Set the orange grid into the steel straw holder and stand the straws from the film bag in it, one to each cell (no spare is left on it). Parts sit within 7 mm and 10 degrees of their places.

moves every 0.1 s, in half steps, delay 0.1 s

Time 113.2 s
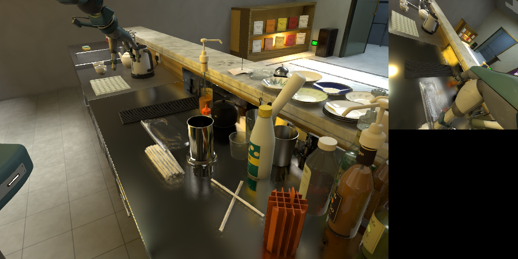C529 R431552476500600500546500589096t515488623i521606624m504606625e382474372

hold
R500496500
R500486500e500486500
R500472498e500470500
R500460498e500460500
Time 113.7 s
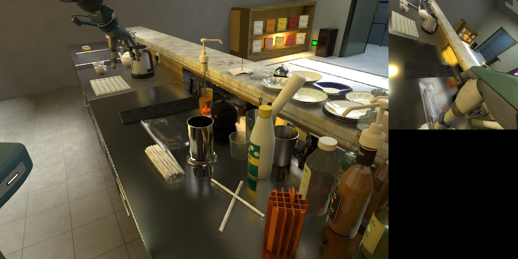C529 R431550476500600500546500589096t515488623i521606624m504606625e382474372

R500450500e500458498
R500448500e498458498
R500454500e500458498
R500460500e500458500
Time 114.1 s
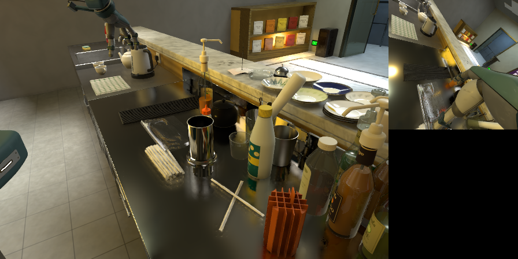C529 R431539475500600500546500589096t515488623i521606624m504606625e382465372

R500460500e500458500
R500460500e500458500
R500456498e500458500
R500458498e500458500
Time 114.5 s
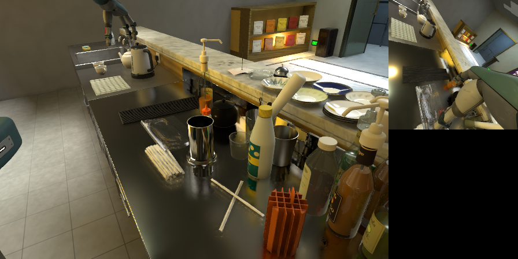C529 R431530476500600500546500589096t515488623i521606624m504606625e382455372

R500460500e500458500
R500458500e500458500
R500458500e500458500
R500462500e500458500
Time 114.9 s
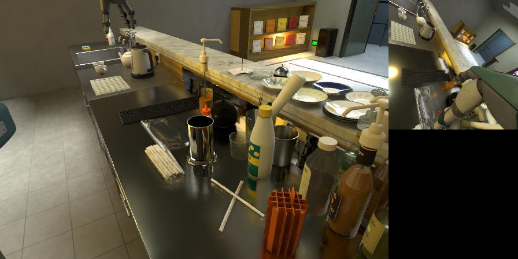C529 R431521476500600500546500589096t515488623i521606624m504606625e382446372

R500470500e502460502
R500484498e502474502
hold
hold
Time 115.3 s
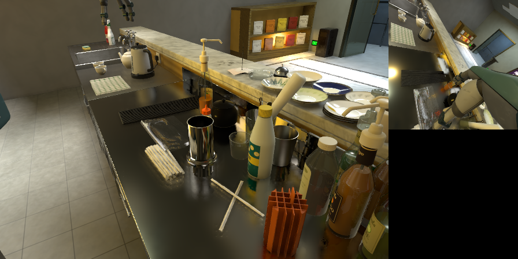C529 R431516475500600500546500589096t515488623i521606624m504606625e383438373

R500498500
hold
hold
B502500496
B506500483
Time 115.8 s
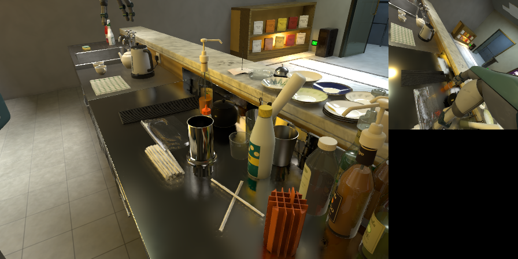C529 R431516475500600500546500589096t515488623i521606624m504606625e383438373

B512500466
R506500496 B517499450
R506500496 B522499439
R504498498 B524499434
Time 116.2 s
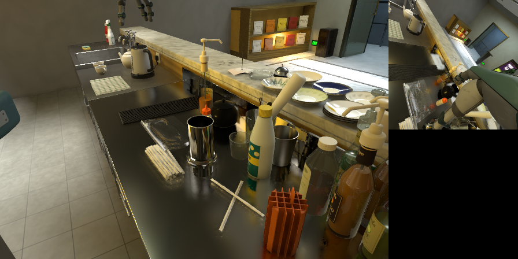C529 R452516464500600500556500583096t515488623i521606624m504606625e390438369

B523499435
B521499440
B517499453
R496498500 B511499468
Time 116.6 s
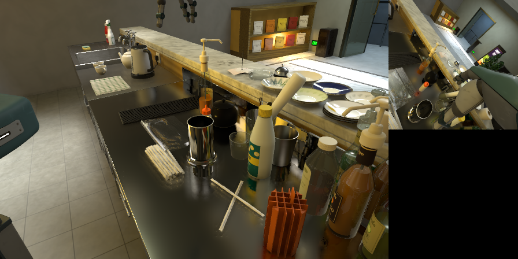C529 R484516441500600500570500571096t515488623i521606624m504606625e405438358

B505500486
R494498504 B509500492
B522499486
R506502496 B538499473
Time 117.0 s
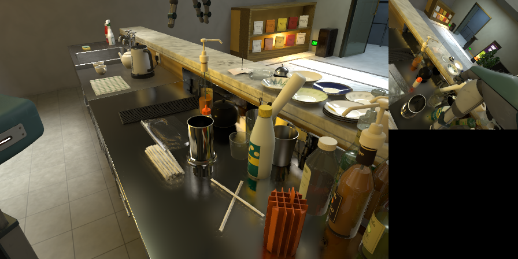C529 R491516434500600500574500568096t515488623i521606624m504606625e410438354

R516504489 B549498466
B552498463
B549498465
B539499473
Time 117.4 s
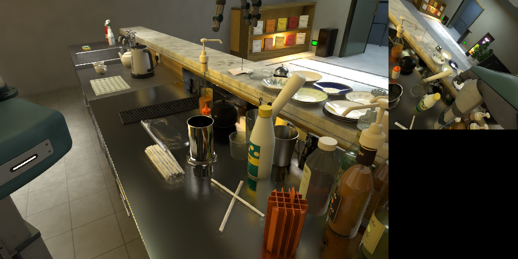C529 R522516408500600500580500560096t515488623i521606624m504606625e429438340

B524499483
R496498502
hold
hold
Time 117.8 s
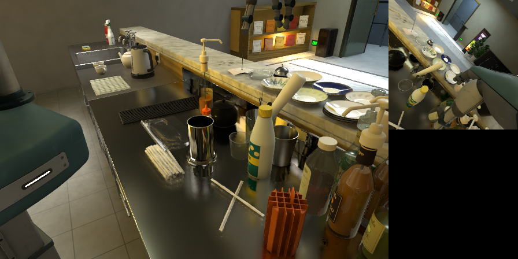C529 R532516398500600500583500556096t515488623i521606624m504606625e440438331

R500500498
hold
hold
hold
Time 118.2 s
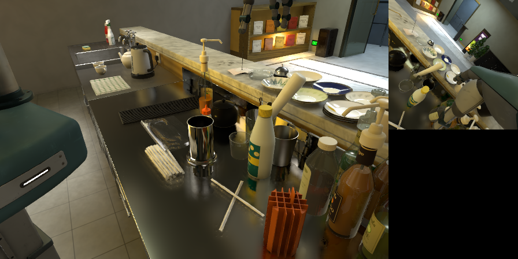C529 R532516398500600500583500556096t515488623i521606624m504606625e439438331

R499504484502506500500t500503501i500497501m500496500
R503508460504512502500t500512501i500488501m500488500
R506514436506518502500m500488500
R507520418508526502500t500512500i500489500m500488500
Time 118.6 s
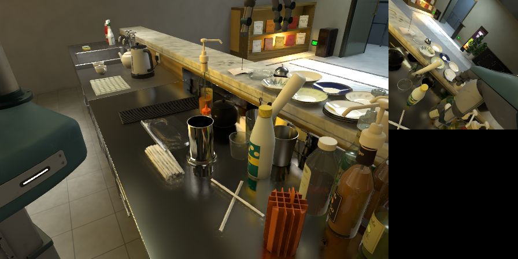C529 R532517393499600502586500551086t515496625i521597626m504598625e439438330

R505528400514534502500t500511500i500489500m500488500
R508536384516542503500t500512500i500489500m500488500
R506544374520548505500t500513500i500489500m500488500
R504548374522552505500t500511500i500489500m500488500
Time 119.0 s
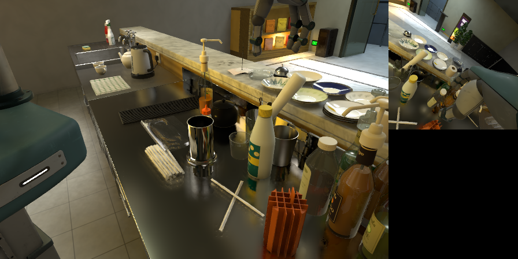C529 R533524372499599513597497526058t515510625i521583626m504583625e435434322

R502552374524552503500t500509500i500495500m500495500
R502556376522552501500t500502500i500495500m500495500
R502570388520548501500t500503500
R501586408518540501500t500507499i500493499m500496499
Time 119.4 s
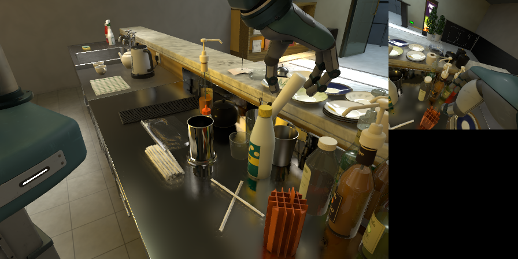C529 R534536347506595530599498487040t515519625i521574626m504574625e434433316

R502602440510524498500t500502500i500499500m500499500
R501608470504510498500
R500598488
R500582494
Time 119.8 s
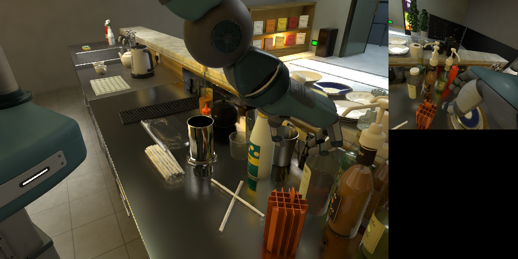C529 R534557337511593536596500471035t515522624i521572626m504572625e446438315

R500560496500500500500
R500542498
R500520498
R500506498
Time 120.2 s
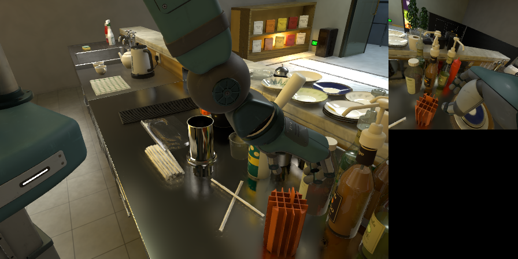C529 R535569337511593535596500471036t515522625i521573626m504572625e456445316

hold
hold
hold
R508510512500498500500
R517522527500496500500
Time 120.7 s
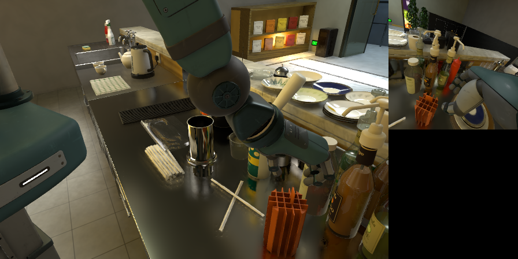C529 R535569337511593535596500471036t515522625i521573626m504572625e457446316

R529536541500494500500
R534546549500492500500
R532558547500492500500
R525566537500494500500
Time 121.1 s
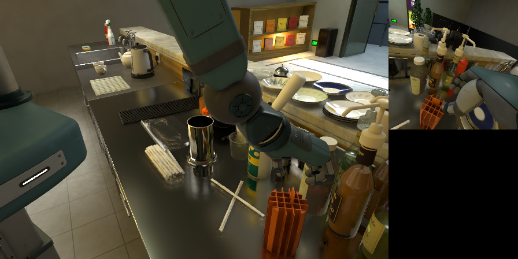C529 R540577345509593536597500476036t515522625i521573626m504572625e464452320

R513564520
R504556508
R498544502
R498534500
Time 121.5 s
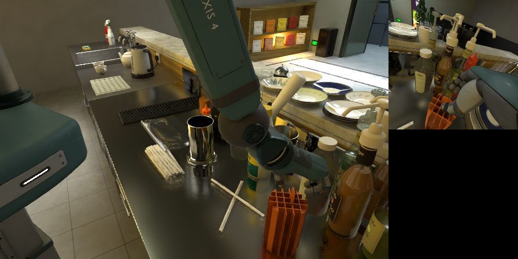C529 R543590350508593536598500478036t515522625i521573626m504572625e472463324

R500518500
R500506498
hold
hold
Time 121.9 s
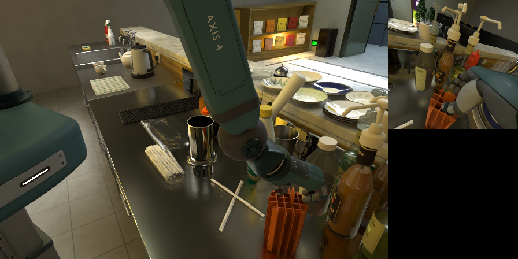C529 R543595350508593536598500478036t515522625i521573626m504572625e475467325

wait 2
Rt500505500i500494500m500495500
hold
Rt500505500i500494500m500495500
Rt500505500i500494500m500495500
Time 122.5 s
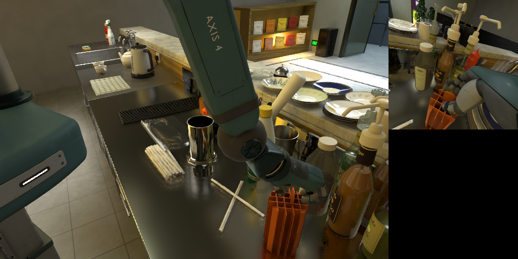C529 R543595350508593536598500478028t515525625i521568626m504569625e475467325

Rt500505500i500494500m500495500
Rt500505500i500493500m500495500
Rt500504500i500493500m500495500
Rt500505500i500493500m500495500
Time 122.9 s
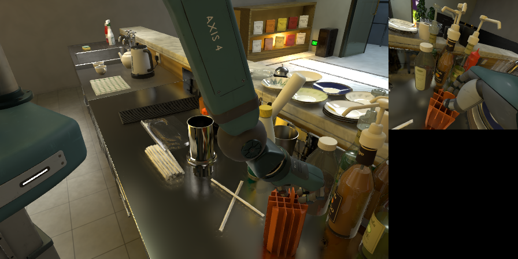C529 R543595350508593536598500478016t515531625i521561626m504563625e475467325

Rt500505500i500493500m500495500
Rt500505500i500494499m500494500
Rt500505500i500496499m500494500
Rt500505500m500494500
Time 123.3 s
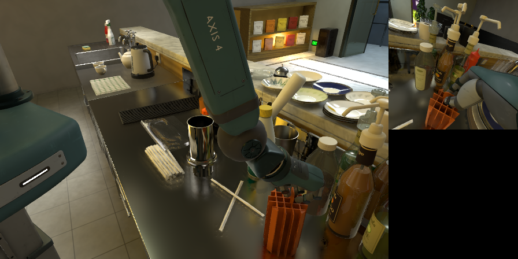C529 R543595350508593536598500478003t516536625i521553626m504556626e475467325

Rt500503499i500497499m500499499
Rt500507497i499493497m500499498
Rt501512495i499490496m500498497
Rt501513495m500497498
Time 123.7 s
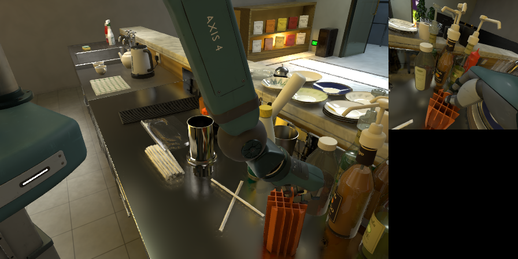C529 R543595350508593536598500478000t515538625i521551625m504553625e475467325

Ri499491497
R500490500m500496499
R500476500
R500462500
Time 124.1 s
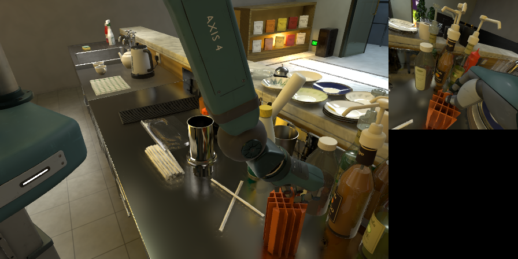C529 R543594350508593536598500478000t515539624i521551626m504553625e474467325

R500448500
R498436500
R498426500
R498418502
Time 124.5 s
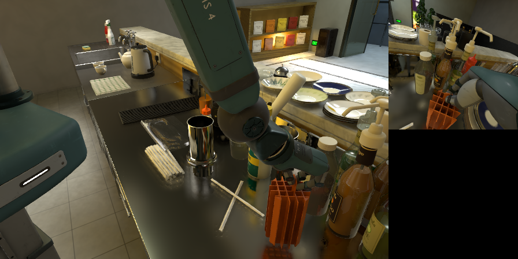C529 R543584350508593536598500478000t515539624i521550626m504553625e469459324

R498408506
R494404514500498502500
R489406528500496504500
R482416545500492506500
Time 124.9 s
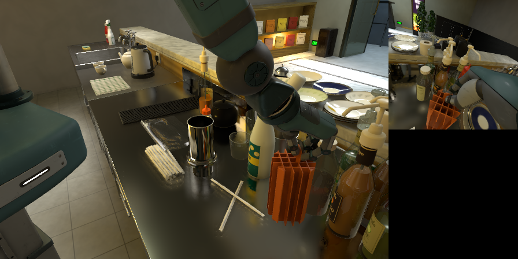C529 R543565351508593537598500479000t515539624i521550626m504553625e458447321

R474432563500490508500
R467454579500486508500
R465474589500486510500
R463488593500486510500
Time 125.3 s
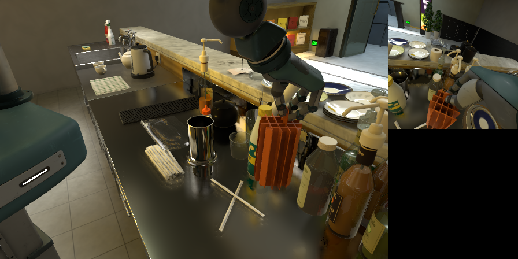C529 R537550363500593537599505486000t515539624i521550626m504553625e448441323

R461494595500484510500
R459498597500484510500
R461498597500486510500
R461500597498486510500
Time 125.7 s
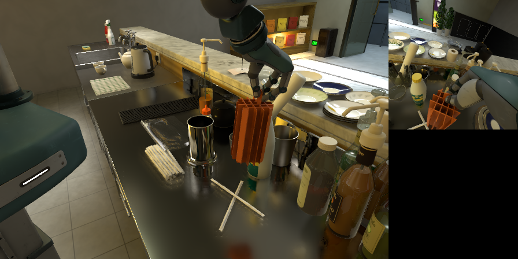C529 R528549383489593535599513498000t515539624i521550626m504553625e446441329

R461498595498484510500
R459498595498486510500
R459498597498486510500
R459500595496486510500
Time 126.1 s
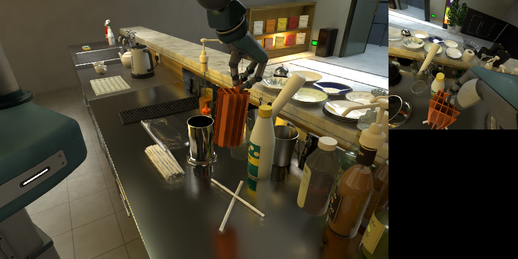C529 R520549403478592532598520508000t515539624i521550625m504553625e445444338

R461498591496488510500
R463498583498490508500
R468498571498490506500
R474498561498492506500t503513496
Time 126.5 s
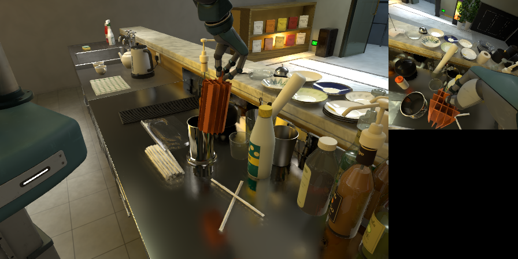C529 R511549421469591526595527516000t515539624i521550625m504553625e445449347

R478498551498494504500
R483500539498496504500
R485498526
R489498516500498502500
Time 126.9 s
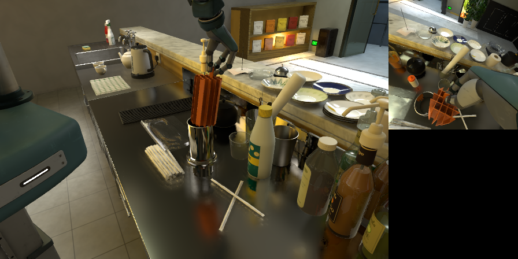C529 R507549432465591523593531520000t515538624i521550625m504553625e446453353

hold
hold
hold
hold
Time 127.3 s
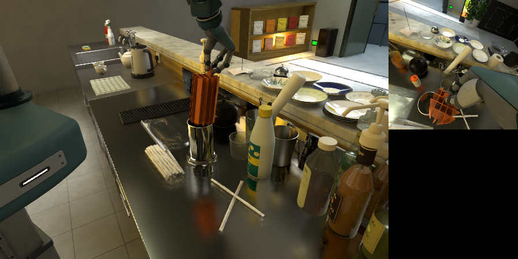C529 R505549434464591522593532521000t515538624i521550625m504553625e445453354

hold
R498502510500498500500
R495504522500496500500
R493506532500496500500
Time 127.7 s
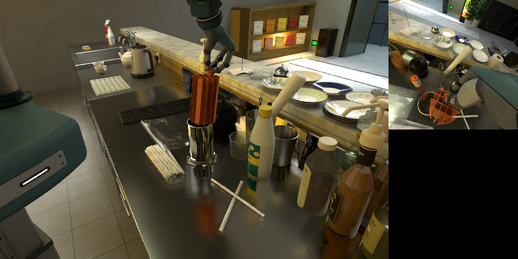C529 R505549435464591522592531522000t515538624i521550625m504553625e445454354

R491506536500494500500
R489506540500494500500
R489506540500494500500
R491508534
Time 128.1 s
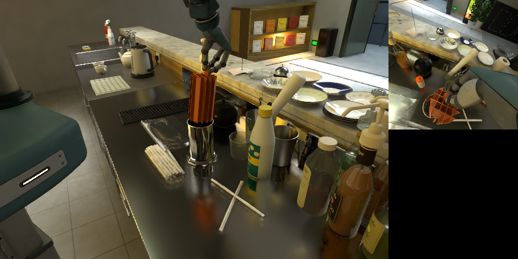C529 R503550443463591520591532525000t515538624i521550625m504553625e446458359

R491510526502498500500
R493510516502498500500
R498510506
R500506500
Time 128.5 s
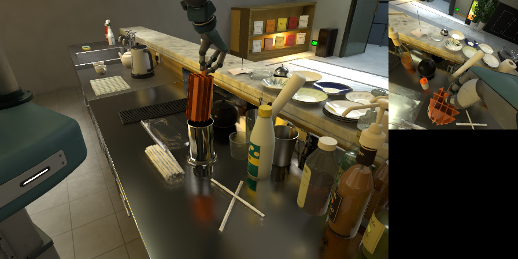C529 R502553448463591520591531528000t515538624i521550625m504553625e446462362

R500502498500500500500
hold
hold
hold
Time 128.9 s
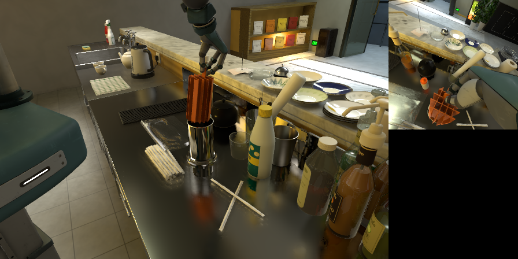C529 R502554448463591520591531528000t515538624i521550625m504553625e446462362

R498500500
R498504500
R496508500
R496510502
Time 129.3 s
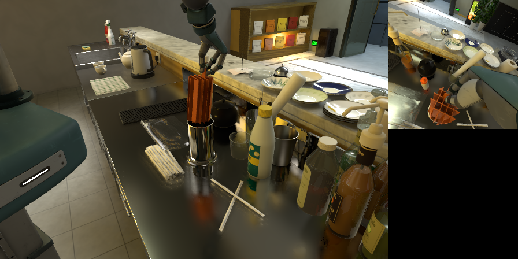C529 R502554448463591520591531528000t515538624i521550625m504553625e446462362

R498508502
R502506504
R504504504
R506500506
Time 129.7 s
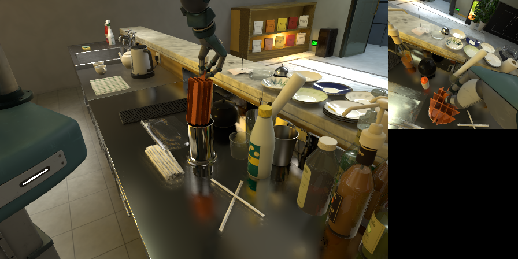C529 R501556449463591520591531528000t515538624i521550625m504553625e447463363

R508500506
R508500506
R508500506
R508500506
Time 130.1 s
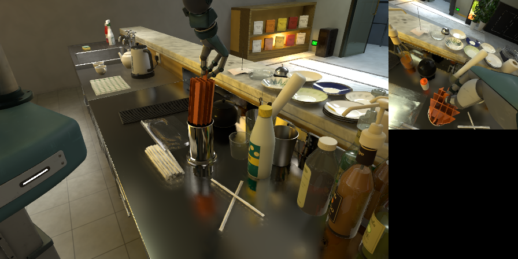C529 R503557451463591520591531528000t515538624i521550625m504553625e448465364

R506502504
R504508500
R502510500
R500510500
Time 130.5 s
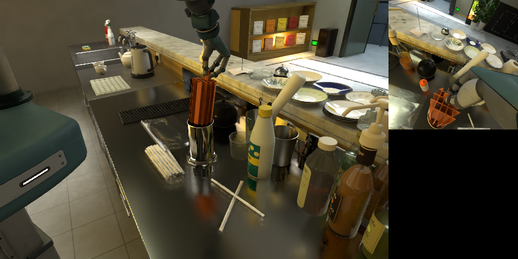C529 R504558452463591520591531528000t515538624i521550625m504553625e449467365

R498506500
hold
hold
hold
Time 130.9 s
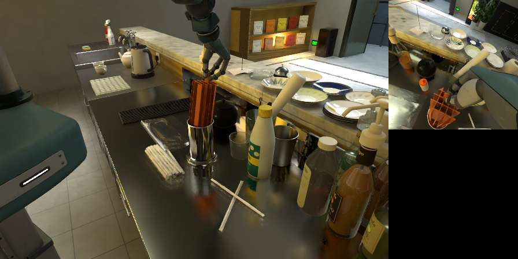C529 R504559452463591520591531528000t515538624i521550625m504553625e449468365

hold
R496500496502498496500
R494500494506496494500t503513495m501498499
R492498494506494492500
R490498494506494492500
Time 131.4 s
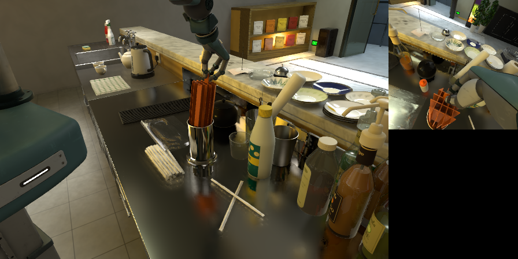C529 R504560451465591522591528530000t515539624i521550625m504553625e448466365

R490500494506494490500
R490500492506494490500
R490498494508496492500
R490500494506496492500
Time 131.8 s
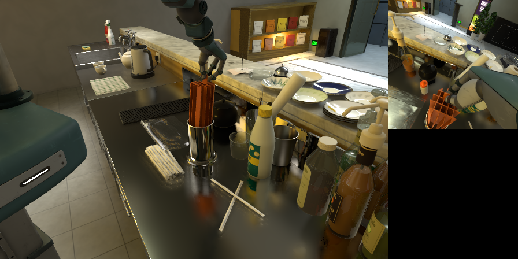C529 R502560450470592525591520536000t515539624i521550625m505553625e446462363

R492500494506494490500
R492500494506494490500
R490500494506496490500
R490500494506496490500
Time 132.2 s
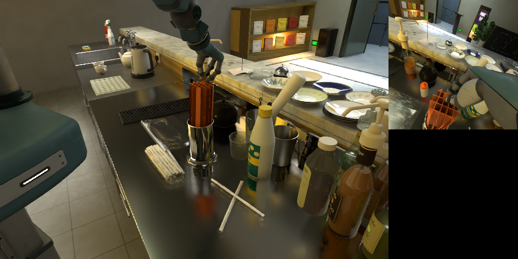C529 R501560449476593528591512540000t515539624i521550625m505553625e445459361

R490500494506496490500
R490502494506496492500
R492514494506496492500
R494530496504496492500
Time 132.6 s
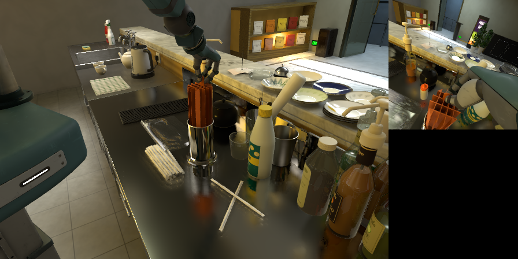C529 R499561447481593533590503543000t515539624i521550626m505553625e443457360

R496550498
R498564500
R498572500
R500572500
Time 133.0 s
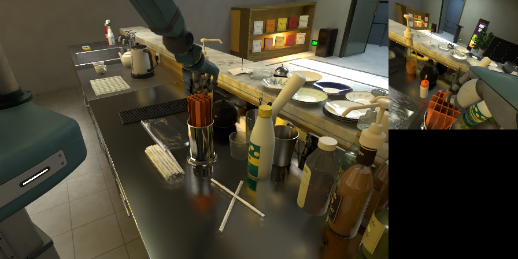C529 R498572447483593533589501545000t515539624i521550626m505553625e445462363

R500568498
R500562498
R500546498
R500530498
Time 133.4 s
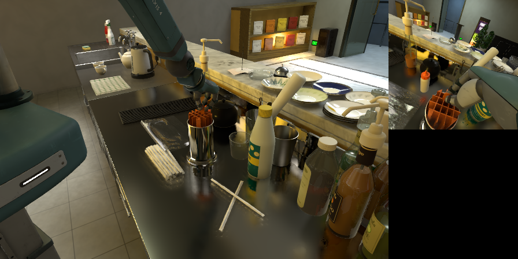C529 R499587447483593533589501545000t515539624i521550626m505553625e449471367

R500520498
R498516500
hold
R500500500
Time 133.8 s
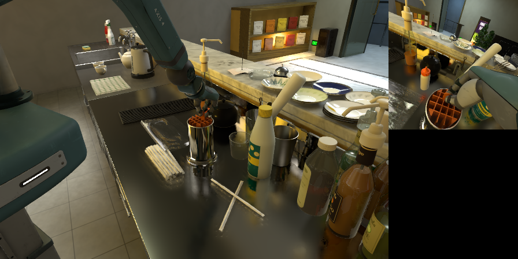C529 R498591447483593534589501545000t515539624i521550626m505553625e450475369

hold
hold
R500494498502500500500
R500490498504502500500
R500490498506506502500
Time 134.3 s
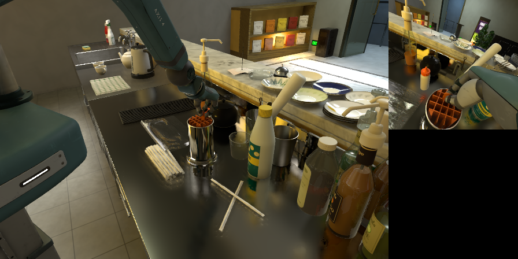C529 R499591447483592534590500545000t515539624i521550626m505553625e450475369

R498496498508508504500
R498500496510510504500
R500500496510510504500
R500500496510510504500
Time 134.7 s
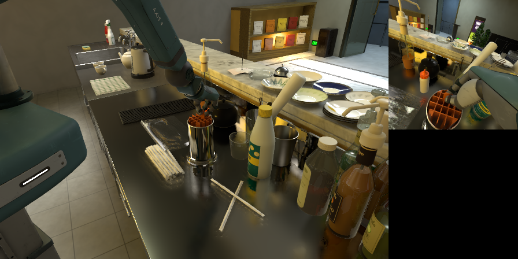C529 R498590447483590540592500539000t515539624i521550626m505553625e450474369

R500500498510510504500
R500504498508506502500
R500510498504504502500
hold
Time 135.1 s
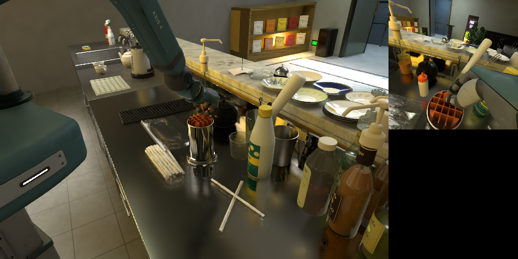C529 R499590447483587547594500533000t515539624i521550626m505553625e451475369

R498500500502500500500
R498500500
hold
Rt503509497i499493497
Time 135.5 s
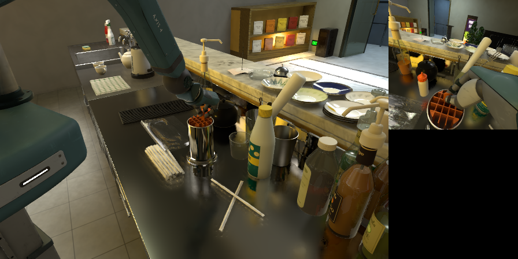C529 R499592446483586548595500533000t515539624i521550626m505553625e451475369

Rt501503499i500498499m500499500
Rt500499500i500501500m500501500
Rt500497500i500503500m500503500
Rt500495500i500505500m500506500
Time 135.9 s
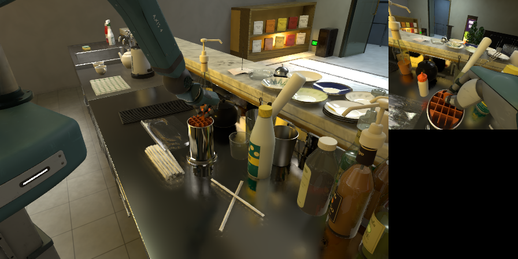C529 R499592447483586548595500533000t515538624i521552626m505554625e451475369

Rt500483500i500521500m500515500
Rt500487500i500517500
Rt500492500
Rt500499500i500502500
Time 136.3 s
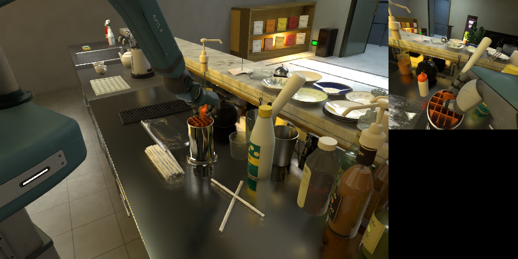C529 R499592447483586548595500533027t515525624i521568626m505567625e451475369

hold
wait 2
R500496500
R500484500m499501500
R500468498500500500500
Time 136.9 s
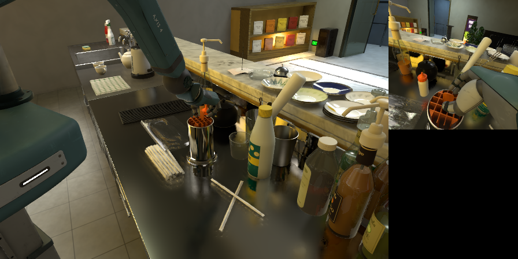C529 R499591447483586548595500533031t515524624i521570626m505569625e451475369

R498456494
R498452486
R497454472500502500500
R493458462500504500500
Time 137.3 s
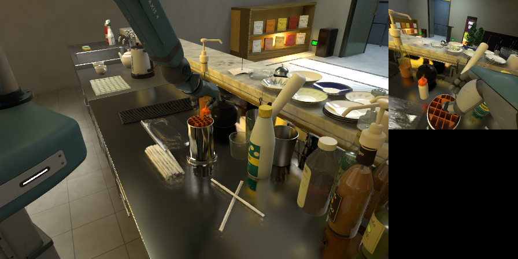C529 R498583445484586548595500532031t515524624i521570626m504570625e449469366

R493466464
R495478474500502500500
R498490488
R500496498
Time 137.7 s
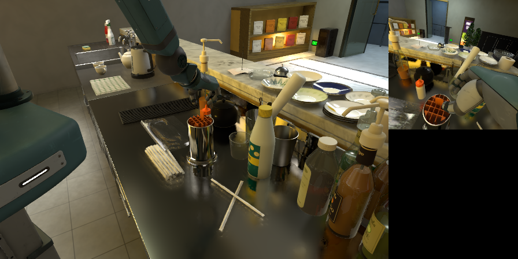C529 R497576438485586548595500530031t515524624i521570626m504570625e447461361

hold
hold
Rt500499500i500502500m500499500
Rt499491502i499511502m501491494
Rt499479501i497523501m501480479
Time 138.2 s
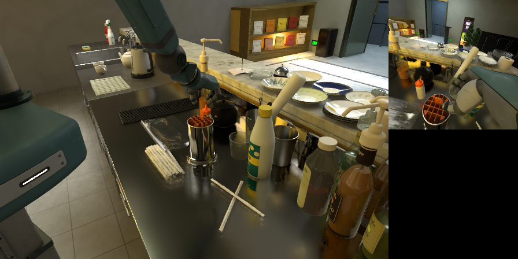C529 R497575438485586548595500530032t515523625i521571626m504569625e447460360

Rt500470499i495529498m502476461
Rt501474497i496523496m502485460
Rt501484497m501496476
Rm500498491
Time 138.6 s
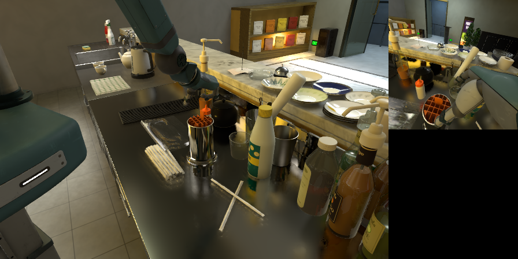C529 R498575438485586548595500530066t515492624i516603625m506544581e447460360

Rm500499495
hold
hold
hold
hold
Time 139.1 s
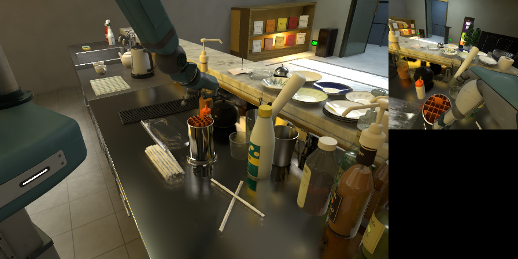C529 R498575438485586548595500530071t515488623i516605624m506543574e447460360

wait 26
R492486488t500514501i500485501
R483472475t500517500i500482498
R473456461t500515497i500485494
R466452447498500500500t499511490i500487483
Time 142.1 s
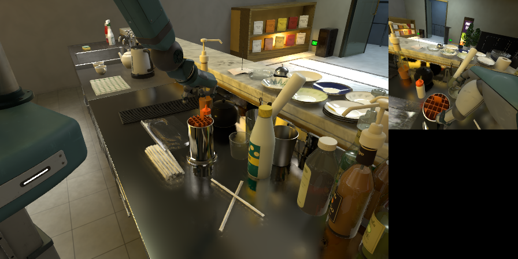C529 R495571434485586548595500530048t516502624i516588623m506543574e445457358

R454472426492496498500t500511484i500489486
R447504412488492498500t501510486i501490491
R447542412486492496500t501512492i501491498
R451574420486490496500t501510497i502488499
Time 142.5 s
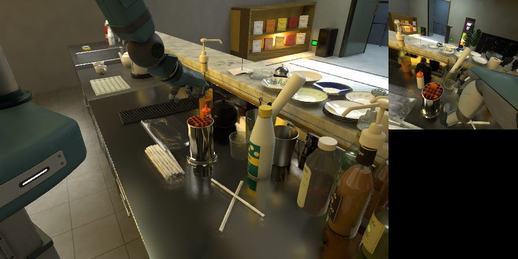C529 R486568417486589543594499533027t516517608i516574608m506543574e439447350

R454596430488490498500t501511499i501490500
R460604439488492498500i501495500
R464608445490492498500t501505500i500497500
R468610453492494498500t500502500i500499500
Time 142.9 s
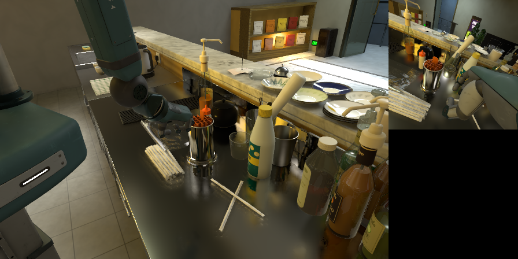C529 R476589402486593534592500539010t517529606i518564608m506543574e445454354

R477612473494494498500t499496499i500496499m500500499
R486608496496494498500t500499500i500499500m500501500
R492594510498496500500t500501500i500499500
R497576516500496500500t501505499i501497498m500500499
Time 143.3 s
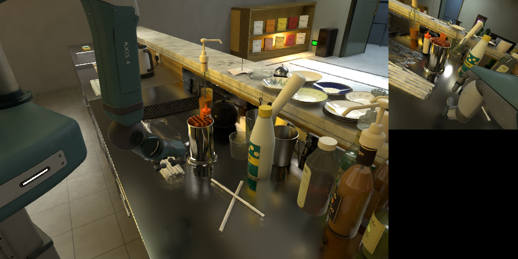C529 R472613398486594530590500544009t517528606i518561608m506543573e454474365

R500556514t500501500i500499500m500500501
R500538510t500502499i500498499m500500499
R500518504t500501501i499502501m500500501
hold
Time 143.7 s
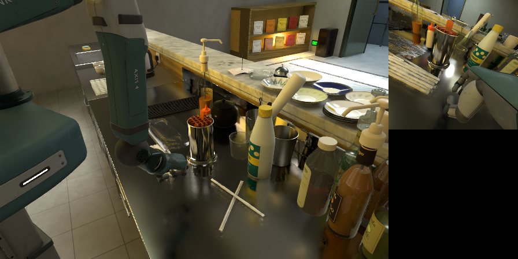C529 R472624401485594530589500545005t517531606i518560607m506543573e456487370

hold
hold
R500500500
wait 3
R506508512500498500500
R513516526
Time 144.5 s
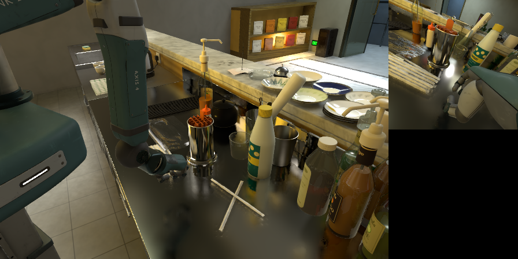C529 R472624401485594530589500545005t517532607i518562608m506543574e457488371

R517522537
R519524539500498500500
R521524541
R519524539502498500500
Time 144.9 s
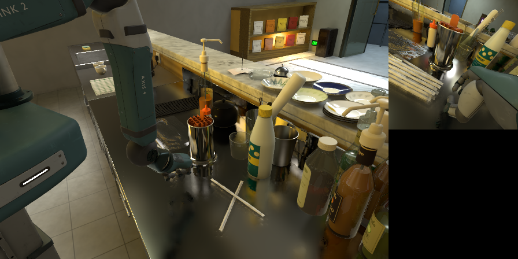C529 R475629409484594529589500546005t517532607i518562608m506543574e456492372

R515522539
R509518536502498500500
R499510532504498500500
R491504526504500502500
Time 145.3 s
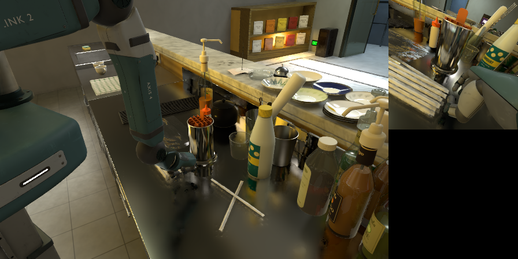C529 R478634417484594530588500548005t517532607i518562608m506543574e456498375

R489500522504500502500
R489500518504500502500
R494500510
R496500504
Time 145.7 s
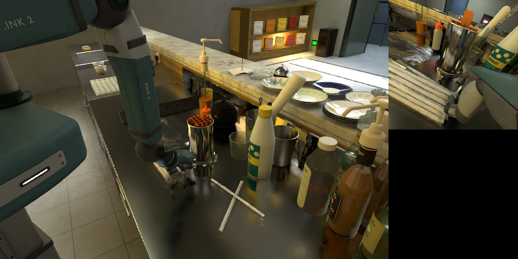C529 R476634422482593533588500548005t517532607i518562608m506543574e453499376

hold
R500500500
Rt500505500i500495500
hold
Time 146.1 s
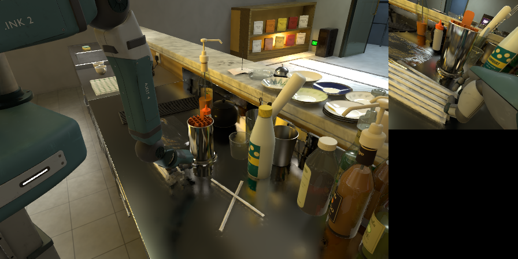C529 R475634422482593533588500548005t517532607i518561608m506543574e453500377

Ri501495500
Ri501495500
Rt500497499i500499499
Rt500500498i500498498m500500499
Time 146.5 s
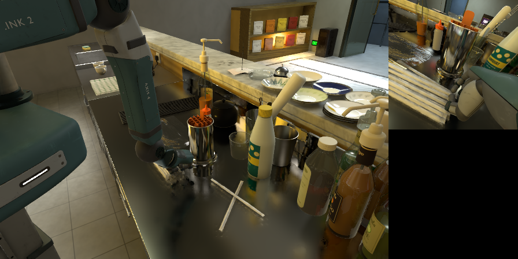C529 R475634422482593533588500548000t517536607i519556609m506543574e453500377

Rt501503497i501497497m500500497
Rt501505498i501495498
Rm500500497
Rm500500497
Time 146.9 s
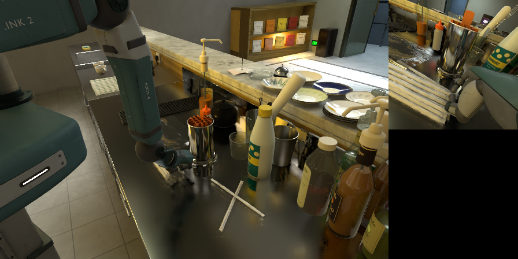C529 R475634422482593533588500548000t518535606i519556607m506543571e453500377

Rm500500497
Rm500500497
Rm500500497
R500496500
R500480500t500504498i500496498m500500497
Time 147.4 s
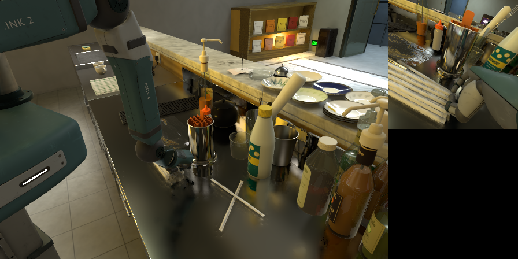C529 R475634422482593533588500548000t518535606i519555608m506544567e453500377

R500460498t500503499i500497499m500501498
R500432496
R502410494m500501500
R502390492500502500500t500502499i500498499m500500501
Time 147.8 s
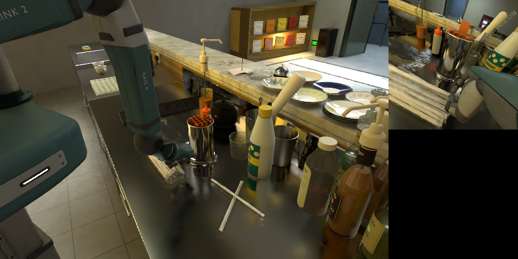C529 R476625422482593533588500547000t518535606i519555608m506544564e452491375

R504374492500500498500m500500502
R504370496496488488500
R502374500493474476500m500500502
R500390506489464464500
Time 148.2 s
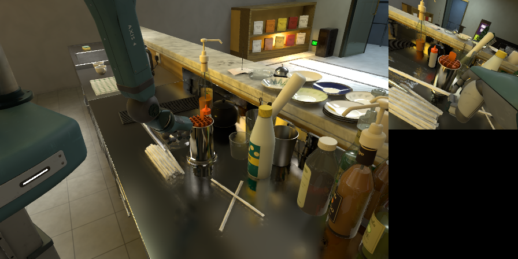C529 R477600420485594532587496550000t518535607i519555608m506544566e447468367

R498406510487456458500
R498414512486454453500
R496416512486456451500m500500501
R496416512486456449500
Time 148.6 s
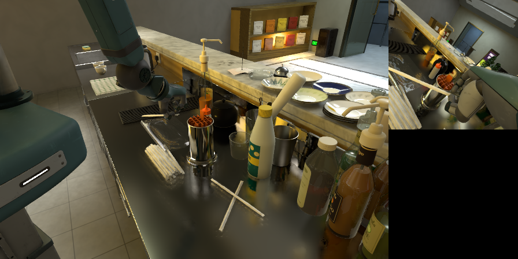C529 R478578421507597522563478574000t518535607i519555608m506544567e439452357

R496418510486458447500
R498420508486460447500
R498422508486462445500
R498422508484464445500
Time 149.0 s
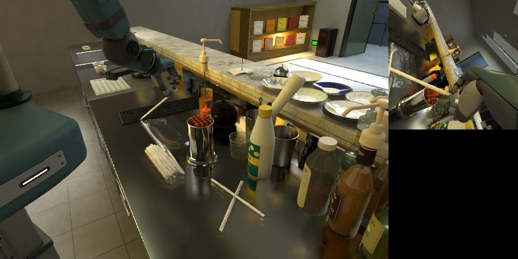C529 R478560423537591520526469591000t518535607i519555608m506544568e431443349

R498424508484466443500
R498426508484468443500
R500428508484470441500
R502430508486472443500
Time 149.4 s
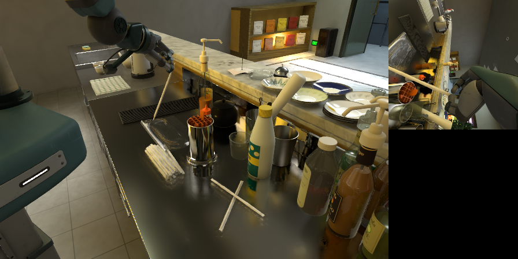C529 R479542425566571524489477597000t518535607i519555608m506544568e425437341

R504438510486476447500
R511464522491484462500
R519492535495492478500
R519512535
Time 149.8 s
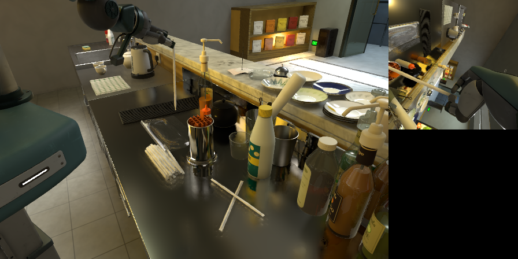C529 R481529428583545532467494594000t518535607i519555608m506544568e421434337

R513520526500498498500
R506514512
hold
R498500498500500500500
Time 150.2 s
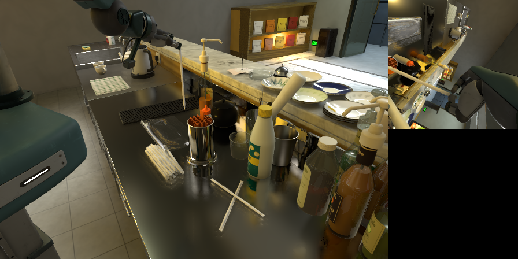C529 R484532434585542533465496594000t518535607i519555608m506544568e424437343

hold
R500500500
hold
R506502506
R515506519
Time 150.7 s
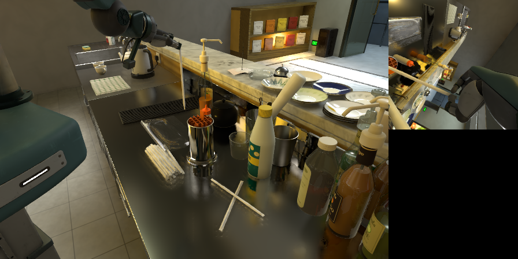C529 R484532434585542533465496594000t518535607i519555608m506544568e424437343

R527510533500502500500
R537514545
R540516549502502500500
R540516551
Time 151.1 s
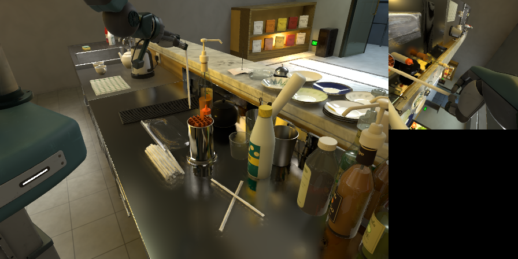C529 R489534441585542532466496594000t518535607i519555608m506544568e428441348

R540514547500502500500
R539514539500502500500
R533512529
R525510519502502500500
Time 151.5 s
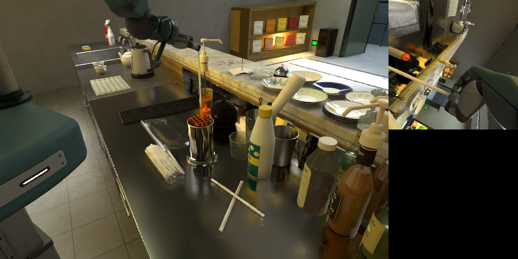C529 R498537451585542531468496595000t518535607i519555608m506544568e433448356

R516508511
R506504504
hold
hold
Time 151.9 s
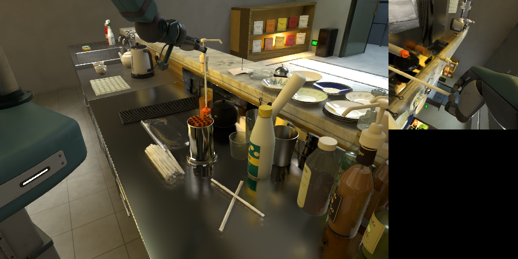C529 R502539454586542530469495595000t518535607i519555608m506544568e436452359

hold
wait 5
R500506502
R500512504
R500522502
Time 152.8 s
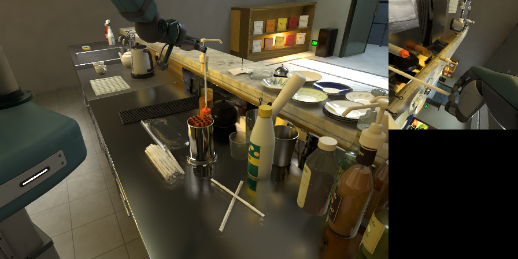C529 R502540454586542530469495595000t518535607i519555608m506544568e436452359

R500532500
R500534500
R500530500
R498526500
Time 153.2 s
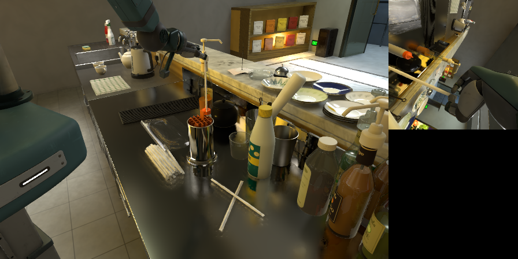C529 R502546454586542530469495595000t518535607i519555608m506544568e438455362

R498524498
R498536498
R498550498
R498570500
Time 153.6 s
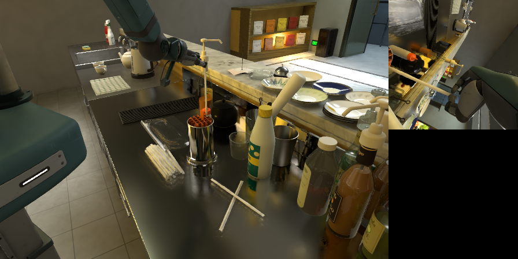C529 R502552454586542530469495595000t518535607i519555608m506544568e439459364

R498584500
R498588500
R496584498
R496564498
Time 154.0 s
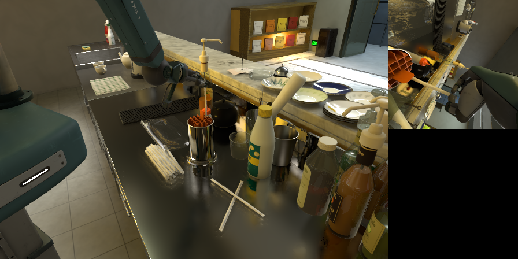C529 R502569454586542530469495595000t518535607i519555608m506544568e443470371

R498544498
R498522500
hold
hold
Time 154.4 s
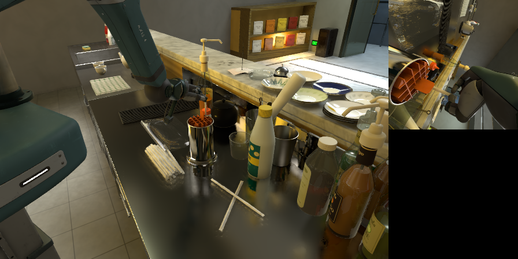C529 R502579454586542530469495595000t518535607i519555608m506544568e445478374

hold
hold
Rt500501500
Ri500499500
Rt500499500i500501500
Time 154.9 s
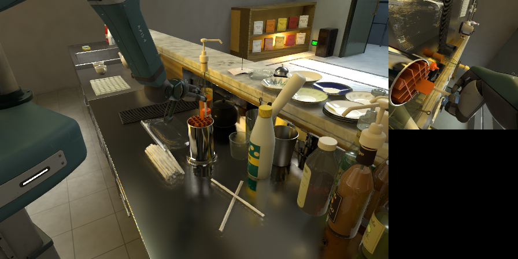C529 R501579454586542531469495595000t518535607i519555608m506544568e445478374

Rt500496501i499504500
Rt500495500i499505500
Rt500498500i499505500m500500502
Rm500499504
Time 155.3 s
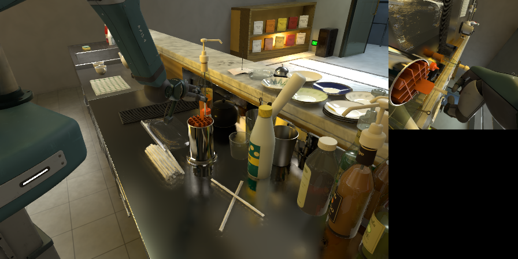C529 R501579454586542531469495595006t517531607i518559608m506544568e445478374

hold
Rm500499503
Rm500500502
R498498498m500500502
R492486488t500501500m500501502
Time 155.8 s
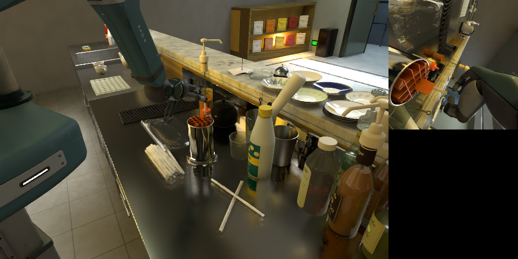C529 R501579454586542531469495595006t517532607i518562608m507543573e445478374

R485472475
R473456457502502506500
R466448443503506516500
R466460435509514534500
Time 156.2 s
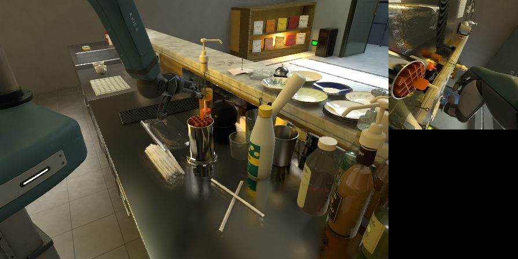C529 R497573447584544530470493595005t518532607i518562608m507544574e443471371

R468478433512522550500
R474498441516528557500
R480514447516530559500
R482526451516534559500
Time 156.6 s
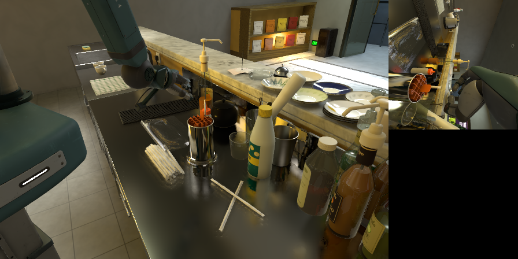C529 R490570434568570523491477597005t518532607i518562608m507544574e440458363

R482530453516534557500
R480538451514536555500
R480544451514538553500
R482550453514540553500
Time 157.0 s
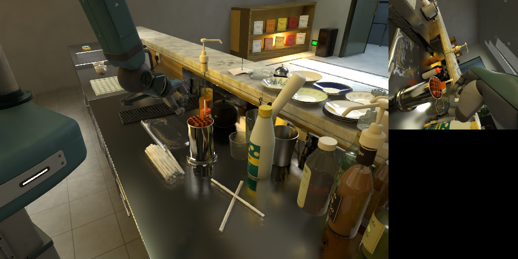C529 R484578423539590518528470591005t518532607i518562608m507544574e441456360

R482556453514542551500
R482562451514544549500
R480570451514544547500
R478578451514546547500
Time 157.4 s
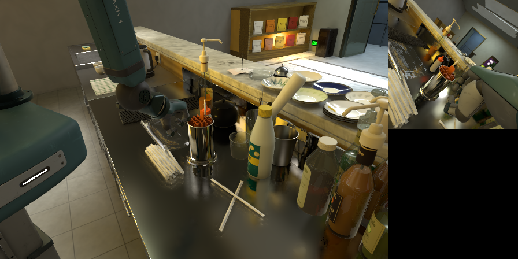C529 R479591413509598520565479573005t518532607i518562608m507544574e445460361

R479586455513546544500
R483598469511538534500
R486606486507526524500
R492600502504512514500
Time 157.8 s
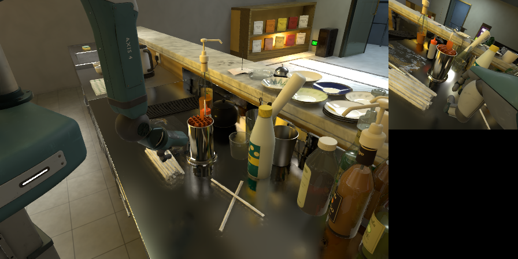C529 R474611406487595530587496549005t518532607i518562608m507544574e452473367

R498582514
R500558514
R500540510500498500500
R502520504
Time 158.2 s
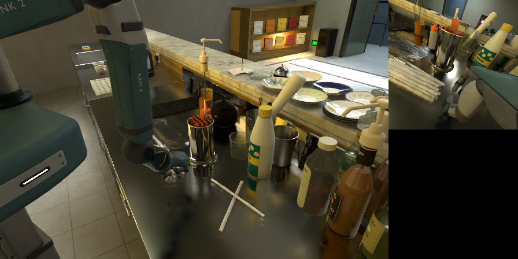C529 R473628408484594531589500546005t518532607i518562608m507544574e455490373

R502506500
hold
hold
hold
R494510510
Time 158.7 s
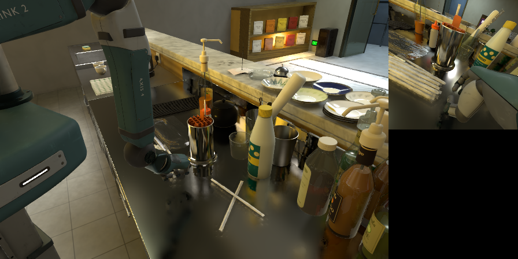C529 R473629409484594531588500547005t518532607i518562608m507544574e455493373

R489520520502498502500
R487522524504498502500
R485518526504498502500
R485510524504498502500
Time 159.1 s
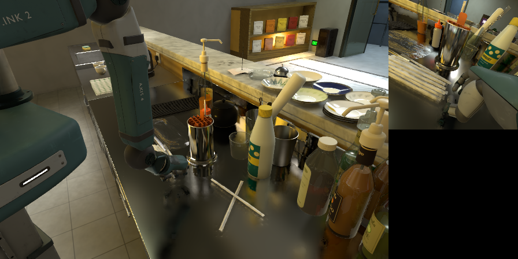C529 R471633413483593532588500548005t518532607i518562608m507544574e454497375

R487504522504500502500
R487500520506500502500
R487500518
R494500510502500502500
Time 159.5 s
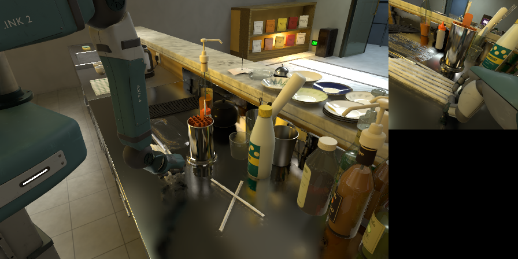C529 R468634417481592535588500548005t518532607i518562608m507544574e451499378

R498500504
hold
hold
Rt500504500i501495500
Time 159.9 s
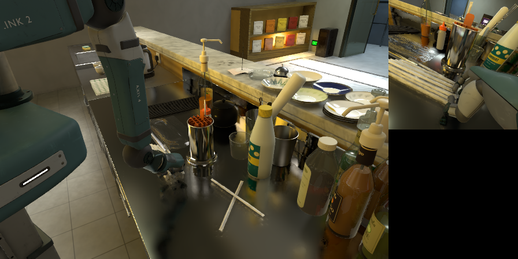C529 R467634418481592535588500548005t518532607i518562608m507544574e451499378

hold
Ri501494500
Rt500502500i500495500
Rt500498499i500499499
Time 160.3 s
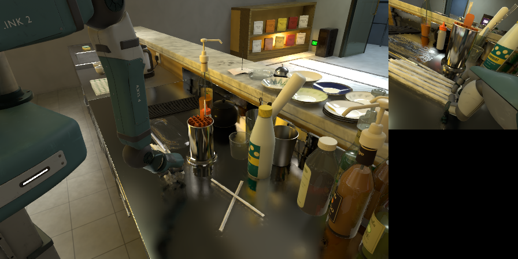C529 R467634418481592535588500548000t518536607i519556609m507544574e451499378

Rt500500498i500498498m500500499
Rt501503497i501496497m500500497
hold
Rt501505498i501495498m500500497
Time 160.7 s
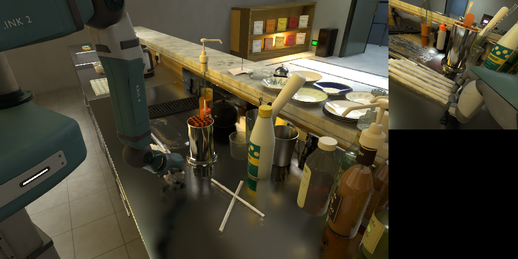C529 R467634418481592535588500548000t518535606i519555608m507544572e451499378

Rt500505498m500500497
Rm500500497
Rm500500497
hold
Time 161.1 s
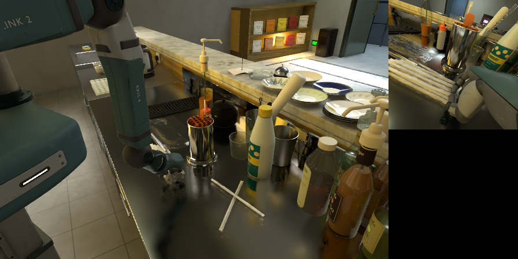C529 R467634418481592535588500548000t518535606i519555608m507544569e451499378

R500496500m500500497
R500480498t500504498m500500497
R500458498i500496498m500500497
R500432498t500503499m500501499
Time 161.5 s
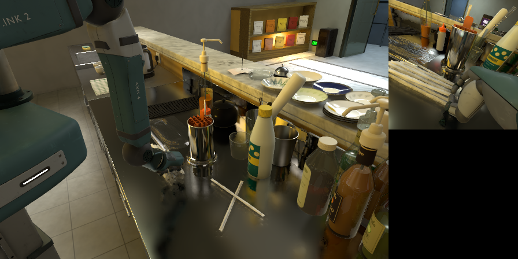C529 R467631418481592535588500548000t518535606i519555608m507544565e451498378

R502408496i500497498
R504386492500502500500m500500501
R504372490500498498500m500499502
R504370496496486486500t500503499
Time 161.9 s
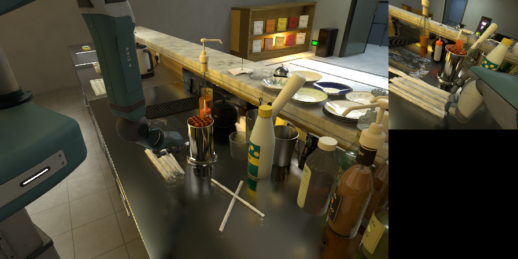C529 R468610417481592536588499547000t517534607i519555608m507544565e448479373

R504376502493474474500i500498499m500500502
R504390508489464464500
R502404512487456456500
R502412514486454451500
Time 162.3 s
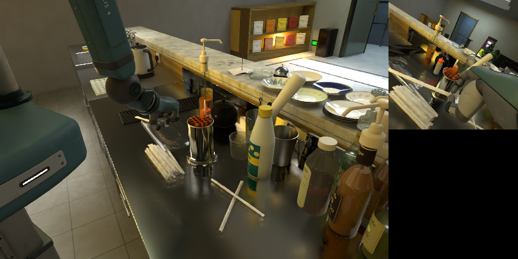C529 R470584417495596528574485565000t517535607i519555608m507544567e440457361

R502414512486454449500
R502416512486456447500t501502499
R500418510486458447500
R502420510486460447500
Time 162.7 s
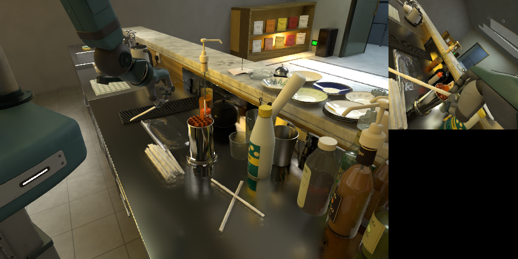C529 R472566420525595521539470587000t518534607i519555608m507544567e432445352

R502422510486462445500
R502422510484462443500
R504422510484464443500
R504424508484468441500
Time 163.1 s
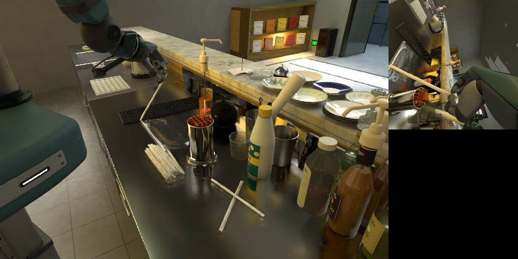C529 R473548422556580523500473596000t518534607i519555608m507544567e425437343

R504426508486470441500
R508430510486472441500
R514438514486476445500
R529470527491488466500
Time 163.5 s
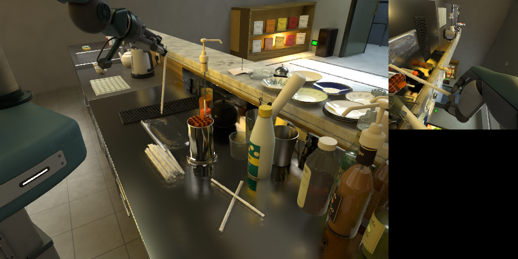C529 R475531424579553531470490595000t518534607i519555608m507544567e420433335

R541502539496498486500
R539518537
R527520525500502498500
R512512510
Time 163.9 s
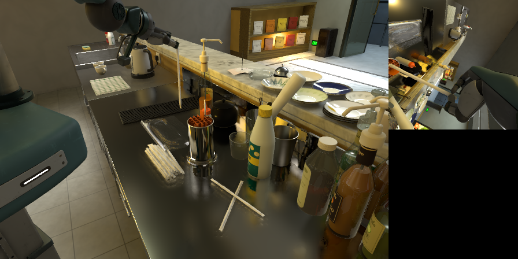C529 R483531432584545532466496594000t518534607i519555608m507544567e423435339

hold
R498500500500500500500
hold
hold
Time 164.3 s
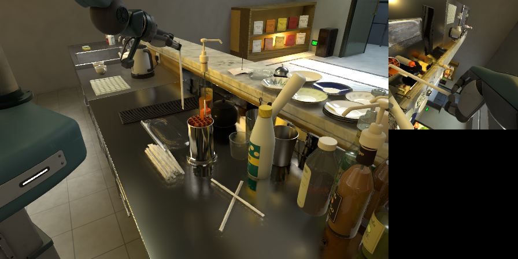C529 R484532432584544532467496594000t518534607i519555608m507544567e424437342

hold
R498498498
hold
hold
hold
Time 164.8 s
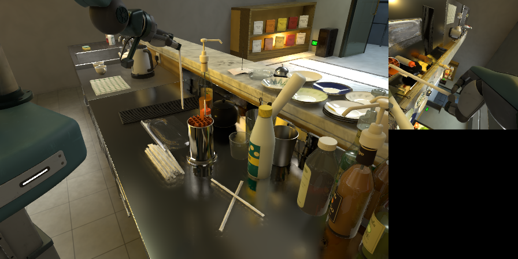C529 R484532432584544532467496594000t518534607i519555608m507544567e424437342

R512504510
R525508525498500500500
R537514535496502498500
R543516541496502498500
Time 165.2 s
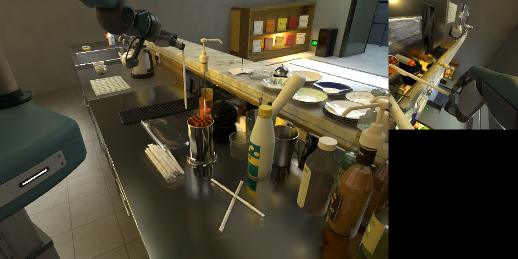C529 R487533436584544531467497594000t518534607i519555608m507544567e426438344

R544516546496502498500
R544516546
R541516539498502498500
R537514533
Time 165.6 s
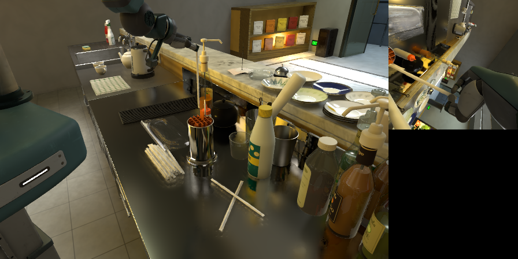C529 R497537445585544529468500595000t518534607i519555608m507544567e431444352

R531512523498502498500
R524510513
R512506504
hold
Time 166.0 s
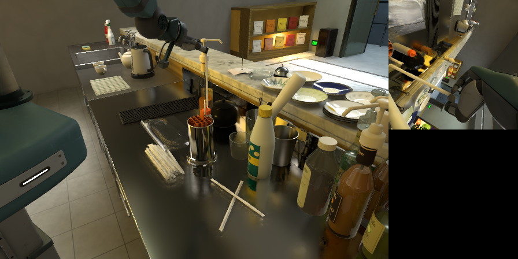C529 R503539450586543527469502595000t518534607i519555608m507544567e435450356

hold
hold
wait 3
R500498500
Rt499502499m500500501
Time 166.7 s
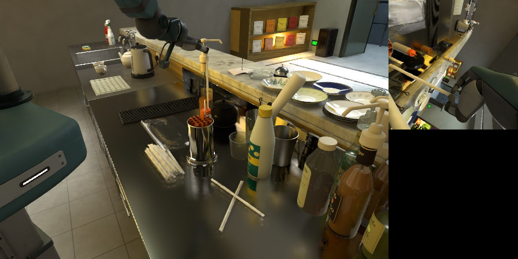C529 R503539450586543527469501595000t518534607i519555608m507544567e436450356

R500500500
hold
hold
R498500504
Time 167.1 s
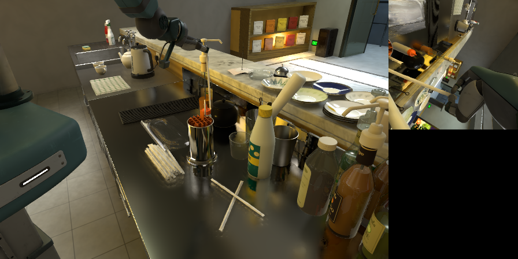C529 R503539450586543527469501595000t517534607i519555608m507544568e436450357

R498504508
R498512506
R500518502
R500528500
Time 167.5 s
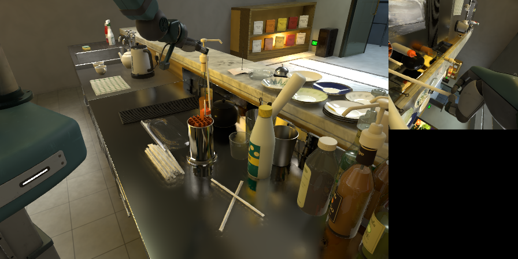C529 R503541451586543528469501595000t517534607i519555608m507544568e436451358

R500534500
R498532500
R498524500500500500500
R498522500
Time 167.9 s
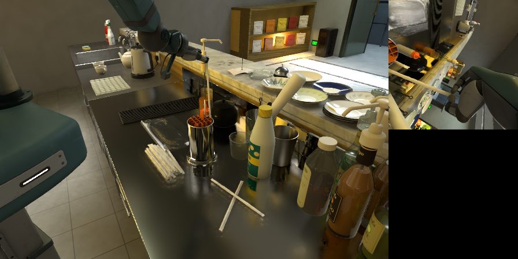C529 R503548451586543528469501595000t517534607i519555608m507544568e438454360

R500526500
R500540500
R498556498
R498570498
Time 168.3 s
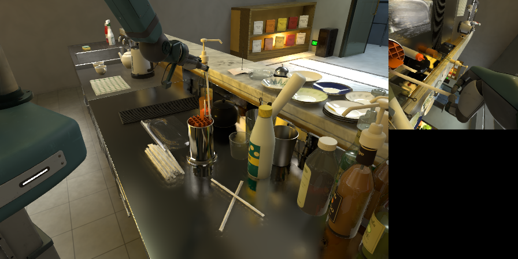C529 R503555451586543528469501595000t517534607i519555608m507544568e439458363

R498580498
R498582498
R496578500t501503498
R496560500
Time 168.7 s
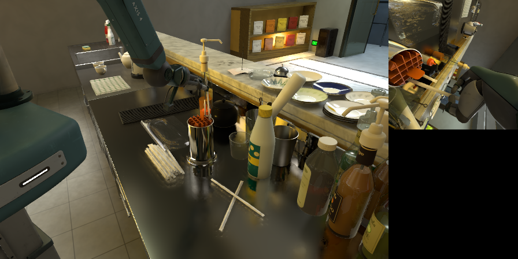C529 R503572451586543528469501595000t517534607i519555608m507544568e443469370

R498540500
R498520500
hold
hold
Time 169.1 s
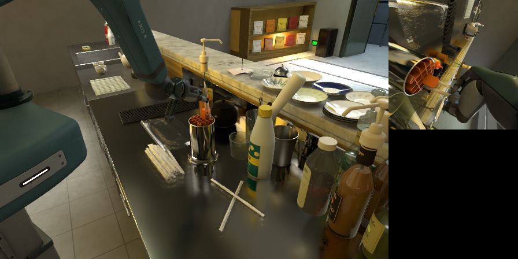C529 R503580451586543528469501595000t517534606i519555608m507544568e445476373

hold
hold
hold
hold
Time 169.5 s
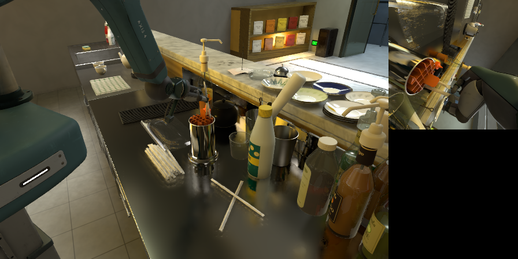C529 R503579451586543528469501595000t517534606i519555608m507544568e445476373

R506500500
R512502502500502500500
R516502503
R514504500500502500500
R508502500
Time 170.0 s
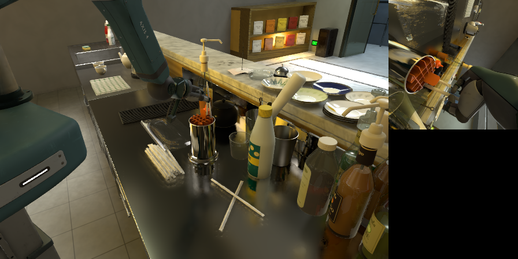C529 R505580451586543527469501595000t517534606i519555608m507544568e446477373

hold
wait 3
Rt500501499i500499499
Rt500500501i500499500
Rt500498500i500502500
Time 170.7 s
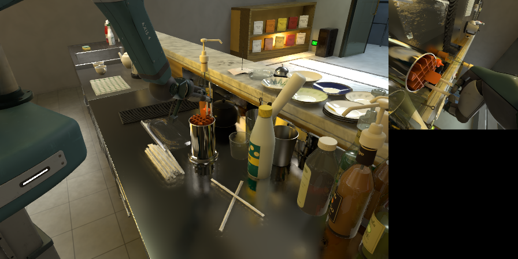C529 R506580452586543527470501595000t517535606i519555608m507544568e447477373

Rt500495501i499505500
Rt500497500i499507500m500500501
Rt500499500m500500502
hold
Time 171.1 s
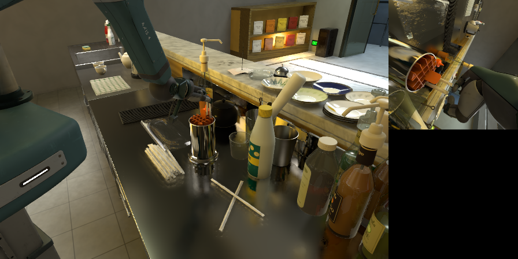C529 R506580452586543527470501595006t517531607i518560608m507544568e447477373

Rt500501500m499500505
hold
Rm500500502
R496492494m500500501
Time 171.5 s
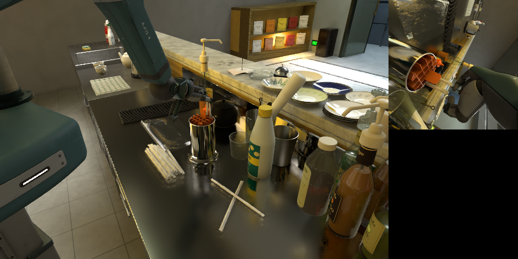C529 R506580452586543527470501595006t517532607i518562608m506544573e447477373

R489478482m500500501
R477464467502502504500
R464450453504504512500
R458452443507510524500
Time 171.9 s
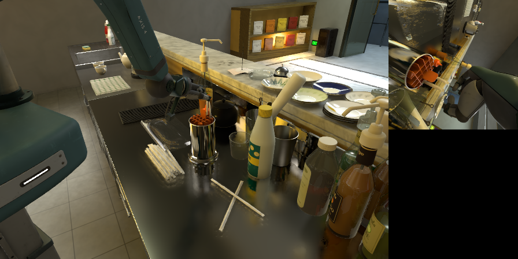C529 R503576448586544526470500596006t518532607i518562608m506544574e445472371

R458470441515520543500
R464490447518526555500
R472506453518530557500
R475518457518532557500
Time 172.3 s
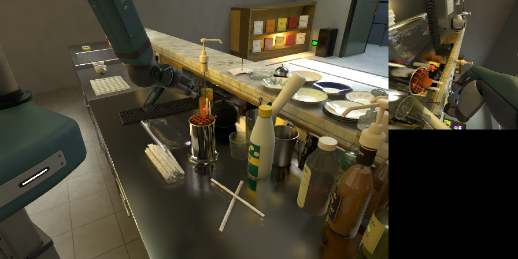C529 R494570436573565521485485598006t518532607i518562608m506544574e441459363

R475526459518534555500
R475534459518536555500
R475540459518538555500
R475548459516540553500
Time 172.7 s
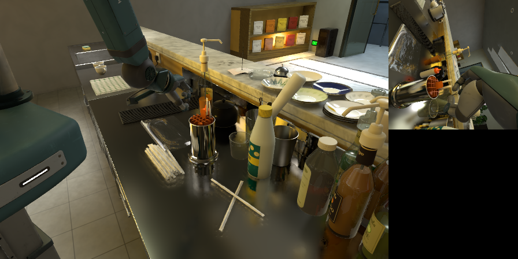C529 R487576427546587516519472594006t518532607i518562608m506544574e441456360

R475554457516540551500
R477558457516542549500
R475564457516544549500
R475572457516546547500
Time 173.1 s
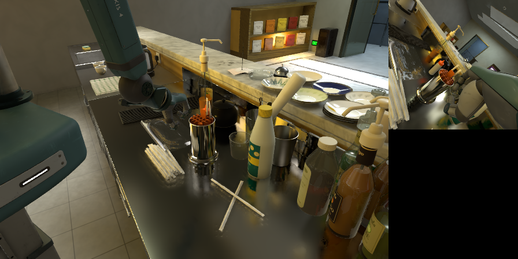C529 R481588418515597518556476579006t518532607i518562608m506544574e444459362

R475580457516546547500
R477592465513542540500
R481604479511532532500
R488606498507520520500
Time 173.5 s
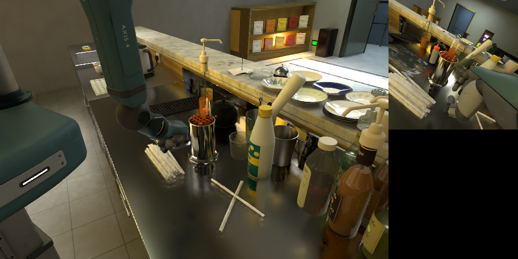C529 R474605409490595529584493554006t518532607i518562608m506544574e450471367

R496592512
R500570514500500502500
R500550512500498500500
R500530508
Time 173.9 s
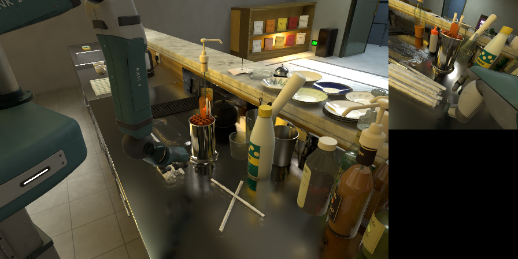C529 R472625411483593532589500546006t518532607i518562608m506544574e454489373

R500512502
hold
hold
hold
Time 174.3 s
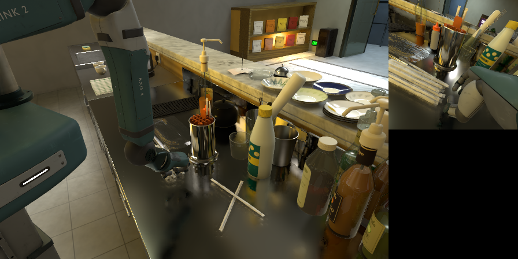C529 R472629412483593532589500546006t518532607i518562608m506544574e454494375

hold
R504508514500498500500
R507518526498496500500
R507522534498496500500
R503518536500496500500
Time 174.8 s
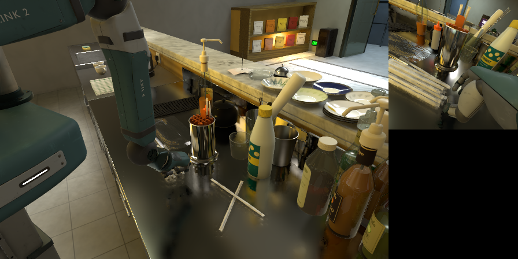C529 R473631415483593532588500548006t518532607i518562608m506544574e454496375

R495512530502498500500
R491504526504498500500
R487502522504500502500
R489500520504500502500
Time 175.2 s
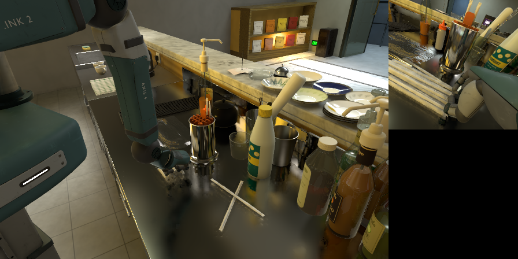C529 R472634422482593532587500550006t518532607i518562608m506544574e452499378

R492500510
R496500504502500500500
hold
hold
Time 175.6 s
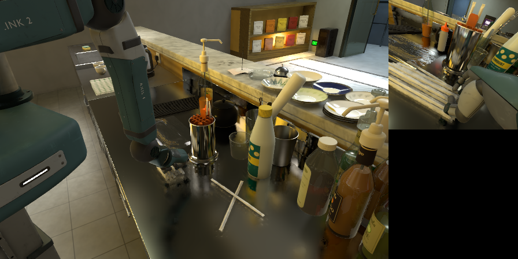C529 R471634424481592534587500550006t518532607i518562608m506544574e451500379

Rt500505500i501495500
hold
Ri501494500
Ri500494500
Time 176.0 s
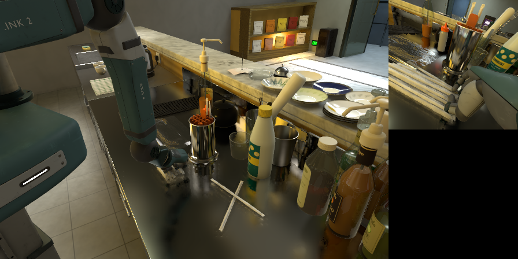C529 R471634424481592534587500550001t518535607i519559608m506544574e450500379

Rt500497499i500499499
R500500498t500499498i500498498m500500499
Rt501502498i501498498m500500497
Rt501504498i501496498
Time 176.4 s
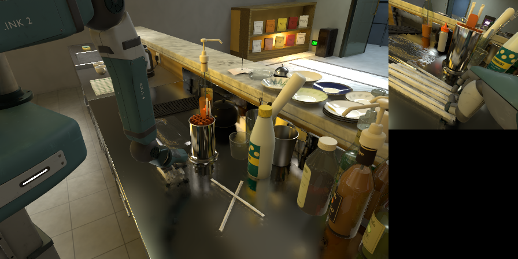C529 R471634424481592534587500550000t517534606i519556608m506544574e451500379

Rt500503499m500500497
Rt500501499i500498499m500500497
Rm500500497
R500496500
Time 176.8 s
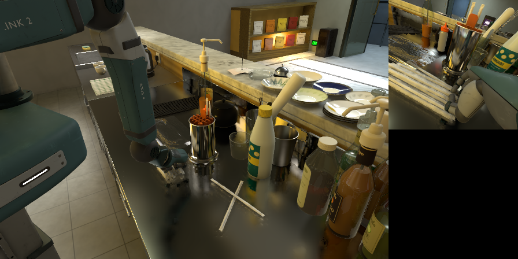C529 R471634424481592534587500550000t518535606i519555607m506544570e451500379

R500480500
R500458500
R500432498
R502410494
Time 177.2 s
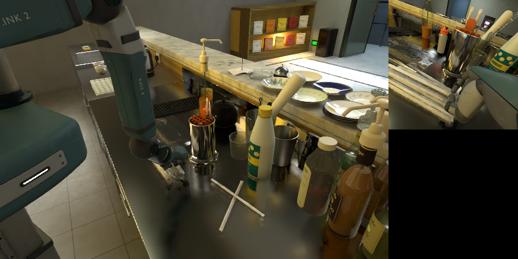C529 R471630424481592534587499550000t518535606i519555607m506544568e450496378

R504388492500502500500
R504374492498500498500
R504370496496488488500
R504374502493474476500
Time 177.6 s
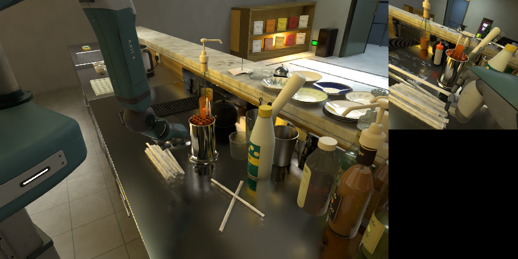C529 R472607423482592534587499549000t518535606i519555607m506544568e447474371

R504390506489464464500
R502404510487456456500
R502414512488454452500
R502416512488456450500
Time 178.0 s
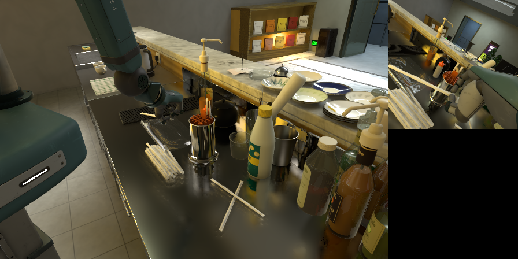C529 R473582423499597526570483570000t518535606i519555607m506544568e439455360

R500416510488458450500
R500418510486458447500
R502418508486460445500
R502420508486462445500
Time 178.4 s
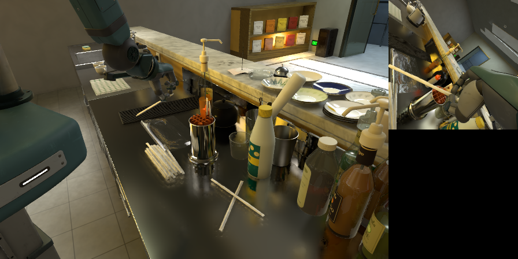C529 R475564425529593521534470589000t518535606i519555607m506544568e432445352

R502422508486464445500
R502424508484466443500
R502426506484468441500
R504426506484470441500
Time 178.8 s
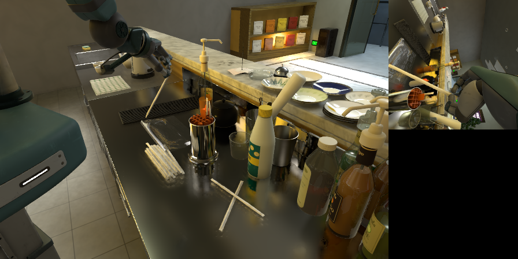C529 R477546427559577524496474596000t518535606i519555607m506544568e425438344

R506428508486472441500
R510438510488476446500
R523468521491486464500
R537496531495496482500
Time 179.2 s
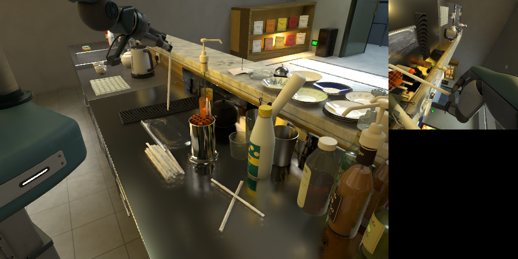C529 R479530429581549532468492594000t518535606i519555607m506544568e421434337

R537516531
R525520523500502498500
R512512508
R502504500
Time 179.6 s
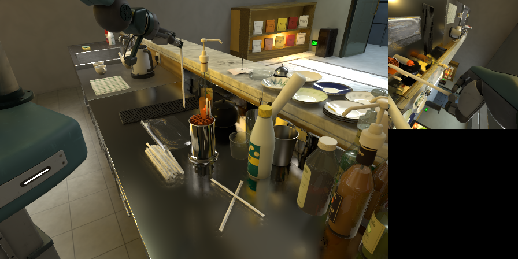C529 R486531435584543532466497594000t518535606i519555607m506544568e425438343

hold
hold
hold
hold
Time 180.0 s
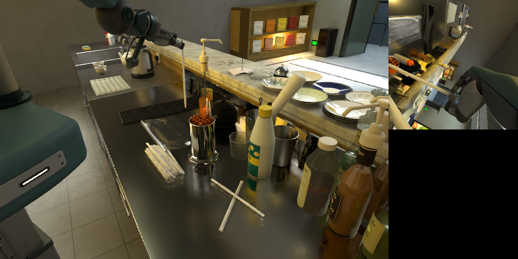C529 R486532436584543532466496594000t518535606i519555607m506544568e425438344

R510504510
R521508525498500498500
R533512539
R540516545498502498500
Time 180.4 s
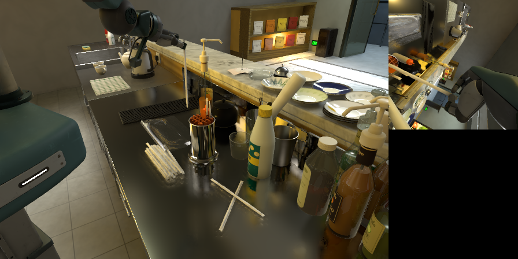C529 R488533438585543532466497594000t518535606i519555607m506544568e427440346

R542518545
R540516545
R537514541500500498500
R533514535500500498500
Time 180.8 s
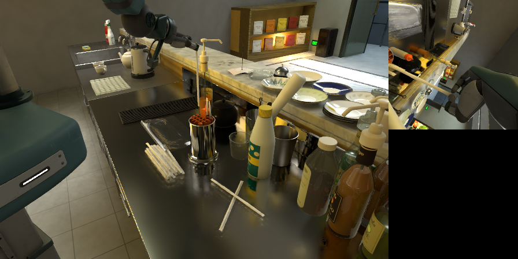C529 R497536448585542530467499595000t518535606i519555607m506544568e432446354

R527512525
R521510517500502500500
hold
R502500502
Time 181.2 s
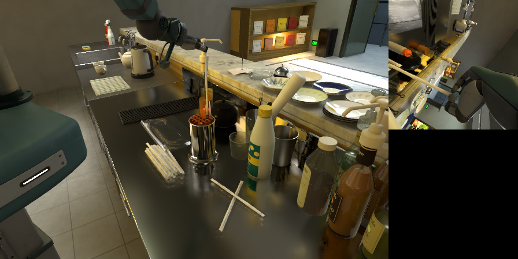C529 R504539454586542529468499595000t518535606i519555607m506544568e436452359

hold
hold
hold
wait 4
R502508500
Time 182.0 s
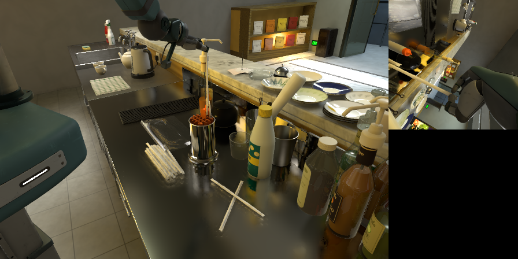C529 R504539454586542529468499595000t518535606i519555607m506544568e436452359

R502516500
R502526500
R500532500
R500532498
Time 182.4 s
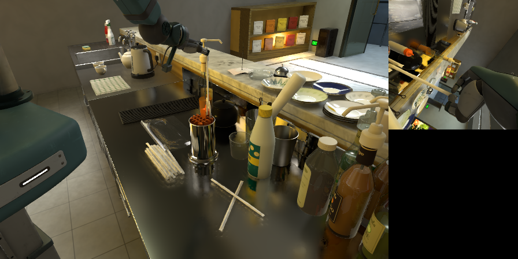C529 R504543455586542529469499595000t518535606i519555607m506544568e437454360

R500528498
R498524500
R498526500
R498536500
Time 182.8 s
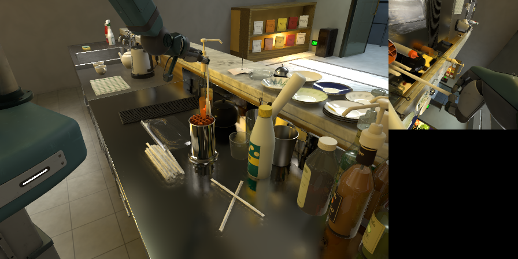C529 R504549454586542529469499595000t518535606i519555607m506544568e439457363

R498552498
R498570498
R498584498
R498586500
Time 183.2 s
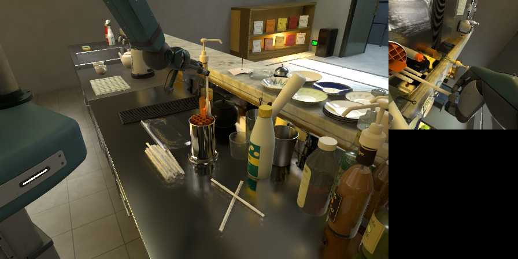C529 R504560454586542529469499595000t518535606i519555607m506544568e442464367

R498580498
R498562498
R498542498
R498522500
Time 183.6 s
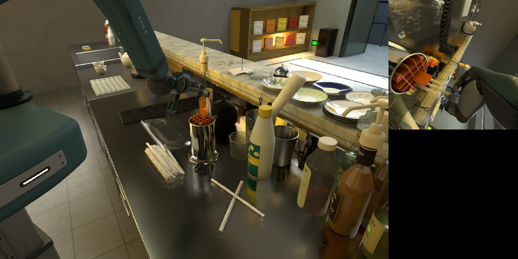C529 R504577454586542529469499595000t518535606i519555607m506544568e445476373

hold
hold
hold
Rt499501500i500499500
Rt499500500i500499500
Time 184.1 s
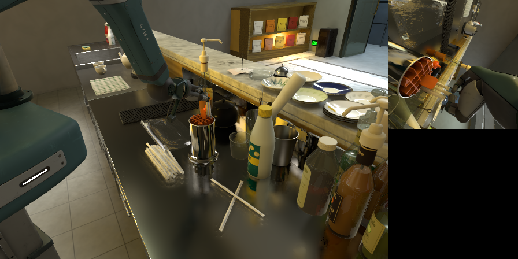C529 R504580454586542529469499595000t518535606i519555608m506544568e446478374

Rt500498500i500502500
Rt501496500i500504500
Ri499506500m500500501
Rt500499500m500500502
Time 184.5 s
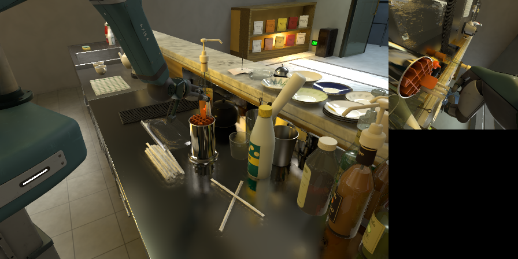C529 R504580454586542529468499595004t518532606i519558608m506544568e446478374

Rm500500505
Rm500499504
Rm500500502
Rm500500502
R494492494
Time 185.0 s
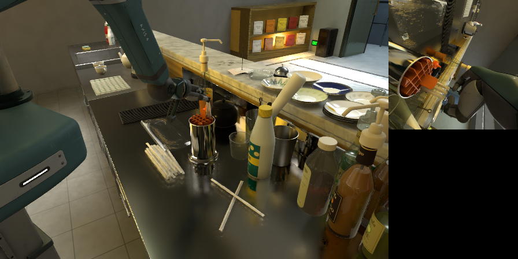C529 R504580454586542529468499595006t518532606i518562608m506543572e446478374

R487478482
R477462467502502504500
R464450451504504512500
R458452445507510526500
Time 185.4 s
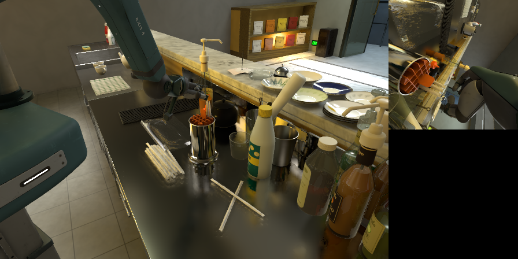C529 R501575450586543529469498595006t518532606i518562608m506543574e444472372

R460470447513518544500
R466492451516526557500
R471508457518530559500
R475518461518532557500
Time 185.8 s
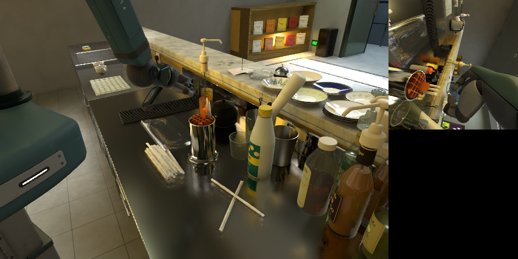C529 R492570439573564524483483597006t518532606i518562608m506543574e440459364

R475526463516534557500
R475532463516534557500
R475540461516538555500
R477548461516538553500
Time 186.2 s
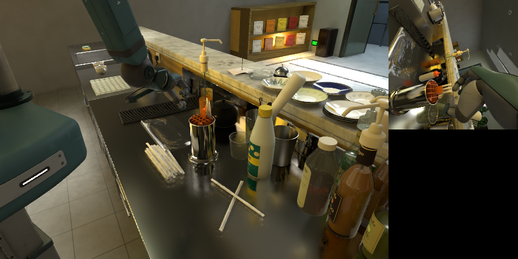C529 R485576430545587519518471594006t518532606i518562608m506543574e440457362

R477554461516540553500
R477558461516542551500
R475566459516544551500
R475572459516544549500
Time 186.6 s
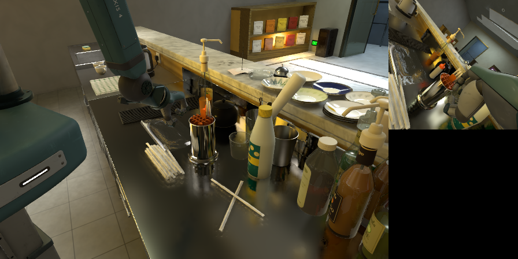C529 R479588422514597521555475579006t518532606i518562608m506543574e443460363

R477578459514546547500
R479590467513542542500
R483606481509534534500
R488606498505520522500
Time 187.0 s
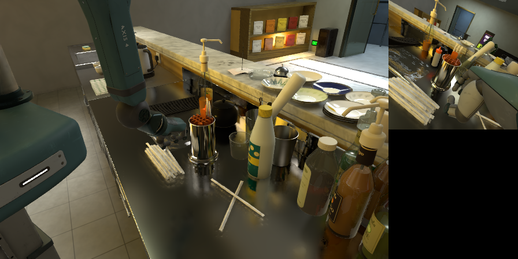C529 R473605414489594531584492554006t518532606i518562608m506543574e448472368

R494594512
R497572516502500502500
R500550512
R500530506
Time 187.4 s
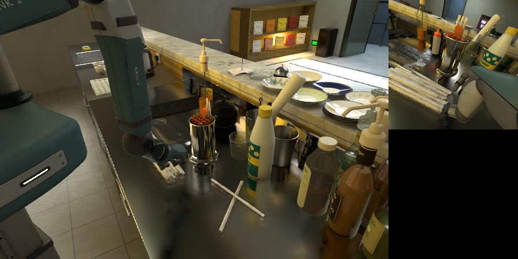C529 R471625416482592534589500546006t518532606i518562608m506543574e452490375

R500512502
R500502500
hold
hold
hold
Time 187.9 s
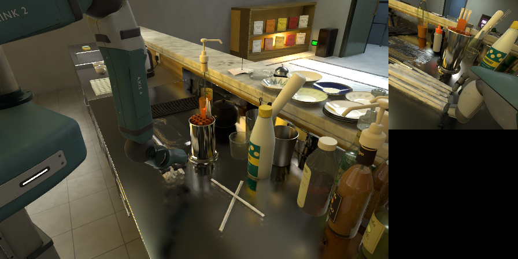C529 R471629417482592535588500547006t518532606i518562608m506543574e452494376

R498510508500498500500
R493522518500496500500
R489524526500496500500
R487518526502496500500
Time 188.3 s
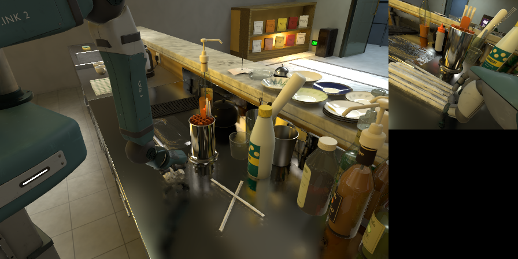C529 R470632419481592534588500548006t518532606i518562608m506543574e452497377

R487508524504498502500
R487504522504500502500
R489502520504500502500
R489500518504500502500
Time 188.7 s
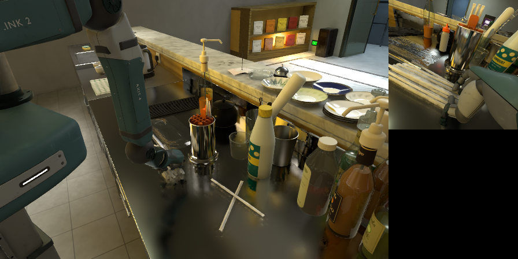C529 R467634424480591536587500549006t518532606i518562608m506543574e449500379

hold
hold
hold
Rt500505500i501495500
hold
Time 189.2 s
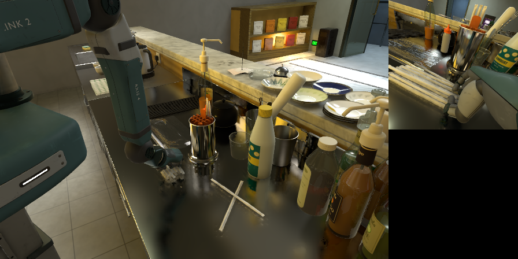C529 R466634426479590537587500549005t518532606i518562608m506543574e448501380

Ri501495500
Ri500495500
Rt500499500i500497500
Rt500499499i500498498
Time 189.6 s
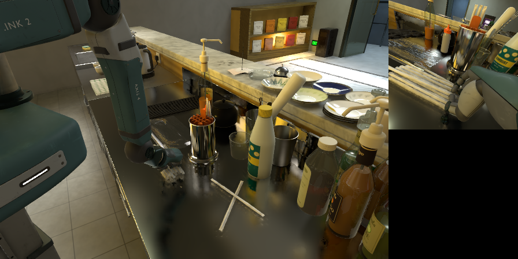C529 R466634426479590537587500549000t518535607i519556609m506543574e448501380

Rt501502498i501497497m500500497
Rt501504498
Rt500505498i500496499m500500497
Rt500505498m500500497
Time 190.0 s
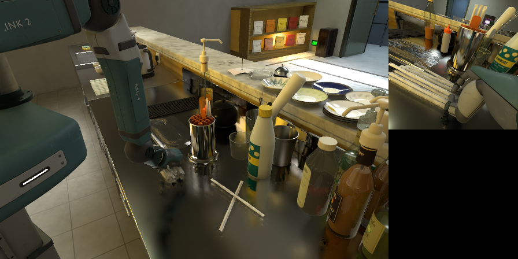C529 R466634426479590537587500549000t518535606i519555607m506543571e448501380

Ri501495498m500500497
Rt500506498m500500497
Rm500500497
R500488500t500504498m500500497
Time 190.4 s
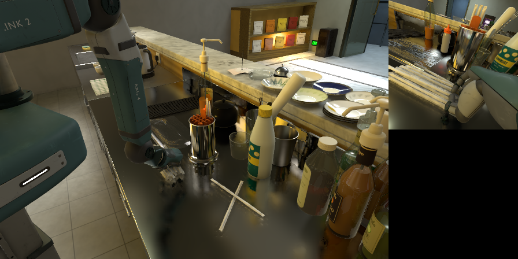C529 R466634426479590537587500549000t518535606i519555608m507543568e448501380

R500470500i500496498m500500497
R500444500t500503498m500501498
R500420496
R502396494500502500500t500503499i500497499m500501501
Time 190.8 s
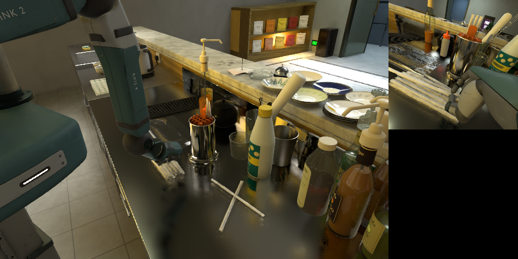C529 R466625426479590537587500549000t518535606i519555608m507544564e447494379

R504378492m500500502
R504370494498494492500
R504372498495480480500m500500502
R504382504491468468500
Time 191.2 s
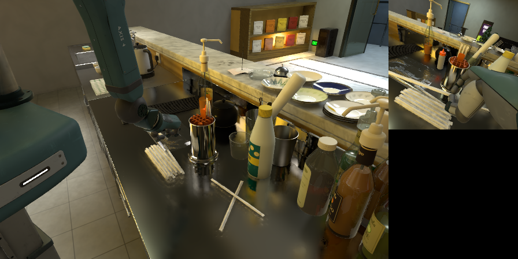C529 R467599425482591536585496552000t517535607i519555609m507544566e444471371

R504396510487458458500
R504410512488454452500m500500501
R502414512488454450500t501502499
R502416510486456449500
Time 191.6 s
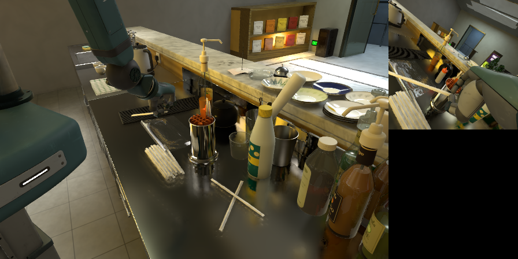C529 R469578426504596526561477576000t517535607i519555609m507544567e436454361

R502416510486458447500
R502418510486458445500
R502420508486460445500
R504420508486462443500
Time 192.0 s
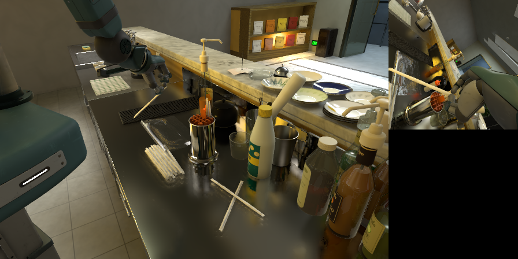C529 R471559428534591522523469592000t518535607i519555609m507544567e429444351

R504422508486464443500
R504424508486466441500
R504424506486468441500
R506428508486470441500
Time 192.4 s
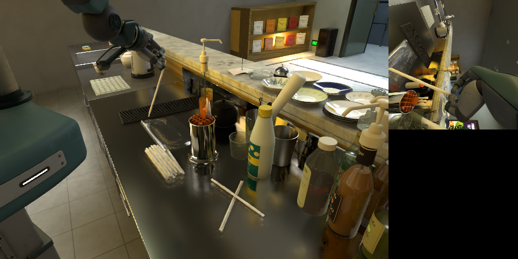C529 R473541430564572527485477596000t518535607i519555609m507544567e423437343

R510432508486474441500
R521452517488482454500
R537486529493494476500
R543512533498500490500
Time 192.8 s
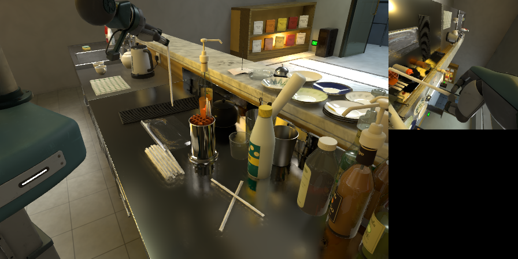C529 R477528433581547534464495593000t518535607i519555609m507544567e420434337

R535522527500502498500
R522516515500502500500
hold
hold
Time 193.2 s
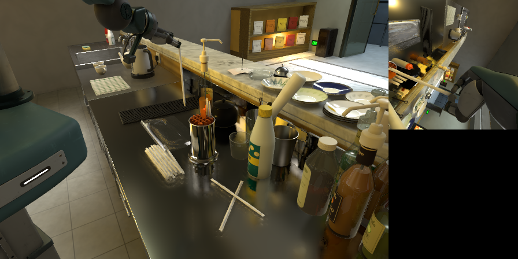C529 R483532438583546533465497594000t518535607i519555609m507544567e424438344

hold
hold
R509506518
R521512537498500502500
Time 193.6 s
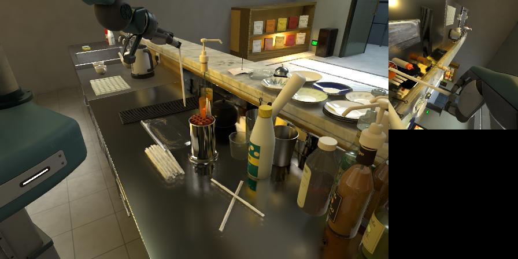C529 R484532438583546533465496594000t518535607i519555609m507544567e424438344

R530518553
R536520561498500502500
R536520561498500502500
R534518553498500502500
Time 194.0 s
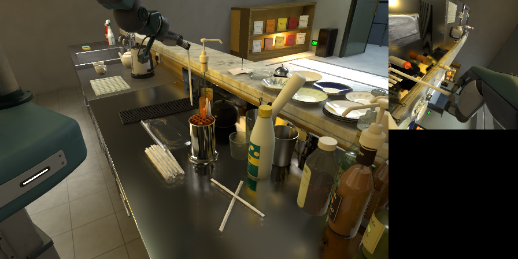C529 R490536450582548531465498594000t518535607i519555609m507544567e429444352

R529516539
R521512525500500500500
R512506512
hold
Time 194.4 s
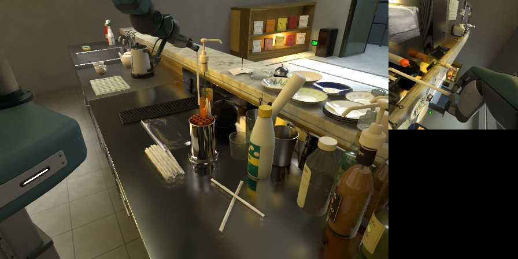C529 R496539458582549530466499594000t518535607i519555609m507544567e433450359

hold
hold
hold
R500500500500500500500
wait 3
R500504502
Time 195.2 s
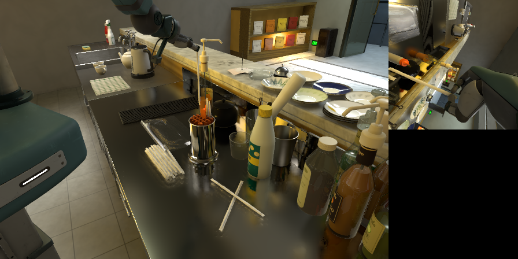C529 R496539458582548530466499594000t518535607i519555609m507544567e433451359

R500512504
R500522502
R500530500
R500534498t499502499i501497498
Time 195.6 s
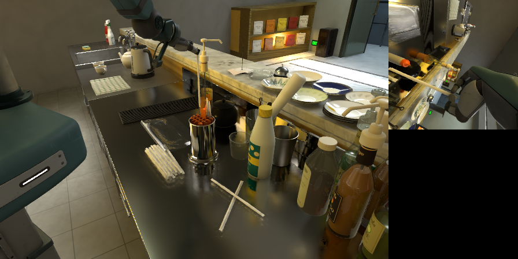C529 R496543459582548530466499594000t518535607i519555609m507544567e434452360

R498532500
R498526500
R500524500
R500534498
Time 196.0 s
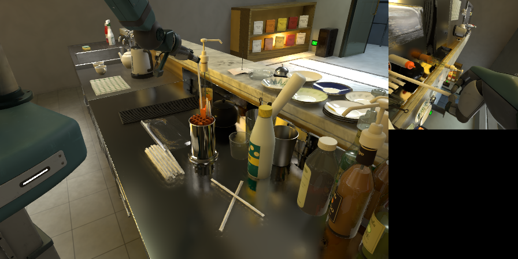C529 R496549459582548530466498594000t517535607i519555608m507544568e436456363

R500552498
R500570500
R500586500
R500590498
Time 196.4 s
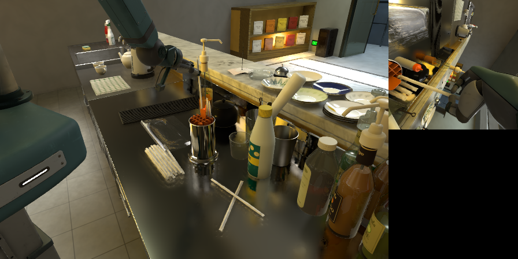C529 R497561458582548530466499594000t516534607i519555608m507544568e438462368

R500586498
R500566498
R500546498
R500524500
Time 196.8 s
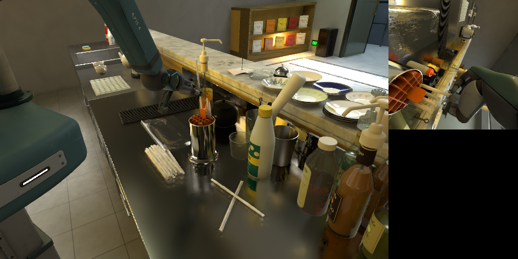C529 R497578458582548530466499594000t516534607i519555608m507544568e442474374

hold
hold
hold
hold
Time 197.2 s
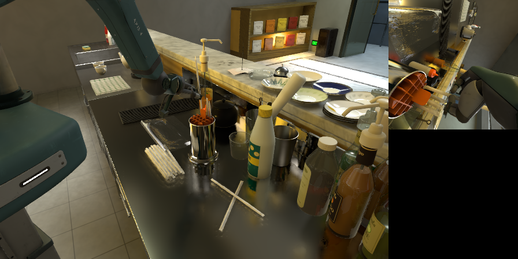C529 R497580458582548530466499594000t516534607i519555608m507544568e442476375

hold
hold
Rt502503499i500498499
hold
R500498500
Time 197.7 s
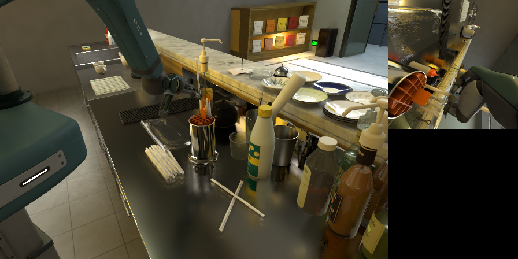C529 R497580458582548530466499594000t517534607i519555608m507544568e442476375

R500494500
R498492500
R494494502
R490496502500498500500
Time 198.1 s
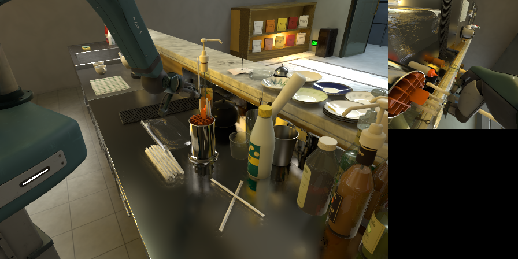C529 R497579458582548530466499594000t518534607i519555608m507544568e442476375

R490498504
R492500504
hold
hold
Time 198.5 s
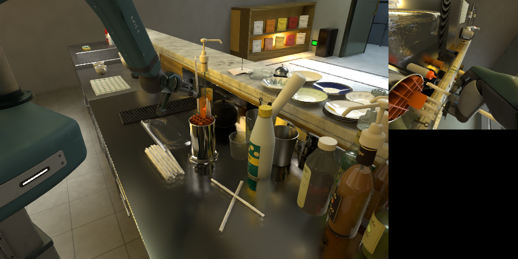C529 R495578459582548531465499594000t518534607i519555608m507544568e441475375

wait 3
R500500494
R502500488
R506500486500502500500
R506500488
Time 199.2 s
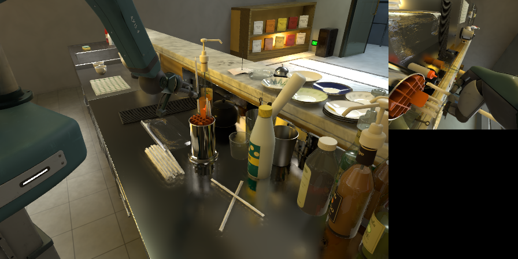C529 R495579458582548531466499594000t518534607i519555608m507544568e441475375

R502504494
R500506498
R500508498
R500510498
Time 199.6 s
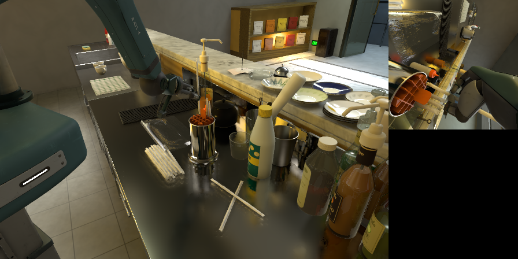C529 R496580456582548530466499594000t518534607i519555608m507544568e442475375

R500514500
R500516500
R500516500
R500514500
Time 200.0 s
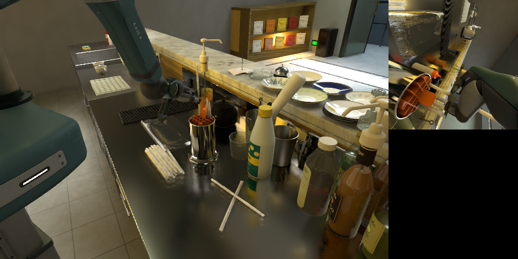C529 R496583456582548530466499594000t518534607i519555608m507544568e443477375

hold
hold
hold
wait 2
Rt500502499i500499500
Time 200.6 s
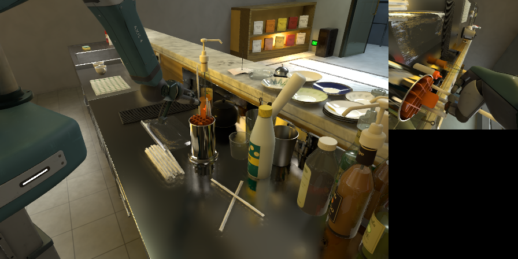C529 R496584456582548530466499594000t518534607i519555608m507544568e443479376

Rt500500499i500499500
Rt500498500i500502500
Rt500495501i500504500
Rt500496500i499507499m500500501
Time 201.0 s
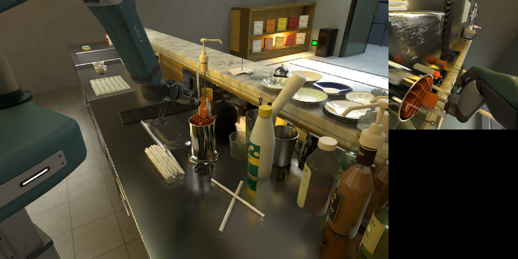C529 R496584456582548530466499594001t518533607i519556608m507544568e443479376

Rt500499500m500500503
Rm500499505
Rt500501500i500501500m500500502
Rm500500502
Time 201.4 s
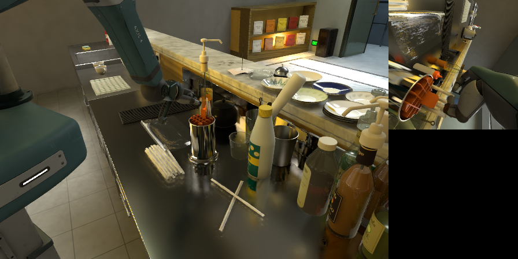C529 R496584456582548530466499594006t518531607i518562608m507543571e443479376

Rm500500502
R496494494
R489480482m500500502
R481464465502502504500
R474450447504504508500
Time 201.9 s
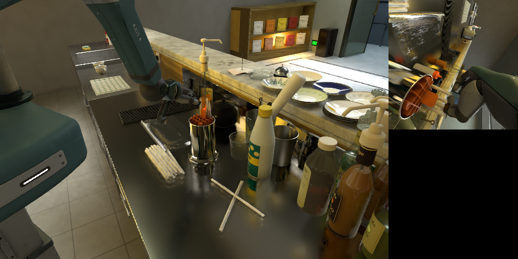C529 R495582455582548530466499594006t518531607i518562608m507543574e442476375

R472452435505512522500
R474466427511522540500
R478486429514530551500
R484504437514534555500
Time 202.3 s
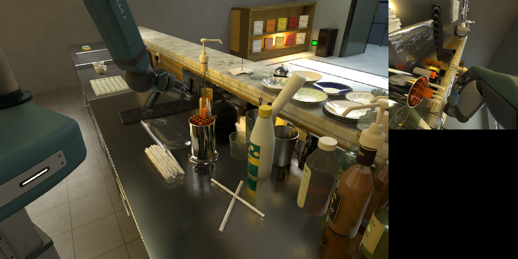C529 R489574442575561526476489596006t518531607i518562608m507543574e439462367

R488516444514536555500
R488524448516538555500
R486530447516538553500
R486536447514540551500
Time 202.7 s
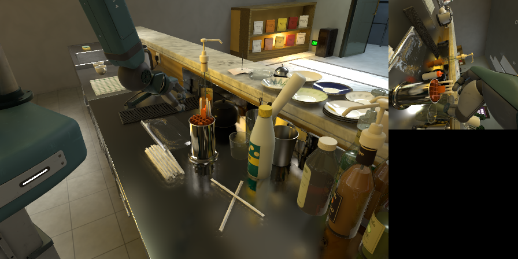C529 R484577429551584517509475596006t518531607i518562608m507543574e440457362

R486544447514542551500
R486552447516544549500
R484558447516544547500
R484564447515546545500
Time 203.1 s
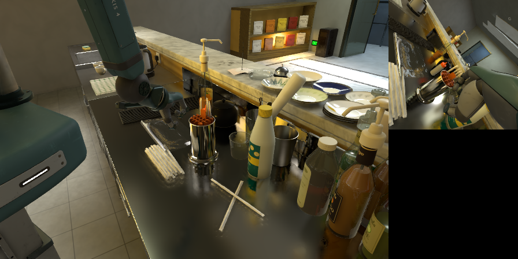C529 R480587417521596516548475584006t518531607i518562608m507543574e443459362

R484570447515546545500
R482576447515548543500
R483588457513542538500
R487604476509534530500
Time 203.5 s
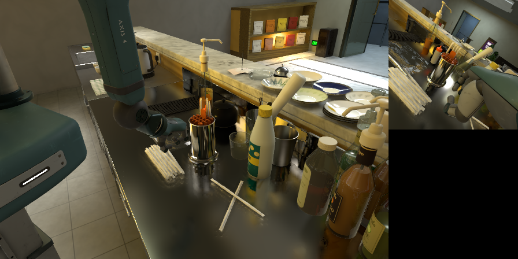C529 R475602407495597525579489560006t518531607i518562608m507543574e450468365

R492604494505520518500
R496592508
R500570514502500502500
R500548512500498500500
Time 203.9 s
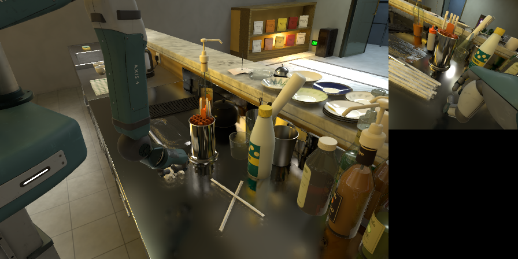C529 R472624405485594530589500546006t518531607i518562608m507543574e455487371

R500528508
R500512504
hold
hold
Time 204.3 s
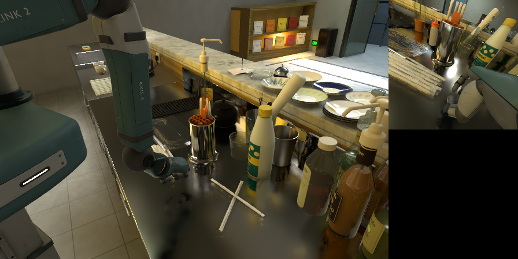C529 R472631407484594530589500547006t518531607i518562608m507543574e456495374

hold
hold
R510504512
R519510525
R525514535500498498500
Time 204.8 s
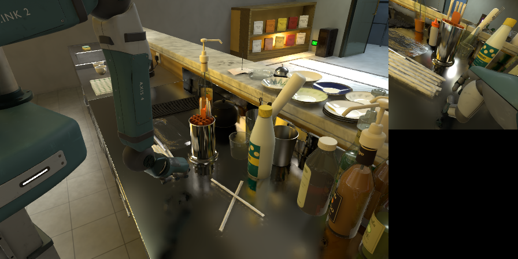C529 R473632408484594530588500547006t518531607i518562608m507543574e456495374

R525514539
R521512539502500500500
R515510537
R503508530502500502500
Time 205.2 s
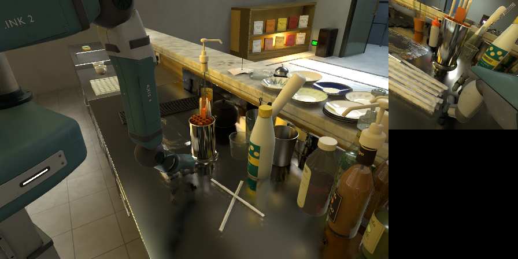C529 R478635416484594531588499547006t518531607i518562608m507543574e456499375

R493504524504500502500
R489500522
R487500518504500502500
R494500510
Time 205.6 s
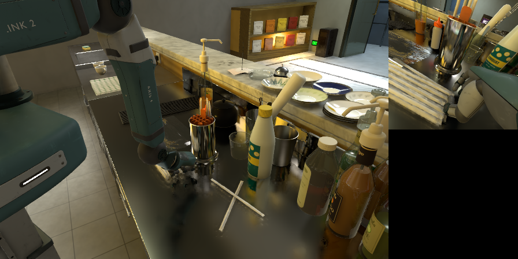C529 R477636422483593533588500548006t518531607i518562608m507543574e454501376

R498500504502500500500
hold
hold
Rt499505499i500495500
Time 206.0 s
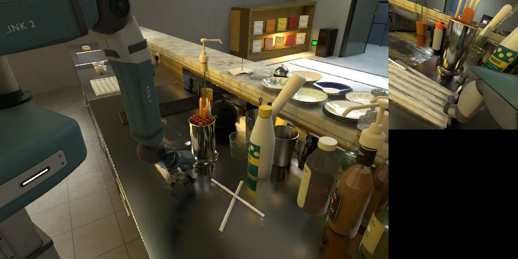C529 R476636423482592534588499547006t518531607i518562608m507543574e453502377

hold
Rt500504500i501495500
Ri500495500
Rt500501500i500495500
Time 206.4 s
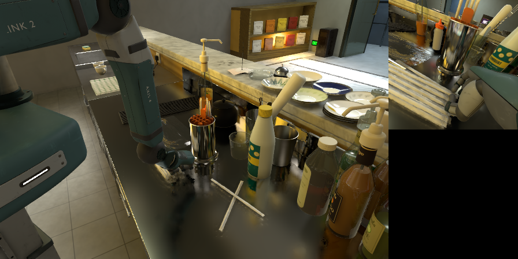C529 R476636423483592534588499547000t517536606i518557608m507543574e453502377

Rt500499499i500499499
Rt501502497i501498497m500500497
Rt501503497i501497497
Rm500500497
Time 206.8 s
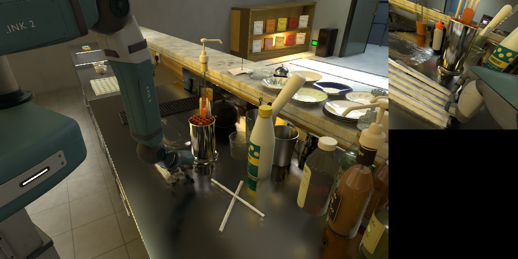C529 R476636423482592534588499547000t518535606i519556607m507543574e453502377

Rt500505498i501495498m500500497
Rm500500497
Rm500500497
Rm500500497
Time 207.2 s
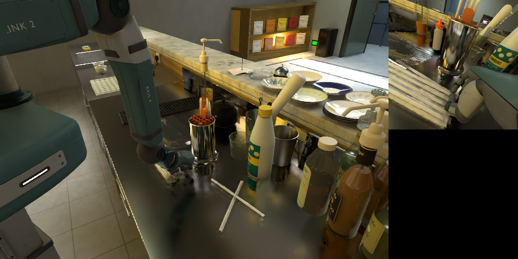C529 R476636423483592534588499547000t518535606i519555607m507544569e453502377

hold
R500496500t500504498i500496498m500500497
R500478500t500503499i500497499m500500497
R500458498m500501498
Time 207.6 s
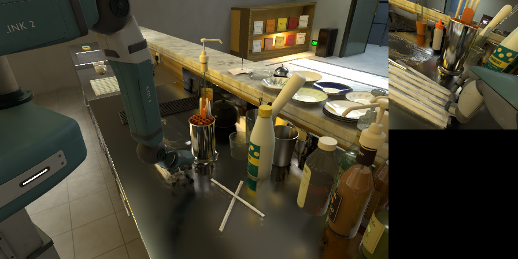C529 R476635423483592534588499547000t518535606i519555608m507544566e453501377

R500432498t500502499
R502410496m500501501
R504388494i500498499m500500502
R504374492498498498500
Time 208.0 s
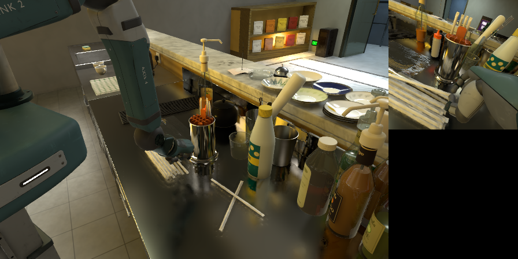C529 R477622423483592534588499547000t517535606i519555608m507545564e452488374

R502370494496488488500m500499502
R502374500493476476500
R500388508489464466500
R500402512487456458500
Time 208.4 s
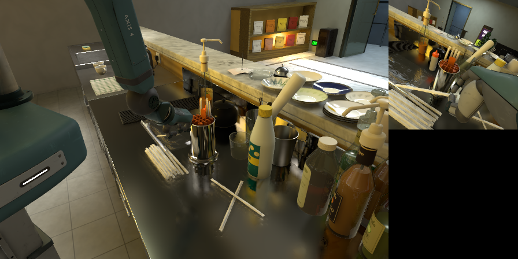C529 R478595422489595530583492555000t517535606i519555608m507544567e446464365

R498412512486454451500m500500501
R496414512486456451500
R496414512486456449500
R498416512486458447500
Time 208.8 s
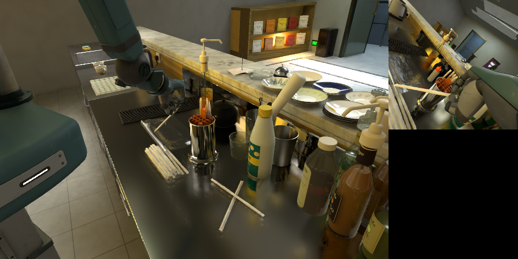C529 R479574424514597521555474580000t517535606i519555608m507543567e438451356

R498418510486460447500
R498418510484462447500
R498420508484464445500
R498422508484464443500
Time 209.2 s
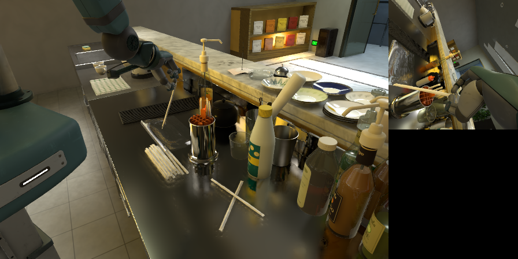C529 R479556426545587520516470594000t517535606i519555608m507543567e430442348

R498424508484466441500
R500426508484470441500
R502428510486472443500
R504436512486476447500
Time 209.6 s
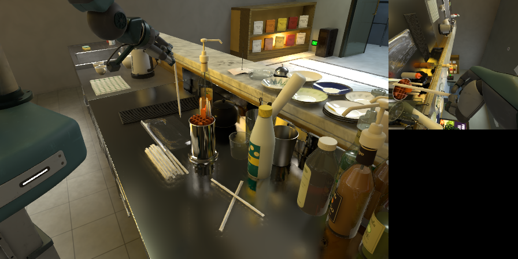C529 R480538428572564527481482596000t517535606i519555608m507543567e424436340

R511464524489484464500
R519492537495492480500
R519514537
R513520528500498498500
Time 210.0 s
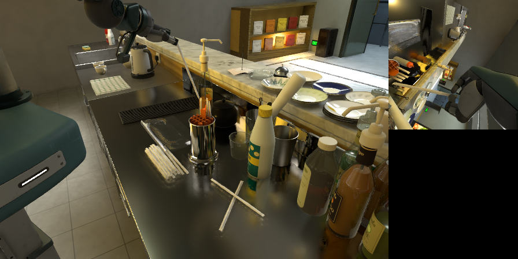C529 R483529433584544533465496594000t517535606i519555608m507543567e423436340

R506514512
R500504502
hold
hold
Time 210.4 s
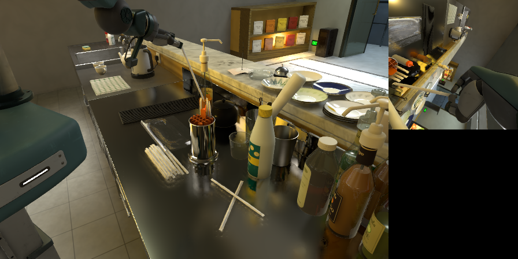C529 R485532437584543533465497594000t517535606i519555608m507543567e425438344

R506502508500502506500
R513506516498504510500
R519508525497506516500
R521510531497508520500
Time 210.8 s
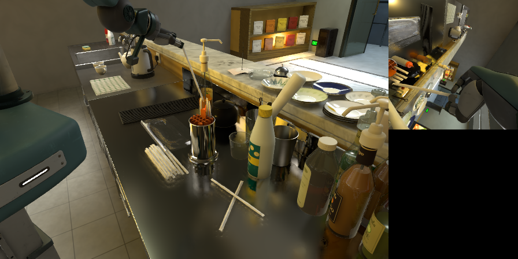C529 R486532438583546532466496594000t517535606i519555608m507543567e426439345

R523510533495508520500
R523510533495508520500
R523510533495508520500t500501500
R525510533495510520500
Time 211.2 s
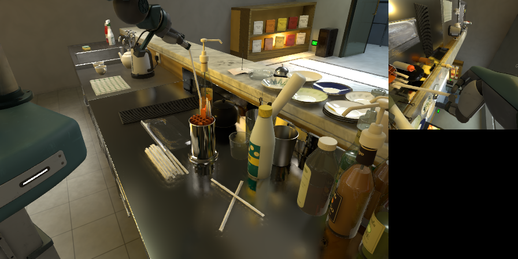C529 R491535445577559525473495596000t517535606i519555608m507543567e429442349

R527512533497510518500t500502499i500497498
R527512531498508514500
R523512525
R517510519500502502500
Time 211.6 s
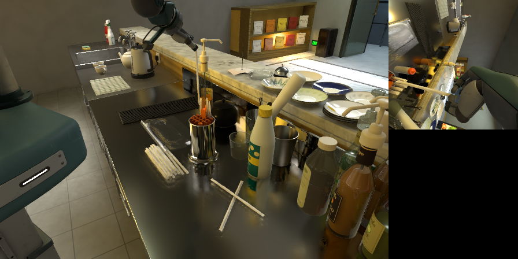C529 R496538452570569518480494598000t517534606i519555608m507543567e432447354

R510504508
hold
hold
hold
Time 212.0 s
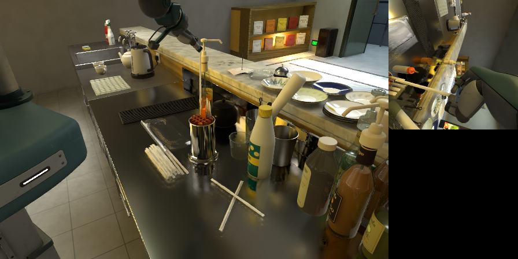C529 R499540454569570517481494598000t517534606i519555608m507543567e434449357

hold
hold
R500500500
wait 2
R490492492
R481486481
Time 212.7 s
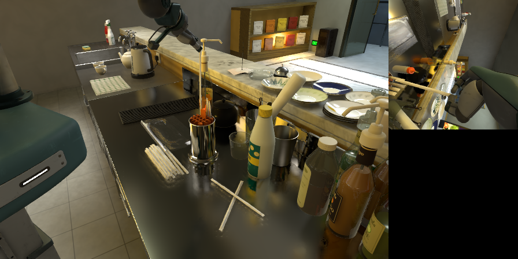C529 R499540454569570518481494598000t517534606i519555608m507543567e434449357

R471484473500498500500
R467482467
R467484463500498500500
R465484459
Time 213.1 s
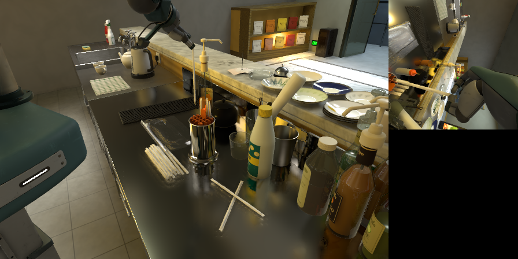C529 R492536448569570519480494598000t517534606i519555608m507543567e430444352

R463484459498498500500
R465486461
R473488469
R481492479500500500500
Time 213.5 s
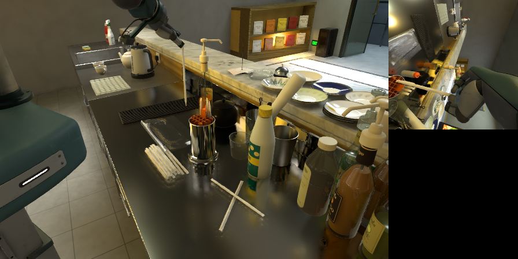C529 R485533440569570519478495597000t517534606i519555608m507543567e425438344

R490496490
hold
R500500500
hold
R502502502498500500500
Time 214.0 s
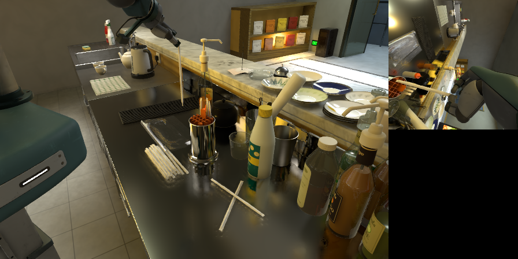C529 R483532438569570520478494597000t517534606i519555608m507543567e423437341

R512506514
R525512529496500498500
R537518543494498498500
R544522552494498498500
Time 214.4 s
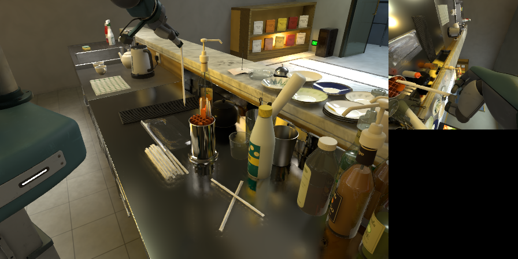C529 R486533441569570519477496597000t517534606i519555608m507543567e425439345

R544522550494498498500
R541520543496498498500
R533516533498500498500
R525512523
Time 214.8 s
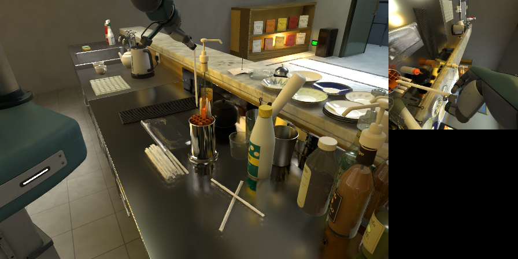C529 R495538451570570516476501597000t517534606i519555608m507543567e432446354

R514506510
hold
R498498500
hold
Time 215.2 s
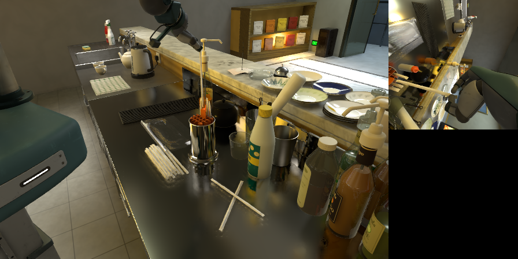C529 R499540455570569516477502597000t517534606i519555608m507543567e434449357

hold
hold
hold
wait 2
R500500504
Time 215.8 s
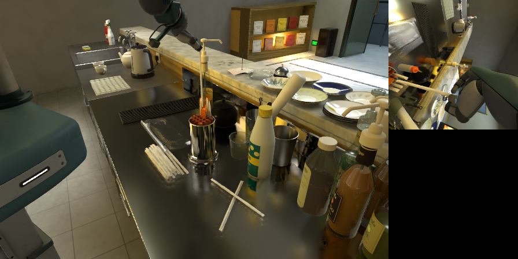C529 R498540455571569516477501597000t517534606i519555608m507543567e434449357

R500502508
R500506506
R500512504
R500520502
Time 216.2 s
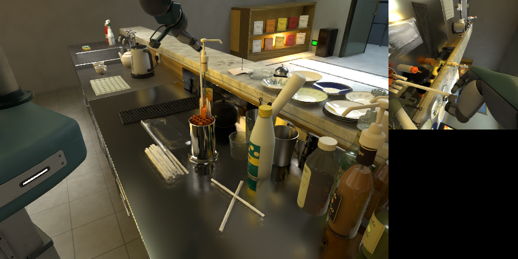C529 R498541456570569516477501597000t517534606i519555608m507543567e434450358

R500526500
R500528498
R498526498
R498516498
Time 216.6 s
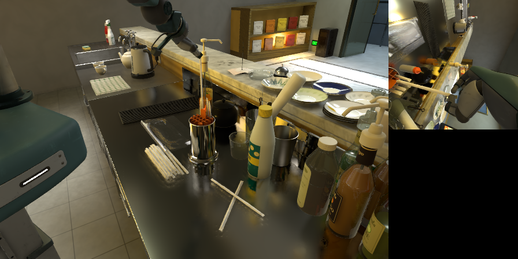C529 R498546456570569516477501597000t517534606i519555608m507543567e435452360

hold
R500500500
Ri500498499
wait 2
R500506500
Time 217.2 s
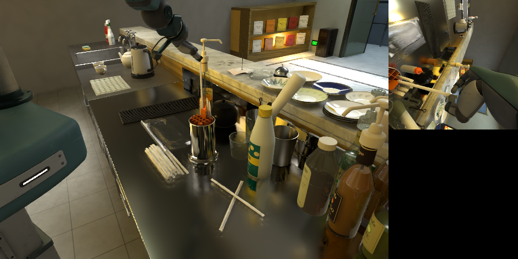C529 R498548456570569516476501597000t517534606i519555608m507543567e436453361

R500512500
R500518500
R498526500
R498542500
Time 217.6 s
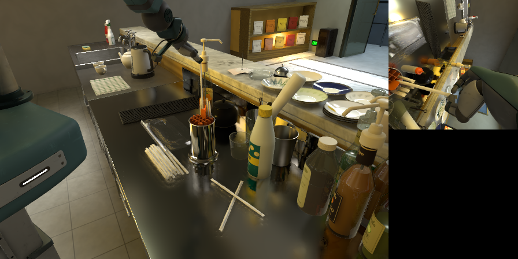C529 R498550456570569516476501597000t517534606i519555608m507543567e436454362

R500558500
R500574498
R500580498
R500578498
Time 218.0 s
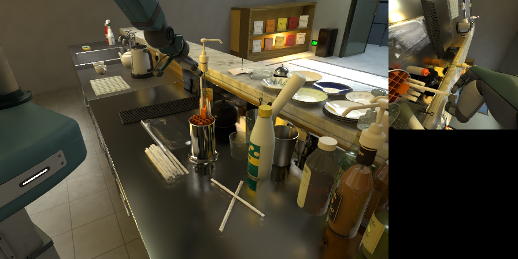C529 R498562456570569516477501597000t517534606i519555608m507543567e439461366

R500572498
R498556498
R498538500
R498518500
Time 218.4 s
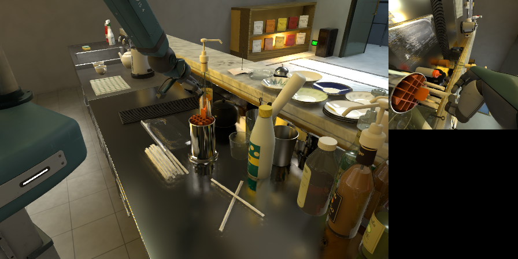C529 R499577456570569516477501597000t517534606i519555608m507543567e442470371

hold
hold
Ri500499500
Rt500501500
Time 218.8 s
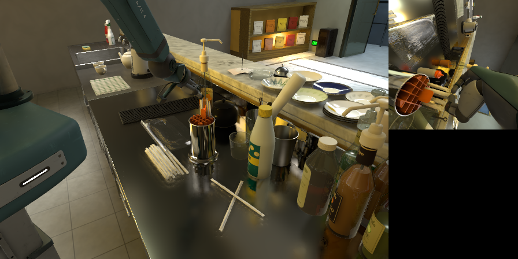C529 R498580456570569516477501597000t517534606i519555608m507543567e443472372

Rt500499500i500501500
Rt500496501i500503499
Rt500495500i500505500
Rt500499500i499506500m500500502
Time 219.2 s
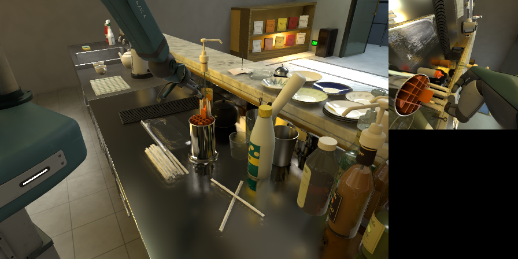C529 R498580456570569516477501597003t517532607i519557607m507544568e443472372

Rm500500505
Rm500500505
Rm499500504
hold
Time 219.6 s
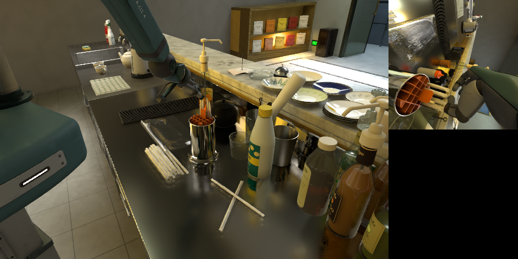C529 R498580456570569516477501597006t517532607i518562608m507543572e443472372

R498498498
R492486488
R483472473500502502500
R473456455502504506500
R466450439506510512500
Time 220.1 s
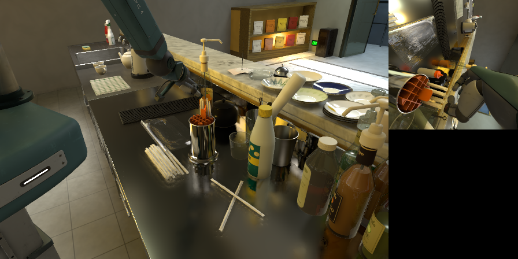C529 R497577453570570516477501597006t517532607i518562608m506543574e441468370

R466464429511524528500
R468486427517536543500
R474508431518542549500
R478524439518544549500
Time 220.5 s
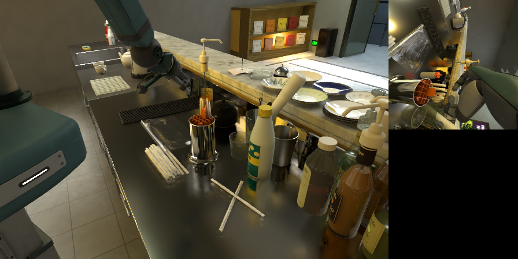C529 R489570439558581511494490599006t517532607i518562608m506543574e438455362

R478538441518546547500
R478544441518546547500
R478554443519548545500
R478562443521548545500
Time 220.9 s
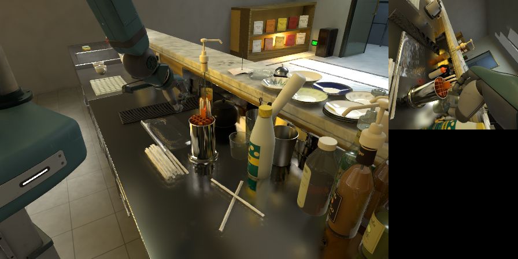C529 R483578426529595509532481593006t517532607i518562608m506543574e439454359

R476572441521550543500
R476578441519550543500
R476588441519550541500
R474596443519550539500
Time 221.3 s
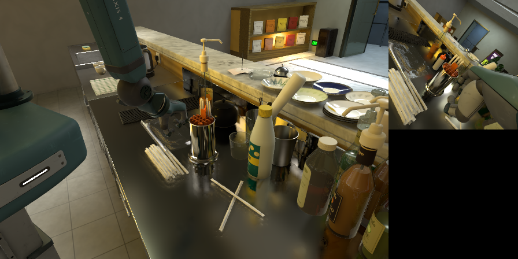C529 R477593414501598518569486571006t517532607i518562608m506543574e445461362

R477608459515540533500
R485614481511528522500
R492604502506514512500
R498584512502502504500
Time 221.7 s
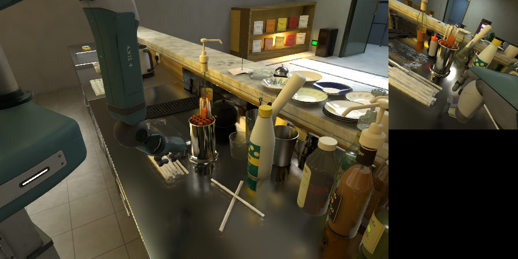C529 R471616406485594531588499547006t517532607i518562608m506543574e453480370

R500560514
R500542510
R500520504
R500506502
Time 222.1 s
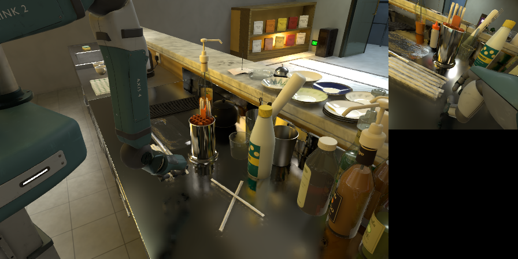C529 R471630408483593532589500546006t517532607i518562608m506543574e455494374

hold
hold
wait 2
R496510508502498500500
R491520518
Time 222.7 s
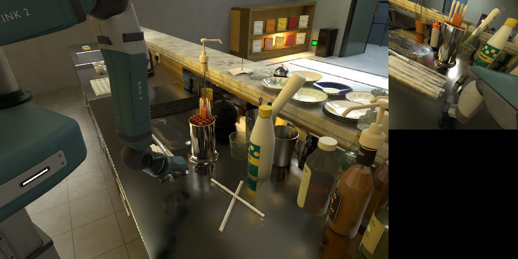C529 R471631409483593532589500546006t517532607i518562608m506543574e455495375

R487522526504498502500
R485518528506500502500
R487510524506500502500
R487504522504500502500
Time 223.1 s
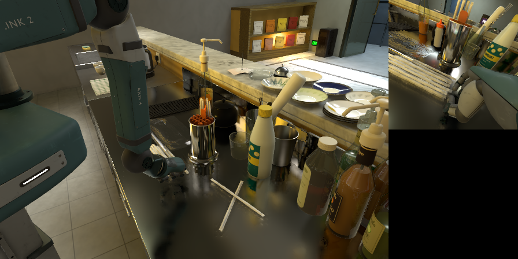C529 R468635414482592534588500547006t517532607i518562608m506543574e453500377

R487500520504500502500
R489500518504500502500
R494500512
hold
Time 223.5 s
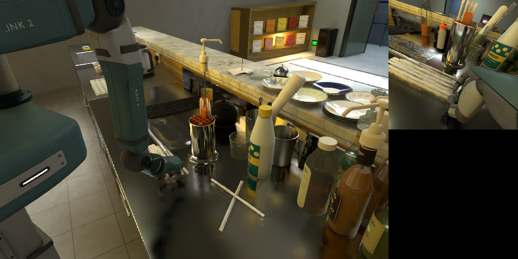C529 R466636418480591537588500547006t517532607i518562608m506543574e450501379

hold
hold
Rt500505500i500495500
hold
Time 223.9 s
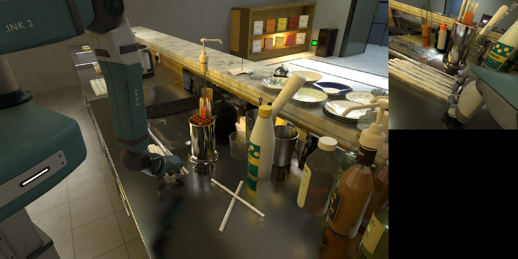C529 R465636419480591537588500547005t517532607i518562608m506543574e450502379

Ri500495500
Ri501495500
Ri501495500
Rt500498499i500498499
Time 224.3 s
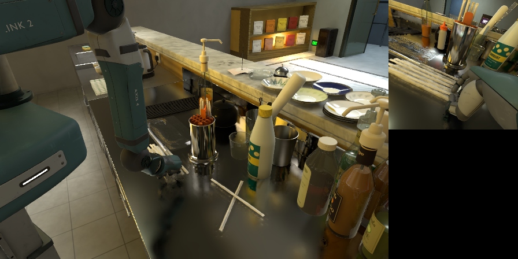C529 R465636419480591537588500547000t517536607i519557609m506543574e450501379

Rt500501497i500498497m500500498
Rm500500497
Rt501505498i501496498m500500497
Rm500500497
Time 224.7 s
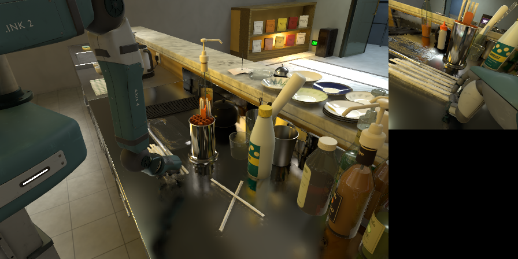C529 R465636419480591537588500547000t517535605i519556607m506543571e450502379

Ri501495498m500500497
Rm500500497
Rm500500497
R500488498t500504498i500496498m500500497
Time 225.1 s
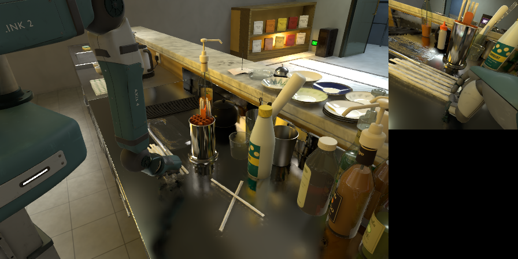C529 R465636419480591537588500547000t518535606i519556608m506543568e450502379

R500470498t500503499m500500497
R500448500i500497499m500501498
R500426496
R502402494t500502499m500501501
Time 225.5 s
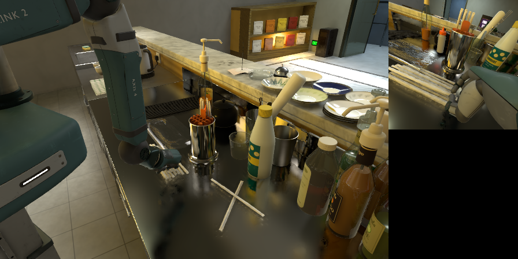C529 R466628418480591537588500547000t518535606i519556608m506544564e450495378

R504382492500502500500
R504372494498496494500m500500502
R504370498494484486500
R504378506491472474500m500499502
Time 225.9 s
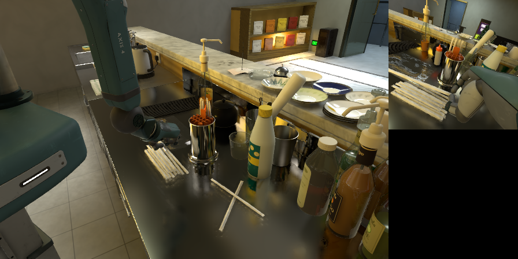C529 R467602417483592536587497549000t517535606i519555608m506544566e446472371

R504392512487462464500
R506404514483456457500
R505408516483454455500
R503410516484454453500t501502499
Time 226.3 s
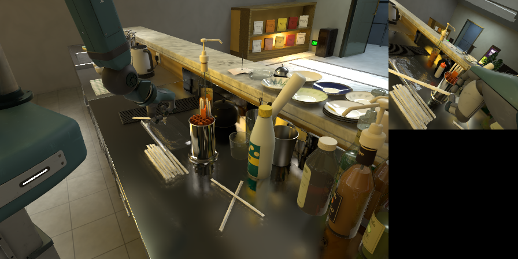C529 R469579419501597524566481573000t517535606i519555608m506543567e437453359

R504410514484456451500i501498499
R504412514484458451500
R504414512484458451500
R504416512482460451500
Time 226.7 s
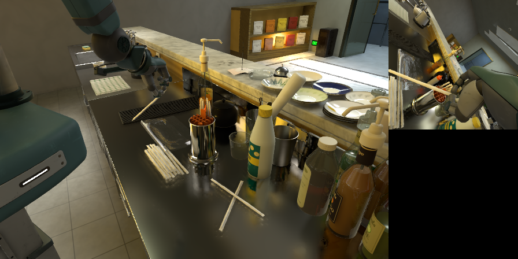C529 R471560421529594518530473592000t518535606i519555608m506543567e429442348

R504416512482460449500
R506416512484462447500
R506418510484464447500
R510424514484466449500
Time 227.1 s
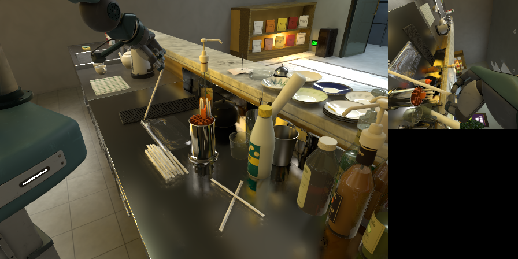C529 R473541424558579520493481598000t518535606i519555608m506543567e422435338

R517432523484470451500
R529456531489480464500
R541494539495494484500
R543518539
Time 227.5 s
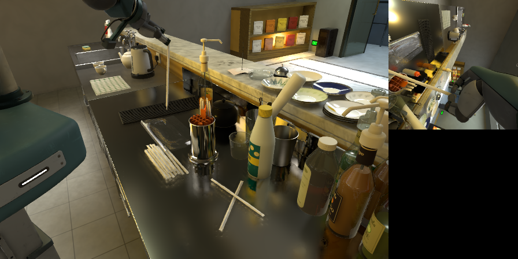C529 R478528430575561525471496596000t518535606i519555608m506543567e419432333

R533522531500502500500
R517514517
hold
R500500500
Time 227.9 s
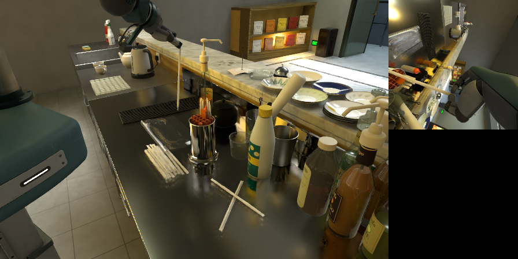C529 R484532435576561524472497596000t518535606i519555608m506543567e423436341

hold
hold
hold
R492498494
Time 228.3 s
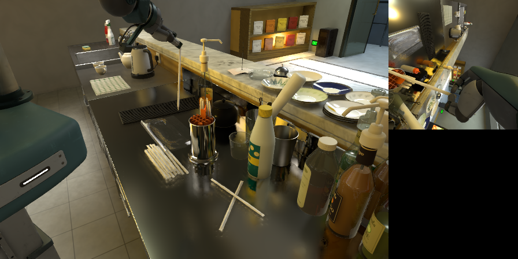C529 R484532436576561524472497596000t518535606i519555608m506543567e424436341

R488498488
R488500488
R490500490
R494500494
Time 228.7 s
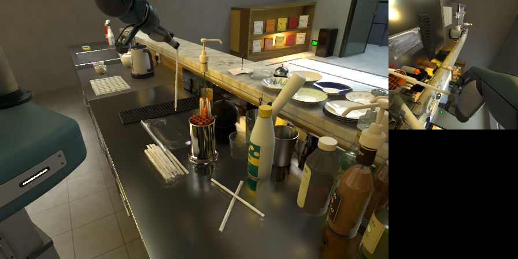C529 R482532433576561524472496596000t518535606i519555608m506543567e423436340

hold
hold
hold
R512504512500500498500
R523508525502500494500
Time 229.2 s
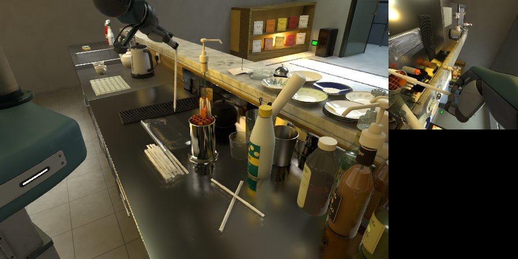C529 R482532433576561524472496596000t518535606i519555608m506543567e422435339

R535512535502500492500
R543516541502500490500
R545516544504500490500
R545514544504500490500
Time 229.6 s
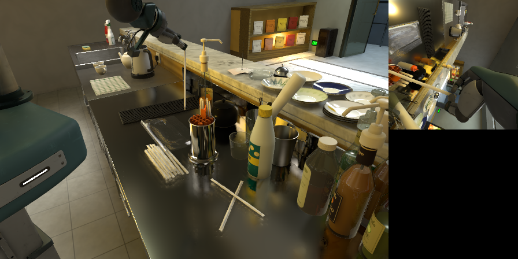C529 R489534440579556526471496596000t518535606i519555608m506543567e427440346

R541514539502500492500
R537514535502500494500
R529512527
R519510517
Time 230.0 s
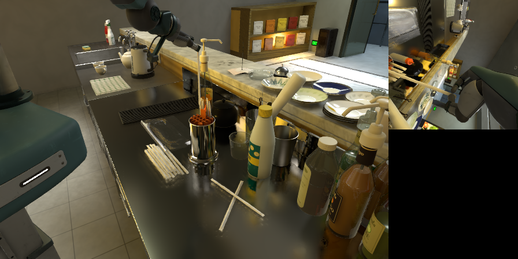C529 R498538449582551526471496596000t518535606i519555608m506543567e433447354

R510504508
R502502502500500500500
hold
hold
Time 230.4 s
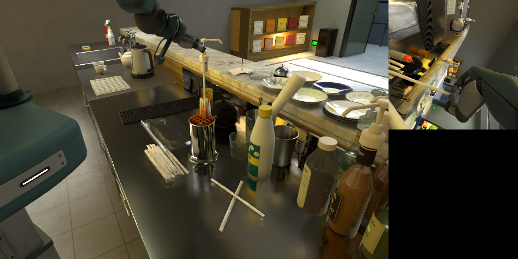C529 R501539452582551526472496596000t518535606i519555608m506543567e435449356

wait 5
R502502504
R502506508
R502514506
R500524502
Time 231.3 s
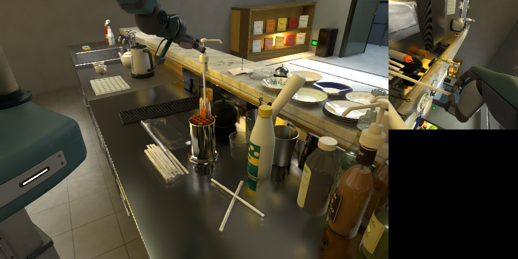C529 R501540452582551526472496596000t518535606i519555608m506543567e435450357

R498532498
R498534498
R498522498
hold
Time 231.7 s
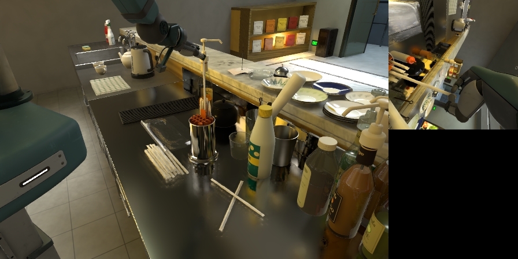C529 R501546453582551526472496596000t518535606i519555608m506543567e437453360

hold
hold
hold
R500506502
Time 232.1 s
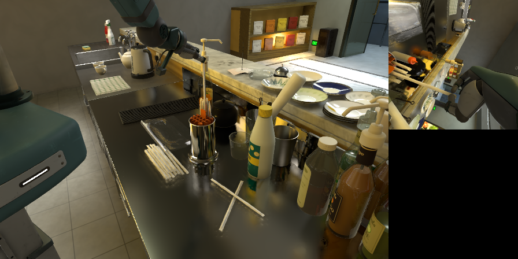C529 R501547452582551526472496596000t518535606i519555608m506543567e437453360

R500514500
R500520500
R500526500
R500540500
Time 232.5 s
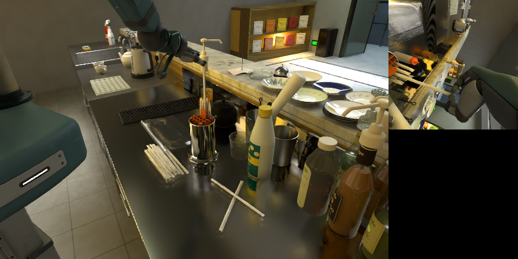C529 R501550453582551526472496596000t518535606i519555608m506543567e437455361

R498556500
R498574498
R500582500
R500582500
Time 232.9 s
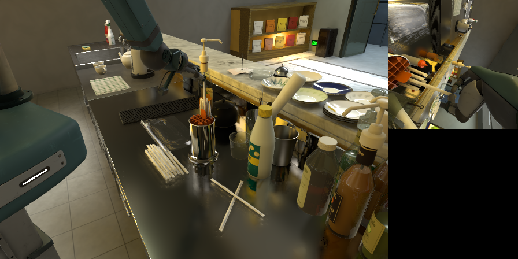C529 R501563453582551526472496596000t518535606i519555608m506543567e440462366

R500576498
R498558498
R498540498
R498520500
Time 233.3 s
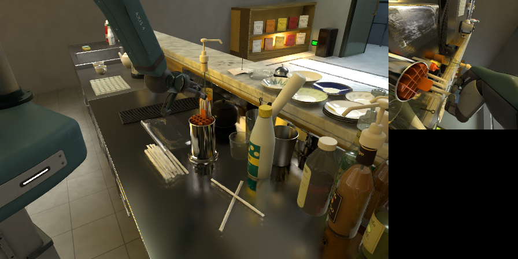C529 R501578452582551526472496596000t518535606i519555608m506543567e444473372

hold
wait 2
Rt500501499i500499499
Rt501500500i500499500
Rt500498500i500502500
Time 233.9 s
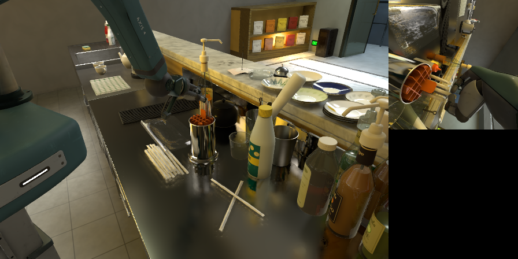C529 R501580452582551526472496596000t518535606i519555608m506543567e445475373

Rt500495501i500505500
Rt499497500i499507500m500500501
Rm500500504
Rt500501500i499502500m500500505
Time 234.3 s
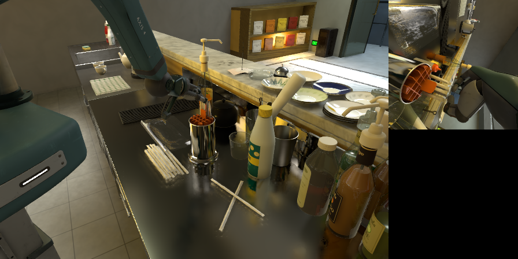C529 R501580452582551526472496596005t518531607i519560608m506543568e445475373

Rm500500505
hold
hold
R496492494
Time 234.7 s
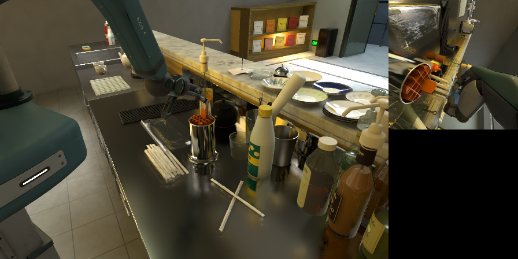C529 R501580452582551526472496596005t518532607i518562608m506543573e445475373

R487478482
R475460463502502504500m500500501
R462446445506506514500
R458454435509514530500
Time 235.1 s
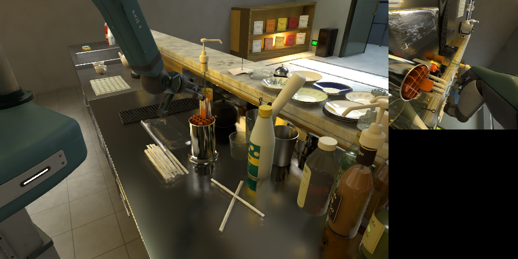C529 R498575449581552526472495596005t518532607i518562608m506543574e443469370

R460478437514524547500
R468502445518532559500
R474518451518536561500
R476528453518538559500
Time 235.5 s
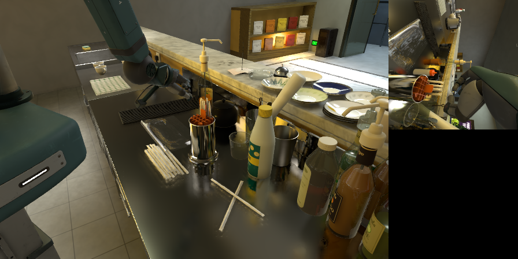C529 R489571435565573521492480598005t518532607i518562608m506543574e439457362

R474538453518540557500
R474546453518542557500
R476554453518544555500
R476562453518544553500
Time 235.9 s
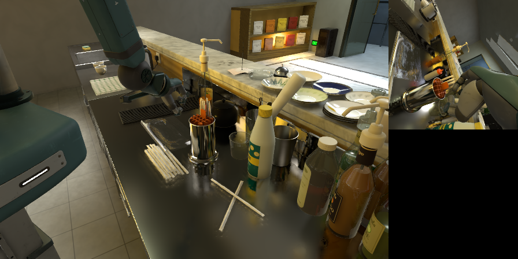C529 R482579425534592517531472591005t518532607i518562608m506543574e440456361

R476570453516546553500
R474580451516548551500
R474586451516550549500
R477598459515546545500
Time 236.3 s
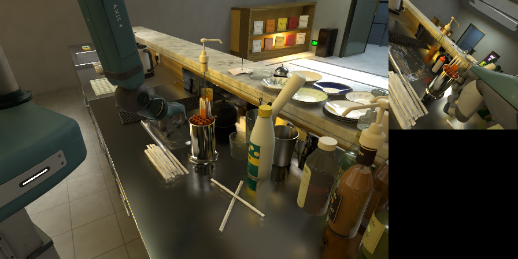C529 R476594415503597523569481570005t518532607i518562608m506543574e445463364

R481612471513538538500
R484614489509526526500
R492600508
R497578516
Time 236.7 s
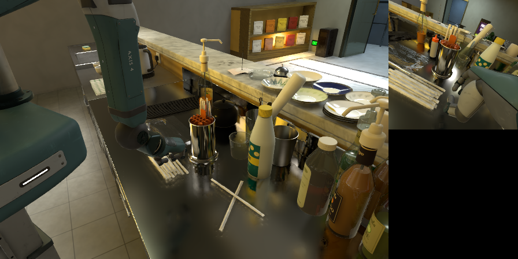C529 R471617410484593534589498546005t518532607i518562608m506543574e452482372

R502556514500498500500
R502534508
hold
hold
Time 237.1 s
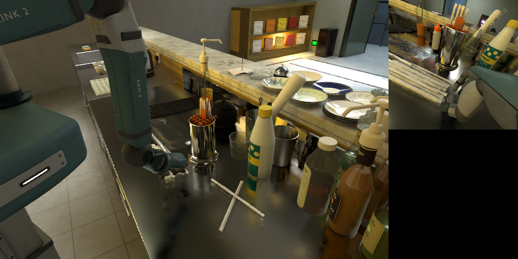C529 R470631413483593534589500546005t518532607i518562608m506543574e453495376

hold
hold
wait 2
R508508514
R515518529
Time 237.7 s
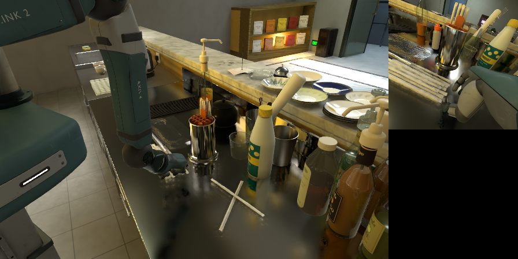C529 R470631413483593534589499547005t518532607i518562608m506543574e453495376

R517522535
R515520537502498500500
R503514534
R493506528504500502500
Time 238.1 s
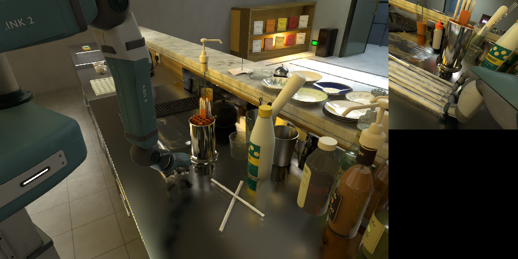C529 R473635420482592534588499547005t518532607i518562608m506543574e453500377

R489502524504502504500
R489500520504500502500
R492500512
R496500504502500500500
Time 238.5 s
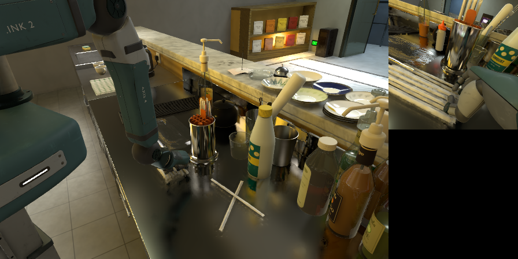C529 R472636425481591536588500547005t518532607i518562608m506543574e451502379

hold
hold
hold
Rt499505500i500495500
hold
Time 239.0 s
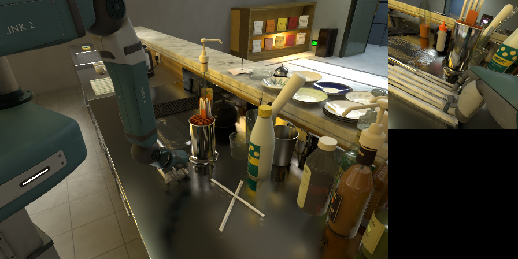C529 R471636426480591537588500547005t518532607i518562608m506543574e451503379

Ri501494500
Ri501494500
Rt500498499i500498499
Rt501500497i500498497m500500498
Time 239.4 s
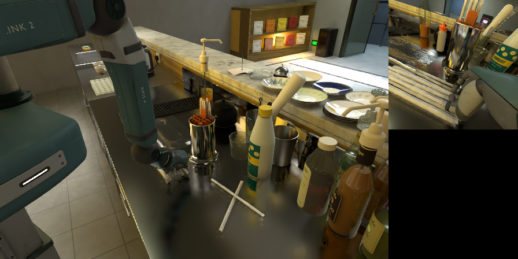C529 R471636426480591537588500547000t517536607i519557609m506543574e451502379

Rt501503497i501497497m500500497
Rm500500497
Rt501505499i501496499m500500497
Rt500503499i500497499m500500497
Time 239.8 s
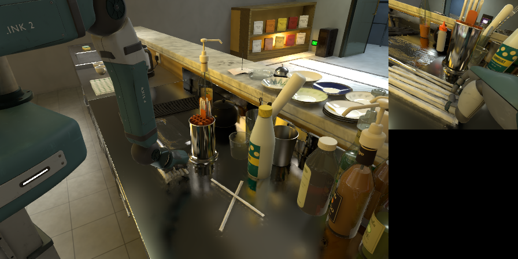C529 R471636426480591537588500547000t518535605i519556607m506543572e451503379

Rt500502500i500498500m500500497
Ri500498499m500500497
Rm500501498
R500490500t500501499
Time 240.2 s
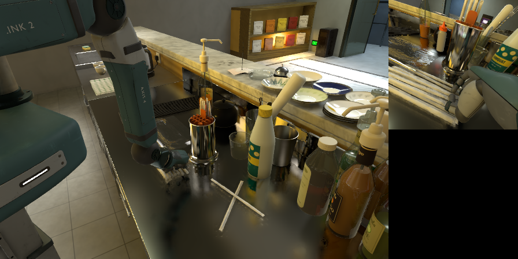C529 R471636426481591537588500547000t518535606i519556608m506543568e451502379

R500472500
R500448498
R502424496
R502402494500502500500
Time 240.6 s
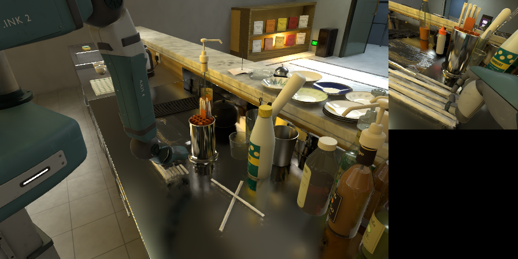C529 R471630426481591537588500547000t518535606i519556608m506544567e450497378

R502384494t500503499m500500501
R504374494498496496500
R504370496494486486500
R504378500491472474500
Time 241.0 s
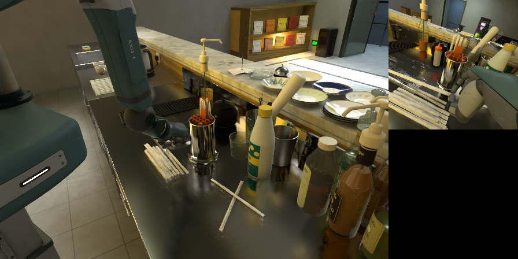C529 R472606424482591537588498547000t518535606i519556608m506544567e447474371

R502394506487462464500
R502406510485456457500
R502410512484454453500
R502412510484456451500
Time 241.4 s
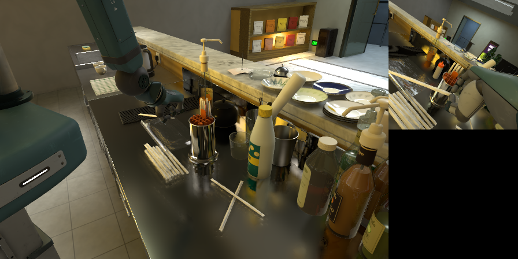C529 R474582425498596526571483569000t517535606i519556608m506544568e439455361

R500414508484458451500
R500414508484458451500
R502416508484460451500
R502418508484460449500
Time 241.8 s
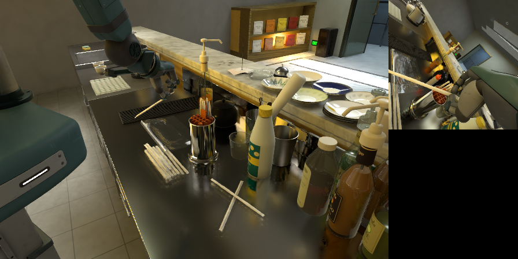C529 R475563426526595519536472589000t517535606i519556608m506544568e432444351

R502418506484462447500
R502420504484464447500
R502422504482464447500
R504424506482468447500
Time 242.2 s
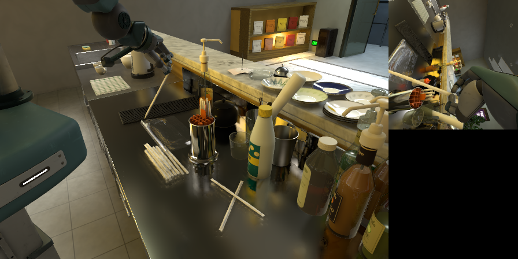C529 R477545427556581520498477597000t517535606i519556608m506544568e424437342

R508428508484470449500
R516450513487478460500
R531482521493490476500
R537508525496498488500
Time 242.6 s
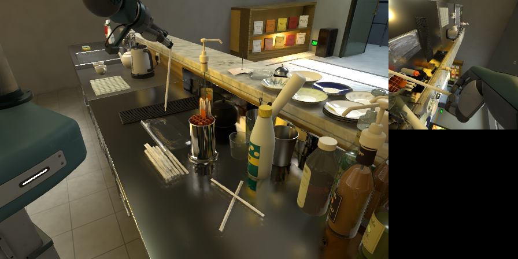C529 R479530430576559526472494596000t517535606i519556608m506544568e420433335

R531518521
R518516513
R506508502
hold
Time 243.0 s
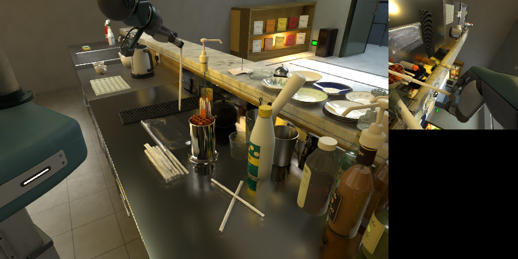C529 R486532434579555526471497596000t517535606i519556608m506544568e424436341

hold
hold
hold
R492500494
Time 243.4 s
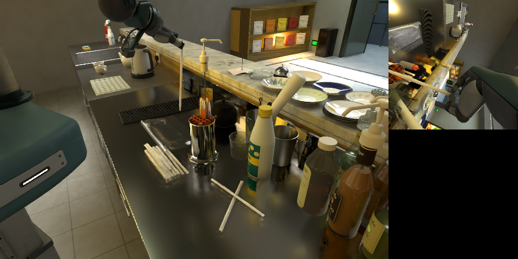C529 R486532434579555526471497596000t517535606i519556608m506544568e424437341

R488500488t501502500
R486498486502500500500
R490498488
R494500494
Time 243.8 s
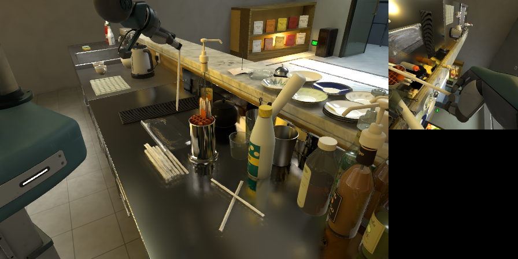C529 R484532432579555526471496596000t518535607i519556608m506544568e423436340

hold
R500500500
hold
R502500500
R512504508500500498500
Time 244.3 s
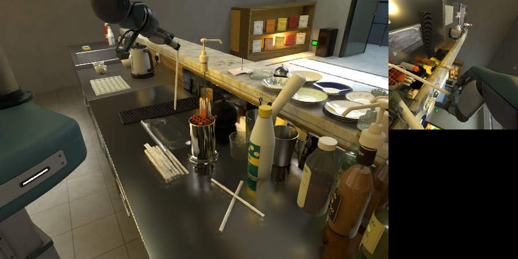C529 R483532431579555527471496596000t518535607i519556608m506544568e423435339

R525510521498500494500
R537514531498498490500
R545518538498498488500
R547518540498498488500
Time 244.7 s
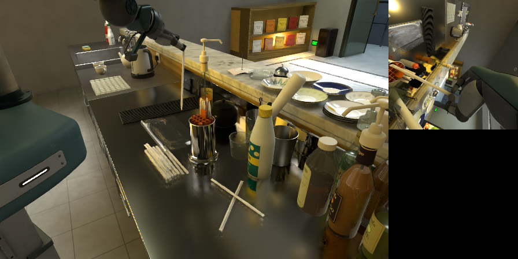C529 R488534435581552526470498595000t518535607i519556608m506544568e426438344

R547518540498498488500
R543516537500500490500
R539516531500500494500
R529514523500500496500
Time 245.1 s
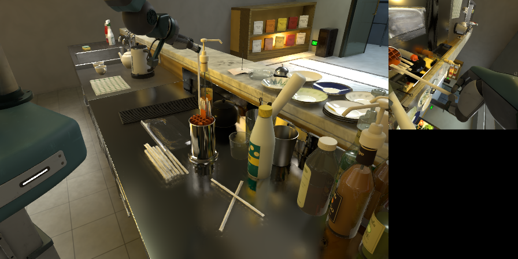C529 R498538444585546527469501595000t518535607i519556608m506544568e432445352

R521510517
R510504508500500500500
hold
R498498500
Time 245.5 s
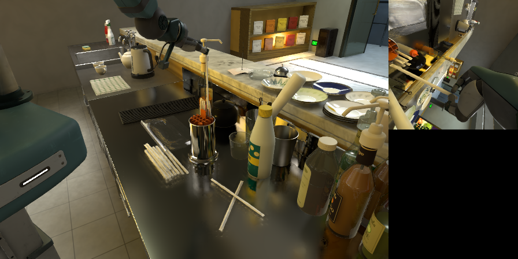C529 R504540448586544526470502595000t518535607i519556608m506544568e436449356

hold
hold
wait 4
R502502504
R502508508
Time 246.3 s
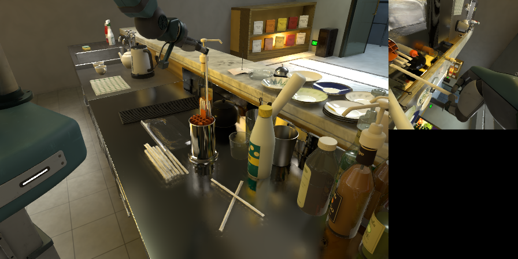C529 R503540448586544526470502595000t518535607i519556608m506544568e435449356

R502516506
R500524502
R498532498
R498534498
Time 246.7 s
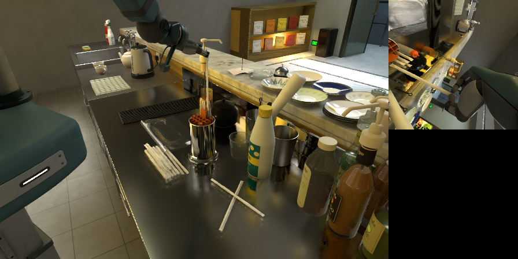C529 R504543449586544526470502595000t518535607i519556608m506544568e437451358

R498522498
hold
hold
hold
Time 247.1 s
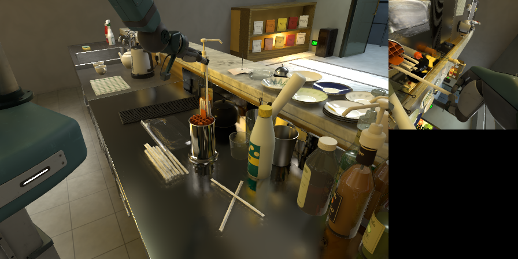C529 R503548449586544526470502595000t518535607i519556608m506544568e438454360

hold
R500506500
R500512500
R500518500
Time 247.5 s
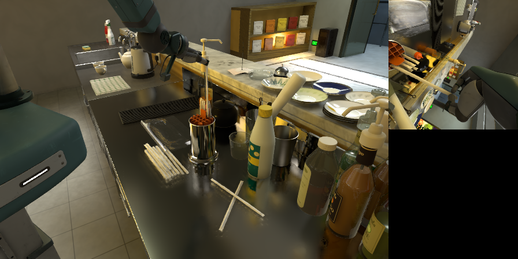C529 R503549449586544526470502595000t518535607i519556608m506544568e438454360

R500526500
R500540500
R500556500
R500572500
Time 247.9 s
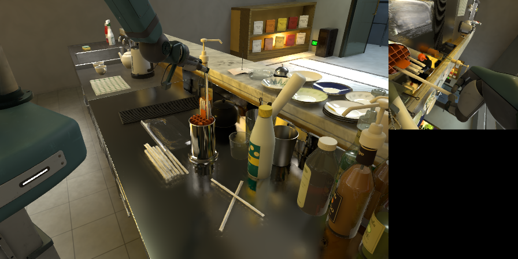C529 R503556449586545526470502595000t518535607i519556608m506544568e440457362

R500580500
R500580500
R500572500
R498556500
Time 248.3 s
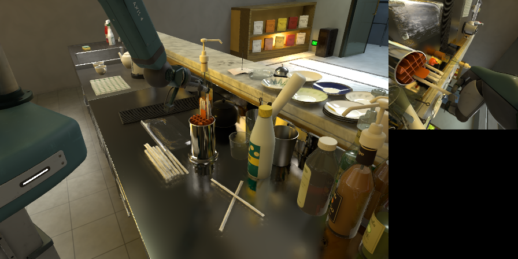C529 R504573449586545526470502595000t518535607i519556608m506544568e444468369

R498538498
R498518500
hold
R498500500t499502498
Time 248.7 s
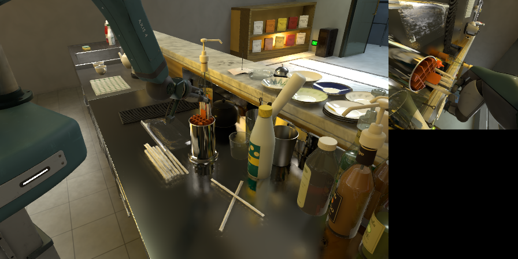C529 R504580449586544526470502595000t518535607i519556608m506544568e446475372

hold
Rt500502499i500498500
Rt500501500i500499500
Rt501499501i500501500
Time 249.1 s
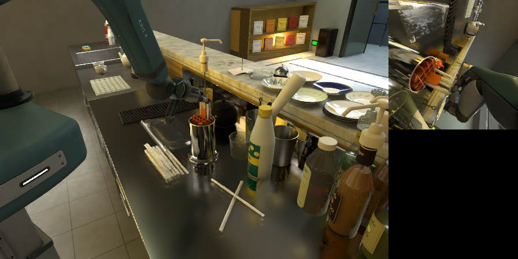C529 R504580449586544526470502595000t518535606i519556608m506544568e446475372

Rt501496500i500503499
Ri499506499
Ri499505500m500500502
Rt499500500
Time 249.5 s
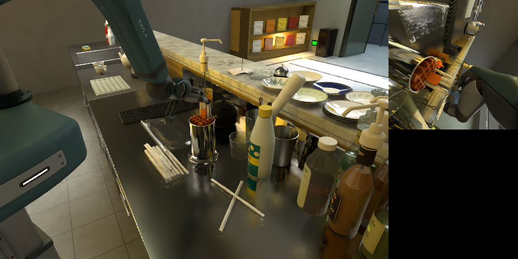C529 R504580449586544526470502595005t519532606i518560607m506544568e446475372

Rm500501503
Rm500500502
Rm500500502
R498496498m500500502
R492486488m500500502
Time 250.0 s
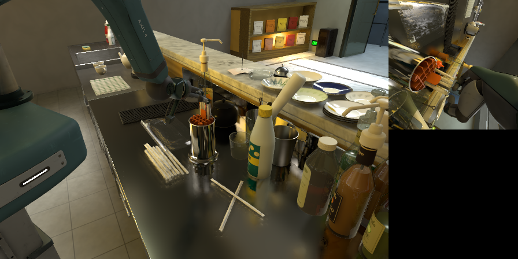C529 R504580449586544526470502595006t518532606i518562608m506544571e446475372

R483472475m500500502
R469456459504502508500
R460448449507508518500m500500501
R458462447513516534500
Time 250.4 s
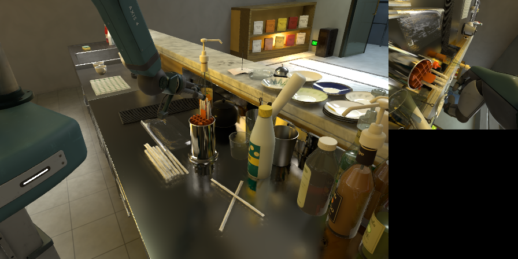C529 R499573443584548526471499596006t518532606i518562608m506544573e444468369

R462482451516524549500
R469502457518528557500
R473516461518532557500
R475526463518534557500
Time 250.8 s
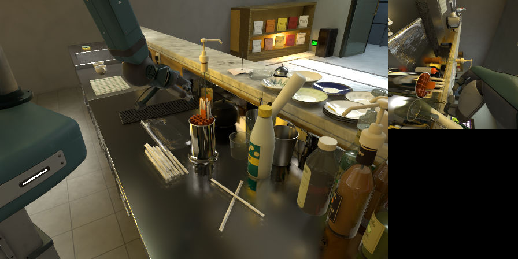C529 R490571432566572520492481598006t518532606i518562608m506544574e440457362

R475532465518536555500
R477540465518538553500
R477546463518538553500
R477552463516540551500
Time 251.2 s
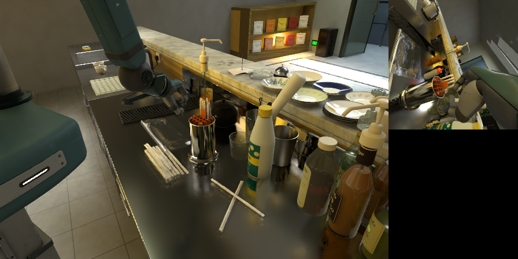C529 R484579425537591517528472592006t518532606i518562608m506544574e440456361

R477556463516542551500
R475564461516544549500
R475572461516544549500
R477580461516546547500
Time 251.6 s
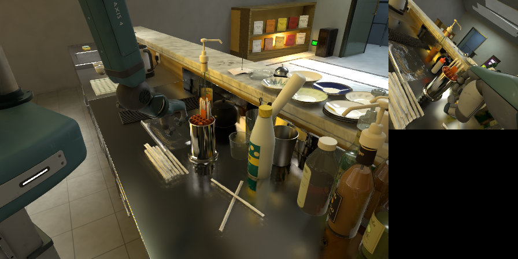C529 R477593416507597521565480574006t518532606i518562608m506544574e444461363

R477586463517546545500
R481598477513538536500
R484608491509526526500
R490602506504512514500
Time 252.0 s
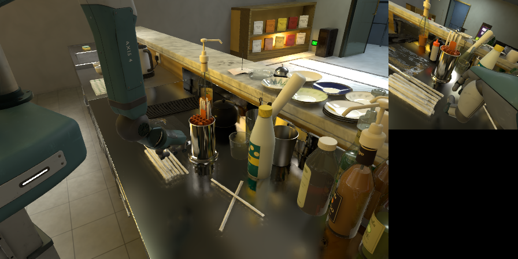C529 R472613411486593532587497549006t518532606i518562608m506544574e450475369

R497584516
R500560514
R500538510
R502518506
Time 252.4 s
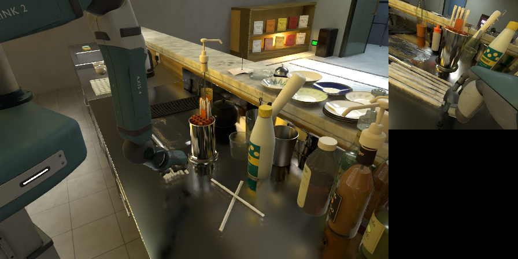C529 R471629414482592534589500546006t518532606i518562608m506544574e453493375

R502506500500500500500
R500500498
hold
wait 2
R494510512502498500500
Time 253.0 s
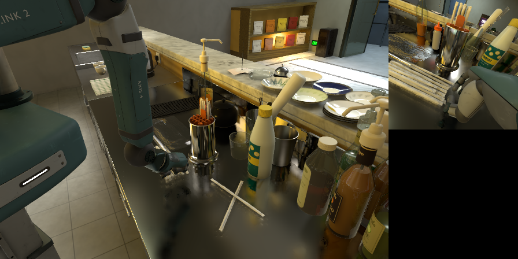C529 R471631414482592534589500546006t518532606i518562608m506544574e453496376

R485518526502496500500
R481522533502494500500
R481518533504496500500
R483512529504498502500
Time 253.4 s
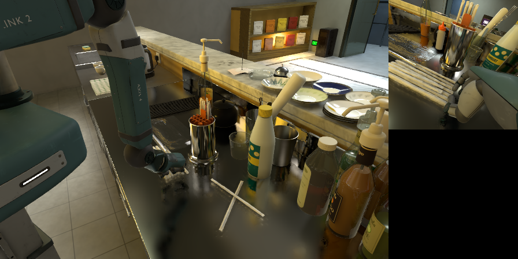C529 R468634419481592534587500549006t518532606i518562608m506544574e451499378

R483504525504500502500
R485500522506500502500
R487500520504500502500
R492500512502500502500
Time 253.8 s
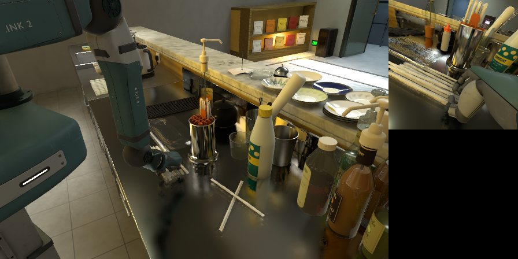C529 R465636424479590537587499550006t518532606i518562608m506544574e448502380

hold
hold
hold
R500500500t500505500i501495500
hold
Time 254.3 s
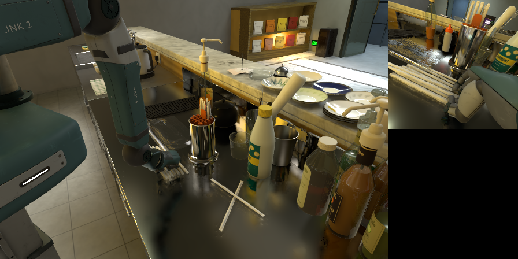C529 R464636426478590538587500550006t518532606i518562608m506544574e447502381

Ri501495500
Ri500495500
Rt500497499i500499499
Rt500500498i500497498m500500499
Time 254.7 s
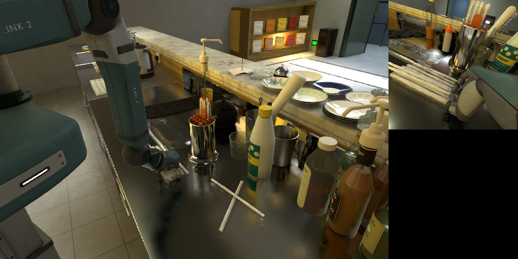C529 R464636426478590538587500550000t518536607i519557609m506544574e447502381

Rm500500497
Rt501503499i501496499
Rt501504499i501496498m500500497
Rt500503499i500498499m500500497
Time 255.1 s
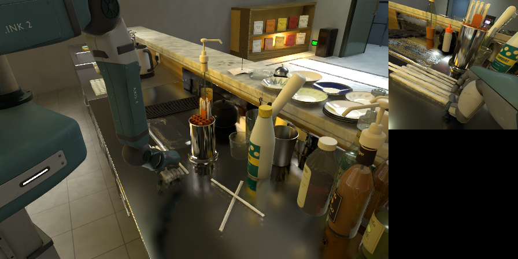C529 R464636426478590538587500550000t518535606i519556608m506544571e447502381

Rt500502499m500500497
hold
hold
R500480500
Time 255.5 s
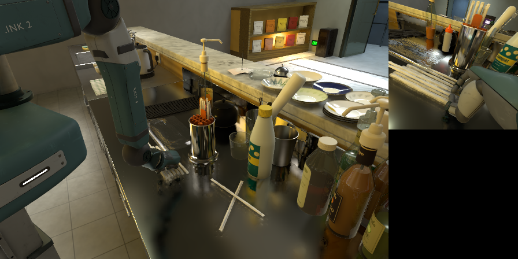C529 R464636426478590538587500550000t518535606i519556608m507544568e447502381

R500458500
R500432498
R502410494
R504388492
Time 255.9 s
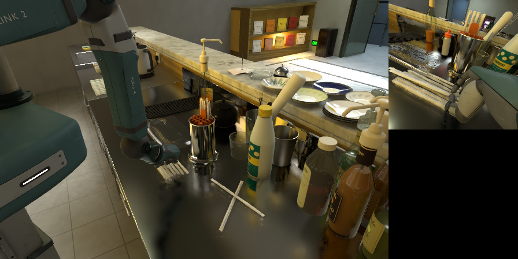C529 R464627426479590538587500550000t518535606i519556608m507544568e446494380

R504374492500498498500
R504368494496488488500
R506372500493476476500
R506386504489464464500
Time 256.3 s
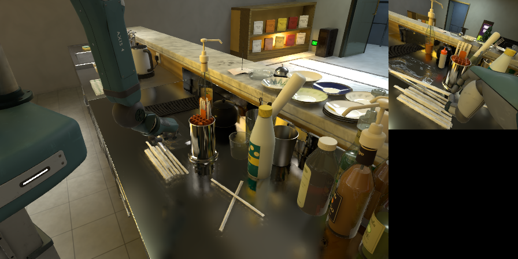C529 R465601424481591537585496552000t518535606i519555608m507544568e443470371

R506402508487458456500
R506410510486456451500
R506410510486456449500
R506410508486456447500
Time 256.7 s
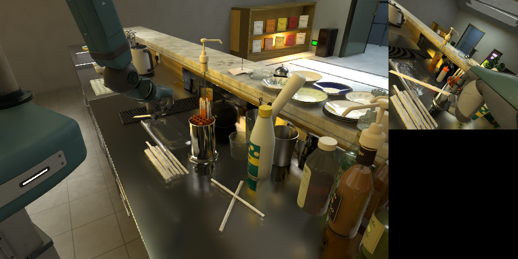C529 R468579425502596526562478575000t518535606i519556608m507544568e435453360

R506414506484458447500
R506416506484460447500
R506418506486462447500
R506418504484462445500
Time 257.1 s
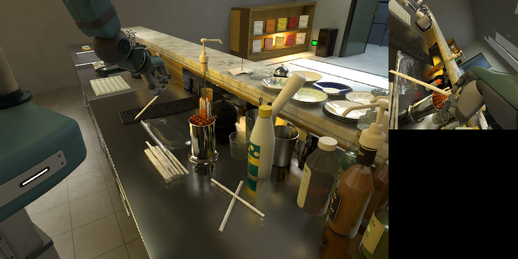C529 R470560426533592521525470592000t518535606i519555608m507544568e428442350

R506418504484464443500
R508420504484466443500
R510424504484468443500
R514428504484472443500
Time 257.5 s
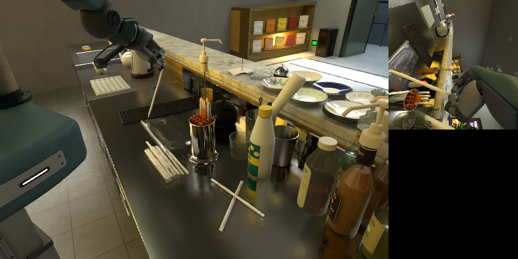C529 R473541427562574525487479597000t518535606i519555608m507544568e422435340

R524438509486476449500
R542470515491490468500
R555506518496502488500
R551522518500506498500
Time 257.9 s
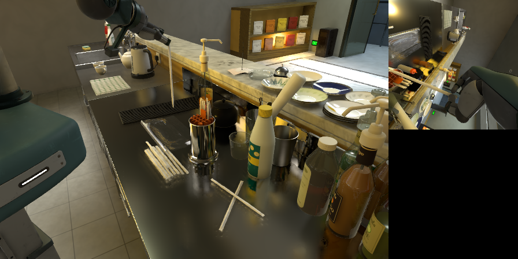C529 R479528430580552530467496594000t518535606i519555608m507544568e420433336

R536520511500506500500
R518510503
hold
hold
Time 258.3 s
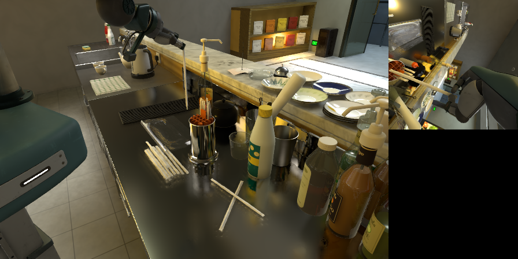C529 R487532432581552527471497596000t518535606i519555608m507544568e425437341

hold
hold
hold
R514506510
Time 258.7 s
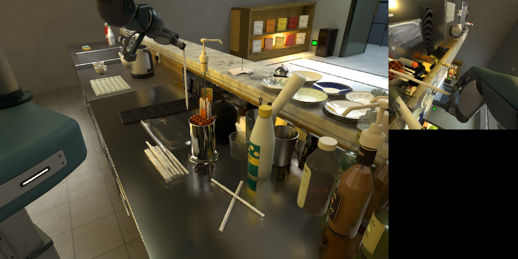C529 R487532432581552527471496596000t518535606i519555608m507544568e425437341

R533512523498502500500
R549518532498504500500
R555520536498504498500
R555520536498504498500
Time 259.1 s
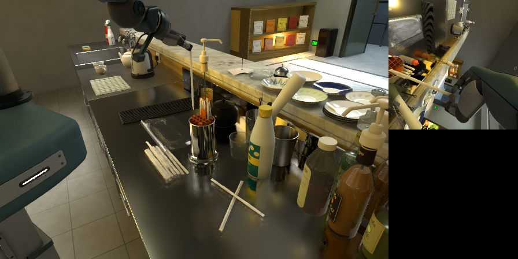C529 R493534437582552525472497596000t518535606i519556608m507544568e428440346

R549518532
R537514527500502498500
R525512519
R514506510
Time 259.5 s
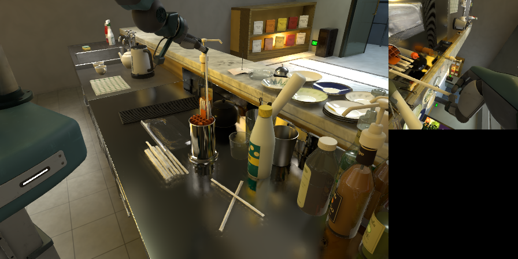C529 R504539444583551523475499597000t518535606i519556608m507544568e435446353

R504500502500500500500
hold
hold
hold
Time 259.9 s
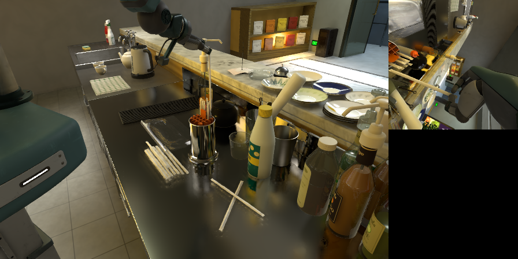C529 R505539445583551522475499597000t518535606i519556608m507544568e436448354

R500500500
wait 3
R500504502
R502510504
R502518504
R500526500
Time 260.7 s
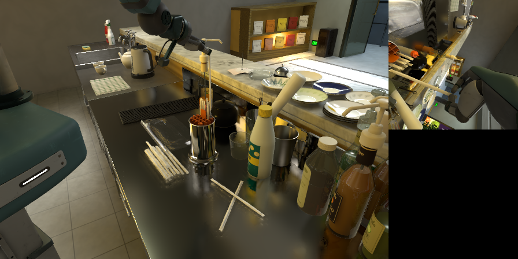C529 R506540446583551522475499597000t518535606i519556608m507544568e436449354

R498532498
R498532498
R498522500
hold
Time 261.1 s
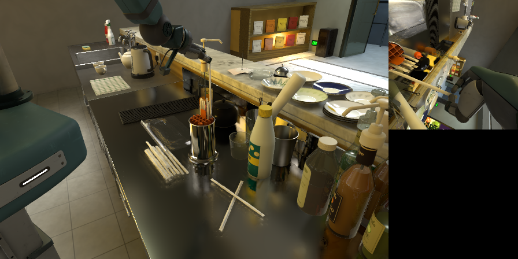C529 R506547446583551522475499597000t518535606i519556608m507544568e438452357

hold
hold
hold
R500506500
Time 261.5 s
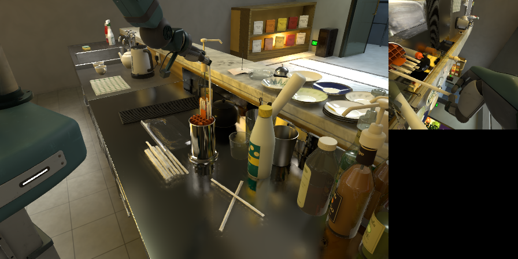C529 R505548446583551522475499597000t518535606i519556608m507544568e438452358

R502512498
R502518498
R500524500
R498540500
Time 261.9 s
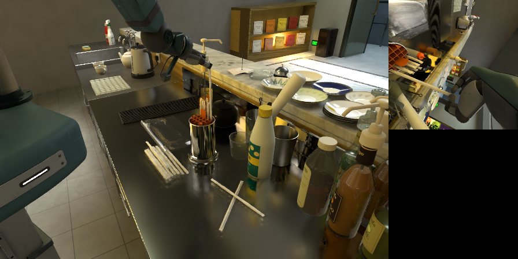C529 R506551446583551522475499597000t518535606i519556608m507544568e439453359

R498558500
R500572502
R500580502
R498580502
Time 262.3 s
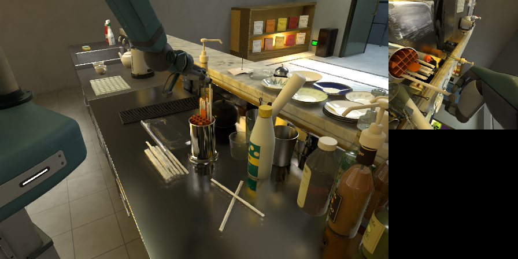C529 R506564446583551522475499597000t518535606i519556608m507544568e442460364

R496574500
R498556500
R498538500
R498520500
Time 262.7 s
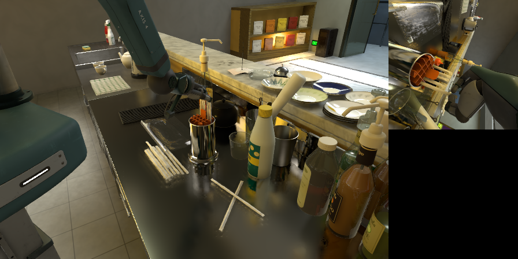C529 R506578446583551522475499597000t518535606i519556608m507544568e446471370

hold
hold
hold
Rt500501500i500499500
Rt501500500i500499500
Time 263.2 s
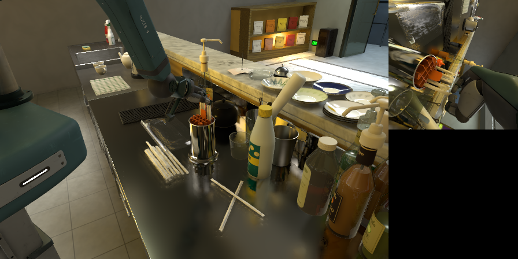C529 R505580446583551523475499597000t518535606i519556608m507544568e447473371

Rt500498500i500502500
Rt500496500i500504500
Ri499506500m500500501
Rt500499500m500500502
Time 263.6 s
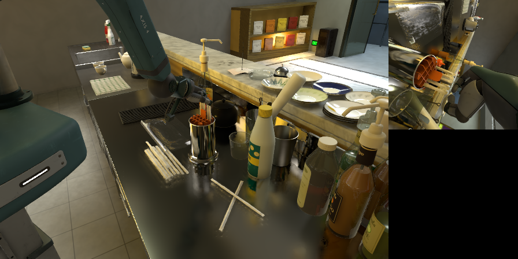C529 R505580446583551523475499597004t518532606i519558608m507544568e447473371

Rm500499505
Rm500500502
Rm500500502
Rm500500502
R496492494
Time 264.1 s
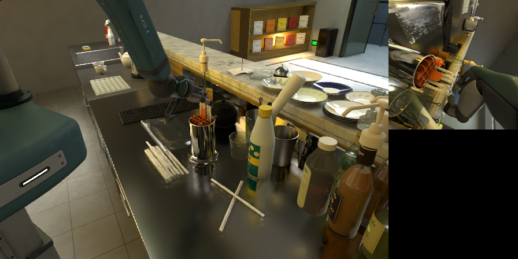C529 R505580446583551523475499597006t518532606i518562608m507544571e447473371

R489480484m500500502
R475464471502502504500
R459450461504504512500
R453452456509510524500
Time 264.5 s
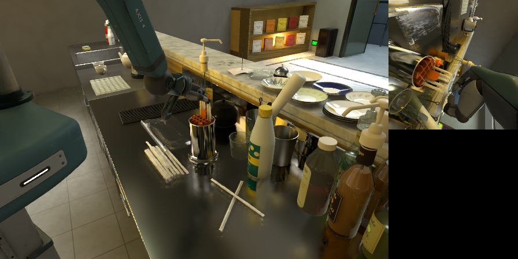C529 R503576443583552523475498597005t518532606i518562608m507543574e445468368

R453472460515518541500
R459494469518526551500
R465510475520530555500
R469520477520532555500
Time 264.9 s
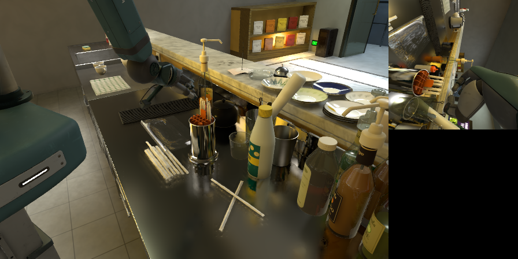C529 R492570434569570519490484598005t518532606i518562608m507543574e440457362

R471530477520534555500
R473536475520536553500
R473542475518536553500
R473550475518538551500
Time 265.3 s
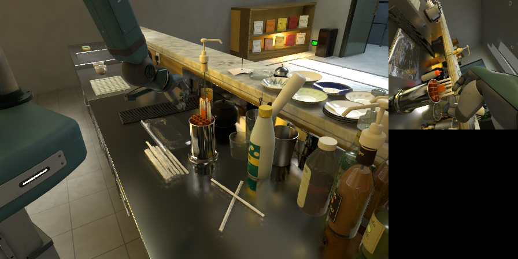C529 R485577429540590517524472593005t518532606i518562608m507543574e440456361

R473556473518540551500
R473562473516540549500
R473568473516542549500
R473578471516544547500
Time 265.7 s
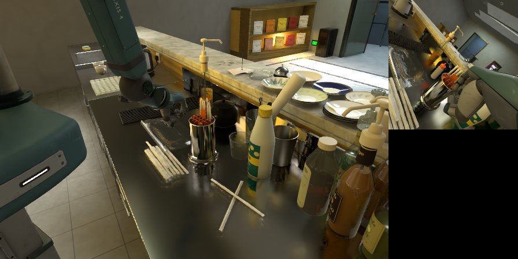C529 R478589424510597522559477577005t518532606i518562608m507543574e443461364

R473586471516544547500
R477594479515538541500
R482606493511528530500
R488604506505516518500
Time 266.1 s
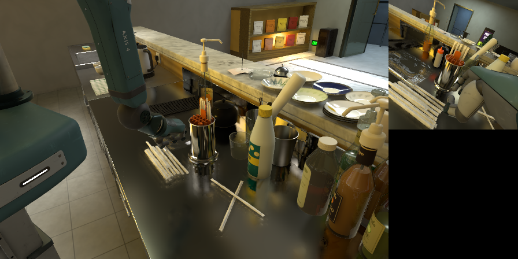C529 R471607419486593534585494552005t518532606i518562608m507543574e448474371

R494590514502506508500
R499568516
R500548512
R500528506500498498500
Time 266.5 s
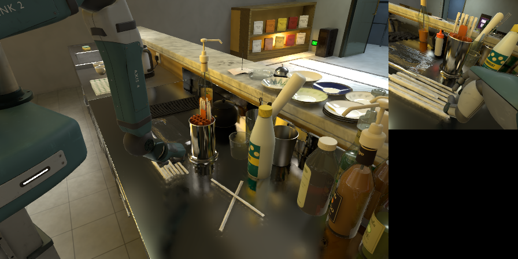C529 R469627421480591537589501546005t518532606i518562608m507543574e450493377

R500510502
R500502500
hold
hold
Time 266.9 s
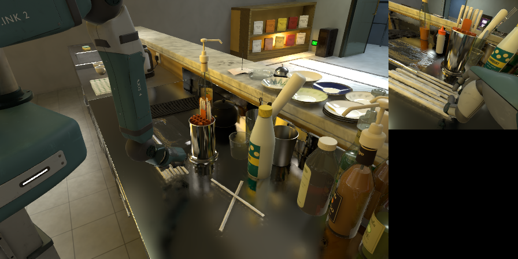C529 R469631422480591537588500547005t518532606i518562608m507543574e450497378

hold
R496510506502500500500
R490522514502500502500
R487524522502498502500
R485520524504498502500
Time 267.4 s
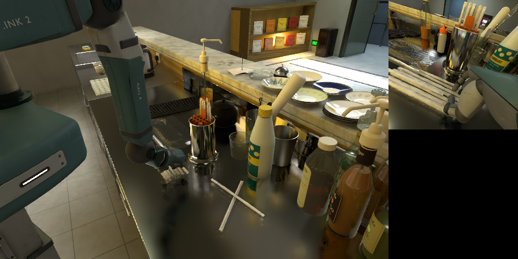C529 R468634424479590538588500547005t518532606i518562608m507543574e450499379

R485510522506500502500
R487504520504500502500
R489500520504500502500
R489500518504500502500
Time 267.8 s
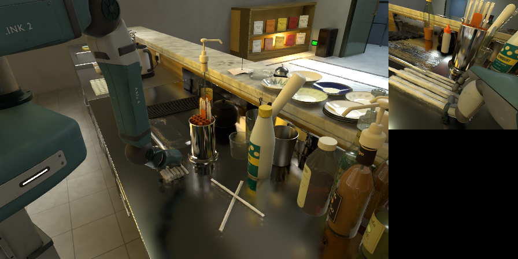C529 R465636429478589541588500548005t518532606i518562608m507543574e447503381

hold
hold
hold
Rt500505501i501495500
hold
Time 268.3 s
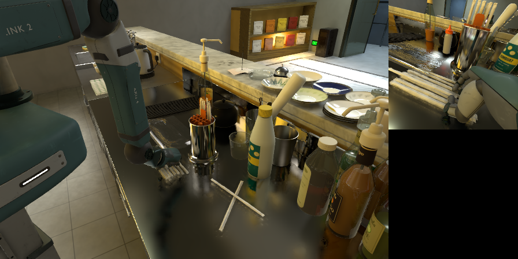C529 R464636431477588542588500548005t518532606i518562608m507543574e446504382

Rt500504500i501495500
Ri501495500
Rt500498499i500499499
Rt500500498i500497498m500500499
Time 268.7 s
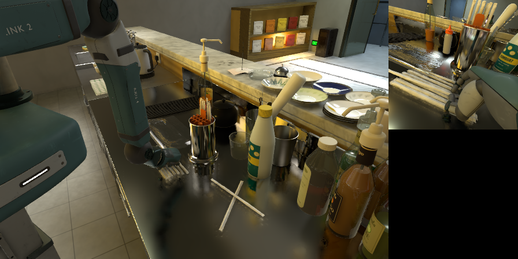C529 R464636431477588542588500548000t518536607i519556609m507543574e446504382

Rt500501498m500500497
Rt500504499i500497499
Rt500505499i500496499m500500497
Rt500504499m500500497
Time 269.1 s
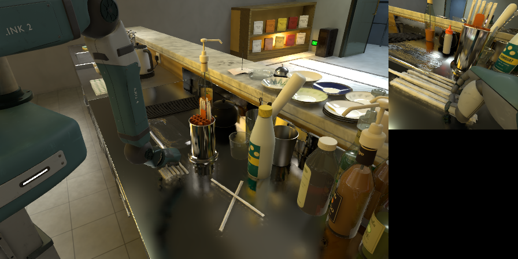C529 R464636431477588542588500548000t518535606i519556608m507543571e446504382

Rt500502499i500498499m500500497
R500490502m500500497
R500472500m500500499
R500446498
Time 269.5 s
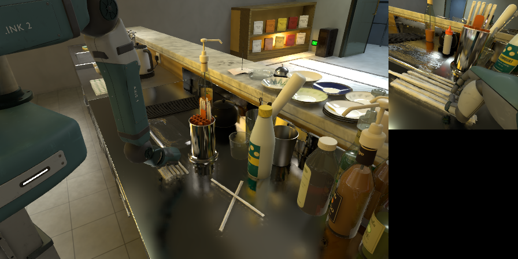C529 R464634431477588542588500548000t518535606i519555608m507544567e446503382

R500422496
R502398494500502500500
R504380492
R504370494498494494500
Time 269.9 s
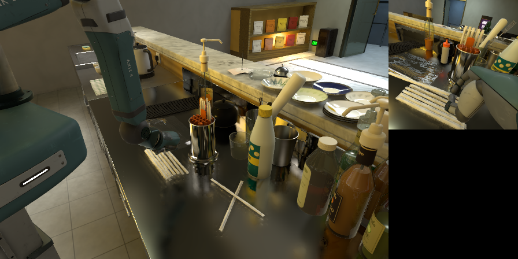C529 R464616430478588542588500547000t518535606i519555608m507544568e445488379

R504370498495482482500
R504380502491470470500
R504396504487462460500
R504406508486456453500
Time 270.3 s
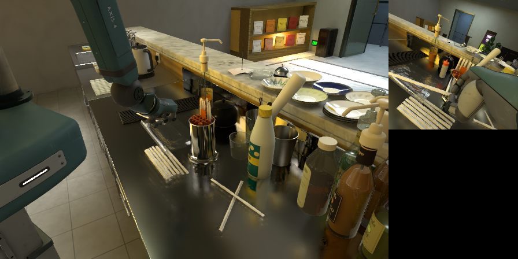C529 R466589429487593535579488560000t518535606i519555608m507544568e439464368

R504412508484456451500
R502412508484456451500
R502414508486458449500
R502416508486458447500
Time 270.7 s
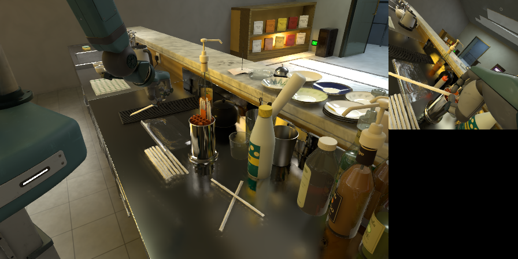C529 R468570431513596524547473584000t518535606i519555608m507544568e433450358

R502418506484460447500
R502418504484460447500
R502420504484462445500
R504420504484464445500
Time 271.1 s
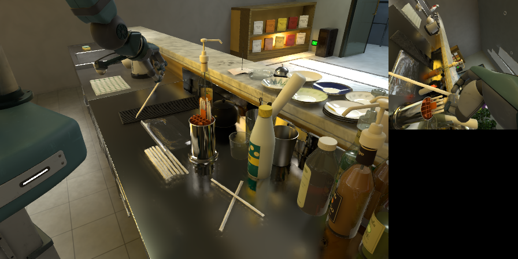C529 R470551432543587522508471595000t518535606i519555608m507544568e426441348

R504424504484466445500
R506426504484466445500
R510428504484470445500
R520448509487478456500
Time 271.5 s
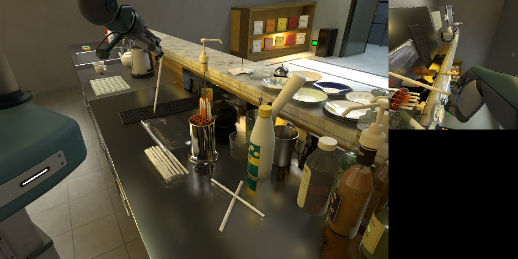C529 R472534433569567528474487596000t518535606i519555608m507544568e420435339

R538482515493492474500
R545508518496500488500
R538520515
R522516509500502500500
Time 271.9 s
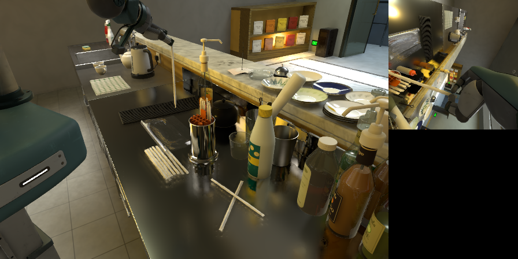C529 R480531436578555529467497594000t518535606i519555608m507544568e421435339

R508508500
R500502498
hold
hold
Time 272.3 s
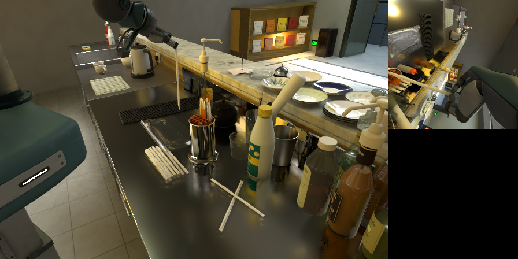C529 R481532437578555529468497595000t518535606i519555608m507544568e423437342

hold
R506508510502500500500
R515518525502500498500
R523526539502500498500
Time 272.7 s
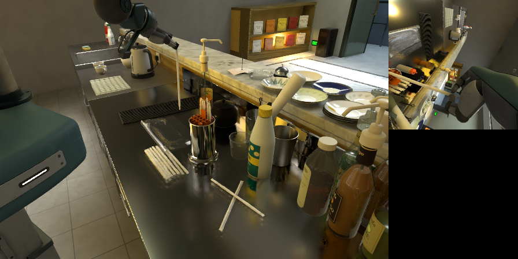C529 R482533438578555529468496595000t518535606i519555608m507544568e424437343

R524532547504500498500
R524534549504500496500
R524532547
R523530539502500498500
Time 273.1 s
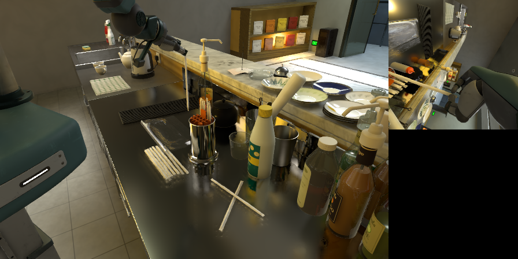C529 R488540448579553530467495594000t518535606i519555608m507544568e429444352

R521528531502500498500
R517524521
R512520512
R506510506502500500500
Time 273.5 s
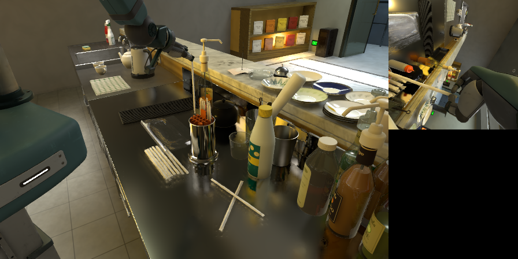C529 R492546455580552530468494594000t518535606i519555608m507544568e433451360

R502502502
R500500500500500500500
hold
hold
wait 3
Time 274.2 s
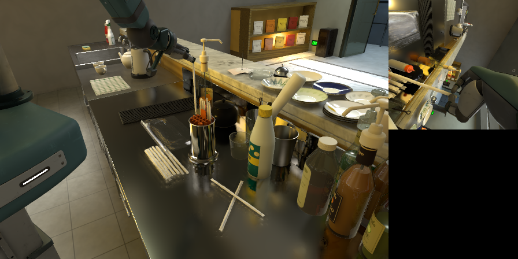C529 R493547455580551531468494594000t518535606i519555608m507544568e434452361

hold
R500500504
R502502508
R502508506
R500514502
R498518500
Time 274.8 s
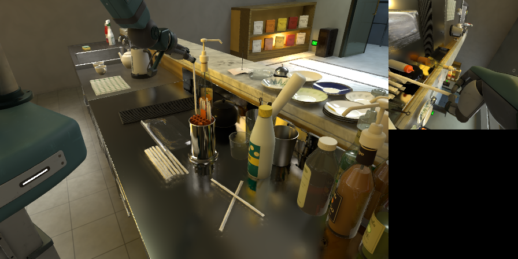C529 R493548456580552531468494594000t518535606i519555608m507544568e434453362

R498526500
R500542498
R502558498
R502574498
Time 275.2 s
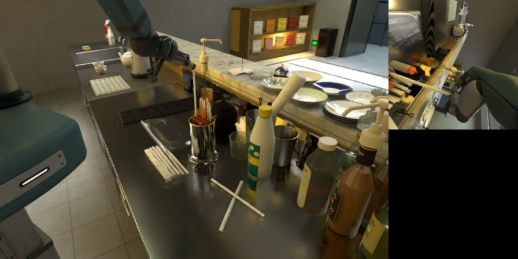C529 R493554456580552531468494594000t518535606i519555608m507544568e436457364

R500580498
R500580498
R500572498
R498556498
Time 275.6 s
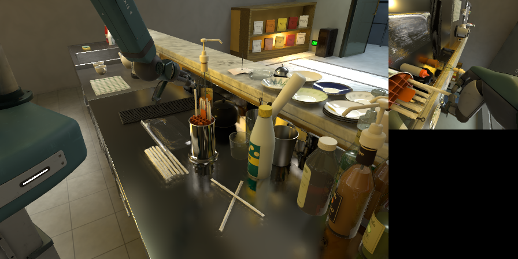C529 R493571456580552530468494595000t518535606i519555608m507544568e440468371

R498538500
R498518500
hold
R500500498
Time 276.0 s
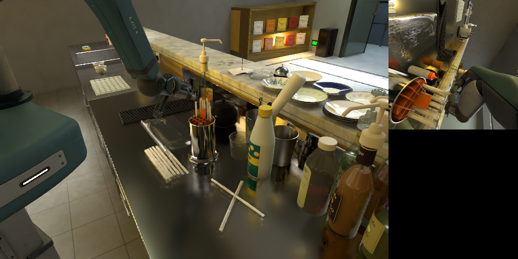C529 R493580456580551530468494595000t518535606i519555608m507544568e441474374

hold
hold
hold
Rt500501500i500499499
Rt501500500i500499500
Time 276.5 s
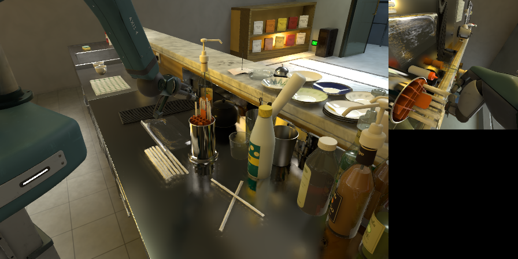C529 R493580456580551530468494595000t518535606i519555608m507544568e441474374

Rt500498500i500502500
Rt500495501i500505500
Rt499496500i499506500m500500501
Rt499499500m500500504
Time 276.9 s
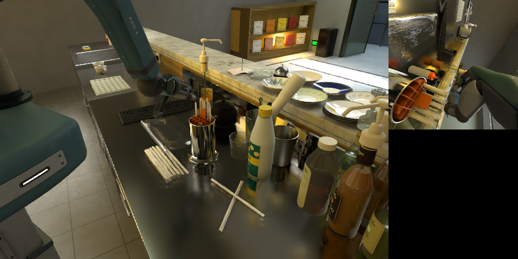C529 R493580456580551530468494595004t518532607i519559608m507544568e441474374

Rm500500505
Rt500501500
hold
Rm499500502
R494492494
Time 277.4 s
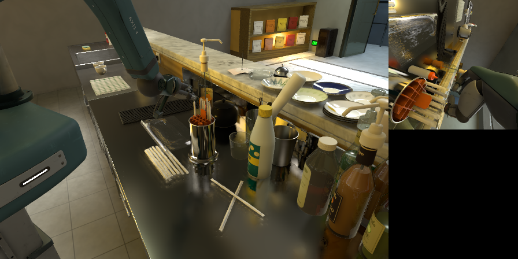C529 R493580456580551530468494595006t517532607i518562608m507543572e441474374

R487478482
R479462459502502506500
R472448437504508514500
R471454425507516528500
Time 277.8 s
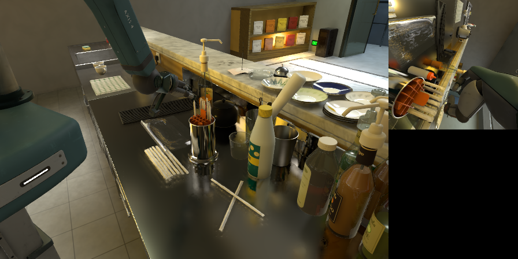C529 R491575452579553530469493595005t517532607i518562608m506543574e440469372

R475476423511526544500
R480502427514534557500
R484520435516538561500
R486532439516540559500
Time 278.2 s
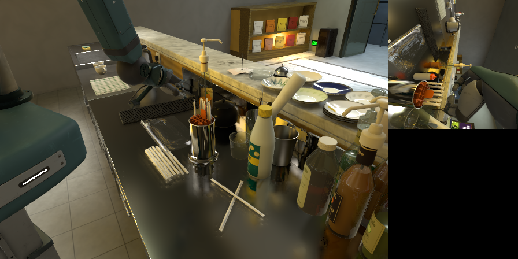C529 R484570435565573523490479597005t517532607i518562608m506543574e437456363

R486540441516542557500
R486550441514542555500
R484558441514544553500
R484564441516546553500
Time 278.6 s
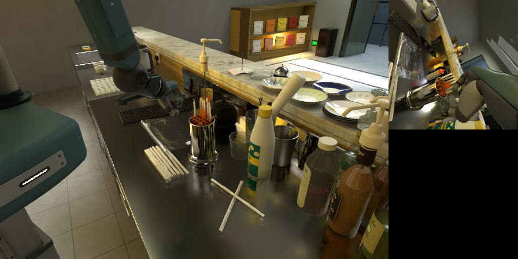C529 R480580422535592517530472591005t517532607i518562608m506543574e440456361

R482572441516548553500
R482580443516550551500
R482588441514550549500
R482600449513546542500
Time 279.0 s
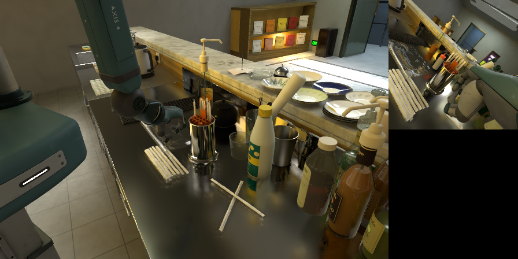C529 R475596410504598521569482570005t517532607i518562608m506543574e446463363

R485614463511540534500
R488614486509528524500
R494600506
R498578514500500502500
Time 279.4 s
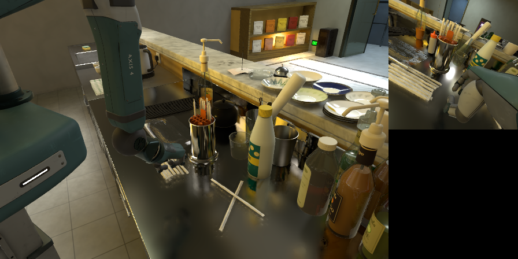C529 R471619403485594531589499546005t517532607i518562608m506543574e454483370

R500556514
R502534508500498500500
hold
hold
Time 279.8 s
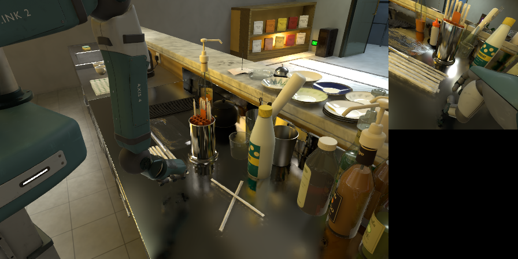C529 R470632406484594531589500547005t517532607i518562608m506543574e456496374

hold
R500500500
R500500500
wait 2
R508506514502500500500
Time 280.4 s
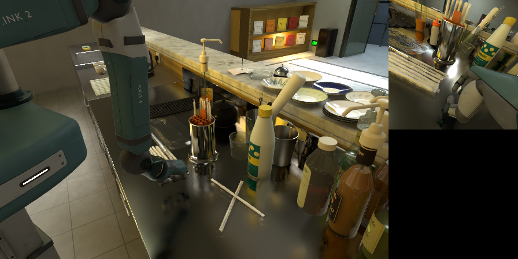C529 R470632406484594531588500547005t517532607i518562608m506543574e456496374

R515512529502502500500
R519516539504502502500
R521516541504502502500
R517514541504502502500
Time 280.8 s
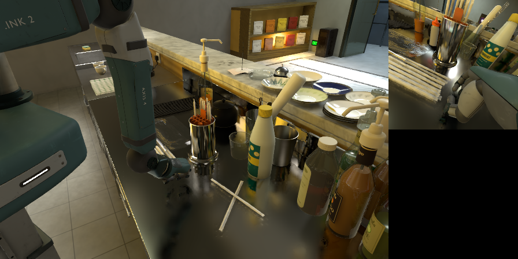C529 R474635413484593533589500546005t517532607i518562608m506543574e455499375

R511512538504502502500
R501508532504500502500
R493504526506500502500
R491500524
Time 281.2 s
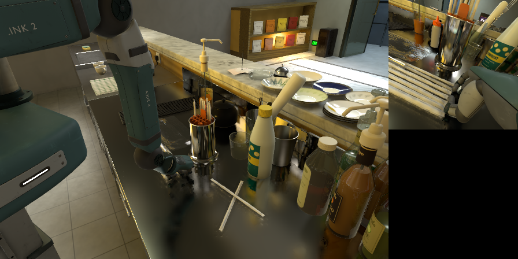C529 R475637420482592536589500545005t517532607i518562608m506543574e454503377

R489500520504500502500
R492500512
hold
hold
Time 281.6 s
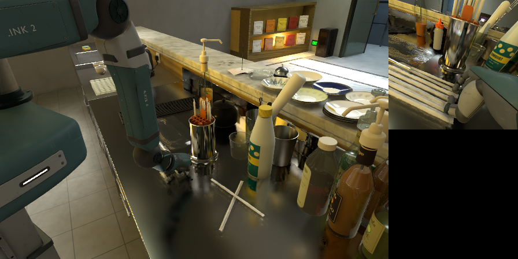C529 R473638424481591538589500545005t517532607i518562608m506543574e452504378

hold
hold
hold
hold
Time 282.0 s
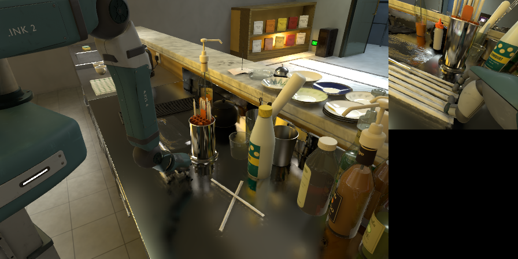C529 R473637424481591538589500545005t517532607i518562608m506543574e452504378

Rt500505500i501494500
hold
Ri501494500
Rt500500499
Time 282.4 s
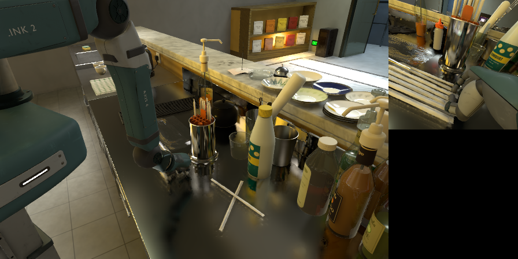C529 R473637424481591538589500545000t517536607i519557609m506543574e452504378

Rt500499499i500498498
Rt501501498i501496497m500500497
Rt501503498i501496497
Rt501505498i501495498m500500497
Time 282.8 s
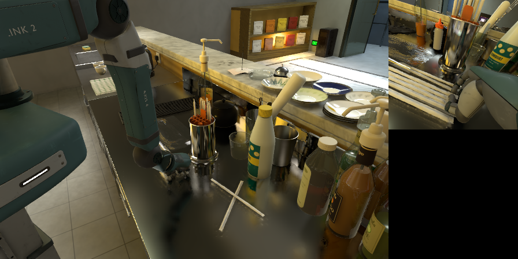C529 R473637424481591538589500545000t518535606i519555608m506543572e452504378

Rm500500497
Rm500500497
Rm500500497
R500496500t500504498i500496498m501500497
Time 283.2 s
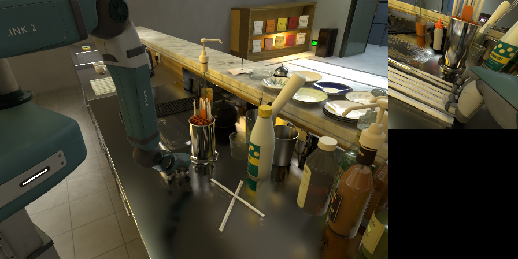C529 R473637424481591538589500545000t518535606i519555608m506543568e452504378

R500478500m501500497
R500456500t500503499i500497499m500500497
R502430496m500501498
R502408494t500502499i500498499m500501500
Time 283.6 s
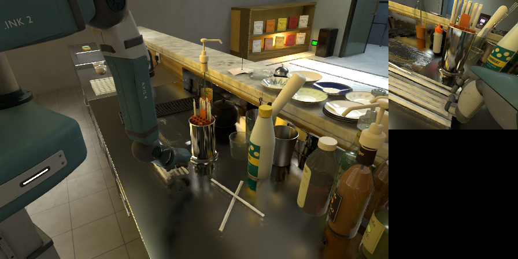C529 R473631424481591538589500545000t518535606i519555608m507544565e452499378

R502386492500502500500
R504374494500498498500m500500502
R502370496496488486500
R502374500493474476500m500500502
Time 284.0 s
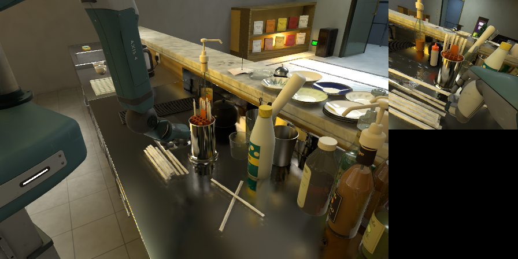C529 R474606422483591538589498546000t518535606i519555608m507544566e449477372

R500388506487464464500
R500402512485456457500
R498410512484454453500
R498412512484456451500
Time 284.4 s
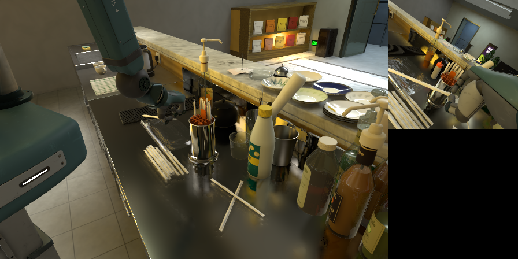C529 R475583423501596527569480569000t518535606i519555608m507544567e441457362

R498412510484456449500m500500501
R498414510484458449500
R498416510484460447500
R498416508484460447500
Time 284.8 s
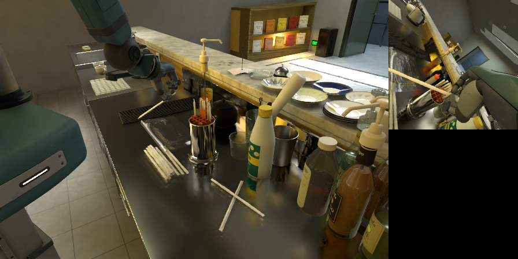C529 R476564425530593521534470589000t518535606i519555608m507544568e433446353

R498418508484462445500
R498420508484464445500
R500422506482466443500
R502422506482468443500
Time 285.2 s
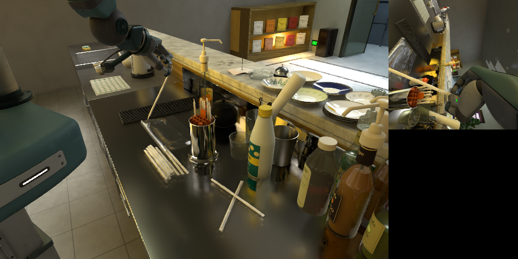C529 R477545427559577523495475597000t518535606i519555608m507544568e426438344

R502426508484470445500
R506436510486474449500
R515464523489484464500
R523494533495492480500
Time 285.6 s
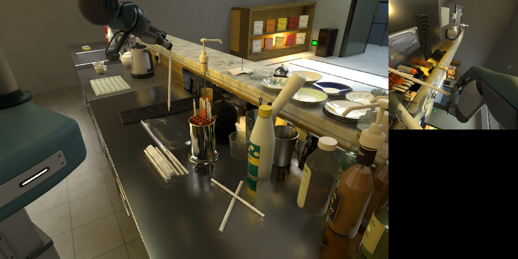C529 R479530429580552530469493595000t518535606i519555608m507544568e420434336

R523514531
R515520521
R506512508
hold
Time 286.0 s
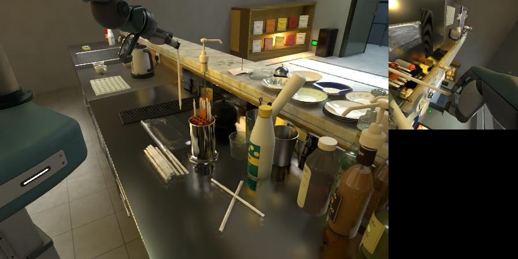C529 R483532435582548531467496594000t518535606i519555608m507544568e423436341

hold
R506510512500500498500
R515520525
R523530537502500498500
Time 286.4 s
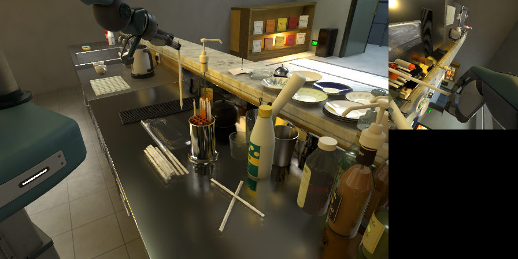C529 R484533436582548531466496594000t518535606i519555608m507544568e424438343

R527534543502500496500
R527536545502500496500
R525536543504500496500
R523534537
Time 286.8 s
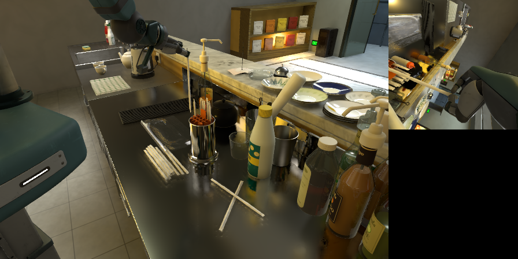C529 R490541446583546532466496594000t518535606i519555608m507544568e430445353

R523530531
R519524521
R514518512500500498500
R506510506
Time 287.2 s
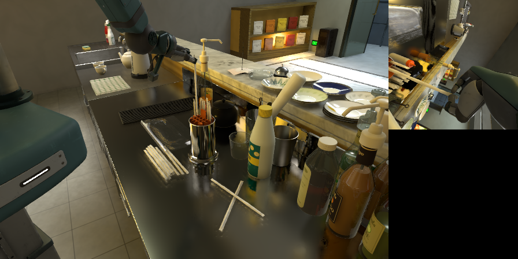C529 R494547452584544532467495594000t518535606i519555608m507544568e434452360

R500504502500500500500
hold
hold
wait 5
R502500504
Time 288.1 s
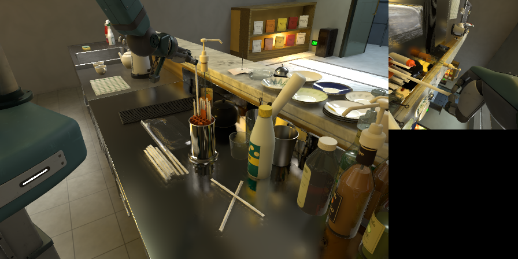C529 R495548452584544532467495594000t518535606i519555608m507544568e435453361

R504502508
R502506506
R500512504
R500518500
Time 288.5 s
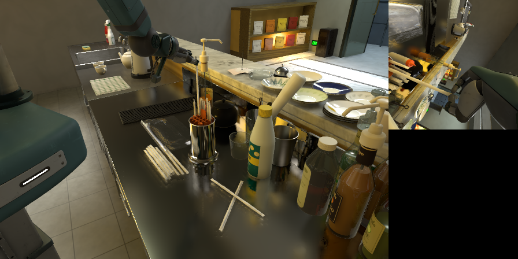C529 R495549453584544532467495594000t518535606i519555608m507544568e435454362

R500526500
R500540500
R500556500
R500570500
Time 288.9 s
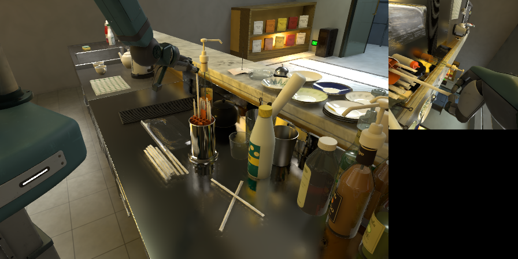C529 R495556454584544532467495594000t518535606i519555608m507544568e437458365

R500580498
R500578498
R500570500
R498556500
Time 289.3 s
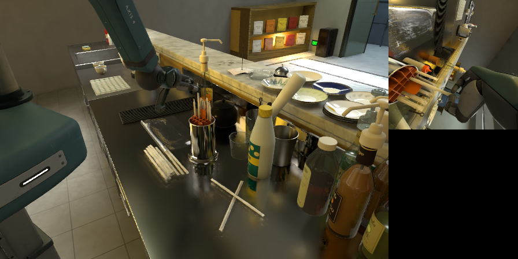C529 R496572453584544532467495594000t518535606i519555608m507544568e441469371

R498538500
R498518498
hold
R498500500
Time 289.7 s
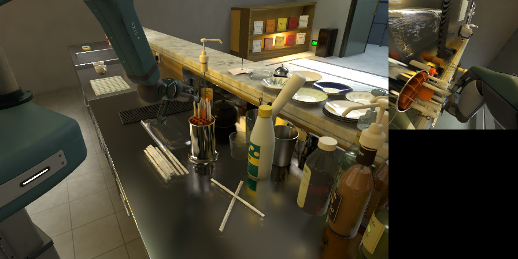C529 R496579453584544532467495594000t518535606i519555608m507544568e443476375

hold
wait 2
Rt500501499i500499499
Rt500501500i500499500
Rt500498500i500502500
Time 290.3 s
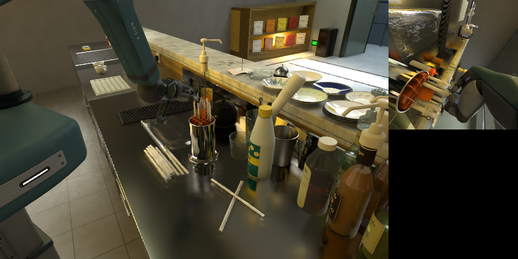C529 R495580453584544532467495594000t518535606i519555608m507544568e443476375

Rt500495501i499505500
Rt500496500i499507500m500500501
Rt500499500m500499503
Rm500499504
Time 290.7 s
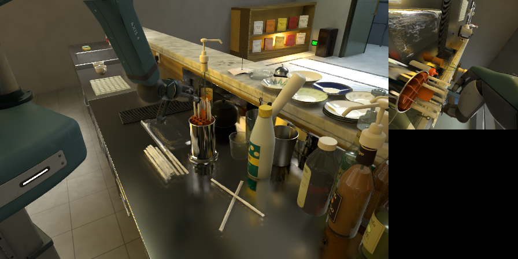C529 R495580453584544532467495594006t518531607i518560608m507544568e443476375

Rt500501500m500500504
Ri500500499
Rm499500502
R496492492
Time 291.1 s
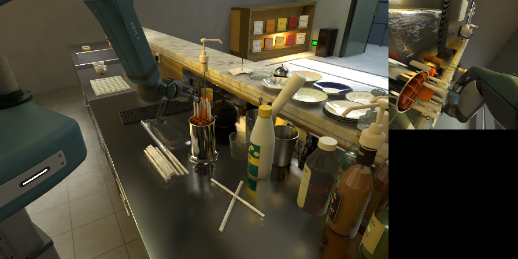C529 R495580453584544532467495594006t518532606i518562608m507544573e443476375

R489480482
R479464465502502504500
R470450449504504510500
R468454437507510524500
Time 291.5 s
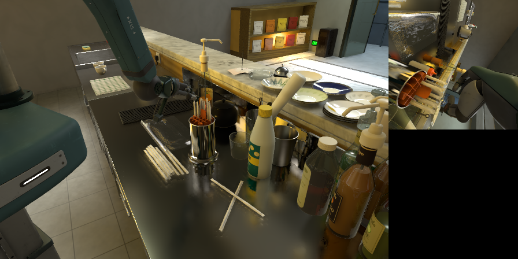C529 R493575450583545532467494594006t518532606i518562608m506543574e441471372

R470472431511520542500
R474494435512526554500
R480512443514530559500
R482524449516534559500
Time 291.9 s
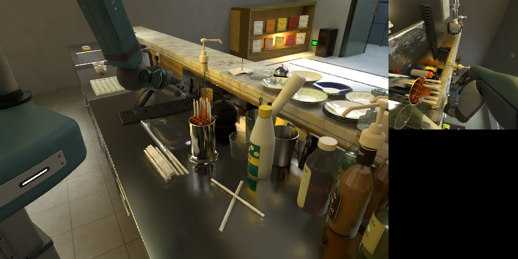C529 R486570436572565526483481597006t518532606i518562608m506543574e438458364

R482530453516534557500
R482538453514536555500
R484544451514538555500
R484552451514540553500
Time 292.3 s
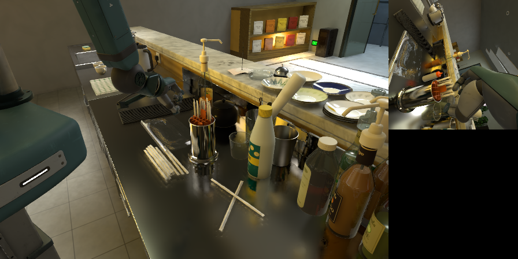C529 R481577425544587520518470594006t518532606i518562608m506543574e439456361

R482558451514540551500
R482564453514542551500
R482570451514544549500
R482576451514546547500
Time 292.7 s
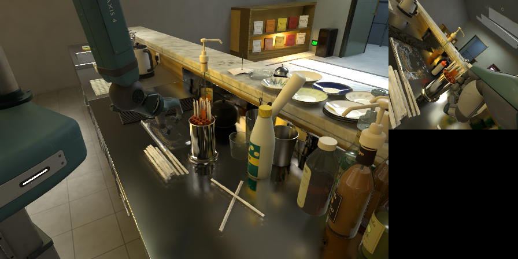C529 R476590415514597520556475579006t518532606i518562608m506543574e444460363

R480584451514548547500
R481594461511542540500
R487606478509532530500
R490606494505520520500
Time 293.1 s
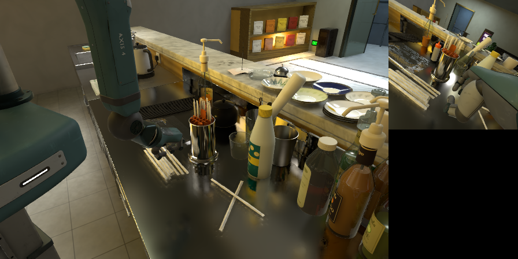C529 R470608405489595529584493553006t518532606i518562608m506543574e451473368

R496594510
R499570516500498502500
R500550512
R500530506
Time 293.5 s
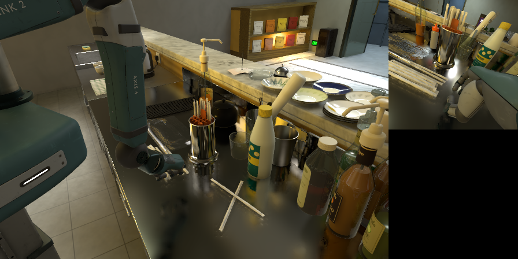C529 R469628407483593532589500546006t518532606i518562608m506543574e454492374

R500512502
hold
hold
hold
hold
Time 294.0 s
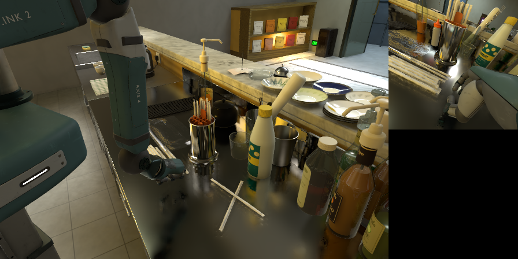C529 R469632408483593532589500546006t518532606i518562608m506543574e454496375

R496512510502500500500
R491522520504498500500
R487524526506498502500
R485518526506500502500
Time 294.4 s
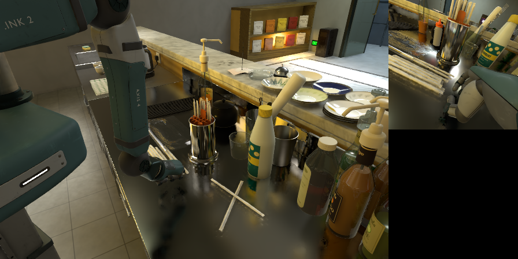C529 R467635411482592534588499547006t518532606i518562608m506543574e454499376

R485510524506500502500
R487504522504500502500
R489502522504500502500
R489500518504500502500
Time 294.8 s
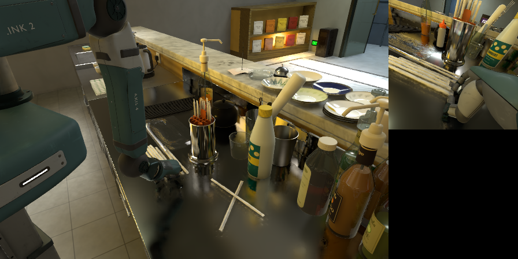C529 R465637416481591537588499547006t518532606i518562608m506543574e451503379

R492500510
hold
hold
hold
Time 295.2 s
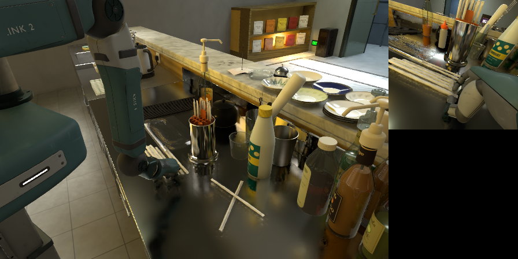C529 R463638418480590539588500547006t518532606i518562607m506543574e449504380

hold
hold
Rt500505500i501495500
hold
Ri500495500
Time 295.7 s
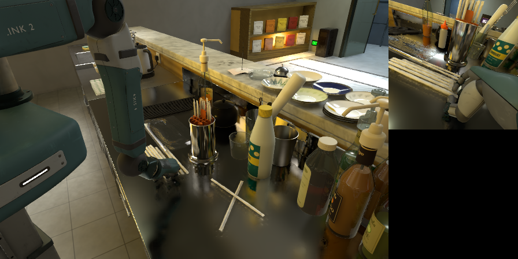C529 R463638418480590539588500547002t518534606i518560608m506543574e449504380

Ri500495500
Rt500497500i500499500
R500500500t500499498i500498498m500500499
Rt501502498i501497498m500500497
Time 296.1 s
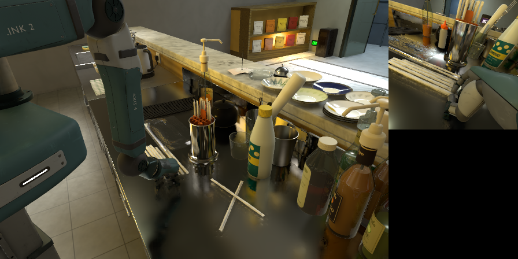C529 R463637418480590539588500547000t518535607i518557608m506543574e449504380

Rt501504498i501496498
Rt500504499m500500497
Rm500500497
Ri500496498m500500497
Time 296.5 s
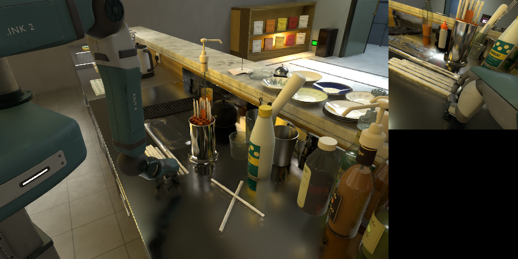C529 R463637418480590539588500547000t518535606i519556607m506543570e449504380

Rm500500497
Rm500500497
Rt500502499i501497499m500500497
Ri500498499m500501498
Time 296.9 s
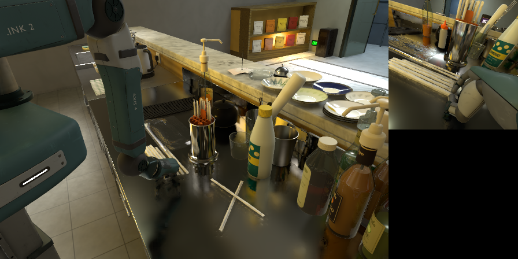C529 R463637418480590539588500547000t518535606i519556607m506543566e449504380

Rm500501501
R500502502
Rm500500502
hold
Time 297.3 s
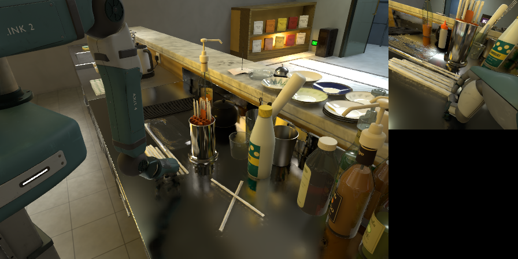C529 R463638418480590539588500547000t518535606i519556607m506544566e449504380

R500500500
hold
hold
hold
R500480498
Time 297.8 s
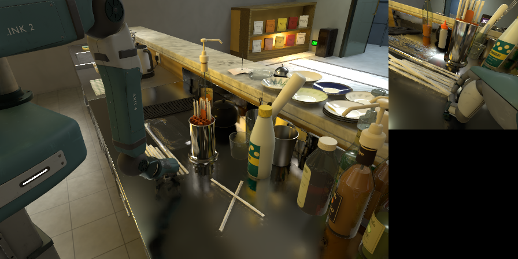C529 R463638418480590539588500547000t518535606i519556607m506544567e449504380

R500456498
R502428498
R502406496500502500500
R502386492
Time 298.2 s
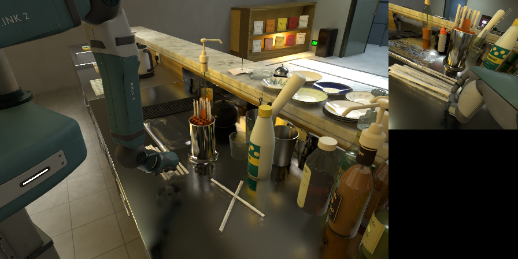C529 R464629418480590539588499547000t518535606i519556607m506544567e449495379

R504372492500498496500
R506368496496486486500
R506372502491474474500
R504386510489462462500
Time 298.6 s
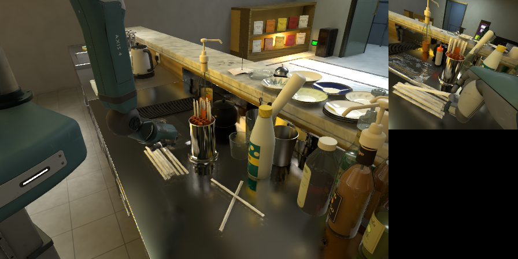C529 R465602416483591537586495550000t518535606i519556607m506544567e444469370

R504400514488456454500
R504408514486454449500
R504412514484456449500
R504412514484456447500
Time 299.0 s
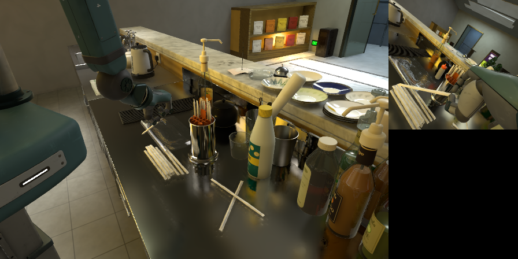C529 R467580418505596527562476575000t518535606i519556607m506544567e436452359

R504412512484458447500
R504414512484460445500
R504416510484462445500
R504418510484462443500
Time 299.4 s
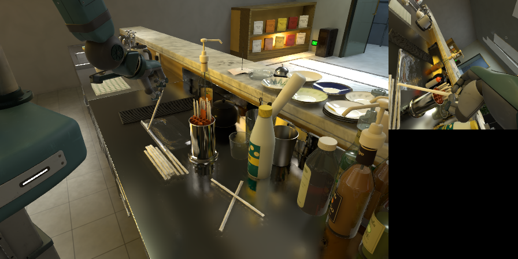C529 R469560420535591522524469592000t518535606i519556607m506544567e428441348

R506418510484464441500
R506420508484466441500
R508422508484468441500
R514424512484472441500
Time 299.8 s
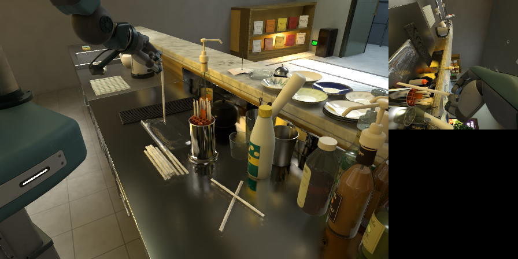C529 R471542423565572526486478596000t518535606i519556607m506544567e421435338

R521434521486476447500
R537470533491488468500
R549506542496500488500
R545522536
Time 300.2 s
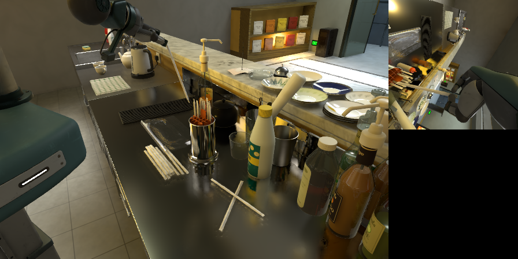C529 R477528427582548532465496594000t518535606i519556607m506544567e419433335

R531520523502504500500
R514510508502502500500
hold
hold
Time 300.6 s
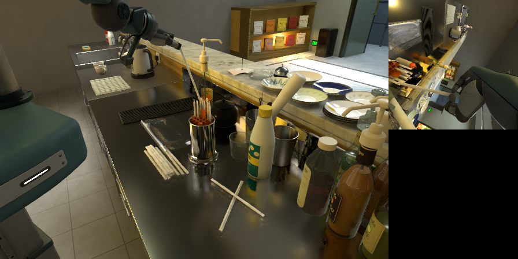C529 R484532433583547531467496594000t518535606i519556607m506544567e424437341

hold
R494500496
R488500490500498500500
R486500488
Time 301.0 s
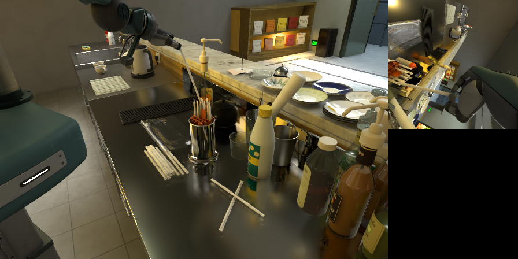C529 R484532433583547531467496594000t518535606i519556607m506544567e424437341

R488500490
hold
R498500500498500500500
R500500500
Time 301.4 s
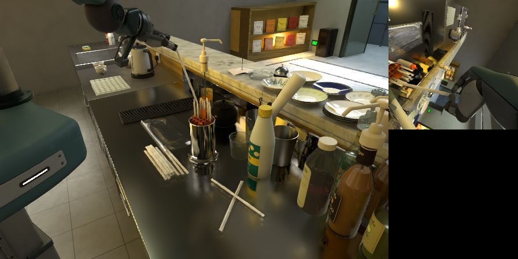C529 R481532431583547531467496594000t518535606i519556607m506544567e423436340

hold
hold
R496498496500502506500
R490498494500504514500
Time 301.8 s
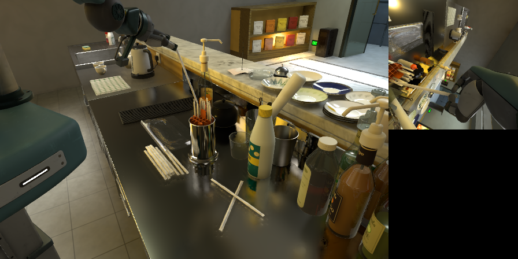C529 R481532431582548531467497594000t518535606i519556607m506544567e423436340

R486496494501506520500
R486496494501508524500
R490498494499508520500
R492498496500506514500
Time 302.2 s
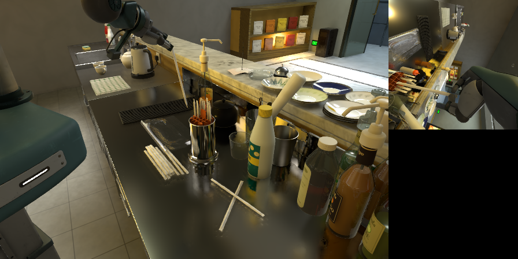C529 R478532429576560527472492596000t518535606i519556607m506544567e421434337

R496498498
hold
hold
R514508512496502502500
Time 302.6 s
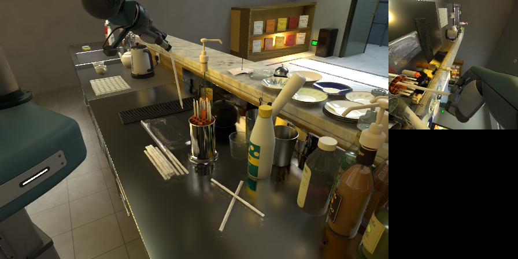C529 R478532429573563525474491596000t518535606i519556607m506544567e420433336

R527518527494502506500
R539526541494504508500
R544532550494504508500
R548532550492504508500
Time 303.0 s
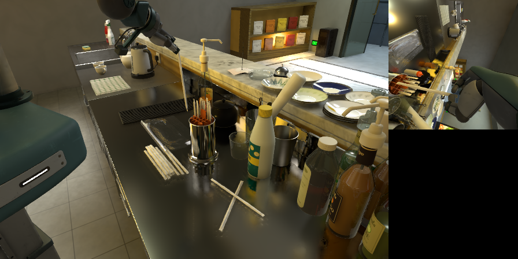C529 R484536435571567521477494597000t518535606i519556607m506544567e424437341

R548532548492504508500
R543530543494504506500
R537530539496504506500
R527526529
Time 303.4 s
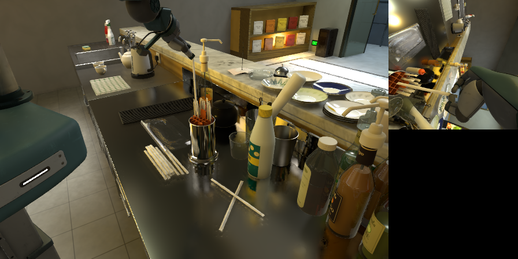C529 R494544445568572515480499598000t518535606i519556607m506544567e431445352

R519522519
R510512508
hold
hold
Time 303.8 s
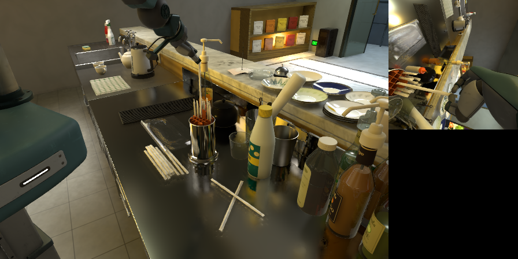C529 R497548449568572513481499598000t518535606i519556607m506544567e435450357

hold
R500500498500500500500
R500500500
hold
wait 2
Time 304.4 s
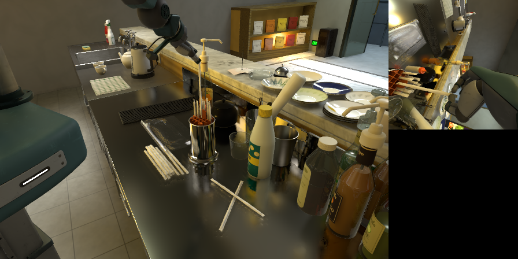C529 R497548449568572513481499598000t518535606i519556607m506544567e435450357

R500500504
R502500508t500501500m500500501
R502506508
R500512504
R500518500
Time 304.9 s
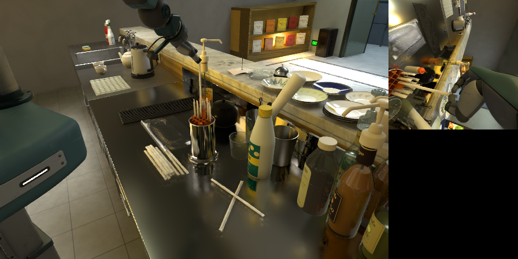C529 R498548450568572514481499598000t518535606i519556607m506544567e435451358

R500524500
R500542500t500502499
R500560498
R500574498
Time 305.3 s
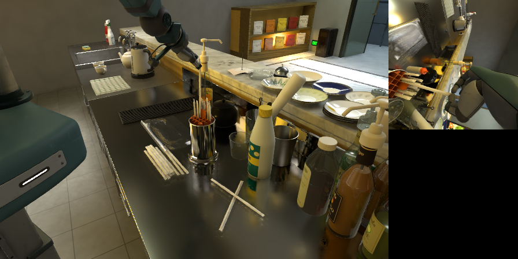C529 R498554450568572513481499598000t517535606i519556607m506544567e437454360

R500582500
R500580500
R500574500
R498558498
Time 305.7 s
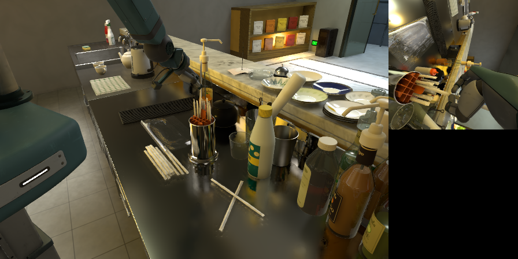C529 R498571450568572513481499598000t517535606i519556607m506544567e441463367

R498540498
R498520500
hold
hold
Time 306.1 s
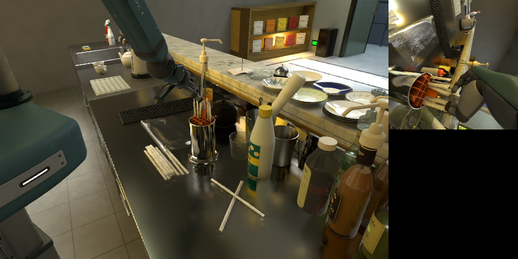C529 R498580450568572513481499598000t517535606i519556607m506544567e443469370

R500498500
hold
hold
R500498500
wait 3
R500496500
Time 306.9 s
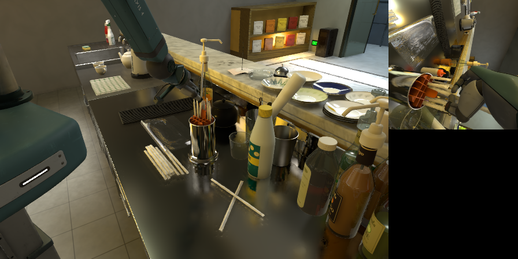C529 R498580450568572513481499598000t517535606i519556607m506544567e443469370

R500492498
R500492496
R500496494
R502498492
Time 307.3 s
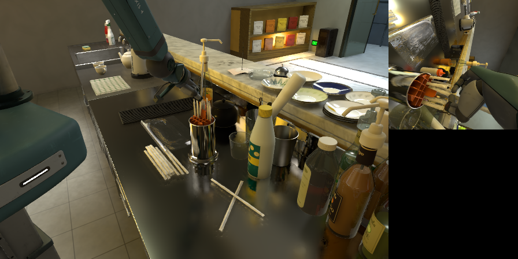C529 R498579450568572513481499598000t517535606i519556607m506544567e443468370

R502500490500502500500
hold
hold
hold
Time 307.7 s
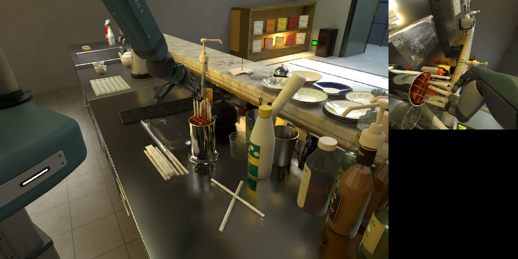C529 R498579448568572513482499598000t517535606i519556607m506544567e443467369

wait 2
R502500496
R502500494
R502502494
R502504496
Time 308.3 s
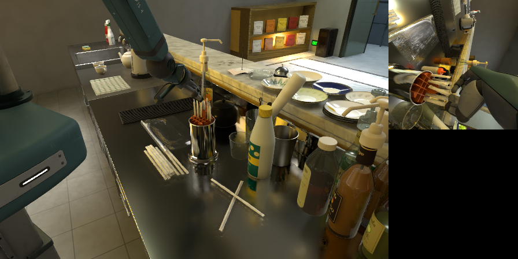C529 R498579448568572513482499598000t517535606i519556607m506544567e443467369

R500508498
R500510498
R500510500
R500510500
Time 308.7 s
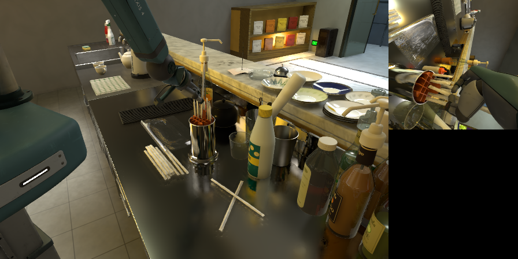C529 R499580447568572513482499598000t517535606i519556607m506544567e443468369

R498512500
R498512500
R500508502
hold
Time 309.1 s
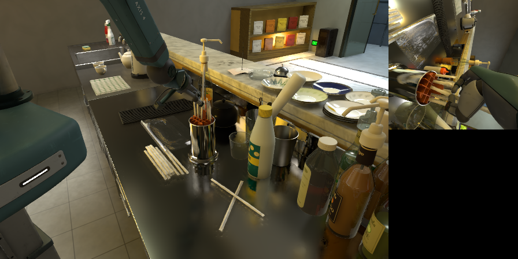C529 R499583447568572513482499598000t517535606i519556607m506544567e444470370

hold
hold
hold
Rt500501499i500499500
Rt500499500i500499500
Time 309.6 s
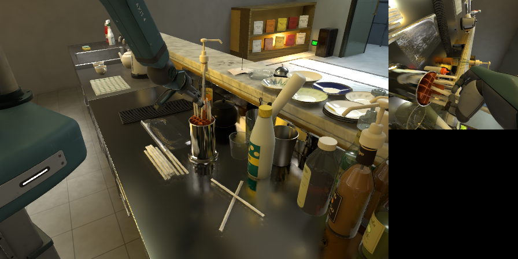C529 R499583447568572513482499598000t517535606i519556607m506544567e444470370

Rt500498500i500502500
Rt500496501i500504500
Rt500498500i499505500m500500502
hold
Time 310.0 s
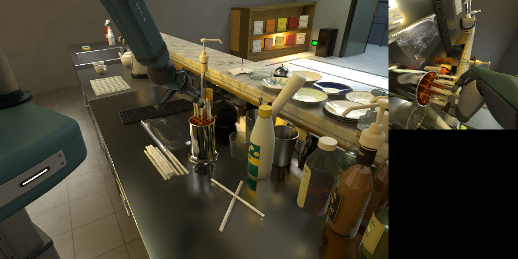C529 R499583447568572513482499598004t517532607i519558607m506544568e444470370

Rm500500502
Ri500501500m500500502
Rm500499503
Rm500499503
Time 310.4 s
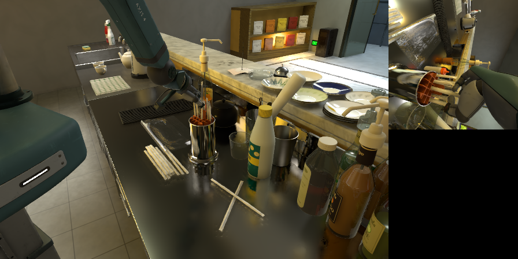C529 R499583447568572513482499598005t517532606i518561607m506544570e444470370

Rm500500502
Rm500501502
hold
hold
R496482494
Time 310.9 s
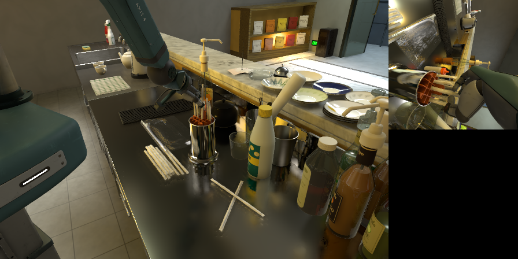C529 R499583447568572513482499598005t517532606i518562608m506543574e444470370

R490462488
R477446469502502502500
R466442449504506508500
R458454441509520524500
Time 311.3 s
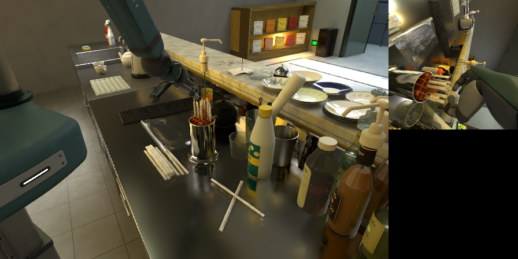C529 R495575443567573513483498599005t517532606i518562608m506544574e442463367

R458476439517532539500
R464502447520540547500
R471522455520544549500
R475536459520544549500
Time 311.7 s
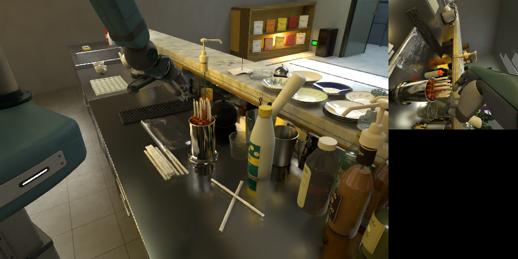C529 R486572431546588509510485598005t517532606i518562608m506544574e438453359

R475546459520544547500
R473556457521546545500
R473566455521546545500
R475574457521548545500
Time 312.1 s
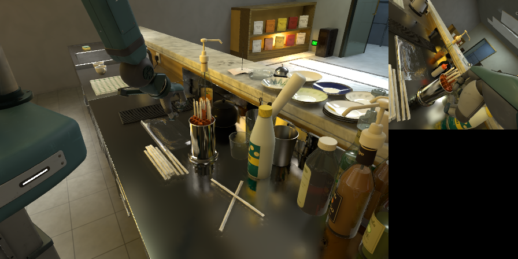C529 R479583422517598513548481586005t517532606i518562608m506544574e440455360

R475582457521548543500
R473592455521550543500
R473602457521548541500
R479612471517538533500
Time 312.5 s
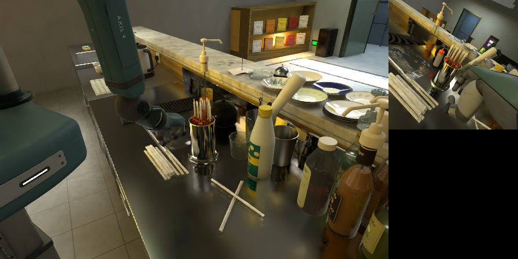C529 R473602413491596526580491559005t517532606i518562608m506544574e446466366

R486614490511526522500
R492602506506512512500
R497584516
R500562514500498500500
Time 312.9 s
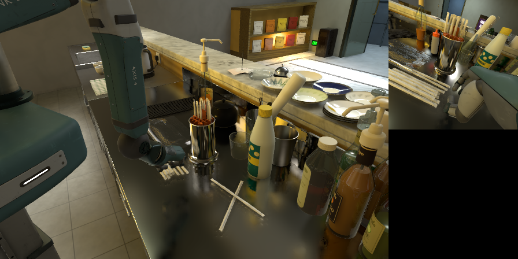C529 R469625412482592535589500546005t517532606i518562608m506544574e452487374

R500540510
R500520506
hold
hold
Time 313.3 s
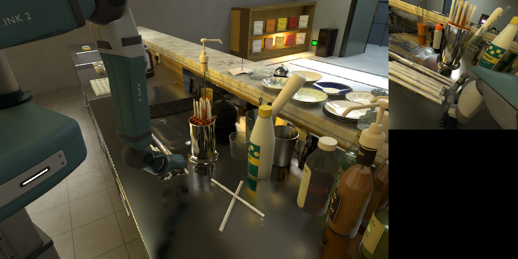C529 R469633414482592535589500546005t517532606i518562608m506544574e453497377

hold
hold
R494512508502500500500
R487522516504500502500
R485524522506500502500
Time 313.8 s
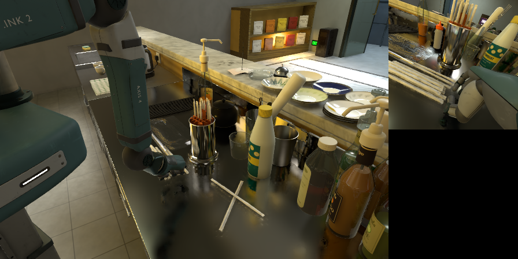C529 R468634415482592536589500547005t517532606i518562608m506544574e452498377

R485518524508502502500
R485510524506502504500
R485504522504500504500
R489500522504500502500
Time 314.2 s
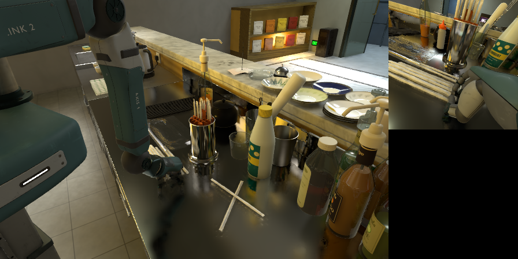C529 R465637420479589540589500546005t517532606i518562608m506544574e450504379

R489500518504500502500
R494500510
R498500504502500500500
hold
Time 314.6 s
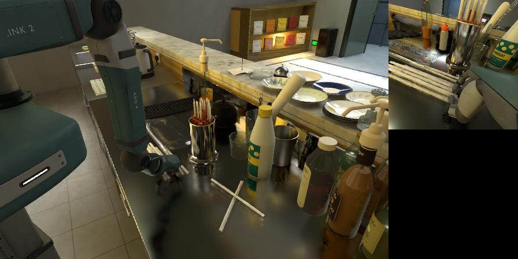C529 R464637424478588542589500546005t517532606i518562607m506544574e448504381

hold
hold
Rt500505500i500495500
hold
Ri500495500
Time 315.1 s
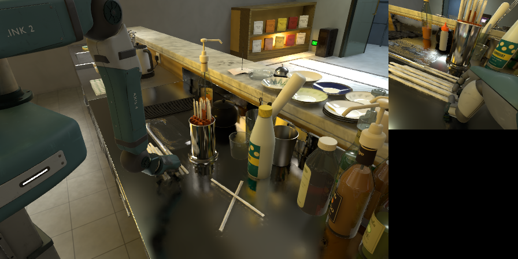C529 R464637424478588542589500546002t517535606i518559608m506544574e448505381

Ri500495500
Rt500498499i500499499
Rt501500498i501498498m500500498
Rt501502498i501497498m500500497
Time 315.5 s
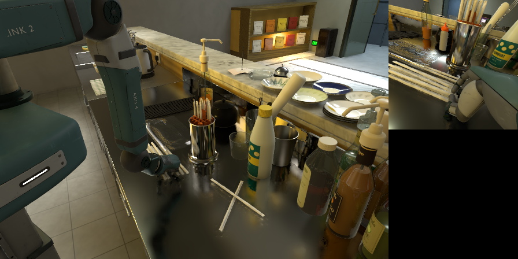C529 R464637424478588542589500546000t517535606i519556608m506544574e448505381

Rt501504499i501496499m500500497
Rt500504499m500500497
Ri500497499m500500497
Rt500502499i500498499m500500497
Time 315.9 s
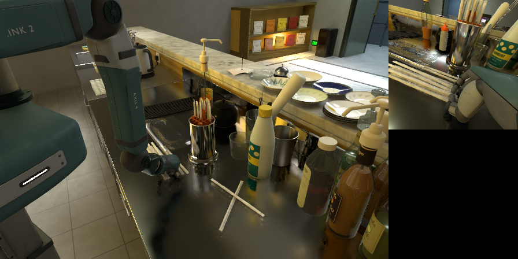C529 R464637424478588542589500546000t518535606i519556608m506544570e448505381

Rm500500497
hold
R500490498m500501500
R500472498
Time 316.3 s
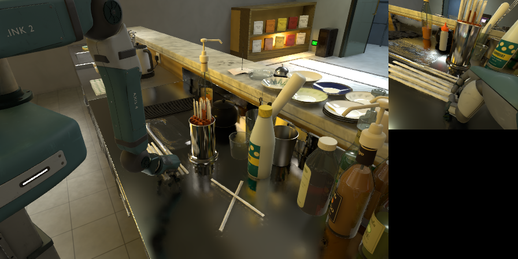C529 R463637424478588542589500546000t518535606i519556608m506544566e448505381

R500448498
R500424498
R502402496
R504384492500502500500
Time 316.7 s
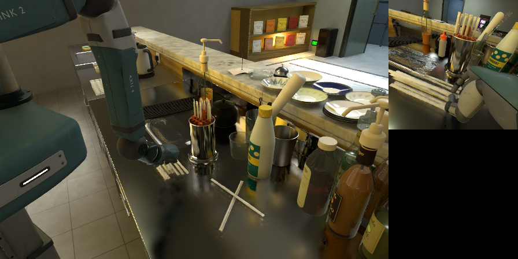C529 R464624423479588542589500546000t518535606i519556608m506545567e447494379

R504374494498496494500
R504370498494486486500
R504378502489474474500
R504392506485462463500
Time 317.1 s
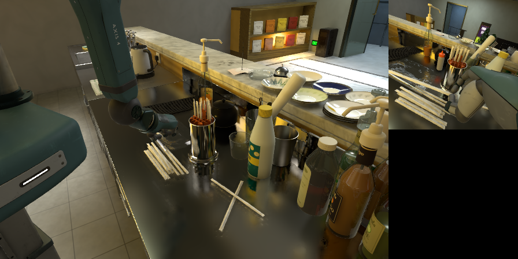C529 R465597422483591539586494551000t518535606i519556608m506545567e443469370

R506402512483456457500
R506406512483456455500
R504408510482456453500
R504408510482456451500
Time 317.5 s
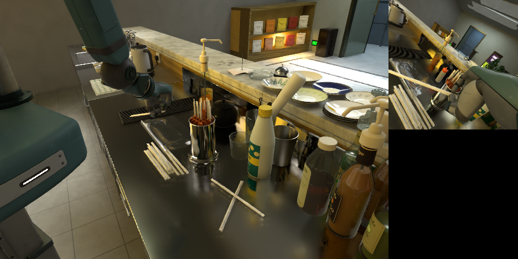C529 R468576423504597525560478577000t518535606i519556608m506545567e435452359

R504410510482458451500
R506412510482458451500
R506414508482460451500
R504416508482460451500
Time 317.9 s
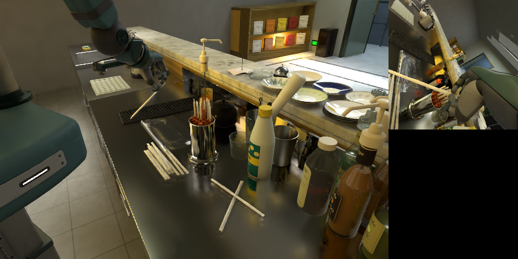C529 R470556425533593518523474594000t518535606i519556608m506545567e427441348

R504416506482460449500
R506416506482462447500
R510420506484464449500
R514426508484468451500
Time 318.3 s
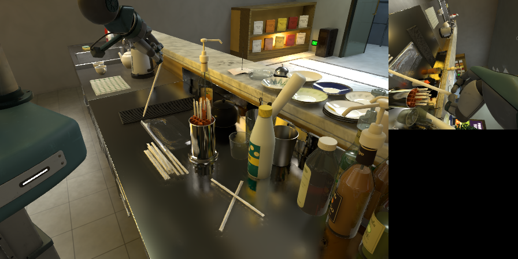C529 R472538426560577520487485598000t518535606i519556608m506545567e420434337

R528450515487478462500
R543490525493494482500
R549516528498502496500
R539522521500504500500
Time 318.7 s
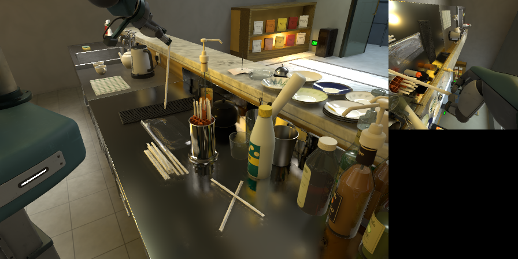C529 R479530431573564523473497596000t518535606i519556608m506545567e419433334

R522516509
R508506500
hold
R500500500500500500500
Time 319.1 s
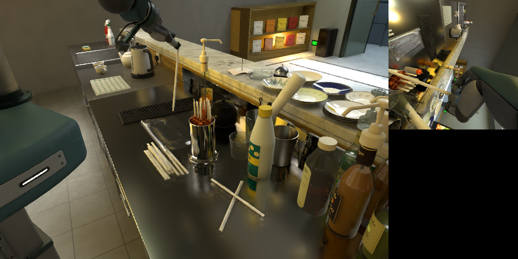C529 R484532433574564522475497597000t518535606i519556608m506545567e423435339

hold
hold
hold
R498500498
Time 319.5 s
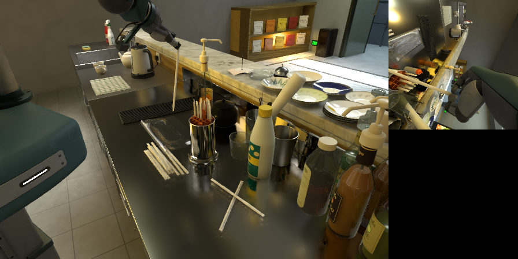C529 R484532433574564522474497597000t518535606i519556608m506545567e423435339

hold
hold
hold
R510508506502500496500
R521520517504500492500
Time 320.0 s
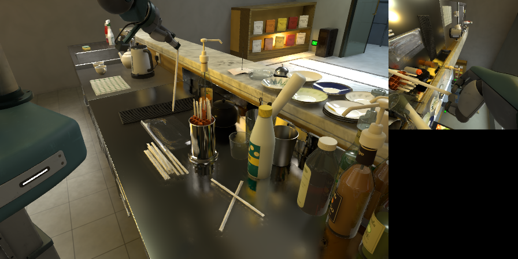C529 R484532433574564522474497597000t518535606i519556608m506545567e423435339

R533530525504498488500
R539534529504498486500
R541536531505498484500
R541534531507498484500
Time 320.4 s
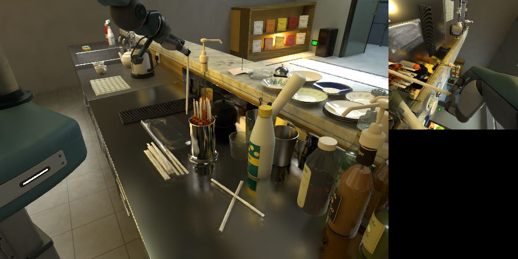C529 R491539439579556525473496596000t518535606i519556608m506545567e428440347

R535532527504500488500
R527528523502500494500
R519524519
R514518514
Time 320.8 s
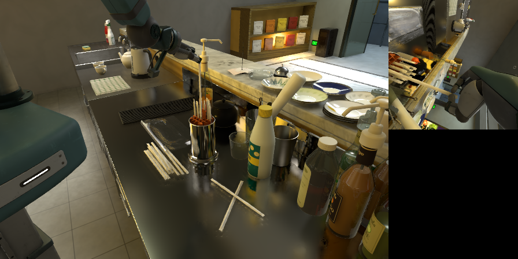C529 R498545445583550526473495596000t518535606i519556608m506545567e434448355

R506510508
hold
hold
hold
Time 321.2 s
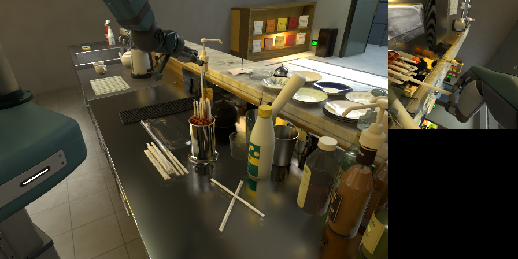C529 R500547446583550526473495596000t518535606i519556608m506545567e436451358

hold
hold
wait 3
R504500502
R508502504
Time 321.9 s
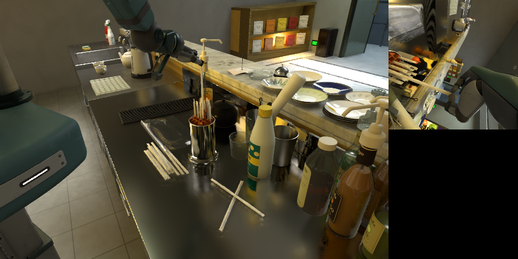C529 R500547446583550526473495596000t518535606i519556608m506545567e436451358

R506502502500500500500
hold
hold
hold
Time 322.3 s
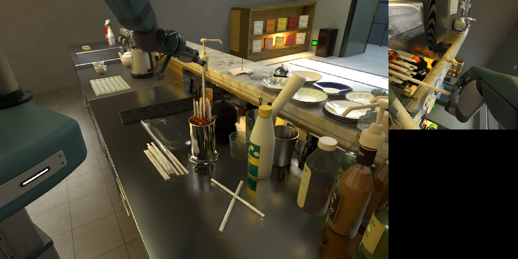C529 R501548447583550526473495596000t518535606i519556608m506545567e437452358

hold
R500506500
R500512500
R500518500
R500526498
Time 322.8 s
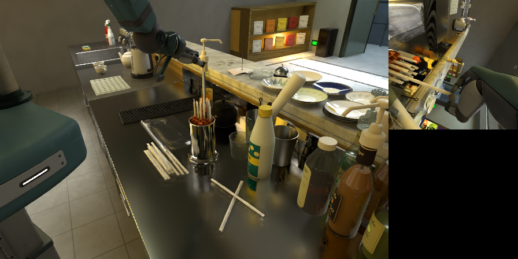C529 R501549447583550526473495596000t518535606i519556608m506545567e437452359

R500542498
R500558500
R500572500
R500580500
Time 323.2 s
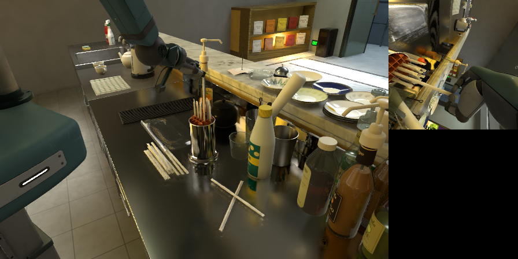C529 R501558447583550526473495596000t518535606i519556608m506545567e440458363

R500578500
R498572500
R498556498
R498538500
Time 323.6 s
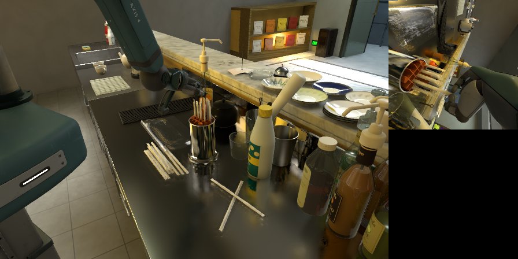C529 R501575447583550526473495596000t518535606i519556608m506545567e444469370

R500518500
hold
hold
hold
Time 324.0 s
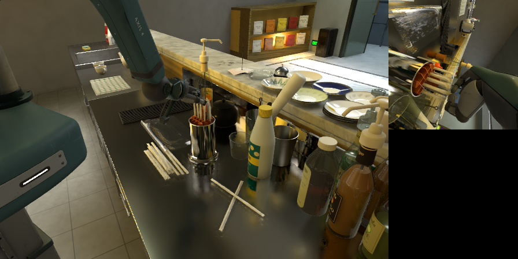C529 R501580447583550526473495596000t518535606i519556608m506545567e445473372

Rt500501500i500499499
Rt501500500i500499500
Rt500498500i500502500
Rt500496500i500504500
Ri499506500m500500501
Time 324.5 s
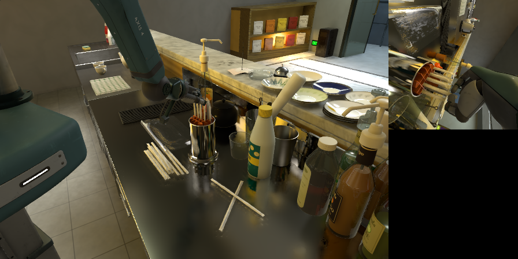C529 R501580447583550526473495596001t518535606i519556608m506545567e445473372

Rt499499500m500499504
Rm500499505
Rm500500502
Rm500500502
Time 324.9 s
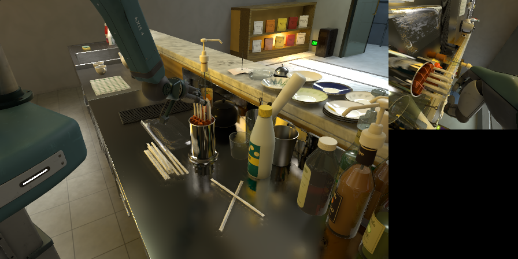C529 R501580447583550526473495596006t517532606i518562608m506544571e445473372

Rm500500502
R494494494
R487480484m500500502
R477464469502502504500
R465450457504504510500
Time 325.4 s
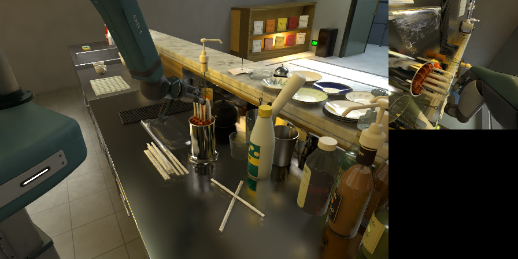C529 R499578445583550526473495596005t517532606i518562608m506543573e444471371

R460454453509510524500
R459472457515518543500
R465496463516524553500
R471512469518528555500
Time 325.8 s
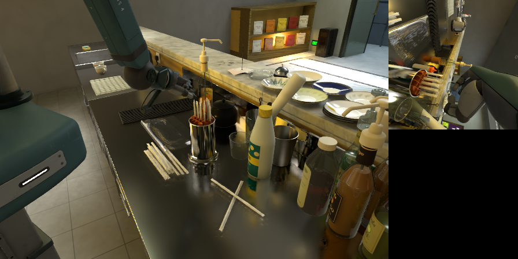C529 R491570436574563524482485597005t517532606i518562608m506543574e440458364

R475524473518532557500
R477532473518534555500
R477538471516534553500
R477544471516536553500
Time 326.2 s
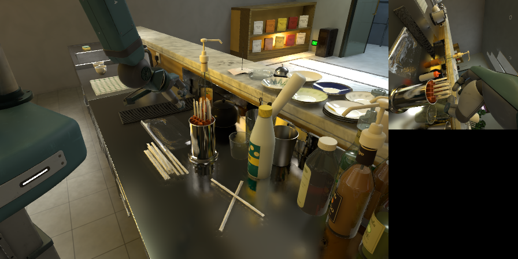C529 R484575429548585519514471595005t517532606i518562608m506543574e439456361

R477552471516538553500
R477558471516540551500
R477566471516540549500
R477572469516542549500
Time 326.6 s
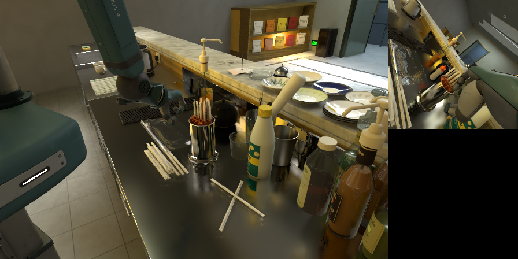C529 R478587423517596521550473582005t517532606i518562608m506543574e442460363

R477578469516544547500
R477586469514544547500
R479596477513538540500
R484606491509528530500
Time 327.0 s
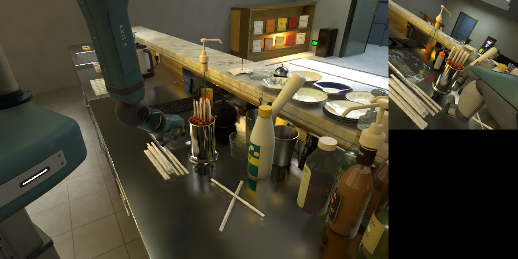C529 R472604417491595531581489558005t517532606i518562608m506543574e447471369

R490604504505516518500
R496590514
R499568516
R500548512500498500500
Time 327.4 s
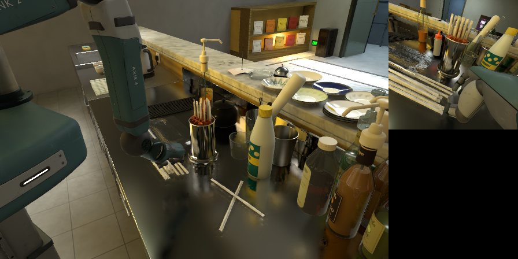C529 R469625418481591537589500546005t517532606i518562608m506543574e451491376

R500528506
R502512502
hold
hold
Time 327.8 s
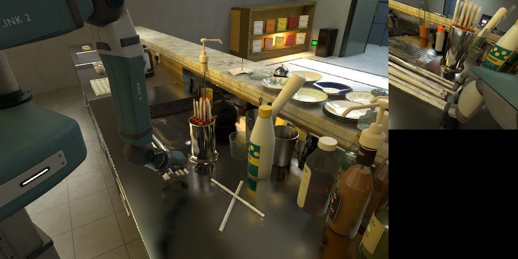C529 R469633420481591537588500547005t517532606i518562608m506543574e451498378

hold
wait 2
R500508508504504502500
R499518516510508504500
R497522522512508506500
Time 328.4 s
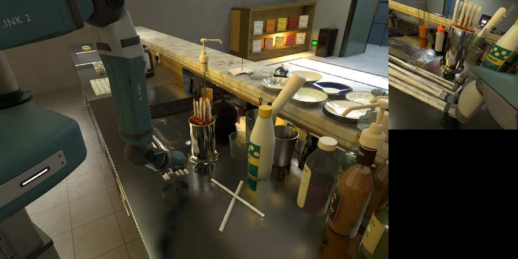C529 R469633420481591538589500546005t517532606i518562608m506543574e451499378

R497520526512508506500
R493514526510506504500
R489506524508502504500
R489502524506500502500
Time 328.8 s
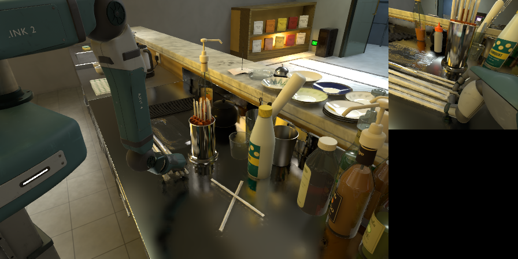C529 R468637426479586546591500541005t517532606i518562608m506543574e450506380

R489500520504500502500
R494500512
R498500504502500500500
hold
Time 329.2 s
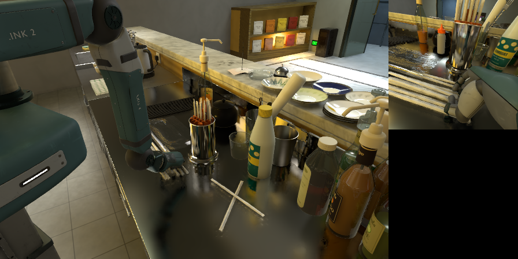C529 R466637430478584549591501541005t517532606i518562608m506543574e448507381

hold
Rt500505500i500495500
hold
Ri501495500
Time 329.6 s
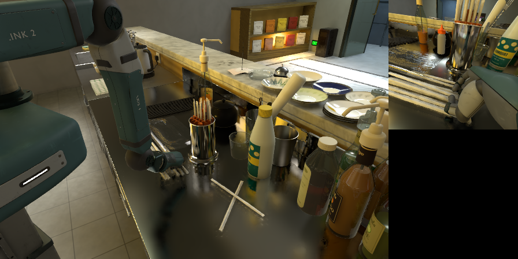C529 R466637430478584549591500541002t517535606i518560608m506543574e448507381

Ri501495500
Rt500497500i500499499
Rt501500499i501497498m500500498
Rt501502498m500500497
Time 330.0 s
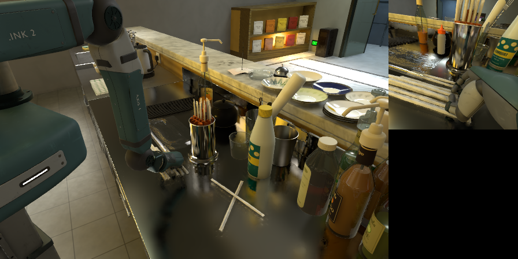C529 R466637430478584549591500541000t517535606i519556608m506543574e448507381

Rt500502499m500500497
Rt500504498i500496498m500500497
Ri500495498m500500497
Rt500503499i500496498m500500497
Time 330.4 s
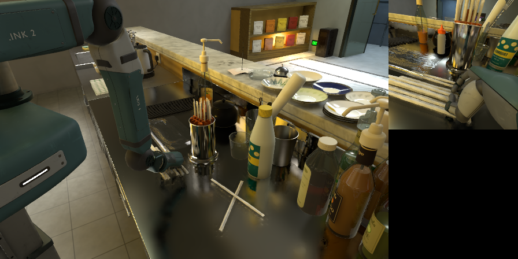C529 R466637430478584549591500541000t518535606i519556608m506544570e448507381

Rt500501499i500498499m500500497
hold
hold
R500502500
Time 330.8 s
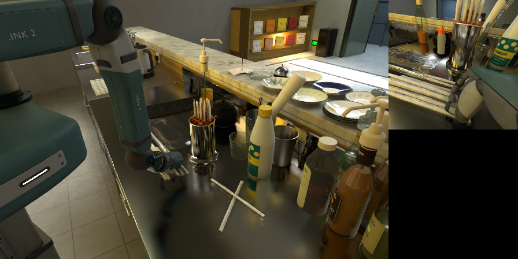C529 R466637430478584549591500541000t518535606i519556608m507544567e448507381

hold
hold
Rt500503500i500497499
R500498500t500502500
R500482500
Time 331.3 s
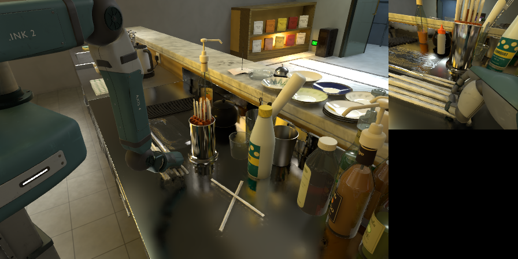C529 R466637430478584549591500541000t518535606i519556608m507544567e448507381

R500460500
R502432498m500500501
R502410494i500498499
R502388494500502500500
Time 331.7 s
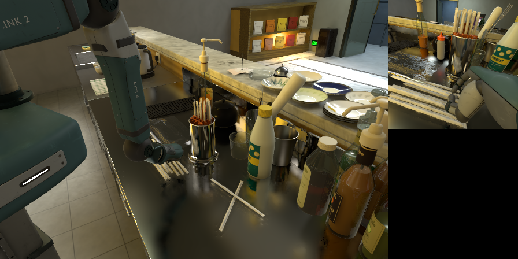C529 R466627430478584549591500541000t518535607i519555608m507544567e447499380

R502374494498500498500
R504370494494490488500
R504372498491478478500
R504386502485468465500
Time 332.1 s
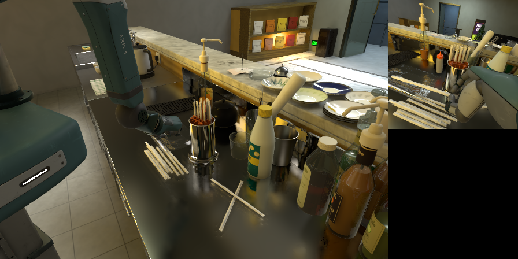C529 R468600428481587546589495545000t518535607i519555608m507544567e444474373

R504400506481460457500
R504406508480456453500
R504408508480456451500
R504410506480456451500
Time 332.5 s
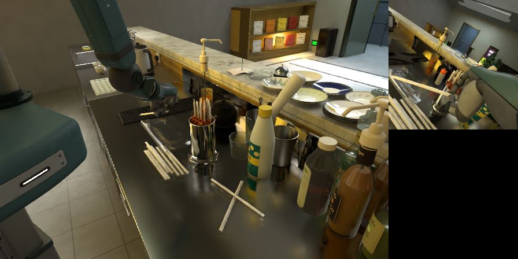C529 R470578429499595531567477571000t518535607i519555608m507544567e437456362

R504412506480458451500
R504414504480458451500
R504416504480460451500
R504416504480460449500
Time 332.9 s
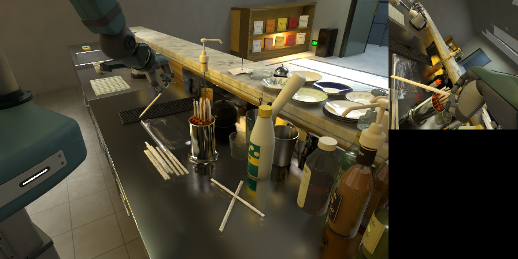C529 R472559429527594521531471590000t518535607i519555608m507544567e430444352

R504418504480460449500
R504420502480462449500
R506420502480464447500
R508424500480466449500
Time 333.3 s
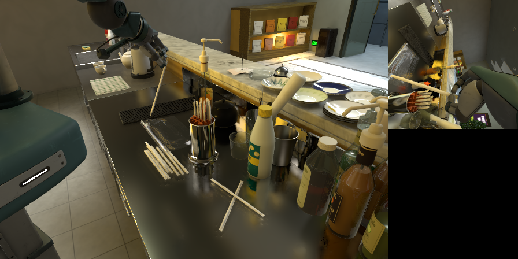C529 R474541430555581520494480598000t518535607i519555608m507544567e423436341

R512434500482470453500
R530464505487484468500
R546496508495496484500
R546516508498504494500
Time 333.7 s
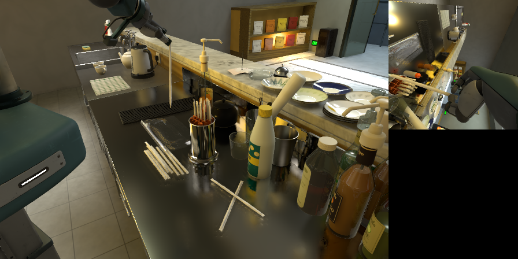C529 R479529431573564523473496596000t518535607i519555608m507544567e419433335

R532520505
R516512501
R504502498
R500500498500500500500
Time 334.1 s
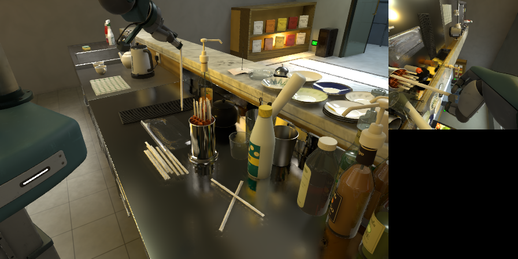C529 R485532432575563521475497597000t518535607i519555608m507544567e423435339

hold
R502502500
R512510504
R522518513500502498500
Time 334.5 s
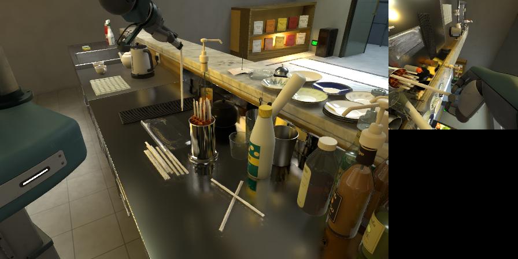C529 R485533432575563521475497597000t518535607i519555608m507544567e423435339

R533528519500502496500
R541534523500502494500
R543536525500502494500
R543536525500502494500
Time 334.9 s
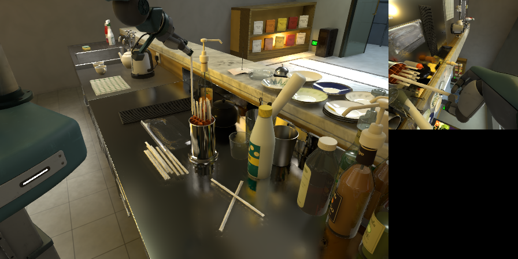C529 R493539436577561520477497597000t518535607i519555608m507544567e428440346

R537534523
R529530519
R520524515502502498500
R514518512
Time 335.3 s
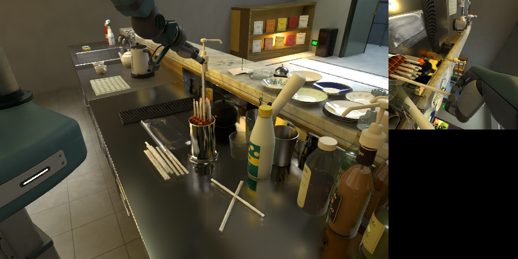C529 R501546441578559519478498597000t518535607i519555608m507544567e435447353

R508508506500500500500
hold
hold
R498500500
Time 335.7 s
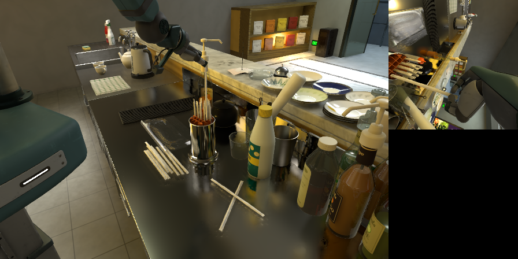C529 R502548443579559519478498598000t518535607i519555608m507544567e436449355

hold
R500500500
hold
hold
hold
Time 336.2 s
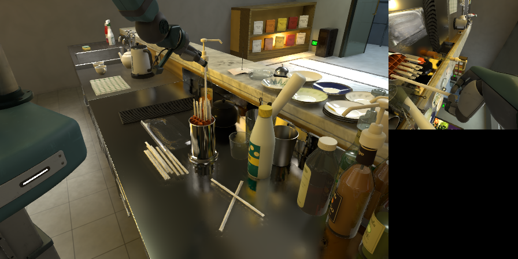C529 R502548443579559519478498598000t518535607i519555608m507544567e436449355

R504500504
R506500506
R506506506
R502512502
R500518500
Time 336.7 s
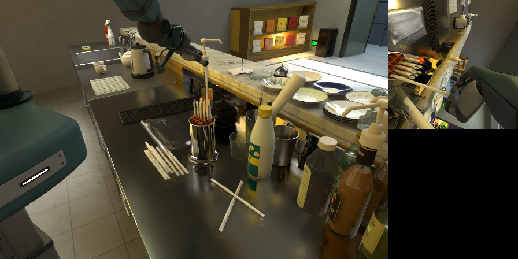C529 R503548444579559519478498598000t518535607i519555608m507544567e437450356

R500526500
R500542500
R498558500
R498572502
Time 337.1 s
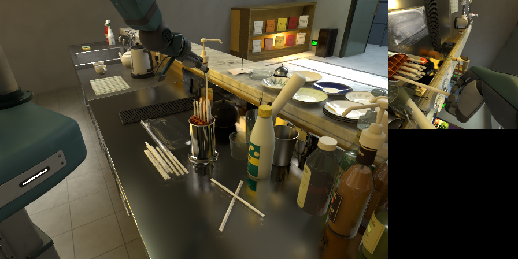C529 R503554444579559519478498598000t518535607i519555608m507544567e439453359

R498578502
R498578500
R498572500
R498556500
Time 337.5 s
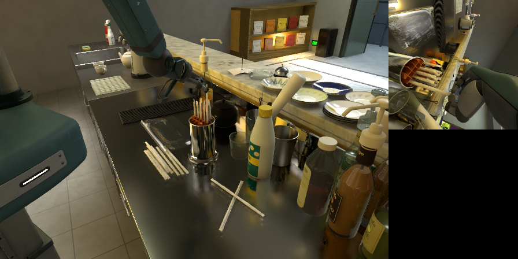C529 R503571444578559519478498598000t518535607i519555608m507544567e443463366

R498538500
R498518500
R498506500
hold
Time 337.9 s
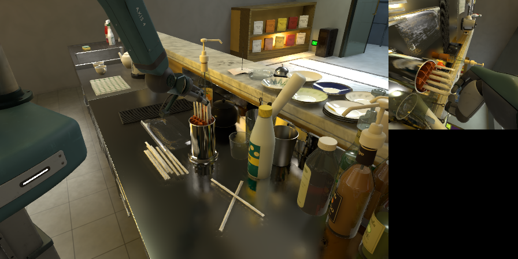C529 R503580444578559519478498597000t518535607i519555608m507544567e446470369

hold
hold
hold
R500498500
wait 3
Rt500501499i500499499
Rt499500500i500499500
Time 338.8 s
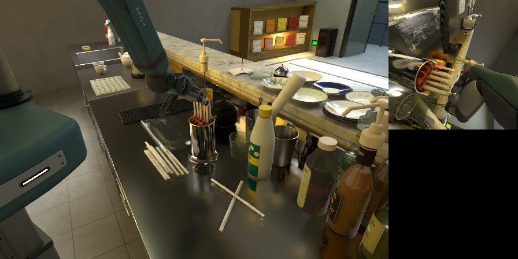C529 R503580444578559519478498597000t518535607i519555608m507544567e446470369

Rt500498500i500502500
Rt500495501i499505500
Rt500497500i499506500m500500501
Rt500499500m500500502
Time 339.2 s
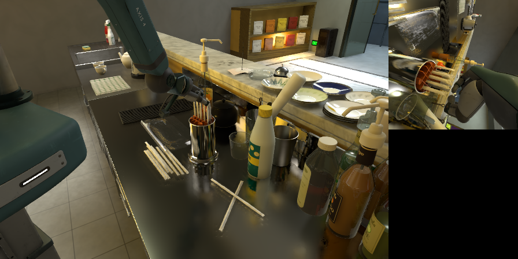C529 R503580444578559519478498597004t517532607i518559608m507544568e446470369

Rm500501503
Ri500501500m500501503
Rm500500502
Rm500500502
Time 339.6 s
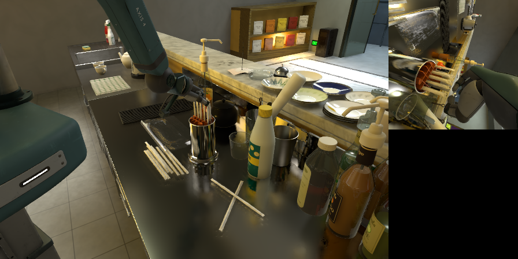C529 R503580444578559519478498597006t517532607i518562608m507544571e446470369

R494492494m500500502
R487478482
R471460469502502504500m500500502
R455446458508506514500
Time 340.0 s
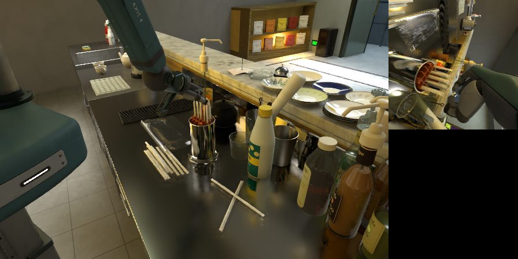C529 R501577442578559519478497597006t517532607i518562608m507544573e445467368

R449454458513514528500
R451480464517524545500
R459506473520532555500
R465522477522536557500
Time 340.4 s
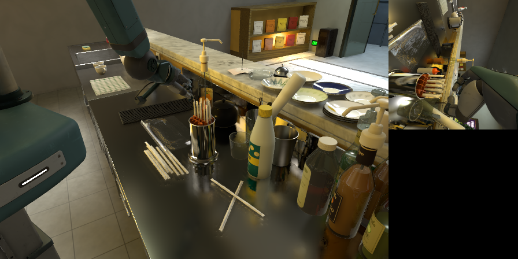C529 R490570433563575517493483598006t517532607i518562608m507544574e439456361

R469532477522538555500
R469540475522540555500
R469548475520540555500
R469558475520542553500
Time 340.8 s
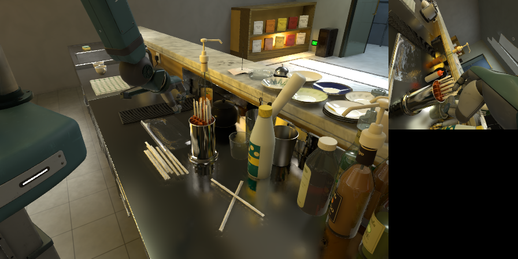C529 R482578428532593517531473591006t517532607i518562608m507544574e439455361

R469568475520542553500
R471574475520544551500
R471582473520546551500
R469590471518546549500
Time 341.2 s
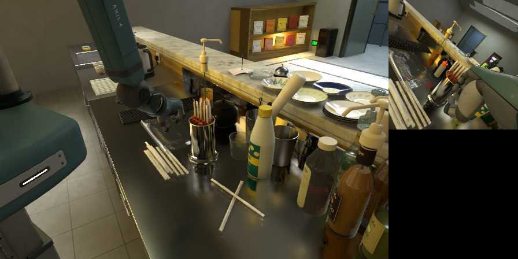C529 R474594423501597525567480571006t517532607i518562608m507544574e443463366

R473602477517542545500
R478614489513534536500
R484612503509522524500
R492598514
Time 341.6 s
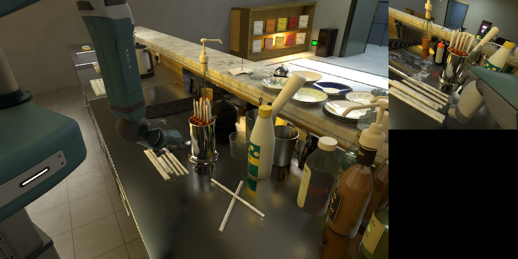C529 R467616420481591538588498548006t517532607i518562608m507544574e448480374

R497576516
R502554512500498500500
R502532508
hold
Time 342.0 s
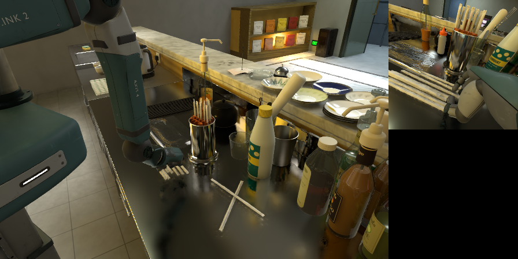C529 R467632423479590539588500547006t517532607i518562608m507544574e449497379

R500502500
hold
hold
hold
R496510508502502502500
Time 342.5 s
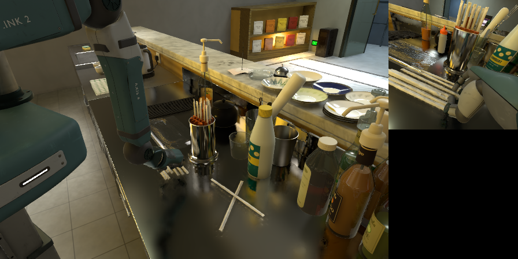C529 R467632423480590539588500547006t517532607i518562608m507544574e449499379

R489520516506502502500
R487524522506502502500
R485518524506502504500
R485510522506502504500
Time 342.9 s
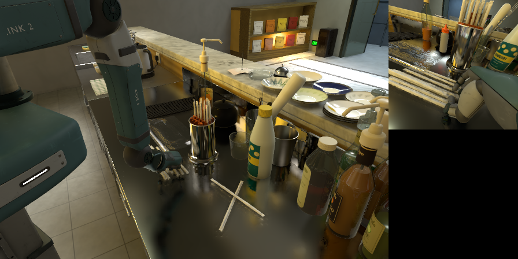C529 R465636427478588542589500546006t517532607i518562608m507544574e448503381

R487504520506500502500
R489500520506500502500
R491500518
R494500510
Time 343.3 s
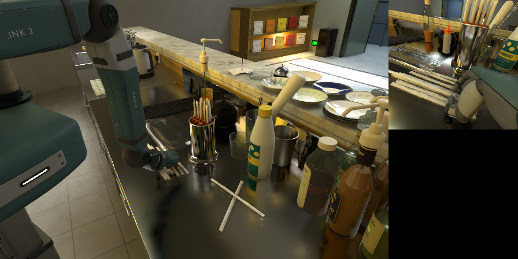C529 R462637432476585546589500545006t517532607i518562608m507544574e445506382

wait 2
R500500500
Rt500505500i500495500
hold
Ri501495500
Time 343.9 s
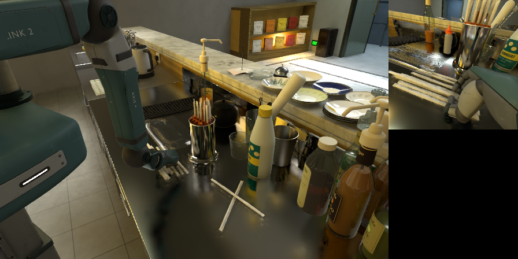C529 R461637433476585546589500546005t517533607i518561608m507544574e445507383

Ri501495500
Rt500497499i500499499
Rt500500498i500498498m500500498
Rt501502498m500500497
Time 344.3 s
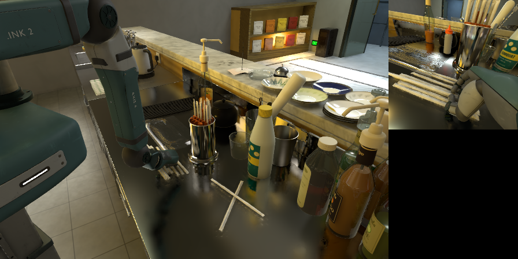C529 R461637433476585546589500546000t517535607i519556609m507544574e445507383

Ri501497499m500500497
Ri501496499m500500497
Rm500500497
Ri500498499m500500497
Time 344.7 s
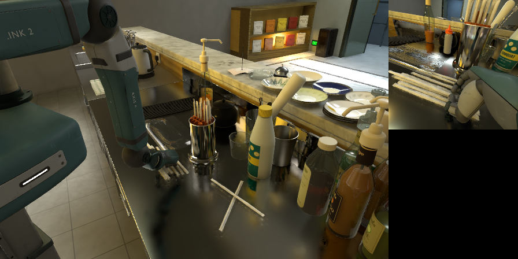C529 R461637433476585546589500546000t518535606i519555608m507544571e445507383

R500496500t500502499m500500497
R500480500m500500499
R500458500
R500432498
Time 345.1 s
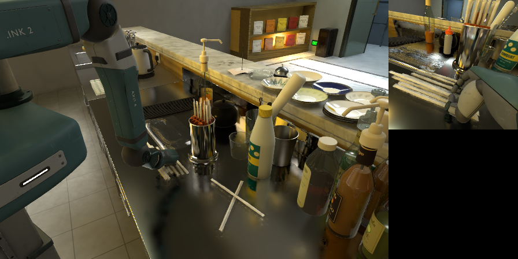C529 R461636433476585546589500546000t518535606i519555608m507544567e445505383

R500410494
R502390492
R504376492500500498500
R504370494496490488500
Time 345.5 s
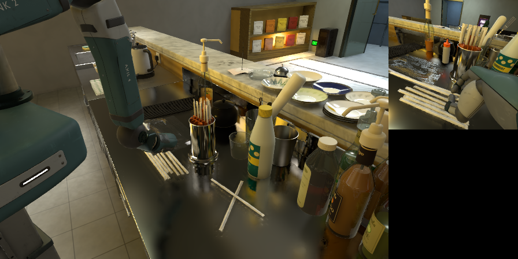C529 R462617432476585546589500545000t518535606i519555608m507544567e443487379

R504372498491478476500
R504386502487466464500
R502400504485458455500
R502408506484456451500
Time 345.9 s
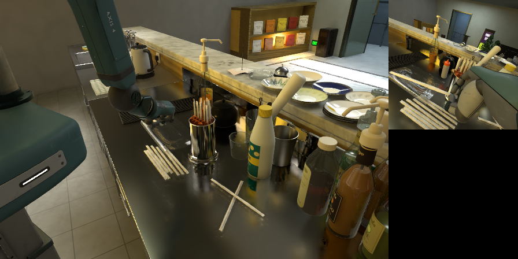C529 R464590430485591539580488558000t518535606i519555608m507544567e438463368

R502410506484456451500
R502412506484458451500
R502412504484458449500
R502416504482458449500
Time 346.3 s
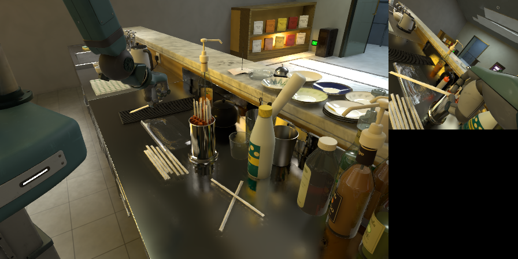C529 R465571431510596527550472582000t518535606i519555608m507544567e431449358

R502416504482460447500
R502418502484462447500
R502418502484462447500
R504420502482464445500
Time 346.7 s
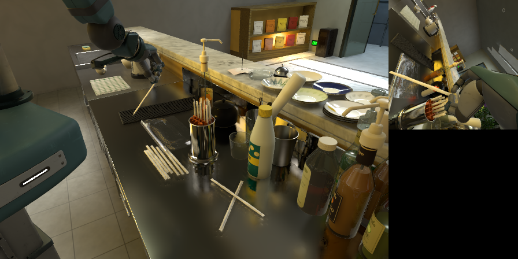C529 R467552431539589523511471595000t518535606i519555608m507544567e424439347

R504422500484464445500
R506426500484466445500
R512434500484472449500
R526462503489484466500
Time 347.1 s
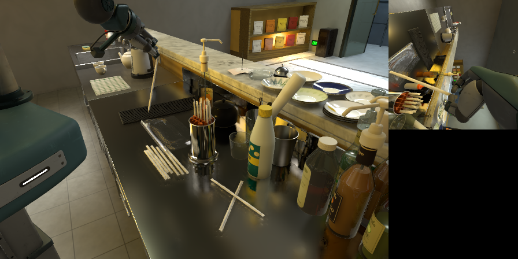C529 R469534432566570527476486596000t518535606i519555608m507544567e419434337

R540492507495496482500
R542512509498502492500
R532520505
R516512501500502500500
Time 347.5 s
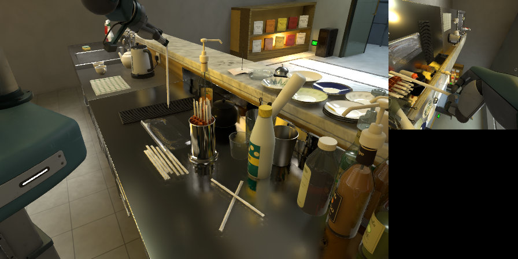C529 R476530433576559528468496595000t518535606i519555608m507544567e420434337

R504504498
R500500498500500500500t499501500
hold
hold
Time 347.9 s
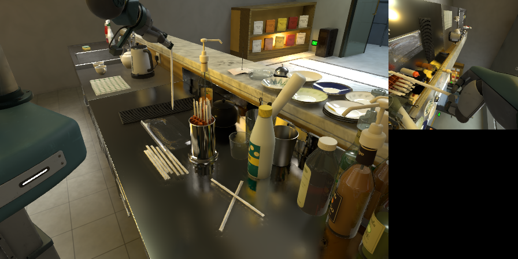C529 R478532433576559527469496595000t518535606i519555608m507544567e421435339

hold
R506510512500500498500
R513520528500498496500
R521528541500498496500
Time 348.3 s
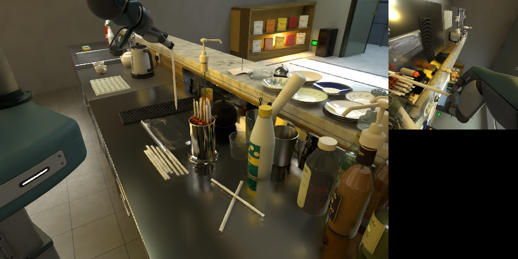C529 R479533434576558528469496595000t517534606i519555608m507544567e422436340

R524534547500498494500t500503499i500497499
R524536549500496494500
R522534549502496494500
R521532545502498494500
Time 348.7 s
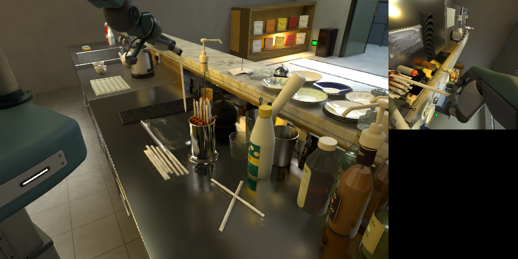C529 R484540444578556529467498594000t517534607i519555608m507544567e427442350

R519530537
R515526525
R511520516
R506510508
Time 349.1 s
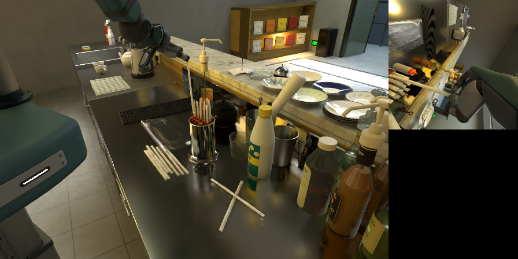C529 R488546452579553530466498594000t517534607i519555608m507544567e431449358

hold
hold
hold
R500500500
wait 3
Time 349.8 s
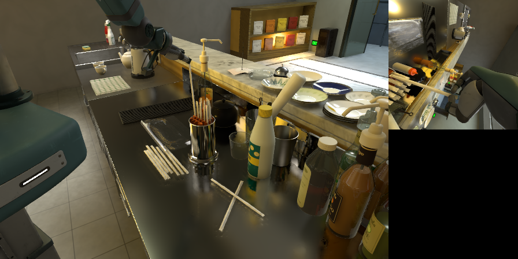C529 R489548454579553530466498594000t517534607i519555608m507544567e432451360

hold
R500498500500500502500
R500498500500502506500
R500498500498502508500
R498498500498502508500
R498498500500502504500
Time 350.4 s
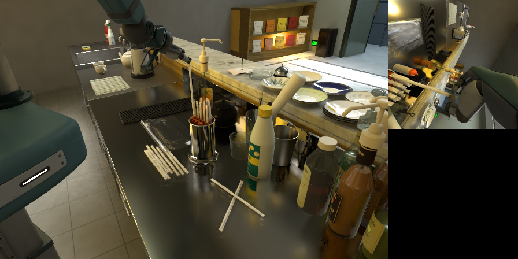C529 R489547454578556529467497594000t517534607i519555608m507544567e432450359

hold
hold
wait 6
R502504502
R506508504
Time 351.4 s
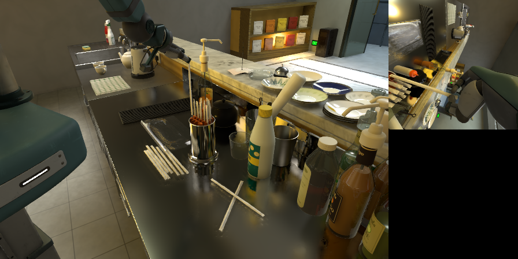C529 R489547454577557528468497595000t517534607i519555608m507544567e432450359

R504514502
R502518500
R500530500
R500546500
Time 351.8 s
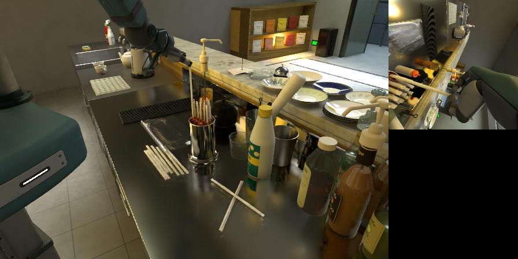C529 R490551454577557528468497595000t517534607i519555608m507544567e433452361

R500568498
R502586498
R502590498
R500584498
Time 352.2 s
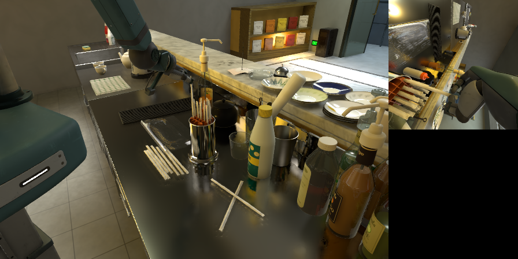C529 R490567454577557528468497595000t517534607i519555608m507544567e436460367

R498566498
R498546498500500500500
R500522498
R500508498
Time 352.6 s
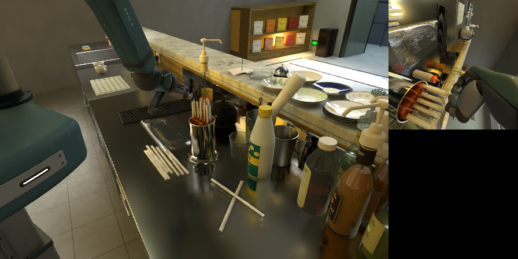C529 R490580454577557527468497595000t517534607i519555608m507544567e440470373

hold
hold
Rt501502499i500499499
Rt500501500i500499500
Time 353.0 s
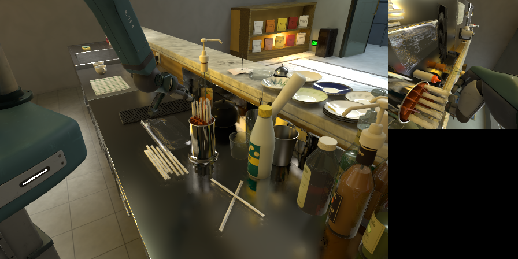C529 R490580454577557527468497595000t517534607i519555608m507544567e440471373

Rt500499500i500501500
Rt500496501i500503500
Rt500495500i500505500
Rt500498500i499506500m500500502
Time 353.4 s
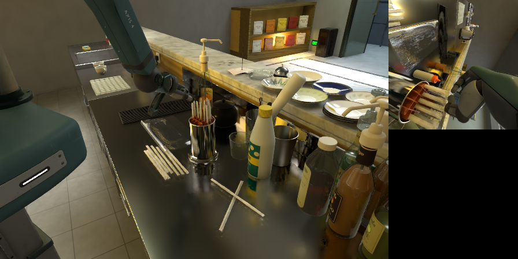C529 R490580454577557527468497595003t517532607i519557608m507544567e440471373

Rt500501499m500499505
Rm500499505
Rm499500504
hold
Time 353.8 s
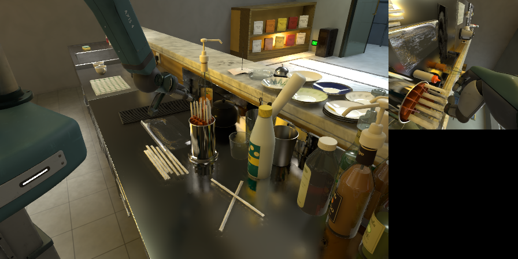C529 R490580454577557527468497595005t517532606i518562608m507543572e440471373

R498496498
R492484488m500500501
R485470473500500502500
R482454451502506506500
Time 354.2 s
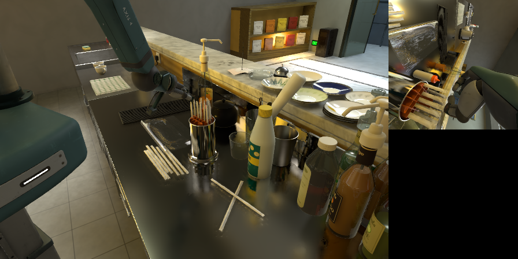C529 R489578452577558527468497595005t517532606i518562608m506543574e440469373

R482446429504512514500
R491456416507524530500
R497474412512534546500
R501494420514542553500
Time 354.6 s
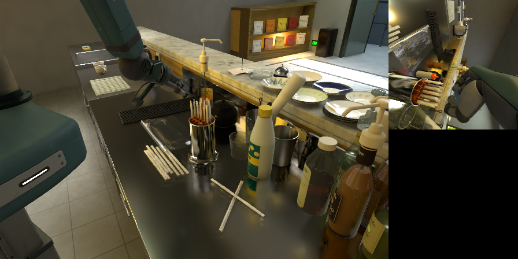C529 R486569436569569521482489598005t517532606i518562608m506543574e437456363

R502510428514544553500
R502522430514546553500
R500530432516546551500
R498538432516548549500
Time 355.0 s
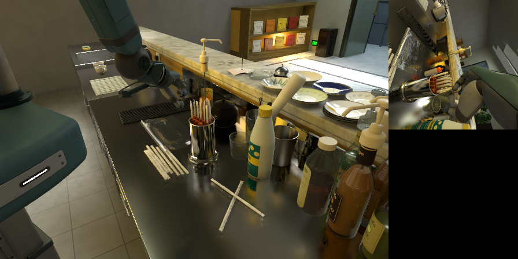C529 R485572420543590511521478595005t517532606i518562608m506543574e438450356

R496546434514548547500
R494556436516550547500
R494562436517552545500
R494570436517552543500
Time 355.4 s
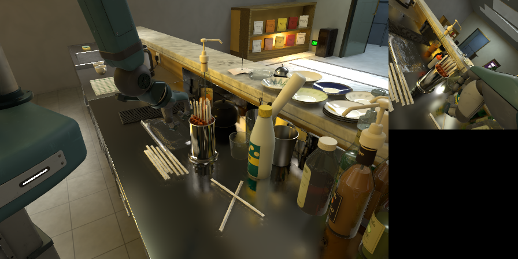C529 R482583407513598513561482577005t517532606i518562608m506543574e443452354

R492580438515552541500
R492596452513544534500
R493608472511534524500
R496602496506518514500
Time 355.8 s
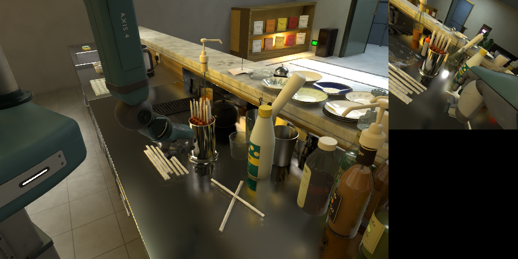C529 R479602396491597522587496550005t517532606i518562608m506543574e452463358

R500588512502504504500
R500564514500498500500
R500542510
R500520506
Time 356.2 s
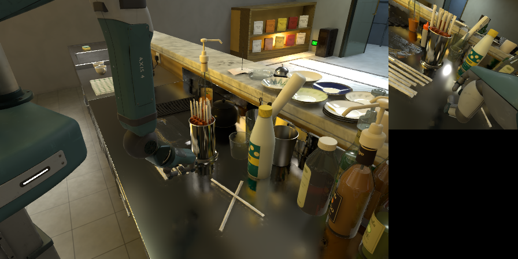C529 R479620398488596524589500546005t517532606i518562608m506543574e459481366

R500506502
hold
R500500498
hold
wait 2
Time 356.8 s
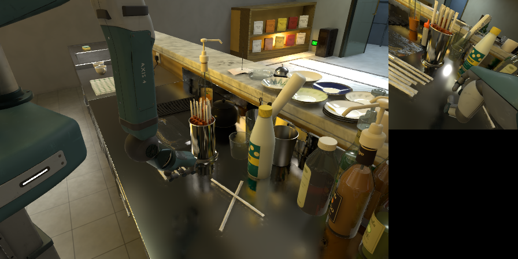C529 R479621398488596524589499546005t517532606i518562608m506543574e459484367

R504510514502500500500
R509522528
R511530536502500502500
R511534538504500502500
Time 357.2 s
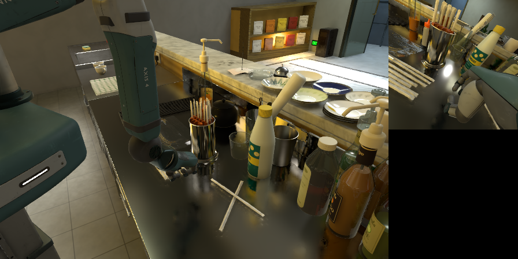C529 R480625402487596525589499547005t517532606i518562608m506543574e459486368

R511534538
R513534538504500502500
R513534540504502502500
R511534540504502502500
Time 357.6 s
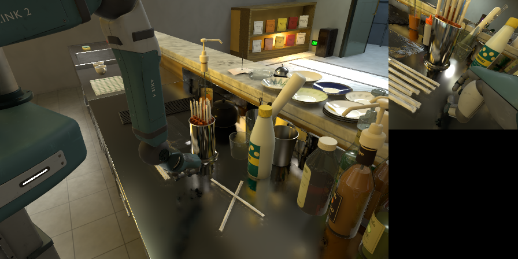C529 R482632411486595527589500546005t517532606i518562608m506543574e459495371

R509530540506500500500
R507526538506500500500
R499516532506502502500
R491506528504500502500
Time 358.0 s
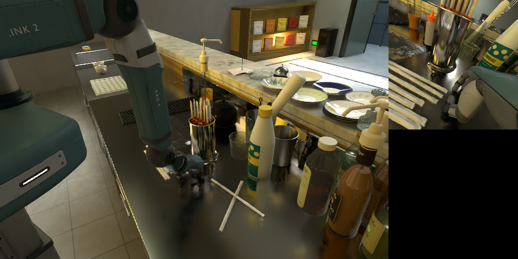C529 R484639420485594531589499546005t517532606i518562608m506543574e458503374

R487502524504500502500
R489502520504500502500
R494500512
hold
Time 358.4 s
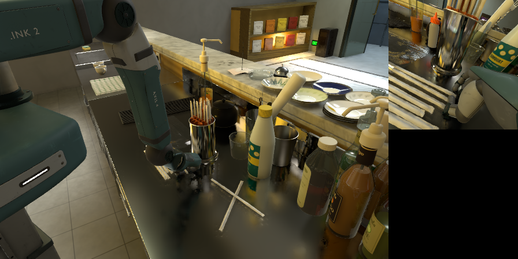C529 R482639425483593533589500546005t517532606i518562608m506543574e455506376

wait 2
Rt501505500i501495500
hold
Ri500495500
Ri501495500
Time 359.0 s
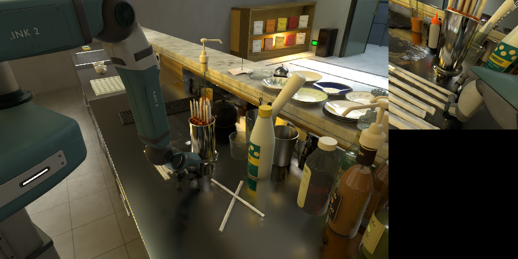C529 R481639425483593534589500546000t518536606i519559608m506543574e455506376

Rt500497500i500499499
Rt500500498i501497497m500500498
Rm500500497
Rt500503498i500497499m500500497
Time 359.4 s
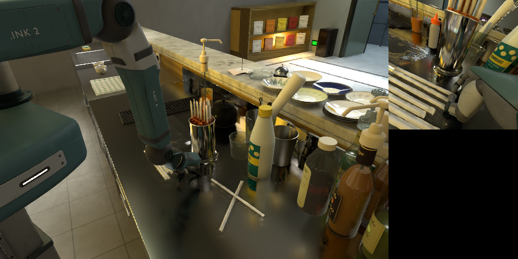C529 R482639425483593534589500546000t518535606i519556607m506543574e455505376

Rt500504499m500500497
Ri500496499m500500497
Rt501505498m500500497
Rm500500497
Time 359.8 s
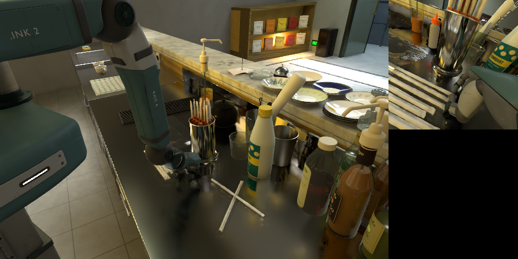C529 R482639425483593534589499546000t518535606i519556608m506543569e455505376

R500500496m500500497
R509500482500504500500t500504499m500500497
R517500467500508500500t500503499i500497499m500501498
R524498455500510500500
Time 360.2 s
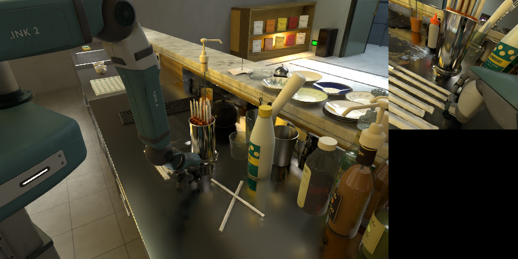C529 R482639424484593534589499545000t518535606i519556608m506544566e456505376

R528498449500512500500i500498499
R528496447500512500500m500500501
R526490451500512500500t500502499m500500502
R519472461500508500500
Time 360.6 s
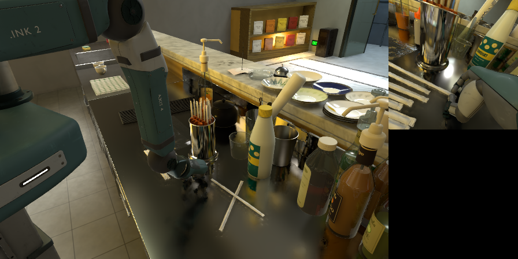C529 R488638413486593535593500537000t518535606i519556608m506544565e461504371

R513450476500504500500
R508426486500502500500t500503499m500500501
R504406492500502500500
R502384494m500500501
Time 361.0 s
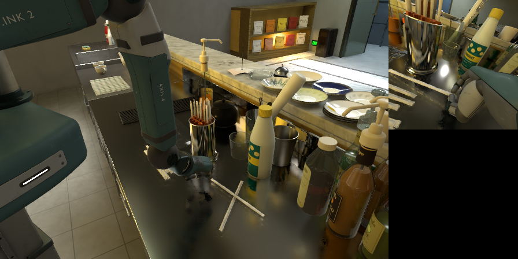C529 R491628408488593536594499533000t518535606i519556608m506544566e463494367

R502370494498496496500
R500368502493482484500
R494376510487468474500
R489390516483458463500
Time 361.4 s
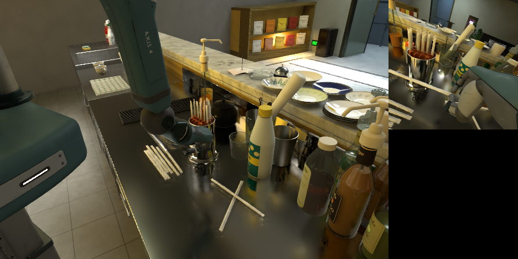C529 R492601407492594534592495538000t518535606i519556608m506544567e456469360

R489402518479452457500
R487410520480450453500
R487410520480452451500
R487412518480454451500
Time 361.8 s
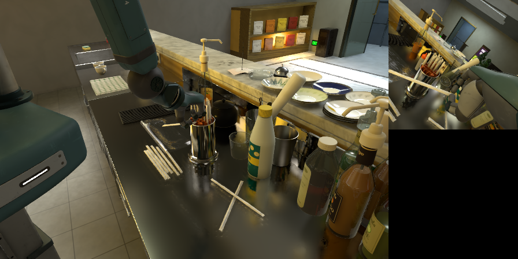C529 R491579409512597521570477568000t518535606i519556608m506544567e445453353

R485414516478456449500
R485416516478458449500
R487416518480460447500
R487418516480460445500
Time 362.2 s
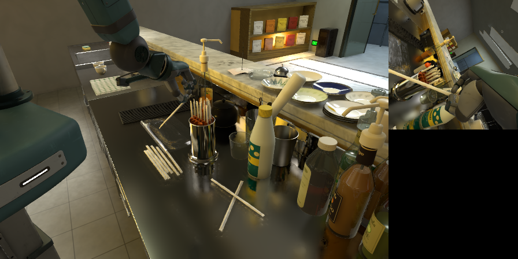C529 R489560412543589515532469590000t518535606i519556608m506544567e435442345

R487418516478462443500
R488420514478464443500
R487422516480466443500
R485428524482470445500
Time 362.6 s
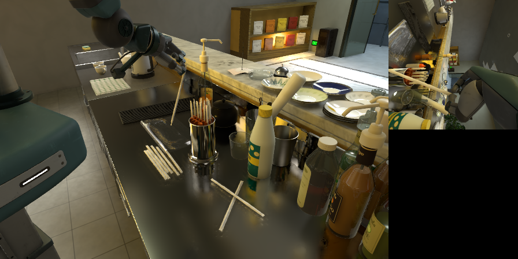C529 R488541416572567519494479598000t518535606i519556608m506544567e426436338

R483440533484472449500
R478472547489478468500
R474506559496484488500
R478522551500490500500
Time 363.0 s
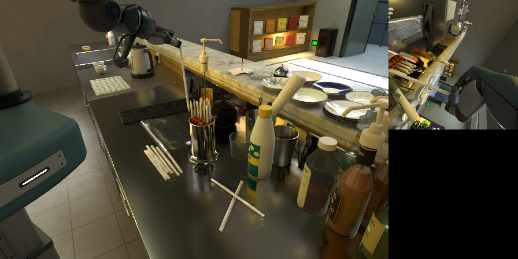C529 R484528423586542529469496595000t518535606i519556608m506544567e422434335

R483520535500494502500
R489510518
hold
hold
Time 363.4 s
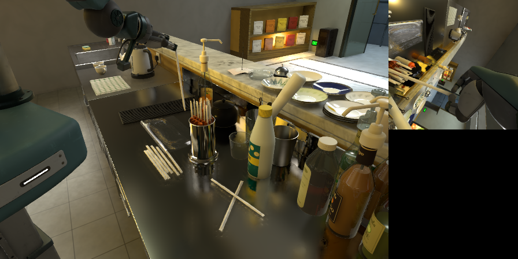C529 R481532431584542534464497593000t518535606i519556608m506544567e423436341

hold
R506508512
R513518526500500502500
R521528539500502504500
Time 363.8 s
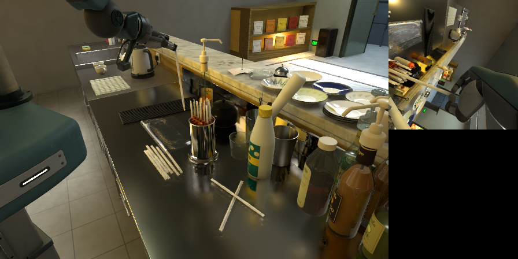C529 R481533432584542534464496593000t518535606i519556608m506544567e424437342

R524532547498502506500
R526532547498502506500
R524532547498502506500
R523530541
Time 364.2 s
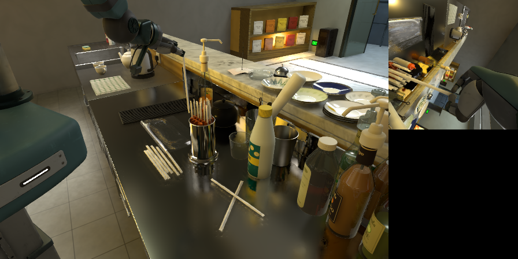C529 R486539442583546532466496594000t518535606i519556608m506544567e428443351

R519528533500500502500
R515524523
R511518516
R506510508500500500500
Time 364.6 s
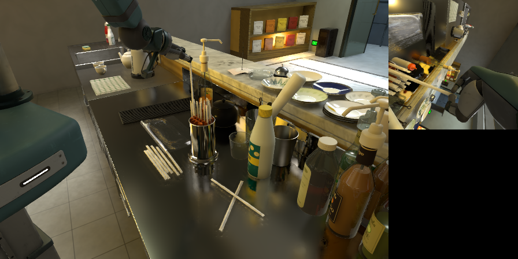C529 R491546449582548531466496594000t518535606i519556608m506544567e432449358

hold
hold
hold
hold
hold
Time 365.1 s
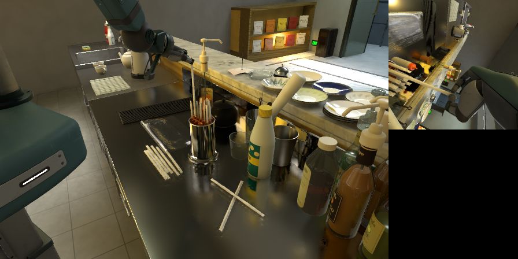C529 R492547450582548531467496594000t518535606i519556608m506544567e433451359

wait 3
R502502502
R504502504
hold
hold
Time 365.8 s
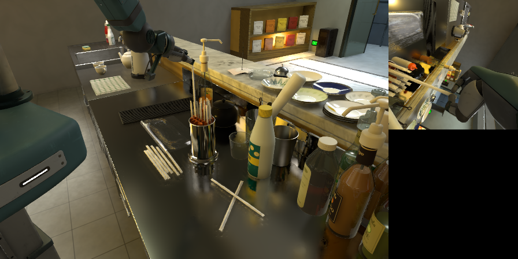C529 R492547451582548531467496594000t518535606i519556608m506544567e433451359

hold
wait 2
R500506500
R498512500
R498518500
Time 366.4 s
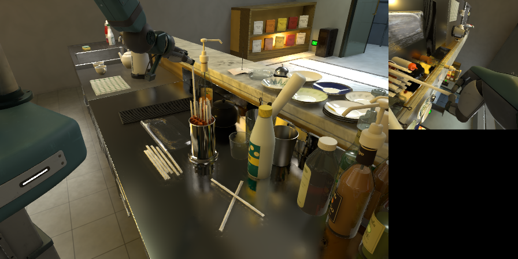C529 R492548451582548531467496594000t518535606i519556608m506544567e434451360

R500526500
R500542500
R500560500
R500574500
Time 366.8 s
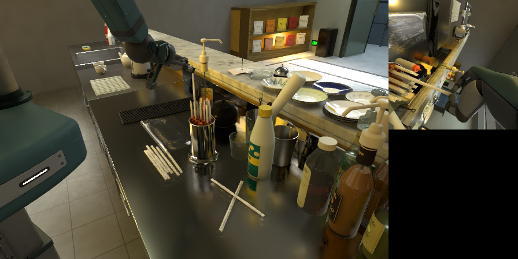C529 R492555451582548531467496594000t518535606i519556608m506544567e435455363

R500582500
R500580500
R500572498
R498556498
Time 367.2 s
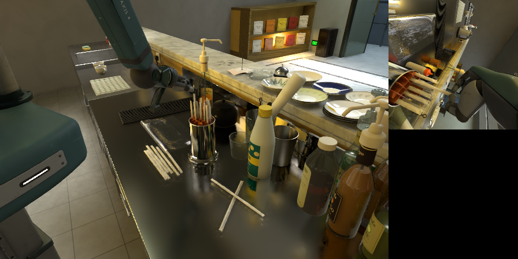C529 R492573451582548531467496594000t518535606i519556608m506544567e440466370

R498538500
R498520500
hold
hold
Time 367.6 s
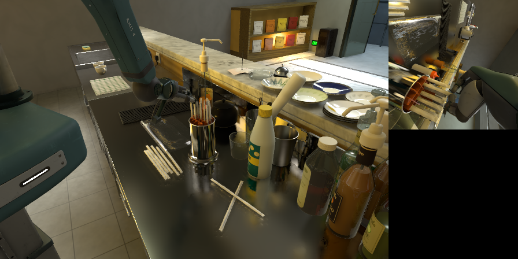C529 R492580451582548531467496594000t518535606i519556608m506544567e442473374

hold
Rt500501499i500499500
Rt501500500i500499500
Rt500498500i500502500
Rt500495501i500505499
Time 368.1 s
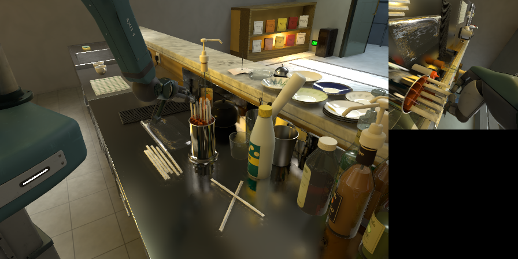C529 R492580451582548531467496594000t518535606i518556608m506544567e441473374

Rt499496500i499506500m500500501
Rt500499500i499504500m500499503
Rm500499505
Rm500500505
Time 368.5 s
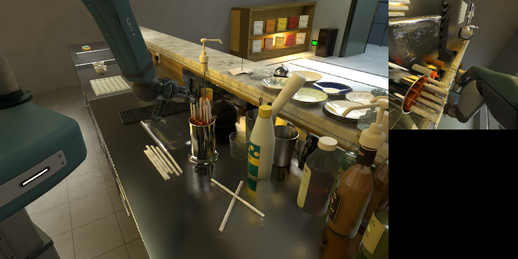C529 R492580451582548531467496594006t518532607i518562608m506543569e441473374

Rm500500502
Rm500500502
R496492494
R489480482
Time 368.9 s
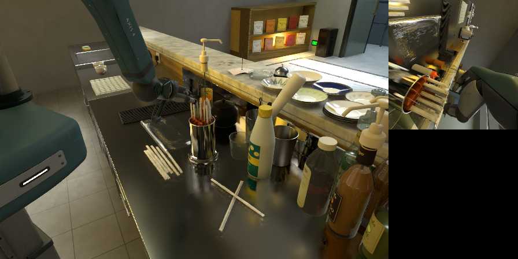C529 R492580451582548531467496594005t518532607i518562608m506543573e441473374

R481464465502502504500
R472452449504506512500
R470454439507512524500
R474472435511522542500
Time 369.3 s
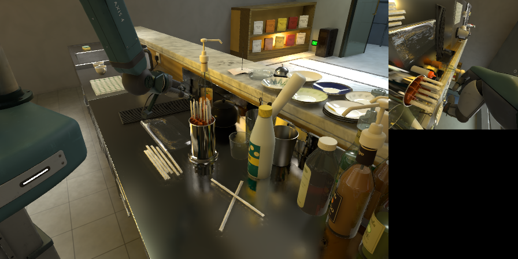C529 R487572442580552530470492595005t518532607i518562608m506543574e439464369

R478496439514528553500
R484514449514532557500
R485526455514534557500
R485532455514536555500
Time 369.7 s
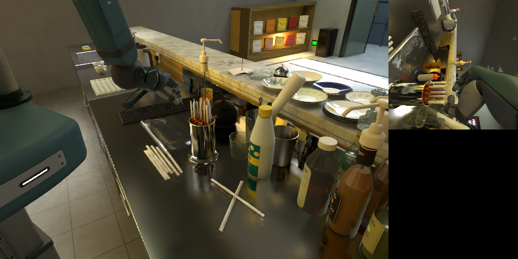C529 R482573430560577521496476597005t518532607i518562608m506543574e437455362

R485540455516538553500
R485546455516540553500
R485554455514540551500
R485560455514542551500
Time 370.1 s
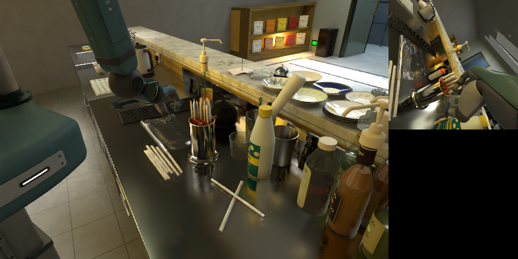C529 R477582420531593518534471589005t518532607i518562608m506543574e440456361

R485566455514544549500
R484572453514544547500
R484578453515544545500
R484586453515548545500
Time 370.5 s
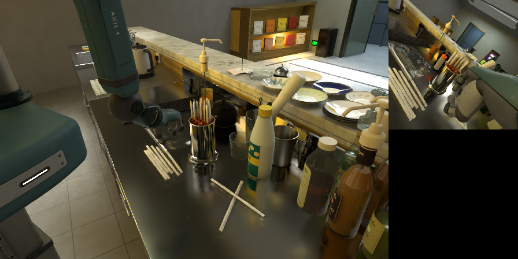C529 R473597411502597523570482570005t518532607i518562608m506543574e445463364

R485596465513542540500
R487608482509532530500
R492606498505518518500
R498590510
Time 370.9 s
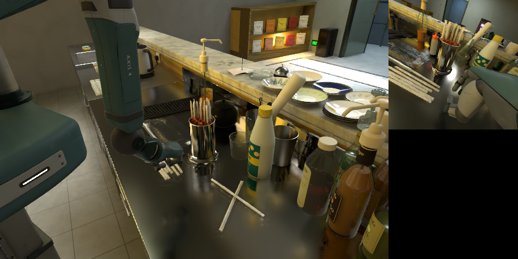C529 R469619405484593532589499546005t518532607i518562608m506543574e452481371

R500568514
R500548512500498500500
R500530508
hold
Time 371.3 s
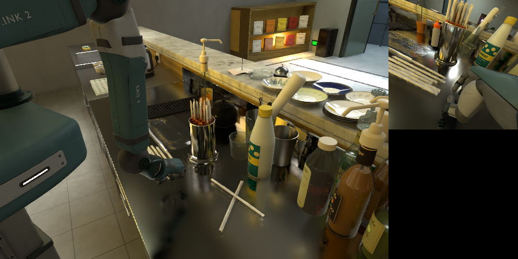C529 R469633408483593533589500546005t518532607i518562608m506543574e454497375

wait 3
R500500500
hold
hold
R510504510
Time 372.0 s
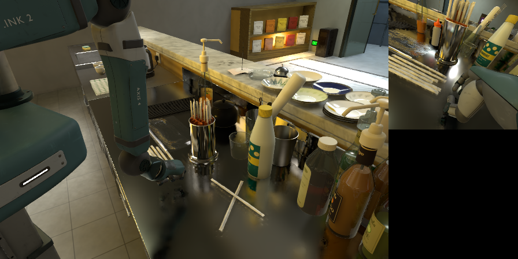C529 R469634408483593533589500546005t518532607i518562608m506543574e454498376

R521510523502504500500
R529514529504506502500
R533514531504506502500
R533514533504506502500
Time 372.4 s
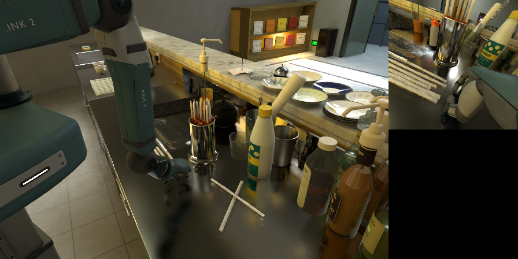C529 R473636414483592535590500544005t518532607i518562608m506543574e455500376

R531514531504504502500
R519510531504504500500
R507506530506502502500
R495504526506502502500
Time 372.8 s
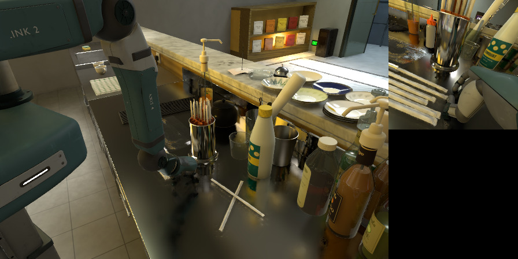C529 R478639421483591539591500541005t518532607i518562608m506543574e455505376

R491500522504500502500
R491500520504500502500
R491500518504500502500
R494500512
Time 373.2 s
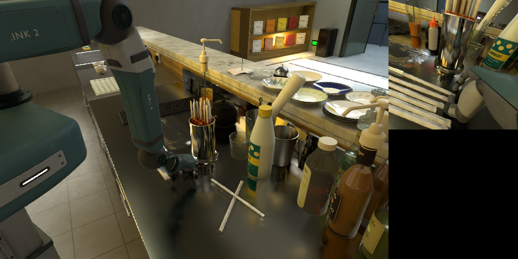C529 R477639426481589541591501540005t518532607i518562608m506543574e453507377

R496500504502500500500
hold
hold
Rt500505500i501495500
hold
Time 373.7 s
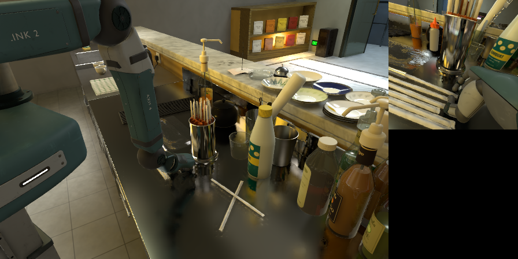C529 R476639427481588543591500540005t518532607i518562608m506543574e453507378

Ri501495500
Ri501495500
Rt500498499i500498499
R500500500t500500498i500497497m500500497
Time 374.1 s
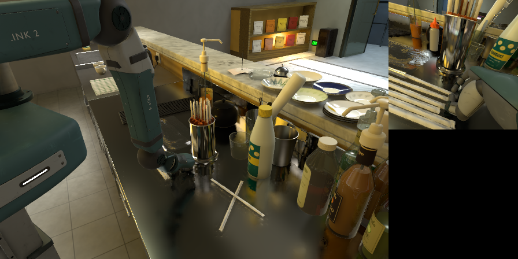C529 R476639427481588543591500540000t518536607i519557609m506543574e453507378

Rt500502497
Rt501505498i501496498m500500497
Rm500500497
Rm500500497
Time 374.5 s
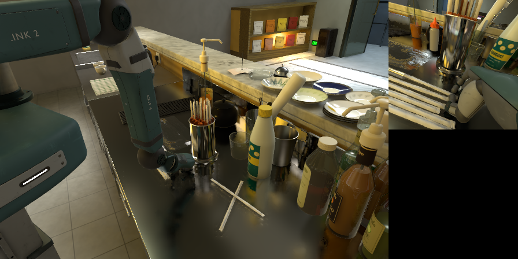C529 R476639427481588542591500540000t518535605i519556607m506543571e453507378

Rt500504498m500500497
Rm500500497
Rm500500497
hold
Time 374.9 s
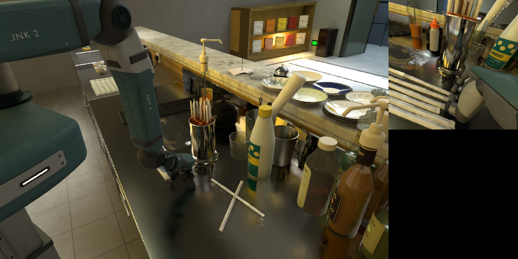C529 R476639427481588542591500540000t518535606i519556607m506543567e453507378

R500502500m500501497
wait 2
R509500482500504500500t500503499i500497499m500501499
R517500465500506500500m500501500
R522498455500508500500i500498499m500500501
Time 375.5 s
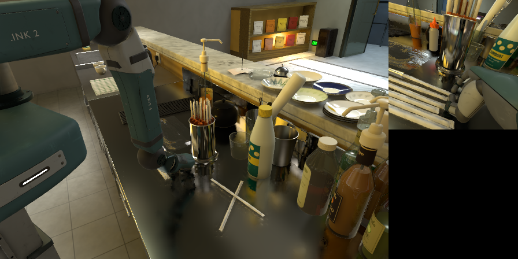C529 R477639426481588543592500539000t518535606i519556607m506545563e453507377

R522498449500510500500t500502499
R524498447500512500500i500498499m500499502
R526496447500512500500m500500502
R524490449500512500500m500500502
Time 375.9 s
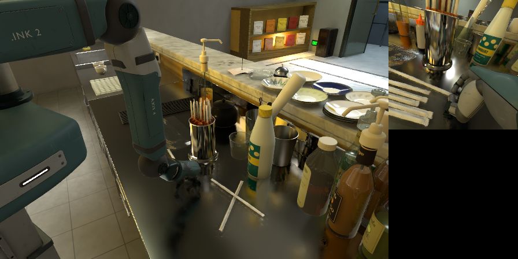C529 R482639415485589544595500533000t518535606i519556608m506544564e458506374

R522480455500510500500m500500502
R515462468500506500500
R507442484i500499499
R504418492500502500500m500500501
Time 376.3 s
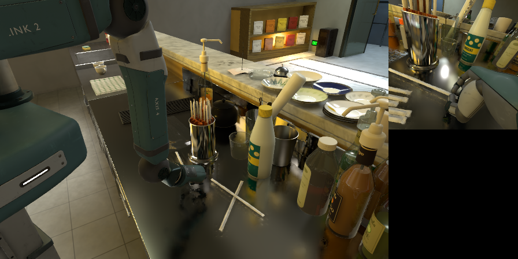C529 R486634406488588545597500526000t518535606i519556608m506544566e463501369

R502396494i500498499
R502378494498498498500
R500370498496492494500
R498374506489478482500
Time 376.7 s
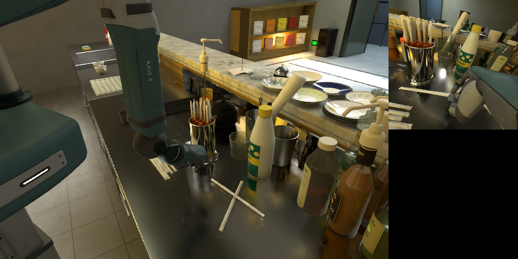C529 R487612405489589545597499525000t518535606i519556608m507544567e459480364

R496386514481462469500
R493398520477454461500
R491406522477452457500
R491410520475454457500
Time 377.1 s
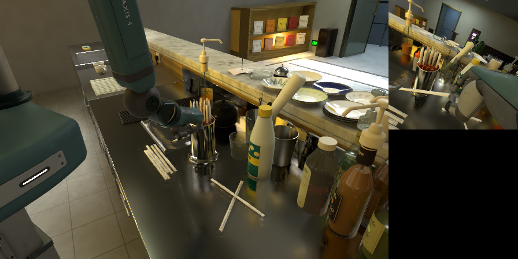C529 R487587406499595532586484549000t518535606i519556608m507544567e449458356

R491412520475454455500
R491414520475454455500
R489416518476456453500
R489418518476456453500
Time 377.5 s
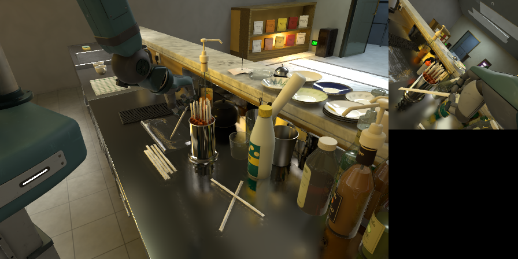C529 R486568410523596519556471578000t518535606i519556608m507544567e438445348

R489418518476458451500
R489418518478460451500
R489420516478460449500
R491422516476462447500
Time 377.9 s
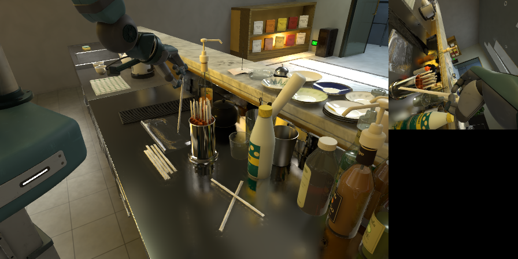C529 R485550413551585515518473595000t518535606i519556608m507544567e428437339

R491424518476462447500
R489430526478466449500
R487442536481468455500
R486476552491478474500
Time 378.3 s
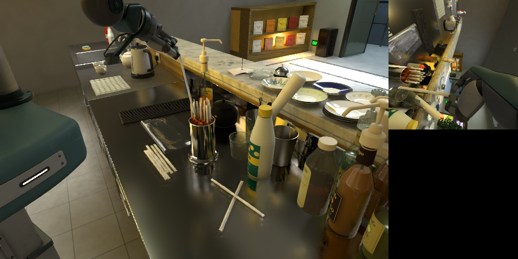C529 R484532417576562520482490598000t518535606i519556608m507544567e420432331

R486508562498486492500
R488522554500492500500
R491520536500494500500
R491510516
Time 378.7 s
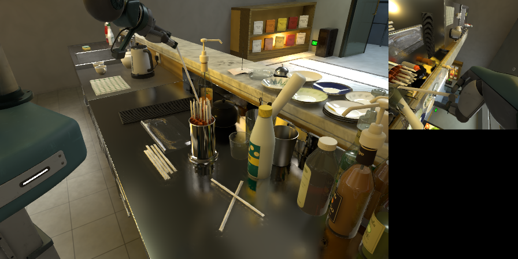C529 R482531429580554527470497595000t518535606i519556608m507544567e421434337

hold
R498500502
hold
R498500498
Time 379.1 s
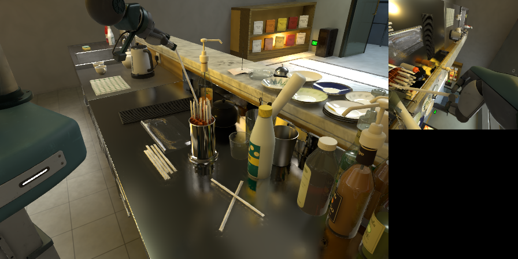C529 R481532431580554528468497595000t518535606i519556608m507544567e422435339

R492500492
R488500486
R488498486
R490498488
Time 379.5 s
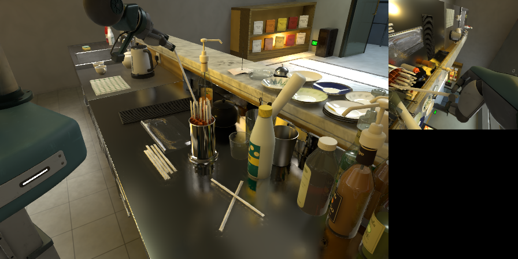C529 R480532430579554529468497595000t518535606i519556608m507544567e421435338

hold
hold
hold
R494500494500500500500
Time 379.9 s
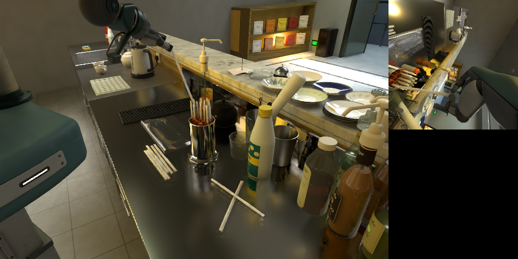C529 R478532428579554529468497595000t518535606i519556608m507544567e421434337

R488500486
R489498484
R490498488
R494500494500500500500
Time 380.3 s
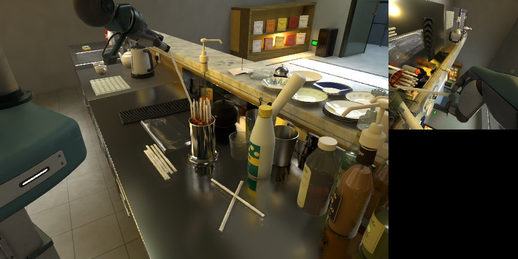C529 R476532426579554529468496595000t518535606i519556608m507544567e420433335

hold
hold
R494500494
R488500488
R488500486500500500500
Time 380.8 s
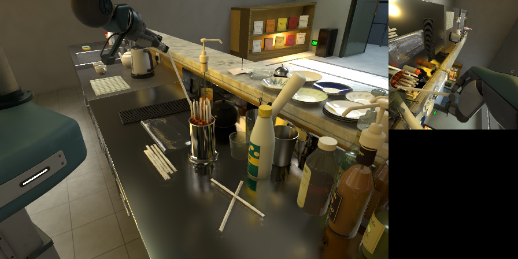C529 R476532425579554529468496595000t518535606i519556608m507544567e419433334

R490500488
R494500494
R498500498500500500500
hold
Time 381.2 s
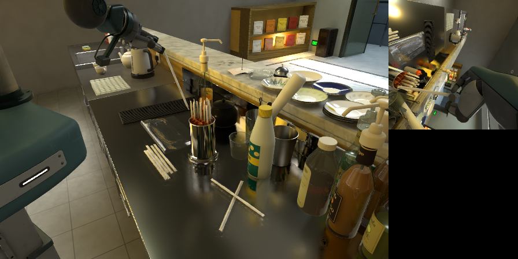C529 R474532422579554530467496594000t518535606i519556608m507544567e418432332

hold
R508498512498504510500
R515498527493508522500
R523498537491514530500
R523498539491516534500
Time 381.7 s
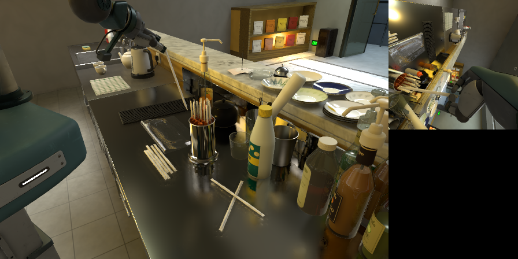C529 R475532425575560526470496595000t518535606i519556608m507544567e418432333

R519498535493514528500
R513498524493510520500
R508498512498506510500
R502498504500502504500
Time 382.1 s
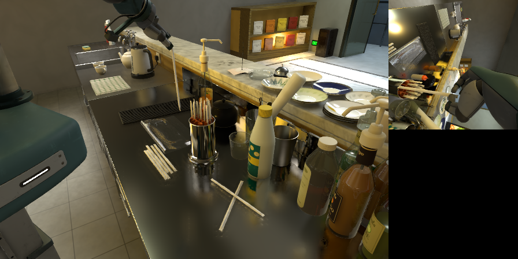C529 R479533432564576514481497598000t518535606i519556608m507544567e421434337

hold
hold
R508510510
R519520519500502500500
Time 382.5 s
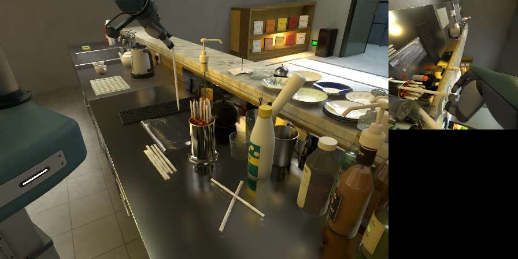C529 R479533432562577514482497598000t518535606i519556608m507544567e421434338

R531528529
R537532535500502500500
R537536535500502500500
R537534533500502500500
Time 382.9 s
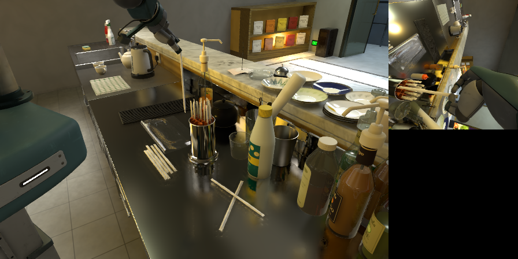C529 R485538438562577512483498599000t518535606i519556608m507544567e426439345

R531532529500502500500
R525528525502502500500
R519524521
R514518514
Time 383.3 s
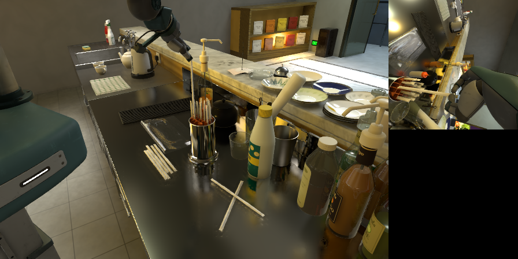C529 R492545445562577511485498599000t518535606i519556608m507544567e432446353

R506510508500500500500
hold
hold
hold
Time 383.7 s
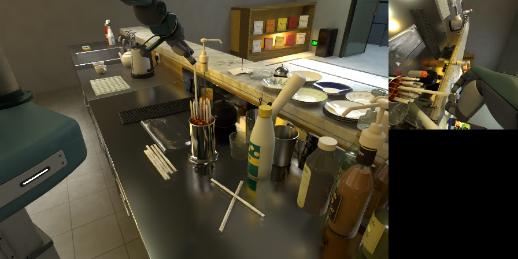C529 R494548447562577511486497599000t518535606i519556608m507544567e433448356

hold
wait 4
R504500500
R508500502
R506500502
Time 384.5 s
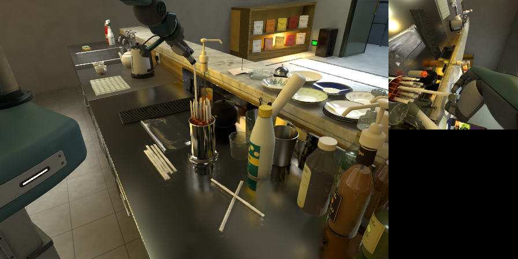C529 R494548447562577511486497599000t518535606i519556608m507544567e434448356

hold
R500500500500500500500
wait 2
R498506500
R498512500
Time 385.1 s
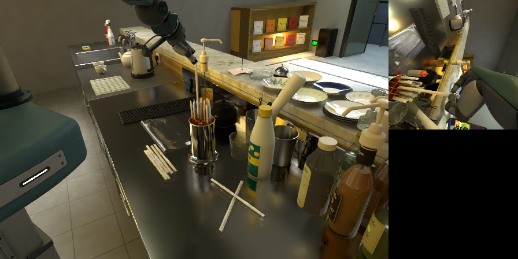C529 R495548447563577511486497599000t518535606i519556608m507544567e434449356

R498518500
R500522500
R500536500
R500554498
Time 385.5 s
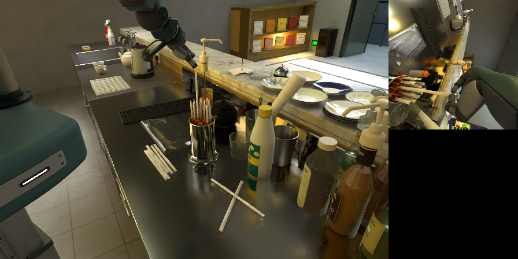C529 R495552448563577511486497599000t518535606i519556608m507544567e435450358

R500572500
R500582500
R498584500
R498576500
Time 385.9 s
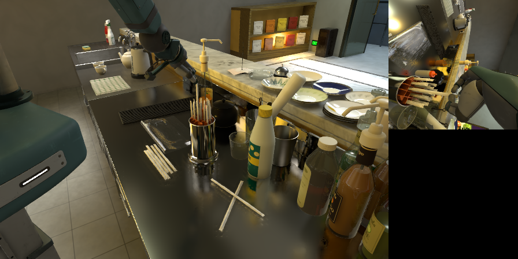C529 R495566448562577511486498599000t518535606i519556608m507544567e439458364

R498558500
R500540498
R498520498
hold
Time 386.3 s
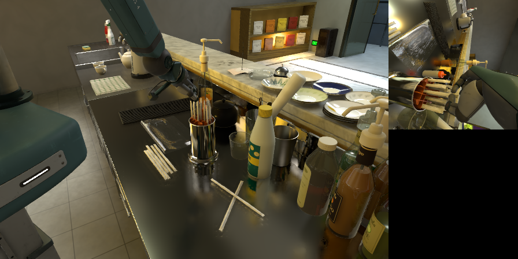C529 R495579447563577511486498599000t518535606i519556608m507544567e442466369

R498500500
hold
Rt501501500
Ri500499500
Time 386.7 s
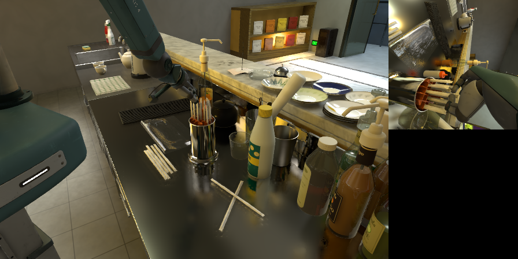C529 R494580447563577511486497599000t518535606i519556608m507544567e442467369

Rt500499500i500501500
Rt500497500i500504500
Rt499496500
Rt499498500i499504500m500500502
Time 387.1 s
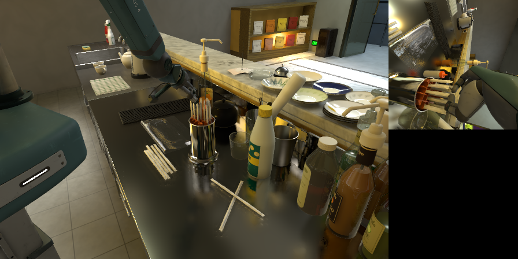C529 R494580447563577511486497599001t518534606i519557608m507544567e442467369

Rm500499505
Rm500499505
R498496498i500501500
R492484488m500500502
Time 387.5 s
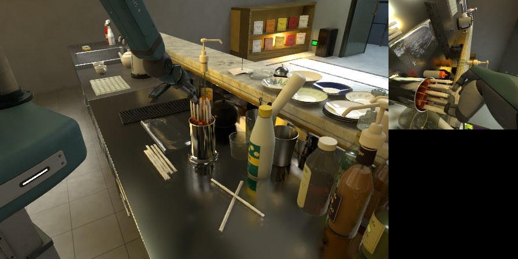C529 R494580447563577511486497599005t517532606i518561608m507543572e442467369

R483470473502502502500
R470454453504506508500m500501501
R462448435505514516500
R464470431513528530500
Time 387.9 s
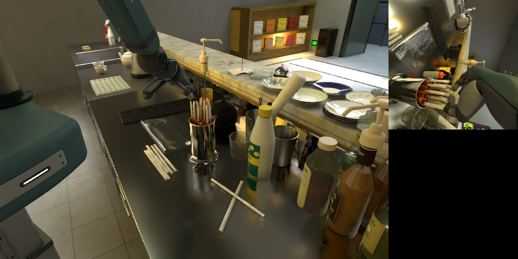C529 R491574442561579511488496599005t517532606i518562608m507543573e439459365

R468500437519540543500
R474526443520546549500
R478542445520550549500
R476556445522550547500
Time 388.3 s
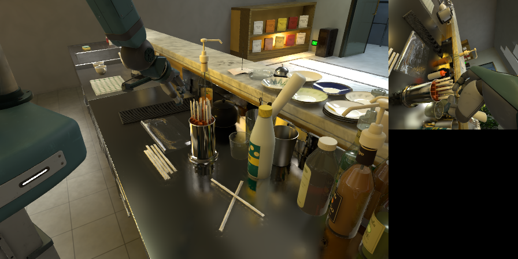C529 R483573428539592508517485597005t517532606i518562608m507544574e437452358

R474566445522550547500
R476576445521552545500
R476588445521552545500
R474600445523552543500
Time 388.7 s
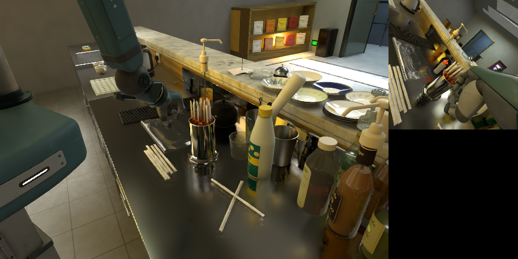C529 R476587416509599514558483580005t517532606i518562608m507544574e442457361

R474608445521552541500
R479618461517542535500
R485624479513532524500
R490612500508516514500
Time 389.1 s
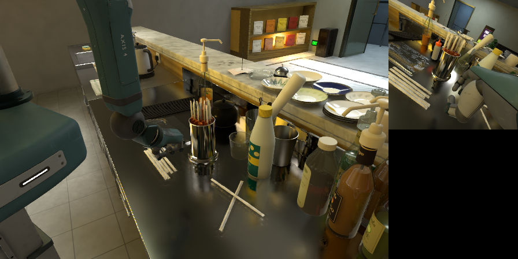C529 R470611407487595529585496552005t517532606i518562608m507544574e451475369

R496590512
R500566514500498500500
R500544510
R500522506
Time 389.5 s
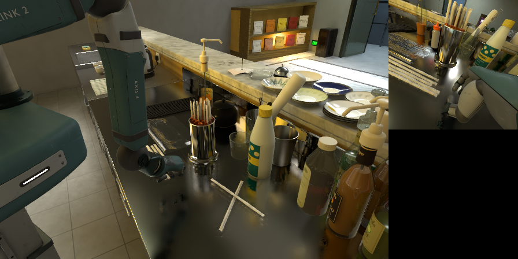C529 R468631408483593533589500546005t517532606i518562608m507544574e454495375

hold
R502500500
hold
hold
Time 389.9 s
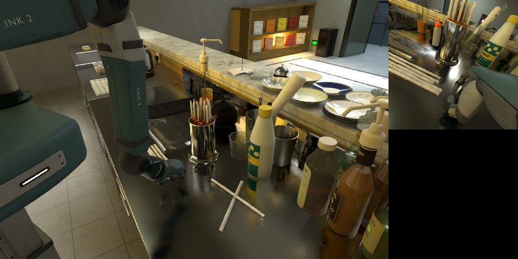C529 R468634409483593533588500547005t517532606i518562608m507544574e454498376

hold
R494510508502500500500
R489522516504500502500
R485524522506500502500
R485516526506500502500
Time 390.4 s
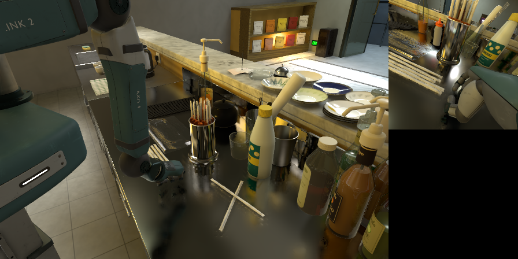C529 R467636411482592534588500547005t517532606i518562608m507544574e453501377

R485510526506500502500
R487504522506500502500
R487500520504500502500
R489500518504500502500
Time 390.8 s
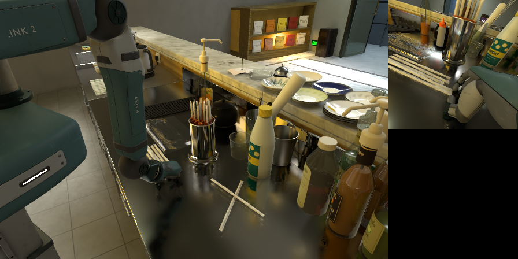C529 R464639416480590538588499547005t517532606i518562608m507544574e450505379

R494500512
hold
hold
hold
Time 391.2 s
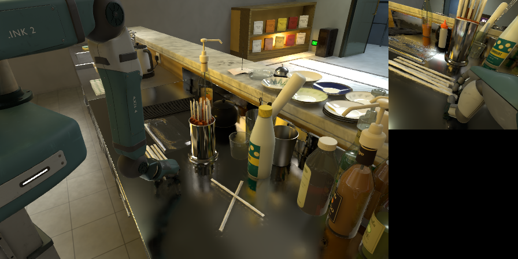C529 R463639419479589540588500547005t517532606i518562608m507544574e449506380

hold
hold
hold
Rt500505500i500495500
hold
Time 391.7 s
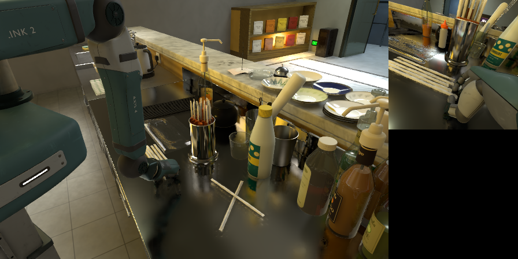C529 R463639419479589540588499547005t517533606i518562608m507544574e449505380

Ri501495500
Ri501495500
Rt500498500i500499499
Rt501500498i501497497m500500498
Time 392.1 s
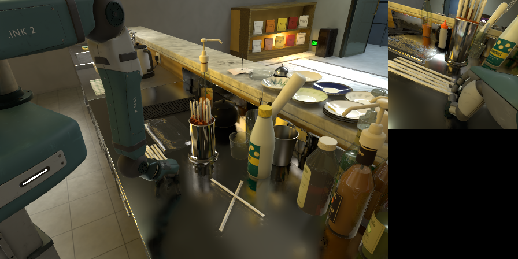C529 R463639419479589540588499547000t517536607i519557609m507544574e449505380

Rm500500497
Rt500503498i500497499m500500497
Rt500504499m500500497
Rt500505499i500496499m500500497
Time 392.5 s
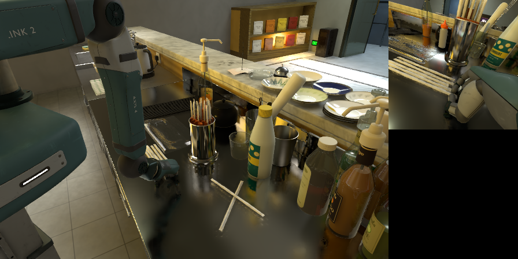C529 R463639419479589540588499547000t518535605i519556607m507544571e449505380

Rm500500497
R500490498t501504499m500500497
R500470498t500503499m500500497
R500446498i500497499m500500497
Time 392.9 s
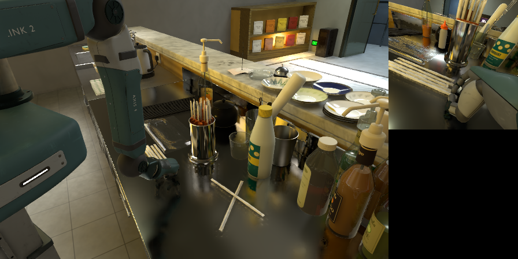C529 R463637419479589540588499547000t518536606i519556608m507544567e449505380

R502420498t500502498
R502398496500502500500i500498499m499500500
R504380492m500500501
R504370494498494494500m500500502
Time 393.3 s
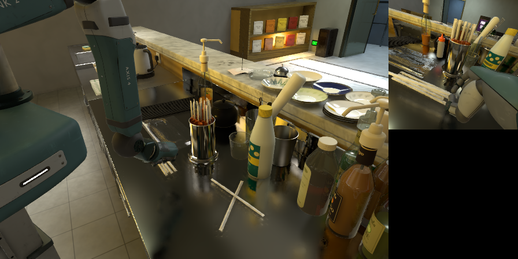C529 R464619418480589540589499546000t517535606i519556608m506544565e448489377

R504368498493482482500
R506378504489470470500
R506392508487460460500m500500501
R504404512486456453500t500502500
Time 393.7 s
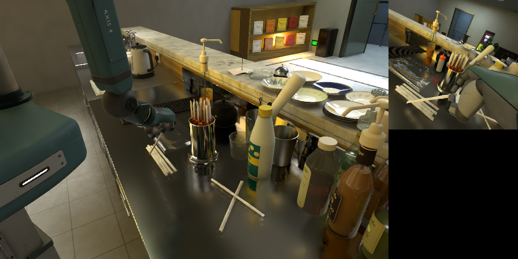C529 R465591417490594533579488560000t517535606i519556608m506544566e442463366

R504408512484456451500m500500501
R504410510484456451500
R502410510484456449500m500500501
R502412510484458447500
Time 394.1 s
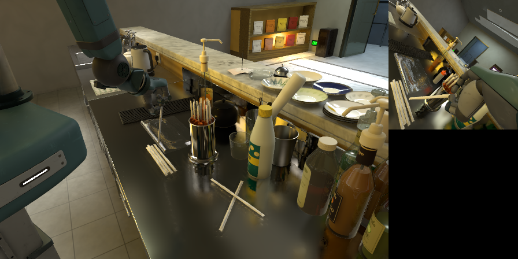C529 R468571419516596523547472584000t517535606i519556608m507544567e434448355

R504412508484460447500
R504414508484462447500
R504416508484462445500
R504418508484464445500
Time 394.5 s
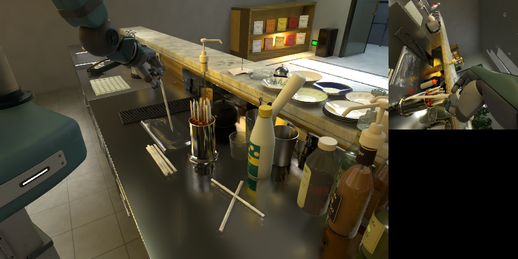C529 R470552421547586521508472596000t517535606i519556608m507544568e425438344

R506418506482466443500
R508422506482468443500
R512424508484470443500
R523446517487480456500
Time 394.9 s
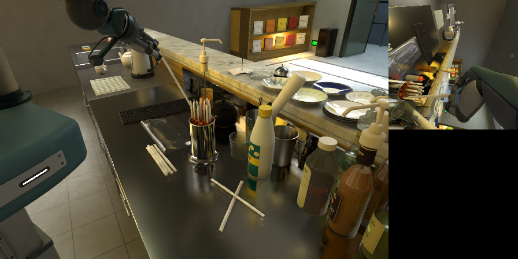C529 R472534423572563527474488596000t517535606i519556608m507544568e418432334

R541484527493494478500
R547514532498502492500
R539522525500504498500
R522516513
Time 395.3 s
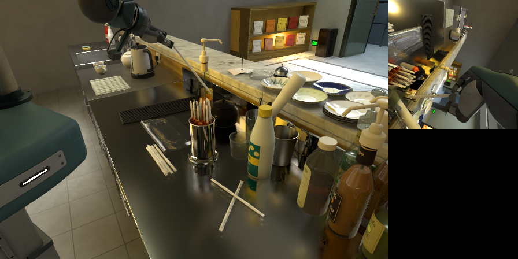C529 R480531428580552529468497595000t517535606i519556608m507544568e420433335

R508506502
hold
hold
hold
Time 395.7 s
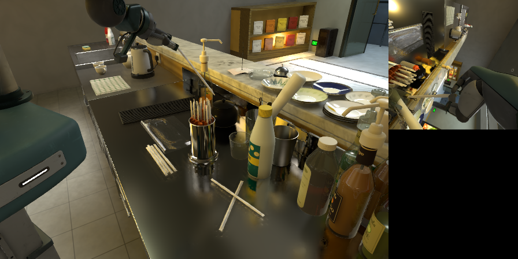C529 R482532429581552528469496595000t517535606i519556608m507544568e422435338

R504504502500502506500
R508506506498506514500
R512508512497508520500
R514512514497510522500
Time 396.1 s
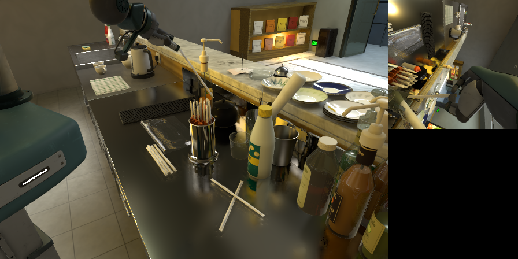C529 R483533430578558525472496596000t517535606i519556608m507544568e423435339

R516512515497512522500
R516512515497512522500
R514512514497512522500
R514512514497512522500
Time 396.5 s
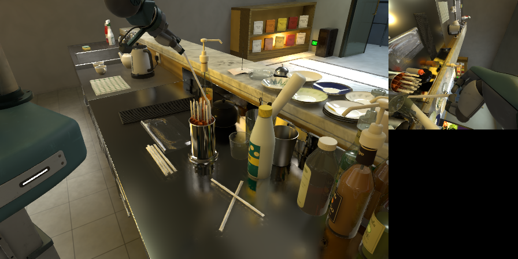C529 R486537433569570517482494598000t517535606i519556608m507544568e425437342

R515512517497514522500
R515512517495514522500
R516512515495514522500
R516512515497514522500
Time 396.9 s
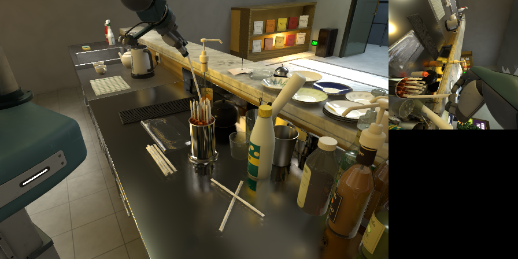C529 R489540437557581508493495600000t517535606i519556608m507544568e428440345

R516512515497516520500t501503499
R516514515497514520500
R517518517495514518500
R521520521498512514500
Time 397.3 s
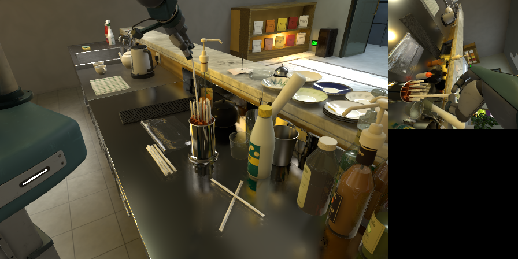C529 R492543440545589500505498600000t518536606i518556608m507544568e431443350

R519522519500508508500
R515520517
R508512508500500500500
hold
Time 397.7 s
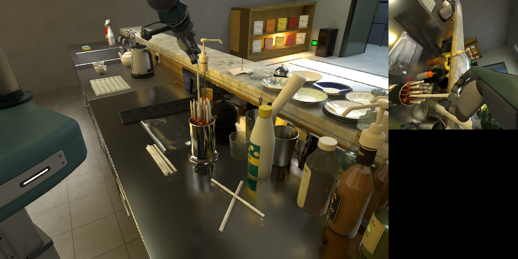C529 R496548443540592497510499600000t518536606i518556608m507544568e435448355

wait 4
R500500500
hold
hold
R502500498
R504500498
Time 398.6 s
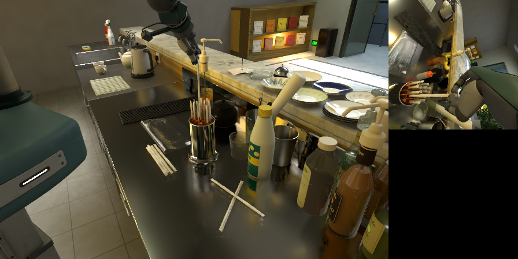C529 R496548443540592497509499600000t518536606i518556608m507544568e436449355

hold
hold
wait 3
R500506498
R500514498
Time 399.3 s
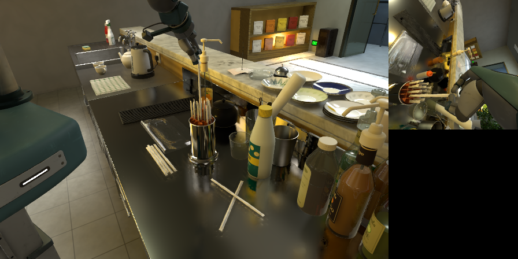C529 R496548443540592497510499600000t518536606i518556608m507544568e436449355

R500520500
R500526500
R500542500500500500500
R500558500
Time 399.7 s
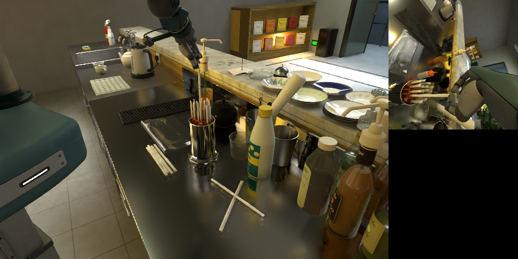C529 R497552443540592497510499600000t518536606i518556608m507544568e437450357

R502572500
R500580500
R500580500
R500572500
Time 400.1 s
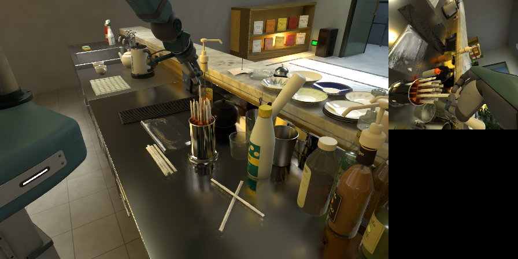C529 R497567443540592497510499600000t518536606i518556608m507544568e441458362

R500556500
R500538500
R498518500
hold
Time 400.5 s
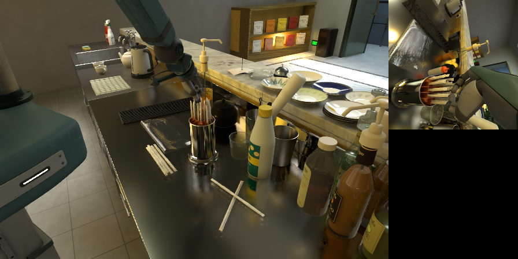C529 R497580444540592497510499600000t518536606i518556608m507544568e444465367

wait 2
R500500500
hold
Rt500501499i500499499
Rt500499500i500499500
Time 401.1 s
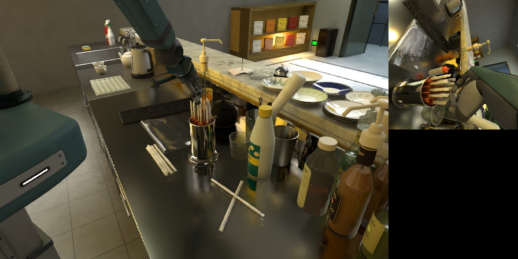C529 R497580444540592497510499600000t518536606i518556608m507544568e444465367

Rt500498500i500502500
Rt500496500i499505500
Rt500497500i499506500m500500502
hold
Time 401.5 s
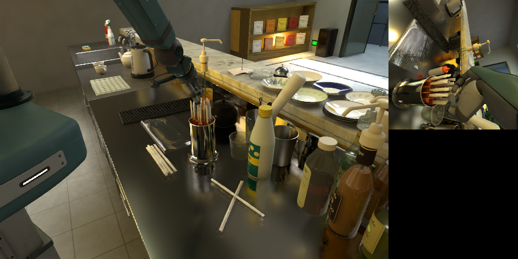C529 R497580444540591497510499600002t518534606i518558608m507544568e444465367

Rm500500502
Rm500500502
Ri500500499m500500502
Rm500500502
R494492494m500500502
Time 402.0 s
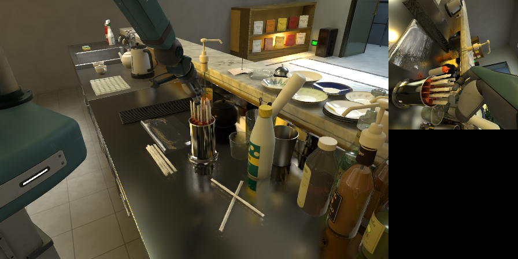C529 R497580444540591497510499600006t518532606i518562608m507544571e444465367

R487476482m500500502
R475460465502504504500m500500502
R460446447506512508500
R454460440513524518500
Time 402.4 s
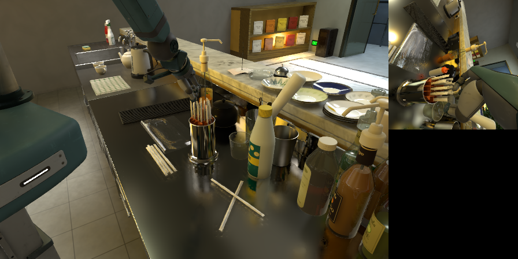C529 R493574438538592497512498599006t518532606i518562608m507543574e442460364

R454496442519540531500
R460532445525550539500
R464556449527552539500
R464574449527552539500
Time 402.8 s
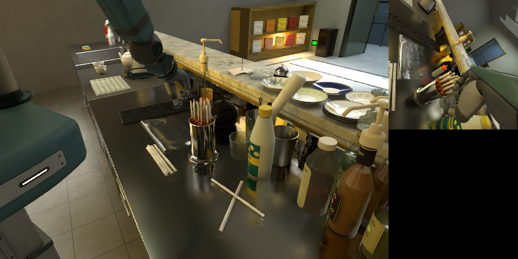C529 R482576426516599504543490590006t518532606i518562608m507543574e438452357

R464590447527554539500
R464606447527554539500
R464620449527552539500
R469628459523544533500
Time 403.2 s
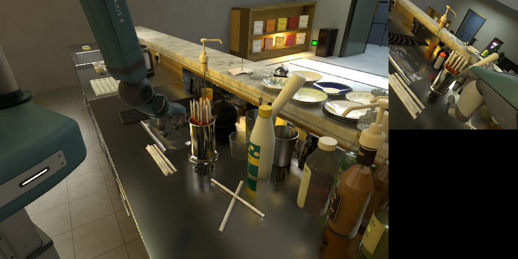C529 R474596415492597522577492564006t518532606i518562608m507543574e444461363

R477630475517532525500
R484622493511520516500
R492604510
R497580516
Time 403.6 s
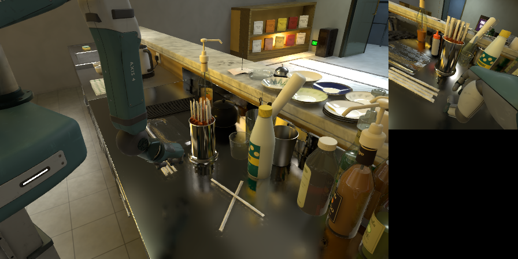C529 R468623412482592535589500545006t518532606i518562608m507543574e451485374

R500556514500498500500
R500532508500498498500
R502512502
hold
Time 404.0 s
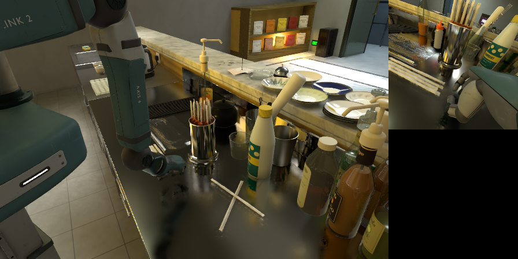C529 R468634415482592535588500547006t518532606i518562608m507543574e452499377

hold
hold
hold
R494512508504502502500
R487522516508504504500
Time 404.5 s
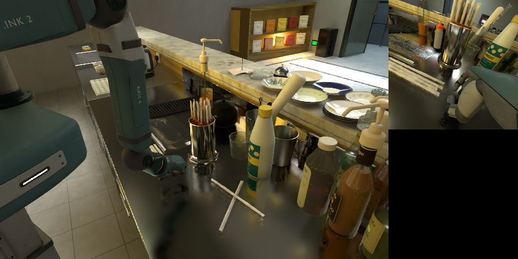C529 R469634415482592536589500546006t518532606i518562608m507543574e452499377

R483524521508504506500
R485520526508504504500
R485512524508502504500
R487504522506502502500
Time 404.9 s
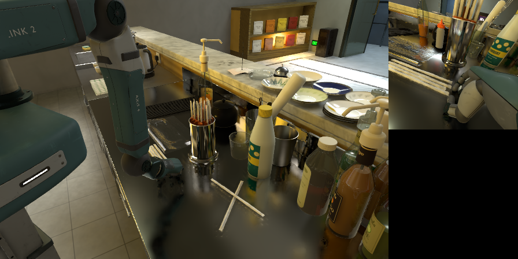C529 R465639420479589542590501544006t518532606i518562608m507543574e450505380

R489500520506500502500
R489500520504500502500
hold
hold
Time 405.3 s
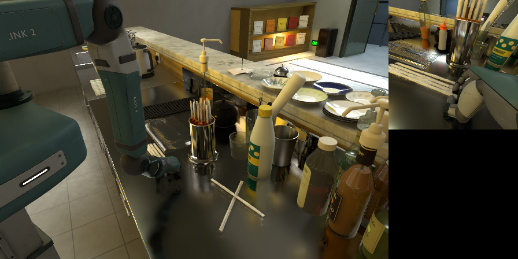C529 R463639424478587545590501544006t518532606i518562607m507543574e448507381

hold
hold
Rt500505500i501495500
hold
Ri501495500
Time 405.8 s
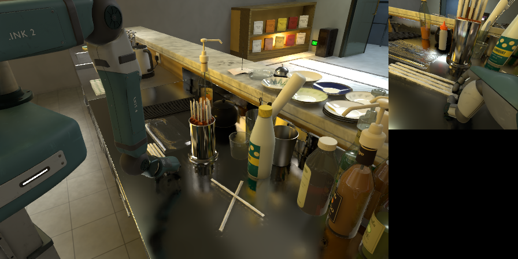C529 R463639424478587545590501544004t518533606i518561608m507543574e448507381

Ri500495500
Rt500497500i500499500
Rt500500498i500498498m500500498
Rm500500497
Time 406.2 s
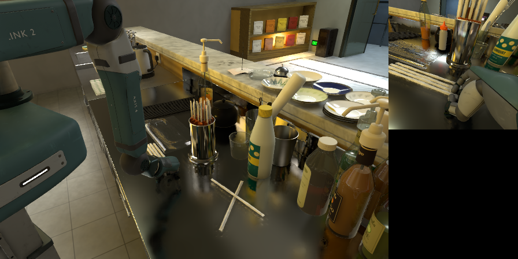C529 R463639424478587545590501544000t518535607i519557608m507543574e448507381

Rt500503499i500497499m500500497
Rm500500497
Rm500500497
Rt501504499i501497499m500500497
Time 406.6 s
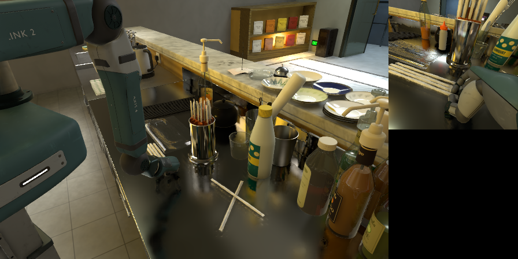C529 R463639424478587545590501544000t518535606i519556607m507544571e448507381

R500490500t500503499m500500497
R500472500m500500497
R500446500t500502499m500501498
R500422496i500498499
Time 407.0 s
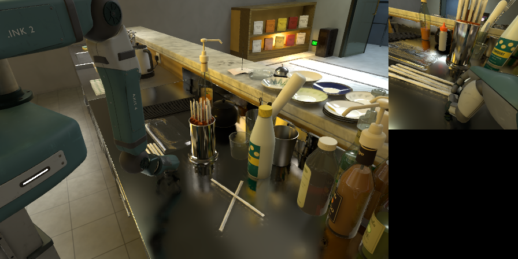C529 R463636424478587545590501544000t518535606i519556608m507544567e447504381

R502398494502502500500m500500501
R502380492
R504370494496494494500
R504366496491484484500
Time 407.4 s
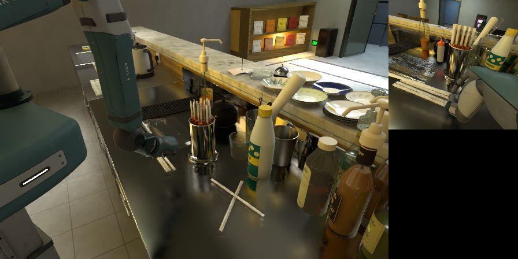C529 R463615423478586546590500543000t518535606i519556608m507544566e446484377

R504372502487472474500
R504382508481462463500m500500501
R506390510479456459500
R506394510477454457500
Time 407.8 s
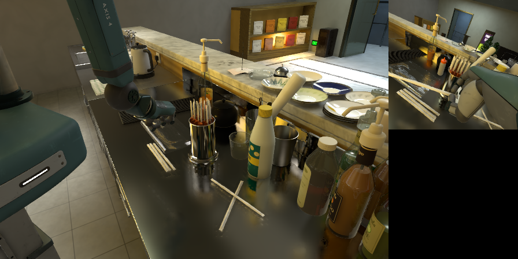C529 R465588423488593534579489560000t518535606i519556608m507544567e439459364

R504394510477452455500
R504396510477454455500
R504398508479454455500
R504400508479454455500
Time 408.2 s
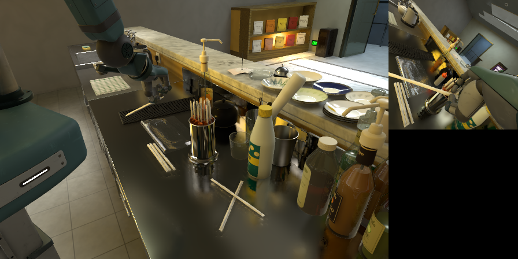C529 R467565424511598518548479585000t518535606i519556608m507544568e429443351

R504402506478454453500
R506404506478456453500
R506406506479458455500
R508412506479460455500
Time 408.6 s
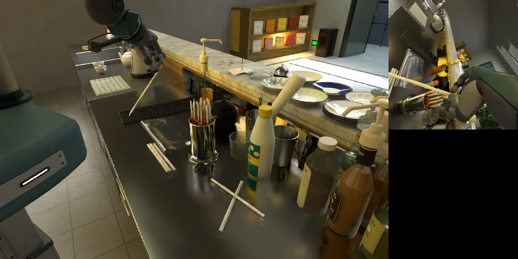C529 R470543425540591512509483598000t518535606i519556608m507544568e421434337

R520436511483470463500
R537474517491486478500
R545504520496498490500
R540518515
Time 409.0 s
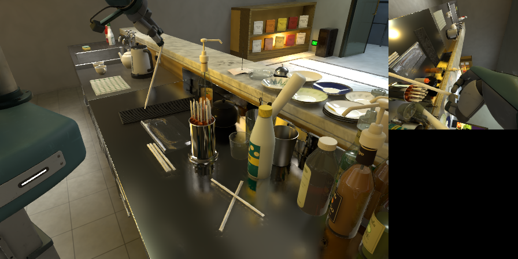C529 R475530427559579513485495599000t518535606i519556608m507544568e418432332

R522518509500502500500
R508508502
hold
hold
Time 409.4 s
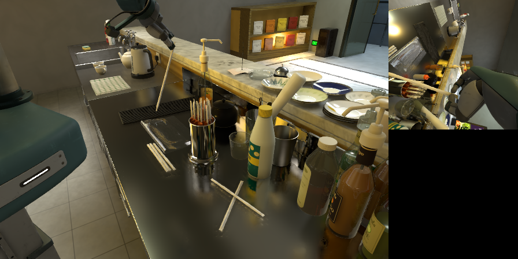C529 R480533430561579512486496599000t518535606i519556608m507544568e421434337

R500500498500500500500
hold
hold
hold
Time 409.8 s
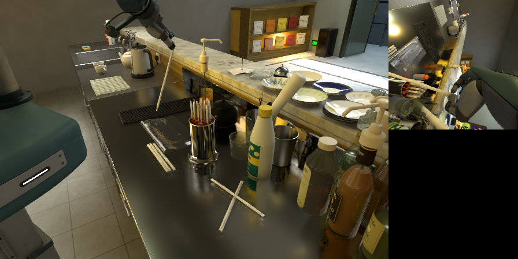C529 R480533430561579512486496599000t518535606i519556608m507544568e421434336

hold
R508506502502498494500
R518514507504496488500
R526522511507496484500
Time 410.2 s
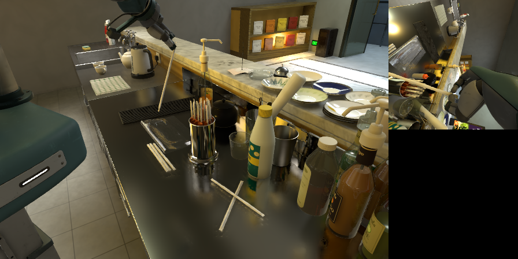C529 R481533430563577513485495599000t518535606i519556608m507544568e422434337

R532526515509494480500
R532528515507494476500
R532528515507494476500
R534528515509494476500t501501500
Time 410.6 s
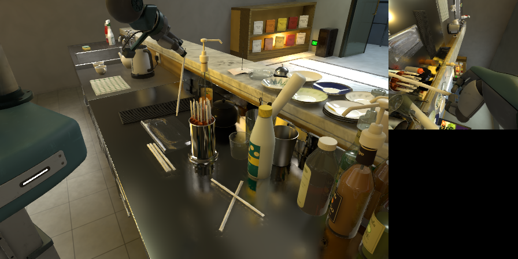C529 R488538434573566520480493598000t518535606i519556608m507544568e426438343

R534528515507496476500
R533530517505496480500
R529530517505498484500
R523528517
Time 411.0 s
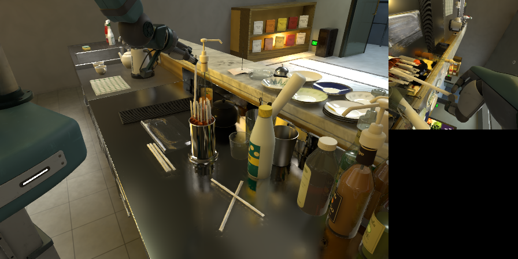C529 R496544438581552525476492597000t518535607i519555608m507544568e432445351

R518520515
R508510508
R502504502
hold
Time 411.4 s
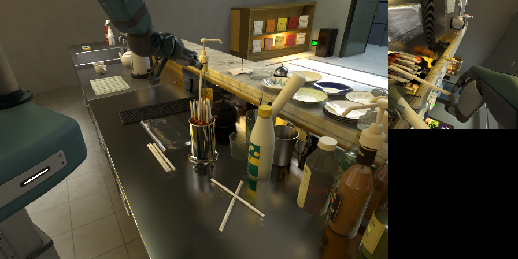C529 R499548440583550525476491597000t518535607i519555608m507544568e436449356

hold
hold
hold
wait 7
R500498500498498496500
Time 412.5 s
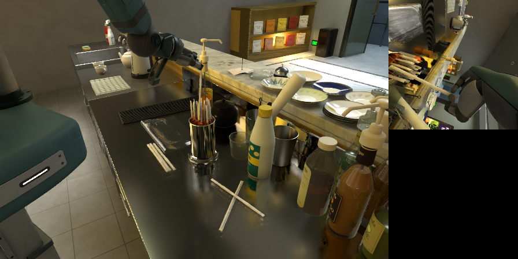C529 R499548440583550525476491597000t518535607i519555608m507544568e436450356

R500498500494496494500
R498498500492496494500
R498498500492496492500
R498498500492496492500t500503499i500498499
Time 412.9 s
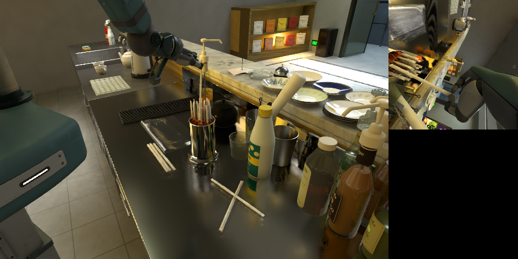C529 R499548441584548525473496596000t518535607i519555608m507544568e436449356

R500498500494496494500
R500498500496498496500
hold
hold
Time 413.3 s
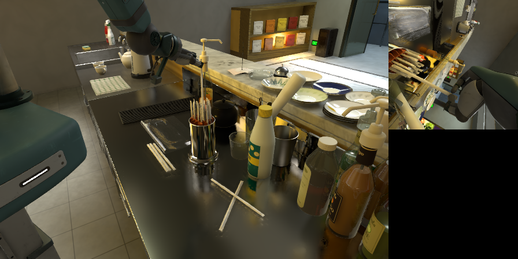C529 R499547441585545526471501596000t518535607i519555608m507544568e436449356

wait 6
R502504498
R504508494
R504512496
R502518498
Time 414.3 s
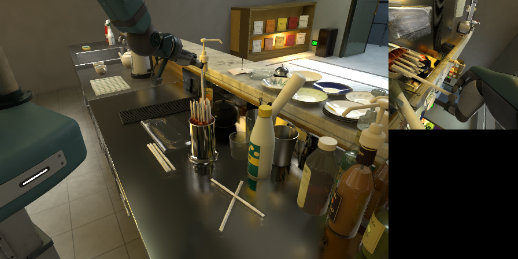C529 R499548440586545525471501596000t518535607i519555608m507544568e436450356

R500530500
R498546500
R498566502
R498584504
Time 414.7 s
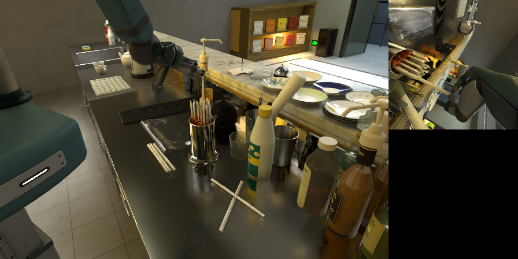C529 R500555440586545525471501596000t518535607i519555608m507544568e438453359

R498590504
R498586502
R498568502
R498548502
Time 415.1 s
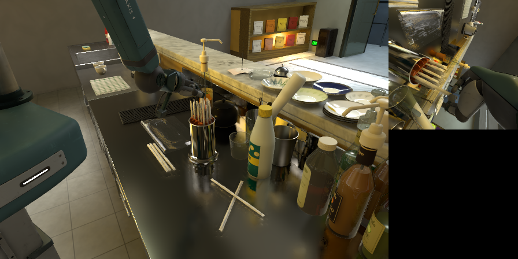C529 R499573441585545525471501596000t518535607i519555608m507544568e444466368

R496524500
R498506500
hold
hold
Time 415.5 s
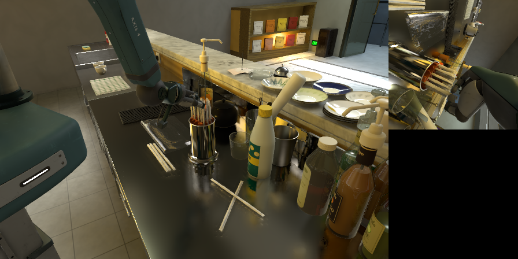C529 R499580441585545526471501596000t518535607i519555608m507544568e445471370

Rt500501499i500499499
Rt499500500i500499500
Rt500498500i500502500
Rt500495500i499505500
Rt500497500i499506500m500500501
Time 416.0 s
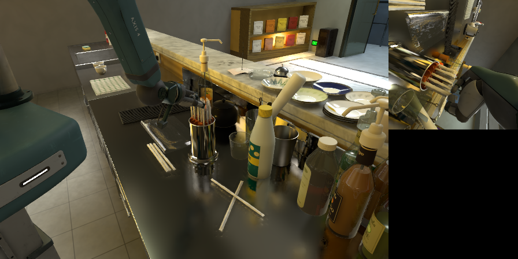C529 R499580441585545526471501596000t518535607i519556608m507544568e445471370

Rt500499500m500499503
Rm500499504
Rm500500505
Rm500500502
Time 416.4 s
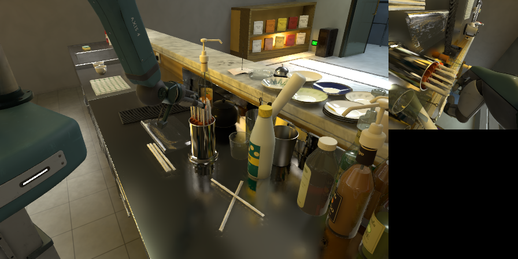C529 R499580441585545526471501596005t518532607i518561608m507543570e445471370

Rm499500502
R494492494m499500501
R487480484
R477462469502502506500m500501501
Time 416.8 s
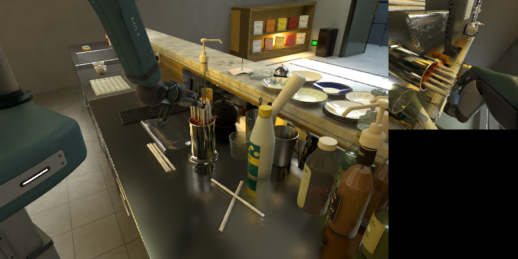C529 R499579441585545526471501596005t518532607i518562608m506543573e445471370

R465448457504506514500
R462454455509512526500
R465476463515520543500
R473498471518528553500
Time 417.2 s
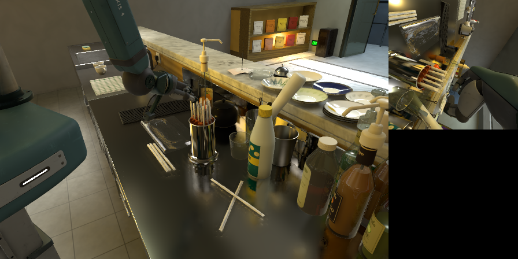C529 R492570432581553524475495597006t518532607i518562608m506544574e440459364

R479514475520532557500
R481526475518534557500
R481532475518534555500
R481538475518536553500
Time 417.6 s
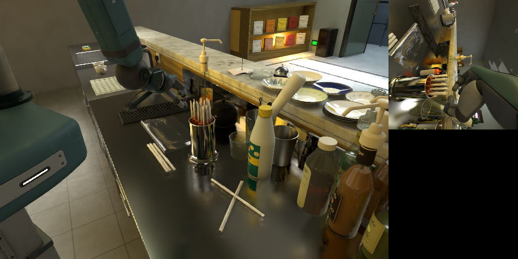C529 R486574426558580518503477597006t518532607i518562608m506544574e439455360

R481546475518538553500
R483552475518540551500
R483558475516540551500
R481564475516542549500
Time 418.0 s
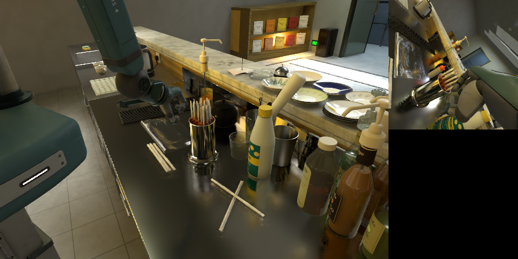C529 R481584421528595517540472588006t518532607i518562608m506544574e442458362

R481572473516544549500
R481578473516544547500
R483584473517546545500
R485596479515542541500
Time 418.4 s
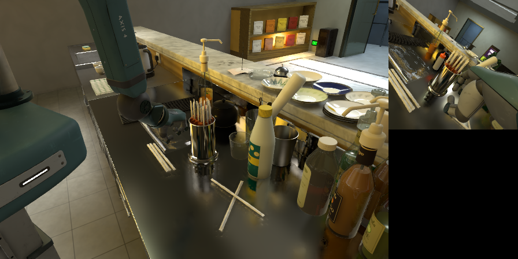C529 R475600416499597524573484566006t518532607i518562608m506544574e447467366

R486608492511532532500
R490606504505518520500
R496592514
R499572516
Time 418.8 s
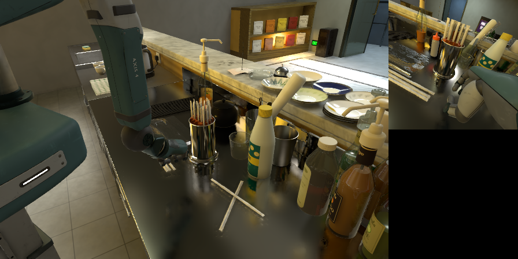C529 R472622414483592534589500546006t518532607i518562608m506544574e452486374

R500550512
R500528506
R500512502
R500502500500500498500
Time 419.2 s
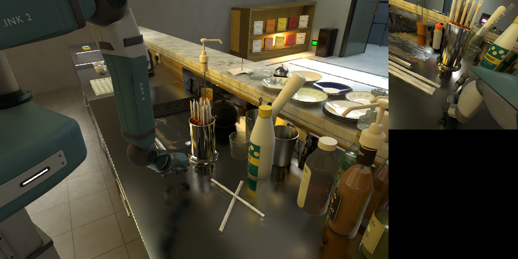C529 R471633417481592534589501546006t518532607i518562608m506544574e453498377

hold
R500498500500500500500
hold
hold
R500500498
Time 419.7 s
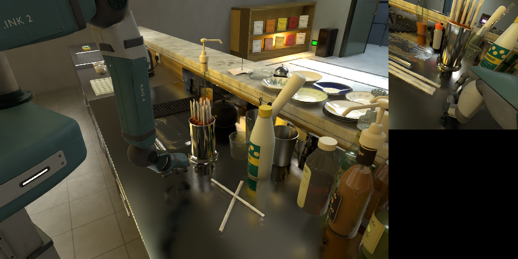C529 R472634417482592534589500546006t518532607i518562608m506544574e453499377

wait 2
R502510514502500500500
R503518530504502502500
R503522540506502502500
R501520542508502502500
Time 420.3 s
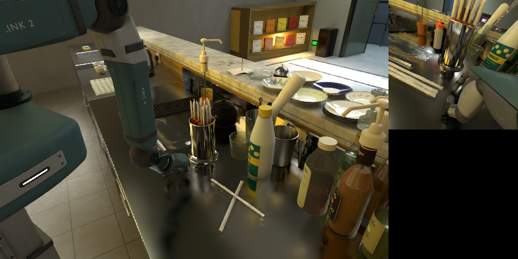C529 R472636421481591536589500546006t518532607i518562608m506544574e452501378

R495514534508502502500
R491506528506500502500
R489502526506500502500
R489502522504500502500
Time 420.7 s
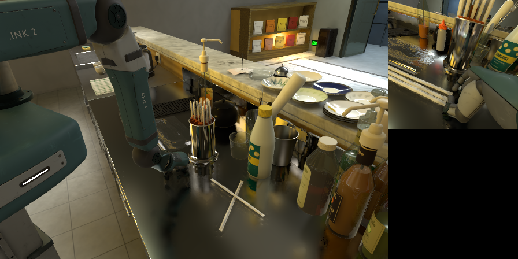C529 R471639429480589541589500545006t518532607i518562608m506544574e450506380

R492500512502500502500
hold
hold
hold
Rt500505500i501495500
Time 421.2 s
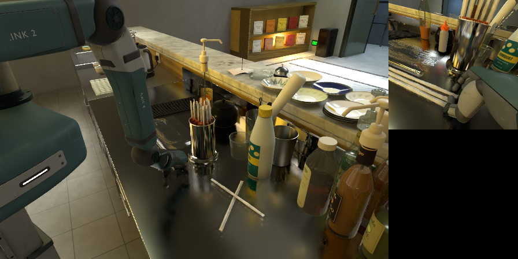C529 R469639431479588542589500545006t518532607i518562608m506544574e449507381

hold
Ri501495500
Ri501495500
Rt500498499i500499499
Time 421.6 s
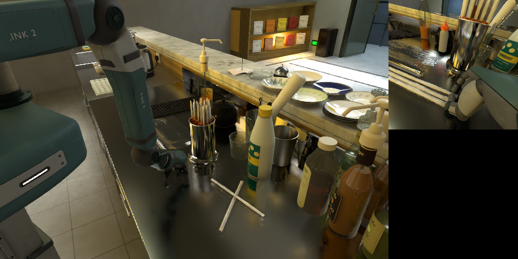C529 R469639431479588542589500545000t518536607i519557608m506544574e449507381

Rt500500498i500498498m500500498
Rt500502498i500498498m500500497
Rt500502499m500500497
Rt500504499i500496499m500500497
Rm500500497
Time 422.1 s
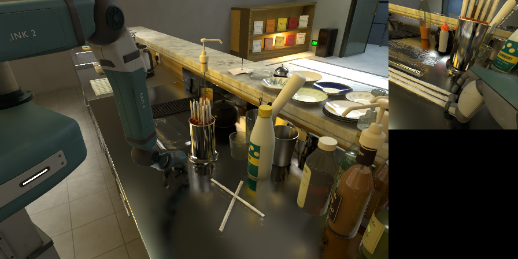C529 R469639431479588542589500545000t518535606i519556607m506544572e449507381

Rm500500497
Rm500500497
Rt500502499i500498499m500500497
R500492500
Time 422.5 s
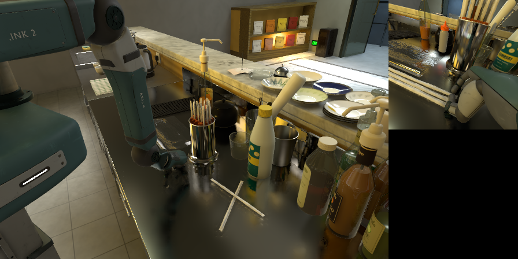C529 R469639431479588542589500545000t518535606i519556608m506544568e449507381

R500474500m501500500
R502446498m500500501
R502422496
R502400494500502500500
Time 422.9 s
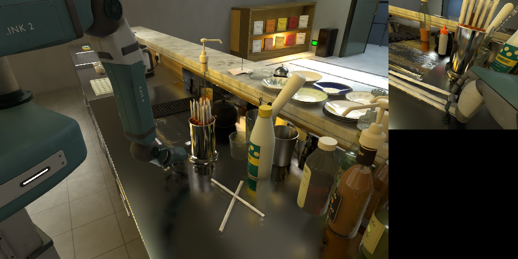C529 R469633431479588542589500545000t518535606i519556608m507544567e448501380

R502382492
R502372492498496494500
R502370494495484484500
R500378498491472472500
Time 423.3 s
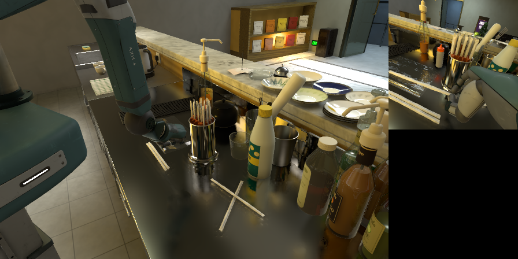C529 R470609429480589542589498546000t518535606i519556608m506544567e446478374

R500394502487462462500
R498406504483458455500
R498408506484456453500
R496408504484456451500
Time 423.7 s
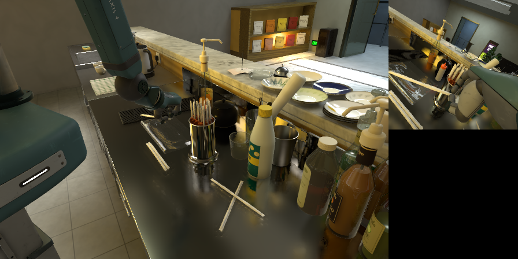C529 R471585429496595531572481567000t518535606i519556608m506544567e439459364

R496412502484458451500
R496412502484458451500
R498414502484460449500
R498416502482460447500
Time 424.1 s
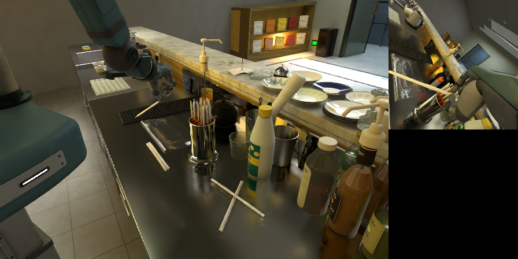C529 R472566429523595522537470588000t518535606i519556608m506544567e431446354

R496418502482462447500
R496420500484464447500
R498418498484464445500
R500422498484466447500
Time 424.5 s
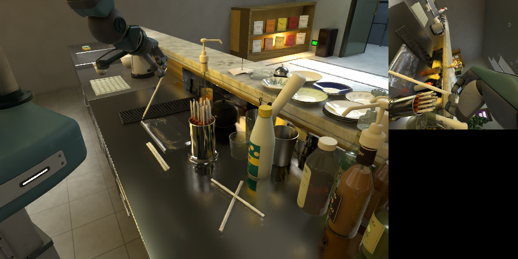C529 R472547429553582522499475597000t518535606i519556608m506544567e424438344

R500428498484470449500
R506444500485476455500
R514468500491486470500
R518492501495494482500
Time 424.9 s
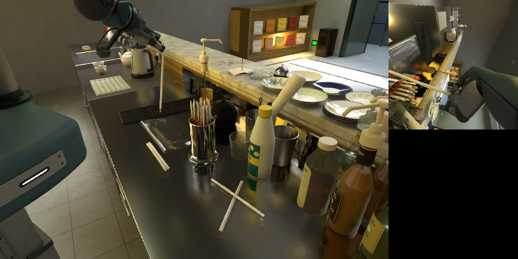C529 R473531429574561528470492595000t518535606i519556608m506544567e419433335

R518514501
R512520500500502498500
R506512498
hold
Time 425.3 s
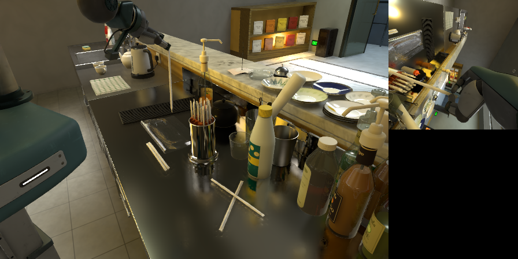C529 R477532429578555529468496595000t518535606i519556608m506544567e420434337

hold
hold
R506510512
R513520526500500498500
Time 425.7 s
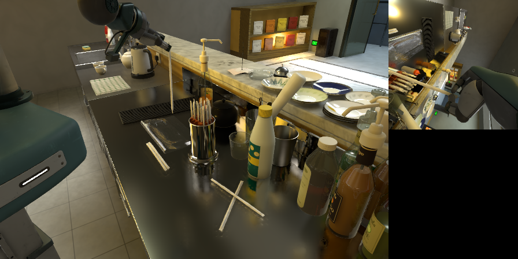C529 R477532429578555529468496595000t518535606i519556608m506544567e420434337

R521528539500498496500
R527532545502498496500
R526534547502500496500
R525534545502498496500
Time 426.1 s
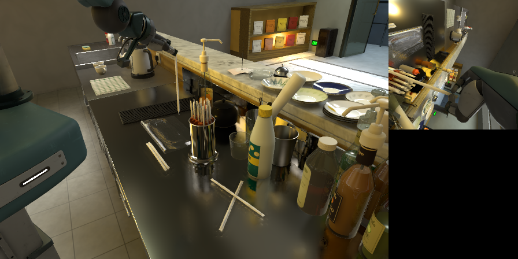C529 R481538437579553530467496594000t518535606i519556608m506544567e425439345

R523532541
R519530533502500498500
R515526523
R512520514
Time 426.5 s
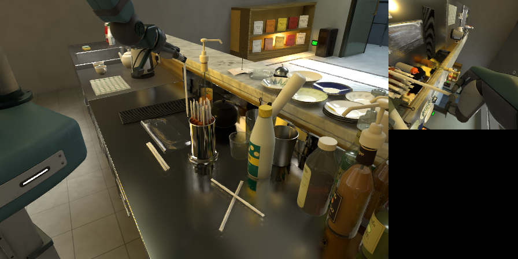C529 R487545446580552530467496594000t518535606i519556608m506544567e430446355

R506510508
hold
hold
hold
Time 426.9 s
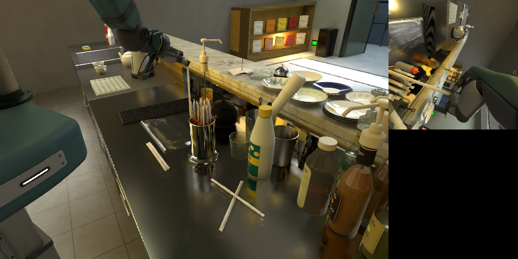C529 R488548448580551530467496594000t518535606i519556608m506544567e432449357

hold
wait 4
R506500502
R510502504
R506502502500500500500
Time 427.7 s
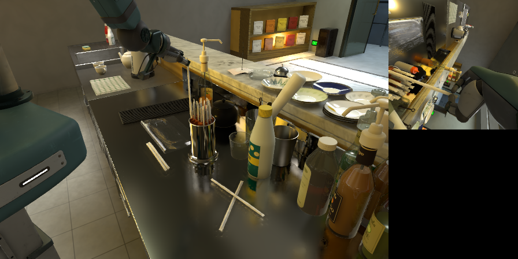C529 R489548448580551530467496594000t518535606i519556608m506544567e432449358

R502500500
hold
hold
hold
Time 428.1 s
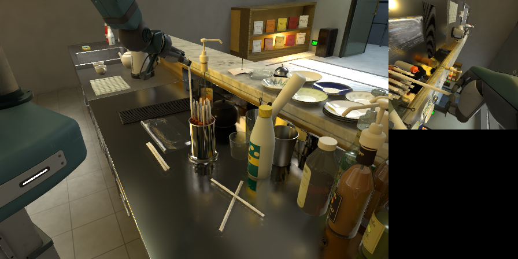C529 R490548448581551530467496594000t518535606i519556608m506544567e432449358

R498506502
R498512502
R500518500
R500524500
R500540500
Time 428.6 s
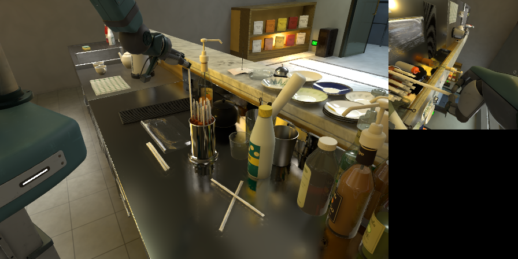C529 R489550449580551530467496594000t518535606i519556608m506544567e433451359

R500556500
R502572500
R502580502
R502580502
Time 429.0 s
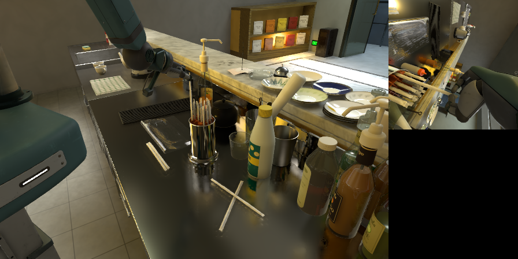C529 R490562449580551530467496594000t518535606i519556608m506544567e436458365

R502574500
R500558500500500500500
R500538500
R498518500
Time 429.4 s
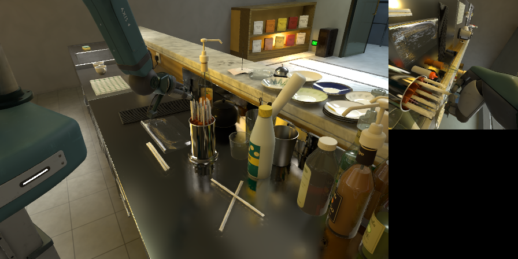C529 R490577449581551530467496594000t518535606i519556608m506544567e440469372

hold
hold
hold
Rt500501500m500500501
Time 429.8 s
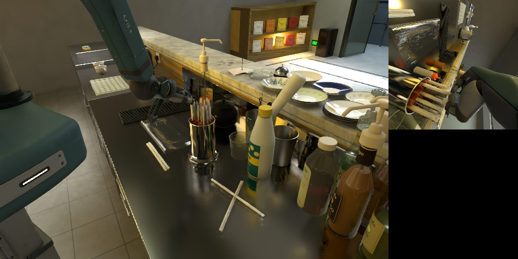C529 R490580449581551530467496594000t518535606i519556608m506544567e441471373

Ri500499500
Rt500499500i500501500m500500499
Rt500497500i500504500m500500499
Rt500495501i499505500
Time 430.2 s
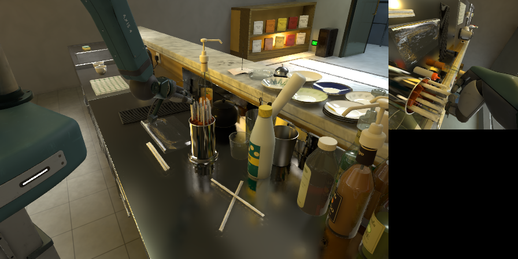C529 R490580449580551530467496594000t518535606i519556608m506544567e441471373

Rt500498500i499505500m500500502
Rm500500505
Rm500500506
Rm500500505
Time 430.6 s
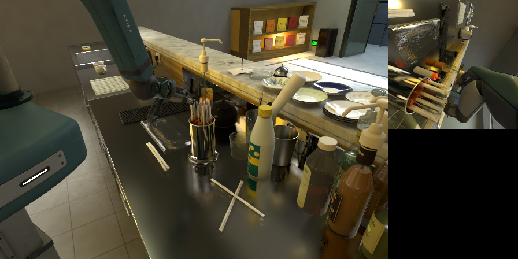C529 R490580449580551530467496594006t517532606i518562608m506544570e441471373

Rm500500502
R498498498m500500501
R492488488m500500501
R485472475502500502500
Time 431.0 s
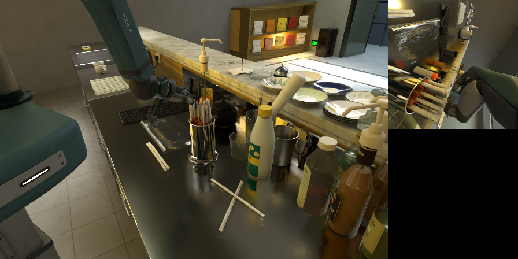C529 R490579449580551530467496594006t517532606i518562608m506543573e441471373

R475454459504504508500
R470448449505508518500
R472464451509516534500
R477488457512526548500
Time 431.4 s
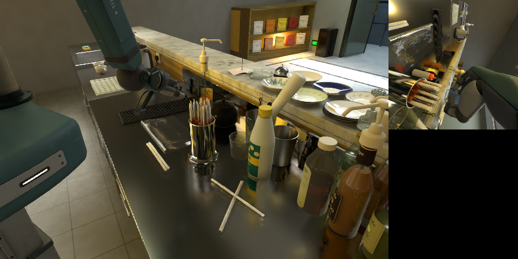C529 R484570440576558528472490596006t517532606i518562608m506543574e437461367

R483508465516530555500
R485520469516532555500
R487530470516534555500
R487536470516536555500
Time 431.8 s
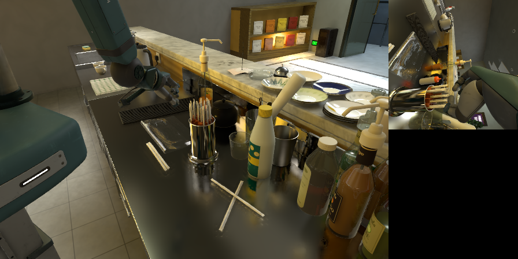C529 R479574432553582521502474596006t517532606i518562608m506543574e436455362

R487544470516538553500
R487550470514538553500
R487558470514540551500
R487562470516542549500
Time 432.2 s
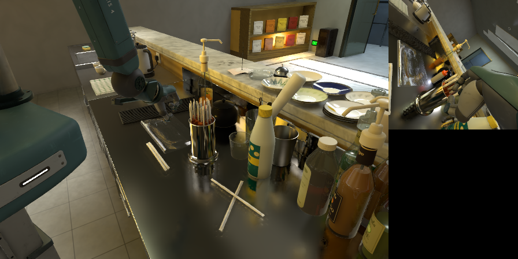C529 R475584426524595520540472587006t517532606i518562608m506543574e439458363

R487570468516544549500
R487576468514544549500
R487584468514544547500
R487592470515544543500
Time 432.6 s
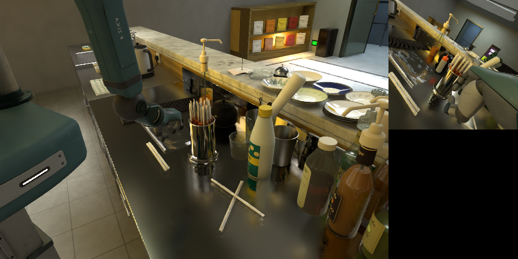C529 R471600419496596528574484566006t517532606i518562608m506543574e444467368

R489602484511536534500
R492608498507524524500
R496598508504512512500
R498582514502502504500
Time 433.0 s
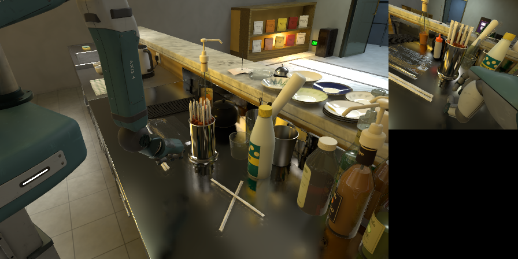C529 R468622417481591537589499546006t517532606i518562608m506543574e450485375

R500558514
R502538510
R500520504
hold
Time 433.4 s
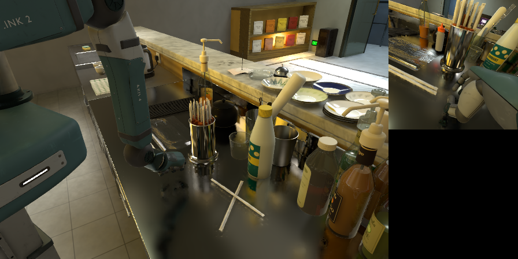C529 R468634420481591537589500546006t517532606i518562608m506543574e451499378

hold
hold
hold
R494510512504502502500
R485518524508504504500
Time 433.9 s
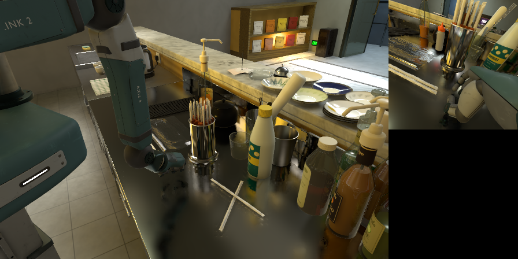C529 R468634420481590538589500546006t517532606i518562608m506543574e451500378

R481522531512504506500
R481520531512504506500
R483512529510502504500
R487504526508502504500
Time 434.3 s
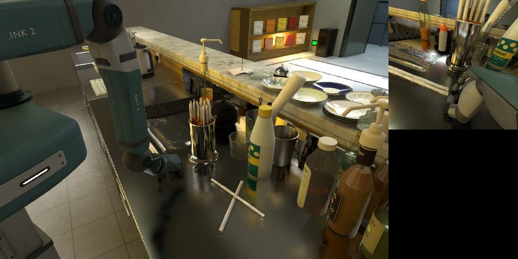C529 R464638427478586545590500544006t517532606i518562608m506543574e448506381

R487502522506502504500
R489502520504500502500
R494500512
hold
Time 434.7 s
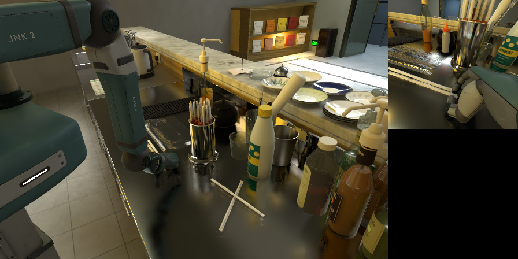C529 R462639432476584549590501543006t517532606i518562608m506543574e445509383

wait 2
Rt500505500i501495500
hold
Ri501495500
Ri500495500
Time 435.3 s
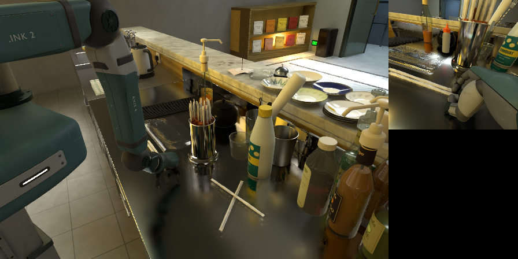C529 R461639432476584549590501543000t517536606i519559608m506543574e445509383

Rt500497499i500499499
Rt500500498i500497497m500500498
Rm500500497
Rt501503499i501497499m500500497
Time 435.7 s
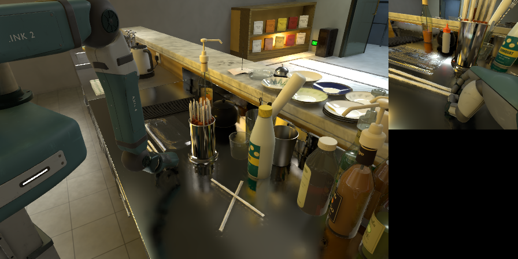C529 R461639432476584549590501543000t517535606i519556607m507543574e445509383

Rm500500497
Rt500501500i500498500m500500497
Rm500500497
R500490500
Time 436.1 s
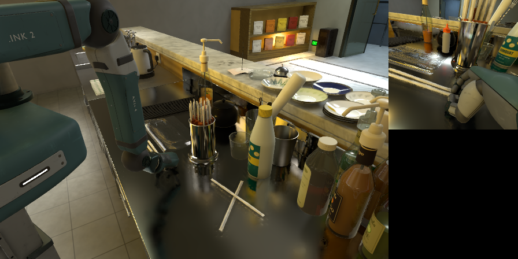C529 R461639432476584549590501543000t518535606i519555607m507544569e445509383

R500472500
R500446498t500503499i500498499
R500422496
R502400494
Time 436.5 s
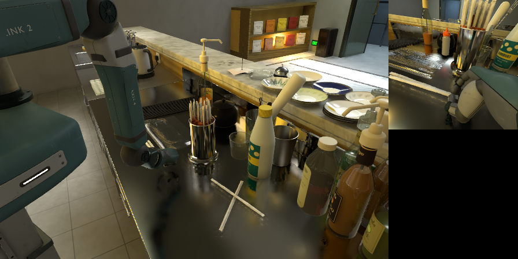C529 R462633432476584549590501543000t518535606i519555608m507544568e445502382

R502380492500502500500
R504370492498496494500
R504368494493484482500
R502378498489472470500
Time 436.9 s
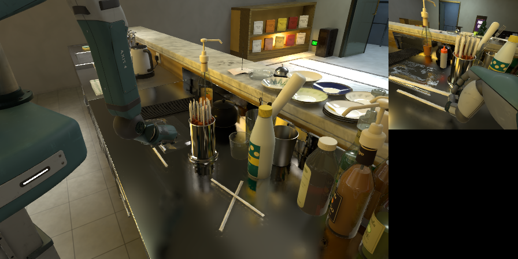C529 R463608430477585548590499544000t518535606i519555608m507544568e443479376

R502392500485462459500
R502404504484458453500
R502408504482456451500
R502410504482456449500
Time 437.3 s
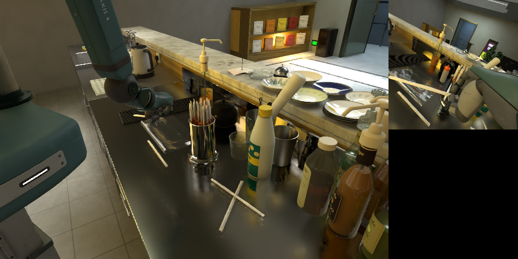C529 R464584429492593535573481566000t518535606i519555608m507544568e436458365

R502410502482458449500
R502412500482458449500
R500414500482460447500
R502416500482460447500
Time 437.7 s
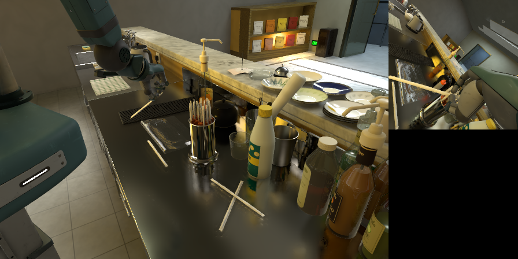C529 R466565429520595524538470587000t518535606i519555608m507544568e429445354

R502418500482462447500
R502418500482462447500
R502418498482464445500
R504422496482466445500
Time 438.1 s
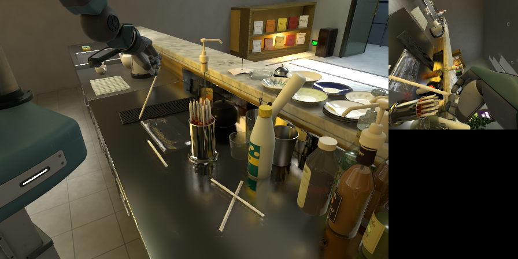C529 R468546429549584523499474597000t518535606i519555608m507544568e422436342

R506428496482468447500
R516446497485476457500
R532474497491490474500
R540500497494500486500
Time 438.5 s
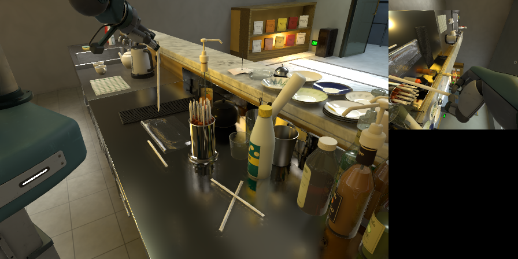C529 R470530428572564528470492595000t518535606i519555608m507544568e417432333

R536518497498504494500
R522518497
R510508496
hold
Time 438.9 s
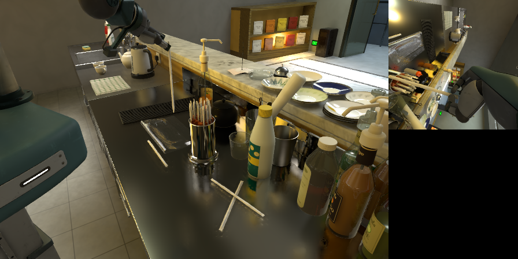C529 R477532428576560526470496595000t518535606i519555608m507544568e420433335

hold
hold
R508510510
R517520523502502500500
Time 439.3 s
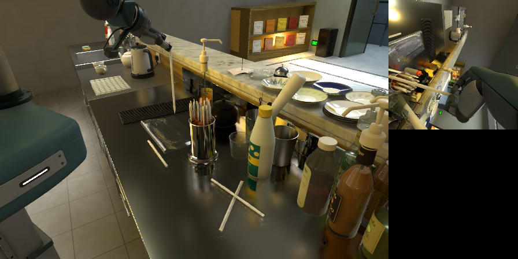C529 R478532428576560526471496596000t518535606i519555608m507544568e420433335

R527528535
R531534541502502498500
R531536541504502498500
R531534541
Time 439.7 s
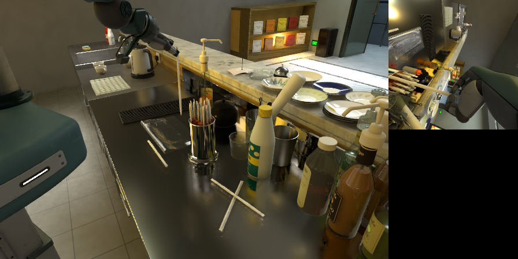C529 R483538435576559526472495596000t518535606i519555608m507544568e425438344

R527532535
R523530529502500498500
R517524523
R512520514
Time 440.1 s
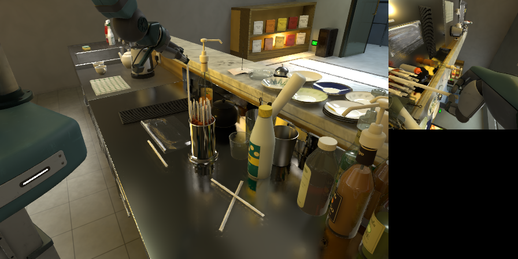C529 R489545442577558526473494596000t518535606i519555608m507544568e431445353

R506510506
R502502502500500500500
R500498500
hold
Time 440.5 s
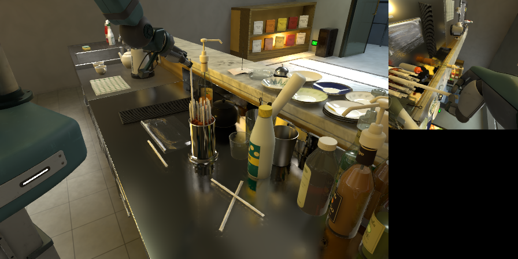C529 R491548445577558526473494596000t518535606i519555608m507544568e432448356

hold
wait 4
R504500502
R506500506
hold
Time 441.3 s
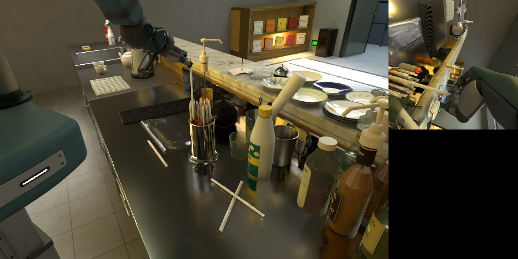C529 R491548445577558526473494596000t518535606i519555608m507544568e432448356

hold
hold
hold
hold
R500506500
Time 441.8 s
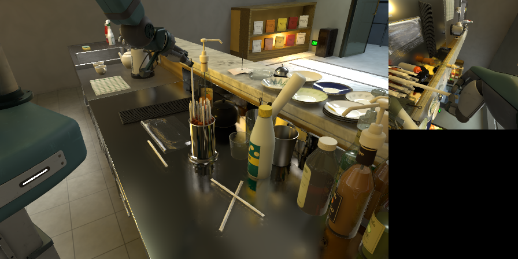C529 R491548445577558526473494596000t518535606i519555608m507544568e433448356

R500514498
R500520498
R500524500
R502538500
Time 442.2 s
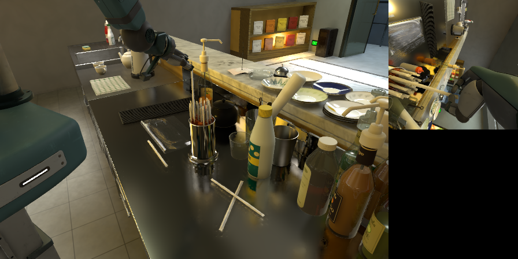C529 R491551445577558526473494596000t518535606i519555608m507544568e433449357

R502556500
R502570502
R502580502502500500500
R502580502
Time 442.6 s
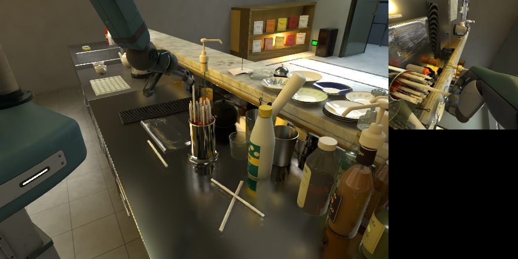C529 R492564446578558526473494596000t518535606i519555608m507544568e437456363

R502572500
R500556500500500500500
R498538500
R498520500
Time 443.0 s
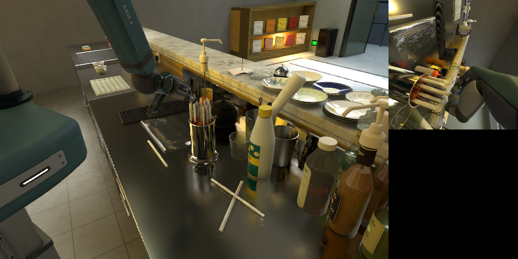C529 R492578446578558526473493596000t518535606i519555608m507544568e441467370

hold
hold
hold
Rt500501500i500499499
Rt500500499i500499500
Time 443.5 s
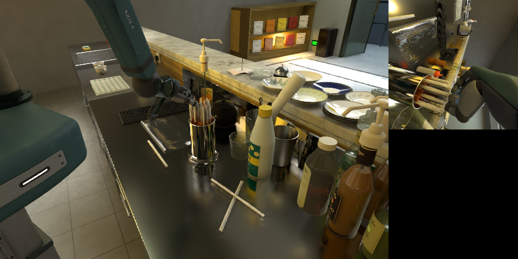C529 R492580446578558526473493596000t518535606i519555608m507544568e442469371

Rt500498500i500502500
Rt500495500i499505500
Rt500496501i499506500m500500501
Rt500499500m500500502
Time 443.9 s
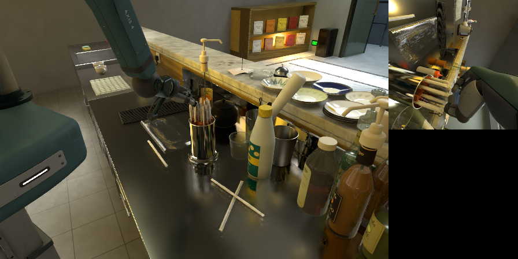C529 R492580446578558526473493596004t517532606i518559608m507544568e442469371

Rt500501500m500499504
Rm500500505
Rm500500502
Rm500500502
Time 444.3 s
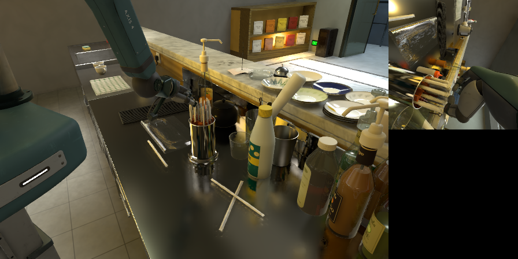C529 R492580446578558526473493596005t517532606i518562608m507543572e442469371

R496492492m500500502
R489478482
R477460469502502506500
R463446459505508518500
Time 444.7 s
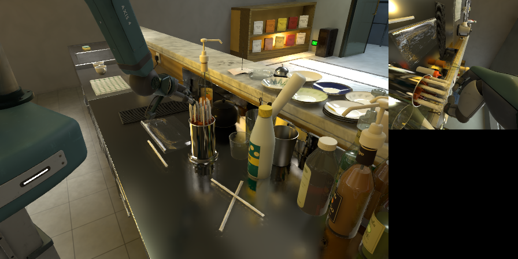C529 R491577443577558526473493596005t517532606i518562608m507543574e441467370

R461454459511516532500
R467480467516524547500
R475508475518532557500
R481524481518536559500
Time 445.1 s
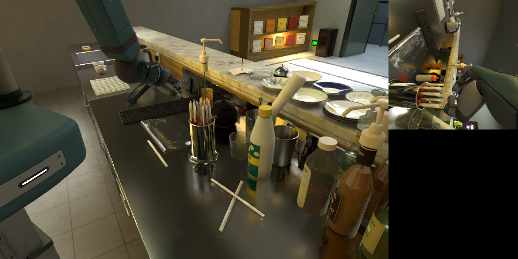C529 R482570435562575522491479597005t517532606i518562608m507543574e436456363

R481534481518538557500
R481542479518538557500
R481550479518540555500
R481560479518542555500
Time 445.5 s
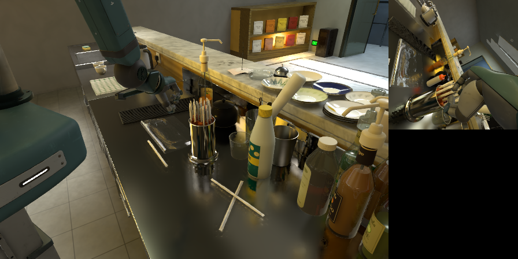C529 R477579431531593520530471591005t517532606i518562608m507543574e437456363

R481566479518542553500
R481574477518544553500
R483582475518546551500
R483590475516546551500
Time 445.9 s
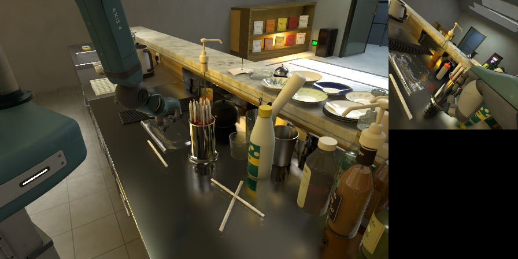C529 R472595426500596528567479571005t517532606i518562608m507543574e442464367

R483602481515542545500
R484614493513534536500
R488616504507524526500
R496600514504510512500
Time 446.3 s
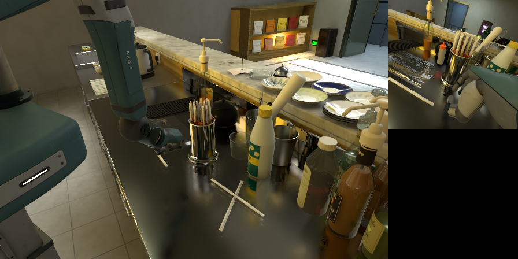C529 R467618424480590539588498548005t517532606i518562608m507543574e447482375

R499576516
R500554512
R500532508500498498500
hold
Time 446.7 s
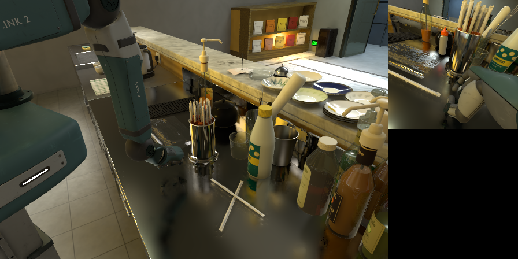C529 R467633427478589540589501546005t517532606i518562608m507543574e448499380

R502502500500500500500
hold
hold
hold
R496508506504502502500
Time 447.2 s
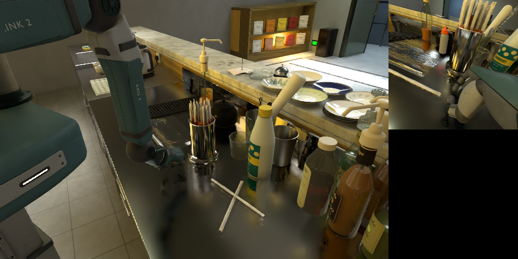C529 R467634428478589540589500546005t517532606i518562608m507543574e448501380

R492520512508504504500
R487524518512506504500
R487522522512506504500
R487514524510504504500
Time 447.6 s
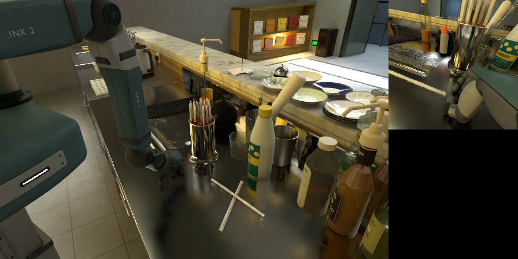C529 R465638431477585547590500543005t517532606i518562608m507543574e447506381

R487506522508502504500
R489500522506500502500
R491500518504500502500
R494500510
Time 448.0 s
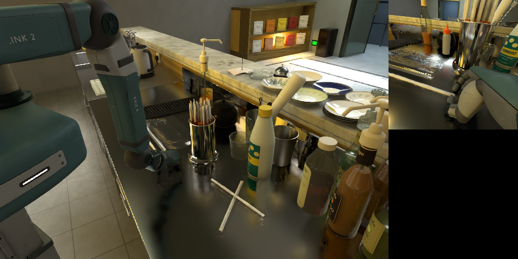C529 R462639436476582551591500542005t517532606i518562608m507543574e445510383

hold
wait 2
Rt500505500i501495500
hold
Ri501495500
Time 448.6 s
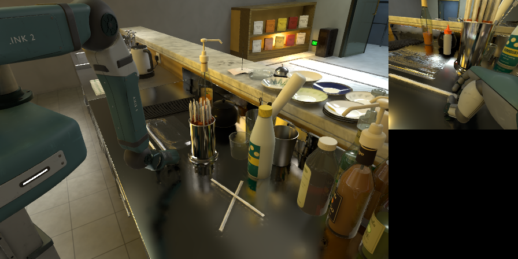C529 R462639437475582551591501542004t517533606i518561608m507543574e444510383

Ri500495500
Rt500497500i500499499
Rt500500498i500497497m500500498
Rt501502498m500500497
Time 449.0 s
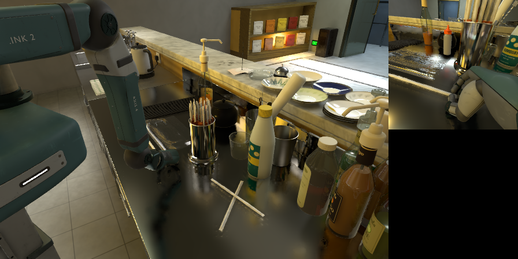C529 R462639437475582552591501542000t517535607i518556609m507543574e444510383

Rm500500497
Rt501504499i501496499m500500497
Rt500502499i501497499m500500497
Ri500498500m500500497
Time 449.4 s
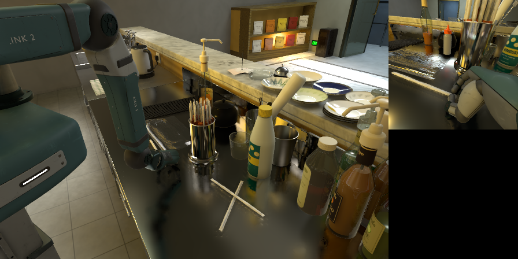C529 R462639437475582551591501542000t518535606i519556607m507543571e444510383

hold
Rt500502499m500501499
R500490500
R500470500
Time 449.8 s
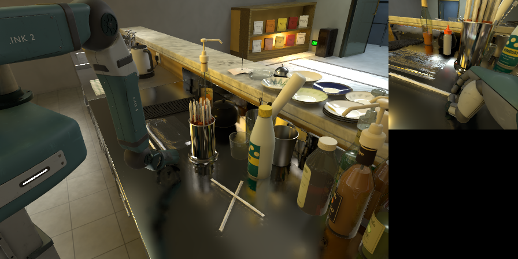C529 R462639437475582552591501542000t518535606i519555608m507543568e444510383

R500444498
R500420498
R502398496
R502380492
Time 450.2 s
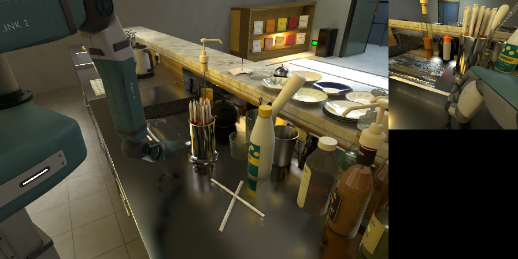C529 R462628437475582552591501542000t518535606i519555608m507544568e444499382

R504372492498494492500i501497499
R504368494493484480500
R504376496487472470500
R502392498483464457500
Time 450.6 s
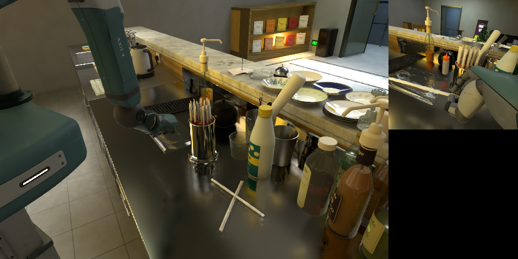C529 R463601435479585549588495547000t518535606i519555608m507544568e441474375

R502404498482458451500
R502408500482458451500
R502410500480458451500
R502410500480458449500
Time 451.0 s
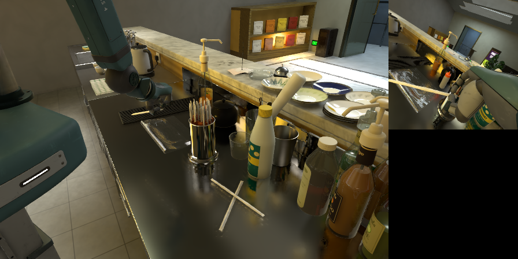C529 R465579434498594534565476572000t518535606i519555608m507544568e435455364

R502412498482458447500
R502414498482460447500
R502416496480460447500
R502416496480462447500
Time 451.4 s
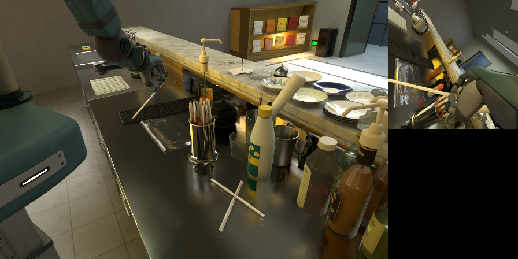C529 R467560433526593524529468591000t518535606i519555608m507544568e428443352

R502418496480462447500
R502420496480462447500
R504422494482464447500
R506426492482468447500
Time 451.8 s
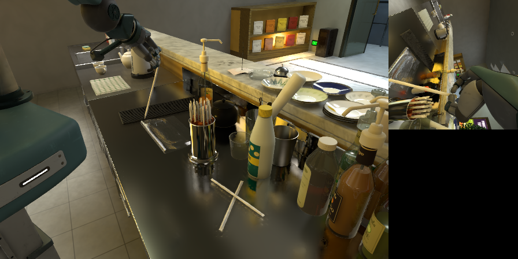C529 R469541432555580523490479597000t518535606i519555608m507544568e421436341

R518446489485476457500
R535476483491490474500
R541504481494502488500
R535518483498506496500
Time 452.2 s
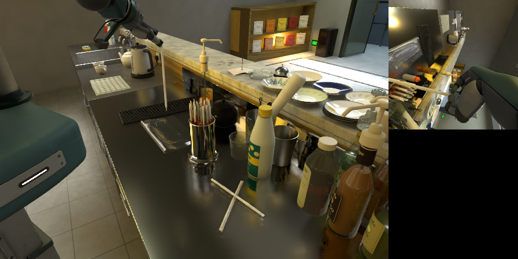C529 R473529430573563527470495595000t518535606i519555608m507544568e418432333

R522518489
hold
hold
hold
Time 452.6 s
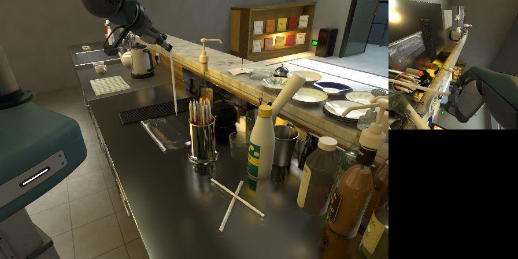C529 R478532427575562524472496596000t518535606i519555608m507544568e420433335

R510508508502502500500
R519518517
R529528527504504500500
R537532533506504500500
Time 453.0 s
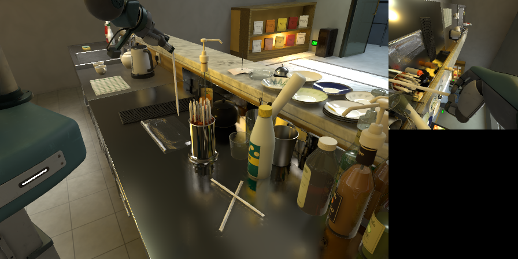C529 R480534429575561524473496596000t518535606i519555608m507544568e422435338

R539534535506504498500
R537534533506504498500
R531532529504504500500
R525528525504502500500
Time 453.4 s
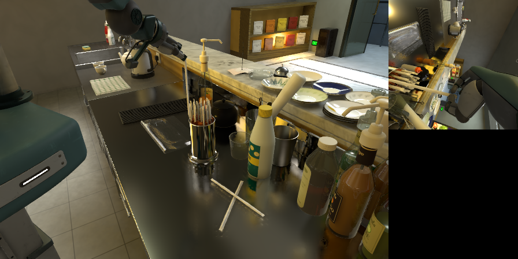C529 R488541436576560524476492597000t518535606i519555608m507544568e429441348

R517524519
R512518512
R506510506500500500500
hold
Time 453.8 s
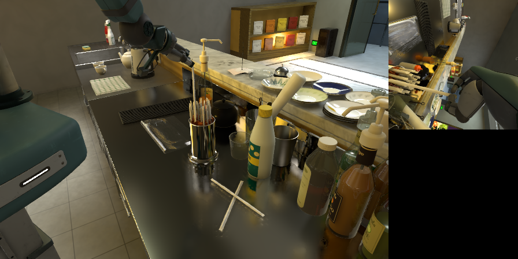C529 R493547441576560524477490597000t518535606i519555608m507544568e433446353

hold
hold
hold
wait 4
R504500504
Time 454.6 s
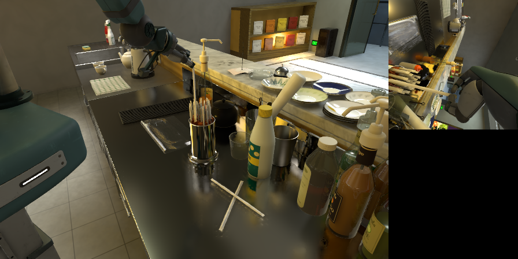C529 R493547441576560524477490597000t518535606i519555608m507544568e433446354

R506502508
R504502506
hold
hold
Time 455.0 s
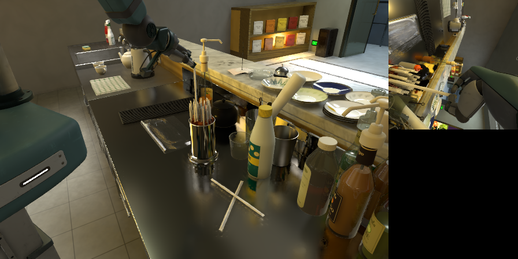C529 R494547442576560524477490597000t518535606i519555608m507544568e433447354

hold
hold
R500506500
R500514500
R502520500
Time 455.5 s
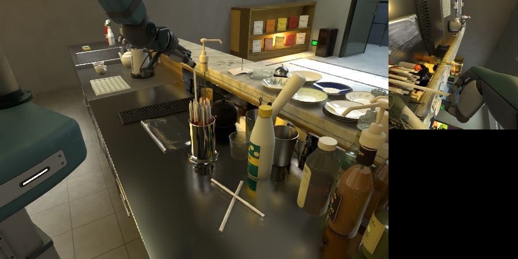C529 R494548442576560524477490597000t518535606i519555608m507544568e433447355

R502526500
R500542500
R502558500
R502574500
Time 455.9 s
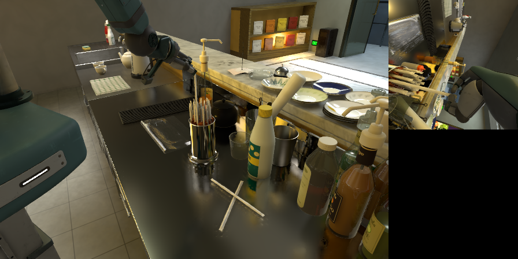C529 R494554442576560524477490597000t518535606i519555608m507544568e435451358

R502580500500500500500
R502578500
R502572500
R500556500
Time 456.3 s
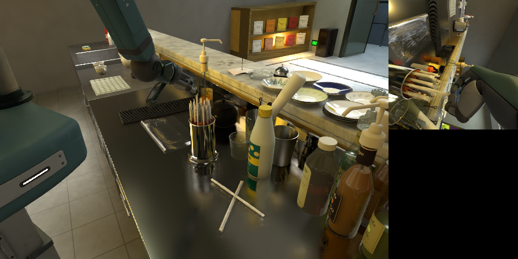C529 R495571443576560523478490597000t518535606i519555608m507544568e441462366

R500538500
R498520500
hold
hold
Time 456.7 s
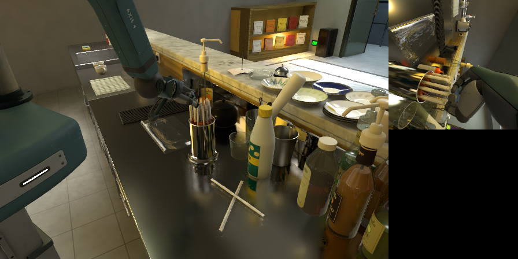C529 R495580443577560523478490597000t518535606i519555608m507544568e443469370

hold
Rt500501500i500499499
Rt499500500i500499500
Rt500498500i500502500
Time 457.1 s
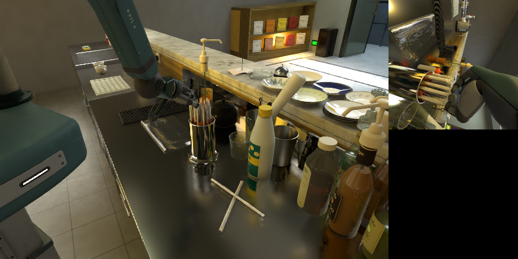C529 R495580443577560524478490597000t518535606i519555608m507544568e443469370

Rt500495500i500505500
Rt500491500i499513500m500500502
Rt498481505i497522501m500499504
Rt498485503i497519502m500499505
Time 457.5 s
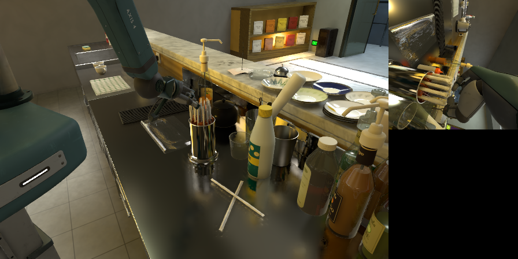C529 R495580443577560524478490597012t517527606i519564608m507544569e443469370

Rt498490502
Rm499500502
Ri499501500
Rm500500501
hold
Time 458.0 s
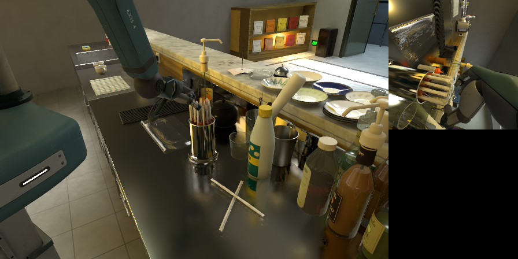C529 R495580443577560524478490597033t515514610i516580610m506543573e443469370

R498490496
R492470488
R489444484
R489420484
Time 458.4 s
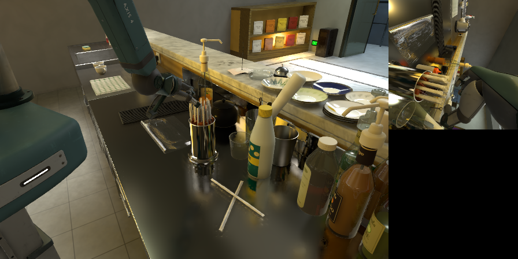C529 R494576441576560524478490597033t515514610i515580610m506543574e442466368

R492404488
R496394492
R498394496
R500398496
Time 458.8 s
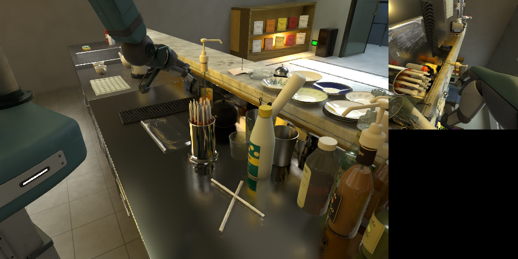C529 R492554439577560524478490597033t515514610i515580610m506543574e436451358

R500416496
R500438498
R500464500
R500486500
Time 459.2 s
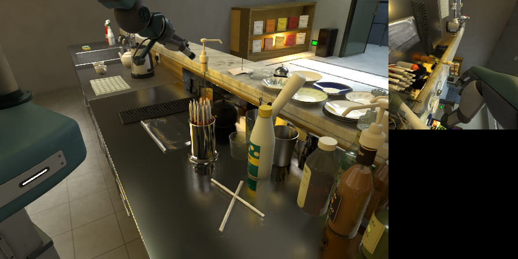C529 R492538439576560524478490597033t515514610i515580610m506543574e430442348

hold
hold
hold
hold
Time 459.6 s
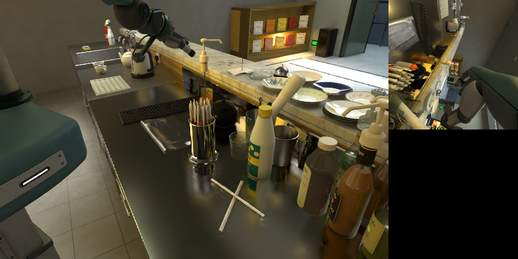C529 R492537439576560524478490597033t515514610i515580610m506543574e429441347

hold
hold
hold
hold
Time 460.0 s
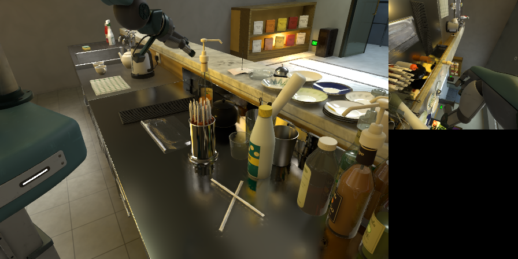C529 R492537439576560524478490597033t515514610i515580610m506543574e429441347

done
